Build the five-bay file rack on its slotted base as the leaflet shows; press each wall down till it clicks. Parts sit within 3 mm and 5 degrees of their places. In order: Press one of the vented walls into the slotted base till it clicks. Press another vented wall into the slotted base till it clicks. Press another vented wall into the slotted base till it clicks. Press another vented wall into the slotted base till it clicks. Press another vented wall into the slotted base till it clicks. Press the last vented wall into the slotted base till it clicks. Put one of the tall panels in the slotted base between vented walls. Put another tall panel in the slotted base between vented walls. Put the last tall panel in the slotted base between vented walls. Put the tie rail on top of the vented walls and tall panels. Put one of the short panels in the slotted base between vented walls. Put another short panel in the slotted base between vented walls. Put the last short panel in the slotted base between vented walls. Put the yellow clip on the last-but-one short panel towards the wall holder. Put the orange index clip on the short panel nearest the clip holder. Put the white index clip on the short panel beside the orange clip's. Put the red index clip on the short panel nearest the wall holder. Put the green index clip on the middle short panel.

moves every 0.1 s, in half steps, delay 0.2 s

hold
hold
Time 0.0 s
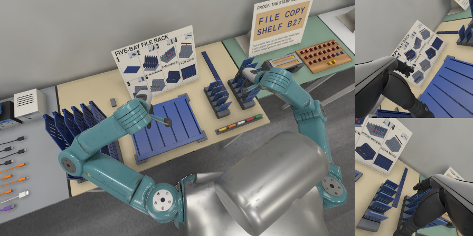C567 R576659357500600500492500600096t515488623i524605624m506606625e637652323 L478643318500600500508500400096t515512623i521394624m504394625e427641274

Ri501500500
Ri502500500m501500500
Rm502500500
hold
hold
Ri501500500
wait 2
R500496500 L500496500
R501484498e498488496 L501486498e502488497
R499470497e496476491 L499472497e502474492
R499458497e495466485 L500460496e504462489
R499452497502500501500e492460486 L501452498502500501500e505456491
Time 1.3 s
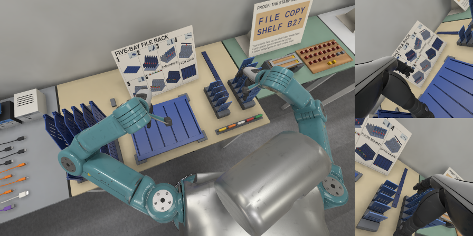C567 R576657357500600500492500600096t515488623i524605624m506606625e637651323 L478641318500600500508500400096t515512623i521394624m504394625e427640275

R500444500e489456487 L500444500e508452498
R500446500e488456488 L500446500e507452497
R500456500e494460487 L500456500e505458491
R500458500e494462487 L500458500e505458491
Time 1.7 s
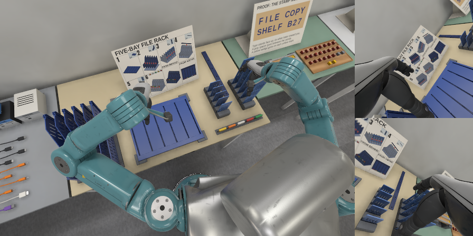C567 R576646357499600501492499600096t515488623i524605624m506606625e635643320 L478630317500600501508501400096t515512623i521394624m504394625e429631273

R500456500e494460487 L500456500e504458493
R500460500e495460488 L500458500e503460490
R500462500e495462488 L500460500e503460490
R500460500e495462488 L500460500e504460493
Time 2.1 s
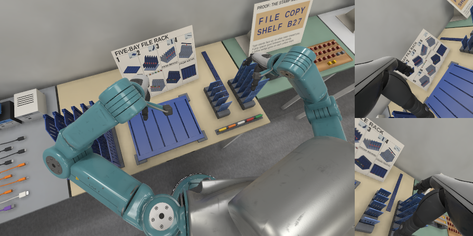C567 R576636357500600501492499600096t515488623i524605624m506606625e634634317 L478621317500600501508501400096t515512623i521394624m504394625e430622272

R500458500e493460489 L502458501e506460494
R500458500e493460489 L502458501e504458493
R501458503e492460490 L499458502e504458493
R501460503e492464490 L499460502e503462495
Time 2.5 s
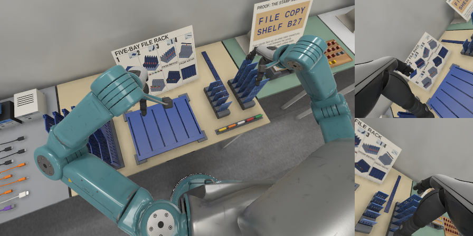C567 R576628357500600501492499600096t515488623i524605624m506606625e633626315 L479612318500600501508501400096t515512623i521394624m504394625e431613270

R499464502e490468489 L499462502498500499500e505464496
R500470500e491472488 L500470500e502466492
R500482500498500499500e492482490 L500480500e501478491
Re493496496 L499492502
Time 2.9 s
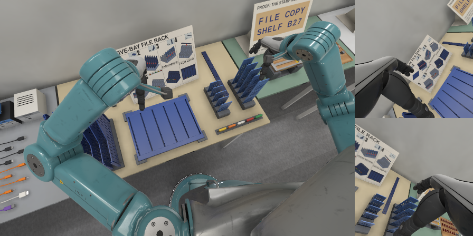C567 R576620357500600500492499600096t515488623i524605624m506606625e631618313 L478604318500600500508500400096t515512623i521394624m504394625e432605269

hold
R501500503 L501500503
hold
hold
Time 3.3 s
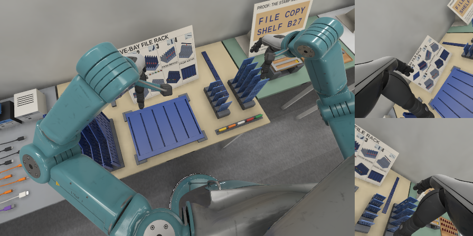C567 R576619357500600499492501600096t515488623i524605624m506606625e630617311 L478602318500600500508500400096t515512623i521394624m504394625e432602268

B501501502
B504507511
B511519528
B517531545
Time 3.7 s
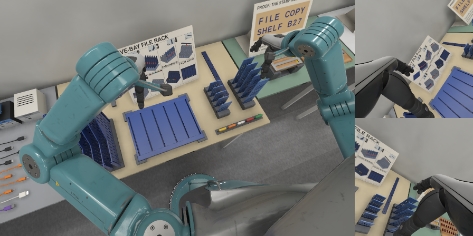C567 R575618357500600500491500600096t515488623i524605624m506606625e629616312 L478602318500600500509500400096t515512623i521394624m504394625e432602268

B521539557
B523542562
B523541560
B519535552
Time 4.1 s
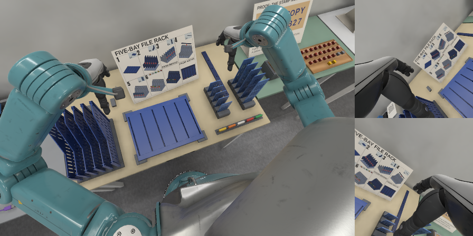C567 R540619365500600499477501597096t515488623i524605624m506606625e606616325 L449602312500600500523500403096t515512623i521394624m504394625e414602258

B514526539
B508514521
hold
hold
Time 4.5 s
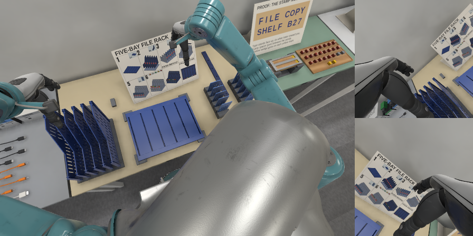C567 R504618367501600500463501593096t515488623i524605624m506606625e572616338 L422603301501600500537500407096t515512623i521394624m504394625e394602241

hold
hold
hold
hold
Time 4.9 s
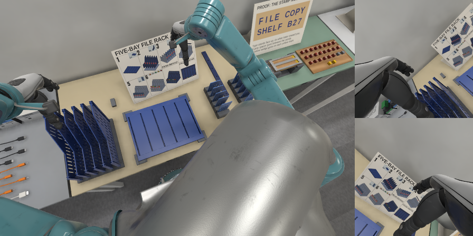C567 R506618367500600500463500593096t515488623i524605624m506606625e570616339 L424602301500600500537500407096t515512623i521394624m504394625e393602240

hold
hold
hold
hold
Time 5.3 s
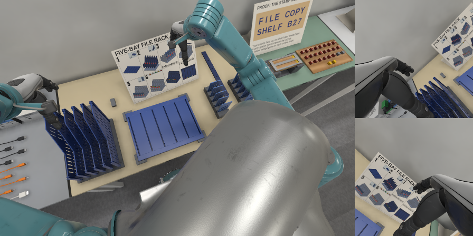C567 R505618367500600500463500593096t515488623i524605624m506606625e570616339 L423602301500600500537500407096t515512623i521394624m504394625e393602240

R512508503t500502501i500494501m500497500e520500502
R526520506502500501500t500504501i500492501m500495500e546500504
R547536511503500502500t500505501i500493500m500495500e582500502
R564550517505500503500t500506501i500495500m500495500e605500495
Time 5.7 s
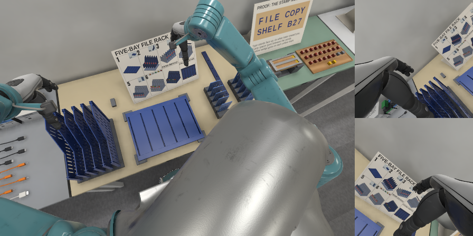C567 R507619367500600500463500593096t515489623i524601625m506604625e571616339 L423602301500600500537500407096t515512623i521394624m504394625e393602240

R577560520505500503500t500505501i500495500m500495500e611514485
R581564520505500503500i500494500m500495500e604528474
R581566520505500503500t500502500i500494500m500495500
R581564520506500501500i500494500m501495500
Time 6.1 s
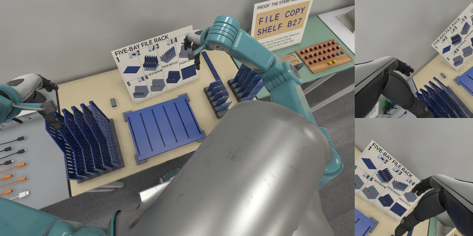C567 R520631371498600504463496593086t515495625i524593625m506598625e591617338 L423602301500600500537500407096t515512623i521394624m504394625e393602240

R582566519506500501500i500494500m501495500e589528448
R584566520508500502500t500501499i500494500m500495500
R583566521505500503500t500503499i500495500m500495500
R583564521505500503500t500504500i500495500m500495500
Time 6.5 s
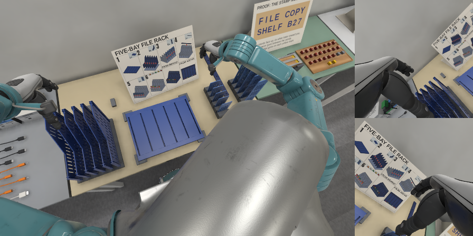C567 R538644375497600508463491593077t515497625i524585625m507591625e611624329 L423602301500600500537500407096t515512623i521394624m504394625e393602240

R583564521506502501500t500505500i500495500m500495500
R581566520508500502500t500506500i500495500m500495500
R581566520507500504500i500495500m500495500
R581566520505500503500t500505500i500495500m500495500
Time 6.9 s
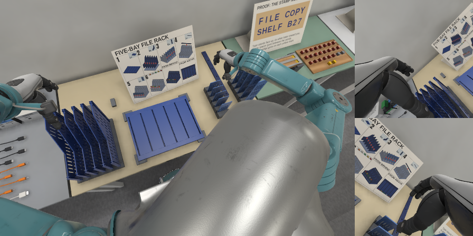C567 R555658380495599513464486592065t515502624i524579625m507585625e628623316 L423602301500600500537500407096t515512623i521394624m504394625e393602240

R578564518506500501500t500506500i500495500m500495500
R569564518506500501500t500506500i500495500m500495500
R551566512t500505500i500495500m500495500
R533568508503502502500t500505500i500495500m500495500
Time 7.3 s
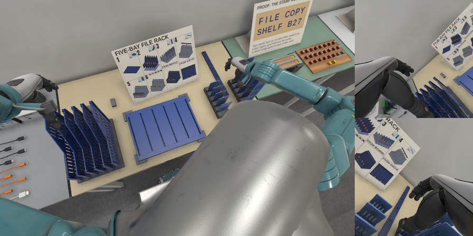C567 R572672384493598518464481591052t515509624i524573625m506579625e638618307 L423602301500600500537500407096t515512623i521394624m504394625e393602240

R514568504t500505500i500495500m500495500
R503566502t500505500i500495500m500495500
R500566500t500505500i500495500m500495500
R500566500t500505500i500495500m500495500
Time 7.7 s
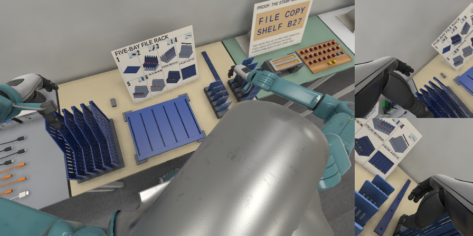C567 R578686385492598520465479591040t515515624i524566625m506572625e639621304 L423602301500600500537500407096t515512623i521394624m504394625e393602240

R500564500t500505500i500495500m500495500
R500558500t500505500i500495500m500495500
R500542500t500505500i500495500m500495500
R500528500t500505500m500495500
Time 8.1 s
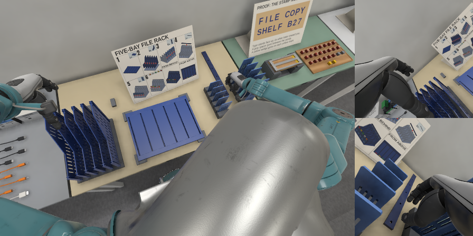C567 R578700385492598519465479591027t515521624i524560625m506566625e635630303 L423602301500600500537500407096t515512623i521394624m504394625e393602240

R500514500t500505500m500495500
Rt500505500m500495500
Rt500505500m500496500
Rt499506500
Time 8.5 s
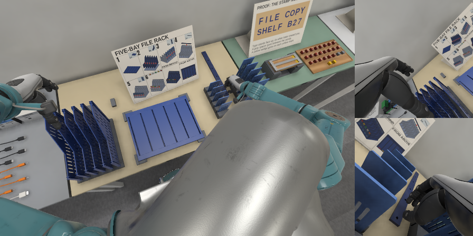C567 R578706385492598519465479591016t516527624i524556625m506560625e633634303 L423602301500600500537500407096t515512623i521394624m504394625e393602240

Rt499505500
Rt500506500
Rt500502500i500499500m500499500
R500504500t501505498i499497499m500497499
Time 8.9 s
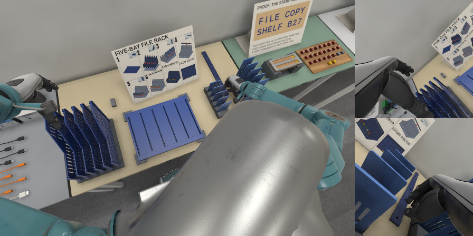C567 R578705385492598520465479591008t515533624i524556625m506557625e633634303 L423602301500600500537500407096t515512623i521394624m504394625e393602240

R500508500t500502500i500501500m500499500
R499516497i500501500m500501500
R499522497
R500526500
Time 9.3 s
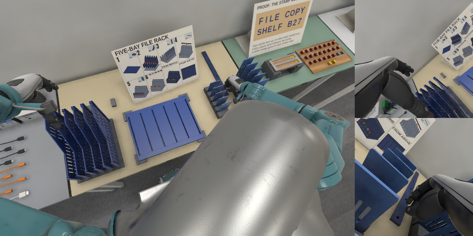C567 R578707385492598520465479591003t516537624i524555625m506555625e633635303 L423602301500600500537500407096t515512623i521394624m504394625e393602240

R500526500
R500522500
R500516500
R500512500
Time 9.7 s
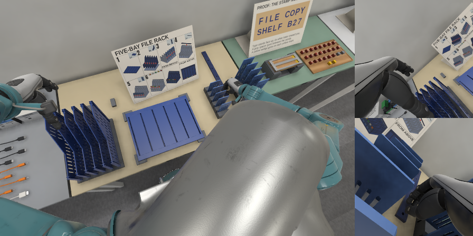C567 R578712385492598519465479591004t515537624i524556625m506557625e631638302 L423602301500600500537500407096t515512623i521394624m504394625e393602240

hold
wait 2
R498504499
R490504497
R480504490t500499500
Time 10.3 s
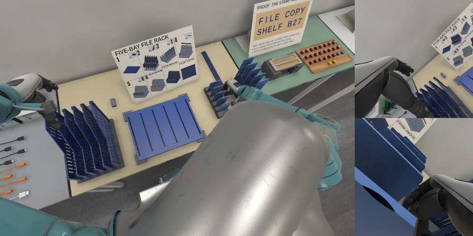C567 R578714385492598520465479591004t515538624i524556625m506557625e630639302 L423602301500600500537500407096t515512623i521394624m504394625e393602240

R464504486
R453504481
R444504476t501497501
R443504475
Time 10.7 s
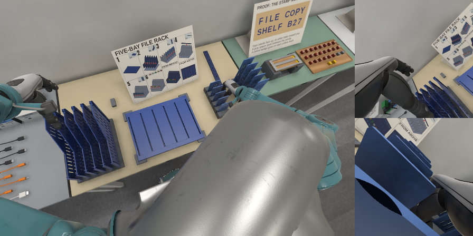C567 R574714384492598520465479591002t515539624i524556625m506557625e628641301 L423602301500600500537500407096t515512623i521394624m504394625e393602240

R424504467t502496501
R405504460t504496501i502502501
R385504450t506496501i503503501
R495498497500498500500t508497501i504504501 B500500500
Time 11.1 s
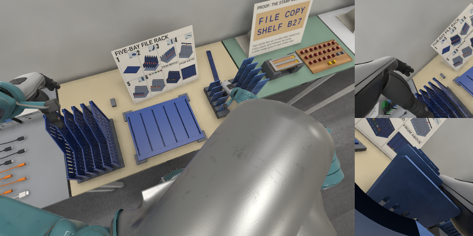C567 R570714382496598521468479592002t511538624i521554625m506557625e626646300 L425602302500600500537500407096t515512623i521394624m504394625e393602241

Rt510497502i506503501
R493498500t508497502i505502501
R486500496t506498501i503502501
Rt505499500
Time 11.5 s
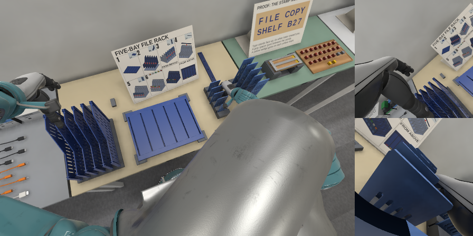C567 R570713382497598521470479593006t515536624i523557625m506557625e626647299 L423602302500600500537500407096t515512623i521394624m504394625e393602241

R484500495i503502500
R486500496
R489500496t503500500i502502500
R490500494
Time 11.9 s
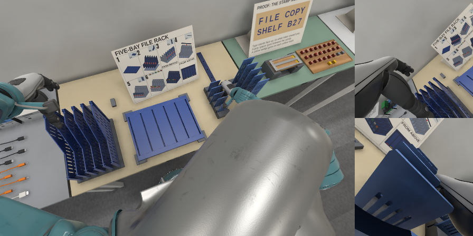C567 R571713383498598521469480593006t517536625i525557626m506557625e626646299 L424602302500600500537500407096t515512623i521394624m504394625e393602241

R490498497t502500500
R492498498t501500500
R494498499
R497498498t500500501i500501500
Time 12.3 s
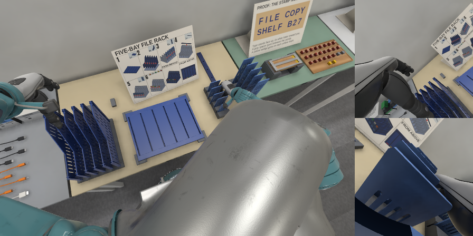C567 R571713382498598521469480593006t518536624i525557625m506557625e626646299 L424602302500600500537500407096t515512623i521394624m504394625e393602241

R498498499t499500500
Rt498499500i500502500m500501500
R499496502i500502501
R501492503t498498500
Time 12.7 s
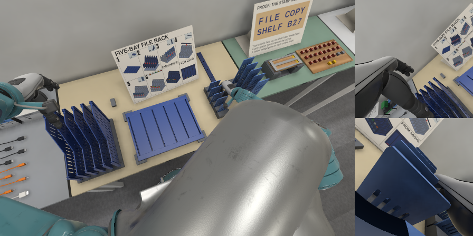C567 R571713382497598521469479593006t518537625i525557625m506557625e626646299 L424602302500600500537500407096t515512623i521394624m504394625e393602241

R505484503i499502501m500501500
R511476504i499501500m500501500
R516466505i499500499
R515454506m500501500
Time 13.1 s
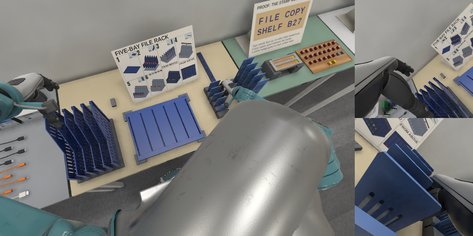C567 R572711383497598521468479593009t516535625i525560626m506558625e627645300 L424602302500600500537500407096t515512623i521394624m504394625e393602241

R511444504
R508434502t500499500m500501500
R503428502
R503426502e522450513
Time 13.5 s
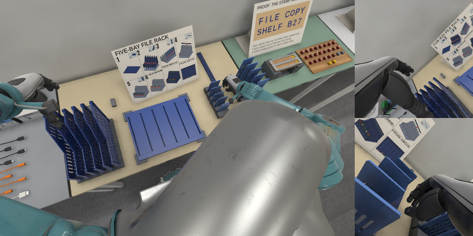C567 R575701384497598521468479592010t515535625i524559625m506559625e632638301 L424602302500600500537500407096t515512623i521394624m504394625e393602241

R503430502
R503440499
R500458500
R502474501
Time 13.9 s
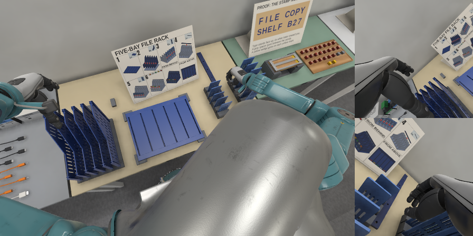C567 R575685384497598521468479592011t515534625i524559625m506559625e637629303 L424602302500600500537500407096t515512623i521394624m504394625e393602241

R502488501
hold
hold
R502486504497500501500 L500498500499506502500t500499500i500501500m500502500
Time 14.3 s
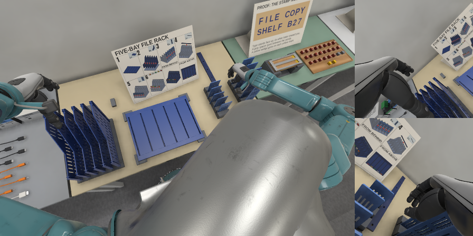C567 R576681384497598521468479593011t515534625i524559625m506560625e638625303 L424602302500600500537500407096t515512623i521394624m504394625e393602241

R505468508492500502500 L502498501501512503500t500493501i500507501m500507500e498494492
R511442513486498503500 L502496504500520504500t500489501i500512501m500512500
R518424517483498506500 L502494504499528506500t500485501i500514501m500512500
R522408525479500508500 L502494504500534507500t500487500i500512500m500512500
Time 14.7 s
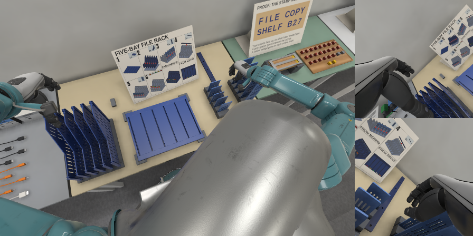C567 R576676385496598517468483593011t515534625i524559625m506560625e639623304 L424602302499600500531501405093t515507624i521400625m504399625e393601240

R526404527477500512500 L503496502499536509500t500488500i500511500m500512500
R528410531476498516500 L503500502499536509500t500487500i500511500m500512500
R533426534477496519500 L503506502502536508500t500487500i500512500m500512500
R538458539481496524500 L503514502505536508500t500489500i500512500m500512500
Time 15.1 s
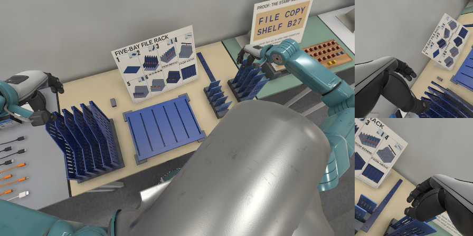C567 R581657390489599502468495595011t515534625i524559625m506560625e639615308 L424601303493600501506501400061t515491624i521416626m504415625e393601239

R541490541487496530500 L503522502505536508500t500491500i500513500m500512500
R539522537494498529500 L503528502505536508500t500491500i500513500m500512500
R534540529499498525500 L503530502507536509500t500490500i500506500m500512500
R524538519501500517500 L502538501508536510500t500490500i500506500m500505500
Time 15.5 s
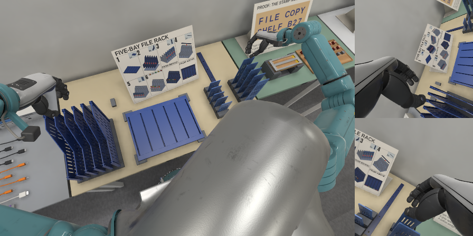C567 R589650397470595489466500594011t515534625i524559625m506560625e635616313 L425604303487599506480504402032t515477625i521432626m504430625e392604235

R512526512501500510500 L502544501511536509500t500496500m500504500
L501556498511534509500t500499500i500502500m500501500
R500504500 L503566499513534510500t500497499i500504499m500503499
L503570499514534511500t500498500i500501500m500501500
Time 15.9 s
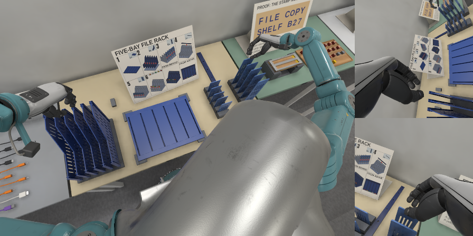C567 R592657401460591489465496594011t515534625i524559625m506560625e633620313 L425613304484597517454508411014t515468625i521439626m504439626e392609227

L503572499515534509500e505486429
L502574501515532509500i500499500
L500578500514532511500
L503580499516532512500
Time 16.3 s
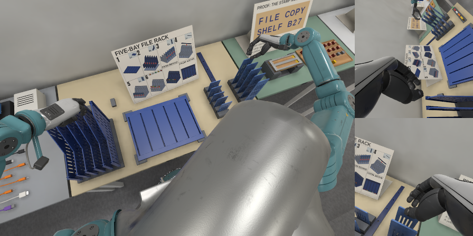C567 R592657401460591489466496594011t515534625i524559625m506560625e633621313 L426628304482593531433512426012t515466625i521441626m504440625e392609212

L500584500518530513500
L500586500517530515500
L500588500519530516500
L503588499520530514500
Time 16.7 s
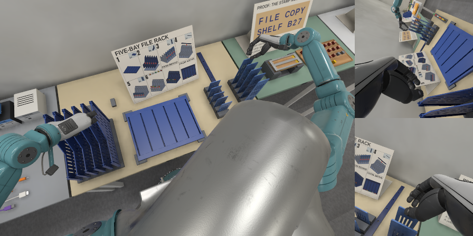C567 R592657401460591489466496594011t515534625i524559625m506560625e633621313 L426645305483587546418513445012t515467625i521440625m504440626e393604204

L502586501517528515500
L500578500513524513500
L500566500511518509500
L500544500506510506500
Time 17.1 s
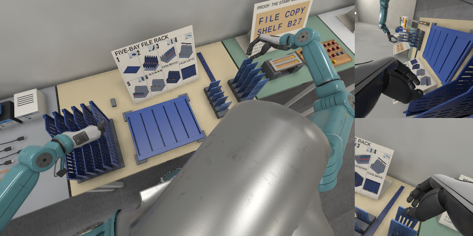C567 R592657401460591489466496594011t515534625i524559625m506560625e633620313 L426663306485579560407509465012t515467625i521440625m504440626e394610203

L500524500
L500510500500502500500
L498504499500502500500
hold
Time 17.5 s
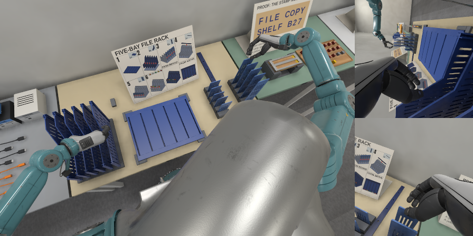C567 R592657401460591489466496594011t515534625i524559625m506560625e633620313 L426671306487576564405508471012t515467625i521440625m504440626e396618203

hold
L500502500
L498506503
L496510507
L494514510500502500500
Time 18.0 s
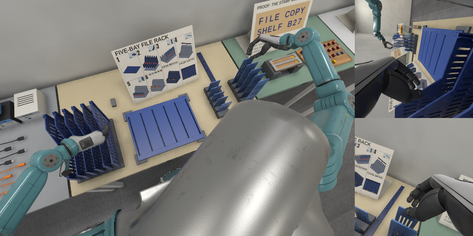C567 R592657401460591489466496594011t515534625i524559625m506560625e633620313 L426672306487576564404508472012t515467625i521440625m504440626e396618203

L492516514
L494516515t500496500i500503500m500503500
L496512511t500494500i500505500m500506500
L498508508t500494500i500505500
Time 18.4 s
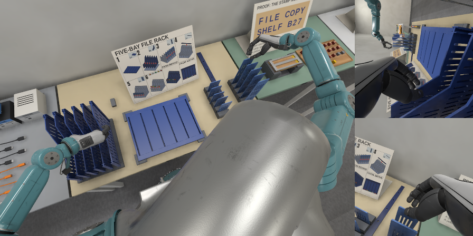C567 R592657401460591489466496594011t515534625i524559625m506560625e633620313 L425674308488576564404508473012t515467625i521440625m504440626e397623204

Lt500494500i500506500m500506500
Lt500499499i500502499m500501499
Lt500492497i500505498m500502498
Lt501485494i499508496m500504497
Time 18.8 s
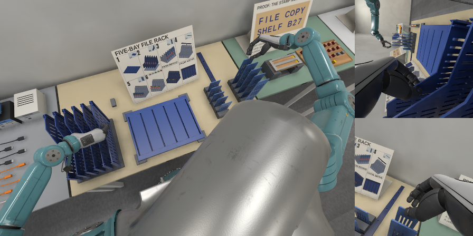C567 R592657401460591489466496594011t515534625i524559625m506560625e633620313 L424676310488576564404508473001t515461625i521445626m504446626e398626206

L500496500t502482492i499511495m500506497
L500488500t502483493
L500476500
L503470502
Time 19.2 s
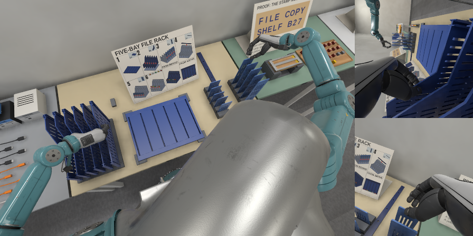C567 R592657401460591489466496594011t515534625i524559625m506560625e633621313 L424676310488576564404508473000t515459624i521446625m504446625e398625206

L515468506
L531472514498500499500
L557482525
L580490534498500499500
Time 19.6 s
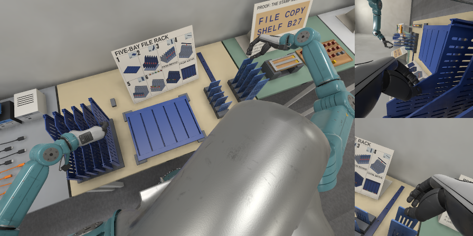C567 R592657401460591489466496594011t515534625i524559625m506560625e633620313 L426670310488576564404507473000t515459624i521446625m504446625e397623206

L596494538
L599494540498500499500
L601496541
L600496543498500499500
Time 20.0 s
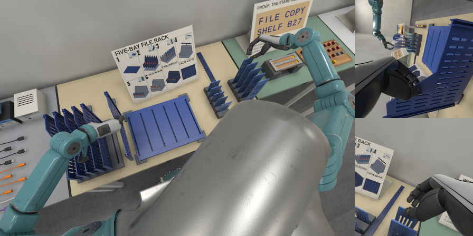C567 R592657401460591489466496594011t515534625i524559625m506560625e633620313 L444668318488577563404508473000t515459624i521446625m504446625e399632215

L601496541498500499500
L599496540498500499500
L599496540498500499500
L600496543498500499500
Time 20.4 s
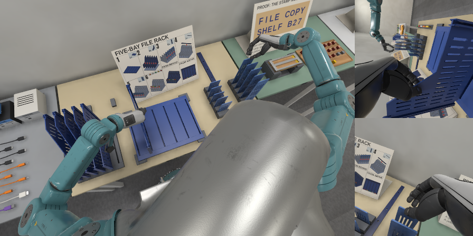C567 R592657401460591489466496594011t515534625i524559625m506560625e633620313 L465667326489578561404508472000t516459624i521446625m504446625e409646232

L600496543
L601496541498500499500
L600496539
L599496540498500499500
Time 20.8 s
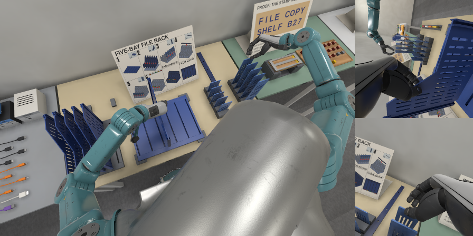C567 R592657401460591489466496594011t515534625i524559625m506560625e633620313 L486667335489579560404508472000t516459624i521446625m504446625e423653249

L601496541e588506559
L599496540498500499500
L594498537
L585500534499500497500
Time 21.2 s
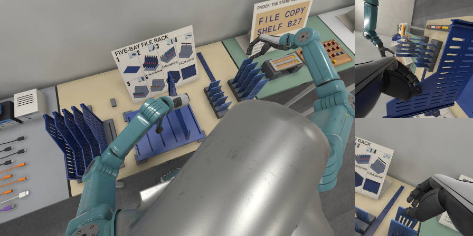C567 R592657401460591489466496594011t515534625i524559625m506560625e633620313 L508667344489580559404508472000t516459624i521446625m504446625e441656263

R500500500 L562504525e544484531
L539508516e516480524
L515512509e500488512
L503512502
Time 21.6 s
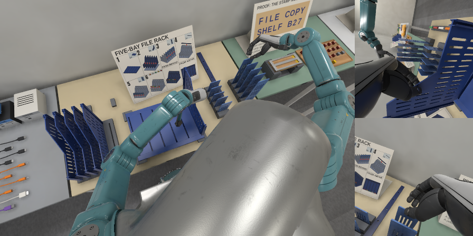C567 R593657401460591489466496594011t515534625i524559625m506560625e633620313 L524667350489581558405508471000t516459624i521446625m504446625e455653272

L498510499
L500506500
hold
hold
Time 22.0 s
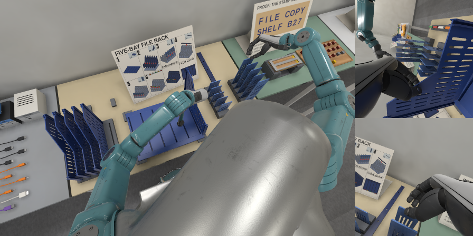C567 R592657401460591489466496594011t515534625i524559625m506560625e633620314 L525669351490581558404508472000t516459624i521446625m504446625e455652273

hold
L499504497497500501500
L499508497
L498514499
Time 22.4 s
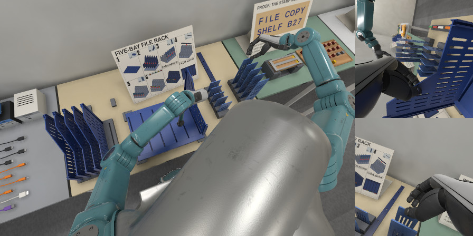C567 R592657401460591489466496594011t515534625i524559625m506560625e633620313 L525670351490581558404508472000t516459624i521446625m504446625e455652273

L499518502
L498516503502500501500
L498510503503500502500
L499510497507500504500
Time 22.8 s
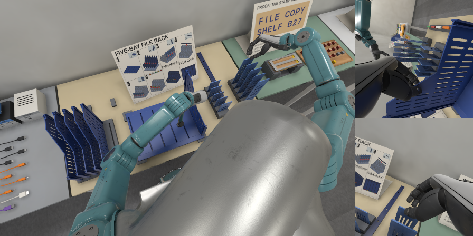C567 R592657401460591489466496594011t515534625i524559625m506560625e633620313 L525673351490581557404508471000t516459624i521446625m504446625e455653272

L502510492510500503500
L505508487508500502500
L505508487505500503500
L503512490503500502500
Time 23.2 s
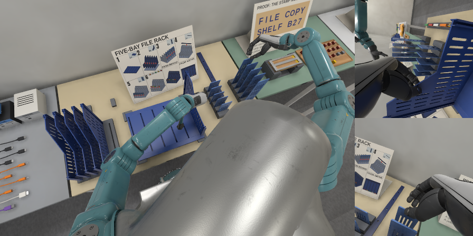C567 R592657401460591489466496594011t515534625i524559625m506560625e633620313 L525675351488578562404507472000t516459624i521446625m504446625e455654271

L503514495
L502510497
hold
L499508497
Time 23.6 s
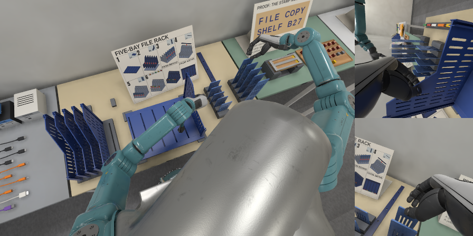C567 R592657401460591489466496594011t515534625i524559625m506560625e633620313 L526676349487576564404507472000t515459624i521446625m504446625e455656268

hold
Lt501488496i499509497m501505498
Lt500496499i500503499m500502499
L498506499t500501500i500499500m500499500
L498504499i500499500m500499500
L498500499t501502500i500498500m500498500
L501494494t501502500i500498500m500498500
L504486486t501503500i500497500m500497500
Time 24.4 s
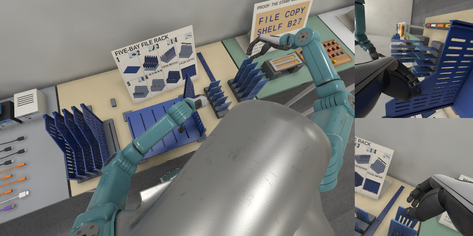C567 R592657401460591489466496594011t515534625i524559625m506560625e633620313 L526677349487576563404507472001t514461624i521444625m504445625e455656268

L503470476498500499500
L496452472497500498500t500502500
L474436473492500498500
L453426474489500496500t500502500m500499500
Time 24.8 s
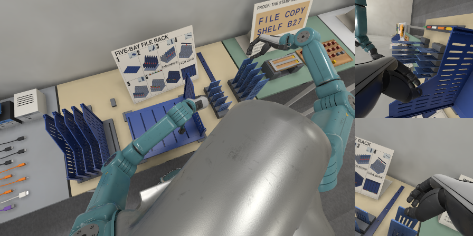C567 R592657401460591489466496594011t515534625i524559625m506560625e633620313 L526674346487577563404507472007t515463624i521441625m504441625e455656268

L436420474487500495500
L429420474484500495500
L425420474484500495500i500499500e428446523
L423420473484500495500e418434521
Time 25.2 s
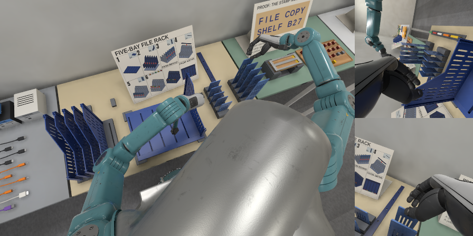C567 R592657401460591489466496594011t515534625i524559625m506560625e633620313 L518659340490581557404508472010t515465624i521441625m504440625e448653270

L420422474484500495500e427440510
L419428473487500495500
L415434470489500496500
L410442467489500496500
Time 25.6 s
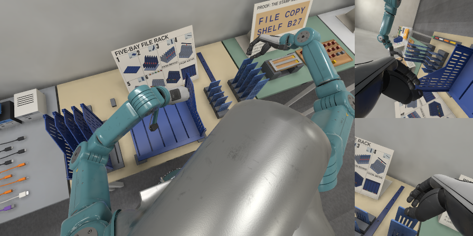C567 R592657401460591489466496594011t515534625i524559625m506560625e633620313 L502642334493587548405508471011t515466624i521440625m504440625e433641273

L404454466490500497500
L400466464492500498500
L400484461
L398502460499498502500e446504423
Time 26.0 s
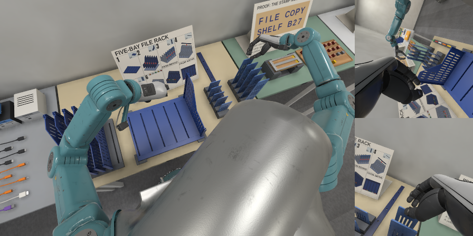C567 R592657401460591489466496594011t515534625i524559625m506560625e633620313 L483630327496591542405509471011t515466624i521440625m504440625e420635268

L400522461503498502500
L403538463505500503500
L408552464507500504500
L412560464510500503500
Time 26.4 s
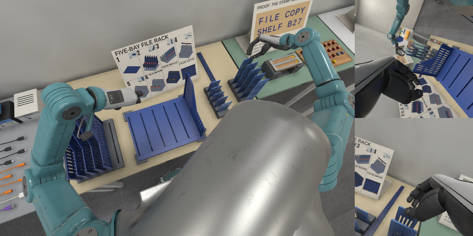C567 R592657401460591489466496594011t515534625i524559625m506560625e633620313 L462630319496591542405509470011t515466624i521440625m504440625e408635252

L417568467513500505500
L421574469512500507500e502514387
L425578469512500507500e513514396
L428578469515500506500e520514405
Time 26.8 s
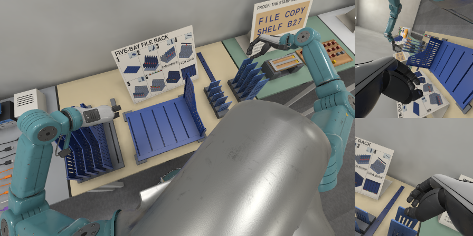C567 R592657401460591489466496594011t515534625i524559625m506560625e633620313 L443642312494587549405509471011t515466624i521440625m504440625e403638227

L428578469516498507500e527516416
L430578470515498506500
L442572477512500507500
L457562482509500505500
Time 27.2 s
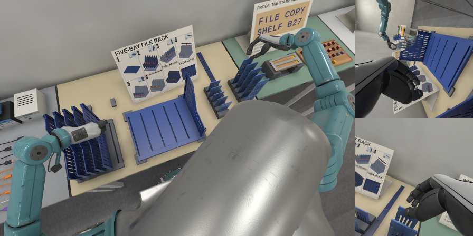C567 R592657401460591489466496594011t515534625i524559625m506560625e633621313 L427658306490581558404508472011t515466624i521440625m504440625e407641207

L476542490505500503500
L489524496
L498512499
hold
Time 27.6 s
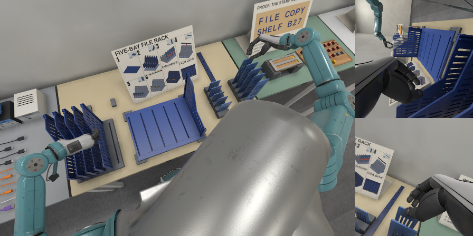C567 R592657401460591489466496594011t515534625i524559625m506560625e633620313 L417671302488576564404508472011t515466624i521440625m504440625e412645199

hold
hold
L501500503
L500502507
L498506511
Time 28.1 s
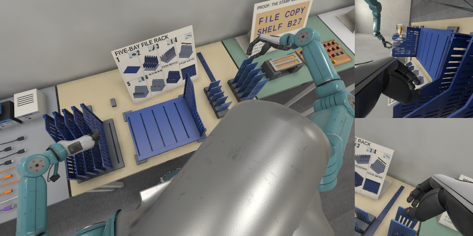C567 R592657401460591489466496594011t515534625i524559625m506560625e633620313 L417673302487576564404507472011t515466624i521440625m504440625e413645199

L498510515501500498500
L497514517
L495514516t500499501i500503500m500503500
L496512511t500496501i500505500m500505500
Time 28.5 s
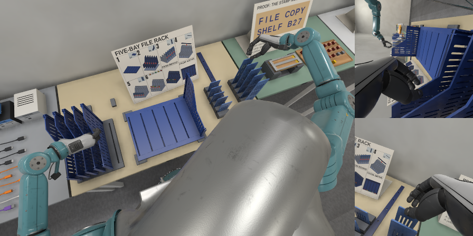C567 R592657401460591489466496594011t515534625i524559625m506560625e633620313 L417674304488576564404508472011t515466624i521440625m504440625e413646201

L496508507t500496500i500506500m500505500
Lt500494500i500506500m500505500
Lt500494500i500505500m500505500
Lt500497499i500503499m500501499
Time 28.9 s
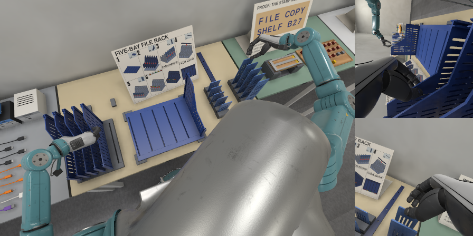C567 R592657401460591489466496594011t515534625i524559625m506560625e633620313 L416676306488576564404508472004t515463625i521444626m504445625e413648203

L499500502t501490496i499507497m501503498
L499494502t502484493i499510495m501505497
L500486500t502482492i499512494
L500476500t502482493i498513495m500507497
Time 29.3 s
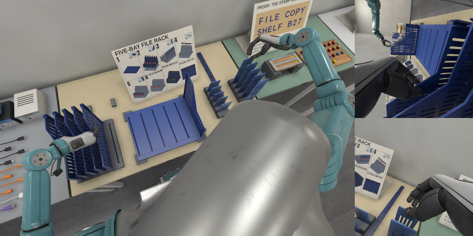C567 R592657401460591489466496594011t515534625i524559625m506560625e633620313 L416676306488576564404508472000t515461625i521447626m504447625e413648204

L504470500
L519468507
L536472517m501506497
L563482528498500499500
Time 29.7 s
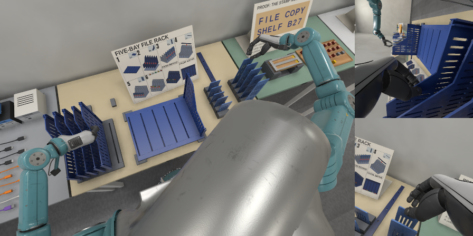C567 R592657401460591489466496594011t515534625i524559625m506560625e633620313 L416672306488576564404508472000t515460624i520448626m504447625e411646204

L583490536
L598494539498500499500
L601496541498500499500e524536558
L603496542498500499500e533540566
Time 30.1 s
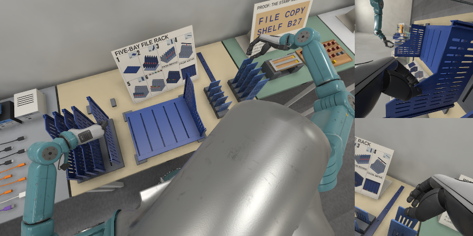C567 R592657401460591489466496594011t515534625i524559625m506560625e633620313 L428668312488577563404508472000t515460624i519448626m505448625e411647209

L603496542498500499500e540538570
L603494542498500499500e545536573
L603496542e551534575
L603496542498502499500e557528576
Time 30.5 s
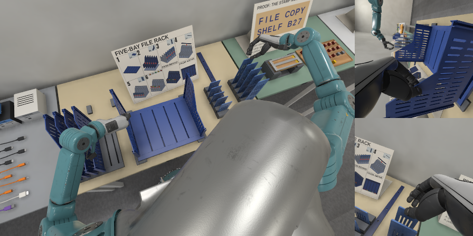C567 R592657401460591489466496594011t515534625i524559625m506560625e633620313 L450668321488578562404508472000t515460624i519448626m505448625e418655222

L603496542497502498500
L603496542
L603496542498500499500
L603496542498500499500
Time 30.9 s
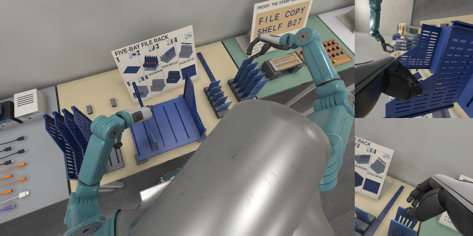C567 R592656401460591489466496594011t515534625i524559625m506560625e633620313 L472667330489579560404508472000t515460624i519448626m505448625e429661238

L603496542e551492567
L598496539499500497500e525476571
L588498536e513466568
L565504527498500499500e518476548
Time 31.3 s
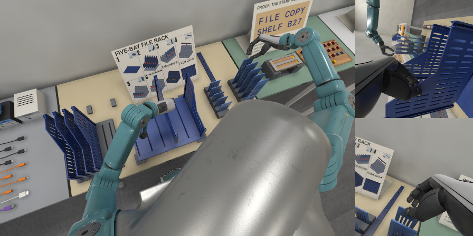C567 R592657401460591489466496594011t515534625i524559625m506560625e633620313 L494667339489580559404508472000t515460624i519448626m505448625e443662253

L543508518e522490525
L521512508
L506512501
L498510499
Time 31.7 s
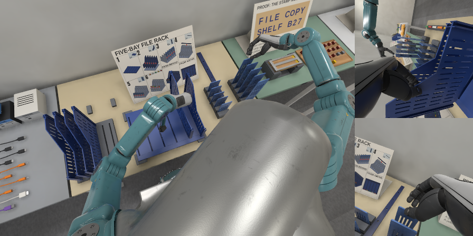C567 R592657401460591489466496594011t515534625i524559625m506560625e633620314 L509667345489581558404507471000t515460624i519448626m505448625e447657264

L498506499
L500504500
hold
hold
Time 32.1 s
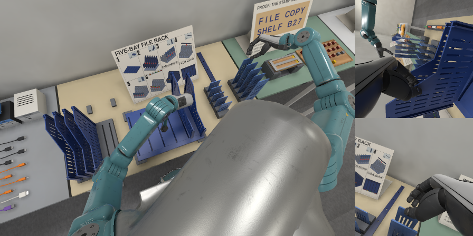C567 R592657401460591489466496594011t515534625i524559625m506560625e633620313 L510669345489581558404508472000t515460624i519448626m505448625e447658263

hold
L500504500496502500500
L500510500493504500500
L501516503
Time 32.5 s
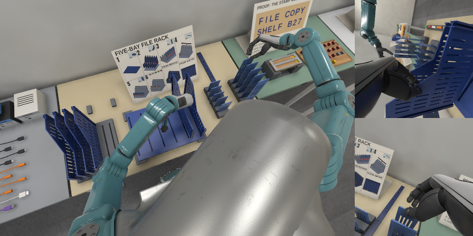C567 R592657401460591489466496594011t515534625i524559625m506560625e633620313 L510670345489581558404508472000t515460624i519448626m505448625e447658263

L501518503t501482493i501513494m500505498
L498516503502500501500
L498512503503500502500i500512495
L499514497507500504500i498509496
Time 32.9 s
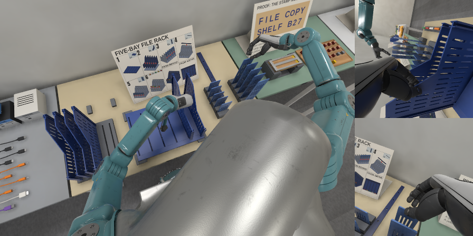C567 R592657401460591489466496594011t515534625i524559625m506560625e633620313 L510673345490583555404507473000t515460624i520448626m505448625e447658264

L502518492509500505500
L503520488
L502522485502500504500
L499528490i498511496m500506497
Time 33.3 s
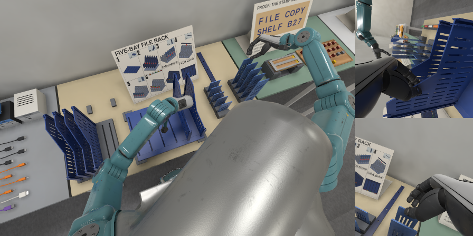C567 R592656401460591489466496594011t515534625i524559625m506560625e633620313 L510673345489579560404507474000t514460624i522448625m504447626e447659262

L498530496
L496528500t506484494i499512495m500508496
hold
hold
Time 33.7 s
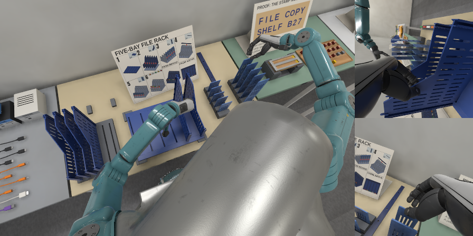C567 R592657401460591490466496594011t515534625i524559625m506560625e633620313 L511675343488577562404506474000t511459623i520447626m504446626e447660259

L496510500
L496502502
L495494504495494497500t507484494m501507497
L495488509494490494500
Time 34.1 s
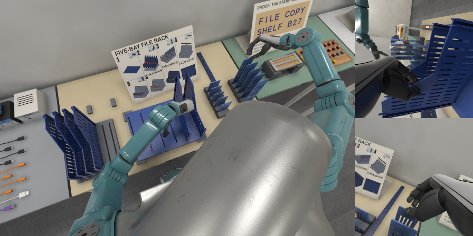C567 R592657401460591489466496594011t515534625i524559625m506560625e633620313 L511676343488578562404506474000t512459624i522447626m503446626e447661259

L495486509493488491500
L495486509493488491500
hold
L498498503
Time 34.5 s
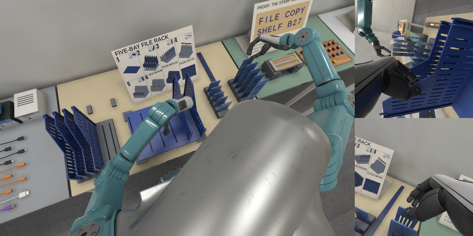C567 R592657401460591489466496594011t515534625i524559625m506560625e633620314 L510674344488581558406509467000t513459624i522447626m504446626e449660260

Lt507483494m501508496
hold
hold
L502498501505498499500
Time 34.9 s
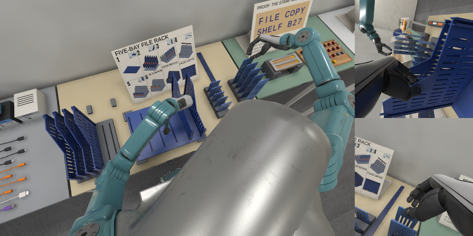C567 R592657401460591489466496594011t515534625i524559625m506560625e633620313 L509673345488582556407510465000t514459624i522447626m504446626e449660260

L503500502508498498500
L502508501
L499516502
L498516503502500501500
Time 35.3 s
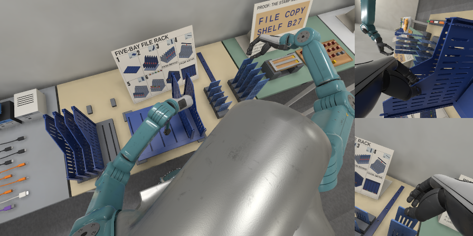C567 R592657401460591489466496594011t515534625i524559625m506560625e633620313 L510673345488580559407512465000t514459624i522447626m505446626e449661259

L500512504503500502500
L501510498508500502500t508483493m500509495
L502512492510500503500
L504514486507500504500
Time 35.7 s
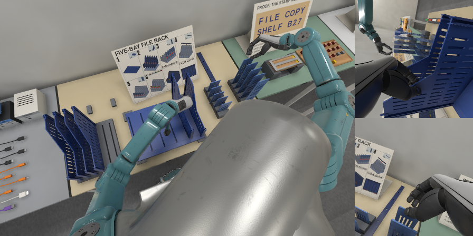C567 R592657401460591489466496594011t515534625i524559625m506560625e633620313 L509676346487578561407512465000t514459624i522447626m505446626e449662258

L504516486505500503500
L503522490
L503526490
L502526492
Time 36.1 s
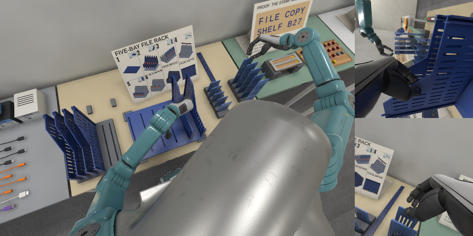C567 R592657401460591489466496594011t515534625i524559625m506560625e633620313 L510677345486574566407513466000t514459624i522448625m504446626e450663255

hold
Lt508483493m501507496
hold
L500516496
L500510496
L499504497
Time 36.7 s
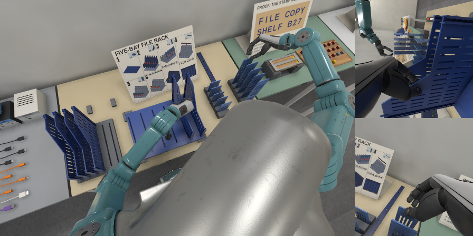C567 R592657401460591489466496594011t515534625i524559625m506560625e633620314 L510678344486573566407513466000t515460624i522448625m504446625e450664254

L499494497496500500500
L501484498496502500500
L499480502494504499500
L498482503494504499500
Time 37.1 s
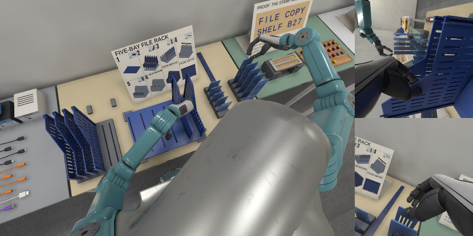C567 R592657401460591489466496594011t515534625i524559625m506560625e633620313 L510677344486574565407512465000t516460624i522448625m505447625e450664254

L498490503496502500500
hold
hold
hold
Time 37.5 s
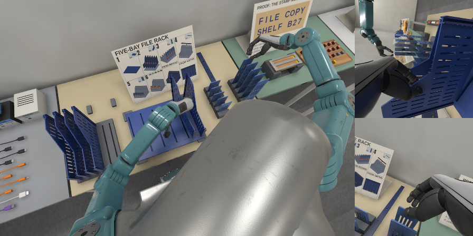C567 R592657401460591489466496594011t515534625i524559625m506560625e633620313 L510674344487577563406511467000t517460624i522447626m505447625e448662257

L499498502499504502500
L500498504496510507500
L499500506496510507500
L498506503
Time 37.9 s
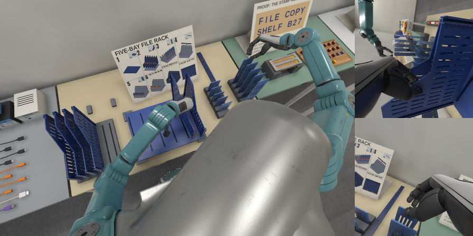C567 R592657401460591489466496594011t515534625i524559625m506560625e633620313 L510674344488577562405510469000t517460624i522447626m505447625e448661258

L499510502499502502500
L500512500
L501510503502500501500
L498510503
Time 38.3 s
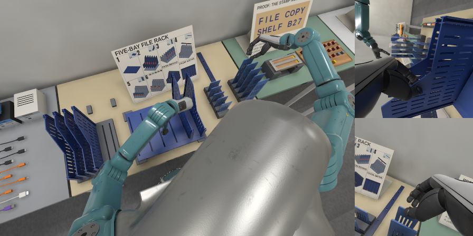C567 R592657401460591489466496594011t515534625i524559625m506560625e633620313 L510676345488578561404507472000t517460624i522447626m505447625e447660260

L499508502506500501500
L500510496508500502500
L503508490508500502500t504483494i498512495
L504508489505500503500
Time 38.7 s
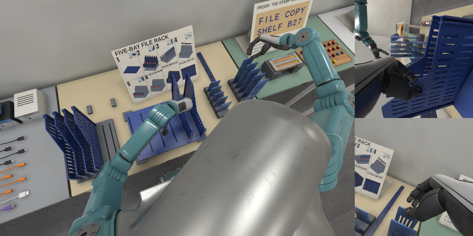C567 R592657401460591489466496594011t515534625i524559625m506560625e633620313 L510678346487576564404507473000t517460624i522447626m505447625e447660259

L503506490505500503500
L504506493
L503510495
L502512497
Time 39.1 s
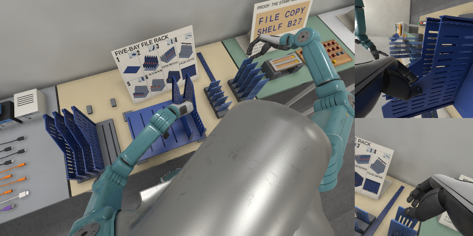C567 R592657401460591489466496594011t515534625i524559625m506560625e633620313 L510679344486573567404506473000t517460624i522447626m505447625e447662256

L499512497
L500498500500500500500
L499498502
hold
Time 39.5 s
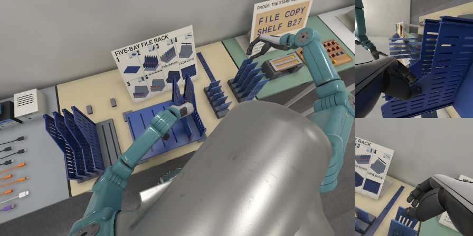C567 R592656401460591490466496594011t515534625i524559625m506560625e633620314 L511680343486572567404506473000t516460624i522448626m505447625e447663255

L499500502
hold
hold
Lt503486495i498510496m500505498
L499498502t501495498i499504498m500502499
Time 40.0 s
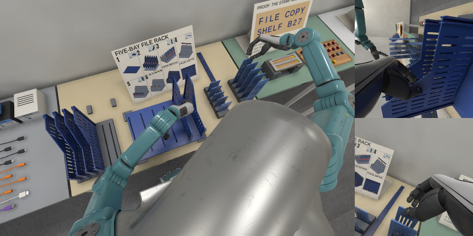C567 R592657401460591489466496594011t515534625i524559625m506560625e633620313 L511680343486573567404506473000t517460624i522447626m505447625e447663255

Lt500501500i501500500m500499500
L500494500t500501500i501499500
L501490494t500502500i500498500m500498500
L504484486t500502500i500498500m500498500
L506476474498500499500t500504500i500495500m500496500
L504464465t499503500m500496500
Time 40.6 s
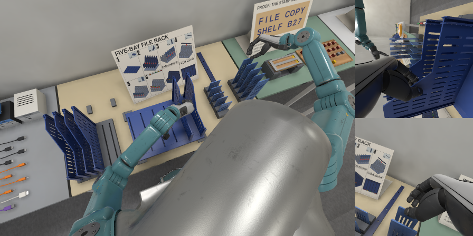C567 R592657401460591489466496594011t515534625i524559625m506560625e633620313 L511678343486572567404506473002t516462625i522445626m505445625e447662256

L488450465494500499500i499497500
L467438469490500497500
L445430472487498495500
L430426472484500495500
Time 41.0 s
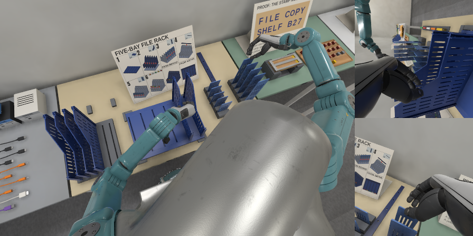C567 R592657401460591489466496594011t515534625i524559625m506560625e633620313 L510671337486574566404506473010t516466625i522441626m505441625e446662255

L422426475484500495500
L419426475484500495500
L416430473485500494500e446464505
L412436471487498495500e446464496
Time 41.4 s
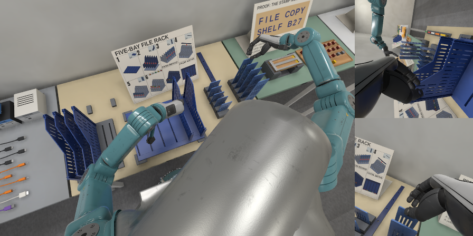C567 R592657401460591489466496594011t515534625i524559625m506560625e633620313 L497656330489580559404507472011t516466624i521440626m505441625e435656257

L409444469489498496500e443464487
L406452467489500496500e440464476
L401464467490500497500e442470461
L398478465494500499500e445476444
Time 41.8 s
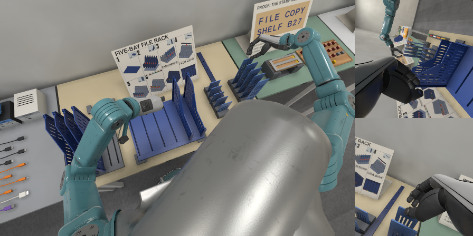C567 R592657401460591489466496594011t515534625i524559625m506560625e633620313 L479642324492586551405508471011t516466624i521440626m505441625e423649257

L397496462e451486426
L397510462e461492414
L400526464503498502500e471498404
L405540464505498503500e481502398
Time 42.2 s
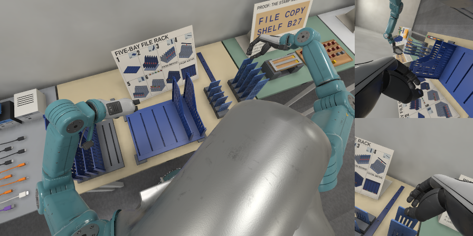C567 R592657401460591489466496594011t515534625i524559625m506560625e633620313 L458638316493588547405509471011t516466624i521440626m505441625e412645245

L409552465507500504500e495506399
L411558466509500505500e507510406
L414562468510498506500
L417566467513498505500
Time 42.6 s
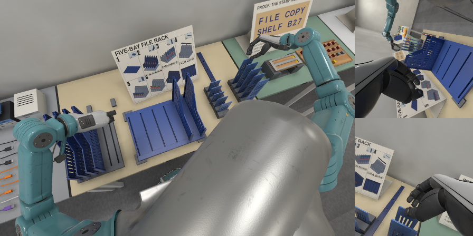C567 R592657401460591489466496594011t515534625i524559625m506560625e633620313 L438645309492586550405509471011t516466624i521440626m505441625e408645224

L419568468513500505500
L423566468512500507500
L438560475510500506500
L453554481509500505500
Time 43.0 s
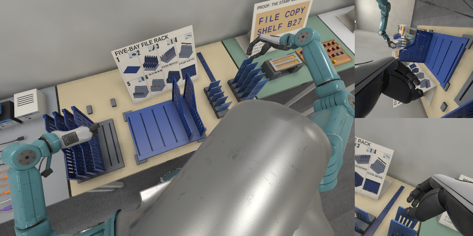C567 R592657401460591489466496594011t515534625i524559625m506560625e633620313 L420659302490581558405508471011t516466624i521440626m505441625e412648207

L473538491
L489524496
hold
hold
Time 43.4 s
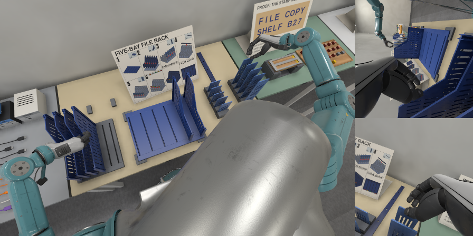C567 R592657401460591489466496594011t515534625i524559625m506560625e633620313 L409670299487576563404507472011t516466624i521440626m505441625e417651202

hold
L499502502
L499506506
L498512511
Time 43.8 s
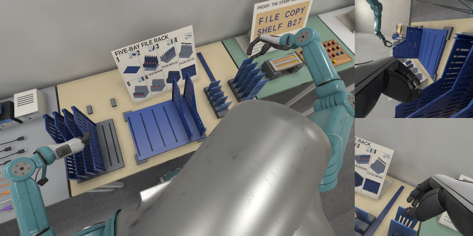C567 R592657401460591489466496594011t515534625i524559625m506560625e633620313 L409671298487577563404507472011t516466624i521440626m505441625e417651201

L499518513
L495520516
L494518518t499497500i500504500m499502500
L495514513t499494500i500507500m499505500
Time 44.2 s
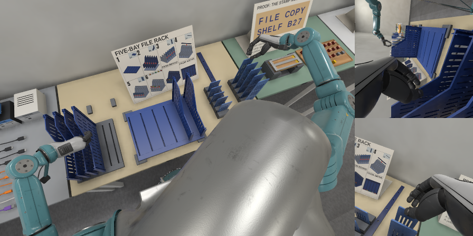C567 R592657401460591489466496594011t515534625i524559625m506560625e633620313 L409674301487577563404507472011t516466624i521440626m505441625e417652203

L495508509t500494500i500507499m500505500
L498504503t500495500i500506499m500505500
Lt500499499i500503499m500501500
L500502500498500499500t501492497i499506498m500501499
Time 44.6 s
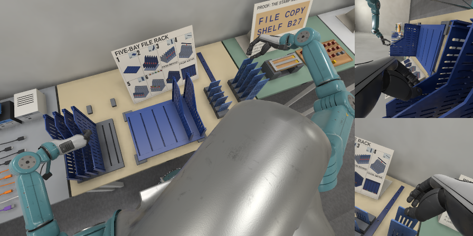C567 R592657401460591489466496594011t515534625i524559625m506560625e633620313 L407677303487577563404507472001t515461625i521446626m504445625e417653206

Lt502485494i499510496m500503498
L500496500t503481492i499513494m501505497
L500488500t502482493
L500478500
L502470501
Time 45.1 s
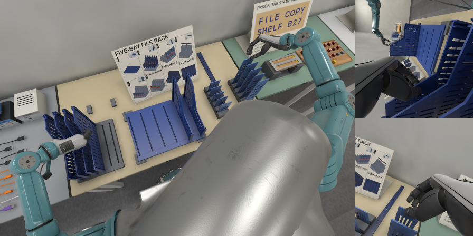C567 R592657401460591489466496594011t515534625i524559625m506560625e633620313 L408677303488577562404507472000t515460624i522447626m504446625e417652206

L513468505
L530472513
L556480524
L576488533498500499500e513518524
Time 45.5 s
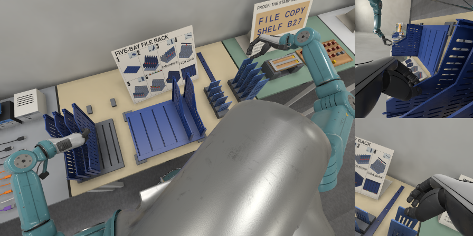C567 R592657401460591489466496594011t515534625i524559625m506560625e633620313 L408671304487577562404507472000t515460624i522448625m505446625e415651206

L589494539
L595496540498500499500
L598496542
L598496542499500497500e528526551
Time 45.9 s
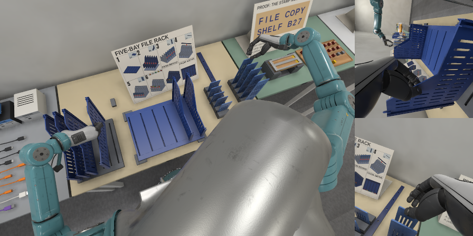C567 R592657401460591489466496594011t515534625i524559625m506560625e633620313 L423668310487578561404507471000t515460624i522448625m505446625e417654211

L598496542e535528555
L599496540498500499500e537526559
L599496540498500499500e539524563
L597496541498500499500t503483493i497511495m500506497e546522564
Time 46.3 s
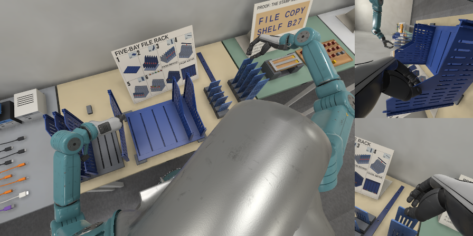C567 R592657401460591489466496594011t515534625i524559625m506560625e633620314 L444668319488579561405508471000t515460624i522448625m505446625e423659221

L597496541498502499500e552518566
L598496542498502499500
L599498540497500498500
L598496539
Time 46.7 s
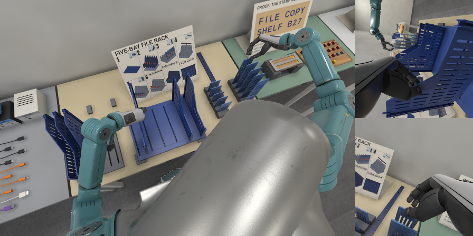C567 R592657401460591489466496594011t515534625i524559625m506560625e633620313 L465667328488580559405507471000t515460624i520447625m505446625e433664235

L590496537e540496554
L580498534e517486550
L557504525499500497500e498482538
L534510513e488486523
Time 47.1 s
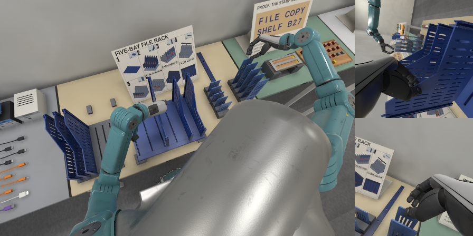C567 R592657401460591489466496594011t515534625i524559625m506560625e633620313 L485667336488581558405507471000t515459624i520447625m505446625e443665248

L513512505e483490509
L503512502e483492501
L500510500
L498506499
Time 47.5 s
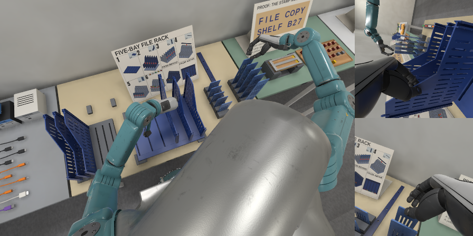C567 R592657401460591489466496594011t515534625i524559625m506560625e633620314 L494668340489581557405508471000t515459624i520447625m505446624e442662254

L498502499
hold
hold
L501504498497496501500
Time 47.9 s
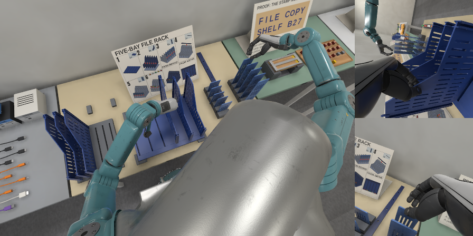C567 R592657401460591489466496594011t515534625i524559625m506560625e633620313 L494670340489581557405508471000t515459624i520447625m505446624e441661253

L503510499496494500500
L503514499497496498500
L500518500498498499500
L498516503502498501500
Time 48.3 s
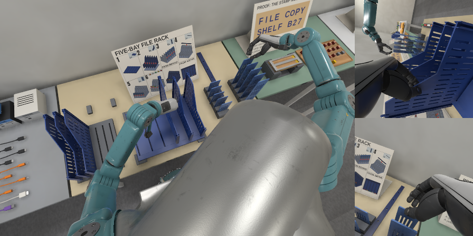C567 R592657401460591489466496594011t515534625i524559625m506560625e633620313 L494671339488582556405508468000t515459624i519447625m505446624e442662253

L498512503503500502500
L501508498508500502500
L503510490510500503500
L505510487508500502500
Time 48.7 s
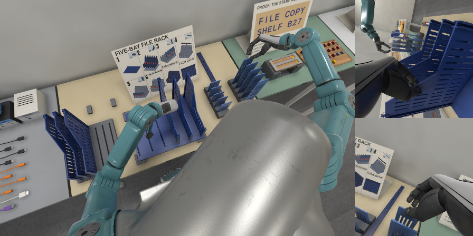C567 R592657401460591489466496594011t515534625i524559625m506560625e633620313 L494674340487582556406508468000t515459624i519447625m505446624e442662252

L505510487505500503500
L503510490
L501512494
L499512497
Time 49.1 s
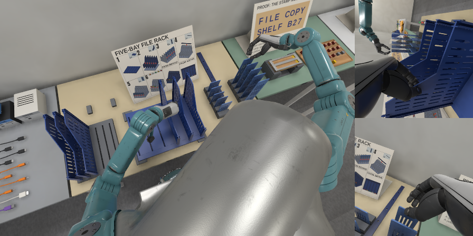C567 R592657401460591489466496594011t515534625i524559625m506560625e633620313 L495676338486578561406508468000t515459624i519447625m505446624e442664247

hold
L500510500
hold
Lt503487496i500509497m500504499
Lt501496499i500503499m500501500
L500508500t500501500i500499500m500499500
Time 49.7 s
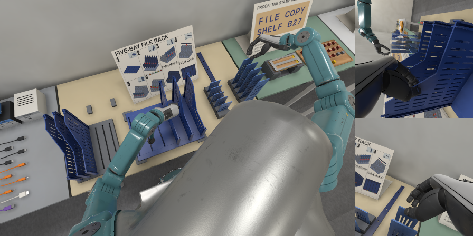C567 R592657401460591489466496594011t515534625i524559625m506560625e633620313 L495677337486577562406508468000t514460624i519447625m505446625e442665246

L499506502i500499500
L500502500t501501500i500498500m500498500
L501494494t501502500i500498500m500497500
L503488488t501503500i500497500m500497500
L502476478i500497500
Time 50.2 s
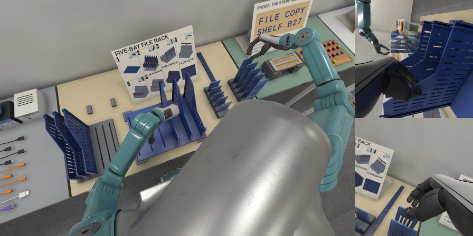C567 R592657401460591489466496594011t515534625i524559625m506560625e633620314 L495677337485578561406507468003t514462624i519445625m505444625e442665246

L496460472498500499500t500502500i501497500
L476448470495500497500t501502500m500499500
L455442471492502498500
L436440471490502497500i501499500
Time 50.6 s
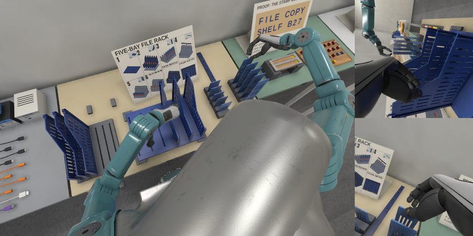C567 R592657401460591489466496594011t515534625i524559625m506560625e633620313 L495671332486579560406508468008t514465624i520441625m505442625e441665246

L421440472489500496500e446472501
L417440471487500495500m500499500
L416444469489502496500
L412448468490502497500
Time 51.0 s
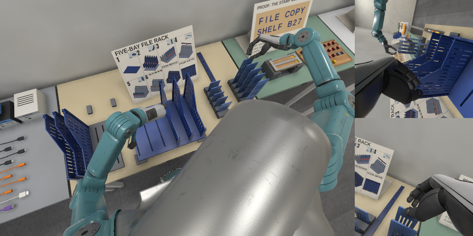C567 R592657401460591489466496594011t515534625i524559625m506560625e633620313 L481658326489583555406508468010t515466624i521440625m505441625e431660246

L408454466490500497500
L407462465492500498500e448466462
L405474464e455472450
L402490465e461476437
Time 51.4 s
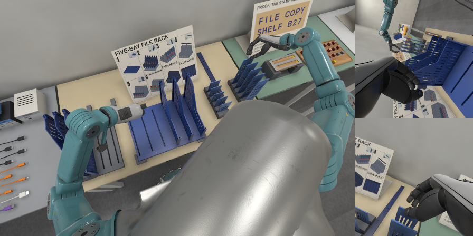C567 R592657401460591489466496594011t515534625i524559625m506560625e633620313 L462648318491587549406509468011t515466624i521440625m505440625e418652242

L401502462e469480428
L403514463502502501500e480486420
L406526463505502503500e491492420
L408538464507500504500
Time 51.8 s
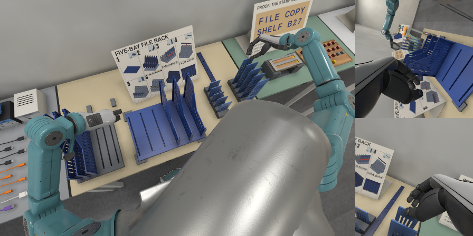C567 R592657401460591489466496594011t515534625i524559625m506560625e633620313 L442646311492587548405509469011t515466624i521440625m505440625e410647229

L412546464509500505500
L414552465510500506500
L415556466510500506500
L418556465512500507500
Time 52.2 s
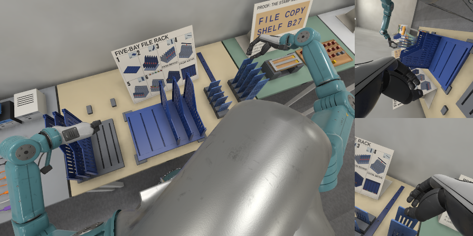C567 R592657401460591489466496594011t515534625i524559625m506560625e633620313 L422655303491584554405509470011t515466624i521440625m505440625e409646213

L423556468512500507500
L438552475510500506500
L456546481507500504500
L476532490
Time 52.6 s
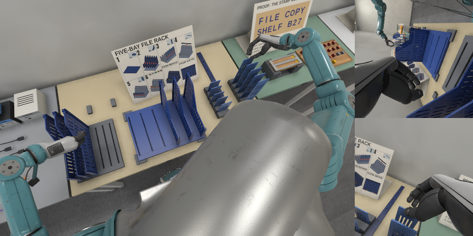C567 R592657401460591489466496594011t515534625i524559625m506560625e633620313 L405666297488578561405508471011t515466624i521440625m505440625e414648203

L490520497
L498510499
hold
L500500500
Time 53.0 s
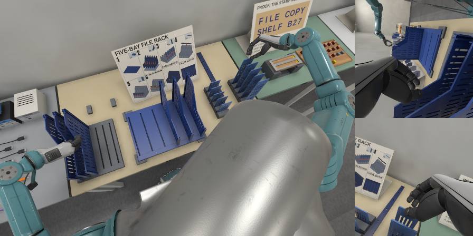C567 R592657401460591489466496594011t515534625i524559625m506560625e633620313 L401672295487577563404507472011t515466624i521440625m505440625e416650201

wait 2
L500500504
L499500506
L497506512
L495510516501502498500
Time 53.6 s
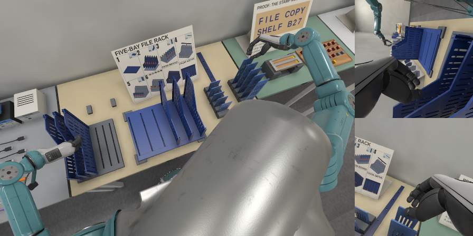C567 R592657401460591489466496594011t515534625i524559625m506560625e633620313 L401673295487577563404507471011t515466624i521440625m505440625e416650201

L494512518
L495514516t500498500i500503500m500502500
L496512511t500496500i500505500m500504500
L498510508i500505500
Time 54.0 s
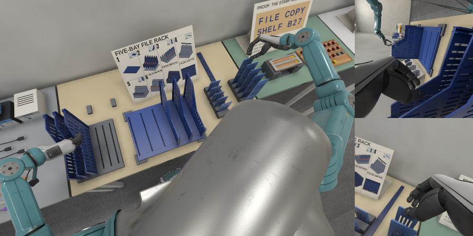C567 R592657401460591489466496594011t515534625i524559625m506560625e633620313 L400674298488577563404508472011t515466624i521440625m505440625e416650204

Lt500497501i500506500m499504501
L499502502t500497501i500506500m499504501
Lt500496500i500503500m500505500
L497498501t500495498i500504498m500501499
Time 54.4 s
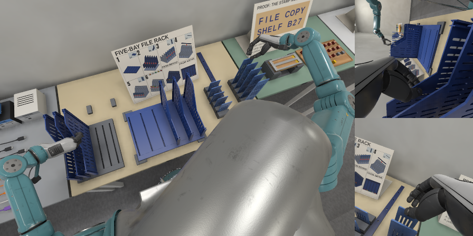C567 R592657401460591489466496594011t515534625i524559625m506560625e633620313 L399676300488577563404508472003t515462624i521445626m504444625e416651206

L499494502t501489495i499508496m501502497
L500488500t502481492i499510495m500503497
L500478500t502479492i499510495m500504498
L504470500t502480492i499509495m500503499
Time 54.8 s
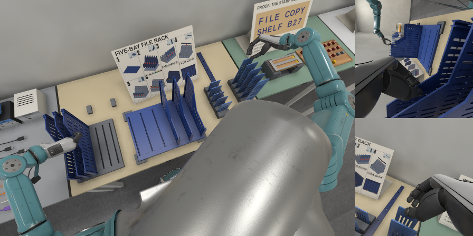C567 R592657401460591489466496594011t515534625i524559625m506560625e633620313 L399676300488577563404508472000t515463625i521449626m504447625e415651206

L516468507
L534472513498500499500i499510495
L559482526
L579490535498500499500e515518518
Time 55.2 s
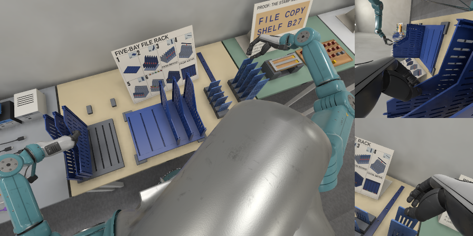C567 R592657401460591489466496594011t515534625i524559625m506560625e633620313 L400670301488577563404508472000t515461624i521448625m504447625e414650206

L593494539498500499500t502483493m500506497e518524525
L598496542498500499500e517522531
L600498543498500499500e518522536
L602496544498500499500e520522545
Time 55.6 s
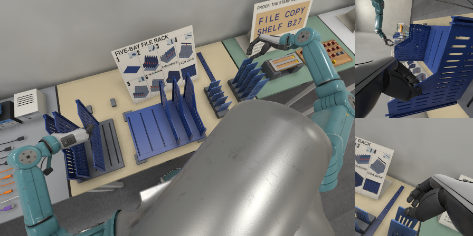C567 R592657401460591489466496594011t515534625i524559625m506560625e633620313 L416668307488578562404508472000t515460624i521448626m504447625e416653210

L603496542498500499500e524524549
L601496541498500499500e530524555
L600496543497500498500e536524561
L600496543e541524564
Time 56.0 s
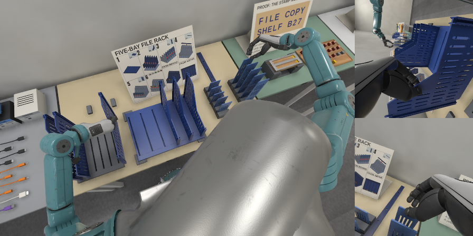C567 R592657401460591489466496594011t515534625i524559625m506560625e633620313 L437668316488579560405507471000t515460624i521448626m503447624e421657219

L600496543e546522564
L598496542498502499500e550518565
L595498540
L586498535499500497500
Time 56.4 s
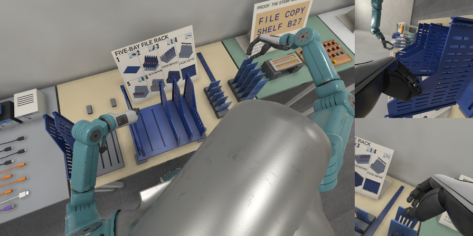C567 R592657401460591489466496594011t515534625i524559625m506560625e633620314 L459667325488580559405507471000t515460624i521448626m503447624e429662232

L564502526499500497500
L539508516498500499500
L519512507
L506512501
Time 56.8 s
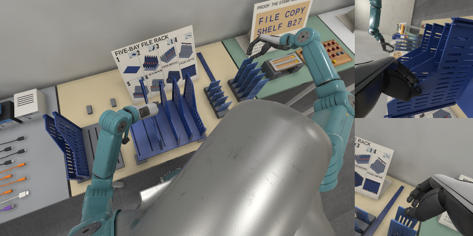C567 R592657401460591489466496594011t515534625i524559625m506560625e633620313 L476667333489581558405508471000t515460624i521448626m503447624e439665243

L500510500
L498506499
hold
hold
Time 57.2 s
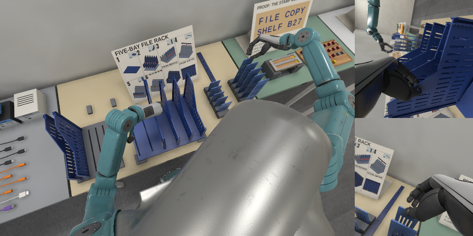C567 R592657401460591489466496594011t515534625i524559625m506560625e633620313 L479669334489581557405508471000t515460624i521448626m503447624e441665243

L500500500
hold
hold
L503504499504496500500
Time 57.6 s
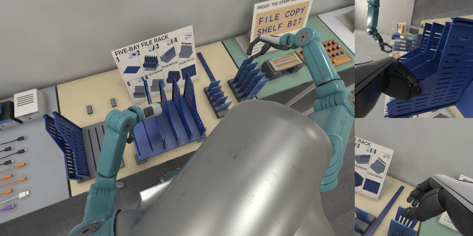C567 R592657401460591489466496594011t515534625i524559625m506560625e633620313 L479670334489581557405508471000t515460624i521448626m503447624e441665243

L504508498510494499500
L504514498509496501500
L500518500
L498518503502500501500
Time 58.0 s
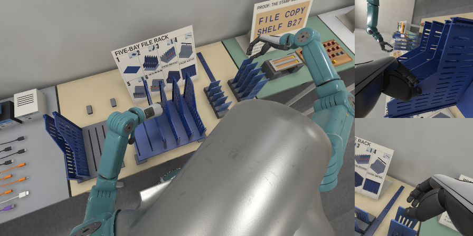C567 R592657401460591489466496594011t515534625i524559625m506560625e633620313 L479671334488579560405509469000t515460624i521448626m503447624e442666241

L497512505504500500500
L499508497508500502500t502484494i499512495m501507497
L503510490509500505500
L505510487507500504500
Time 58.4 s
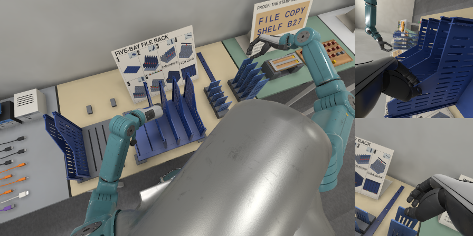C567 R592657401460591489466496594011t515534625i524559625m506560625e633620313 L479674334487577562405509469000t515460624i521448626m503447624e442667238

L505508487506500501500e510508476
L503512490
L503514495
L501514498
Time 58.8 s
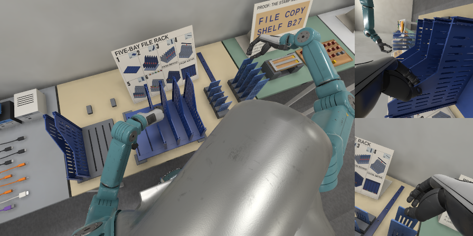C567 R592657401460591489466496594011t515534625i524559625m506560625e633620313 L480676332486574566405509469000t515460624i522448625m504447624e443668233

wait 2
Lt501491497i499506497m500503498
L500510500t500499500i500500501m500501500
L500508500t500501500i500499500m500499500
L500504500t501501500i500499500m500498500
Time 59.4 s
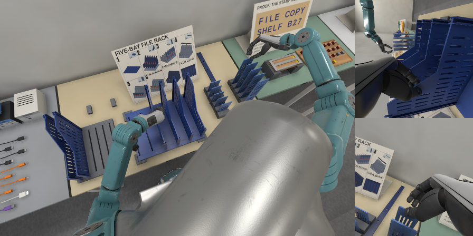C567 R592657401460591489466496594011t515534625i524559625m506560625e633620313 L480677332486573567405509469000t514461624i522448625m504447624e444669232

L501496494t501502500i500498499m500498500
L503488488t501502500i501495500m500497500
L501476479t501503499i500497498m500496500
L493464473498500499500i501492498
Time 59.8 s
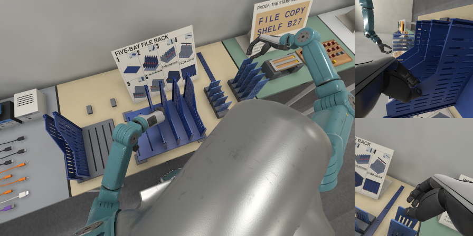C567 R592657401460591489466496594011t515534625i524559625m506560625e633620313 L480677331486573566405509469003t514464624i522448626m504445625e444669232

L472458469497500498500t500501500i501491497
L449458468495500497500i500493499
L427462466493500496500i499498501m500499500e446480482
L413466467491502495500i498502501e440474476
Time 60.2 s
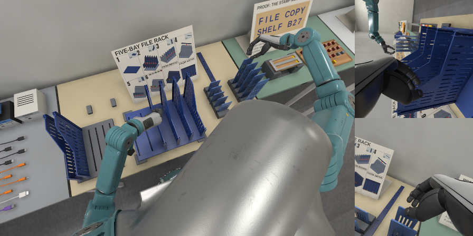C567 R592657401460591489466496594011t515534625i524559625m506560625e633620313 L477669325486574565405509469011t515466624i523439624m504441625e440668230

L407470465491502495500i499502501m500499501e437468469
L405472464493500496500e440464464
L405476464493500496500e445464460
L405480464495500497500e453464458
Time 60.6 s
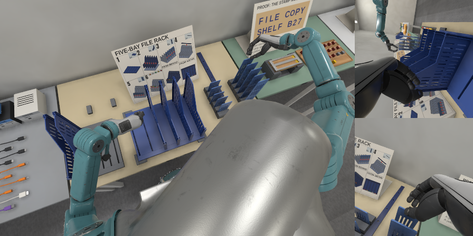C567 R592657401460591489466496594011t515534625i524559625m506560625e633620313 L458662317489578561405511469011t515466624i521440625m504440625e428662225

L403486463497500498500e462466454
L403492463498500496500e472470453
L403502463e481476454
L404510462500500500500e490480459
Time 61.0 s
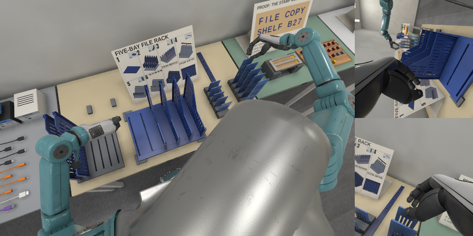C567 R592657401460591489466496594011t515534625i524559625m506560625e633620313 L438658309492580559406513469011t515466624i522440625m504440626e418655216

L404518462502500501500e495486462
L406522463504500500500e498490468
L406528463504500500500e500492477
L408528464506500501500
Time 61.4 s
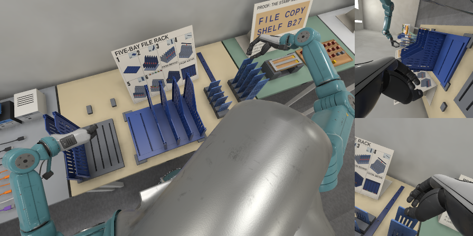C567 R592657401460591489466496594011t515534625i524559625m506560625e633620313 L417661301493580560406514470011t515466624i522440625m504440626e415650207

L410530463506500501500
L414532465505500503500
L430532472503500502500
L451530480503500502500
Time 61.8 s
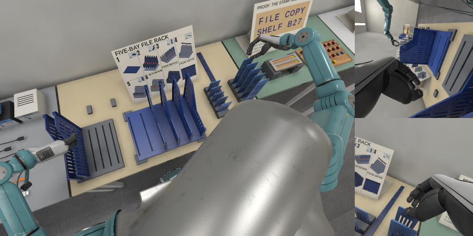C567 R592657401460591489466496594011t515534625i524559625m506560625e633620313 L398666294493577564406516471011t515466624i522440625m504440626e415649203

L474524489
L489516496
hold
L500502500
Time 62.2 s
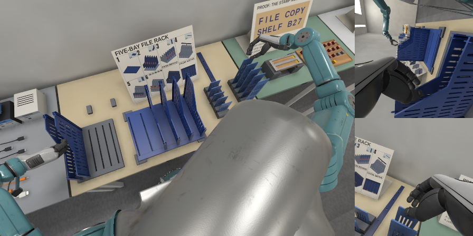C567 R592657401460591489466496594011t515534625i524559625m506560625e633620313 L389672290493575566405516472011t515466624i522440625m504440626e414648203

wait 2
L502500504499500502500
L506500506498502503500
L511500509497502505500
L512502512494502506500
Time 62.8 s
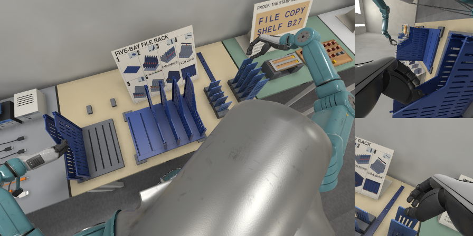C567 R592657401460591489466496594011t515534625i524559625m506560625e633620313 L389673290492575565405515472011t515466624i522440625m504440626e414648203

L510506515494502506500
L506508517496504507500
L501512517
L498514515t500498500i500503500m501503500
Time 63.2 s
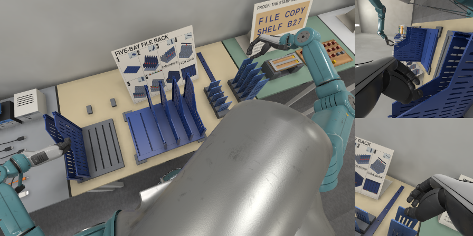C567 R592657401460591489466496594011t515534625i524559625m506560625e633620313 L391673293490577563404510473011t515466624i522440625m504440626e413648204

L496512511t500496500i500505500m501506500
L497508510t500496500i500505500m500506500
Lt500496500i500505500m500506500
L500502500t500496500i500505500m500504500
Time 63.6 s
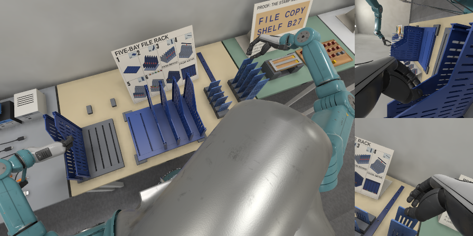C567 R592657401460591489466496594011t515534625i524559625m506560625e633620313 L391676296490578562404508474007t515464624i522443625m504443626e413648207

Lt500498499i499502499m500502499
Lt501491496i499505497m500503497
L500496500t502484494i499509496m500505497
L500488500t502483493i499510496m500505497
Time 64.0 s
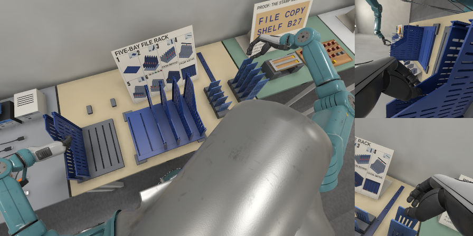C567 R592657401460591489466496594011t515534625i524559625m506560625e633620313 L391676296489577562404508474000t515462625i521447626m504447626e413648208

L500476500m501506497
L503468502t502484494i499511496
L518466509
L538472518498500499500i499511495
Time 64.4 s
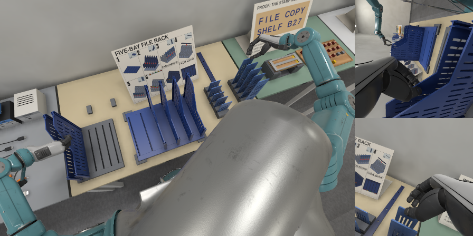C567 R592657401460591489466496594011t515534625i524559625m506560625e633620313 L391674296490578562404508474000t515460623i521447625m504447625e412648208

L564484529
L587490538498498499500
L598494542
L603496542498500499500
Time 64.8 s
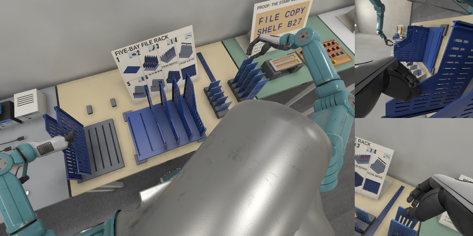C567 R592657401460591489466496594011t515534625i524559625m506560625e633620313 L398669300490578561404508474000t515460624i520448625m505447625e412648208

L603496545498500499500
L603496545498500499500
L603496545498500499500
L603496545e528530551
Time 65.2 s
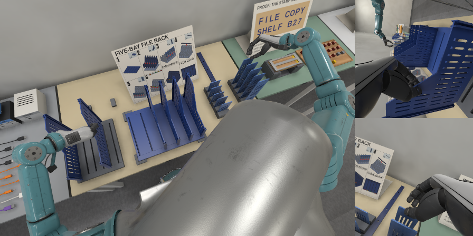C567 R592657401460591489466496594011t515534625i524559625m506560625e633620313 L420668309489579560404507472000t515460624i520448625m505447625e416652212

L604496544498498499500e535532558
L604496544e539528560
L600496543499500497500e540522561
L590500540499500497500e541520557
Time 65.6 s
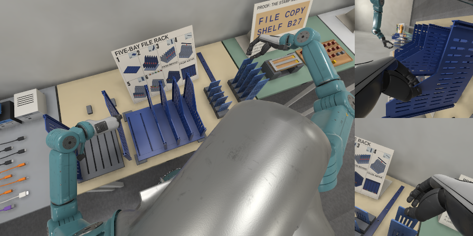C567 R592657401460591489466496594011t515534625i524559625m506560625e633620314 L442667318489580558404507471000t515460624i520448625m505447625e421658222

L569504529498500499500e535514542
L545506518
L523510509
L506514501
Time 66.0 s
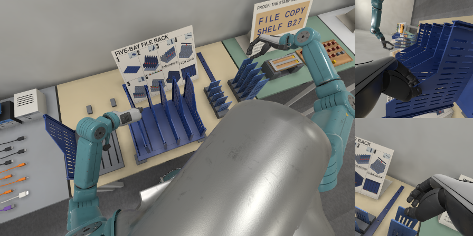C567 R592657401460591489466496594011t515534625i524559625m506560625e633620313 L461667327489581557405507471000t515460624i520447625m505447625e430662234

L500512500
L500506500
L500502500
hold
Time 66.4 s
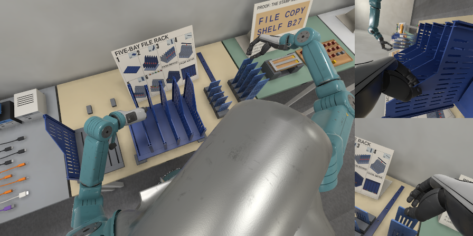C567 R592657401460591489466496594011t515534625i524559625m506560625e633620313 L463670328489581557405508471000t515460624i520448625m505447625e432663234

hold
L499502497497500498500
L499506497495502497500
L500512500
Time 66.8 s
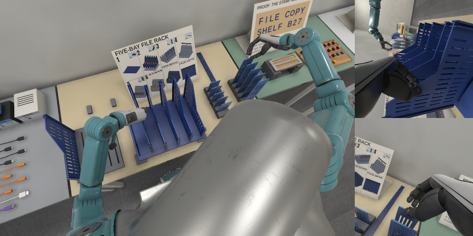C567 R592657401460591489466496594011t515534625i524559625m506560625e633620313 L463670328489581557405508471000t515460624i520448625m505447625e432663234

L499516502t501484494i500510496
L498516503503500499500
L498512503504500500500
L501510498506500501500
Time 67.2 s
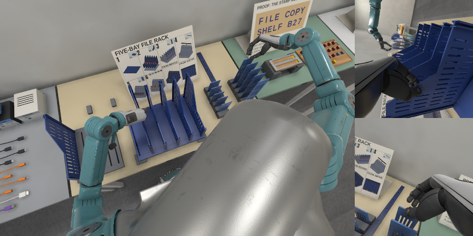C567 R592657401460591489466496594011t515534625i524559625m506560625e633620313 L463673328491583556404508472000t515460624i521448625m505447625e432663234

L503510490509500505500
L505508487509500505500
L506510485505500503500
L503512490
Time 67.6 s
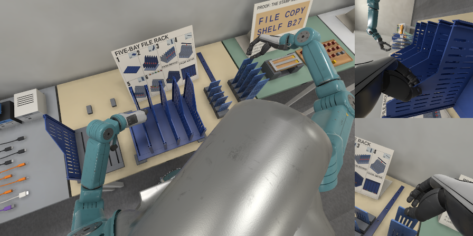C567 R592657401460591489466496594011t515534625i524559625m506560625e633620313 L463675327490580559404508472000t515460624i521447625m505447625e432664231

L503514495
hold
hold
hold
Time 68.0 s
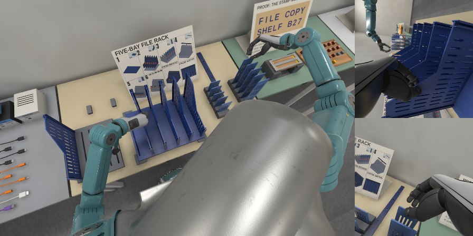C567 R592657401460591489466496594011t515534625i524559625m506560625e633620313 L464676325488578562404508472000t514460624i521448625m505447625e433665227

Lt501492497i500505498m500503498
Lt500499500i500500501m500501500
L500508500t500501500i500499500m500499500
L500504500t500501500i500499499m500498500
L501496494t501502500i500498499m500498500
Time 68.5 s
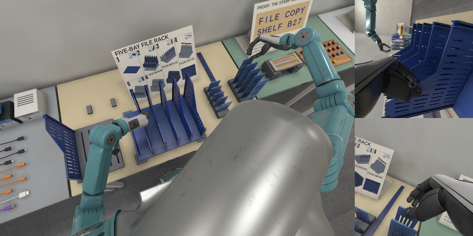C567 R592657401460591489466496594011t515534625i524559625m506560625e633620313 L464677325488578562404508472000t514461624i522446626m505447625e433665227

L503488488t501502500i500497500m500497500
L502476478t501503500i500497500m500497500
L495464474t500501500i500497500e490496489
L473458470497500498500t500501500m500498500e477490488
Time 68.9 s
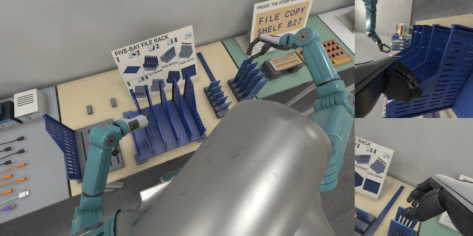C567 R592657401460591489466496594011t515534625i524559625m506560625e633620313 L465675323488578561404508472005t514464624i521444625m505444625e433665226

L450456470495500497500m500498500e461478488
L428458469492500498500t500501500i500499500e450470482
L414464468492500498500e447464476
L408468466492500498500m499499500e447462471
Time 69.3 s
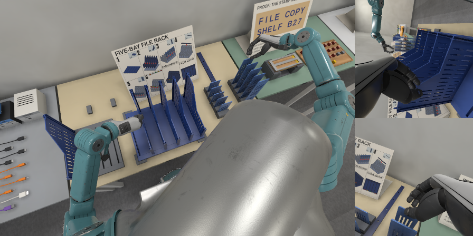C567 R592657401460591489466496594011t515534625i524559625m506560625e633620313 L458667317490580559404508472009t514465624i521441625m505441625e428662224

L407470465494500499500t501501500e454462468
L407474465496500500500e462466466
L406482463e470468464
L406492463e480474463
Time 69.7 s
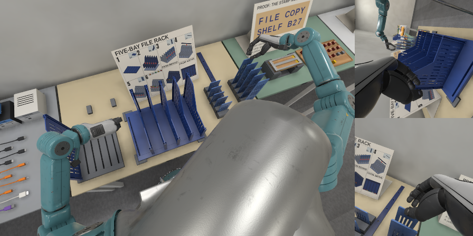C567 R592657401460591489466496594011t515534625i524559625m506560625e633620313 L438660310491583556404508472011t515466624i522441625m504440625e417654218

L403502463e486478464
L405512464501498503500e492484467
L406520463504498505500e497490470
L408528464507500504500
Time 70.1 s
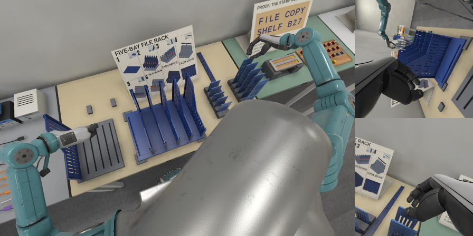C567 R592657401460591489466496594011t515534625i524559625m506560625e633620313 L418659302491583555404508472011t515466624i522441625m504440625e412649210

L408532464507500504500
L410534463507498504500
L415534466507498504500
L433534472506500506500
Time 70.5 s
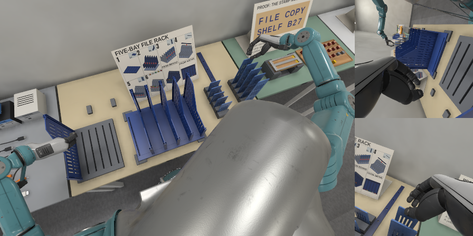C567 R592657401460591489466496594011t515534625i524559625m506560625e633620313 L398664294489580559404507472011t515466624i522441625m504440625e412647205

L453532481504500505500
L474526489
L489516496
L498508499
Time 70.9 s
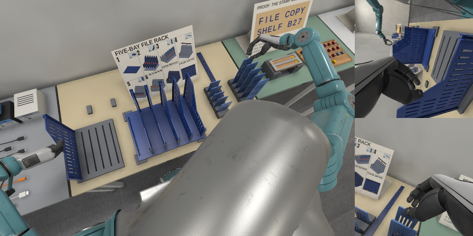C567 R592657401460591489466496594011t515534625i524559625m506560625e633620313 L385671289487577563404507472011t515466624i522441625m504440625e412647204

hold
hold
hold
L498502503
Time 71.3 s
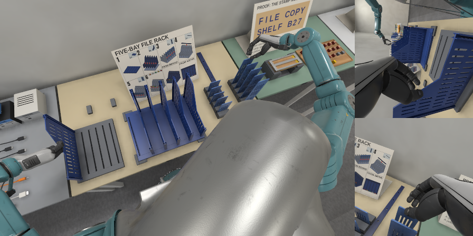C567 R592657401460591489466496594011t515534625i524559625m506560625e633620313 L384673289486577563404506472011t515466624i522441625m504440625e412647204

L498504508
L496506511501500498500
L495510513
L494514515
L494516515t500499500i500501500m500503500
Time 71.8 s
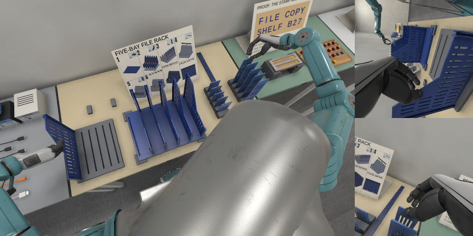C567 R592657401460591489466496594011t515534625i524559625m506560625e633620313 L384673290487577563404506472011t515466624i522441625m504440625e412647205

L496512511t500496500i500504500m500505500
L499508506m500505500
Lt500497500i500504500m500505500
L499500502t500497500i500504500m500505500
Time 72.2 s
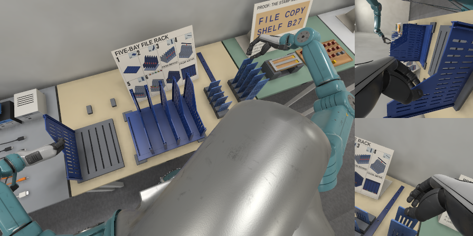C567 R592657401460591489466496594011t515534625i524559625m506560625e633620313 L383676293487577563404507472008t515465624i522442625m504442625e411647208

Lt500497501i500504501m500504500
Lt500501500i500502500m500501499
L500496500t500494497i499504497m501502498
L500488500t501487494i499508495m501504497
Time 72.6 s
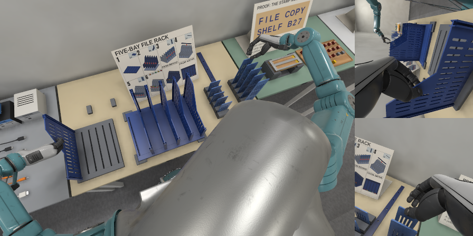C567 R592657401460591489466496594011t515534625i524559625m506560625e633620313 L382677293487577563404507472001t515462625i522446626m504447626e411648209

L500478500t502482493i499509495m500505498
L502470501m500505498
L515470506i499509496
L530472513i499510495m501506497
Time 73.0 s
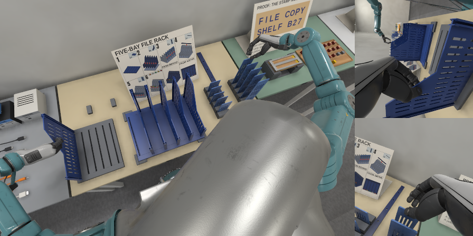C567 R592657401460591489466496594011t515534625i524559625m506560625e633620313 L382674293487577563404507472000t516461623i521447625m504448625e411647208

L554480523498500499500t501486494
L576488533497500498500
L590494540
L597494541498500499500
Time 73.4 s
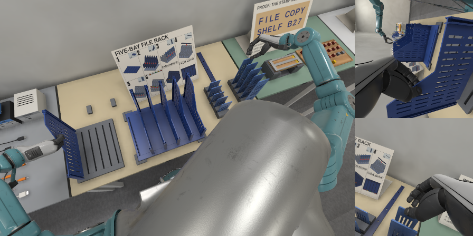C567 R592657401460591489466496594011t515534625i524559625m506560625e633620313 L389669296487577562404507472000t516460623i522447625m505448625e411647208

L598496542498500496500
L597496541
L596496543498500499500
L597496544498500499500
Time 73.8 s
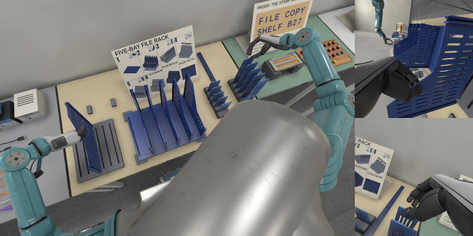C567 R592657401460591489466496594011t515534625i524559625m506560625e633620313 L409668305487579560405507471000t516460623i522447624m505448625e415651210

L598496542497500498500e523524544
L597496541
L590496540498502499500
L580498534499502497500
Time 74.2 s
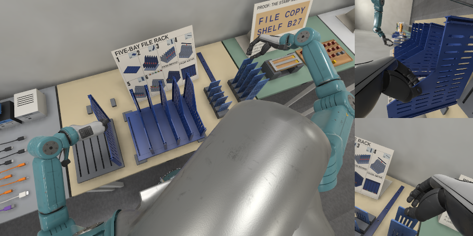C567 R592657401460591489466496594011t515534625i524559625m506560625e633620313 L429667314488580559405507471000t516460623i522447624m505448625e419656217

L557504525499500497500
L536508514498500499500
L518510506
L503512502
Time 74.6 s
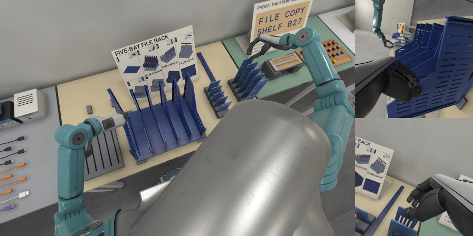C567 R592657401460591489466496594011t515534625i524559625m506560625e633620314 L446667321489581558405508471000t516460623i522447624m505448625e423659226

L500510500
L500506500
hold
hold
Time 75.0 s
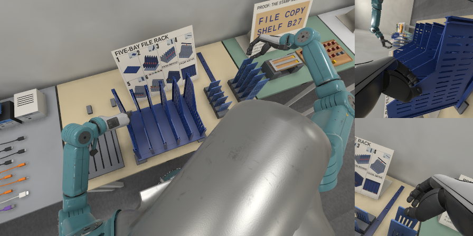C567 R592657401460591489466496594011t515534625i524559625m506560625e633620313 L448670322489581557405507471000t516460623i522447624m505448625e425660226

hold
L501506498506504501500
L502512497511506504500
L499516497510504503500
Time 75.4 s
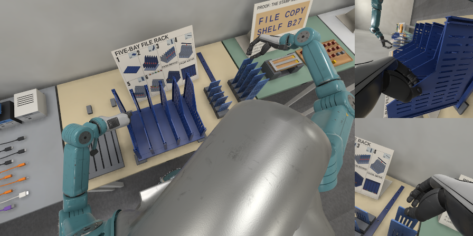C567 R592657401460591489466496594011t515534625i524559625m506560625e633620313 L448670322489581557405508471000t516460623i522447624m505448625e425660226

L498518499e512508491
L498516503502500501500
L500512504503500502500
L501510498507500504500
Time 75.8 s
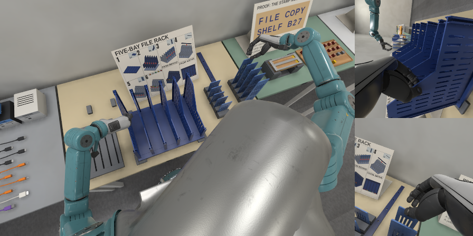C567 R592657401460591489466496594011t515534625i524559625m506560625e633620313 L448673322489578562404508474000t516460623i522447624m505448625e426662223

L503510490510500503500
L505508487508500502500
L505508487505500503500
L503512490
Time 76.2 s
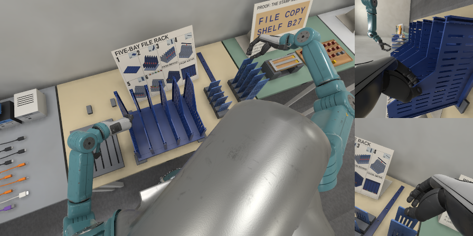C567 R592657401460591489466496594011t515534625i524559625m506560625e633620313 L448676321488574566404507475000t516460623i522447624m505448625e428663220

L500514496
hold
L501510498
L500510500
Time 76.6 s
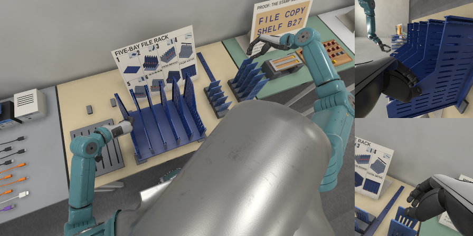C567 R592657401460591489466496594011t515534625i524559625m506560625e633620313 L449677320487572568403506475000t515460623i522448624m505448625e429663216

hold
Lt501489497i499506498m500505498
R502504501 Lt501496499i500502499m500502499
R502508501 L500508500t500501500i500499500m500499500
R503518502 L500506500t500501500i500499500m500499500
R504526500502502501500 L500502500t500502500i500498500m500498500
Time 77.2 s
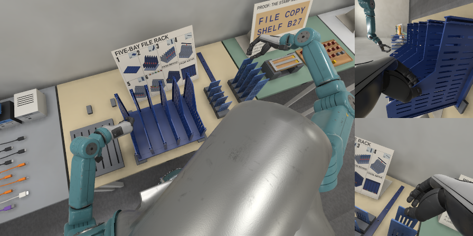C567 R593657401460591489466496594011t515534625i524559625m506560625e633620313 L449677319487572568403506475000t515461623i521447625m505448625e429663216

R503530499 L503494495t501502500i500498500m500498500
R500528500t500504500i500498500m500497500 L505486487
R500522500t500506500i500496500m500495500 L506472478498498499500t500507500i500492500m500490500
R500516500t500506500i500496500m500495500 L506456474498496496500t500514501i500486501m500485500
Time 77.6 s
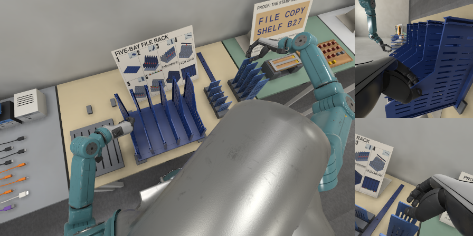C567 R593662401459591490466495594011t515534625i524559625m506560625e633622313 L449677319487573567403506475004t515463623i522445625m505445625e429663216

Rt500506500i500495500m500495500 L501442475492488493500t500518501i500482501m500487500e493494500
Rt500503500i500495500m500495500 L493434477486482489500t500516500i500484500m500485500e488494516
Rm500499499 L487430483483476485500t500509500m500489500e482492531
Rt500507497i499499499m500498498 L484430484481474484500e475488539
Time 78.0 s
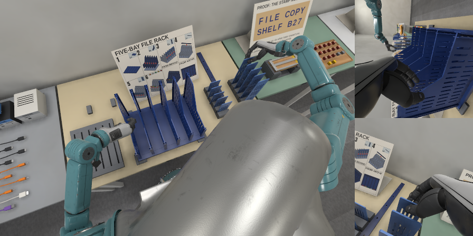C567 R593665401459591490466495594001t515539625i524555625m507555626e632624313 L450669314486575565405508470030t515476624i522431625m505432625e428662214

Rt501510497i499499499m499497498 L481428484479472485500t500502500e472482546
L481428484479470485500e469476552
R500492500i499497498m499496498 L481430484480470486500e467472555
R500484500m500495498 L480434483480470486500e465468556
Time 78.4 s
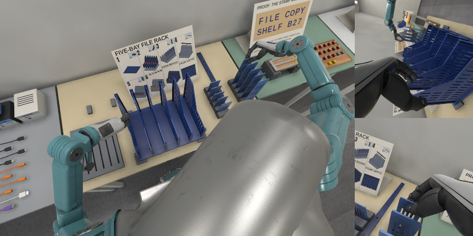C567 R593665401459591490466495594000t515540625i524555626m507554625e632624313 L447654309484584551413512452049t515485624i522421625m504421625e423659222

R500468500 L480436483479470488500e459456550
R500454500 L481440482481468489500e446440533
R502436501 L479446481483468490500e436426513
R500422500 L477452480483468490500e437422500
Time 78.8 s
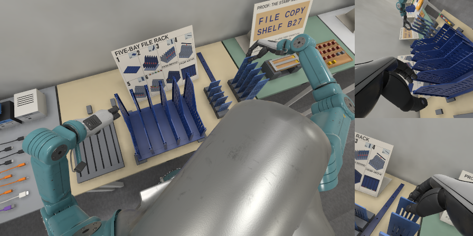C567 R593662401460591490466495594000t515541625i524555625m506554626e632622313 L443640305483592534427512432050t515486624i522421625m504421625e415652233

R497404501 L477460480484466488500e446422489
R500394500 L477468480486466489500e452426479
R500390500 L477476480486466492500e459430471
R500390500 L477484480488464493500e469442470
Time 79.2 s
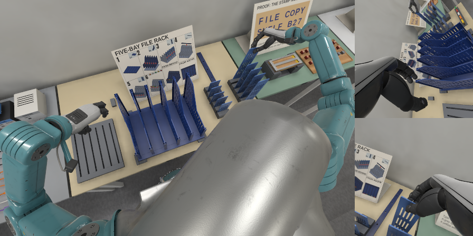C567 R593646401460591491466495594000t515541625i524555625m507554626e634617314 L438630300483597518446506416050t515486624i522421625m504421625e402636234

R498392499 L477496477489464491500e478452459
R490398497 L475506476491464492500e482464452
R473414491 L475516476494464494500
R450436482 L475526476497464493500
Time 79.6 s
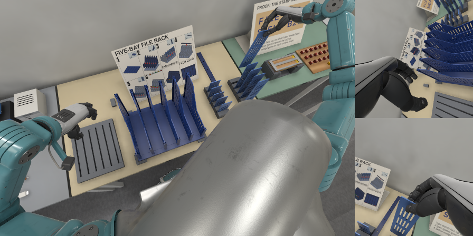C567 R593622401459591491466495594000t515541625i524555625m507554626e631609318 L433626295486599505470501404050t515486624i522421625m504421625e395623227

R426460472 L475534476497464493500
R414476468 L480528483499474495500
R441490479 L491514492499488497500
hold
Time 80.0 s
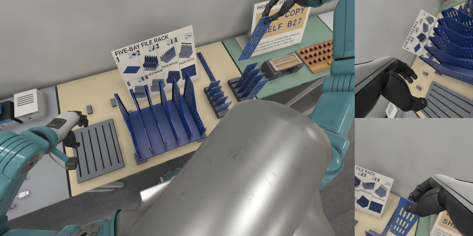C567 R583608397460591491467495594000t515541625i524555625m507554626e628606322 L428631290491600498497498400050t515486624i522421625m504421625e394620216

hold
hold
R485498494
R468494488
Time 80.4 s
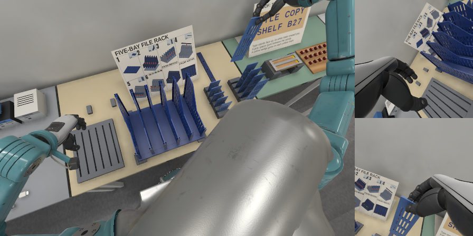C567 R576607395460591491467495594000t515541625i524555625m507554626e627607323 L427633289492600497502498400050t515486624i522421625m504421625e395620214

R443492478
R422488470
R406486463502498501500
R401486462
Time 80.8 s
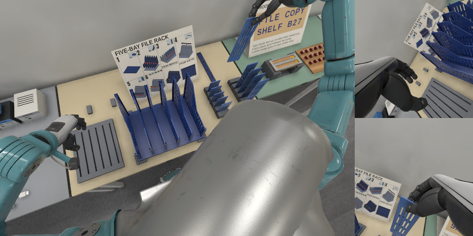C567 R569606392459591491467495594000t515541625i524555625m507554626e626607324 L427633289492600497502498400050t515486624i522421625m504421625e395620214

R400486461
R401486460e455494529
R401484460e453490528
R400484461e442492531
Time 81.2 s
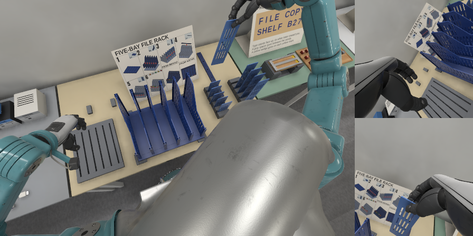C567 R549603385459591491466494594000t515541625i524555625m507554626e619608329 L427633289492600497502498400050t515486624i522421625m504421625e395620214

R398486460501500503500
R398490460
R400494461
R401496460
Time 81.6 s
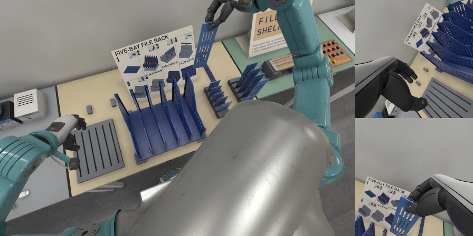C567 R527600376459591491466494594000t515541625i524555625m507554626e607606336 L427633289492600497502498400050t515486624i522421625m504421625e395620214

R399498459
R398500460502500501500
R400500461
R400500461t500508497i500497500
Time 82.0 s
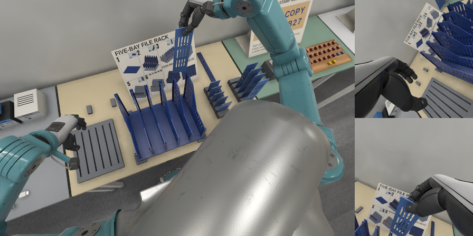C567 R506599368459591491466493594000t515541625i524555625m507554626e590604340 L427633289492600497502498400050t515486624i522421625m504421625e395620214

R400498461
R398500460502500501500
R399500459e419476487
R401500460e416478480
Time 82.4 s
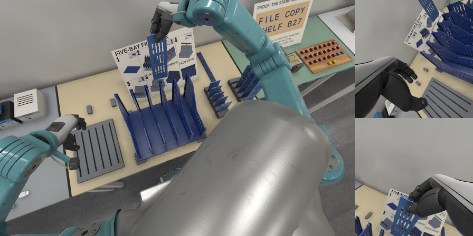C567 R484599360458591492466493594000t515541625i524555626m507554626e572601341 L427633289492600497502498400050t515486624i522421625m504421625e395620214

R402500461e415478475
R402502461
R416504469
R435506476502500501500e452480476
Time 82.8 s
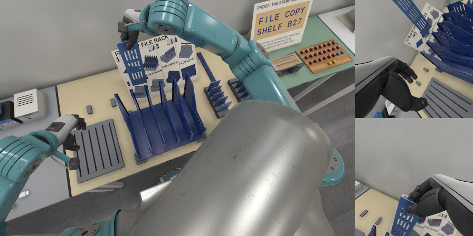C567 R463599351459591492466493594000t515540625i524555626m507554626e553597337 L427633289492600497502498400050t515486624i522421625m504421625e395620214

R463510485e479484488
R484512493e495490497
R494512499e503492502
R499508502e505494503
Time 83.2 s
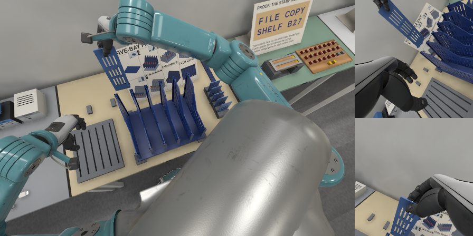C567 R449600346459591493466492594000t515540625i524555626m507554626e542593332 L427633289492600497502498400050t515486624i522421625m504421625e395620214

Re503496502
hold
hold
hold
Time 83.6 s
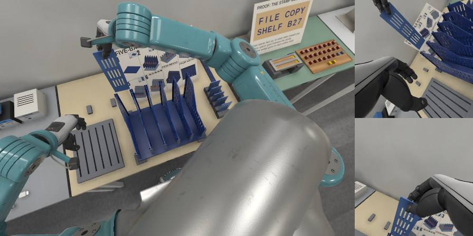C567 R448602346458591493466492594000t515540625i524555626m507554626e543592333 L427633289492600497502498400050t515486624i522421625m504421625e395620214

R500508500502496501500
R500514500502494501500
R501518503502492501500
R501518503500492500500
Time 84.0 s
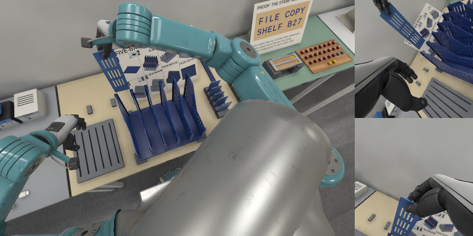C567 R448603346458590493465491593000t515540625i524555626m507554626e544592333 L427633289492600497502498400050t515486624i522421625m504421625e395620214

R499516502
R498516499
R500518500
R500518500
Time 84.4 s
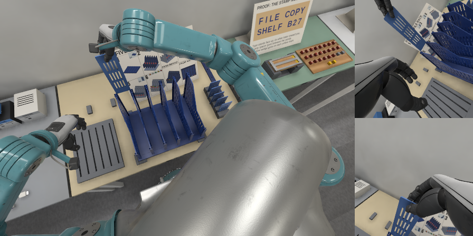C567 R448606346458590491461491591000t515540625i524555626m507554626e545595334 L427633289492600497502498400050t515486624i522421625m504421625e395620214

R500510500
R500504500
hold
hold
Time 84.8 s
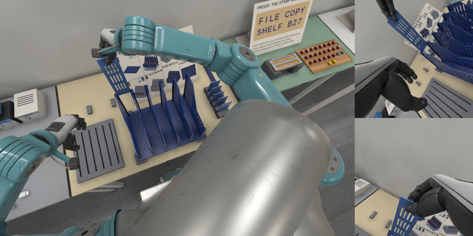C567 R448610346458590491461491592000t515540625i524555626m507554626e545597334 L427633289492600497502498400050t515486624i522421625m504421625e395620214

R500504500i499496498
R500512500
R500528500
R500544500
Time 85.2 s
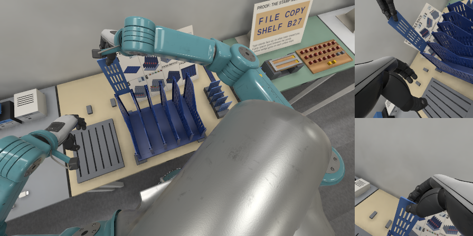C567 R448610346458590491461491592000t515540625i524554625m507554626e545598334 L427633289492600497502498400050t515486624i522421625m504421625e395620214

R500562500
R500580500e515544502
R500592500501500503500e518550501
R500600500e515554498
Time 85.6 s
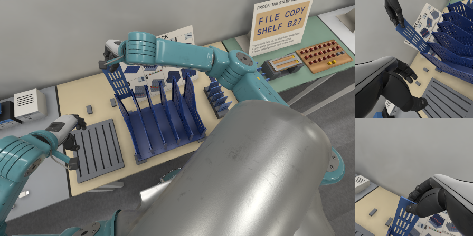C567 R448621346458590491461491592000t515540625i524555625m507554626e547603334 L427633289492600497502498400050t515486624i522421625m504421625e395620214

R500602500e513556494
R498600499e508554491
R500596500e507550488
R500588500e505544487
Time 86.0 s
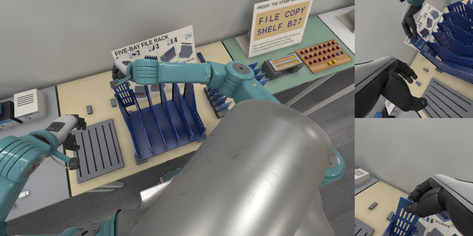C567 R448642346457590492461490591000t515540625i524555625m507554626e550614334 L427633289492600497502498400050t515486624i522421625m504421625e395620214

R500572500
R500554500t501506498i499497499m500497498
R500532500t500502500i500499500m500499500
R500518500t500499500i500501500m500501500
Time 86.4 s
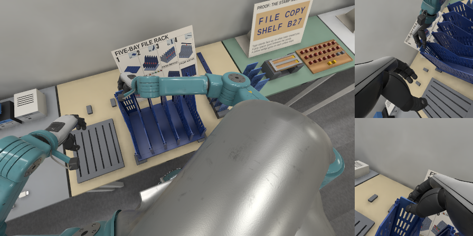C567 R448659346457590492461490591000t515540625i524555625m507554626e551624331 L427633289492600497502498400050t515486624i522421625m504421625e395620214

Rt500499500i500501500m500501500
Rt500498500i500502500m500502500
R500500500t500498500i500503500m500503500
Rt500495500i500505500m500505500
Ri500503500
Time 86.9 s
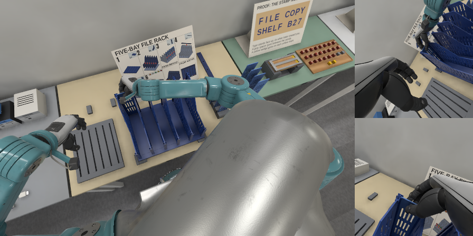C567 R447663346457590492461490592003t515538625i524556625m507555626e551626330 L427633289492600497502498400050t515486624i522421625m504421625e395620214

Rt500497499
hold
R500498500
R500490500
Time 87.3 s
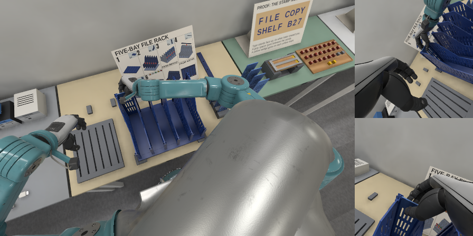C567 R447663346457590492461490591011t515534625i524560625m507560626e551626330 L427633289492600497502498400050t515486624i522421625m504421625e395620214

R502480501i499500500
R506464501
R516452505
R535452512e529474522
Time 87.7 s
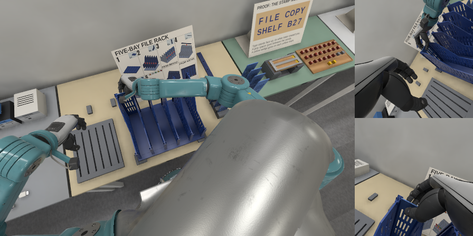C567 R448661346457590492461490591012t515533624i524560625m507560626e551625331 L427633289492600497502498400050t515486624i522421625m504421625e395620214

R558462520498502499500
R580476526
R594488530
R601496534e599496517 L500500500
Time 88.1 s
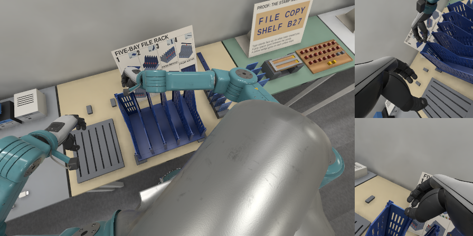C567 R455651348457590492462490592012t515533624i523560625m507560626e558621335 L427633289492600497502498400050t515486624i522421625m504421625e395620214

R602500535498500499500e601492511
R603500534e601492502
R602502533498502499500e599492494
R602502533
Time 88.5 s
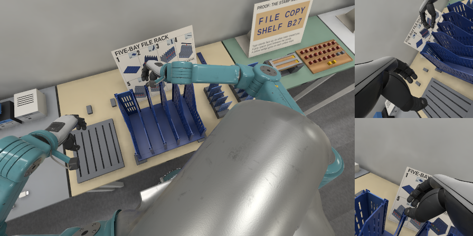C567 R476650355457590492462490592012t515533624i523560625m507560626e578621338 L427633289492600497502498400050t515486624i522421625m504421625e395620214

R602500535
R602502535498500496500
R601502534
R601502534
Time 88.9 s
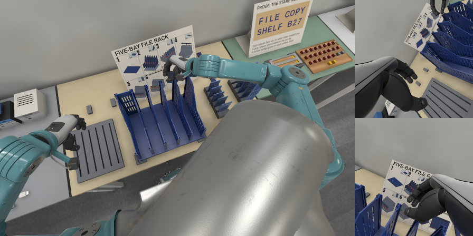C567 R497650362457590492463491592012t515533624i523560625m507560626e600619335 L427633289492600498502498400050t515486624i522421625m504421625e395620214

R603504534498502499500e584472461
R603506534e578470458
R601506534e569472458
R601508534
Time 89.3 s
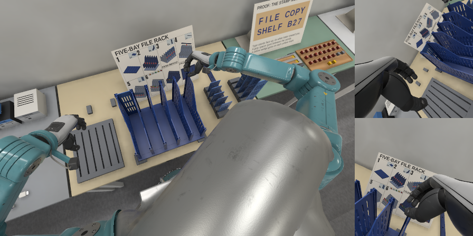C567 R519650369459591491463493593012t515533624i523560625m507560626e618614328 L427633289492600497502498400050t515486624i522421625m504421625e395620214

R602506535
R603506534498502499500
R602508533
R601508534
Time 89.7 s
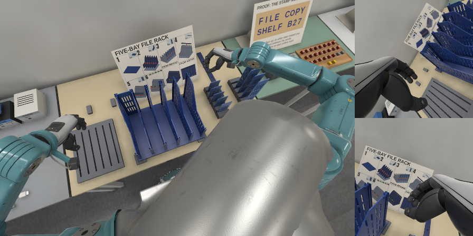C567 R541652376459591491464493593012t515533624i523560625m507560626e632609318 L427633289492600497502498400050t515486624i522421625m504421625e395620214

R602508535
R603508534498502499500
R602508533
R601508534
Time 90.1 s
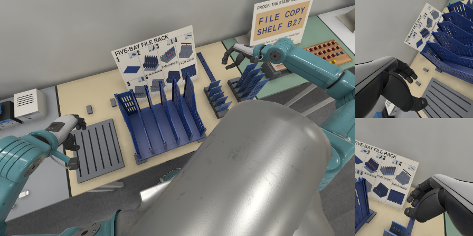C567 R563653383459591490464494593012t515533624i523560625m507560626e639605311 L427633289492600497502498400050t515486624i522421625m504421625e395620214

R599508533
R589510530498500499500
R573510525
R548510517
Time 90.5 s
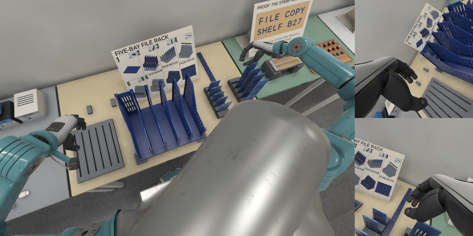C567 R584655390459591490465495594012t515533624i523560625m507560626e642604307 L427633289492600497502498400050t515486624i522421625m504421625e395620214

R527508509
hold
hold
R500502500
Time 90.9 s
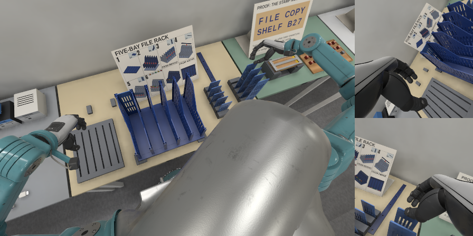C567 R596657394459590489465495594012t515533624i523560625m507560626e641605308 L427633289492600497502498400050t515486624i522421625m504421625e395620214

R501504498
R502508497
R501516494503502499500
R501524494
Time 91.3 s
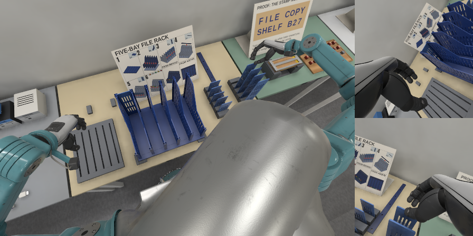C567 R596657394459591489465495594012t515533624i523560625m507560626e641605308 L427633289492600497502498400050t515486624i522421625m504421625e395620214

R502528497
R500528500t500502500i500497500m500496499
R500524500t500504500i500495500m500494499
R500516500i500495500m500494500
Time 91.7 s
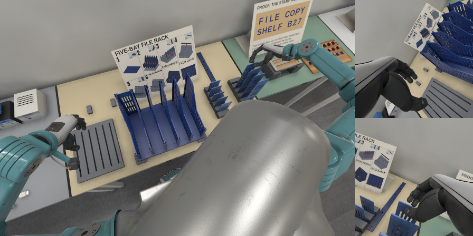C567 R597662393459591491466494594012t515533624i523560625m507560626e642605307 L427633289492600497502498400050t515486624i522421625m504421625e395620214

Rt500504500i500495500m500495500
R500502500t500504500i500495500m500496500
Rt500502500i500495500m500499500
Rt500503499i500499499m499498499
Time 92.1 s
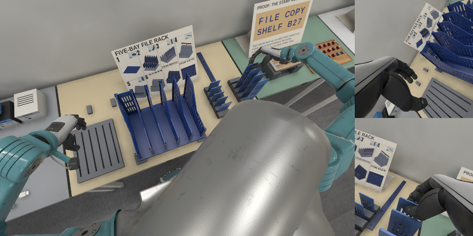C567 R597665393459591491466494594002t515537624i524555626m507554625e641607307 L427633289492600497502498400050t515486624i522421625m504421625e395620214

Rt500506498i499498498m499497498
R500500500
R500494500t501508498i499496498m500495499
R500484500
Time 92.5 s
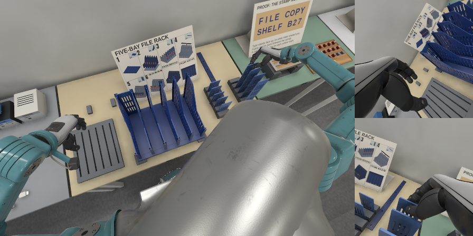C567 R597665393459591491466494594000t515538624i524552626m506553625e641607307 L427633289492600497502498400050t515486624i522421625m504421625e395620214

R500468500
R500456500
R500440500
R500424500
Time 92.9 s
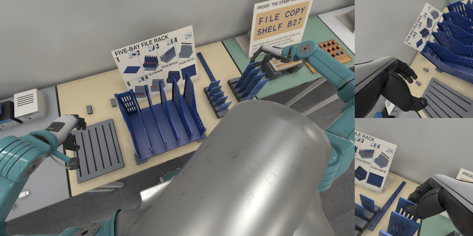C567 R596662393459591491466494594000t515538625i524552626m507552626e642605307 L427633289492600497502498400050t515486624i522421625m504421625e395620214

R500408500
R500398500
R500394500
R500392500
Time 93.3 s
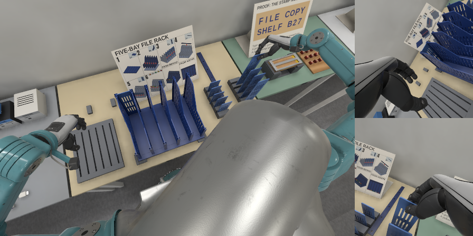C567 R597647393459591491466494594000t515538625i524552626m507552626e643602305 L427633289492600497502498400050t515486624i522421625m504421625e395620214

R498394499e493484516
R494398499e489482519
R477414491
R455434482
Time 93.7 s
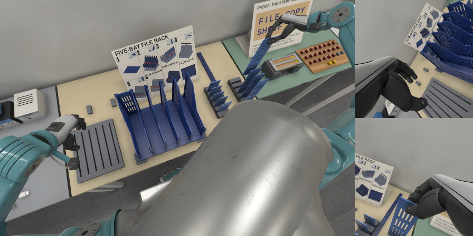C567 R596624393459591491466494594000t515538625i524552626m507552626e642599307 L427633289492600497502498400050t515486624i522421625m504421625e395620214

R429456474
R411474470
R401482467
R399484466501498503500
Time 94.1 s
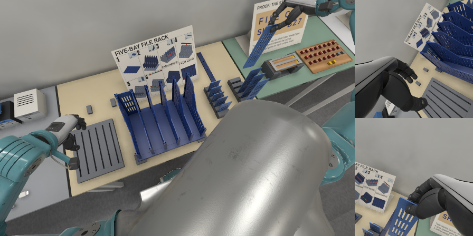C567 R588609389459591491466494594000t515538625i524552626m507552626e640596310 L427633289492600497502498400050t515486624i522421625m504421625e395620214

R397486466
R397486466
R397486469
R397484469e459492541
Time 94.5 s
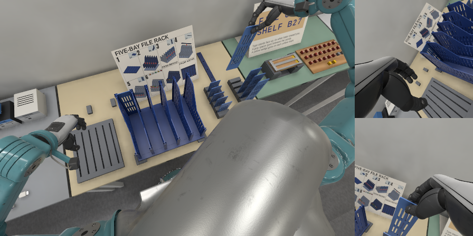C567 R566606382459591491466494594000t515538625i524552626m507552626e637597314 L427633289492600497502498400050t515486624i522421625m504421625e395620214

R397486469
R398484467502500501500
R398486467
R397488469
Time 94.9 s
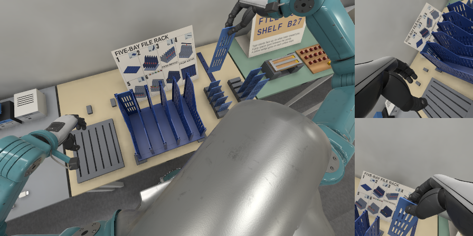C567 R544603376459591491466494594000t515538625i524552626m507552626e628596323 L427633289492600497502498400050t515486624i522421625m504421625e395620214

R396490468
R397492466
R398494467502500501500e421480532
R397496469
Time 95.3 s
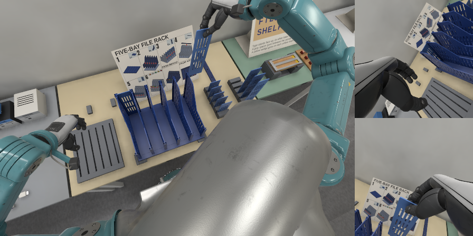C567 R522600369459591492466493594000t515538625i524552626m507552626e613594333 L427633289492600497502498400050t515486624i522421625m504421625e395620214

R397496469
R397498466i500497499m499495497
R397498466
R396500468502500501500
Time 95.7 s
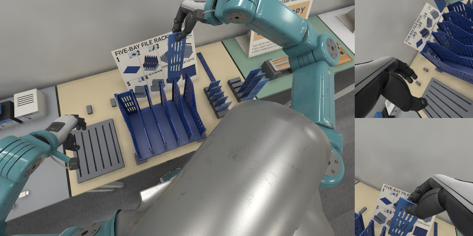C567 R500599363458591492466492594000t515538625i524552626m507552626e595590339 L427633289492600497502498400050t515486624i522421625m504421625e395620214

R397502469e406482498
R402502469e410478491
R416504473
R436508478
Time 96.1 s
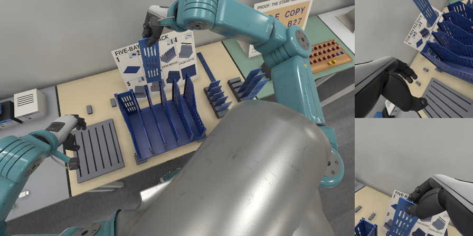C567 R478599356459591492466492594000t516538625i524552626m506551626e574587341 L427633289492600497502498400050t515486624i522421625m504421625e395620214

R461512488
R482512494
R496510500
R500508500
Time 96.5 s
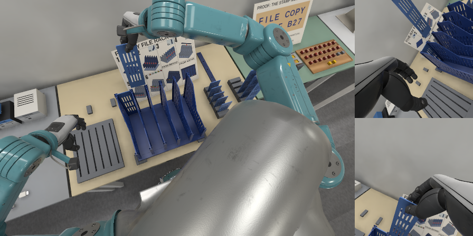C567 R464601352458591493466492594000t516538625i524552626m506551626e561585339 L427633289492600497502498400050t515486624i522421625m504421625e395620214

hold
hold
hold
R500502500
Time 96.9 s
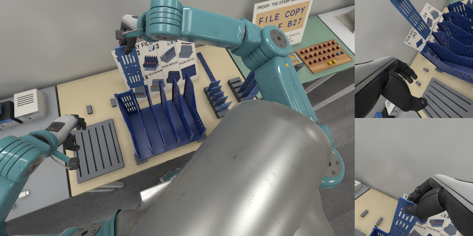C567 R463602352458591493466492594000t516538625i524552626m506551626e561586339 L427633289492600497502498400050t515486624i522421625m504421625e395620214

R499506502500498500500
R498510503503496499500
R500512504503494499500
R500510504
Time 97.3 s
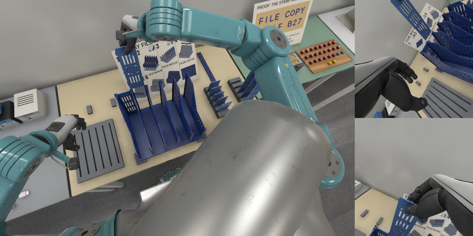C567 R463603352458590493465492593000t516538625i524552626m506551626e561587339 L427633289492600497502498400050t515486624i522421625m504421625e395620214

R500508504500498500500
hold
hold
hold
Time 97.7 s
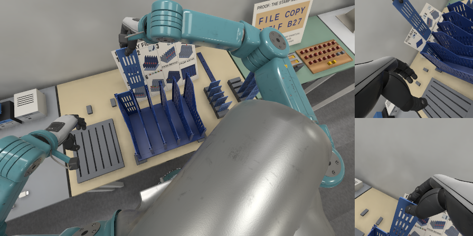C567 R463605353459591492463491592000t516538625i524552626m506551626e562588339 L427633289492600497502498400050t515486624i522421625m504421625e395620214

R500502500501498498500
R500506500
R498510499
R500514500
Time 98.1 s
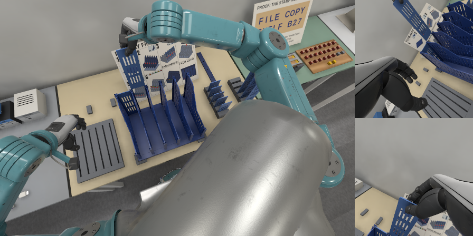C567 R463605353459591492462491592000t516538625i524552626m506551626e562589339 L427633289492600497502498400050t515486624i522421625m504421625e395620214

R500518500
R500518500
R501510498
hold
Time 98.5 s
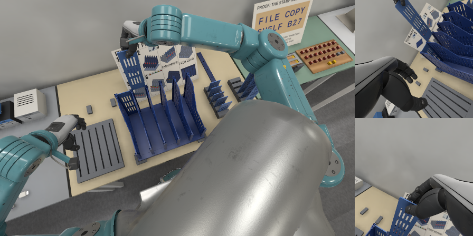C567 R463608353459591492462491592000t516538625i524552626m506551626e562590339 L427633289492600497502498400050t515486624i522421625m504421625e395620214

R500500500t500508497m500497498
hold
R500502500
R500506500
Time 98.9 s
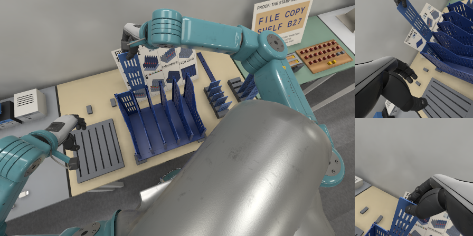C567 R463610353459591492462490592000t516538625i524552626m506551626e562591340 L427633289492600497502498400050t515486624i522421625m504421625e395620214

R500512500
R499526502
R499542502
R500564500
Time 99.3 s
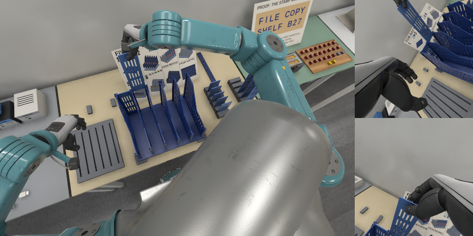C567 R463611353459591492462490592000t516538624i524552626m507552625e562592340 L427633289492600497502498400050t515486624i522421625m504421625e395620214

R500582500e512540503
R500592500e509544501
R500598500e508552498
R500602500i498496499e508556495
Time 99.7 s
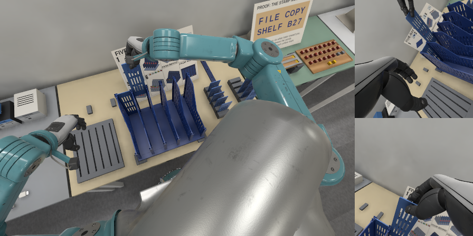C567 R463624353459591492462491592000t516538624i524552626m507552625e564599340 L427633289492600497502498400050t515486624i522421625m504421625e395620214

R500600500e506554494
R500596500e505552491
R500590500e503548490
R500572500
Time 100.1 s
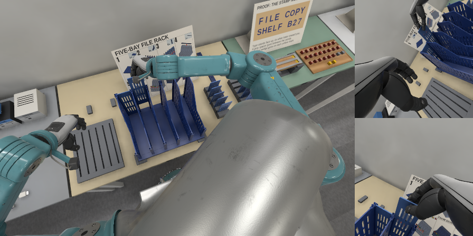C567 R463645353460591492462491592000t515538624i524552626m507552625e565610339 L427633289492600497502498400050t515486624i522421625m504421625e395620214

R500554500t500506498i500497499m499497499
R500532500t500502500i500499500m500499500
R498518499t500499500i500501500m500501500
Rt500499500i499501500m500501500
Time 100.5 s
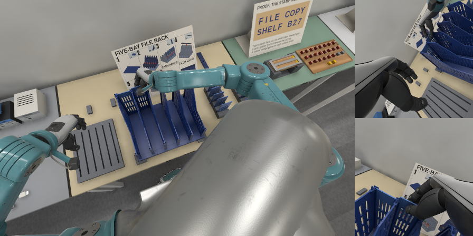C567 R463661353460591492462491592000t515538624i524552626m507552625e566618337 L427633289492600497502498400050t515486624i522421625m504421625e395620214

R500502500t500498500i500505501m500502500
Rt500498500i500502500m500503500
Rt500496500i500506499m500507500
Ri500509500
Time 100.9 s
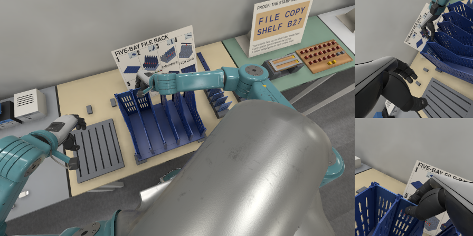C567 R463663353459591492462490592002t515535625i523552626m507553626e565620337 L427633289492600497502498400050t515486624i522421625m504421625e395620214

Rt500499500i501509499
Rt500501500i501504500
R500498500
R500488500
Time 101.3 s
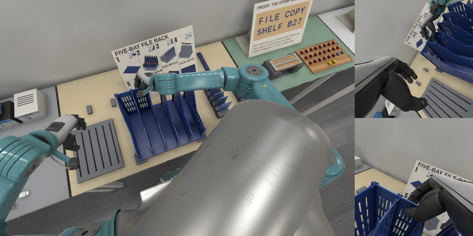C567 R463663353459591492462491592013t515532625i523560626m507560626e565620337 L427633289492600497502498400050t515486624i522421625m504421625e395620214

R502476501
R506460501
R517450503
R541454510e538470514
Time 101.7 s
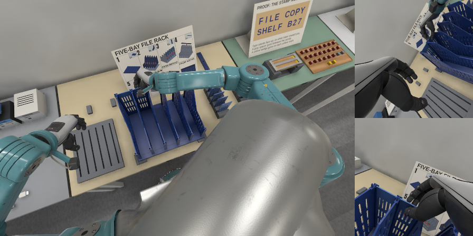C567 R463661353459591492462491592012t515533625i524560626m507560626e566619337 L427633289492600497502498400050t515486624i522421625m504421625e395620214

R566462518e566472514
R589478523497500501500e588482508
R601490525e602490500
R607498527498502499500e607492492
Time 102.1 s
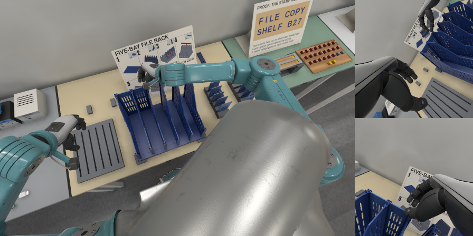C567 R471651355459591493462490592012t515533625i524560626m507560626e574613340 L427633289492600497502498400050t515486624i522421625m504421625e395620214

R610500526e607490485
R610502526e605490476
R609504528498500499500e603488468
R607506527e597484462
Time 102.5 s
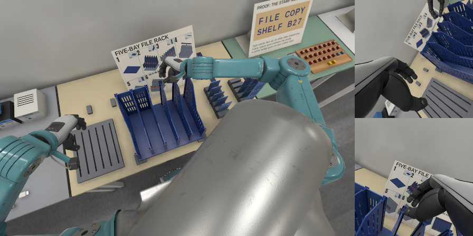C567 R493650360459591492463491592012t515533625i524560626m507560626e596611338 L427633289492600498502498400050t515486624i522421625m504421625e395620214

R607506527497502501500
R609506528
R609506528
R609506528498500499500
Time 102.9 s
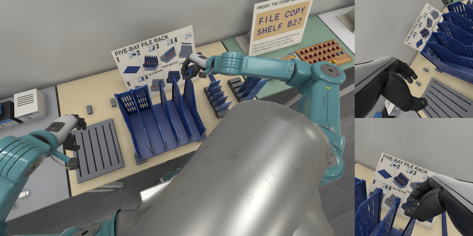C567 R517651366459591492463492593012t515533625i524560626m507560626e617609330 L427633289492600497502498400050t515486624i522421625m504421625e395620214

R609506528
R609506528498502499500
R607508527
R607508527
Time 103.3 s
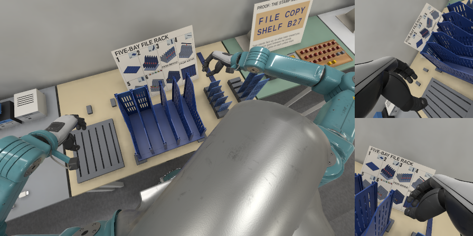C567 R540652371459591491464493593012t515533625i524560626m507560626e633605318 L427633289492600497502498400050t515486624i522421625m504421625e395620214

R609506528498500499500
R609506528
R609508528498502499500
R607506527
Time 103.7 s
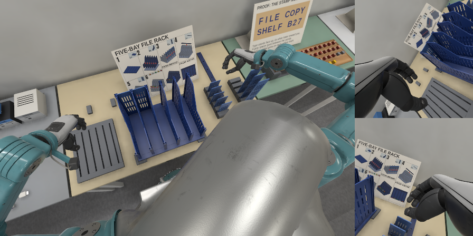C567 R563653377459591491465493593012t515533625i524560626m507560626e642601307 L427633289492600497502498400050t515486624i522421625m504421625e395620214

R606506526
R597508525
R583510521
R555510514
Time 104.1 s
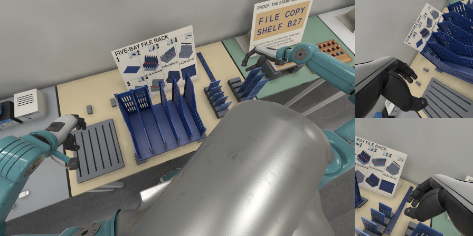C567 R586655382459591491466494594012t515533625i524560626m507560626e646599301 L427633289492600497502498400050t515486624i522421625m504421625e395620214

R528510507
R511506502
hold
hold
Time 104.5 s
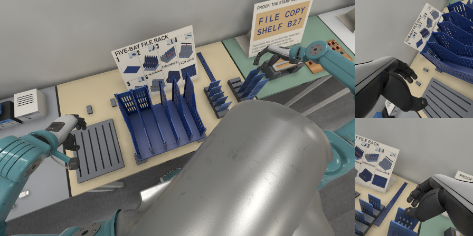C567 R599657386459591491465494594012t515533625i524560626m507560626e646599301 L427633289492600497502498400050t515486624i522421625m504421625e395620214

R500502500
R501504498
R501510498
R502516497500502500500
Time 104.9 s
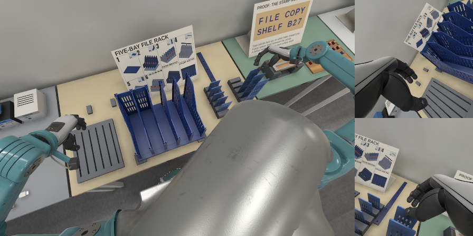C567 R599657386459591490465494594012t515533625i524560626m507560626e646599301 L427633289492600497502498400050t515486624i522421625m504421625e395620214

R502524497
R501528498
R500528500t500504500i500496500m500496500
R500522500t500506500i500494500m500494500
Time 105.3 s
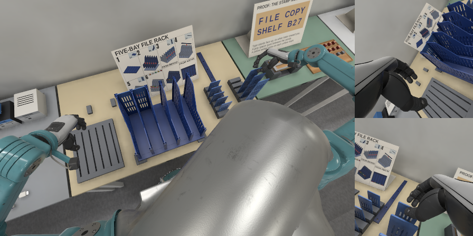C567 R600661385459591491466494594012t515533625i524560626m507560626e646600300 L427633289492600497502498400050t515486624i522421625m504421625e395620214

R500514500t500506500i500494500m500494500
Rt500506499i500493499m500494499
Rt500503499i500498499m500498499
Rt501506497i499497498m499497498
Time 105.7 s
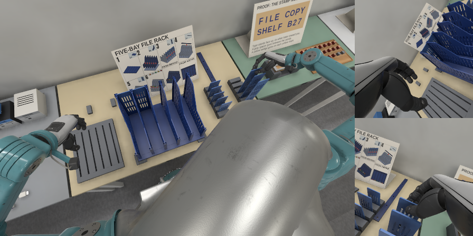C567 R600665385459591491466494594001t515539625i524555626m507554626e645601301 L427633289492600497502498400050t515486624i522421625m504421625e395620214

Rt501508497
Ri499497499
hold
R500494500
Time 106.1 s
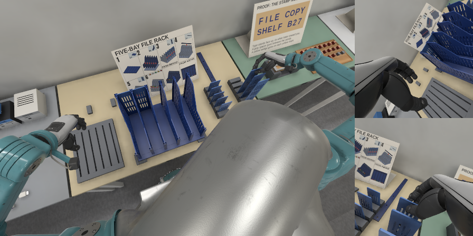C567 R600665385459591491466494594000t515540624i524554625m506554625e645601301 L427633289492600497502498400050t515486624i522421625m504421625e395620214

R500484500
R500470500
R497458498
R484444495
R469438489
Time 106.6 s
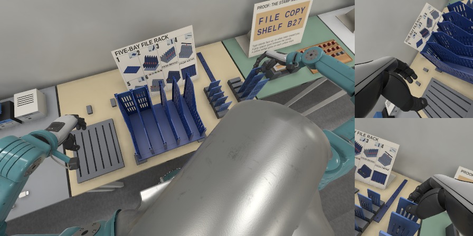C567 R600662385459591491466494594000t515540624i524554625m506554625e646600301 L427633289492600497502498400050t515486624i522421625m504421625e395620214

R448432481
R431430475
R422430475
R420432474
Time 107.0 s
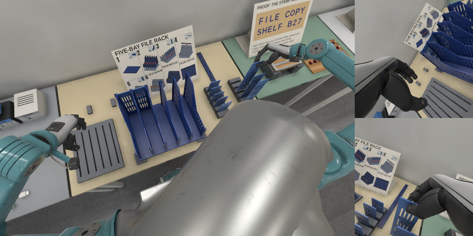C567 R593649383459591491466494594000t515540624i524554625m506554625e647598298 L427633289492600497502498400050t515486624i522421625m504421625e395620214

R417434476
R413436478
R412436480501498503500e482500538
R411438482e475496546
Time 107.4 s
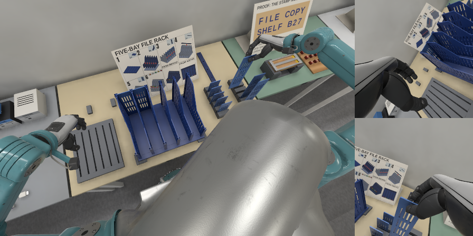C567 R576635377459591491466494594000t515540624i524554625m506554625e646597300 L427633289492600497502498400050t515486624i522421625m504421625e395620214

R411440482e467492552 L500500500
R411442482
R409440481
R409440481502500501500t500506499i499496499
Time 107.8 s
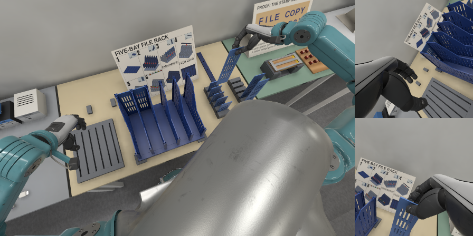C567 R557622373459591491466493594000t515540624i524554625m506554625e641597309 L427633289492600497502498400050t515486624i522421625m504421625e395620214

R409442481
R409446481
R405454480
R400462480e422468549
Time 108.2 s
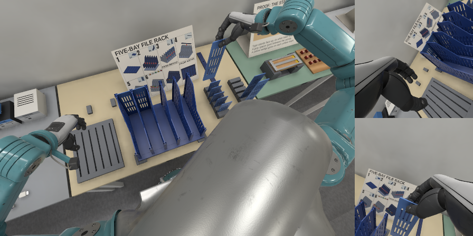C567 R538609369458591492466493594000t515539625i524553626m506554625e629594322 L427633289492600497502498400050t515486624i522421625m504421625e395620214

R398474479
R397482478502500501500
R395490477
R392492478
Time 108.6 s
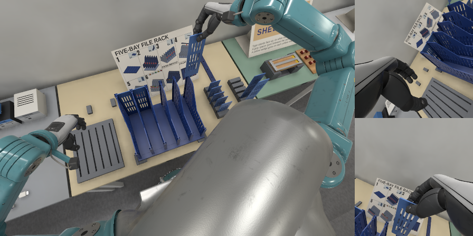C567 R517601365459591492466493594000t515539625i523553626m506554625e612588333 L427633289492600497502498400050t515486624i522421625m504421625e395620214

R392496478502500501500
R397498478e406480514
R412502480e420482506
R432506485
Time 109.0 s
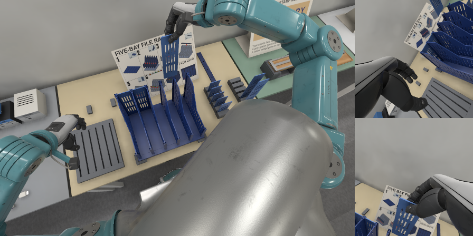C567 R494599361458591492466492594000t515539625i523553626m506554625e592585339 L427633289492600497502498400050t515486624i522421625m504421625e395620214

R458512492
R480514498
R496512500
R500508500
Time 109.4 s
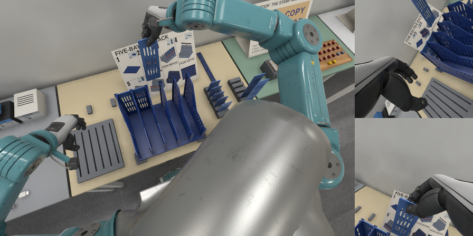C567 R479600358458591493466492594000t515539625i523553626m506554625e578583340 L427633289492600497502498400050t515486624i522421625m504421625e395620214

hold
hold
R500500500
hold
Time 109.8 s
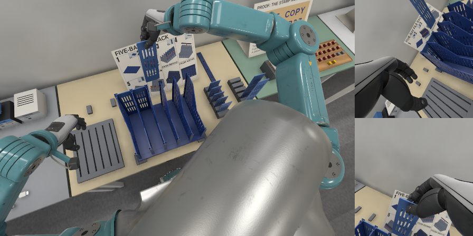C567 R479602358458590493466492594000t515539625i523553626m506554625e578584340 L427633289492600497502498400050t515486624i522421625m504421625e395620214

hold
R500502500
R499506502498502499500
R499510502497502498500
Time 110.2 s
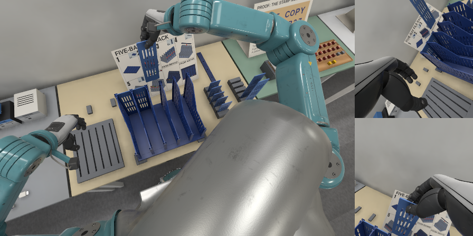C567 R479602358458590493466492594000t515539625i523553626m506554625e578584340 L427633289492600497502498400050t515486624i522421625m504421625e395620214

R498512503496502500500
R498510503
R499506502498500499500
R500504500498500499500
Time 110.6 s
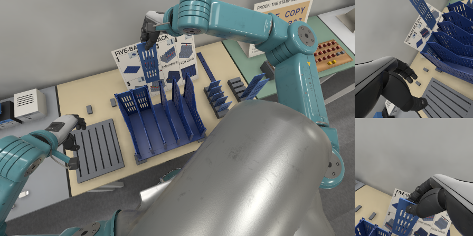C567 R478604358458590491467494594000t515539625i523553626m506554625e577584340 L427633289492600497502498400050t515486624i522421625m504421625e395620214

hold
hold
hold
R500502500t500507497
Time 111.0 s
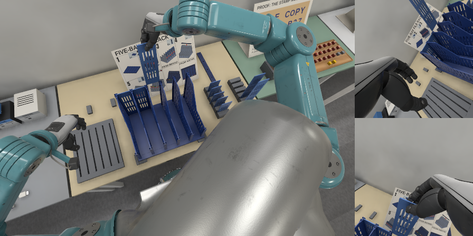C567 R478605358459590490467495594000t515539625i523553626m506554625e577585341 L427633289492600497502498400050t515486624i522421625m504421625e395620214

R500506500
R500510500
R502514501499500502500
R502518501
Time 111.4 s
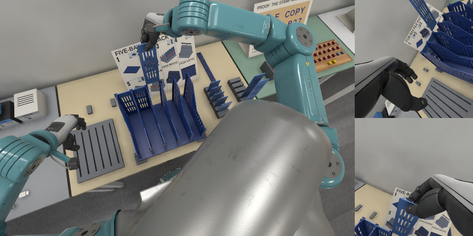C567 R478606358458590490467495594000t514540624i523553626m506554625e577585341 L427633289492600497502498400050t515486624i522421625m504421625e395620214

R500518500
R498514499
hold
R500502500
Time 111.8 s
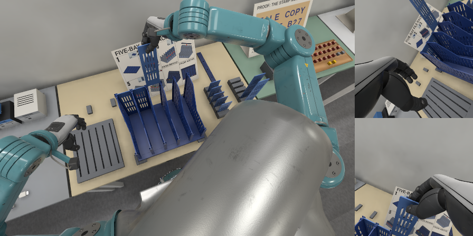C567 R478609358458590490467495594000t514540624i523553626m506554625e578587341 L427633289492600497502498400050t515486624i522421625m504421625e395620214

hold
hold
R500494500
R500488500502502501500
R500486500
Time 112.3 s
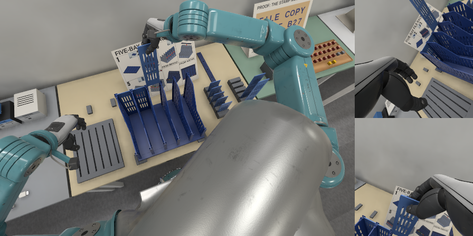C567 R478609358458590490467495594000t514540624i523553626m506554625e578588341 L427633289492600497502498400050t515486624i522421625m504421625e395620214

R500492500503504499500
R500494500
R500496500502502501500
hold
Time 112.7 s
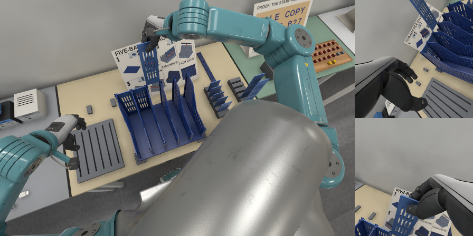C567 R478607358458590492469494595000t514540624i523553626m506554625e578587341 L427633289492600497502498400050t515486624i522421625m504421625e395620214

hold
R499506497500502500500
R499510497
R499514497502502501500t502506499m500497499
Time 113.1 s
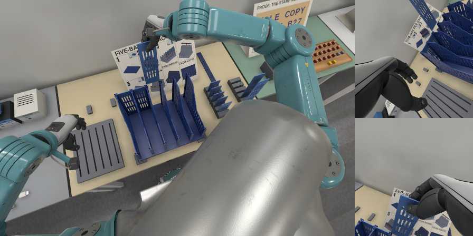C567 R478607358457590493470493595000t514540624i523553626m506554625e578586341 L427633289492600497502498400050t515486624i522421625m504421625e395620214

R500516500
R500518500500500500500
R500518500
hold
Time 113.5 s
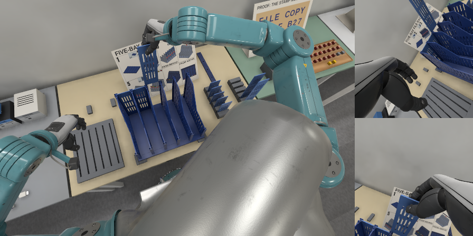C567 R478610358456590494471492595000t515540625i523553626m506554626e578588341 L427633289492600497502498400050t515486624i522421625m504421625e395620214

R500506500
R500502500
hold
R500500500e498492499
R500494500
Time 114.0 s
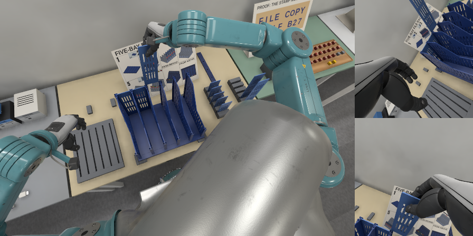C567 R478612358457590494471492595000t515540625i523553626m506554626e578589341 L427633289492600497502498400050t515486624i522421625m504421625e395620214

R499486502499498497500t499506498
R499486502498498496500
R497490501498498496500
R498494499499498497500
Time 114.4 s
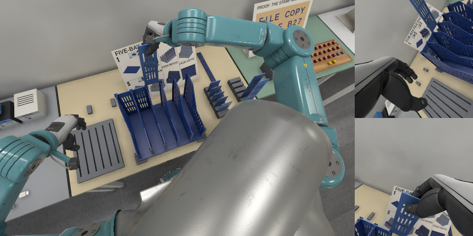C567 R478611358457590493470493595000t515540625i523553626m506554626e578587341 L427633289492600497502498400050t515486624i522421625m504421625e395620214

R500496500499498497500
R500498500499498497500
hold
hold
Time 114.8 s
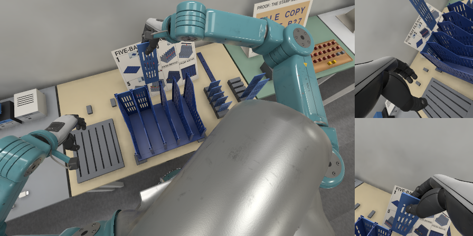C567 R478609358460591492469495595000t515540625i523553626m506554626e577586341 L427633289492600497502498400050t515486624i522421625m504421625e395620214

hold
R500504500
R500510500502502501500
R500514500
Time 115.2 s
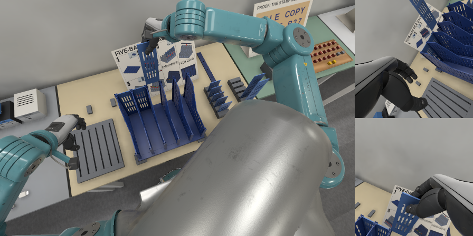C567 R478609358460591491468495595000t515540625i523553626m506554626e576586341 L427633289492600497502498400050t515486624i522421625m504421625e395620214

R500516500
R500518500
R500518500
R500512500
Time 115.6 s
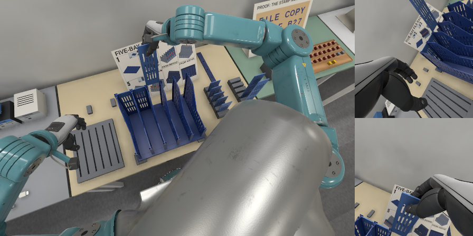C567 R478612358460591492469494595000t515540625i523553626m506554626e577587341 L427633289492600497502498400050t515486624i522421625m504421625e395620214

hold
hold
hold
R500504500
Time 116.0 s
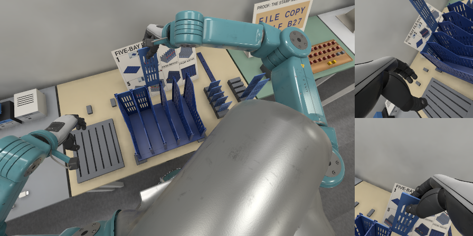C567 R478614358460591492469494595000t515540625i523553626m506554626e577589341 L427633289492600497502498400050t515486624i522421625m504421625e395620214

R500512500
R500528500
R500542500
R500564500e503528502
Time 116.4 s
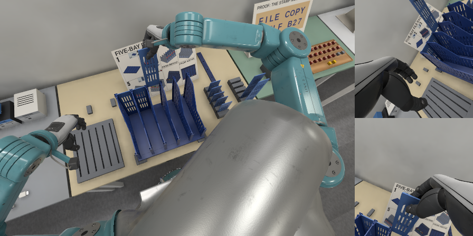C567 R478615358460591492469494595000t515540625i523553626m506554626e577590341 L427633289492600497502498400050t515486624i522421625m504421625e395620214

R500580500e506536501
R500592500e504546500
R500598500e503552499
R500602500e502554497
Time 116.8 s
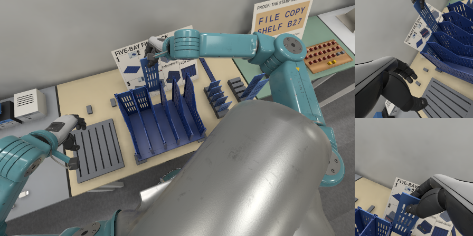C567 R478628358460591492469494595000t515540625i523553626m506554626e578596342 L427633289492600497502498400050t515486624i522421625m504421625e395620214

R500602500e499554495
R500596500
R500588500
R498572499
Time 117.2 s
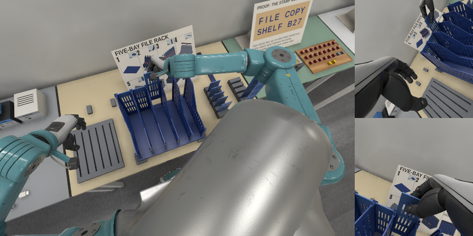C567 R478649358460591492469494595000t515540625i523553626m506554626e579607341 L427633289492600497502498400050t515486624i522421625m504421625e395620214

R500554500t500505498i500497499
R500532500t500502500i500499500m500499500
R500518500t500499500i500501500m500501500
Rt500499500i499501500m500502500
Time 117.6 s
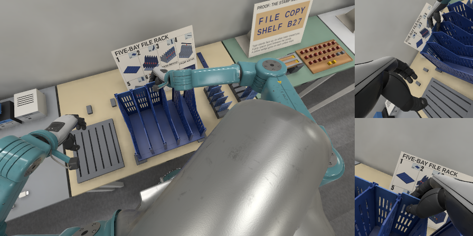C567 R478665358460591492469494595000t514539625i524553626m506554626e578616339 L427633289492600497502498400050t515486624i522421625m504421625e395620214

Rt500498500i500502500m500502500
R500500500t500498500i500503500m500503500
Rt500495500i500506500m500505500
Rt501497500i500505500
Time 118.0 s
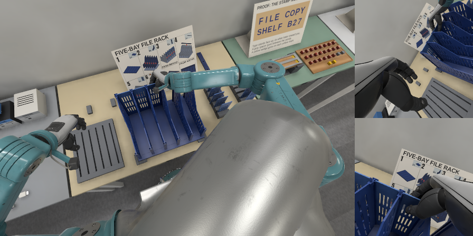C567 R478667358460591492469494595003t514538625i523555626m506556626e578617339 L427633289492600497502498400050t515486624i522421625m504421625e395620214

Ri500503500m500502500
R500498500
R500490500
R500478500e500482504
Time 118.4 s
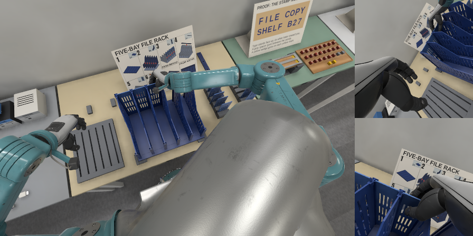C567 R478667358460591492469494595011t515534625i523560626m506560626e578618339 L427633289492600497502498400050t515486624i522421625m504421625e395620214

R500464500e500472507
R503452499
R512444503
R527444505
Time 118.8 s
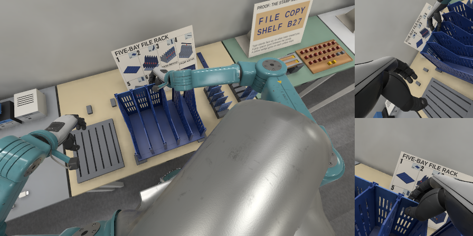C567 R478663358460591492469494595011t515534625i523560626m506560626e578614340 L427633289492600497502498400050t515486624i522421625m504421625e395620214

R553456508
R576470513
R594486514500498500500e593482488
R602496516e601484479
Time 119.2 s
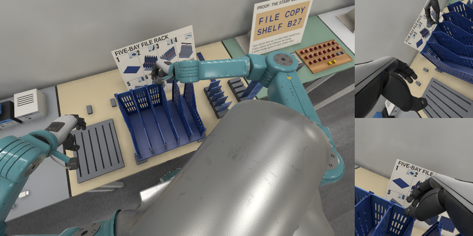C567 R484652359460591493469494595011t515534625i523560626m506560626e585609340 L427633289492600497502498400050t515486624i522421625m504421625e395620214

R606502517e604490469
R606506517e602494461
R606506517e599490454
R606506517500498500500e594488447
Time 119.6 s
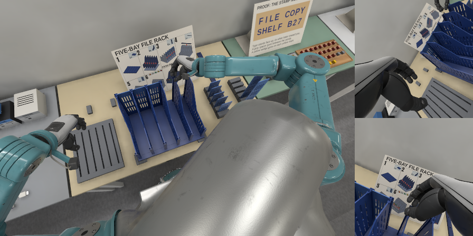C567 R505650362460591493468494595011t515534625i523560626m506560626e606606336 L427633289492600498502498400050t515486624i522421625m504421625e395620214

R606506517e589488441
R607508515e582484437
R606506517
R606504517
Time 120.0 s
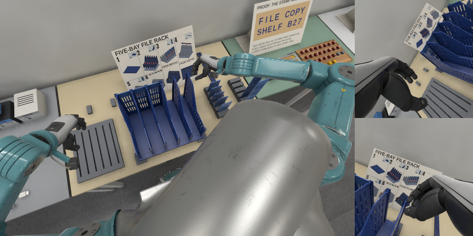C567 R528651365460591493467493594011t515534625i523560626m506560626e625604325 L427633289492600498502498400050t515486624i522421625m504421625e395620214

R606506517
R606508517499498502500
R606506517
R606506517
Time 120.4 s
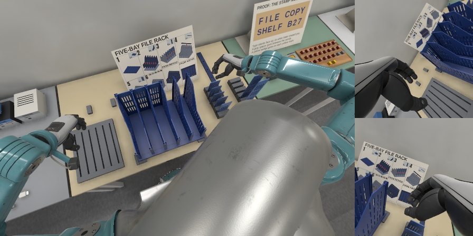C567 R550653369460591493467493594011t515534625i523560626m506560626e639601311 L427633289492600497502498400050t515486624i522421625m504421625e395620214

R606506517
R606506517
R606506517500498500500
R604506517
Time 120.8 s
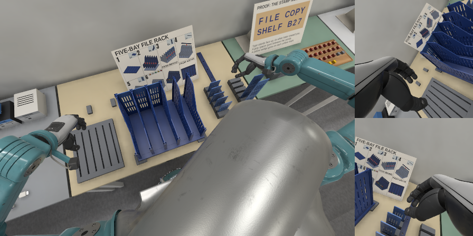C567 R573654372459591492467493594011t515534625i523560626m506560626e647598299 L427633289492600497502498400050t515486624i522421625m504421625e395620214

R594508514
R577510511
R550510506
R527508505
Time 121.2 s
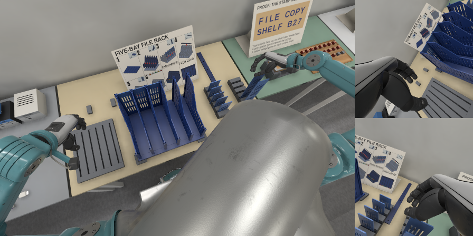C567 R595655375458591492466493594011t515534625i523560626m506560626e649597292 L427633289492600497502498400050t515486624i522421625m504421625e395620214

hold
R502502501
hold
hold
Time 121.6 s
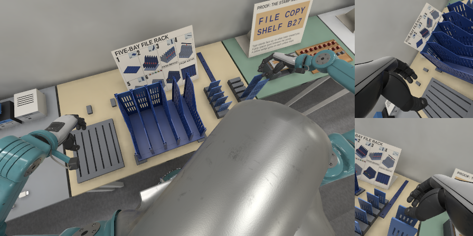C567 R602657376459591492466493594011t515534625i523560626m506560626e650597292 L427633289492600497502498400050t515486624i522421625m504421625e395620214

R501504503
R501508503
R501516503
R501524503498498499500
R501528503
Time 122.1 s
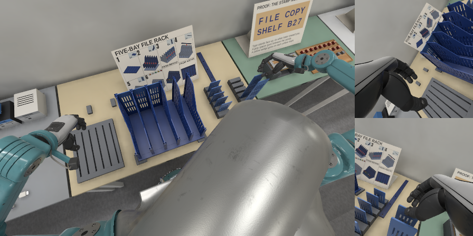C567 R602658377459591492466493594011t515534625i523560626m506560626e649597292 L427633289492600497502498400050t515486624i522421625m504421625e395620214

R500528500t500505500i500496500m500496500
R500522500t500507500i500494500m500494500
R500514500t500507499i500494499m500494499
R500508500t500506499i500493499m500494499
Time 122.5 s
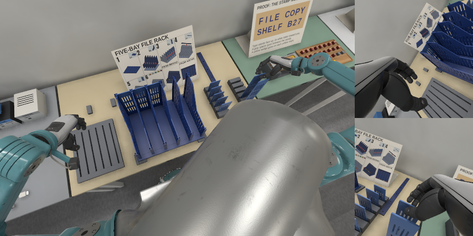C567 R602663377459591490465494594010t515535625i524559626m506559626e649598294 L427633289492600497502498400050t515486624i522421625m504421625e395620214

Rt500505498i500498499m500498499
Rt501508497i499497498m500498498
hold
Ri499497499
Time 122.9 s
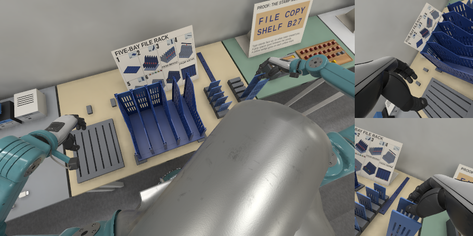C567 R602665377459591491465494594000t515540625i524554626m506554626e648598295 L427633289492600497502498400050t515486624i522421625m504421625e395620214

R500498500t500506498m500497499
R500492500
R502484501
R502468501
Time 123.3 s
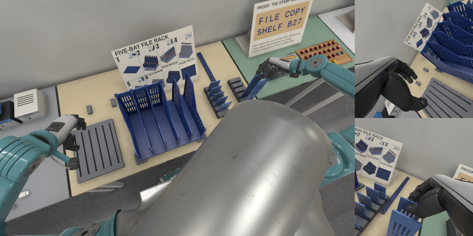C567 R602665377459591490465494594000t515541624i524555625m507555625e648598295 L427633289492600497502498400050t515486624i522421625m504421625e395620214

R500454500
R500436500e509498485
R500420500499500502500e507498484
R500406500e508496486
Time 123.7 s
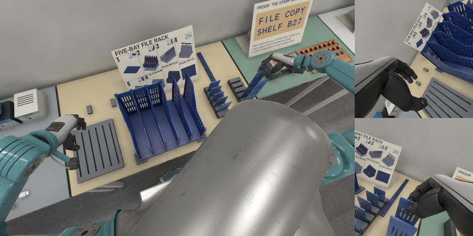C567 R603657377459591491465494594000t515541624i524555625m507555625e649597293 L427633289492600497502498400050t515486624i522421625m504421625e395620214

R500396500e502494492
R500390500500500500500
R500390500
R496392500
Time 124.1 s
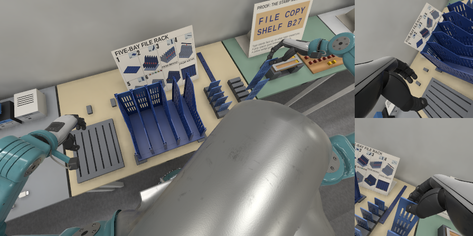C567 R603637377459591491465494594000t515541624i524555625m507555625e650597290 L427633289492600497502498400050t515486624i522421625m504421625e395620214

R489400496
R468420488
R444440481
R420464474
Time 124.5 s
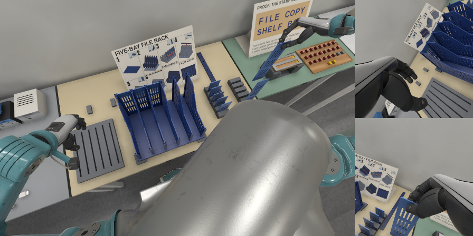C567 R601615376459591491466494594000t515541624i524555625m507555625e649595293 L427633289492600497502498400050t515486624i522421625m504421625e395620214

R404478471
R394486474502500501500
R393488481
R392488487
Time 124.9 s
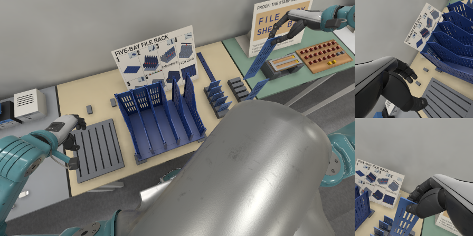C567 R583608371459591491466494594000t515541624i524555625m507555625e648595296 L427633289492600497502498400050t515486624i522421625m504421625e395620214

R390488490
R390486490e458486563 Le500498500
R391486491502500501500
R391486491
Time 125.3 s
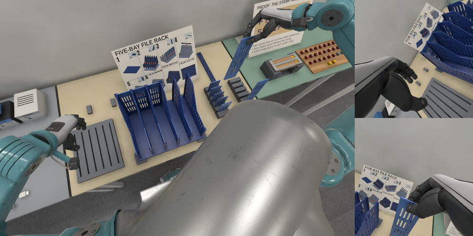C567 R560605368459591491466494594000t515541624i524555625m507555625e642594307 L427633289492600497502498400050t515486624i522421625m504421625e395620214

R391488491
R390488493
R390488493502500501500
R390488490e416478555
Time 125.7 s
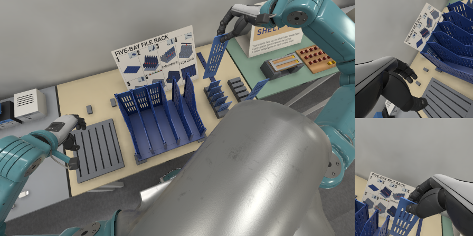C567 R537602367459591492466493594000t515541624i524555625m507555625e630590321 L427633289492600497502498400050t515486624i522421625m504421625e395620214

R391486491e412476546
R391488491e409476539
R393494492502500501500e409478532
R406500493
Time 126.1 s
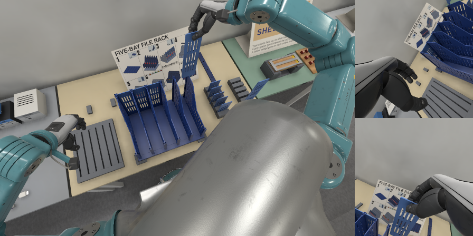C567 R514600365459591492466493594000t515541624i524555625m507555625e612586333 L427633289492600497502498400050t515486624i522421625m504421625e395619214

R427506494
R456510495
R480514498
R495512501
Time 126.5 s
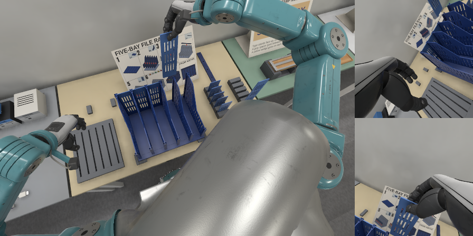C567 R495600364459591492466492594000t515541624i524555625m507555625e595582338 L427633289492600497502498400050t515486624i522421625m504421625e394620214

R500508500
hold
hold
R500500500t501506498m499496498
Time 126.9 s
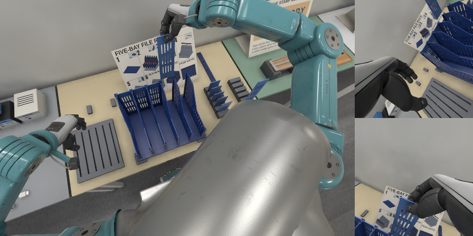C567 R494602364458591493466492594000t515541624i524555625m507555625e593583339 L427633289492600497502498400050t515486624i522421625m504421625e395620214

hold
hold
R500506500
R497514501503502499500
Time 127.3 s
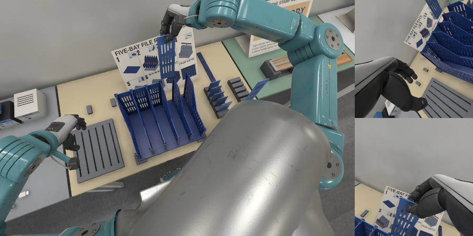C567 R494602364458591493466492594000t515541624i524555625m506555625e593584339 L427633289492600497502498400050t515486624i522421625m504421625e394620214

R497518501
R498516499
R500516500
R502518501
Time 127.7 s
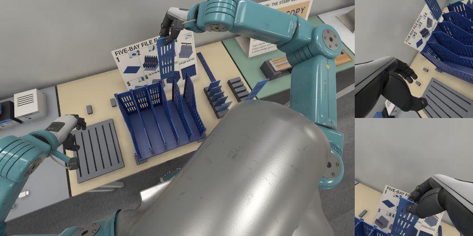C567 R493605364458591494466491594000t515541624i524555625m506555625e593584339 L427633289492600497502498400050t515486624i522421625m504421625e395620214

R500518500
R500516500
R498510499
R500504500
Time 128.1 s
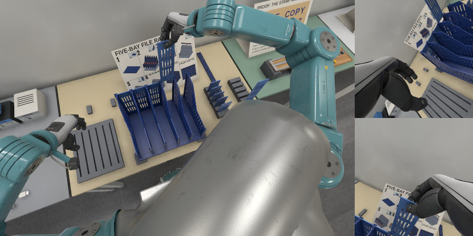C567 R494608364458591494467491594000t515541624i524555625m506555625e593586339 L427633289492600497502498400050t515486624i522421625m504421625e395620214

hold
hold
R500506500
R500512500502498501500
R500526500
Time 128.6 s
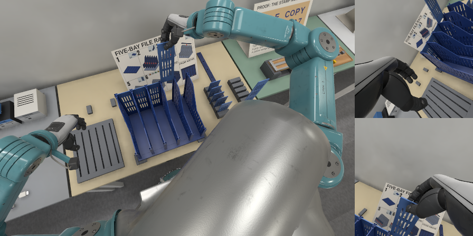C567 R494610364458591494466491594000t515541624i524555625m506555625e593587339 L427633289492600497502498400050t515486624i522421625m504421625e395620214

R500542500500498500500
R500564500e509526501
R500582500500498500500e512536500
R500592500e507544500
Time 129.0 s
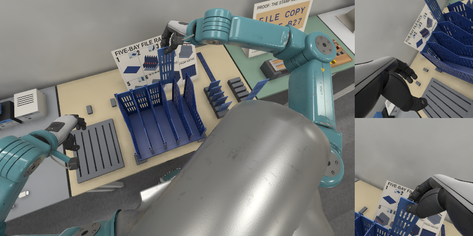C567 R493617364458591494465490593000t515541624i524555625m506555625e594590340 L427633289492600497502498400050t515486624i522421625m504421625e394620214

R501598498e505550499
R501602498e504552498
R500602500e502552497
R499596502e499550495
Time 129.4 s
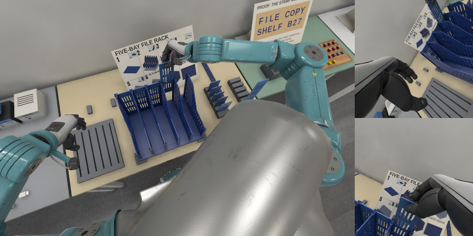C567 R494636364458591494464490593000t515541624i524555625m506555625e596599340 L427633289492600497502498400050t515486624i522421625m504421625e395620214

R500588500e497546493
R501572498
R500556500t501504499m500498499
R500534500t500501500i500499500m500499500
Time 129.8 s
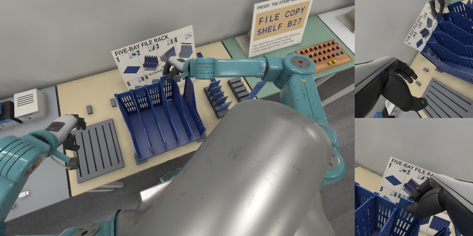C567 R493656364458591494464490593000t515541624i524555625m506555625e596609338 L427633289492600497502498400050t515486624i522421625m504421625e395619214

R500516500t500499500i500501500m500501500
Rt500499500m500501500
Rt500498500i500502500m500502500
R500500500t500498500i500503500m500503500
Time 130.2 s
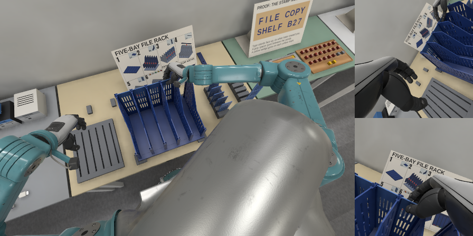C567 R493663364458591494464490593002t515539624i524556626m506555625e595614338 L427633289492600497502498400050t515486624i522421625m504421625e395620214

Rt500497500i500504500m500504500
Rt500496500i500502500
Ri500501500
R500498500
R500490500
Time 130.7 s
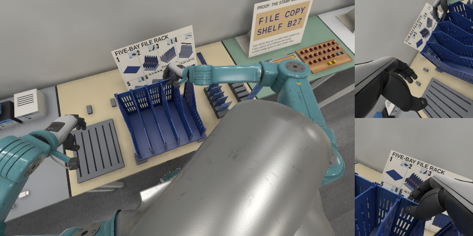C567 R493663364458591494465490593009t515536624i524560626m506560625e595614338 L427633289492600497502498400050t515486624i522421625m504421625e395620214

R500480500
R504466500
R513454501
R536452503e537466496
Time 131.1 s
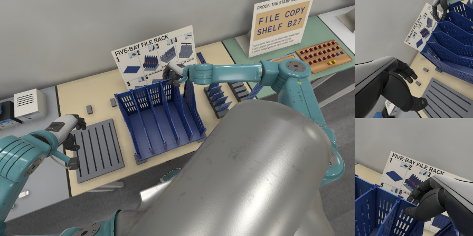C567 R493661364458591494465490593011t515534624i524560626m506560625e596613338 L427633289492600497502498400050t515486624i522421625m504421625e395620214

R561460504e558466488
R586476504498500499500
R601492506
R608502506
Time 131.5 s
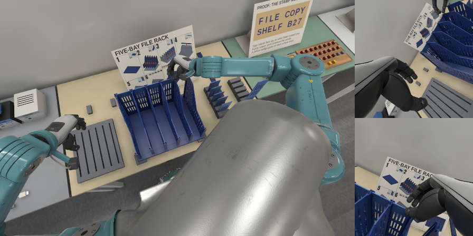C567 R501651364458591494465490593011t515534624i524560626m506560625e603607337 L427633289492600497502498400050t515486624i522421625m504421625e395620214

R608506506497500501500
R608506506
R608506506498500499500
R610506507
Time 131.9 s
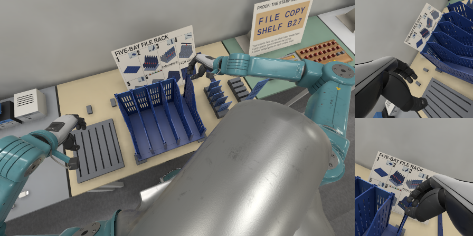C567 R523651365458591493465491593011t515534624i524560626m506560625e623605327 L427633289492600497502498400050t515486624i522421625m504421625e395620214

R607506508498500499500
R607506508
R608508506498500499500
R610508507497500498500
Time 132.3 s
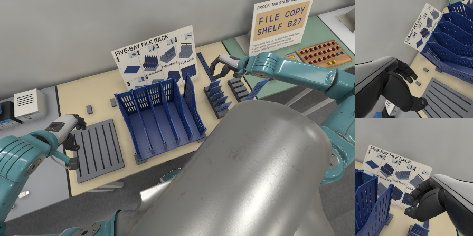C567 R546652367458591493465492593011t515534624i524560626m506560625e638602312 L427633289492600497502498400050t515486624i522421625m504421625e395620214

R610506507
R609506509498500499500
R608506506
R608506506498500499500e518498455 Le500502500
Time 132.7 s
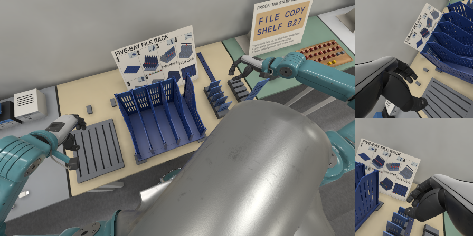C567 R569653368459591491465493593011t515534624i524560626m506560625e647598298 L427633289492600497502498400050t515486624i522421625m504421625e395620214

R605506507
R596508506
R581512504498500499500
R555512502
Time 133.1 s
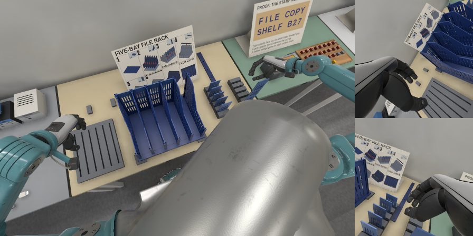C567 R592654369459591491466494594011t515534624i524560626m506560625e651597288 L427633289492600498502498400050t515486624i522421625m504421625e395620214

R531508502
R513506501
hold
hold
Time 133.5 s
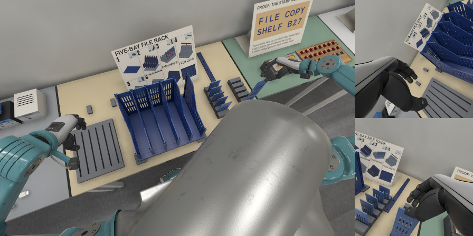C567 R605657370459591490466495594011t515534624i524560626m506560625e652597285 L427633289492600497502498400050t515486624i522421625m504421625e395620214

hold
R500504500
R500510500
R501518498
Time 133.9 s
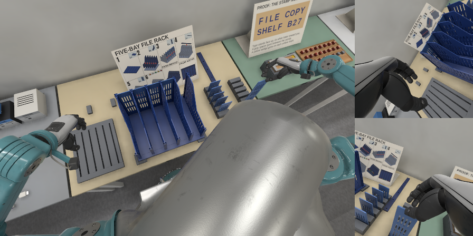C567 R605657370459591490466495594011t515534624i524560626m506560625e652597285 L427633289492600497502498400050t515486624i522421625m504421625e395620214

R501524498
R501528498
R501526498t500503500i500497500m500497500
R499522497t500506500i500494500m500495500
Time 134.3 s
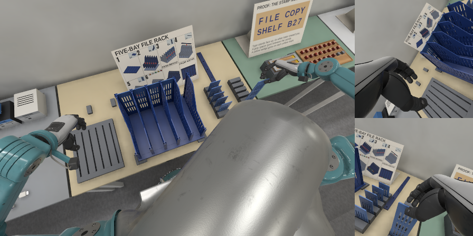C567 R606661369459591490466495594011t515534624i524560626m506560625e651597286 L427633289492600497502498400050t515486624i522421625m504421625e395620214

R498514499500502500500m500495500
Rt500505500i500494500m500495500
Rt500502500m500495500
Rt500504499i499497499m500499499
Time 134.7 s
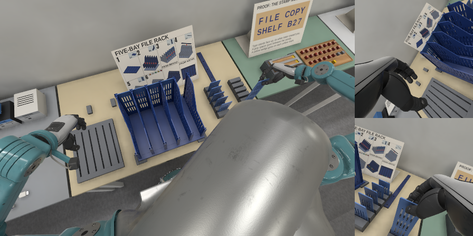C567 R605665369459591490466495594002t515539625i524555626m506555626e651598287 L427633289492600497502498400050t515486624i522421625m504421625e395620214

Rt501508497i499497498m500499498
hold
Rt501509497i499494498m500495498
R500492500
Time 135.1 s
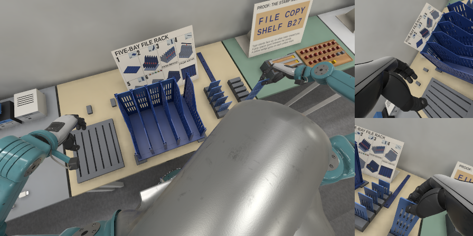C567 R606665369459591490466495594000t515540624i524554626m507554625e651598287 L427633289492600497502498400050t515486624i522421625m504421625e395620214

R500484500
R500470500
R498458499
R487446495
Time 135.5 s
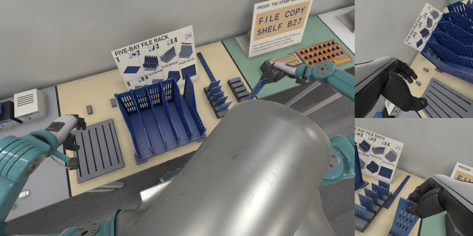C567 R606663369459591490466495594000t515540624i524553626m507553625e651598287 L427633289492600497502498400050t515486624i522421625m504421625e395620214

R473438491
R454430484
R439426478
R431426475
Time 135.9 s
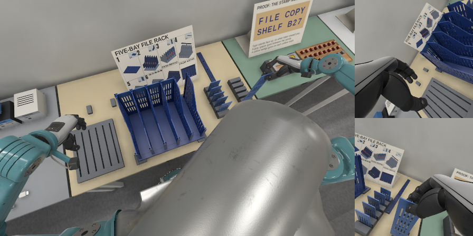C567 R602651368459591491466495594000t515540625i524553626m507554625e652596284 L427633289492600497502498400050t515486624i522421625m504421625e395620214

R424428478e500500504
R418432486501498503500e495506525
R414438496
R410442502
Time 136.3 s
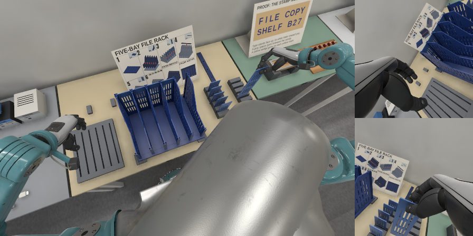C567 R586636363460591491466495594000t515540625i524553626m507554625e652594283 L427633289492600497502498400050t515486624i522421625m504421625e395620214

R406448505
R404448508502500501500
R406448509
R406448509
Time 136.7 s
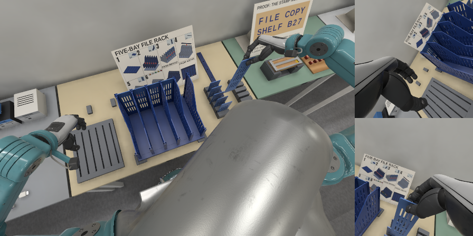C567 R567623364459591491466494594000t515540625i524553626m507554625e649595294 L427633289492600497502498400050t515486624i522421625m504421625e395620214

R406448509502500501500
R406448509
R404448508
R404450508502500501500e427476568
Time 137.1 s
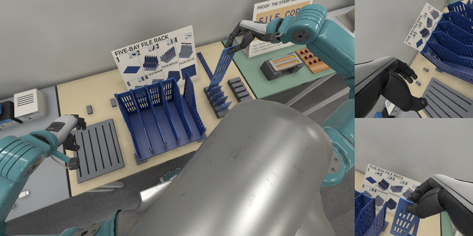C567 R547612366459591492466493594000t515540625i524553626m507554625e639595312 L427633289492600497502498400050t515486624i522421625m504421625e395620214

R403452510
R403460510502500501500
R404472508
R416486508502500501500
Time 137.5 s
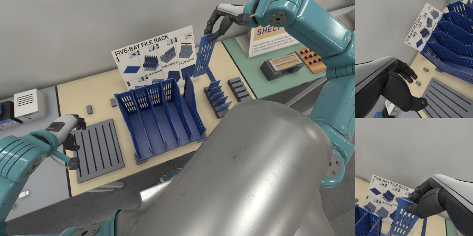C567 R527602368459591492466492594000t515540625i524553626m507554625e622590327 L427633289492600497502498400050t515486624i522421625m504421625e395620214

R433498507
R460510504
R483514501
R496512500
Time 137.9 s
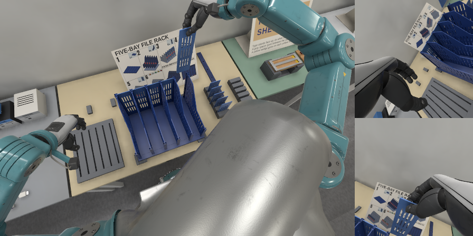C567 R510600370458591492466492594000t515540625i524553626m507554625e606587335 L427633289492600497502498400050t515486624i522421625m504421625e395620214

R498508499
hold
Rt502509498m499496499
hold
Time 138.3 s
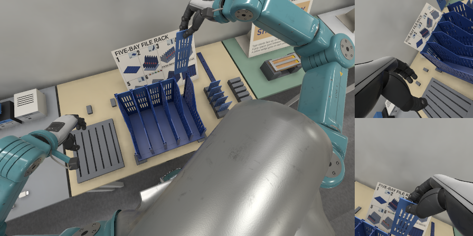C567 R509602370458590493466492594000t515540625i524553626m507554625e605588336 L427633289492600497502498400050t515486624i522421625m504421625e395620214

hold
R500506500500502500500
R499514502499504497500
R499518502498506496500
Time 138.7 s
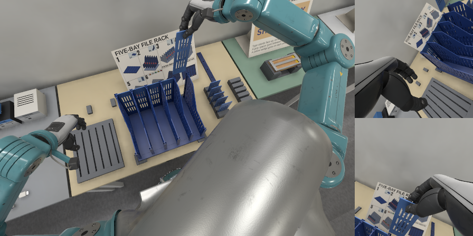C567 R509602370458590493466492594000t515540625i524553626m507554626e605588336 L427633289492600497502498400050t515486624i522421625m504421625e395620214

R499516502499506497500e500498500
R500516500e503500499
R500516500500502500500e503502499
R500518500
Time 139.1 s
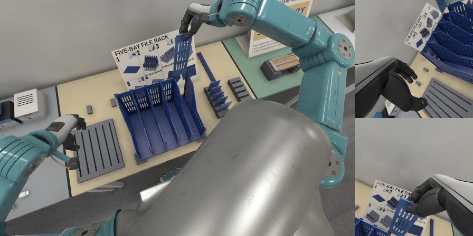C567 R509606370460591494469493595000t515540625i524553626m507554626e604589336 L427633289492600497502498400050t515486624i522421625m504421625e395620214

R502518501
R500516500
hold
hold
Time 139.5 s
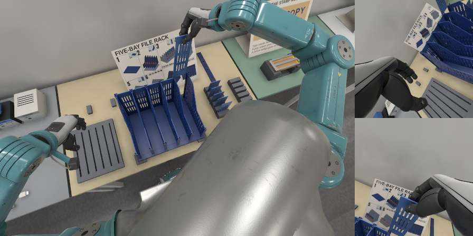C567 R509609370459591494470493595000t516540625i524553626m507554626e605590336 L427633289492600497502498400050t515486624i522421625m504421625e395620214

hold
R500494500499500497500
R500486500
R497484501500498496500
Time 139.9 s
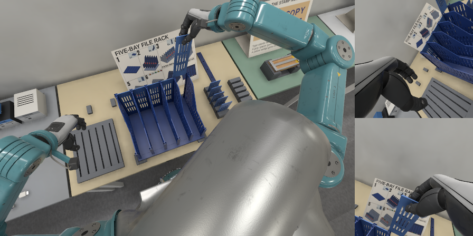C567 R509609370460591494470493595000t516540625i524552626m507553626e605590336 L427633289492600497502498400050t515486624i522421625m504421625e395620214

R497490501501498494500
R498494499
R500496500500500496500
hold
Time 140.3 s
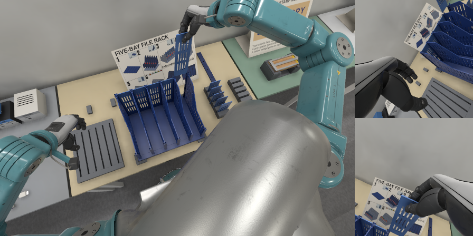C567 R509607370463593494469494595000t516540625i524553626m507553626e603588337 L427633289492600497502498400050t515486624i522421625m504421625e395620214

R498498499500500500500
hold
R500500500
R502502501t500509497i499496499
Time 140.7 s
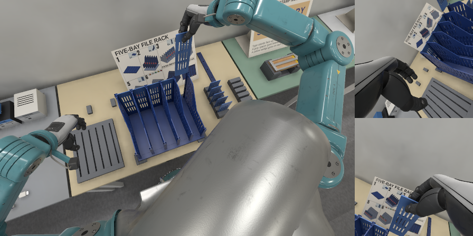C567 R509606370464593494469494595000t516540625i524553626m507553626e602587337 L427633289492600497502498400050t515486624i522421625m504421625e395620214

R500512500
R500522500500498500500
R500524500
R500520500
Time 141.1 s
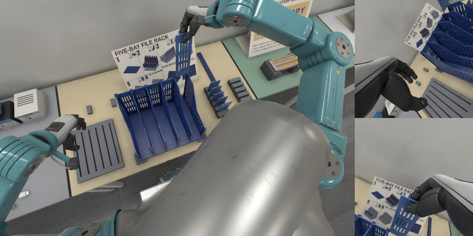C567 R509608370464593494469494595000t516540625i525553626m507553626e603588337 L427633289492600497502498400050t515486624i522421625m504421625e395620214

hold
hold
hold
hold
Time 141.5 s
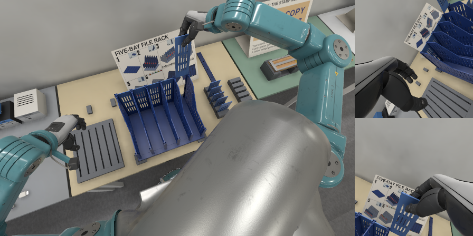C567 R509611370464593493468494595000t516540625i525553626m507554626e603590337 L427633289492600497502498400050t515486624i522421625m504421625e395620214

R502496501502500501500
R502488501501500503500
R502486501500500504500
R502490501500498504500
R502494501
R502496501501498503500
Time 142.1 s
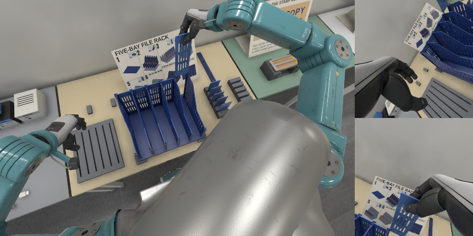C567 R509609370462592494468494595000t516540625i525553626m507554626e604590337 L427633289492600497502498400050t515486624i522421625m504421625e395620214

R502498501
hold
hold
R500502500
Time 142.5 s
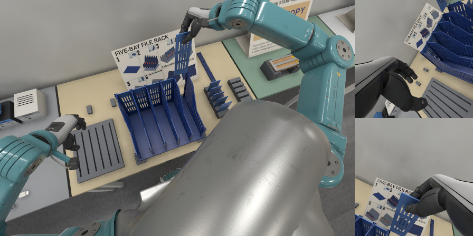C567 R509609370461592493467493594000t516540625i525553626m507554626e605590336 L427633289492600497502498400050t515486624i522421625m504421625e395620214

R500504500498500499500
R498506499
R498506499499502497500
R500510500
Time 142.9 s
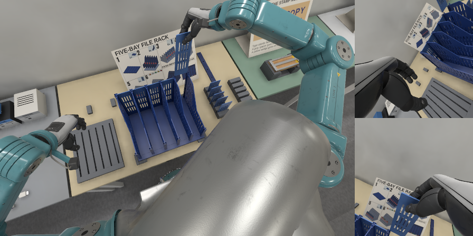C567 R509609370461592493467493594000t516540625i525553626m507554626e605590336 L427633289492600497502498400050t515486624i522421625m504421625e395620214

R500514500500500500500
R500518500t499509497i498495498
R500516500
R500510500
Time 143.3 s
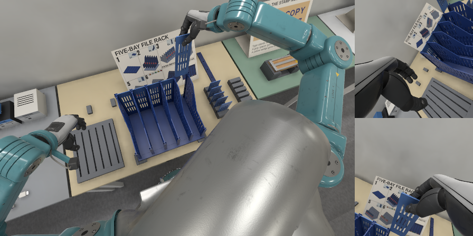C567 R509611370462592493467494594000t516540625i525553626m507554626e605591337 L427633289492600497502498400050t515486624i522421625m504421625e395620214

hold
hold
hold
R500504500
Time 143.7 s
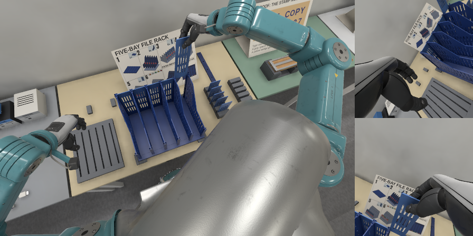C567 R509613370461592493467494594000t515540625i524553626m507554626e605592337 L427633289492600497502498400050t515486624i522421625m504421625e395620214

R498512499
R498528499501502498500
R500544500
R500564500e508522498
R500580500e507528497
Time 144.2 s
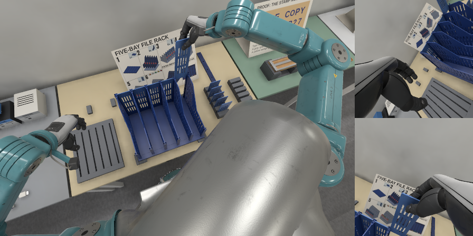C567 R509616370462592493468494594000t515540625i524553626m507554626e605593337 L427633289492600497502498400050t515486624i522421625m504421625e395620214

R500592500e507538497
R500598500e505544496
R500602500e503546495
R500600500500500500500
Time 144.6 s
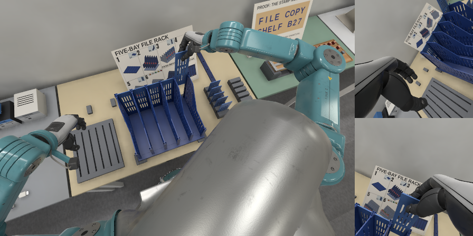C567 R509632370462592494468493595000t515540625i524553626m507554626e607599336 L427633289492600498502498400050t515486624i522421625m504421625e395620214

R499598497
R498590499
R500572500
R500554500t500507498i499497499m500497498
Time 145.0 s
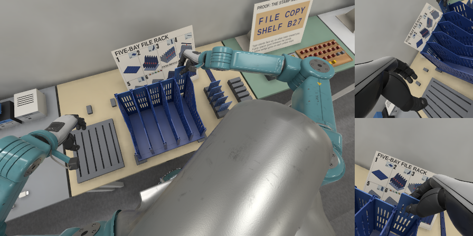C567 R509654370462592493468494595000t515540625i524553626m507554626e607609335 L427633289492600497502498400050t515486624i522421625m504421625e395620214

R500534500t500502499i500499499m500499499
R500518500t500499500i500501500m500501500
Rt500499500i500501500m500501500
Rt500498500i500502500m500502500
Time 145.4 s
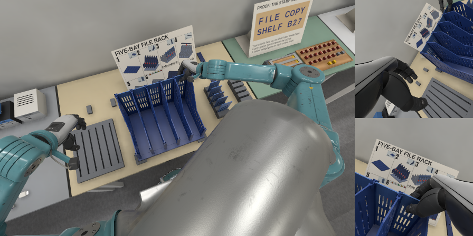C567 R509666370462592493468494595000t515540625i524554626m507554626e606616334 L427633289492600497502498400050t515486624i522421625m504421625e395620214

Rt500498500i500503500m500503500
Rt500495500i500506500m500505500
hold
Rt500497499m500502499
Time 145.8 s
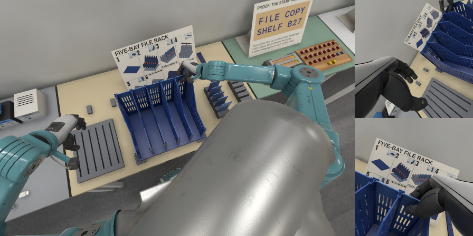C567 R509666370462592493468494595004t515537625i524556626m507556626e606616334 L427633289492600497502498400050t515486624i522421625m504421625e395620214

Ri500500499
hold
R500492500
R500482500t500501500
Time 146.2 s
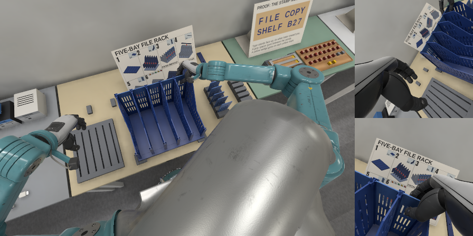C567 R509666370462592493468494595012t515533624i524560626m507560625e606616334 L427633289492600497502498400050t515486624i522421625m504421625e395620214

R501466498e501476505
R500452500
R502442501
R500438500
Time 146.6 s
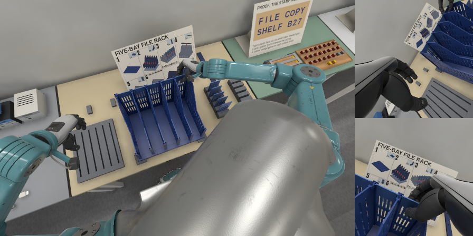C567 R509663370462592493468494595011t515534624i524560625m507560625e607614334 L427633289492600497502498400050t515486624i522421625m504421625e395620214

R500448500
R500462500
R500480500
hold
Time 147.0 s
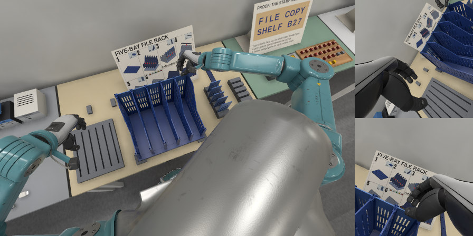C567 R509651370462592494468494595011t515534624i524560625m507560625e607608335 L427633289492600497502498400050t515486624i522421625m504421625e395620214

hold
hold
B499498502
B498491509
B496480520
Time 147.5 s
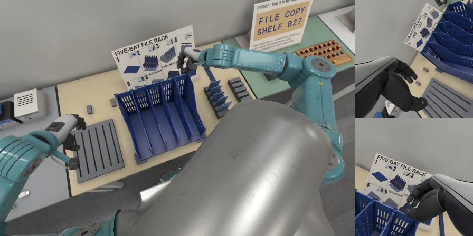C567 R509648370462592493468494595011t515534624i524560625m507560625e607607335 L427633289492600497502498400050t515486624i522421625m504421625e395620214

B493468532
B491458541
B490449549
B489443556
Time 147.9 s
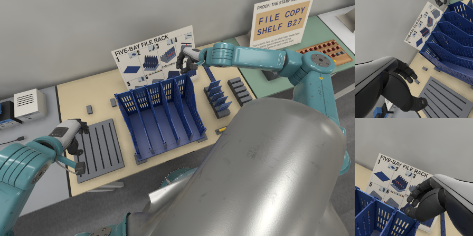C567 R509648370463592491463494593011t515534624i524560625m507560625e609607341 L431633284492600497508498400050t515486624i522421625m504421625e404620207

B488439560
B488437562
B488437563
B489439561
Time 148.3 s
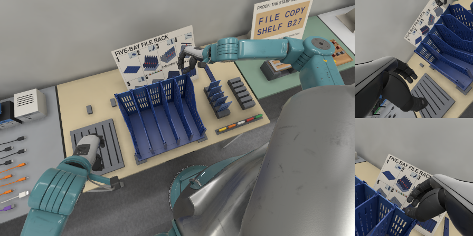C567 R511648371465592485448494585011t515534624i524560625m507560625e615607358 L449633273493600496524498403050t515486624i522421625m504421625e434620193

B489443556
B490450550
B491458542
B493467533
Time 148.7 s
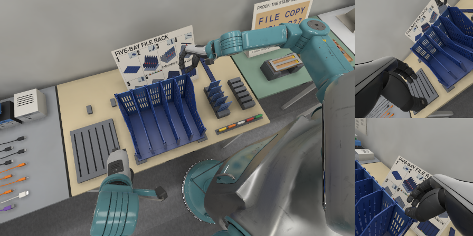C567 R513648371468592479433494574011t515534624i524560625m507560625e617607378 L469633264494600495542498409050t515486624i522421625m504421625e470620182

B495478523
B498489512
hold
hold
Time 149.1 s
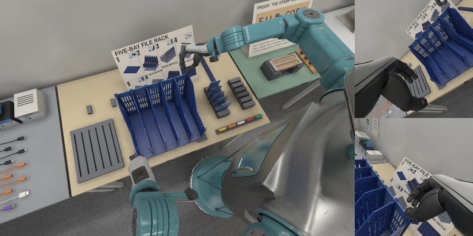C567 R513648372470592475426494567011t515534624i524560625m507560625e616607390 L482633261494600494551498414050t515486624i522421625m504421625e491620179

hold
hold
hold
hold
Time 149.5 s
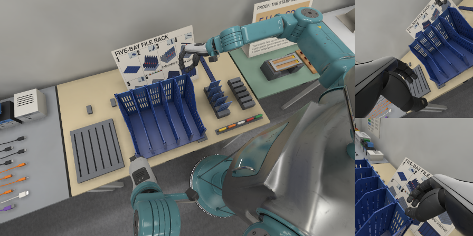C567 R513648372471592475425494566011t515534624i524560625m507560625e616607390 L482633260494600494552498414050t515486624i522421625m504421625e492620179

hold
Rt500498501i500503502m500499500
Rt500487502i499515503m499491492
Rt500471502i496530502m498482474
Rt500462499i493537498m499485459
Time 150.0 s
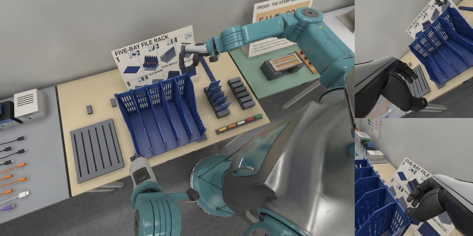C567 R513648372471592475425494566013t515533625i524562626m507559625e616607390 L482633260494600494552498414050t515486624i522421625m504421625e492620179

Rt501469497i495530495m500496463
Rt501480497i495516496m501501478
Rm501501491
Rt500496499
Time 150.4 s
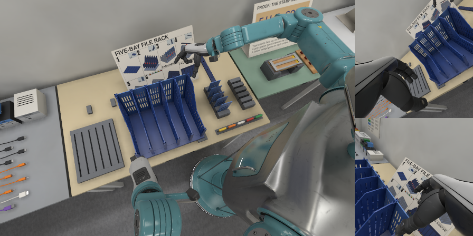C567 R513648372471592475425494566064t515494625i518602625m505543580e616607390 L482633260494600494552498414050t515486624i522421625m504421625e492620179

hold
hold
R508500510500494500500t500507502i500498501
R518502520500488500500t500512502i500493502
R531504537500478500500t500515500i500489501
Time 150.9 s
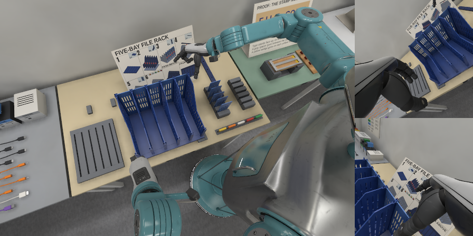C567 R513648372471592475425494566072t515488623i515606624m506543575e616607390 L482633260494600494552498414050t515486624i522421625m504421625e492620179

R543508549500470500500t500511497i500488501
R550520557503466499500t500509492i500492498
R552536557507466497500t500511485i500491489
R551556556511464497500t500510486i500489483
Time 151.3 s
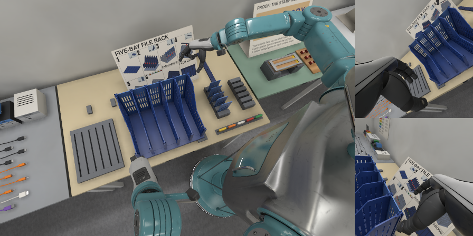C567 R519649378475592472416494554050t516503624i515593626m506543575e625606391 L482633260494600494552498414050t515486624i522421625m504421625e492620179

R550570553515464498500t500508490i500490485
R551580551516466496500t500505496i500497493
R551582551516466496500i501496498
R550582553518464497500t500502499i500500501
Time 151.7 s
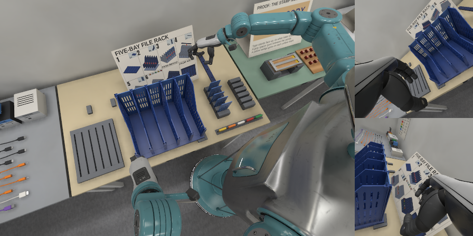C567 R530660390484595473405492531030t516516608i516579610m506543575e633608390 L482633260494600494552498414050t515486624i522421625m504421625e492620179

R549582550518464497500t500504499i500498500m500500497
R549582550518464497500t500500499i500498499m500500499
R549584550516466496500t501501500i501495498m500500498
R549584550516466496500t500499500i500499499m500500501e479532492
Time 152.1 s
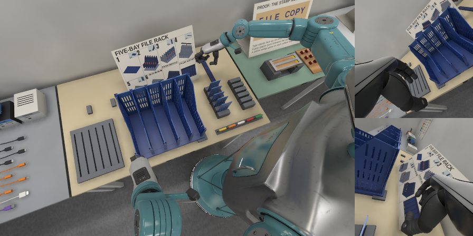C567 R542678401492598482400493505025t516520606i516577609m506543574e635614389 L482633260494600494552498414050t515486624i522421625m504421625e492620179

R550582549518466497500
R545578545518466497500t500499500
R538576539515470498500
R521568527511480497500
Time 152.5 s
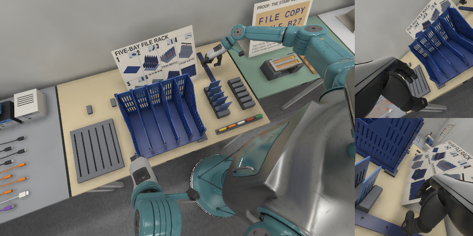C567 R552695412497600492402496480024t516520606i516574607m506543573e631622387 L482633260494600494552498414050t515486624i522421625m504421625e492620179

R507556516507488497500
R497538505504494498500
R494522499503498499500
R497510498
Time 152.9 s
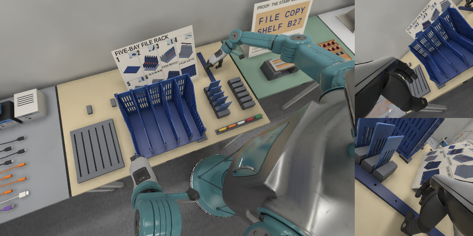C567 R558710419500600499407499464025t516520606i516574607m506543574e621630384 L482633260494600494552498414050t515486624i522421625m504421625e492620179

R498504499
hold
hold
R500502500
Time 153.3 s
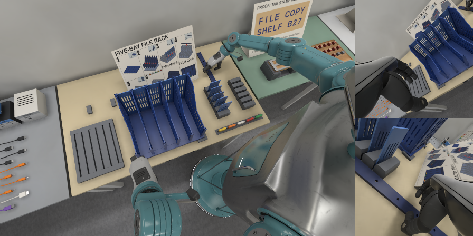C567 R557713418500600500407500463025t516520606i516574607m506543574e619632383 L482633260494600494552498414050t515486624i522421625m504421625e492620179

R499506502
R497514501
R497520501
R498524499
R498524499
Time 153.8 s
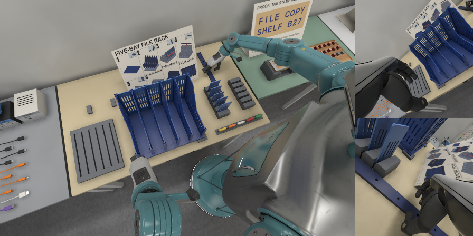C567 R557714419500600500407500463025t516520606i516574607m506543574e617633382 L482633260494600494552498414050t515486624i522421625m504421625e492620179

R498522499
R500518500t500502500i500498500
R499512502t501504500i501495500
R499508502
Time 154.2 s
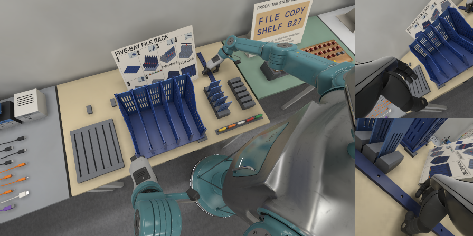C567 R556719418500600500407500463025t516520606i516574607m506543574e611636380 L482633260494600494552498414050t515486624i522421625m504421625e492620179

R500504500i500495500
Rt500503500i500496500
Ri500496501
Rt500503500i500496501
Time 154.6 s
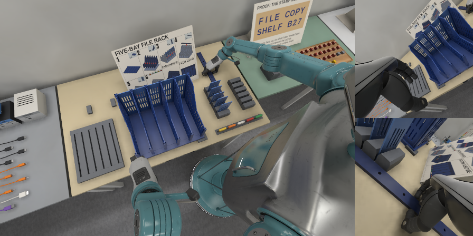C567 R556721418500600500407500463018t517523606i517569607m506543574e606636378 L482633260494600494552498414050t515486624i522421625m504421625e492620179

R500500500t501503500i500500501
R502500501t500502499i500498499
R502494501t500505498i501494497m500500497
R502486501t500508497i502491496
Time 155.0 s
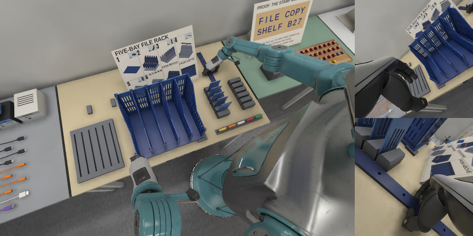C567 R556721418500600500407500463014t517526607i517566608m506543574e607636378 L482633260494600494552498414050t515486624i522421625m504421625e492620179

R503476502m500500497
R506470501t501510497i502489496m500500497
R511464504m500500497
R516456505m500500497e548468521
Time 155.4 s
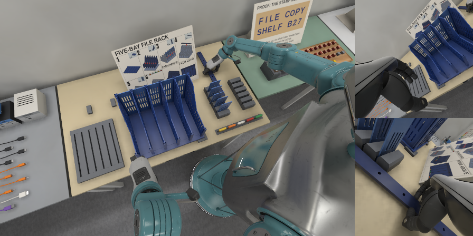C567 R557718419500600500407500463013t517527606i518566607m506543571e612635380 L482633260494600494552498414050t515486624i522421625m504421625e492620179

R518444506m500500497e551460523
R517432503
R514418504m500500497
R512408500
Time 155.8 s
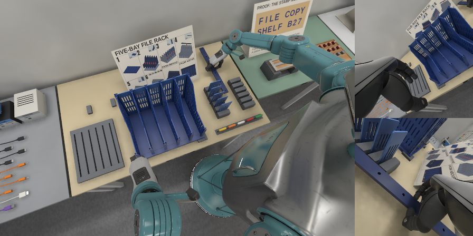C567 R560709420500600500407500463013t518527607i518565608m506543567e623629385 L482633260494600494552498414050t515486624i522421625m504421625e492620179

R505406496500504500500
R495410488500508500500m500501499
R477418477497516501500
R458426466497524501500
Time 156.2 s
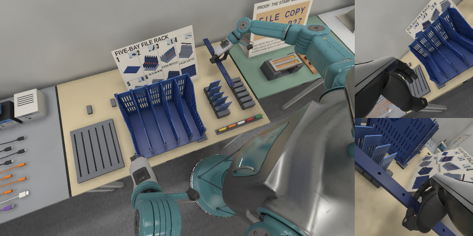C567 R562690420500600501406500465013t518527607i518565608m506543564e634619388 L482633260494600494552498414050t515486624i522421625m504421625e492620179

R444434457500528500500e508464507
R440436453500532500500
R438436452497534501500
R438438452497534501500
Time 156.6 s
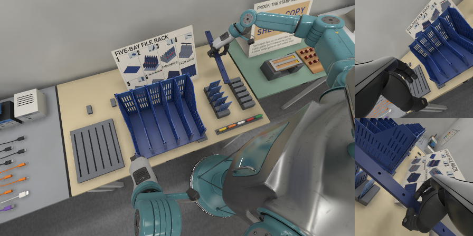C567 R554674413500600501402500479013t518527607i518565608m506544563e639611389 L482633260494600494552498414050t515486624i522421625m504421625e492620179

R436440451499534502500
R435440449499534502500
R435444449500536500500
R433452448500536500500
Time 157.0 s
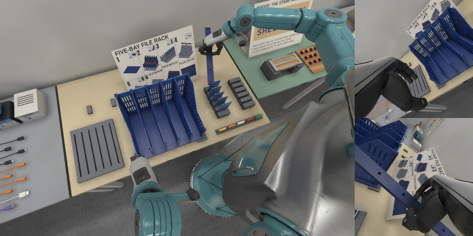C567 R541661403500600500400500504013t518527607i518565608m506544563e635606390 L482633260494600494552498414050t515486624i522421625m504421625e492620179

R431464447499538502500
R429474446499538502500
R429484446500538500500e408490490
R429488446500538500500
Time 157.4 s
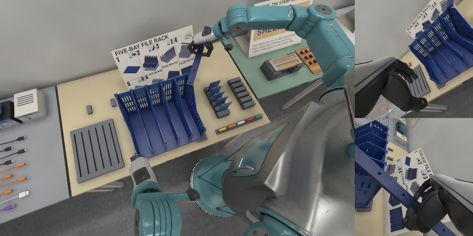C567 R527651392500600500404500530013t518527607i518565608m506544563e623604391 L482633260494600494552498414050t515486624i522421625m504421625e492620179

R429492446500538500500
R431494445500538500500
R432492446500538500500
R431492447500538500500
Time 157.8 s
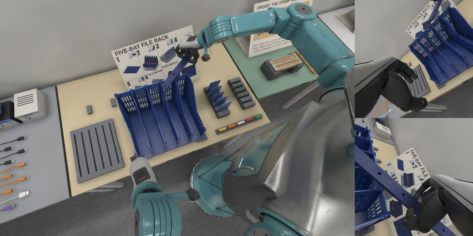C567 R512648381500600500416500555013t518527607i518565608m506544563e603603388 L482633260494600494552498414050t515486624i522421625m504421625e492620179

R429492446502538501500
R431492445502538501500e405488429
R429496446502536501500e408486420
R433502448500536500500
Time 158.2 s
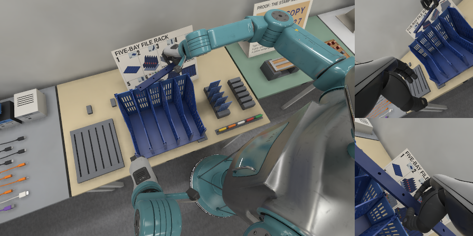C567 R497647370500600500435500576013t518527607i518565608m506544563e582603377 L482633260494600494552497414050t515486624i522421625m504421625e492620179

R443512455500530500500
R454518463501524503500
R473524479502514501500
R487526490502506501500
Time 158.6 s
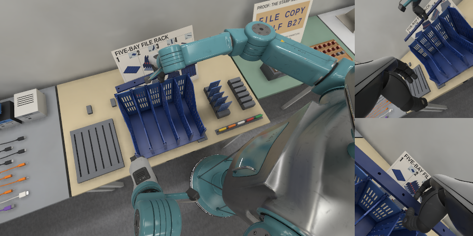C567 R483647359501600500457501590013t518527607i518565608m506544563e564601360 L482633260494600494552497414050t515486624i522421625m504421625e492620179

R495524497
R498520499
R500514500
R500510500
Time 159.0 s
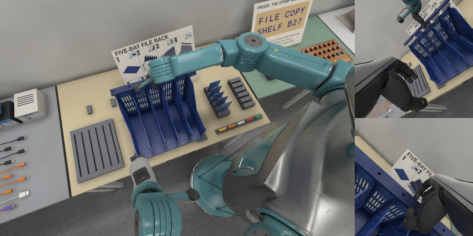C567 R479653356500600500463500593013t518527607i518565608m506544563e559604352 L482633260494600494552498414050t515486624i522421625m504421625e492620179

hold
R500502500
hold
R500500500500502500500
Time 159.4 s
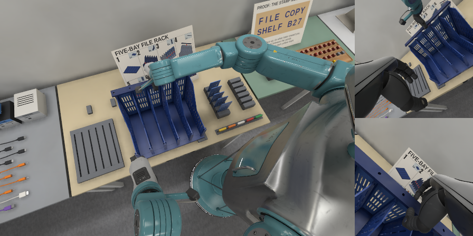C567 R479655356500600500463499593013t518527607i518565608m506544563e559605352 L482633260494600494552498414050t515486624i522421625m504421625e492620179

hold
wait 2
R502502501
R502506501
R501510503
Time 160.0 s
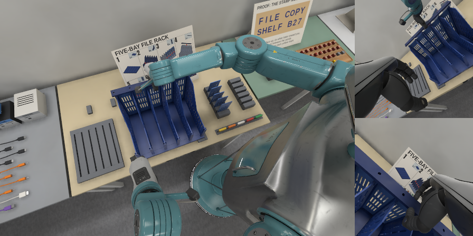C567 R479655356500600500464500593013t518527607i518565608m506544563e559605352 L482633260494600494552498414050t515486624i522421625m504421625e492620179

R501512503
R502512501
R502510501
R500510500
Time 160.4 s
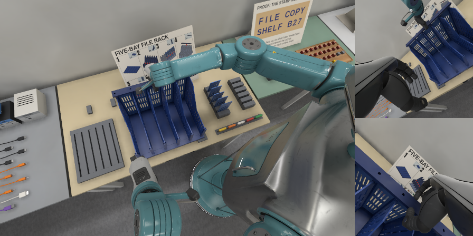C567 R479657356500600500464500593013t518527607i518565608m506544563e559606352 L482633260494600494552498414050t515486624i522421625m504421625e492620179

R500512500
R500512500
R500512500
R502512501
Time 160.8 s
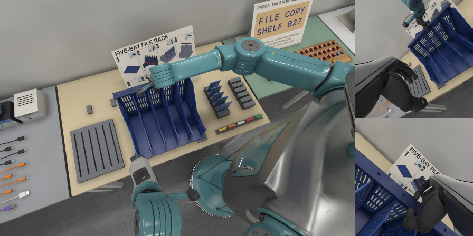C567 R479659356500600501464499593013t518527607i518565608m506544563e559608352 L482633260494600494552498414050t515486624i522421625m504421625e492620179

R502508501
R502508501
R500500500
hold
hold
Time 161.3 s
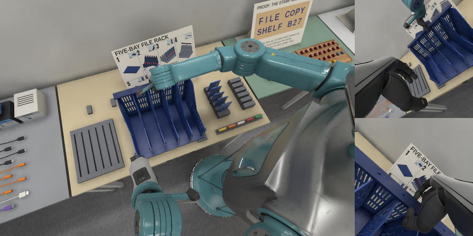C567 R479661356499600501463499593013t518527607i518565608m506544563e560608352 L482633260494600494552498414050t515486624i522421625m504421625e492620179

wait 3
Rt500508497i501491496m500501499
R500498500t500504499i500496499
Rt500499500i500501500m500499500
R502496501m500499501
R502490501t500498500i500502500
R500484500t500497500i500502499
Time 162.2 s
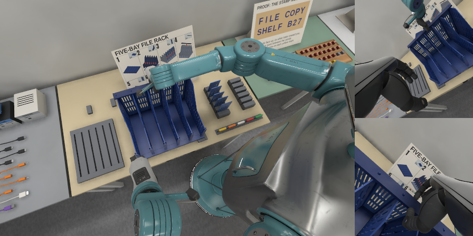C567 R479660356500600500464500593015t517526607i518566608m506544563e559608352 L482633260494600494552498414050t515486624i522421625m504421625e492620179

R498476499t499495500i499505500m500500501
R500472500t499494500i499507500m500499505
R500476500m500499507
R500482500t499498499m500499507
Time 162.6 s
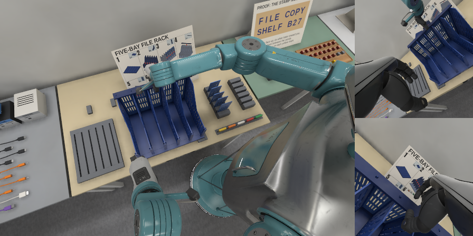C567 R479656356500600500464499593021t517522607i517570608m506544564e559607352 L482633260494600494552498414050t515486624i522421625m504421625e492620179

R500490500t500500499m500500505
R500496500m500501503
Rm500501502
hold
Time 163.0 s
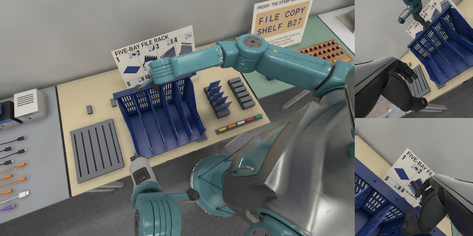C567 R479653356500600500464499593025t516519606i517574608m506543572e559605352 L482633260494600494552498414050t515486624i522421625m504421625e492620179

hold
Rt500499503i500503505m500500504
Rt501491513i501513514m499501521
Rt501480517i503524516m499522542
Rt497473512i504524509m500555544
Rt498479504i505512502m501553527
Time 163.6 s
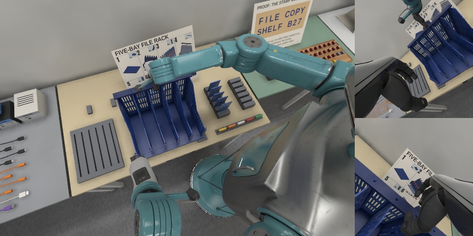C567 R479653356500600500464499593030t517516612i517580616m506543582e559605352 L482633260494600494552498414050t515486624i522421625m504421625e492620179

Ri505505499m501539507
Rt500496499i503503499m501517500
hold
hold
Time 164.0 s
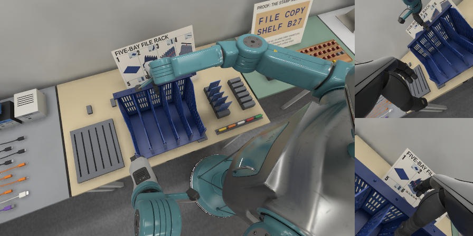C567 R479653356500600500464500593096t515489624i522603625m506599626e559605352 L482633260494600494552498414050t515486624i522421625m504421625e492620179

R500498500 L500498500
R500490500e501504494 L500490500e502476492
R500472500500498500500e504506486 L500474500e505448484
R501456498e503496479 L501458498e506430482
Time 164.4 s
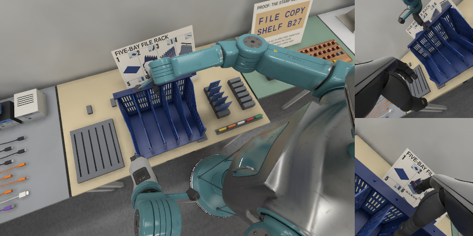C567 R479653356500600500464499593096t515488623i524606624m507606626e559605352 L482633260494600494551498414050t515486624i522421625m504421625e492620179

R501448498e503486476 L503448499e504430489
R500446500e502480473 L500444500e501436494
R499450502e501476475 L499448502e502442497
R500458500e501474475 L500456500e503446495
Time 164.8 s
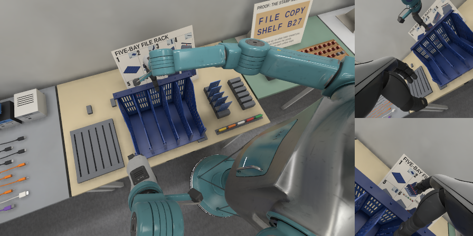C567 R479643356500600500463500593096t515488623i524606624m507606626e560604349 L482623260494600494552498414050t515486624i522421625m504421625e492607176

R500462500e501474475 L500460500e506448494
R500470500e500478472 L499470502e508450491
Re499494474 L499484502e505466491
R498500499500500500500e498506485
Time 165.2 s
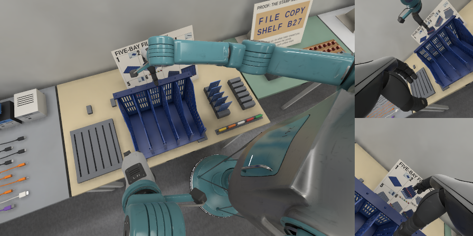C567 R479634356500600500463500593096t515488623i524606624m507606626e560598343 L482614260494600494552498414050t515486624i522421625m504421625e493595176

hold
R500498500
hold
hold
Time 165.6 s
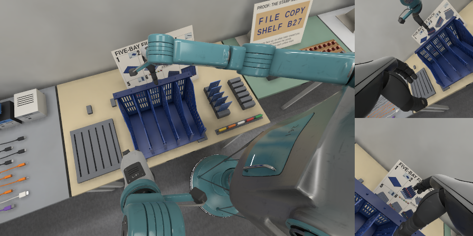C567 R479633356500600500463500593096t515488623i524606624m507606626e560598340 L482613261495600494552497414050t515486624i522421625m504421625e494591175

B500505496
B499514488
B498526478
B497537468
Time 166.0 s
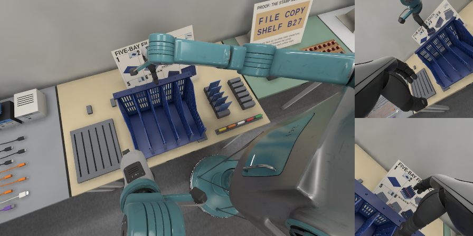C567 R479633357500600500464500593096t515488623i524606624m507606626e560598340 L482613261494600494551498414050t515486624i522421625m504421625e493591175

B497547460
B498554453
B498559448
B498563445
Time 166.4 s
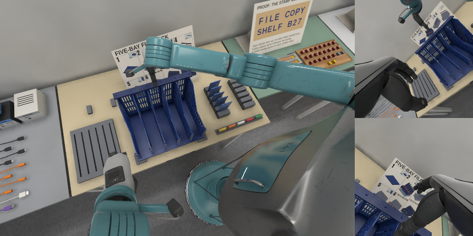C567 R480633354500600500474500596096t515488623i524606624m507606626e559598330 L472613258494600494542498409050t515486624i522421625m504421625e476591172

B497565444
B497564445
B498560448
B498554452
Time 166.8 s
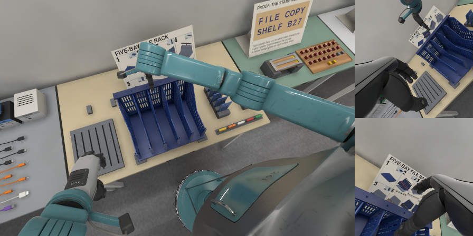C567 R479633350500600500490500600096t515488623i524606624m507606626e554598314 L455613258493600495526497403050t515486624i522421625m504421625e446591172

B498547458
B498539466
B498529475
L502500501 B499517485
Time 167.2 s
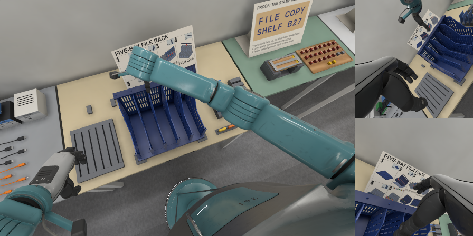C567 R479633348500600500504500600096t515488623i524606624m507606626e547598301 L442613259492600497512497401050t515486624i522421625m504421625e420591176

B499506494
hold
hold
hold
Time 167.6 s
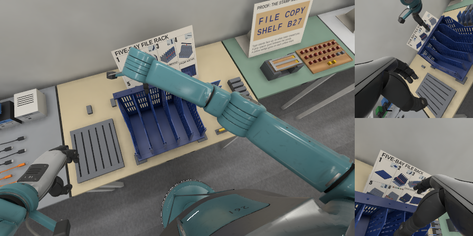C567 R478633347500600500508500600096t515488623i524606624m507606626e544598296 L438613260492600497508498400050t515486624i522421625m504421625e410591178

hold
hold
hold
hold
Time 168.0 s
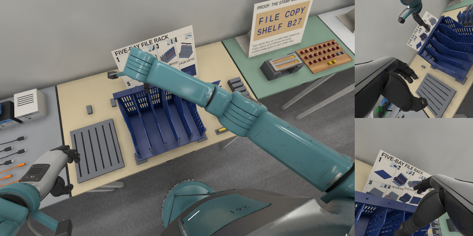C567 R479633347500600500508500600096t515488623i524606624m507606626e544598297 L438613260492600497508498400050t515486624i522421625m504421625e411591178

hold
R502500501i500499501
R513504505500498500500t500506501i500489501m500494499
R527510514501496503500t500511501i500484501m500489499e539514528
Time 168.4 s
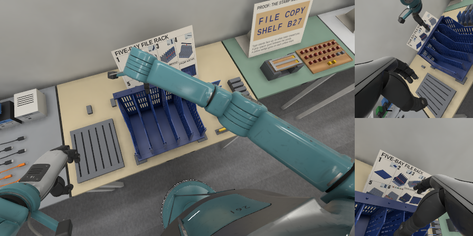C567 R479633347500600500508500600096t515488623i524606624m507606626e544598296 L439613260492600497508498400050t515486624i522421625m504421625e411591178

R548520524501492505500t500512501i500487500m500488500e573520546
R568528534500490507500t500513500i500489500m500487500e595532547
R584534538499486509500t500512500i500487500m500487500
R589536542499486509500t500512500i500488500m500488500
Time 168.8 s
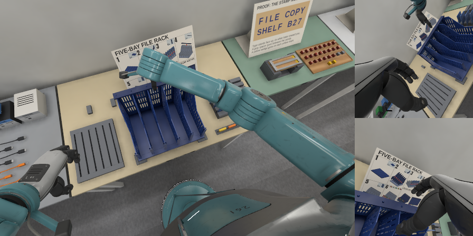C567 R486636351497600501504499600077t515500624i524590625m506594625e553601302 L438613260492600497508498400050t515486624i522421625m504421625e411591178

R591536543499486509500t500512500i500488500m500488500
R590536544500486507500t500511500i500488500m500488500
R590536544502486508500t500510500i500488500m500488500
R588538543501486510500t500510500i500488500m500489500
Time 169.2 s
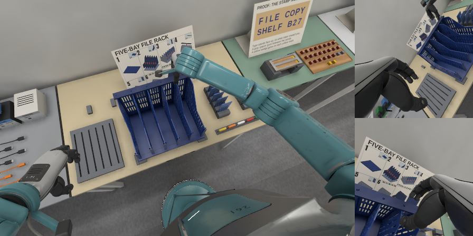C567 R505643360491600501494499600046t515515624i524574625m506578625e575610308 L439613260492600497508498400050t515486624i522421625m504421625e411591178

R588542540499486509500t500510500i500495500m500488500
R583546540500486507500t500510500i500496500m500495500
R578554537502488508500t500504500i500498500m500495500
R576562536502488508500t500504500
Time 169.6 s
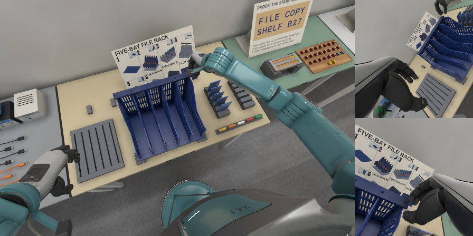C567 R523652368485599500483497599021t515527625i524562625m506563625e595615307 L439613260492600497508498400050t515486624i522421625m504421625e411591178

R575568535500488507500i500498500m500499500
R572568536500488507500t500507498i500496499m500497499
R572568536502490508500t500502500i500499500m500499500
R571568533502490508500i500501500
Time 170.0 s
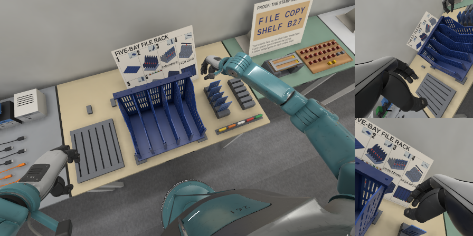C567 R539665376479598499475496597013t515532625i524559626m506560625e608618304 L439613260492600497508498400050t515486624i522421625m504421625e411591178

R564564529500490507500
R555556526500492504500
R535540519501494503500
R519526511
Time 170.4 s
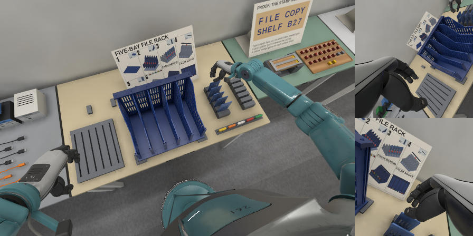C567 R553679382474597498468493594011t515533625i524559625m506559625e613619302 L439613260492600497508498400050t515486624i522421625m504421625e411591178

R507512504
hold
hold
R500504500502500501500
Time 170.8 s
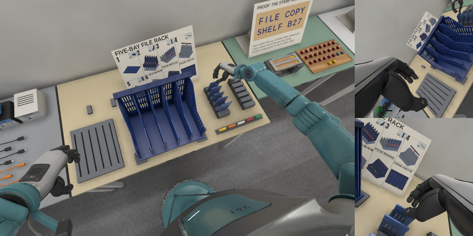C567 R557683384473596498466493594011t515533625i524560625m506559625e611620302 L439613260492600497508498400050t515486624i522421625m504421625e411591178

R500510500
R500518500
R501524498
R500528500502500501500
R500528500t500503500i500497500m500497500
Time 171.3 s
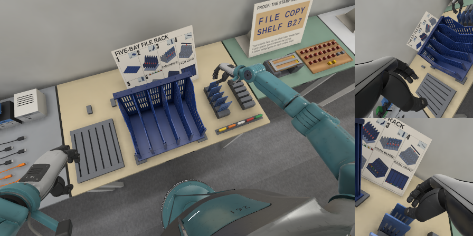C567 R557685384473596498466492594011t515533625i524560625m506559625e610621302 L439613260492600497508498400050t515486624i522421625m504421625e411591178

R500522500t500506500i500495500m500495500
R498514499502500501500i500495500m500495500
Rt500505500i500495500m500495500
Rt500505500i500495500m500495500
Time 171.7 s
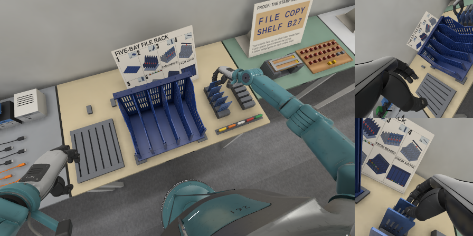C567 R557691384472596499466491594006t515536625i524557626m506557625e607622301 L439613260492600497508498400050t515486624i522421625m504421625e411591178

Rt500504498i500499499m500499499
Rt500507497i499498498m499498498
R500502500
R500500500t501509498i499495499m500495499
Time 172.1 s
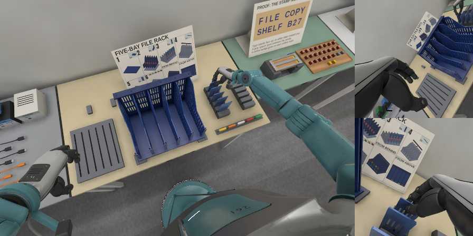C567 R557691384472596500466490593000t515539625i524553626m507553626e607623301 L439613260492600497508498400050t515486624i522421625m504421625e411591178

R500492500t501508498
R500484500
R500470500
R497458498
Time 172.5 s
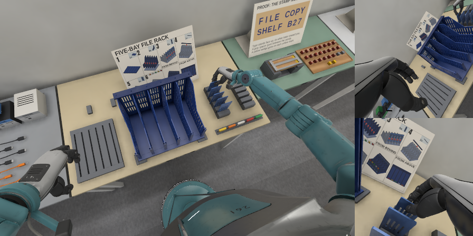C567 R557691384472596500466490593000t515540625i524553626m507553626e607623301 L439613260492600497508498400050t515486624i522421625m504421625e411591178

R484446493
R466438487e525482505
R447434480
R432434469
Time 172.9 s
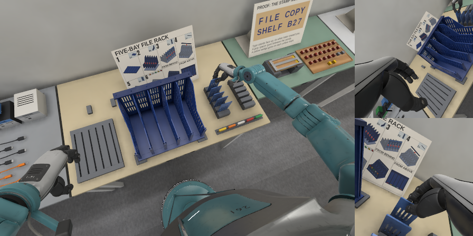C567 R555683384472596500466490593000t515540625i524553626m507553626e612621301 L439613260492600497508498400050t515486624i522421625m504421625e411591178

R438434456
R454438445
R478450427
R500464409
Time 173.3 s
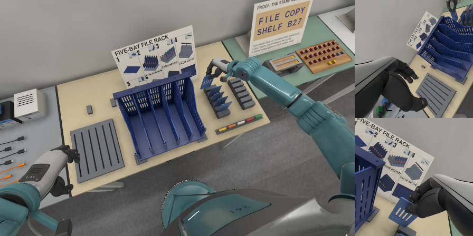C567 R543669377472596500466490593000t515540625i524553626m507553626e614619302 L438613260492600497508498400050t515486624i522421625m504421625e411591178

R516476398
R521484394
R521490391
R521492391m499495497e555488465
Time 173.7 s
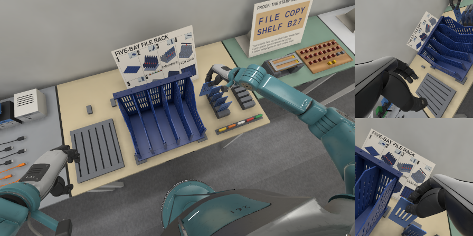C567 R542660360472596501466490594000t515540625i524553626m507553626e625619296 L439613260492600497508498400050t515486624i522421625m504421625e411591178

R519492393
R514492394497498498500
R492492404
R466492420
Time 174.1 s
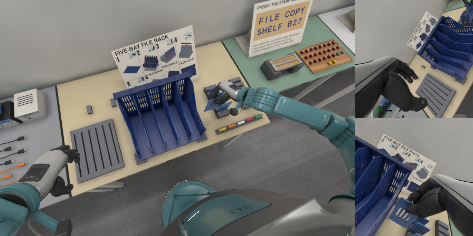C567 R546658337472596501466489594000t515539625i524553626m507553626e637618288 L439613260492600497508498400050t515486624i522421625m504421625e411590178

R434496435
R412498448
R399498454e391560512
R398498456e386550511
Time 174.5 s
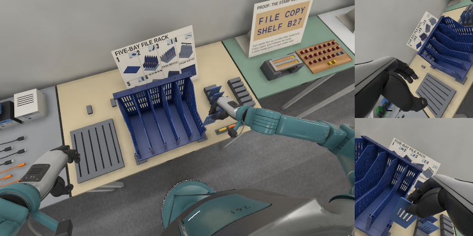C567 R539656319472596500466491594000t515539625i524553626m506553626e633624286 L439613260492600497508498400050t515486624i522421625m504421625e411591178

R398498456e383540505
R398498456e385532497
R398498456e387522491
R398498456e389514487
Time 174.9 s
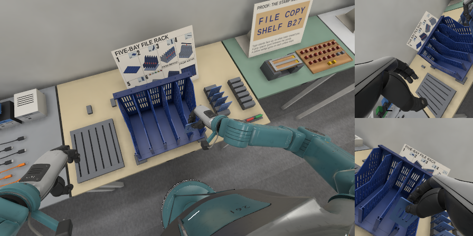C567 R518656310473596499466491594000t515539625i524553626m506553626e609635288 L439613260492600497508497400050t515486624i522421625m504421625e411591178

R398498456e391506484
R398498456e396500480
R398498456e399494475
R403498456e405486476
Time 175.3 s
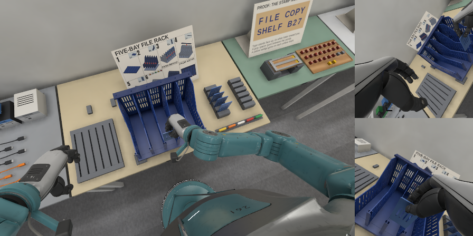C567 R496655301473596499466491594000t515539625i524553626m506553625e586639285 L439613260492600497508498400050t515486624i522421625m504421625e411591178

R416500462499500502500e422474491
R434504470e440468506
R459510483e465474512
R481514493e485484510
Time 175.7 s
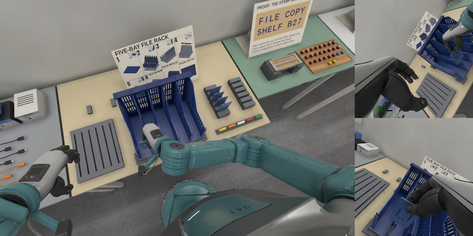C567 R476655292473596499466491594000t515539625i524553626m506553625e566635282 L438613260492600497508498400050t515486624i522421625m504421625e411591178

R495512497e497490510
R500506500e500492512
hold
hold
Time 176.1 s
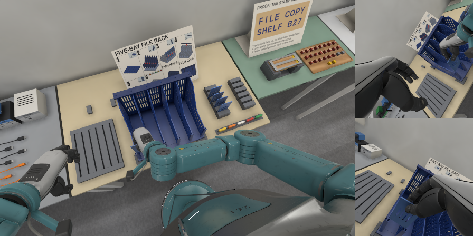C567 R470657289473596499466491594000t515539625i524553626m506553625e561631284 L439613260492600497508498400050t515486624i522421625m504421625e411591178

R500500500
hold
R500502500
R499508502500498500500
R499514502500496500500e506494513
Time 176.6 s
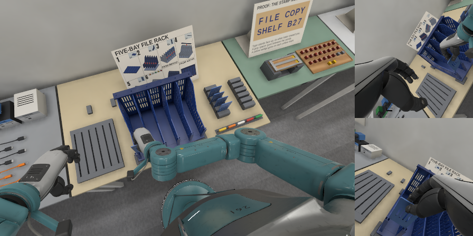C567 R470658289472596499466492594000t515539625i524553626m506553625e561631285 L439613260492600497508498400050t515486624i522421625m504421625e411591178

R500518500500496500500e507490516
R501516503e505492512
R500516500e504498505
R500512500
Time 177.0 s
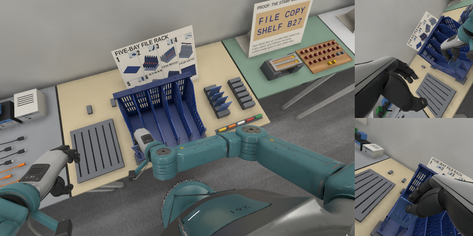C567 R470661290473596498464491593000t515539625i524553626m506553625e562630286 L439613260492600497508498400050t515486624i522421625m504421625e411591178

R500508500
hold
hold
hold
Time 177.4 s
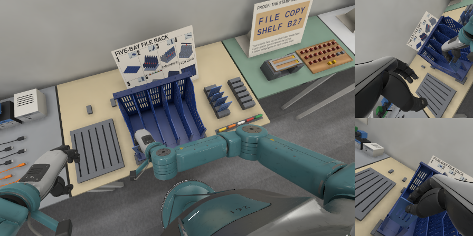C567 R470663290473596498464491593000t515539625i524553626m506553625e563630287 L439613260492600497508498400050t515486624i522421625m504421625e411591178

R500504500
R500510500
R500522500
R501534498
R501550498
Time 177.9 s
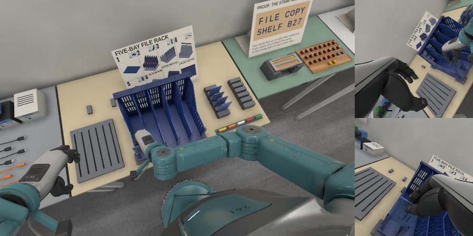C567 R470664290472596498464491593000t515539625i524553626m506553625e563630287 L439613260492600497508498400050t515486624i522421625m504421625e411591178

R500564500
R500574500e506514485
R500574500e501506494
R500562500e496498502
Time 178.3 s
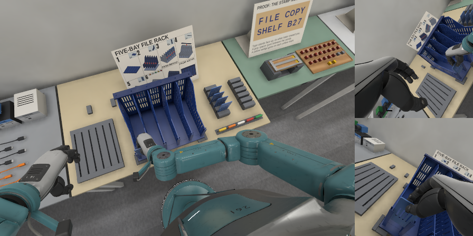C567 R470676290473596498464492593000t515539625i524553626m506553625e564633284 L439613260492600497508498400050t515486624i522421625m504421625e411591178

R500544500t501506498i499497498m500497498e497498501
R500526500t500502500i500499500m500499500
R500514500t500499500i500501500m500501500
R500506500t500499500i500501500m500501500
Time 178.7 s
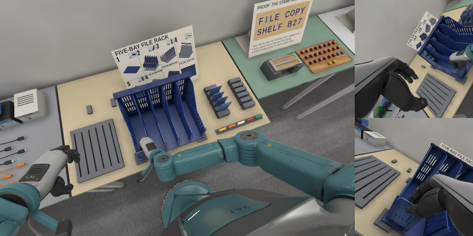C567 R470688290473596498464491593000t516539625i524553625m507553625e564634283 L439613260492600497508498400050t515486624i522421625m504421625e411591178

Rt500498500i500502500m500502500
Rt500498500i500503500m500503500
Rt500495500i500506500m500506500
Rt500497500
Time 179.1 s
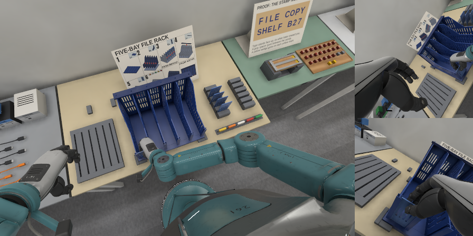C567 R470689290472596498464491593003t515537625i524555626m507555626e563634282 L439613260492600497508498400050t515486624i522421625m504421625e411591178

Ri500503500m500503500
hold
R500498500t500500499
R500490500
R502476501i500499500
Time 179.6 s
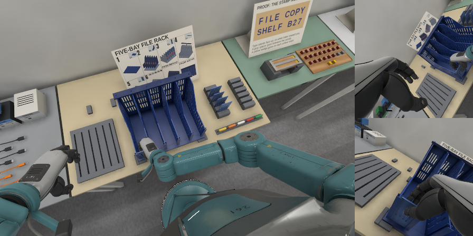C567 R470689290473596498464492593012t515534625i524560626m507560626e563634282 L439613260492600497508498400050t515486624i522421625m504421625e411591178

R505460503498498499500
R512446507
R529436515494500499500e525484536
R546432520490502497500e536480545
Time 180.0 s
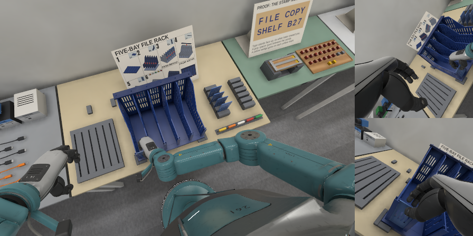C567 R470684290473596497463492593011t515534624i524560626m507560626e564633284 L439613260492600497508498400050t515486624i522421625m504421625e411591178

R560428529487502495500
R569428532485500494500
R573428534485500494500
R575430535488500493500
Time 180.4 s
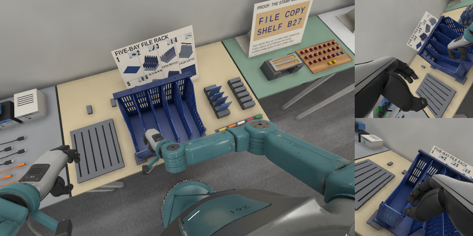C567 R479670293474596492464498593011t515534624i524559626m507560626e572630292 L439613260492600497508498400050t515486624i522421625m504421625e411591178

R575432535488500493500e557464541
R576436536487500495500
R580438538487500495500
R584442538488500493500
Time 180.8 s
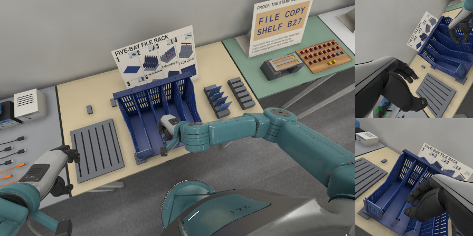C567 R495655300478596483464508593011t515534624i524559626m507560626e585624301 L439613260492600497508498400050t515486624i522421625m504421625e411591178

R586448539490500494500
R588456540491500495500
R594466542493500496500e589462507
R596478543495502497500e597462497
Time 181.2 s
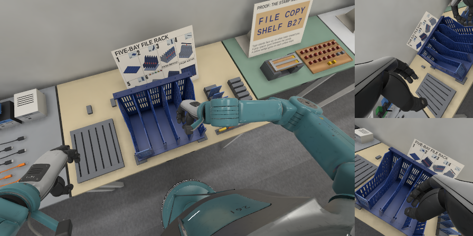C567 R512643308481595475464517592011t515534624i524559626m507560626e599617306 L439613260492600497508498400050t515486624i522421625m504421625e411591178

R596490543
R594502545
R588514548502500501500
R574526556504500500500
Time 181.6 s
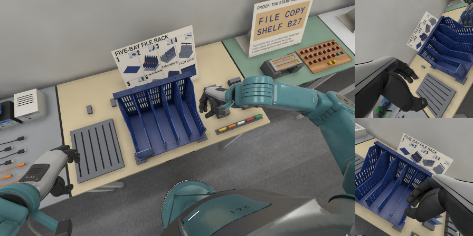C567 R532638316483594472465521591011t515534624i524559626m507560626e620610305 L439613260492600497508498400050t515486624i522421625m504421625e411591178

R553538567506500501500
R535546579508500502500
R523554586510502503500
R517558585510502503500
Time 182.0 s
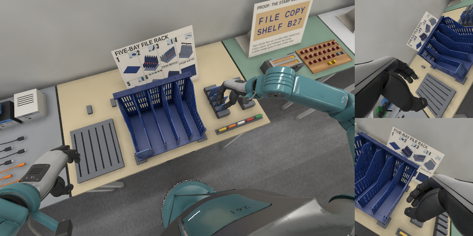C567 R548643328482595475465518592011t515534624i524559626m507560626e636605298 L439613260492600497508498400050t515486624i522421625m504421625e411591178

R514564583511500504500
R513568580514500504500
R514572578514502504500
R512572577513502505500
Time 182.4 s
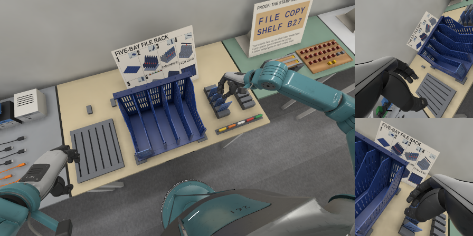C567 R552655346479596481465511593011t515534624i524559626m507560626e635608297 L439613260492600497508498400050t515486624i522421625m504421625e411591178

R511574576513500505500
R511574572516500505500
R511570564514502504500
R508560553511502504500
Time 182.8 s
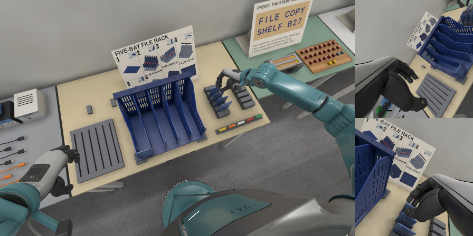C567 R556670363476597489465502594011t515534624i524559626m507560626e630614297 L439613260492600497508498400050t515486624i522421625m504421625e411591178

R502542536
R500524519506500501500
R500510507
hold
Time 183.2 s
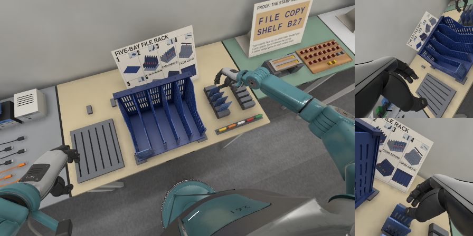C567 R558682375474596497465494594011t515534624i524559626m507560626e622619299 L439613260492600497508498400050t515486624i522421625m504421625e411591178

hold
hold
hold
R498504499
R498510499
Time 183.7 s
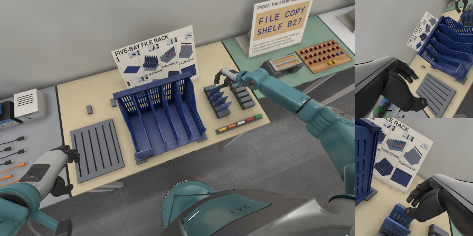C567 R558683376474596499465492593011t515534624i524559626m507560626e621619298 L439613260492600497508498400050t515486624i522421625m504421625e411591178

R498518499
R500526500499502502500
R498528499501502503500e490506501
R498526499t500502501i500496500m500496500
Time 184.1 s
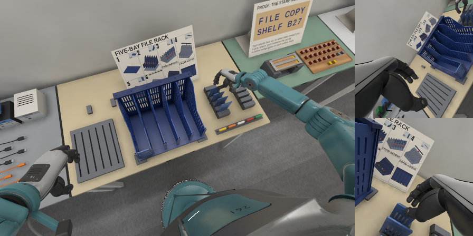C567 R557685376473596499465492593011t515534624i524559626m507560626e620620298 L439613260492600497508498400050t515486624i522421625m504421625e411591178

R499518502t500504501i500494500m500494500
R500514500t500505500i500494500m500494500
Rt500507499i499494499m500494499
Rt500503499i499498499m500498499
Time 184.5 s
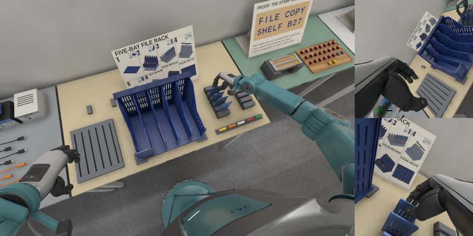C567 R557691376472596499466491594007t515535625i524556626m507557626e618621298 L439613260492600497508498400050t515486624i522421625m504421625e411591178

Rt500507498i499497499m499498499
Rt501508497m499497498
Ri499496499
hold
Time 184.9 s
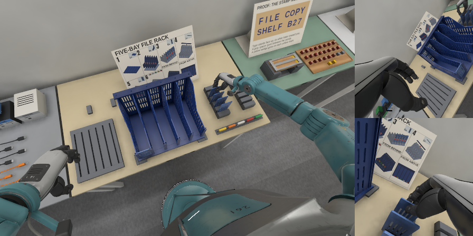C567 R557691376472596499466491594000t515539625i524553626m506554625e618622298 L439613260492600497508498400050t515486624i522421625m504421625e411591178

R500494500
R500484500
R500470500
R496460500
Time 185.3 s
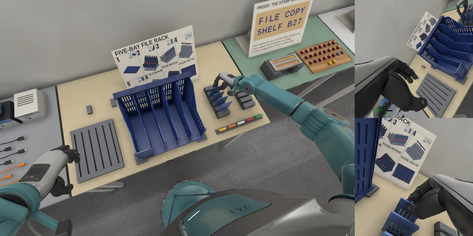C567 R557691376472596499466491594000t515539624i524553626m506553625e618621298 L439613260492600497508498400050t515486624i522421625m504421625e411591178

R482454494
R464452486
R443454475
R429458463
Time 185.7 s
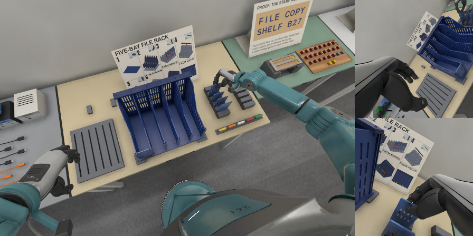C567 R555682375472596499466491594000t515539624i524553626m506553625e621619298 L439613260492600497508498400050t515486624i522421625m504421625e411591178

R438460447
R459462432
R487464416
R507464406
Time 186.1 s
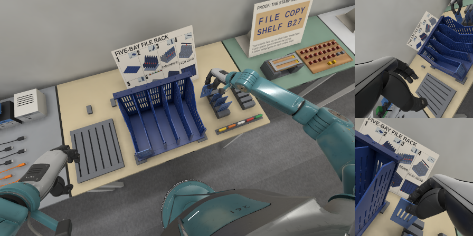C567 R542673366472596499466491594000t515539624i524553626m506553625e620621298 L438613260492600497508498400050t515486624i522421625m504421625e411591178

R519464402
R523466399t500507498i499496498m500497499e559482472
R523466399e555476474
R519466402
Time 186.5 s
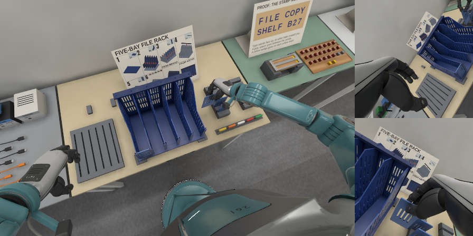C567 R543665346472596500467490594000t515539624i524553626m506553625e630621292 L439613260492600497508498400050t515486624i522421625m504421625e411591178

R501468408
R479474418
R449482433
R423488445498498499500
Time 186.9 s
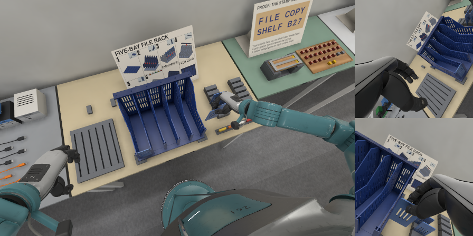C567 R545658326472596500467490594000t515539624i524553625m506553625e639617287 L439613260492600497508498400050t515486624i522421625m504421625e411591178

R407492454
R401496455e390554513
R401498455e387544510
R401498455e387536502
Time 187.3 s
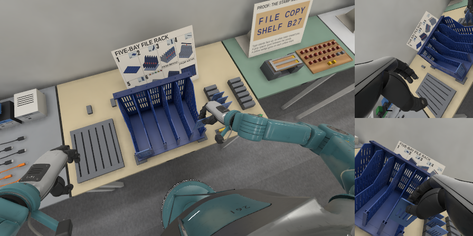C567 R528655314472596499466491594000t515539624i524553625m506553625e625628288 L439613260492600497508498400050t515486624i522421625m504421625e411591178

R400498457e386526495
R400498457e390518490
R403498456e393510485
R404500457e399506482
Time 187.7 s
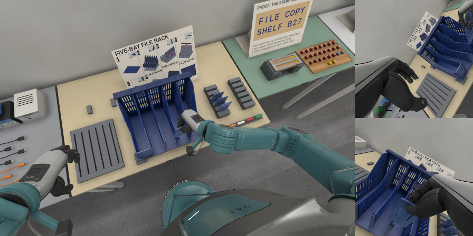C567 R507655305473596499466491594000t515539624i524553625m506553625e601636289 L439613260492600497508498400050t515486624i522421625m504421625e411591178

R419502464e415500482
R437504472
R464508483
R482512491
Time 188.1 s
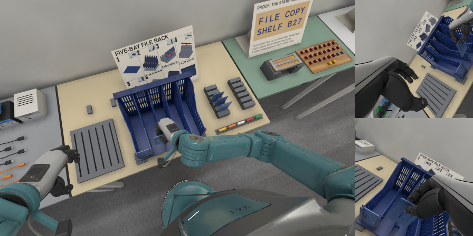C567 R489655297473596499466491594000t515539624i524552625m506553625e580638286 L438613260492600497508497400050t515486624i522421625m504421625e411591178

R495512497
R500508500
hold
hold
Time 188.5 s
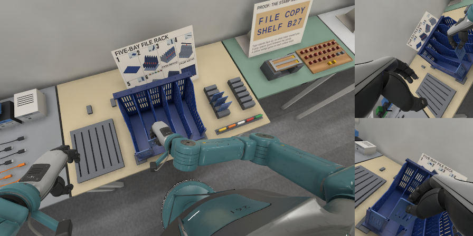C567 R485657295473596499466491594000t515539624i524552625m506553625e575638283 L439613260492600497508498400050t515486624i522421625m504421625e411591178

R500500500
hold
R500500500498500499500
R500506500498504496500
R497514501499508495500
R498518499
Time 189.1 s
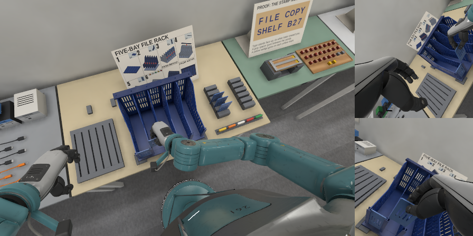C567 R485658295473596498466492594000t515539624i524552625m506553625e576638283 L439613260492600497508498400050t515486624i522421625m504421625e411591178

R500516500
R502516501
R500514500
R500508500
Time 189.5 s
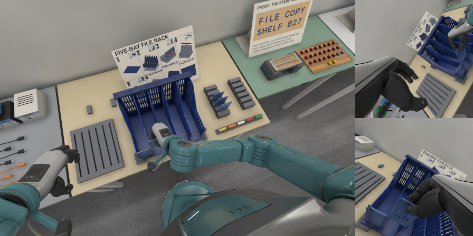C567 R485661295475597499469493595000t515539624i524552625m506553625e574639282 L438613260492600497508498400050t515486624i522421625m504421625e411591178

hold
hold
R500500500
hold
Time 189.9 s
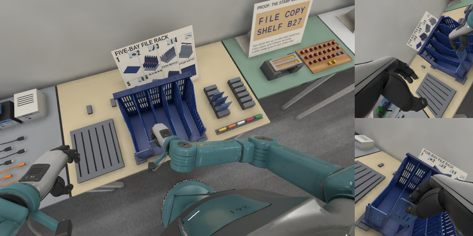C567 R485663296475597499469493595000t515539624i524552625m506553625e575639281 L439613260492600497508498400050t515486624i522421625m504421625e411591178

R500504500
R500512500i500497499m500496498
R500522500
R500534500
R500550500499502502500
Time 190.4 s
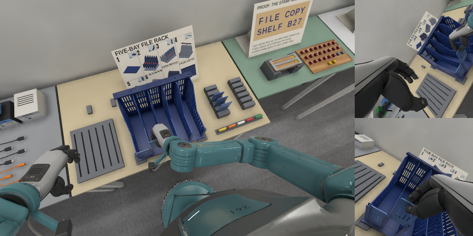C567 R485665296475597499469493595000t515539624i524553625m507553625e575639281 L439613260492600497508498400050t515486624i522421625m504421625e411591178

R500564500e512508491
R500574500
R500574500500500500500
R500564500
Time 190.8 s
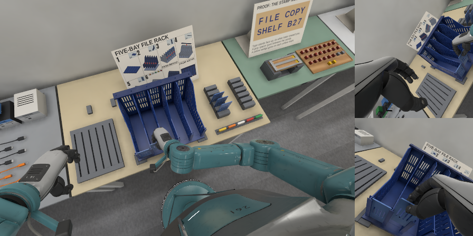C567 R485676296474597499470493595000t515539624i524552625m507553625e577641279 L439613260492600497508498400050t515486624i522421625m504421625e411591178

R500546500t501505499i499498500m499497499
R500528500t500502500i500499500m500499500
R500516500t500499500i500501500m500501500
Rm500501500
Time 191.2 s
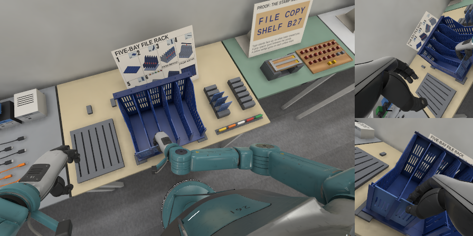C567 R485688296475597499470494595000t515539625i524553626m507553626e578643276 L439613260492600497508498400050t515486624i522421625m504421625e411591178

Rt500498500i500502500m500502500
Rt500498500i500503500m500503500
Rt500496500i500506500m500505500
Rt500498500
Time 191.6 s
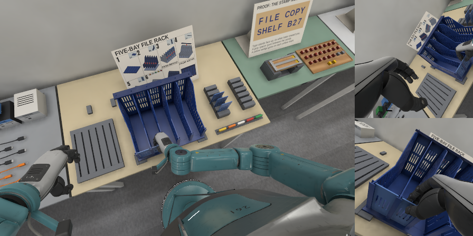C567 R485690296475597498470494595003t515537625i524554626m507555626e578643275 L439613260492600497508498400050t515486624i522421625m504421625e411591178

hold
hold
R500490500
R502480501
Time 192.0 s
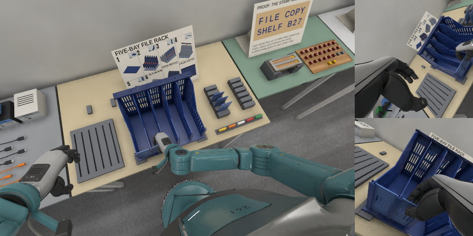C567 R485690296475597498470494595011t514534625i524560626m507560626e578643275 L439613260492600497508498400050t515486624i522421625m504421625e411591178

R503462502498500499500
R510446503e506490522
R523432512495500497500
R540426519490498497500
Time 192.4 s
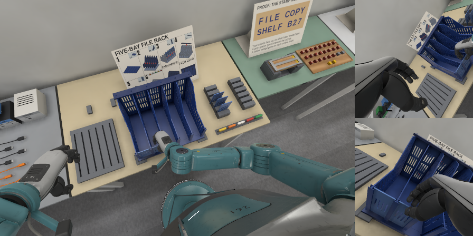C567 R485684296475597498470494595011t514534625i524560626m507560626e579643276 L439613260492600497508498400050t515486624i522421625m504421625e411591178

R552422526487498495500
R563420531487500495500
R567420533485500494500e537474543
R568422534485498494500
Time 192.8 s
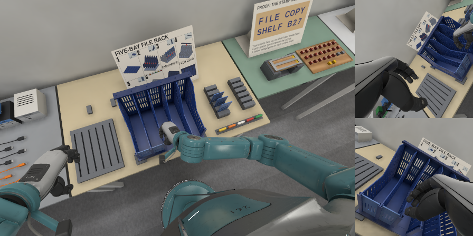C567 R494668300477597491469501595011t514534625i524560626m507560626e584640283 L439613260492600497508498400050t515486624i522421625m504421625e411591178

R570424535487498495500
R575428535487500495500
R579434535487500495500
R583440540489498496500
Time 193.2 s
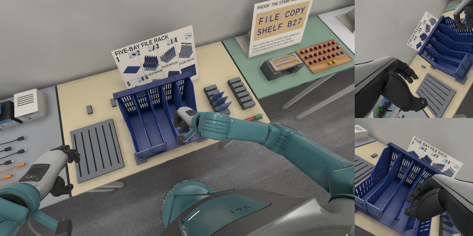C567 R509651306480596482469512594011t514534625i524560626m507560626e592635291 L439613260492600497508498400050t515486624i522421625m504421625e411591178

R587450542491498495500e568464527
R591462543493500496500e589450527
R596480543497500498500e602454512
R596496546
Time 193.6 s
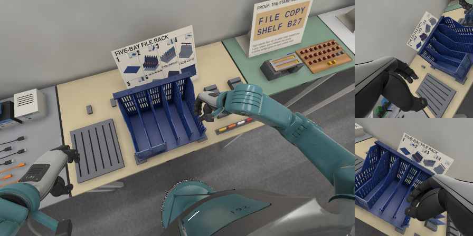C567 R527640314483595475468519593011t514534625i524560626m507560626e604628297 L439613260492600497508498400050t515486624i522421625m504421625e411591178

R585516553502498501500
R567532563505498503500
R549548574509500505500e548500466
R535558579511500504500e527510470
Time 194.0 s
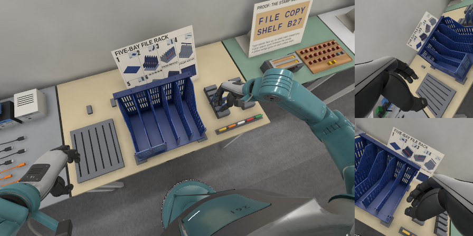C567 R546640324483595475468519593011t514534625i524560626m507560626e624621296 L439613260492600497508498400050t515486624i522421625m504421625e411591178

R526566578513500505500
R522572576515500506500
R521578575516500505500
R518580571516500505500
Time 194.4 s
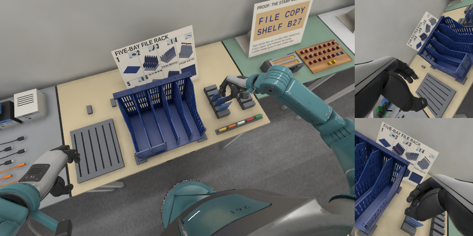C567 R553653341479596482467511594011t514534625i524560626m507560626e632621290 L439613260492600497508498400050t515486624i522421625m504421625e411591178

R517582569516500507500
R517582566516500507500
R515580560516500505500
R513572552514500504500
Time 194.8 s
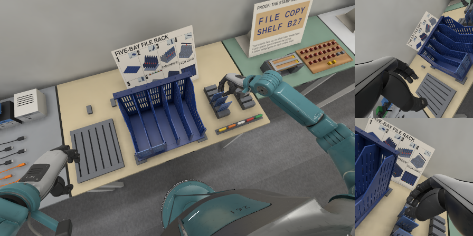C567 R558669357475597492466499594011t514534625i524560626m507560626e631625287 L439613260492600497508498400050t515486624i522421625m504421625e411591178

R507552535511500504500
R503532518
R500516507
hold
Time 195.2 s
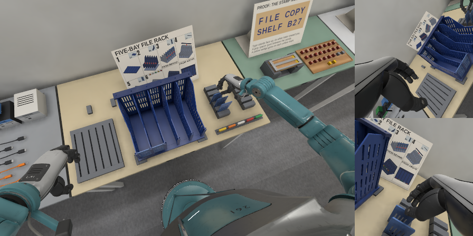C567 R560682366472596500466490593011t514534625i524560626m507560626e626628286 L439613260492600497508498400050t515486624i522421625m504421625e411591178

hold
hold
hold
R498504499
R497510501
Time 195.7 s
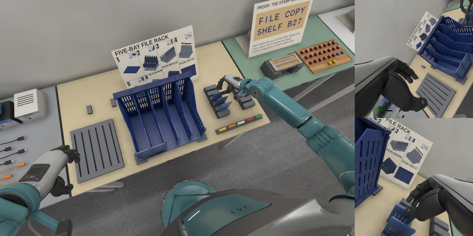C567 R561683367472596501466490593011t514534625i524560626m507560626e625629287 L439613260492600497508498400050t515486624i522421625m504421625e411591178

R497518501
R498524499
R498526499502500501500
R498526499t501505500i499496500m500496500
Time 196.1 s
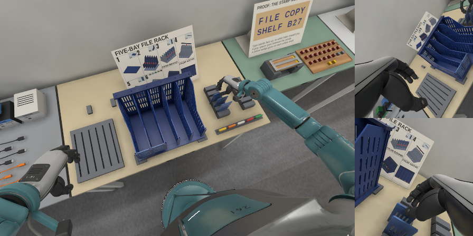C567 R560686367472596500466490593011t514534625i524560626m507560626e624630287 L439613260492600497508498400050t515486624i522421625m504421625e411591178

R498522499t501507500i499494500m500494500
R500514500t500507500i500494500m500494500
R499506502t500505499i500494499m500494499
Rt500505498i500498499m499498498
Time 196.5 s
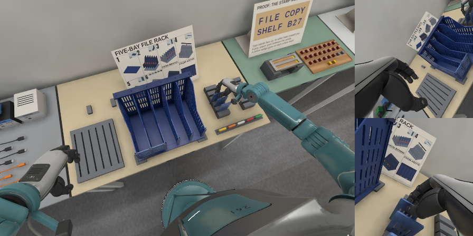C567 R560691367472596501466489593002t515539625i524556626m507556626e622631286 L439613260492600497508498400050t515486624i522421625m504421625e411591178

R500502500t501508497i499497499m499497498
Ri499498499
Rt501508498i499496499m500496499
Rm500496498
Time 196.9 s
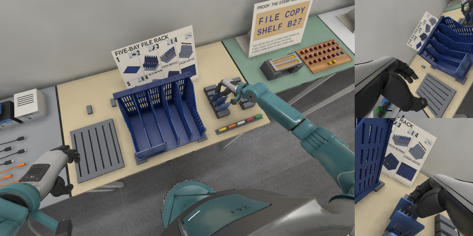C567 R560691367472596501466489593000t515540624i524554626m506554625e622631286 L439613260492600497508498400050t515486624i522421625m504421625e411591178

R500494500
R500486500
R500470500
R497460498
R482452494
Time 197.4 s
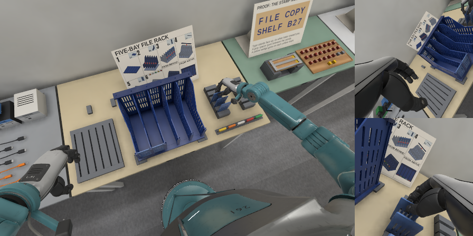C567 R560689367472596501466489593000t515540625i524554626m507554625e622631286 L439613260492600497508498400050t515486624i522421625m504421625e411591178

R466450487
R446452477
R430454465
R436456451
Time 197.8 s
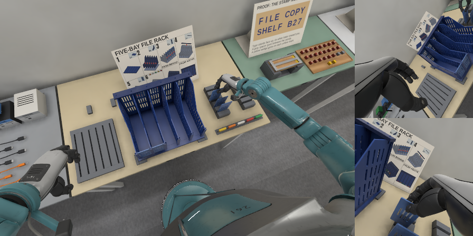C567 R555679365472596501466489593000t515540625i524554626m507554625e624630286 L439613260492600497508498400050t515486624i522421625m504421625e411591178

R456458437498500499500
R482460422
R504460411
R517460405e553496466
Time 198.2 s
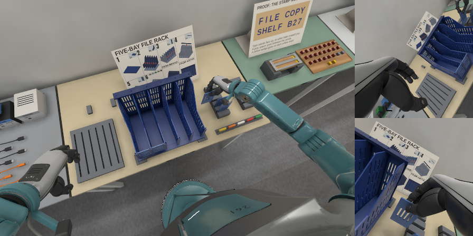C567 R543670354472596501466489593000t515540625i524554626m507554625e621633284 L438613260492600497508498400050t515486624i522421625m504421625e411591178

R516460403e550492467
R510462406
R497464412
R469472423496500500500
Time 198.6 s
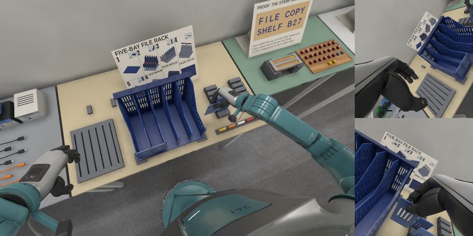C567 R546661334472596501466489594000t515540625i524554626m507554625e630633277 L439613260492600497508498400050t515486624i522421625m504421625e411591178

R440480436
R417488448
R407494454498498499500
R403496456
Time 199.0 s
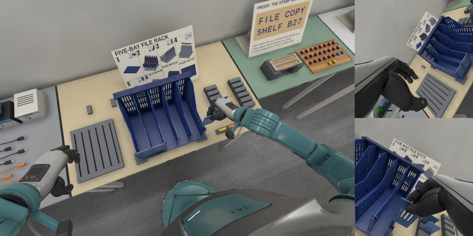C567 R537656318472596500467490594000t515540625i524554626m507554625e627637273 L439613260492600497508498400050t515486624i522421625m504421625e411591178

R403498456
R403498456e401518499
R406498455e406510498
R420500462
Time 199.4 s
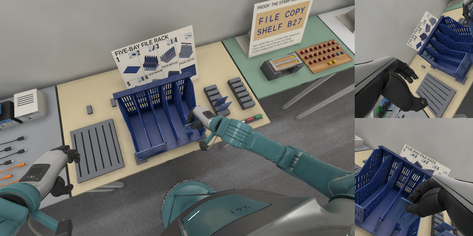C567 R517655309473596499466491594000t515540625i524554626m507554625e605644274 L439613260492600497508498400050t515486624i522421625m504421625e411591178

R440504471i499495498m500497499
R465510484
R484512493
R495510497498500499500
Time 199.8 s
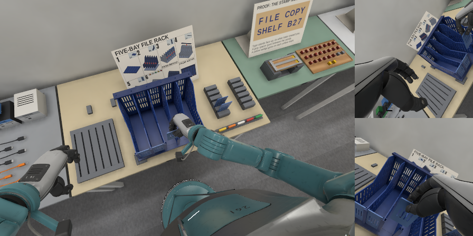C567 R501656302473596499466491594000t515540625i524554626m507554626e589646272 L438613260492600497508498400050t515486624i522421625m504421625e411591178

R498506499
hold
R502502501
hold
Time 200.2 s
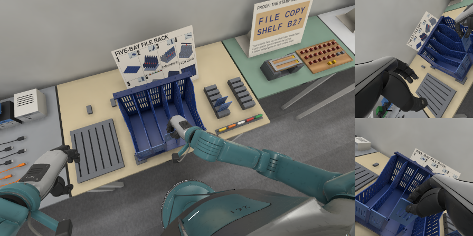C567 R500657301473596499466492594000t515540625i524553626m507555626e587646272 L439613260492600497508498400050t515486624i522421625m504421625e411591178

hold
R500508500498504499500
R502516501497510498500
R500518500497508498500
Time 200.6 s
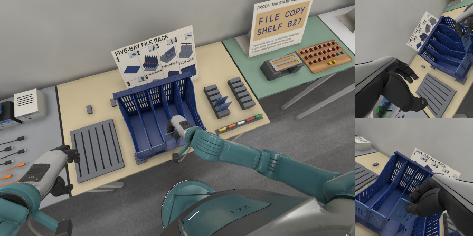C567 R500658302473596498466492594000t515540625i524553626m507555626e587646271 L439613260492600497508498400050t515486624i522421625m504421625e411591178

R500516500
R500516500t502508497
R500514500
R500508500
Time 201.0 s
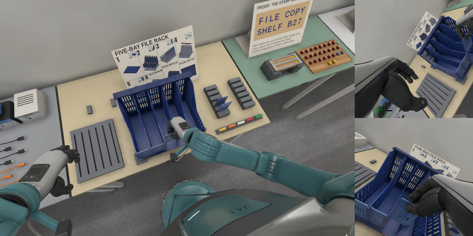C567 R500662302474597498470494595000t515540625i524553626m507555626e587647270 L439613260492600497508498400050t515486624i522421625m504421625e411591178

hold
hold
R500506500
R500512500
R500522500
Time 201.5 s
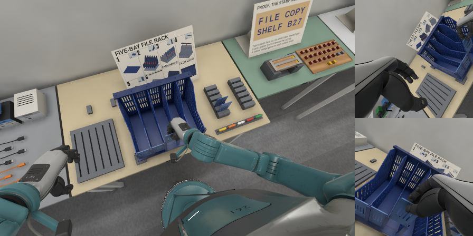C567 R500663302474597498470494595000t515540625i524553626m507555626e587647269 L439613260492600497508498400050t515486624i522421625m504421625e411591178

R500532500501500498500
R501550498
R501566498e516504489
R501574498e516504489
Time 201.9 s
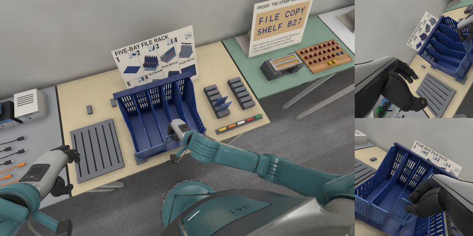C567 R500667302475597498470494595000t515540625i524553626m507555626e589648268 L439613260492600497508498400050t515486624i522421625m504421625e411591178

R500574500e512504488
R500564500e509504489
R500546500t501506498i499497499m499497499e504502493
R500528500t500502500i500499500m500499500
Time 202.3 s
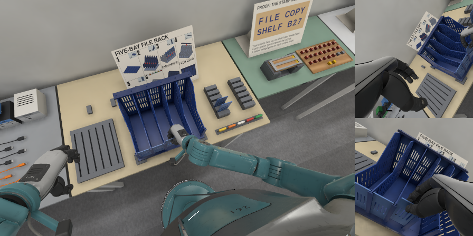C567 R500682301475597498470494595000t516540625i524553626m507555626e592649265 L439613260492600497508498400050t515486624i522421625m504421625e411591178

R500516500t500499500i500501500m500501500
Rt500499500i500501500m500502500
Rt500498500i500502500m500502500
Rt500498500i500503500m500503500
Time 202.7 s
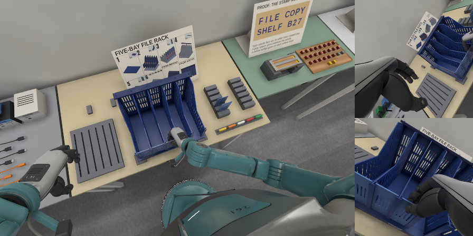C567 R500689301475597498470494595000t515539625i524554626m507555626e592649264 L439613260492600497508498400050t515486624i522421625m504421625e411591178

Rt500495500i500505500m500505500
Rm500503500
hold
R500498500m500500499
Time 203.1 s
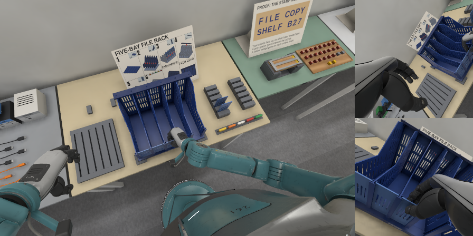C567 R500690301475597498470494595007t515536625i524558626m507559626e592649264 L439613260492600497508498400050t515486624i522421625m504421625e411591178

R500492500
R502482501
R503464502
R509450505498500499500
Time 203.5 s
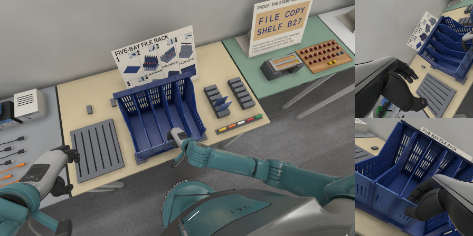C567 R500689301475597498470494595012t515533625i524560626m507560625e592649264 L439613260492600497508498400050t515486624i522421625m504421625e411591178

R525440513495500497500
R542436520492500498500
R557434529490500497500e536484538
R570436535489498496500e542480543
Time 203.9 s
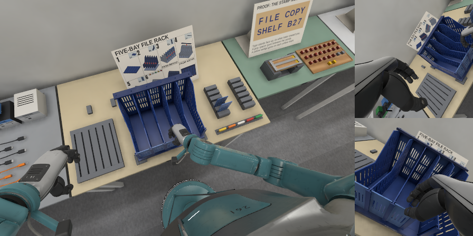C567 R503679303476597497470496595012t515533625i524560626m507560625e593648266 L439613260492600497508498400050t515486624i522421625m504421625e411591178

R577438539487498495500e545478541
R580442538487498495500e547476538
R583448540489500496500e554474534
R587456542490500497500
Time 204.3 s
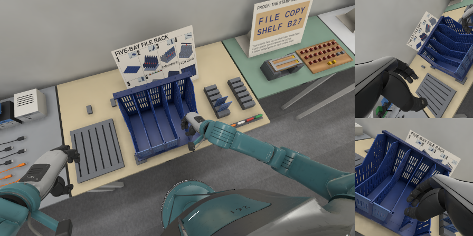C567 R517666309478597489469504595012t515533625i524560626m507560625e602645274 L439613260492600497508498400050t515486624i522421625m504421625e411591178

R588468543
R589482546497498498500
R584500555498498499500
R574514563502498501500
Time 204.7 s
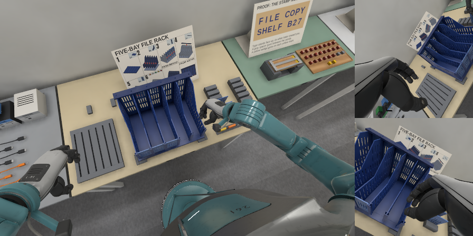C567 R535656317480596483469511595012t515533625i524560626m507560625e615639280 L439613260492600497508498400050t515486624i522421625m504421625e411591178

R559530572505500503500
R546540579508500502500
R538552581510498503500
R536560580511498504500
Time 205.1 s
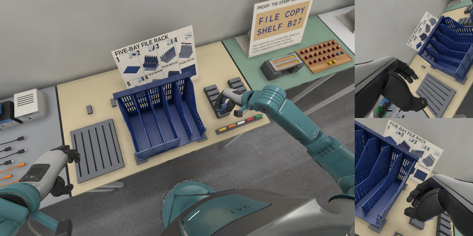C567 R551658330479596483468510594012t515533625i524560626m507560625e628633279 L439613260492600497508498400050t515486624i522421625m504421625e411591178

R534564576513500505500
R533566573515500506500
R528564566513500505500
R523558555511500504500
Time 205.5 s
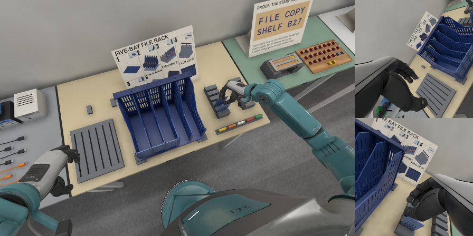C567 R559670347477597490466502594012t515533625i524560626m507560625e630632278 L439613260492600497508498400050t515486624i522421625m504421625e411591178

R515542537510500503500
R509526520
R503512507
R499506502
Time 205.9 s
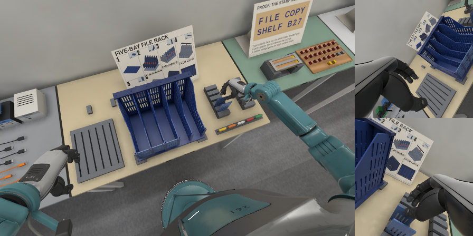C567 R564682359473596497466493594012t515533625i524560626m507560625e628633279 L439613260492600497508498400050t515486624i522421625m504421625e411591178

hold
hold
R500504500
R500510500
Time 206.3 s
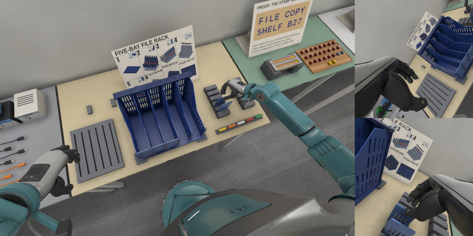C567 R565684360473596498466492594012t515533625i524560626m507560625e627633279 L439613260492600497508498400050t515486624i522421625m504421625e411591178

R497518501
R497522501
R497526501498500499500
R499526502t500505499i500496499m499497500
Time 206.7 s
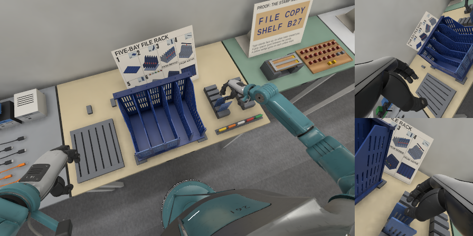C567 R565686360473596498466492594012t515533625i524560626m507560625e626634279 L439613260492600497508498400050t515486624i522421625m504421625e411591178

R499520502498500499500t500507499i500493499m499495500
R499514502t500506500m500495500
Rt500504500i499495500m500495500
Rt500499500i499501500m500495500
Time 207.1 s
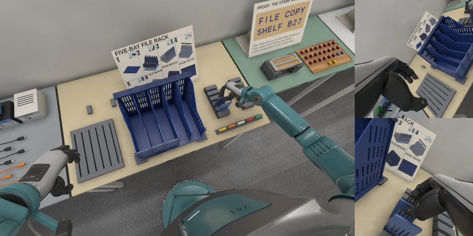C567 R564691361474596497466494594005t515537624i524557625m506558625e624635279 L439613260492600497508498400050t515486624i522421625m504421625e411591178

R500500500t500503499i499500500m500500499
Rt501508498i499498499m500499499
Rt501509497i500497499
R500498500t500507498m500497499
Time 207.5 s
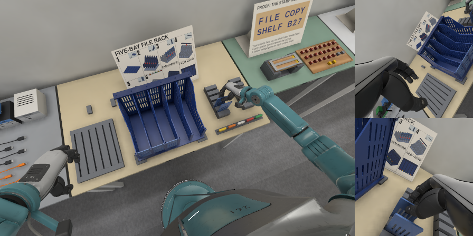C567 R564691361474596497466494594001t515538625i524555625m506554625e624635280 L439613260492600497508498400050t515486624i522421625m504421625e411591178

R500492500i499496499
R500484500
R500472500
R497462498
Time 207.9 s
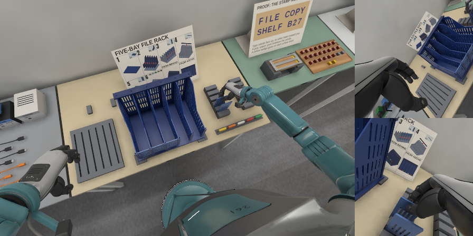C567 R564691361474596497466494594000t515540624i524554625m507555625e624635280 L439613260492600497508498400050t515486624i522421625m504421625e411591178

R484452493
R468448488
R445448479
R429450467
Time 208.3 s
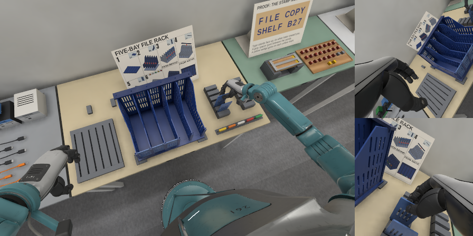C567 R563683360474596497466494594000t515540624i523554626m507555625e626634280 L439613260492600497508498400050t515486624i522421625m504421625e411591178

R434454451
R451454438
R474456422
R495456411502500501500
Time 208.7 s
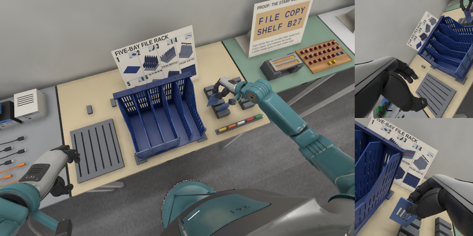C567 R550673353474596497466494594000t515540624i523554626m507555625e622636280 L438613260492600497508498400050t515486624i522421625m504421625e411591178

R505456405
R502456406
R485462416
R462468426500498500500
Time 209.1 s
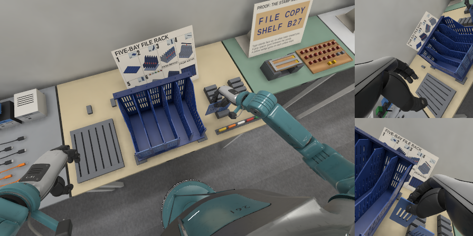C567 R547663335473596498467492594000t515540624i523554626m507555625e626638273 L439613260492600497508498400050t515486624i522421625m504421625e411591178

R436478436
R416486445
R408492452
R407496456
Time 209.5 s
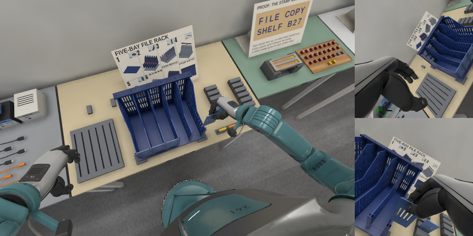C567 R540656319473596499466492594000t515540624i523554626m507555625e622642269 L439613260492600497508498400050t515486624i522421625m504421625e411591178

R420500462
R438504470
R465510481
R485512491501498503500e497500498
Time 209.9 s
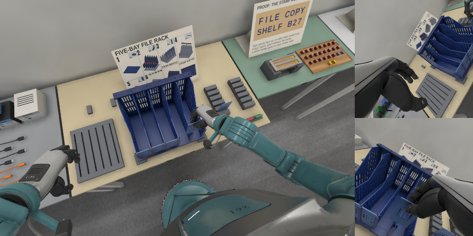C567 R521655310473596499466492594000t515540624i523554626m507555625e603647269 L438613260492600497508498400050t515486624i522421625m504421625e411591178

R495510497
R500508500
hold
hold
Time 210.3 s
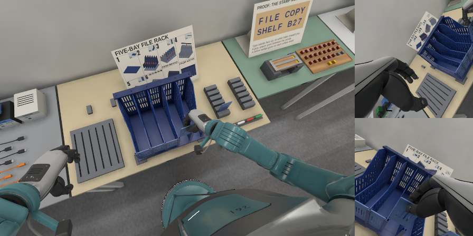C567 R516657308473596499466491594000t515540624i523554626m507555625e600648268 L439613260492600497508498400050t515486624i522421625m504421625e411591178

hold
R500508500500504500500t502506498m499496498
R500516500497506501500
R501520498
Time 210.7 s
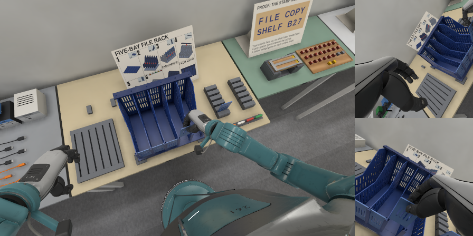C567 R516658308472596499466491594000t515540624i523554626m507555625e600648268 L439613260492600497508498400050t515486624i522421625m504421625e411591178

R500518500
R500516500
R500514500
R502510501
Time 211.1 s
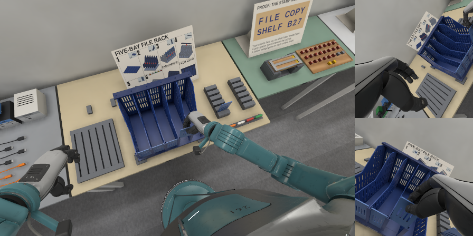C567 R516662308472596498468492594000t516540624i523554626m506554625e601648266 L439613260492600497508498400050t515486624i522421625m504421625e411591178

Rt499506498m500498499
hold
hold
R500496500
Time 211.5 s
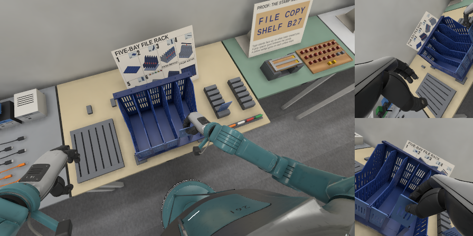C567 R516663308472596498468492594000t517540624i523554626m506554625e602648265 L439613260492600497508498400050t515486624i522421625m504421625e411591178

R500492500
R502486501500496504500
R503484502500492507500
R506488501499490509500
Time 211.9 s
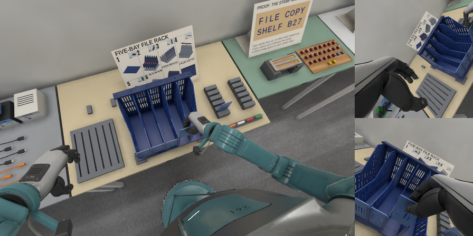C567 R516662308472596498468493594000t516540624i523554626m506554625e601648265 L439613260492600497508498400050t515486624i522421625m504421625e411591178

R506494501499492509500
R502496501t498506498
hold
hold
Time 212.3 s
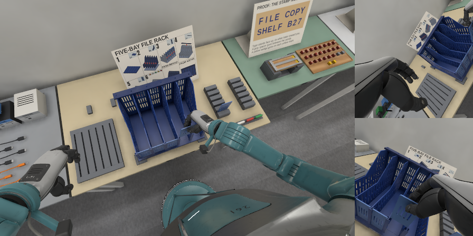C567 R517660308466594496463491592000t516540624i523554626m506554625e606648266 L439613260492600497508498400050t515486624i522421625m504421625e411591178

R500500500
hold
R500508500498504499500
R500516500497506498500
R498518499498506499500
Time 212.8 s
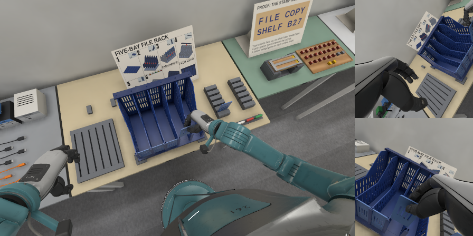C567 R517660308466594496463491592000t515540624i523554626m506554625e606648266 L439613260492600497508498400050t515486624i522421625m504421625e411591178

R500516500
R500516500
R500514500
R500510500
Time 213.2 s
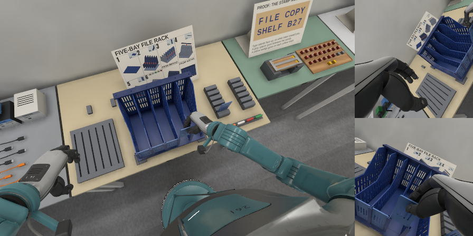C567 R517663308467594496466492594000t515540624i523554626m506554625e605648264 L439613260492600497508498400050t515486624i522421625m504421625e411591178

hold
hold
hold
R500504500
R500510500
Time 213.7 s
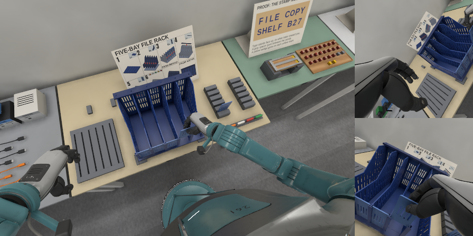C567 R517665308467594496466492594000t515540624i523554626m506554625e606648263 L439613260492600497508498400050t515486624i522421625m504421625e411591178

R501522498
R501534498
R501550498500502500500
R500564500e512500484
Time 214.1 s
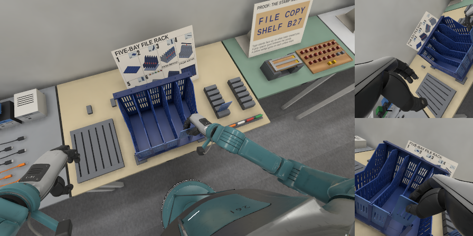C567 R517668308467594496466492594000t515540624i523554626m506554625e606649262 L439613260492600497508498400050t515486624i522421625m504421625e411591178

R500574500e511500486
R502574501
R501562498
R501544498t499504499i500497499m500498499
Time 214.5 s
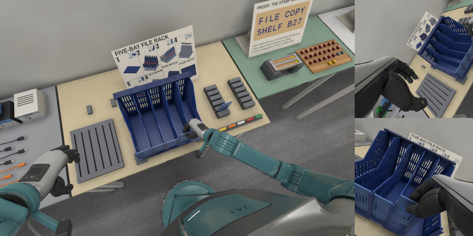C567 R517682308467594496467492594000t515540624i523554626m506554625e608649259 L439613260492600497508498400050t515486624i522421625m504421625e411591178

R500528500t500501500i500499500m500499500
R500516500t500499500i500501500m500501500
R500506500t500499500i500501500
Rt500498500i500502500m500502500
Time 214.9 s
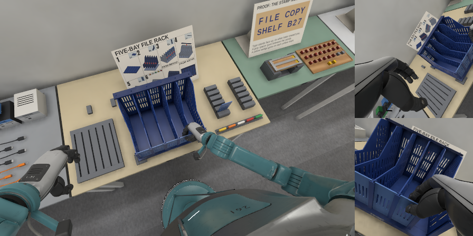C567 R517691308467594496467492594000t515539625i524554626m506555625e608649257 L439613260492600497508498400050t515486624i522421625m504421625e411591178

Rt500498500i500503500m500503500
Rt500496500i499504500m500504500
Ri500503500
hold
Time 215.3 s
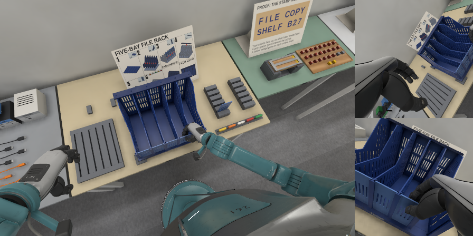C567 R517691308467594496467492594005t515537625i524557626m506558625e608649256 L439613260492600497508498400050t515486624i522421625m504421625e411591178

R500498500
R500490500
R500480500
R502462501
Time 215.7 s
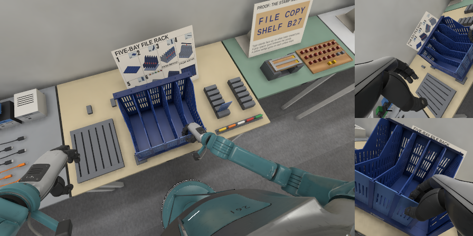C567 R517691308467594496467492594011t515534625i524559626m506560625e608649256 L439613260492600497508498400050t515486624i522421625m504421625e411591178

R507446504498500499500
R519434511495500497500
R534426520491500495500e521484543
R551422528490500494500e528478554
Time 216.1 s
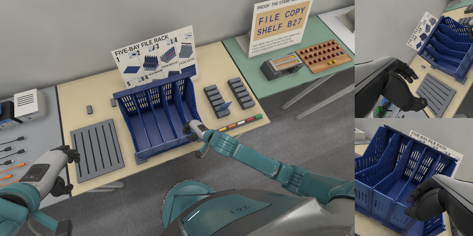C567 R518682308467594496467493594011t515534625i524559626m506560625e609649258 L439613260492600497508498400050t515486624i522421625m504421625e411591178

R564422533486500492500
R573426538486498492500
R577432543486498492500
R583448549488500493500
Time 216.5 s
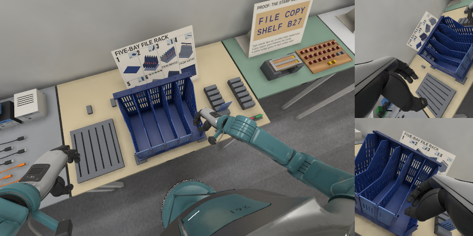C567 R530665314471595488467502594011t515534625i524559626m506560625e614645268 L439613260492600497508498400050t515486624i522421625m504421625e411591178

R584466555492500493500
R579492563
R570516570504498498500
R561540574509498501500
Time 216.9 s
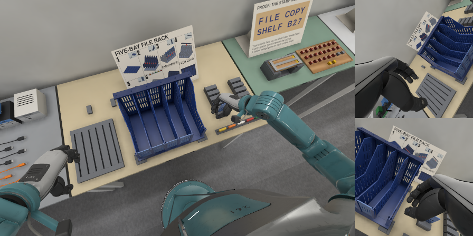C567 R547656324476595482466510594011t515534625i524559626m506560625e625637276 L439613260492600497508498400050t515486624i522421625m504421625e411591178

R554558574512500503500
R550572569514502504500
R547578563517500503500
R542578555517500503500
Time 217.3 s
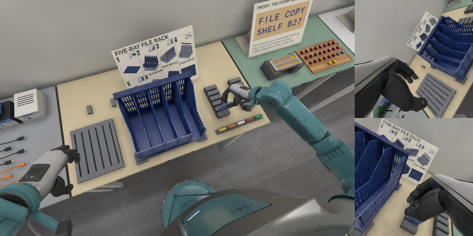C567 R560665340475596487465504594011t515534625i524559626m506560625e633632275 L439613260492600497508498400050t515486624i522421625m504421625e411591178

R534570548515500502500
R523554532511500502500
R513534517506500501500
R506516506
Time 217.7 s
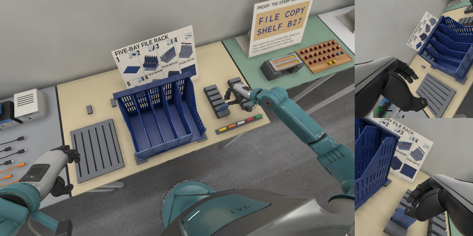C567 R568680351473596497465494594011t515534625i524559626m506560625e634633273 L439613260492600497508498400050t515486624i522421625m504421625e411591178

hold
hold
R497506501500502500500
R497510501
R499518502
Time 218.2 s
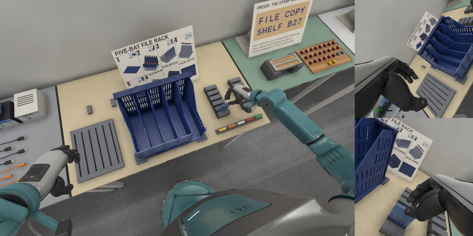C567 R569683353473596498465492593011t515534625i524559626m506560625e633634272 L439613260492600497508498400050t515486624i522421625m504421625e411591178

R499524502498502499500
R499528502497502498500
R499526502t500504500i500496500m500497500
R499520502498502499500t500506500i500494500m500495500
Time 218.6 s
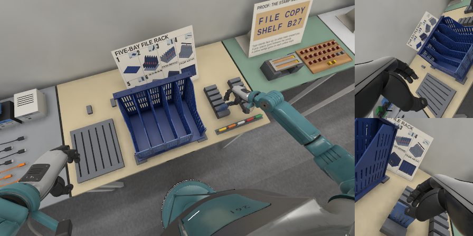C567 R569687353473596498466492594011t515534625i524559626m506560625e631635272 L439613260492600497508498400050t515486624i522421625m504421625e411591178

R499514502t500506500i500494500m500495500
Rt500506500i500494500m500495500
Rt500501499i500498499m500495500
Rt500505498i499496498m500499499
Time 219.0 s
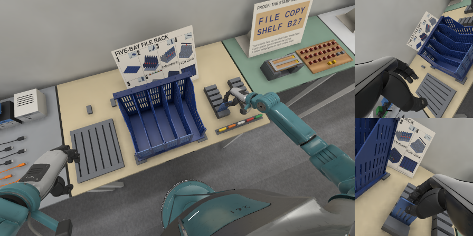C567 R569691353474596497468494594002t515539625i524555626m506556625e629636272 L439613260492600497508498400050t515486624i522421625m504421625e411591178

Rt501509497i499496498m500498498
Rm500499498
hold
R500494500
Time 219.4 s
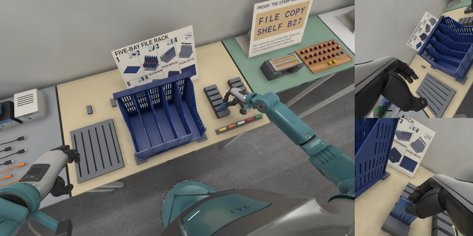C567 R569692354474596497468494594000t515539625i524553626m506554625e629636272 L439613260492600497508498400050t515486624i522421625m504421625e411591178

R500484500
R500470500
R497460498
R485452494
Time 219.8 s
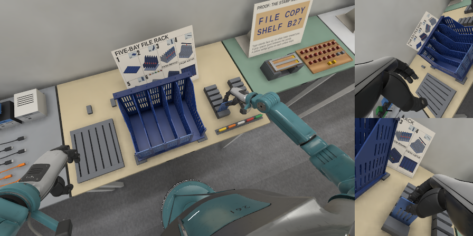C567 R569690353474596497468494594000t515540625i524554626m507555625e630636272 L439613260492600497508498400050t515486624i522421625m504421625e411591178

R468446488
R445444479
R431446468500498500500
R432448455502498501500
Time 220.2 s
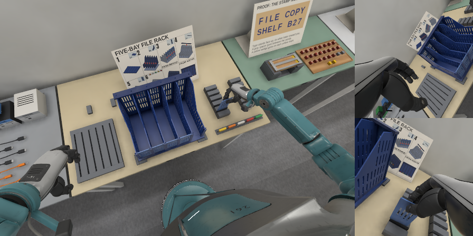C567 R565681352474596497468494594000t515540625i524554626m507555625e631635273 L439613260492600497508498400050t515486624i522421625m504421625e411591178

R441448442
R462450426
R478450415
R479452413500498500500
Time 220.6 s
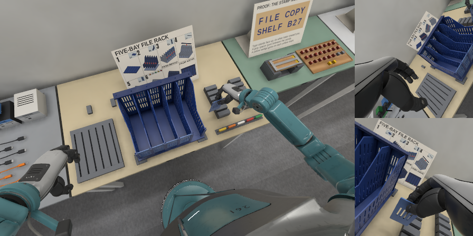C567 R552669343473596498467493594000t515540625i524554626m507555625e626638272 L438613260492600497508498400050t515486624i522421625m504421625e411591178

R470456417
R451466426500498500500
R435476438
R433486453
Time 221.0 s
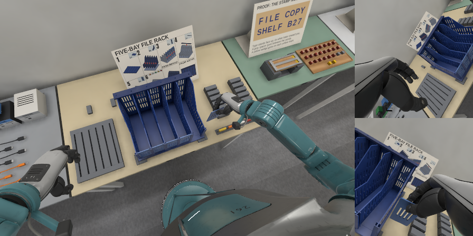C567 R546659325473596499467492594000t515540625i524554626m507555625e626640267 L439613260492600497508498400050t515486624i522421625m504421625e411591178

R443498466500498500500
R465508481
R485512491
R497510498
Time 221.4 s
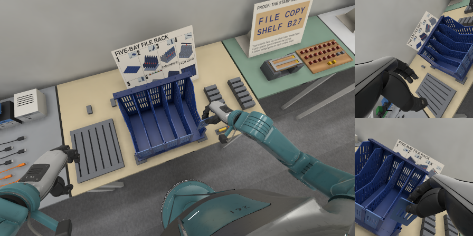C567 R533656315473596499466492594000t515540625i524554626m507555625e614645266 L438613260492600497508498400050t515486624i522421625m504421625e411591178

R498508499
R500504500
hold
hold
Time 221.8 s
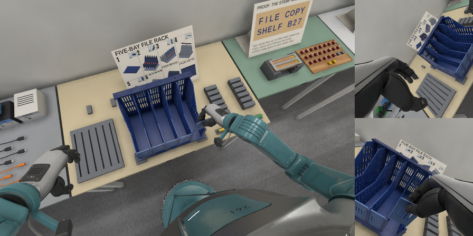C567 R531658314473596499466492594000t515540625i524554626m507555625e613646265 L439613260492600497508498400050t515486624i522421625m504421625e411591178

R503510499497508501500
R503518499496516502500
R501520498496514502500
R500516500
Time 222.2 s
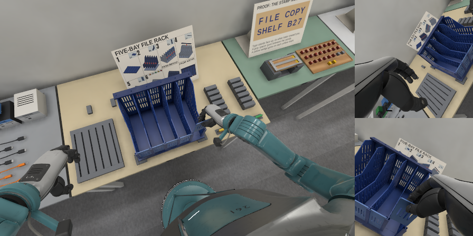C567 R531659314473596498469493595000t515540625i524554626m507555625e613646265 L439613260492600497508498400050t515486624i522421625m504421625e411591178

R500514500
R500514500
Rt502507497i499495498m499496498
hold
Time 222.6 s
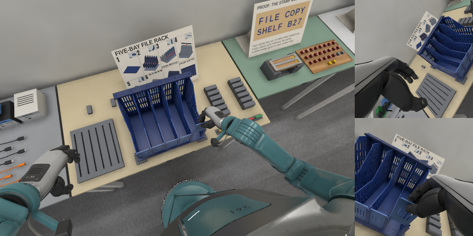C567 R531663314472596498473494596000t515540625i524554626m507555625e612647262 L439613260492600497508498400050t515486624i522421625m504421625e411591178

hold
hold
R500504500
R500512500
R500522500
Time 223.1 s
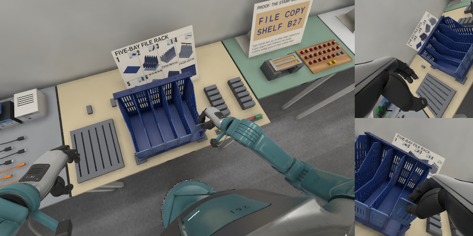C567 R531663313472596498473494596000t515540624i524553625m506555625e612648261 L439613260492600497508498400050t515486624i522421625m504421625e411591178

R500534500499502497500
R500550500
R500564500e512500484
R500574500
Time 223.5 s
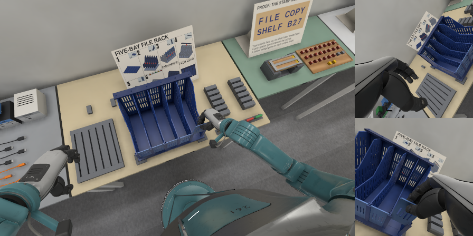C567 R531668313473596498474494596000t515540624i524553625m506555625e613648259 L439613260492600497508498400050t515486624i522421625m504421625e411591178

R500574500
R500562500
R500544500t501506498i499497499m500498499
R500526500t500502500i500499500m500499500
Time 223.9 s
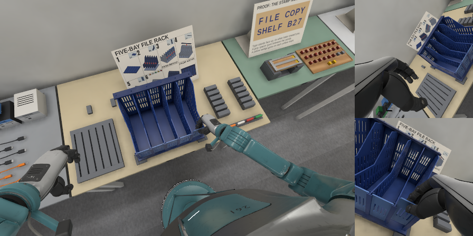C567 R531683314473596498474495596000t515540624i524553625m506555625e614648256 L439613260492600497508498400050t515486624i522421625m504421625e411591178

R500514500t500499500i500501500m500501500
R500506500t500499500i500501500m500501500
Rt500498500i500502500m500502500
Rt500498500i500503500m500503500
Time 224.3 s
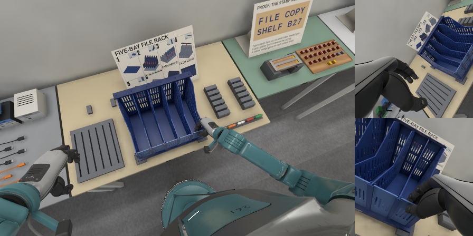C567 R531689314473596498474494596001t515539625i525553626m506555625e614648254 L439613260492600497508498400050t515486624i522421625m504421625e411591178

Rt500497500i500504500m500504500
Rt500497500i500505500m500502500
hold
R500498500i499502500
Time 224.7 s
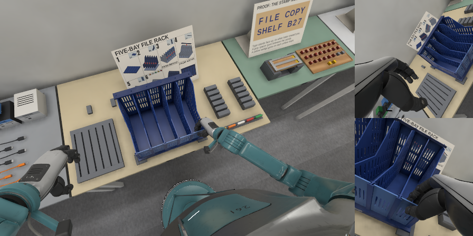C567 R531690314473596498474494596006t515536624i525557626m506558625e614648254 L439613260492600497508498400050t515486624i522421625m504421625e411591178

R500492500
R502482501t500497500i500503500m500504500
R503468502t500495500i500504500m500505500
R511462504498498499500
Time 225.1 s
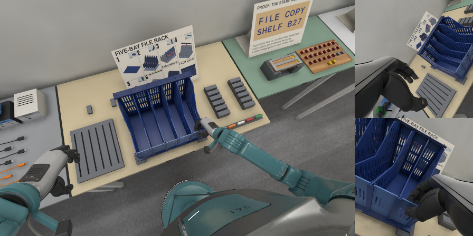C567 R531689314473596498474494596010t515534624i524560626m506559625e614648254 L439613260492600497508498400050t515486624i522421625m504421625e411591178

R529466510498498496500
R548482517499496495500
R563508523499494495500
R573532525497494493500e562468516
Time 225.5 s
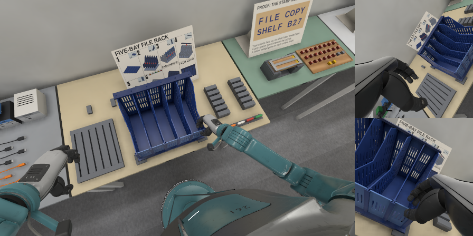C567 R534682315474597497473495596019t515530624i524564626m506564625e617647256 L438613260492600497508498400050t515486624i522421625m504421625e411591178

R575550526499494495500
R571560526500494496500
R570566523503494495500
R567566521505496496500
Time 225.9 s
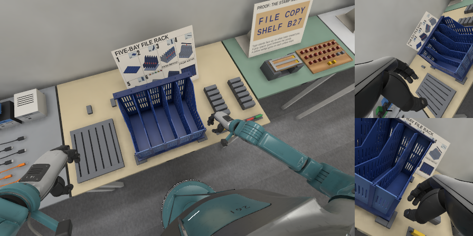C567 R549687320478598495469498595020t515530624i524564626m506564625e629641259 L439613260492600497508498400050t515486624i522421625m504421625e411591178

R557560518504496498500
R545550515504496498500
R529534510
R514520504
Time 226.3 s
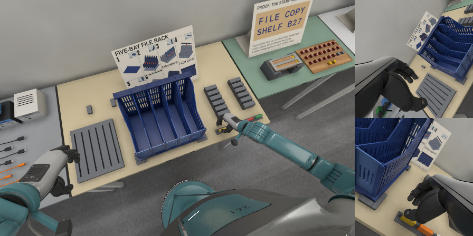C567 R563701324481598497465497594020t515530624i524564626m506564625e636637259 L439613260492600497508498400050t515486624i522421625m504421625e411591178

R504508500
hold
R500500500
hold
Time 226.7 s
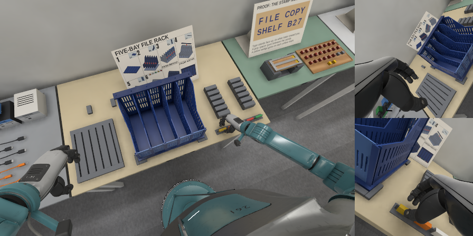C567 R567706325482598498464496593020t515530624i524564626m506564625e637636259 L439613260492600497508498400050t515486624i522421625m504421625e411591178

R500502500
R500504500
R499510502
R499516502
R500522500502500501500
R501524498
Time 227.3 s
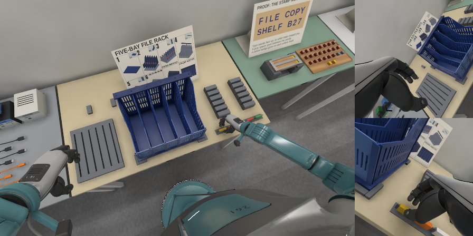C567 R567707325482598498464496593020t515530624i524564626m506564625e636637259 L439613260492600497508498400050t515486624i522421625m504421625e411591178

R501522498t500505500i500495500m500497500
R500516500t500506500i500494500m500496500
R500510500i500494500m500496500
Rt500505500i500494500m500496500
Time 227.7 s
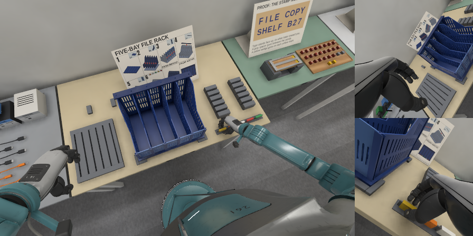C567 R567712325482598498464495593018t515531624i524563626m506564625e634638258 L439613260492600497508498400050t515486624i522421625m504421625e411591178

Rt500505500i500494500m500496500
Rt500499500i500499499m500496500
Rt500499499m500495500
R500494500t501506498i499495498m500500499
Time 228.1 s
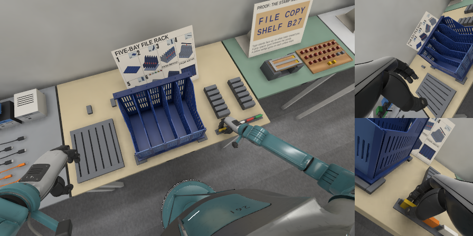C567 R567713325482598498464495593007t515535625i524557627m506558625e634639258 L439613260492600497508498400050t515486624i522421625m504421625e411591178

R500482500t501511498i499493499m500499499
R498464499t501511498
R489450496501500498500t501509498m500498499
R473436491i498493498
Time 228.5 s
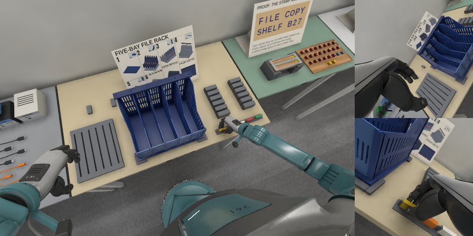C567 R567711326482598498464495593006t515536625i525556626m506557625e634638258 L439613260492600497508498400050t515486624i522421625m504421625e411591178

R460426485501500498500m500496498e500498507
R445420479500500496500
R434418477500500496500
R428420476502500497500
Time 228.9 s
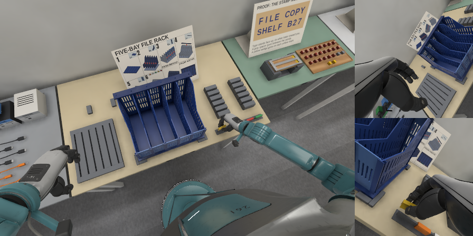C567 R562698324483598499464495593006t514536625i524555626m506558625e636637258 L439613260492600497508498400050t515486624i522421625m504421625e411591178

R424428471502500497500
R416446469500500496500
R408466466501498494500
R400482464501498494500
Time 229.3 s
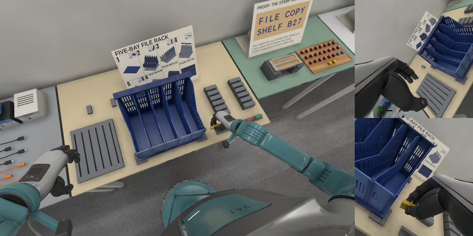C567 R547682318486599500465495593006t514536625i524555626m507558625e627642260 L439613260492600497508498400050t515486624i522421625m504421625e411591178

R395494461501500494500
R394498460501500494500e396518499
R394498460503500495500e406504516
R395498461503500495500e409496520
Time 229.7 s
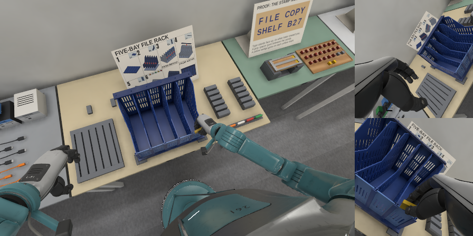C567 R527677311490600501464496593006t514536625i524555626m507558625e606649261 L439613260492600497508498400050t515486624i522421625m504421625e411591178

R394500463503500495500e403494507
R395500461500500496500e398490495
R400498461500498496500e406482505
R414500468502498497500e424474522
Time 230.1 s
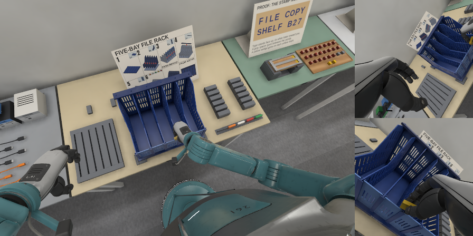C567 R505677303495600503464495593006t514536625i524555626m507558625e586649263 L439613260492600497508498400050t515486624i522421625m504421625e411591178

R435506476502500497500e443472529
R463512487e469480521
R484512493e489490514
R495510497e499496513
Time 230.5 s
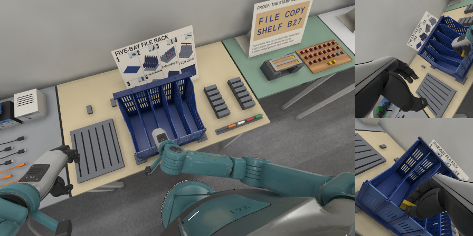C567 R486677296498600504464495593006t514536625i524555626m507558625e569644267 L439613260492600497508498400050t515486624i522421625m504421625e411591178

R500508500e502498513
hold
hold
hold
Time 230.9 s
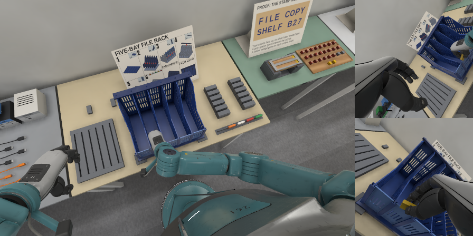C567 R484680295498600504464496593006t514536625i524555626m507558625e567643269 L439613260492600497508498400050t515486624i522421625m504421625e411591178

R500500500500502500500
R500502500499512502500e492494505
R500504500500520504500e489490510
R499506502501518503500
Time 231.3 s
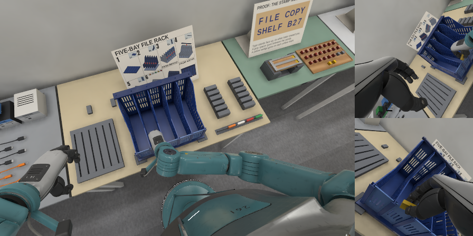C567 R484680295498600504465496594006t514536625i524555626m507558625e567642270 L439613260492600497508498400050t515486624i522421625m504421625e411591178

R500510500499512502500e492494505
R500510500499508502500e497494510
R502510501e502496513
R502510501498500503500t503509497i499495498e509500512
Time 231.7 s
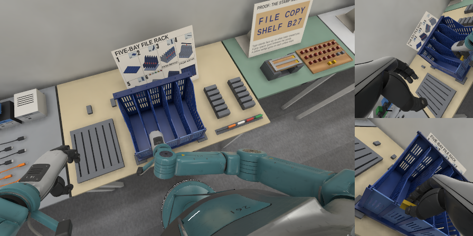C567 R484681296496600504476495597006t514536625i524555626m507558625e565641271 L439613260492600497508498400050t515486624i522421625m504421625e411591178

R503510502497500510500e519500516
R505510503494500518500e533502519
R505510503492500521500e538508514
R506510501491500518500
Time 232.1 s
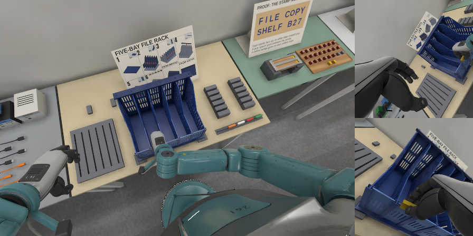C567 R484684296492600502477496597006t515536625i524555626m507558625e567640274 L439613260492600497508498400050t515486624i522421625m504421625e411591178

R503510502496500511500
R502512501
R500510500499500502500
R500510500
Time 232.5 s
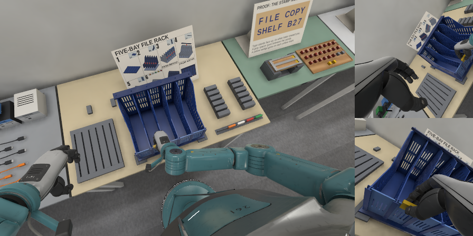C567 R485686296481598498478497597006t515536625i524555626m507558625e573642275 L439613260492600497508498400050t515486624i522421625m504421625e411591178

R500508500
hold
hold
Rt502506499i499497499m500497499
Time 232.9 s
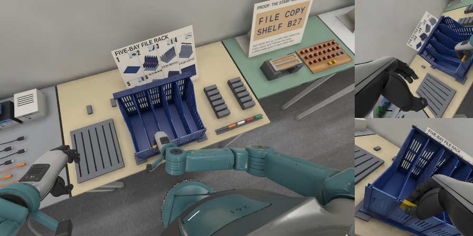C567 R485687296480598498478498597006t515536625i524555626m507558625e574642275 L439613260492600497508498400050t515486624i522421625m504421625e411591178

R500500500t500501500i500499500m500499500
R500498500t500499500i500501500m500501500
R500496500t500499500i500501500m500502500
R499490502t500498500i500502500m500502500
R502480501t500498500i500503500m500503500
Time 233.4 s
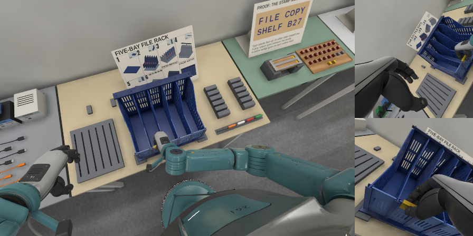C567 R485687296480598498478498597008t514535625i525556626m507558625e574642275 L439613260492600497508498400050t515486624i522421625m504421625e411591178

R510464503498500499500t501494500i500509500m500506500
R521450508497498498500t501496499i499507499m500505500
R541440517491498495500m500502500e527488532
R559438526487498495500
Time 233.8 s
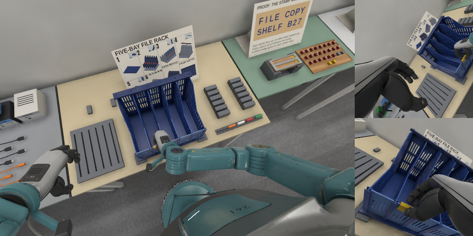C567 R486683296480598497478498597015t515532625i525560626m507562625e574642276 L439613260492600497508498400050t515486624i522421625m504421625e411591178

R572438531485496494500
R581440532485496494500
R586444535485496494500
R588452536485496494500e565480536
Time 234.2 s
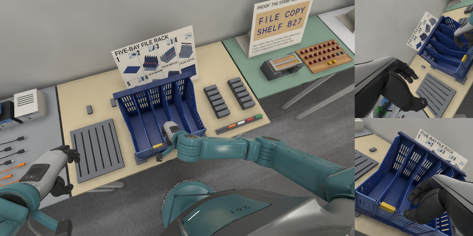C567 R497670301483598490476506597021t515529624i524565625m507564625e583640283 L439613260492600497508498400050t515486624i522421625m504421625e411591178

R592464536488496493500e573478530
R596476538490496494500e584478520
R599494538493496496500
R599510538497496498500
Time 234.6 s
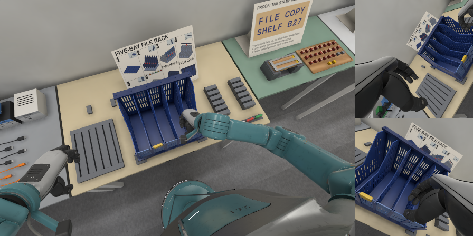C567 R516659307488597480473516595021t515529624i524565625m507564625e597636289 L439613260492600497508498400050t515486624i522421625m504421625e411591178

R595526536500496500500
R592540534502496501500
R587554531505498503500
R582562530508498502500
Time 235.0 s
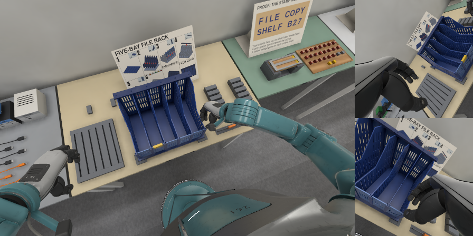C567 R537661315490597477471519594021t515529624i524565625m507564625e618632288 L439613260492600497508498400050t515486624i522421625m504421625e411591178

R577570527510496503500
R573576525511496504500
R570580523513498505500
R567580524513498505500
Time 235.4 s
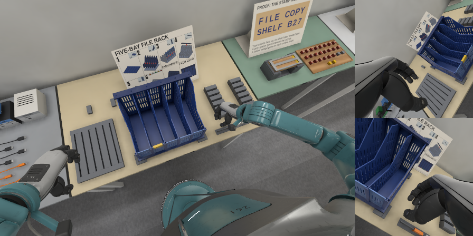C567 R554673321488598481468514594021t515529624i524565625m507564625e636626280 L439613260492600497508498400050t515486624i522421625m504421625e411591178

R566580523513498505500e530486473
R564582522513498505500
R557578518513498505500
R549568515511498504500
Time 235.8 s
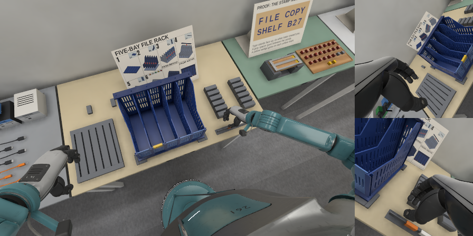C567 R569691327485598490466505594021t515529624i524565625m507564625e645622273 L439613260492600497508498400050t515486624i522421625m504421625e411591178

R533548511508498502500
R518528506504500500500
R505514503
hold
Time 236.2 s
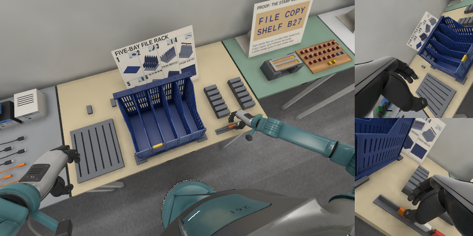C567 R579705330482598497464497593021t515529624i524565625m507564625e646624269 L439613260492600497508498400050t515486624i522421625m504421625e411591178

hold
hold
R500502500
R500508500
R500516500
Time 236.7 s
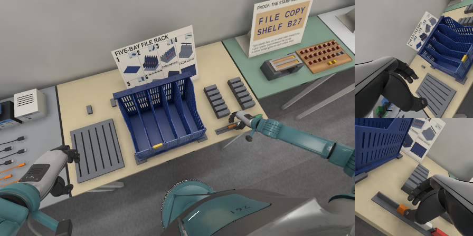C567 R580706331482598498464496593021t515529624i524565625m507564625e646625268 L439613260492600497508498400050t515486624i522421625m504421625e411591178

R500520500
R500522500502500501500
R500522500t500502500i500498500m500497500
R502516501t500504500i500495500m500495500
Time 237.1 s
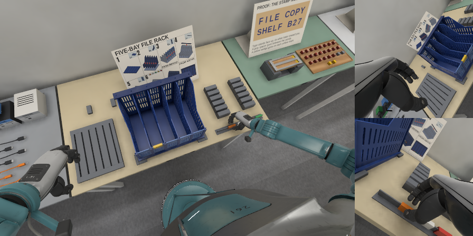C567 R580709330482598498464496593021t515529624i524565625m507564625e644626268 L439613260492600497508498400050t515486624i522421625m504421625e411591178

R502510501t500504500m500495500
R500506500t500504500i500495500m500495500
Rt500504500i500495500m500495500
Ri500495500m500495500
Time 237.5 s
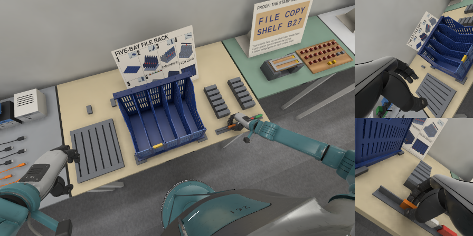C567 R580713331482598498464495593013t515532624i524561625m507560625e643628267 L439613260492600497508498400050t515486624i522421625m504421625e411591178

R500498500t500499500i500495500m500499500
R500492500t500502499i500499499m499498499
R500484500t500507498i499498499m499497498
R498472499
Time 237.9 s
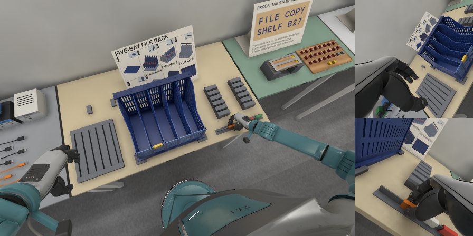C567 R580713331482598498464495593008t515534625i524556626m507556626e642628267 L439613260492600497508498400050t515486624i522421625m504421625e411591178

R492458498i499497499m500497498
R477448491502500497500
R456442483500500496500
R436436478501500494500m500497499
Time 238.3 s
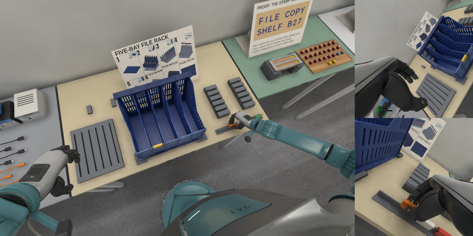C567 R579707331482598498464495593006t515535624i524556626m506556625e645626267 L439613260492600497508498400050t515486624i522421625m504421625e411591178

R423436473502500492500e479518508
R417436471502500492500
R415438470502500492500
R413440469502500492500
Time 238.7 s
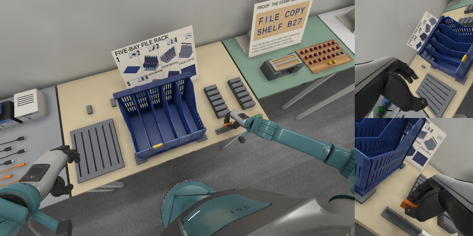C567 R567694326486599500464495593006t515535624i523556625m507556625e643627268 L439613260492600497508498400050t515486624i522421625m504421625e411591178

R413442469502500492500
R412454468502498492500
R410468467503498490500
R420484471502500492500
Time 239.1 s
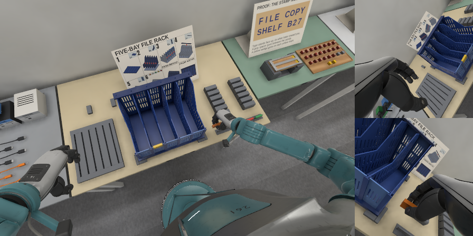C567 R549681320492600502464495593006t515535624i523556625m507556625e631636270 L439613260492600497508498400050t515486624i522421625m504421625e411591178

R434496477501500494500
R460508485502500497500
R481512493
R497512498e498500503
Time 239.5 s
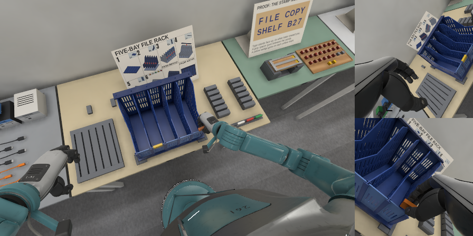C567 R533677314498600504464496593006t515535624i523556625m507556625e613644272 L438613260492600497508498400050t515486624i522421625m504421625e411591178

R500508500
hold
R500502500
hold
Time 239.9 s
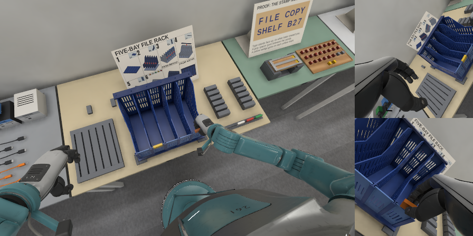C567 R530679313498600504464495593006t515535624i523556625m507556625e611644272 L439613260492600497508498400050t515486624i522421625m504421625e411591178

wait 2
R500502500
R500506500498498499500
R500510500
R499510502
R500510500
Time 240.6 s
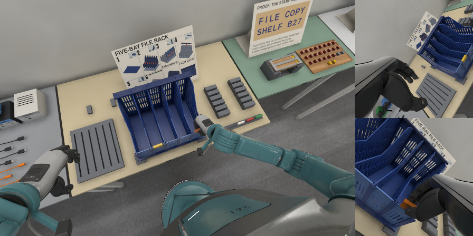C567 R530680313498600504463496593006t515535624i523556625m507556625e611644272 L439613260492600497508498400050t515486624i522421625m504421625e411591178

R500510500499498502500
R502510501498498503500
R503510502498500508500
R506510501495502516500
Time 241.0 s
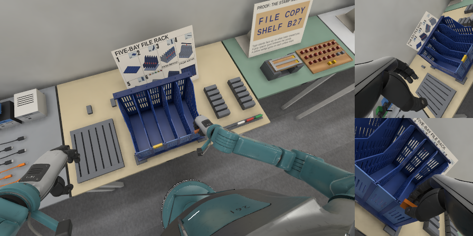C567 R530682313498600503462496593006t515535624i523556625m507556625e611644271 L439613260492600497508498400050t515486624i522421625m504421625e411591178

R506510501492500521500
R506510501493500519500
R503512502495500513500
R502510501496500507500
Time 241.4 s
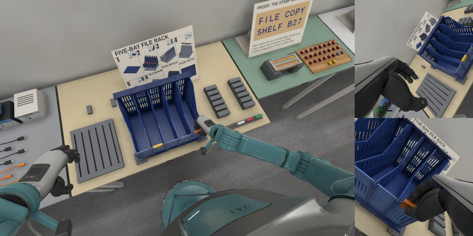C567 R531684314488599500463496593006t515535624i523556625m507556625e616644270 L439613260492600497508498400050t515486624i522421625m504421625e411591178

R500510500
R500510500
R500508500
R500504500
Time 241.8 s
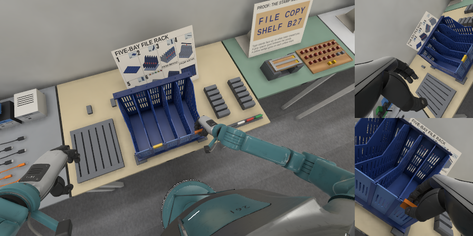C567 R531687314482598497463496593006t515535624i523556625m507556625e619643268 L439613260492600497508498400050t515486624i522421625m504421625e411591178

R500502500
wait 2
R500500500t500503499i500499499m500499499
Rt499500500i500500501m500499500
R500498500t500499500i500501500m500501500
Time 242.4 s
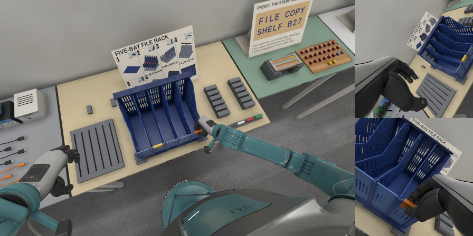C567 R531688314482598497463496593006t515535624i523556625m507556625e618643268 L439613260492600497508498400050t515486624i522421625m504421625e411591178

R500496500t500498500i500501500m500502500
R500488500t500498500i500502500m500503500
R502478501t500497500i500503500m500503500
R505460503498500499500t500496500i500506500m500506500
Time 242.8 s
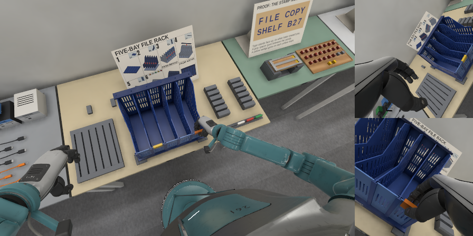C567 R531687314482598497463496593010t515533624i524558626m507558625e619643268 L439613260492600497508498400050t515486624i522421625m504421625e411591178

R513444505495500497500t500497500
R526428511490500497500i500504500e514474539
R538418518485500494500
R548412521482500491500
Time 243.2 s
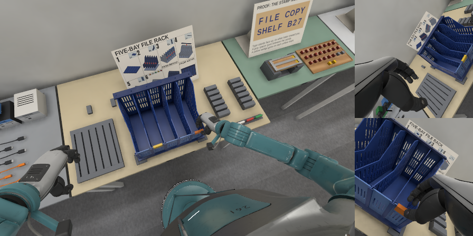C567 R533677314483598495463499593019t515529624i524563626m507564625e619642271 L439613260492600497508498400050t515486624i522421625m504421625e411591178

R554412523479500492500
R562416525479500492500
R569426529482500491500
R578448533484500493500
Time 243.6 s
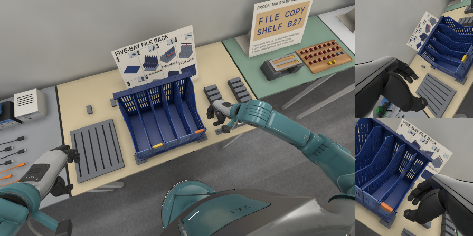C567 R544659318488598482464513592020t515529624i524564626m507564625e624634281 L439613260492600497508498400050t515486624i522421625m504421625e411591178

R586474532487500495500
R587508531
R580540529500502500500
R571566526506502501500
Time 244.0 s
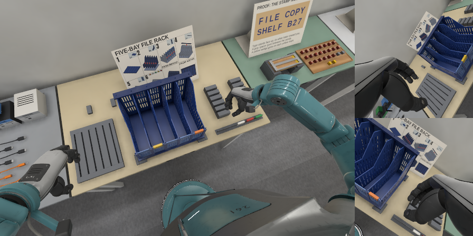C567 R561650324492596472464523590020t515529624i524564626m507564625e633624285 L439613260492600497508498400050t515486624i522421625m504421625e411591178

R562580521510500503500
R555590517513500505500
R551594516516500505500
R547598514516502505500
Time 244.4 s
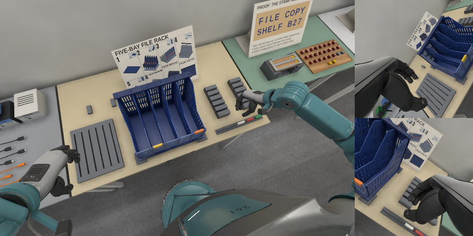C567 R575664329490597476464519591020t515529624i524564626m507564625e646620275 L439613260492600497508498400050t515486624i522421625m504421625e411591178

R544598512516502505500
R542598511516500505500
R539598512516500505500
R536592510515500506500
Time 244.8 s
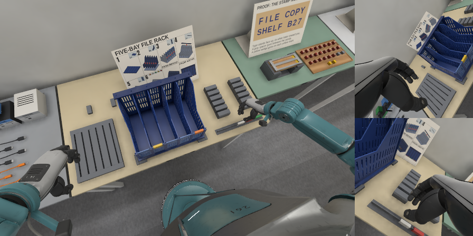C567 R585685333486598487464507593021t515529624i524564626m507564625e649623265 L439613260492600497508498400050t515486624i522421625m504421625e411591178

R530580508513500505500
R520556505508502502500
R511534504504502500500
R503516502
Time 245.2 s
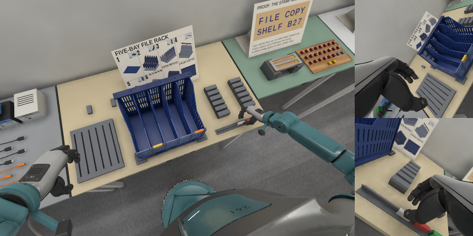C567 R592703335482598496464497593020t515529624i524564626m507564625e647627260 L439613260492600497508498400050t515486624i522421625m504421625e411591178

hold
hold
hold
R500504500
R500508500502500501500
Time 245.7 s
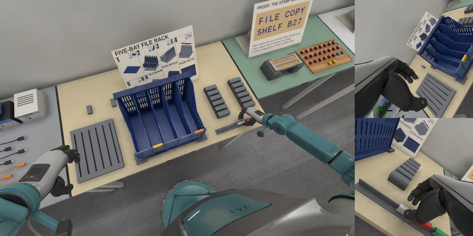C567 R593706336482598498465496593020t515529624i524564626m507564625e645629260 L439613260492600497508498400050t515486624i522421625m504421625e411591178

R500514500
R500520500
R500522500
R500522500t500503500i500496500m500497500
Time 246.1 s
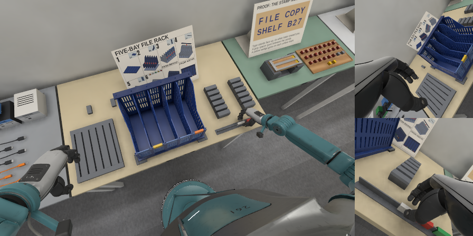C567 R593708336482598498465495593020t515529624i524564626m507564625e645629260 L439613260492600497508498400050t515486624i522421625m504421625e411591178

R500518500t500505500i500494500m500495500
R500512500i500494500m500495500
Rt500504500i500494500m500495500
Rt500504500i500494500m500495500
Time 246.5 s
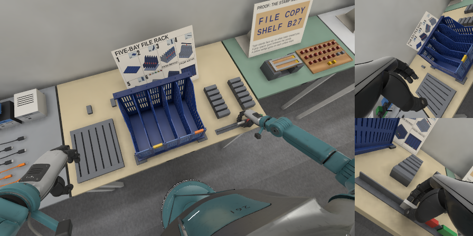C567 R593713336482598498465495593013t515532624i524560626m507561625e643631260 L439613260492600497508498400050t515486624i522421625m504421625e411591178

Rt500504500i500493500m500495500
Rt500501500i500497499m500499500
R501494498t501505499i499496498m499498499
R501484498t501508497i499495497m499497498
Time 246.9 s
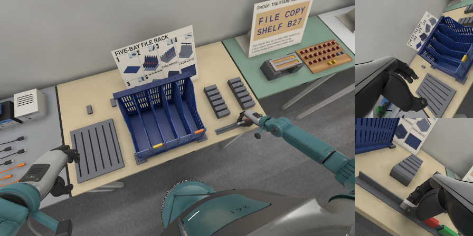C567 R593713336482598498465495593007t515534625i525556627m507556626e643631261 L439613260492600497508498400050t515486624i522421625m504421625e411591178

R497468498
R489456496501500498500t501506498
R468450488
R447446480501500498500
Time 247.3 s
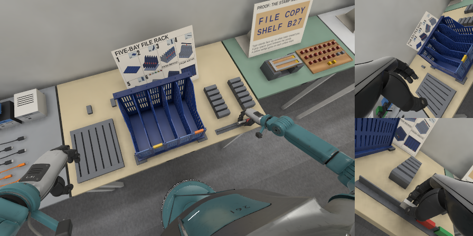C567 R593708335482598498465495593006t515535624i525555626m506556625e644630260 L439613260492600497508498400050t515486624i522421625m504421625e411591178

R426446472502500497500
R413448467501500494500
R406448467501500494500
R404446466501500494500
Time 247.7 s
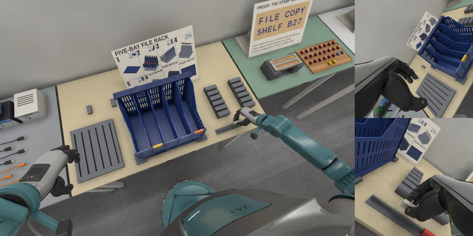C567 R580697331485599500464495593006t515535624i525555626m506556625e642633254 L439613260492600497508498400050t515486624i522421625m504421625e411591178

R404448466503500495500
R405448464503500495500
R405450464501498494500
R402454465501498494500
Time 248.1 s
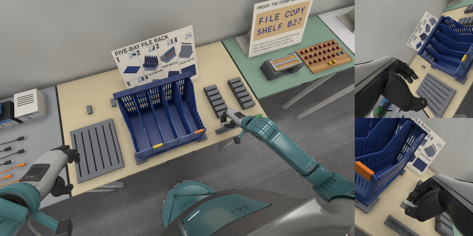C567 R560686324489599502465495593006t515535624i525555626m506556625e630642252 L439613260492600497508498400050t515486624i522421625m504421625e411591178

R400464464501500494500
R399474463500500496500
R395486461501500494500e409516509
R395496461501500494500e424506527
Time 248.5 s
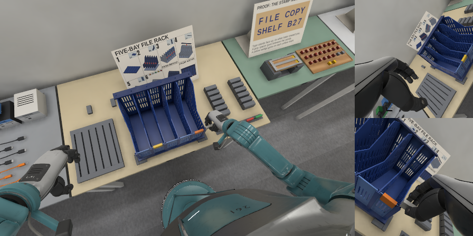C567 R540677316493600503464495593006t515535624i525555626m506556625e613649253 L439613260492600497508498400050t515486624i522421625m504421625e411591178

R408504466502498497500e443498541
R429510474502498497500e458494543
R456514483e476492532
R479514492e492494521
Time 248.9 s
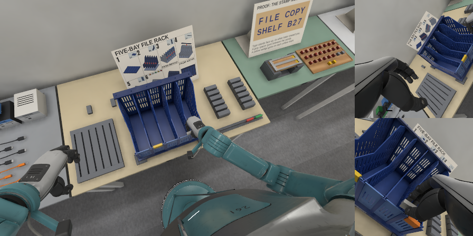C567 R519677309497600504464495593006t515535624i525555626m506556625e597651258 L438613260492600497508498400050t515486624i522421625m504421625e411591178

R493512496e502496515
R498508499e503496514
Re504496509
hold
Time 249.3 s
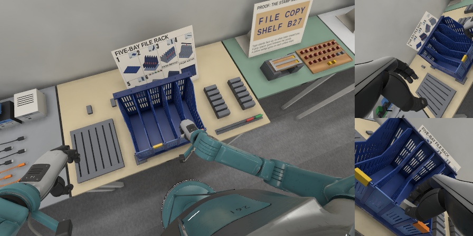C567 R515679307498600504463495593006t515535624i525555626m506556625e594649263 L439613260492600497508498400050t515486624i522421625m504421625e411591178

hold
R500502500498502499500
R499506502499504497500
R499508502500506496500
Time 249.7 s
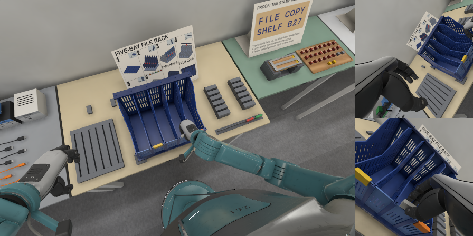C567 R515680307498600504464495593006t515535624i525555626m506556625e594649264 L439613260492600497508498400050t515486624i522421625m504421625e411591178

R500508500499506497500
R500508500
R502510501
R502512501
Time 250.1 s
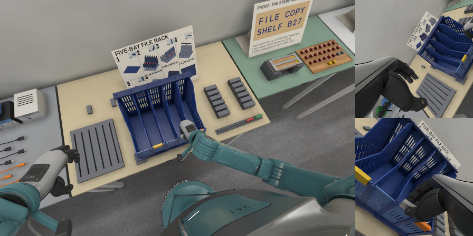C567 R515681307500600504467497594006t515535624i525555626m506556625e593649264 L439613260492600497508498400050t515486624i522421625m504421625e411591178

R502512501497500505500e512498507
R503510502495500513500e524498507
R507508504493500519500e534498502
R508510502493500519500
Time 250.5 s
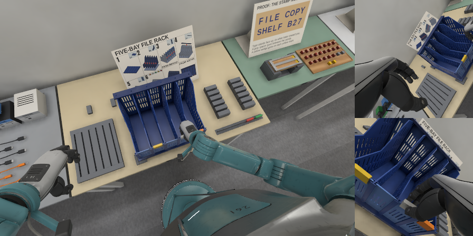C567 R515684308498600502467497594006t515535624i525555626m506556625e594649264 L438613260492600497508498400050t515486624i522421625m504421625e411591178

R506510501494500515500
R503510499497500510500
R500510500
R500512500
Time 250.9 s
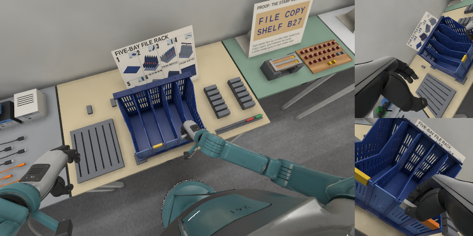C567 R516685308486599498468498595006t515535624i525555626m506556625e600649264 L439613260492600497508498400050t515486624i522421625m504421625e411591178

R500510500
R500506500
hold
hold
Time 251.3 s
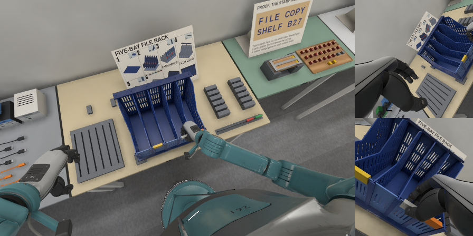C567 R516687308485599498468497595006t515535624i525555625m506556625e601649263 L439613260492600497508498400050t515486624i522421625m504421625e411591178

Rt501504499i499498499m500499499
R500500500t501500500i500500501m500499500
R500498500t500499500i500501500m500501500
R500496500t500498500i500501500m500502500
R500490500t500498500i500503500m500503500
R502480501t500497500i500503500m500503500
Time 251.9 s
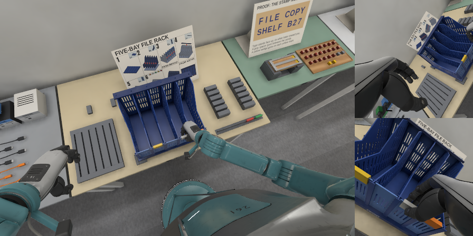C567 R516687308485599498468497595008t515533625i525556626m506557625e601649263 L439613260492600497508498400050t515486624i522421625m504421625e411591178

R507464504497500501500t500496500i500508499m500506500
R516450507494500499500t500498500
R536442514490500497500i499504500
R554438523489500496500
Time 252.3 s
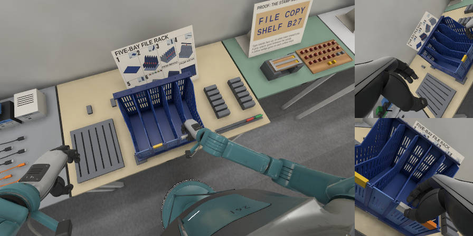C567 R517682308484599496468498595017t515530624i525562625m506562625e601649264 L439613260492600497508498400050t515486624i522421625m504421625e411591178

R569438529487498495500e538478541
R577440532485498494500e543474544
R583444533484500493500
R586450535485500494500
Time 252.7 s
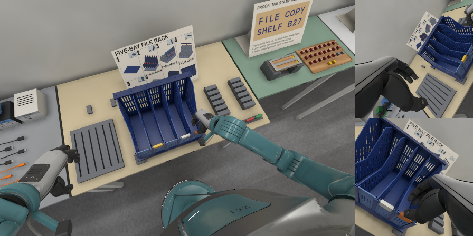C567 R529669313488599488467507594020t515530624i524564626m506564625e606646270 L439613260492600497508498400050t515486624i522421625m504421625e411591178

R590462537487498495500
R592474536490498497500
R595492536492500498500
R595510536496500500500
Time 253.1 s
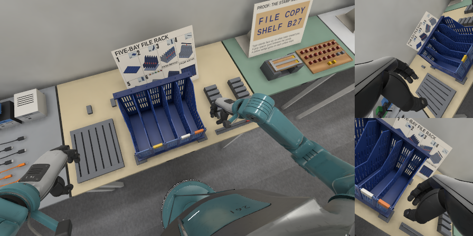C567 R548659320491597478467518593020t515530624i524564626m506564625e617640277 L439613260492600497508498400050t515486624i522421625m504421625e411591178

R592528534500500500500
R588542532503500502500
R582554530505500503500
R579564528508500502500
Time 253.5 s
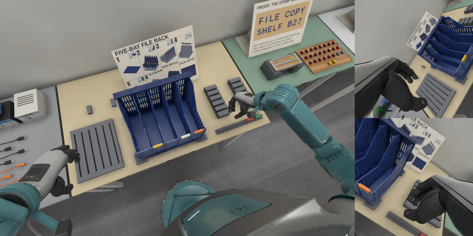C567 R567662327491597476467520592020t515530624i524564626m506564625e632634273 L439613260492600497508498400050t515486624i522421625m504421625e411591178

R573570525511498504500
R570576523511498504500
R567580524511500504500
R564580522513500505500
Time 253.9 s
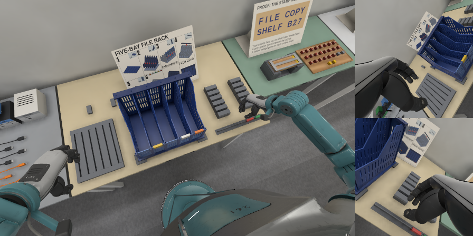C567 R584676333488598482465513593020t515530624i524564626m506564625e642630263 L439613260492600497508498400050t515486624i522421625m504421625e411591178

R562582521516500505500
R560582520514500504500
R555576517511500504500
R545566515511500504500
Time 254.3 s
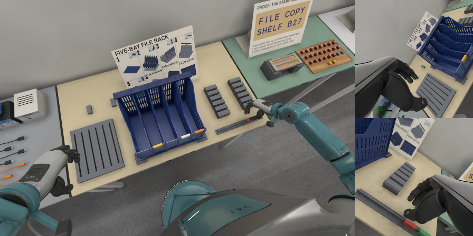C567 R597693338485598491464503593020t515530624i524564626m506564625e645630256 L439613260492600497508498400050t515486624i522421625m504421625e411591178

R531548511508500502500
R518528506504500500500
R506512501
hold
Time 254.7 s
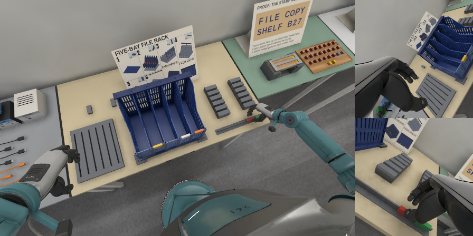C567 R606705341482598497464496593020t515530624i524564626m506564625e644631257 L439613260492600497508498400050t515486624i522421625m504421625e411591178

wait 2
R500500500
hold
R500504500
R500508500
R500514500
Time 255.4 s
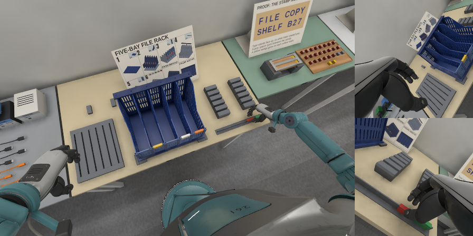C567 R606706341482598498464496593020t515530624i524564626m506564625e643631257 L439613260492600497508498400050t515486624i522421625m504421625e411591178

R500520500502500501500
R500522500
R500522500
Re509488517
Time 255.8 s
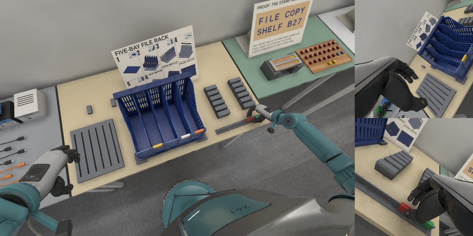C567 R606709341482598498464495593020t515530624i524564626m506564625e642632258 L439613260492600497508498400050t515486624i522421625m504421625e411591178

R499504502e527466530
Re531456537
Re526456539
R501500498e521458538
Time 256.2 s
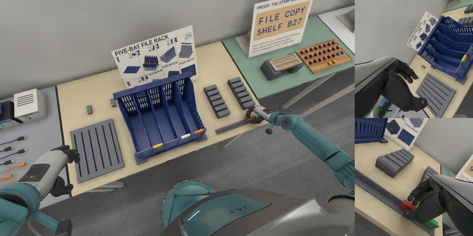C567 R606712341482598498464495593020t515530624i524564626m506564625e644630261 L439613260492600497508498400050t515486624i522421625m504421625e411591178

Re515462537
Re510466534
Re506472529
R500500500e504476525
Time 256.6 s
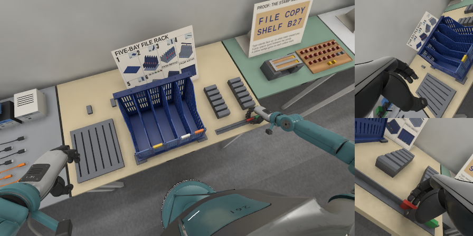C567 R606712341482598498464495593020t515530624i524564626m506564625e648621269 L439613260492600497508498400050t515486624i522421625m504421625e411591178

Re502482520
Re501484517
Re502488513
Re501490510
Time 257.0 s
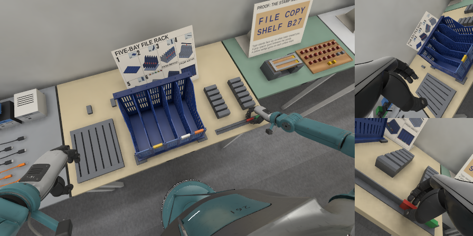C567 R606712341482598498464495593020t515530624i524564626m506564625e649616274 L439613260492600497508498400050t515486624i522421625m504421625e411591178

Re499492509
hold
Rt500505500i500495500m500496500e500496504
R501504498t500506500i500494500m500495500
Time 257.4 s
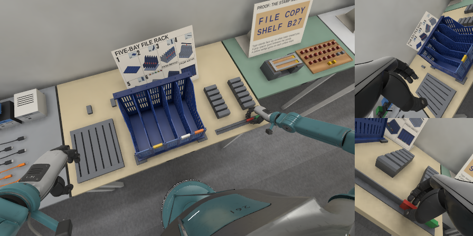C567 R606712341482598498464495593020t515530624i524564626m506564625e649614277 L439613260492600497508498400050t515486624i522421625m504421625e411591178

R500506500t500506500i500494500m500495500
Rt500505500i500494500m500495500
R500502500t500505500i500494500m500495500
Rt500500499i500499500m500495500
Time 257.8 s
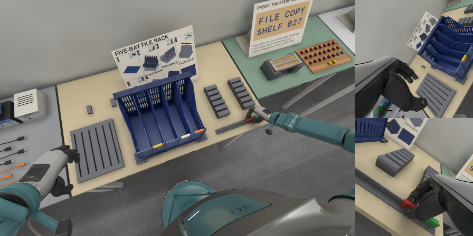C567 R606713341482598498464495593010t515535625i524558626m506560625e649614277 L439613260492600497508498400050t515486624i522421625m504421625e411591178

R500500500t500504498i499496498m500499499
R500494500t501509497i499495498m500498498
R500482500
R497468498e516478496
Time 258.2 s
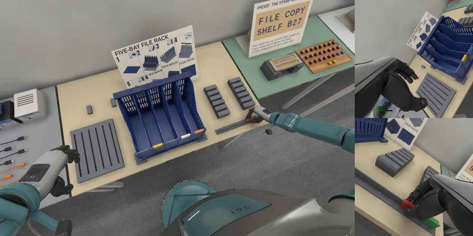C567 R606713341482598498464495593007t515535625i524556626m506556626e649614277 L439613260492600497508498400050t515486624i522421625m504421625e411591178

R487460495m500497499e520478491
R469454489e518484485
R448454478501500498500e513496478
R427454470502500497500
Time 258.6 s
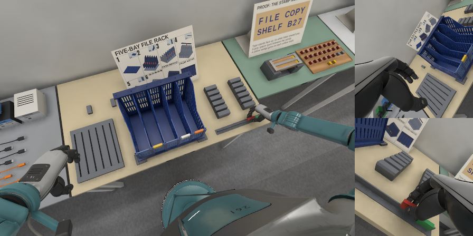C567 R605707340482598498464495593006t515536624i524556626m507557625e652611276 L439613260492600497508498400050t515486624i522421625m504421625e411591178

R413458467
R408460466501500498500
R407460465500500496500
R405460464
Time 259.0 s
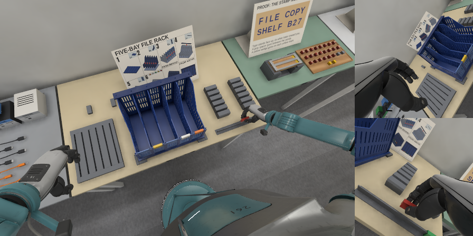C567 R591697335484599499464495593006t515536624i524556626m507557626e653612272 L439613260492600497508498400050t515486624i522421625m504421625e411591178

R405460464501500498500
R407460465501500498500
R408460464502500497500
R408460464e439552513
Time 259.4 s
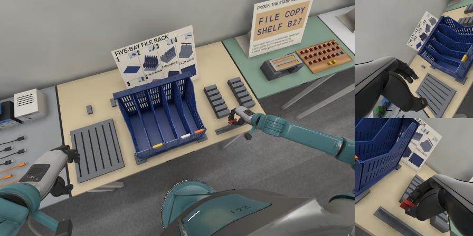C567 R571689328486599500464495593006t515536624i524556626m507557626e647621270 L439613260492600497508498400050t515486624i522421625m504421625e411591178

R405462464499498497500e431552515
R403466463500498496500e418552512
R403472463e407550508
R401482462502500497500e402548504
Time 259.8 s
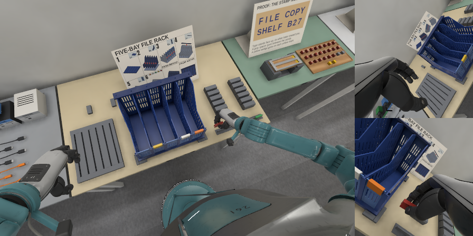C567 R551680320488599501464495593006t515536624i524556626m507557626e635633272 L439613260492600497508498400050t515486624i522421625m504421625e411591178

R401490462e397542501
R400494461500500496500e394534498
R400498461e394524495
R398500460502500497500e394516490
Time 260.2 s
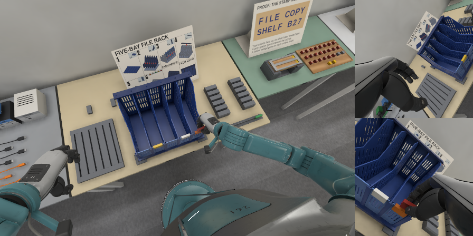C567 R530676313491600502464495593006t515536624i524556626m507557626e615643273 L439613260492600497508498400050t515486624i522421625m504421625e411591178

R400500461e396510487
R400498461501500498500e397502485
R400500461502500497500e397494485
R398500460e400484492
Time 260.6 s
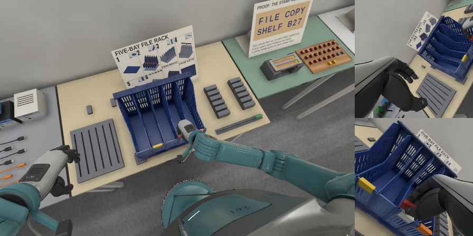C567 R509676304494600503464495593006t515536624i524556626m507557626e592647271 L439613260492600497508498400050t515486624i522421625m504421625e411591178

R400500461501500498500e404470508
R400500461501498498500e405456523
R407504465501498498500e409448525
R422508470499500497500t502507498i499495498m499496498e421452516
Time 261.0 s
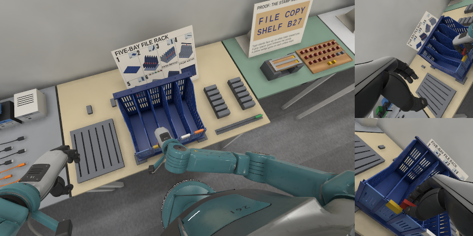C567 R487676296496600504464495593006t515536624i524556626m507557626e570643270 L439613260492600497508498400050t515486624i522421625m504421625e411591178

R443510478e439460508
R468512488500500500500e466474506
R486512496e485486505
R497510498e496494507
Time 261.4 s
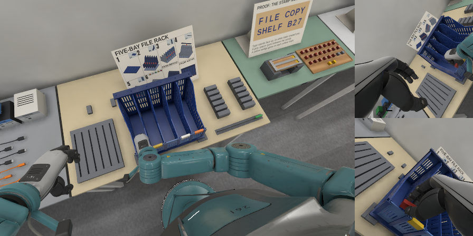C567 R470678290499600504464496593006t515536624i524556626m506557625e554633274 L438613260492600497508497400050t515486624i522421625m504421625e411591178

R500506500e499496509
hold
hold
hold
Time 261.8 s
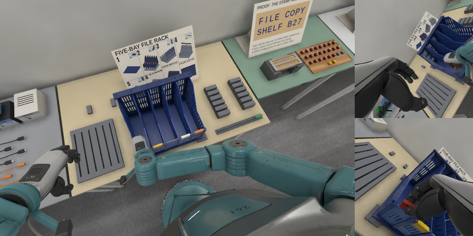C567 R469680290498600504464495593006t515536624i525556626m506557625e552631275 L439613260492600497508498400050t515486624i522421625m504421625e411591178

hold
R500504500499502502500
R501508498499504502500e500496504
R501512498e498492508
R502512501e498492508
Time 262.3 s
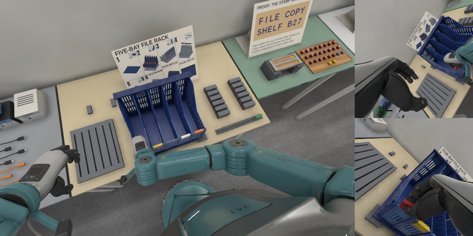C567 R469680290498600504464495593006t515536624i525556626m506557625e552631275 L439613260492600497508498400050t515486624i522421625m504421625e411591178

R502512501499500502500e499494509
R502510501497500505500e505496512
R503510502495500513500e519502523
R505510503492500521500e531504530
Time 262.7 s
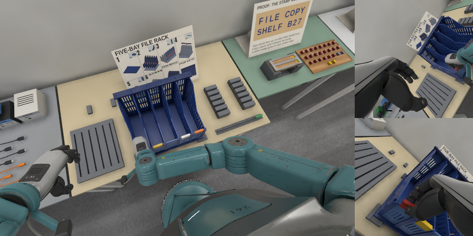C567 R469682289497600504465495594006t515536624i525556626m506557625e552629277 L439613260492600497508498400050t515486624i522421625m504421625e411591178

R508512502490500520500e534504529
R506512501493500516500e526504518
R503512502
R502512501498500503500
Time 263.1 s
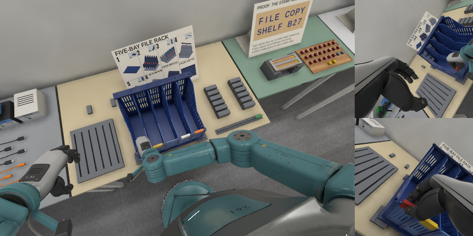C567 R469685290485599499466496594006t515536624i525556626m506557625e557630282 L439613260492600497508498400050t515486624i522421625m504421625e411591178

R500510500
R500508500
hold
hold
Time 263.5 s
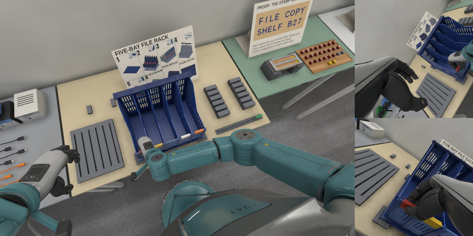C567 R470687290481598497466496594006t515536624i525556626m506557625e559631283 L439613260492600497508498400050t515486624i522421625m504421625e411591178

Rt501505499i499497499m500498499
R500500500t500501500i500499500m500499500
Rt500499500i500501500m500501500
R500496500t500499500i500502500m500502500
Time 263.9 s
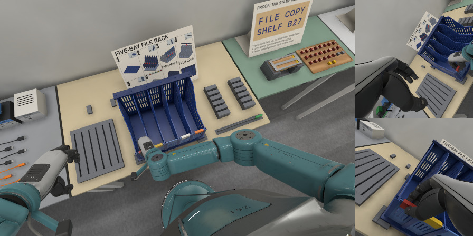C567 R470687290481598497466496594006t515535625i524556626m506557625e559631283 L439613260492600497508498400050t515486624i522421625m504421625e411591178

R500490500t500498500i500502500m500502500
R502480501t500498500i500503500m500503500
R511470504t500495500i500507500m500506500
R526466511m500505500
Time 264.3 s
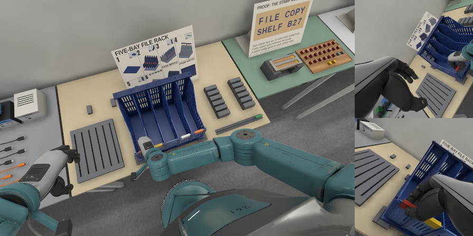C567 R470686290481598497466496594011t515533625i525558626m506559625e559631283 L439613260492600497508498400050t515486624i522421625m504421625e411591178

R552474522t500498500i499504500
R575484531498500499500e570500542
R591492535e586498544
R599498538499500497500e595496540
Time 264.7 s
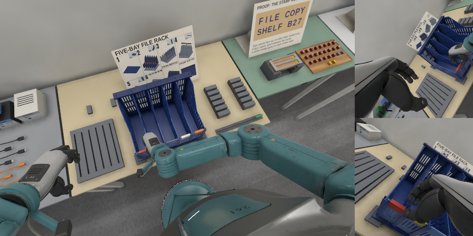C567 R478680293481598497466496594020t515529625i524564626m506564625e565631287 L438613260492600497508498400050t515486624i522421625m504421625e411591178

R603502538498500496500e602494533
R602500540e603488526
R602500540498500499500e603480522
R600502539
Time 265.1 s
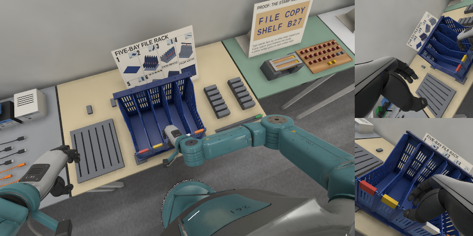C567 R499679301482598496466498594020t515529625i524564626m506564625e585630296 L439613260492600497508498400050t515486624i522421625m504421625e411591178

R602502540498500499500
R602502540
R602502540e599456501
R600506539498498499500
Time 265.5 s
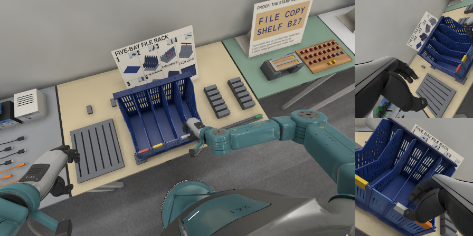C567 R521679309482598495466499594020t515529625i524564626m506564625e607625299 L439613260492600497508498400050t515486624i522421625m504421625e411591178

R599512538
R599520538
R599526538
R599530538
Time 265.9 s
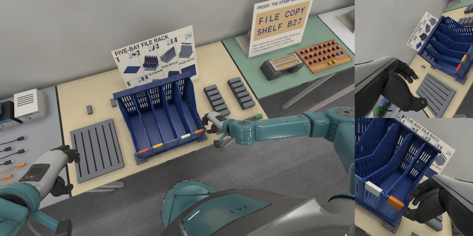C567 R542681317483598494465499594020t515529625i524564626m506564625e628616297 L439613260492600497508498400050t515486624i522421625m504421625e411591178

R599532538501500498500e553458478
R597532537e547458479
R599530538502500501500e541462478
R599530538502500501500
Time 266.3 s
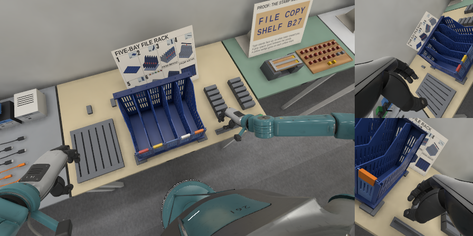C567 R563687325483598494465499594020t515529625i524564626m506564625e642607292 L439613260492600497508498400050t515486624i522421625m504421625e411591178

R599532538
R597532537
R597530537503500499500
R597530537
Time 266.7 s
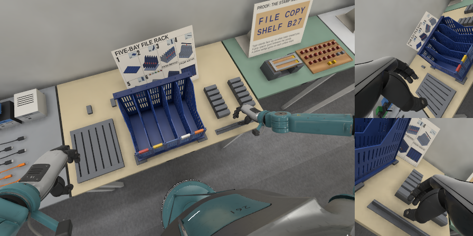C567 R584694332483598495465499594020t515529625i524564626m506564625e649600287 L439613260492600497508498400050t515486624i522421625m504421625e411591178

R599532538502500501500
R596532538502500501500
R586530532
R572528527503500499500
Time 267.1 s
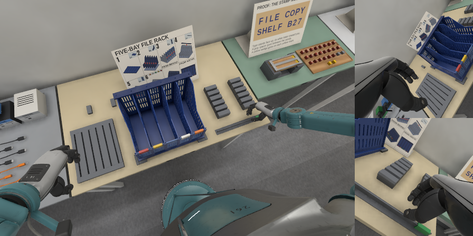C567 R605700340482598496464497593020t515529625i524564626m506564625e652600284 L439613260492600497508498400050t515486624i522421625m504421625e411591178

R550522518
R529516510
R510508506
hold
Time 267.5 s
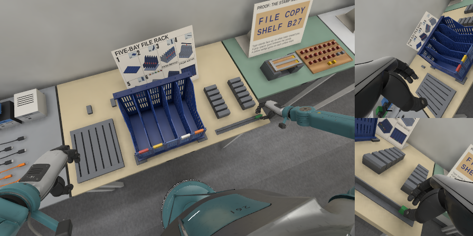C567 R618706345482598497464496593020t515529625i524564626m506564625e652605281 L439613260492600497508498400050t515486624i522421625m504421625e411591178

hold
hold
R500504500
R500508500
R500514500
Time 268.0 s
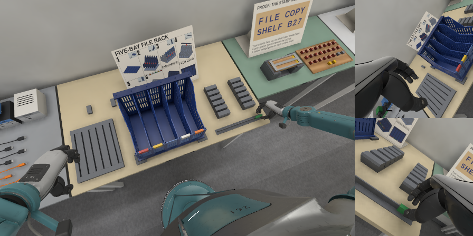C567 R619706346482598498464496593020t515529625i524564626m506564625e651606281 L439613260492600497508498400050t515486624i522421625m504421625e411591178

R502518501502500501500
R502522501
R500522500t500505500i500496500m500497500
R500516500t500507500i500493500m500495500
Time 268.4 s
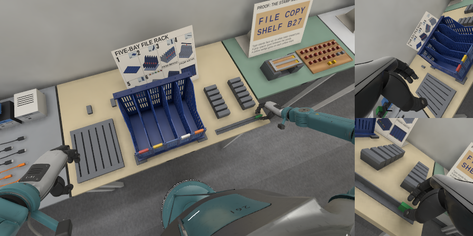C567 R619710346482598498464495593020t515529625i524564626m506564625e650609280 L439613260492600497508498400050t515486624i522421625m504421625e411591178

R500510500t500507500m500495500
R500506500t500506499i500493499m500495500
Rt500501499i500493499m500495500
Ri500498500m500495500
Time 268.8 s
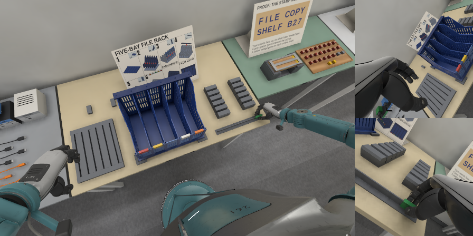C567 R619713346482598498464495593009t515536625i524558626m506559625e648613280 L439613260492600497508498400050t515486624i522421625m504421625e411591178

R500500500t501505499i499498499m500499499
R500494500t501510497i499497498m500499498
R500486500
R496472500t501508498i499496499
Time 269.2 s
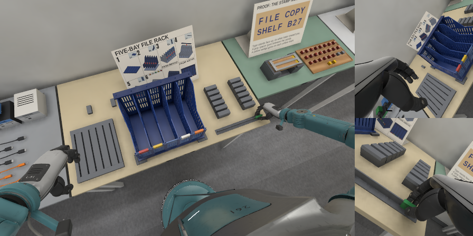C567 R619713346482598498464495593007t515535625i524557626m506557626e648613280 L439613260492600497508498400050t515486624i522421625m504421625e411591178

R489460498m500497499
R471454490501500498500
R447456480
R424458471501500498500
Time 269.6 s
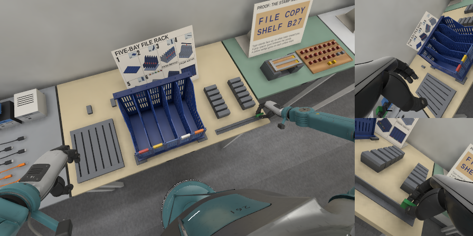C567 R618706345482598499465495593006t515537624i524557626m506558625e651608280 L439613260492600497508498400050t515486624i522421625m504421625e411591178

R411462466502500497500e500462523
R404464462500500496500e493476524
R403464463
R404468462499498497500
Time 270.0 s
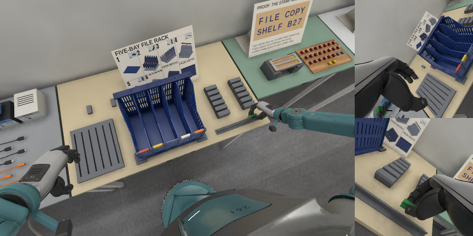C567 R601698339485599500465494593006t515537625i524557626m507558625e653599283 L439613260492600497508498400050t515486624i522421625m504421625e411591178

R403466463500498496500
R401466462
R401466462502500497500
R403466463502500497500e461532526
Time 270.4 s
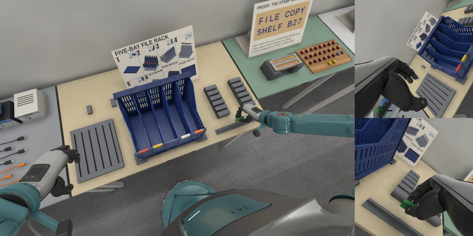C567 R581690332487599500464495593006t515537625i524557626m507558625e650600286 L439613260492600497508498400050t515486624i522421625m504421625e411591178

R403464463502500497500e451536531
R402464465500500496500
R401466462500500496500
R401468462
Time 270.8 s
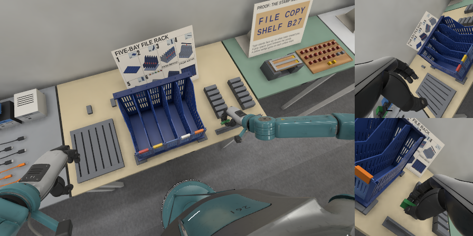C567 R560683324490599501464495593006t515537625i524557626m507558625e643606291 L439613260492600497508498400050t515486624i522421625m504421625e411591178

R401474462502500497500
R400482464e401546522
R399490463502500497500e392542517
R397494462503500495500e387540510
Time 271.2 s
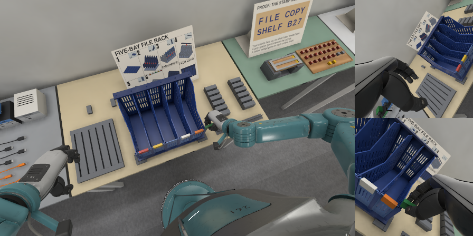C567 R539677316493600502464495593006t515537625i524557626m507558625e627617297 L439613260492600497508498400050t515486624i522421625m504421625e411591178

R398498460e385536501
R398502460500500496500e386528493
R401504462500500496500e390522486
R414506468502498497500
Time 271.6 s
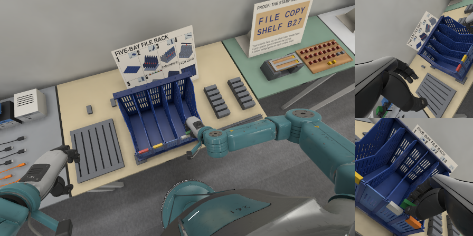C567 R517676308496600503464495593006t515537625i524557626m507558625e603625300 L439613260492600497508497400050t515486624i522421625m504421625e411591178

R434508475
R461512484
R482514491500500500500
R494512499
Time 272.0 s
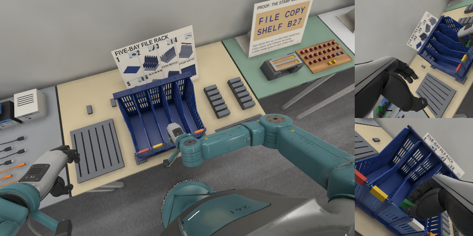C567 R501677302498600504463496593006t515537625i524557626m507558625e583629296 L438613260492600497508498400050t515486624i522421625m504421625e411591178

R499508502
R502504501
hold
hold
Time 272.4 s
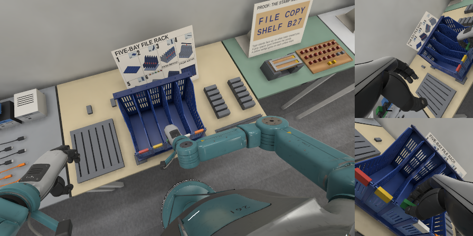C567 R499680302499600504463496593006t515537625i524557626m507558625e581630295 L439613260492600497508498400050t515486624i522421625m504421625e411591178

hold
R500502500
R500504500
R500508500499502502500
R500510500
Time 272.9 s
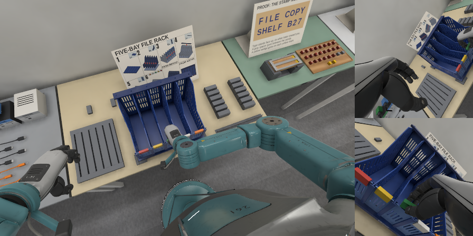C567 R500680301498600504463496593006t515537625i524557626m507558625e581630295 L439613260492600497508498400050t515486624i522421625m504421625e411591178

R500510500
R500510500
R500510500499500502500
R502510501499500506500
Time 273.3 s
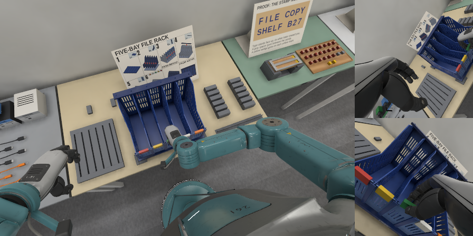C567 R500682301498600504464496593006t515537625i524557626m507558625e581631294 L439613260492600497508498400050t515486624i522421625m504421625e411591178

R503510502495500513500
R506510501493500519500
R508510502492500521500e537502504
R505510503494500515500
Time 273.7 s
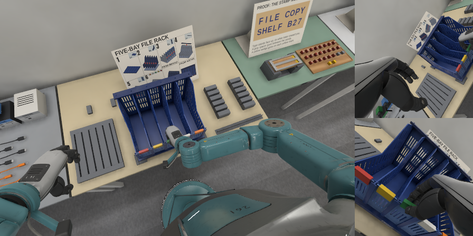C567 R500684302491600501464496593006t515537625i524557626m507558625e584632293 L439613260492600497508498400050t515486624i522421625m504421625e411591178

R503510502497500510500
R500512500
R500510500
R500508500
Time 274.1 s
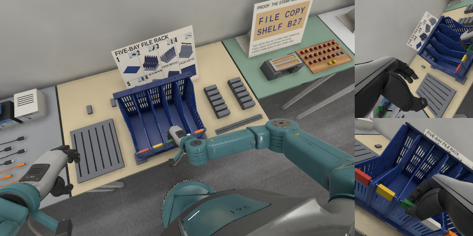C567 R500686302481598498465496594006t515537625i524557626m507558625e590633294 L439613260492600497508498400050t515486624i522421625m504421625e411591178

R500506500
hold
R500504500
hold
R500500500
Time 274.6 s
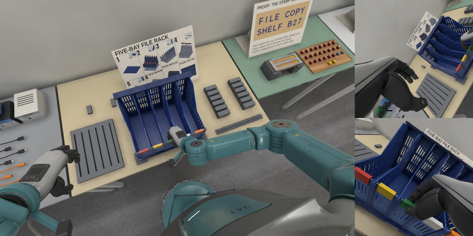C567 R500687302481598498465495594006t515537625i524557626m507557625e590633293 L439613260492600497508498400050t515486624i522421625m504421625e411591178

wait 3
Rt500507498
hold
Rm500498499
Rt500503499i500498499m500499499
R500500500t501500500i500501500m500501500
R500498500t500499500
R500496500t500498500i500502500m500502500
R500492500t500498500i500502500m500502500
R500486500t500499500i500501500m500501500
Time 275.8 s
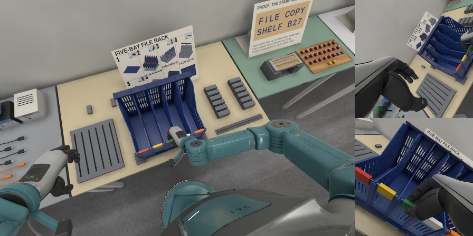C567 R500687302481598498465496594009t515535625i524558626m507559625e590633293 L439613260492600497508498400050t515486624i522421625m504421625e411591178

R502474501t500495500i500506500m500505500
R503458499t500496500i500504500m500503500
R511444497499500497500t500496499i500504499m500504500
R526436492501500494500t500496500i500504500m500504501
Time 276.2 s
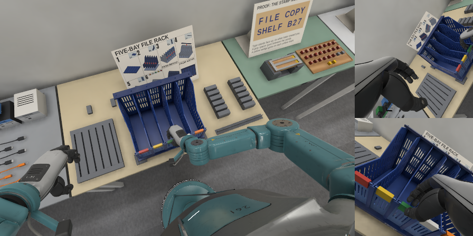C567 R501683302481598498465496594016t515532625i524562626m507562625e591632294 L439613260492600497508498400050t515486624i522421625m504421625e411591178

R545436487501498491500t500496500i500504500m500504500e521476524
R561438483500498488500t500495500i500505500m500505500
R572438480501500487500t500495500i500504500m500505500
R574440477502500485500t500495500i500505500m500505500
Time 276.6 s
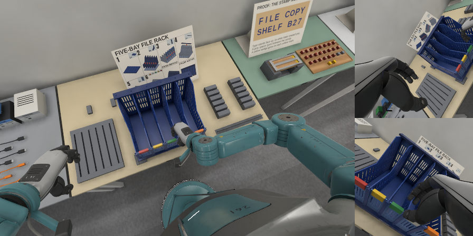C567 R508669300485599498464497593025t515527624i524567626m507567625e593629297 L439613260492600497508498400050t515486624i522421625m504421625e411591178

R572442477502500485500
R568448480502498485500t500492500i500508500m500508500
R556458484500498488500t500492500i500507500
R538470490501500491500e507484511
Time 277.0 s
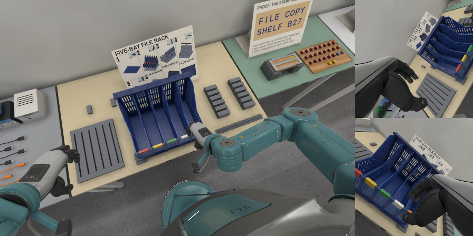C567 R523657295495600499464499593036t515522624i524573626m507573625e600625300 L439613260492600497508498400050t515486624i522421625m504421625e411591178

R520484493
R508494498
hold
hold
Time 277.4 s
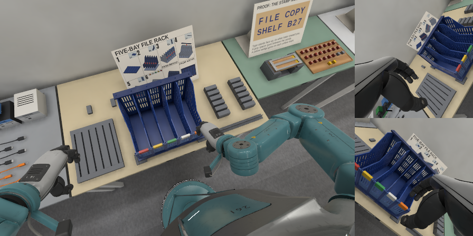C567 R530651293500600500463500593050t515514624i524579626m507579626e603622302 L439613260492600497508498400050t515486624i522421625m504421625e411591178

hold
hold
hold
hold
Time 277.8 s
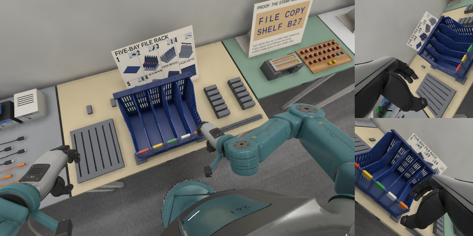C567 R531651293500600500463500593050t515514624i524579626m507579626e603622302 L439613260492600497508498400050t515486624i522421625m504421625e411591178

hold
hold
hold
hold
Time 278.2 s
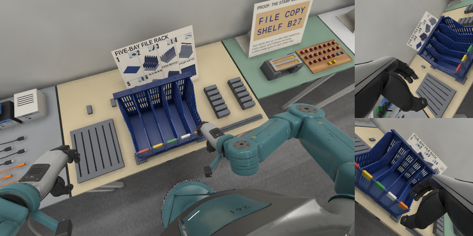C567 R531651293500600500463500593050t515514624i524579626m507579626e603622302 L439613260492600497508498400050t515486624i522421625m504421625e411591178

done
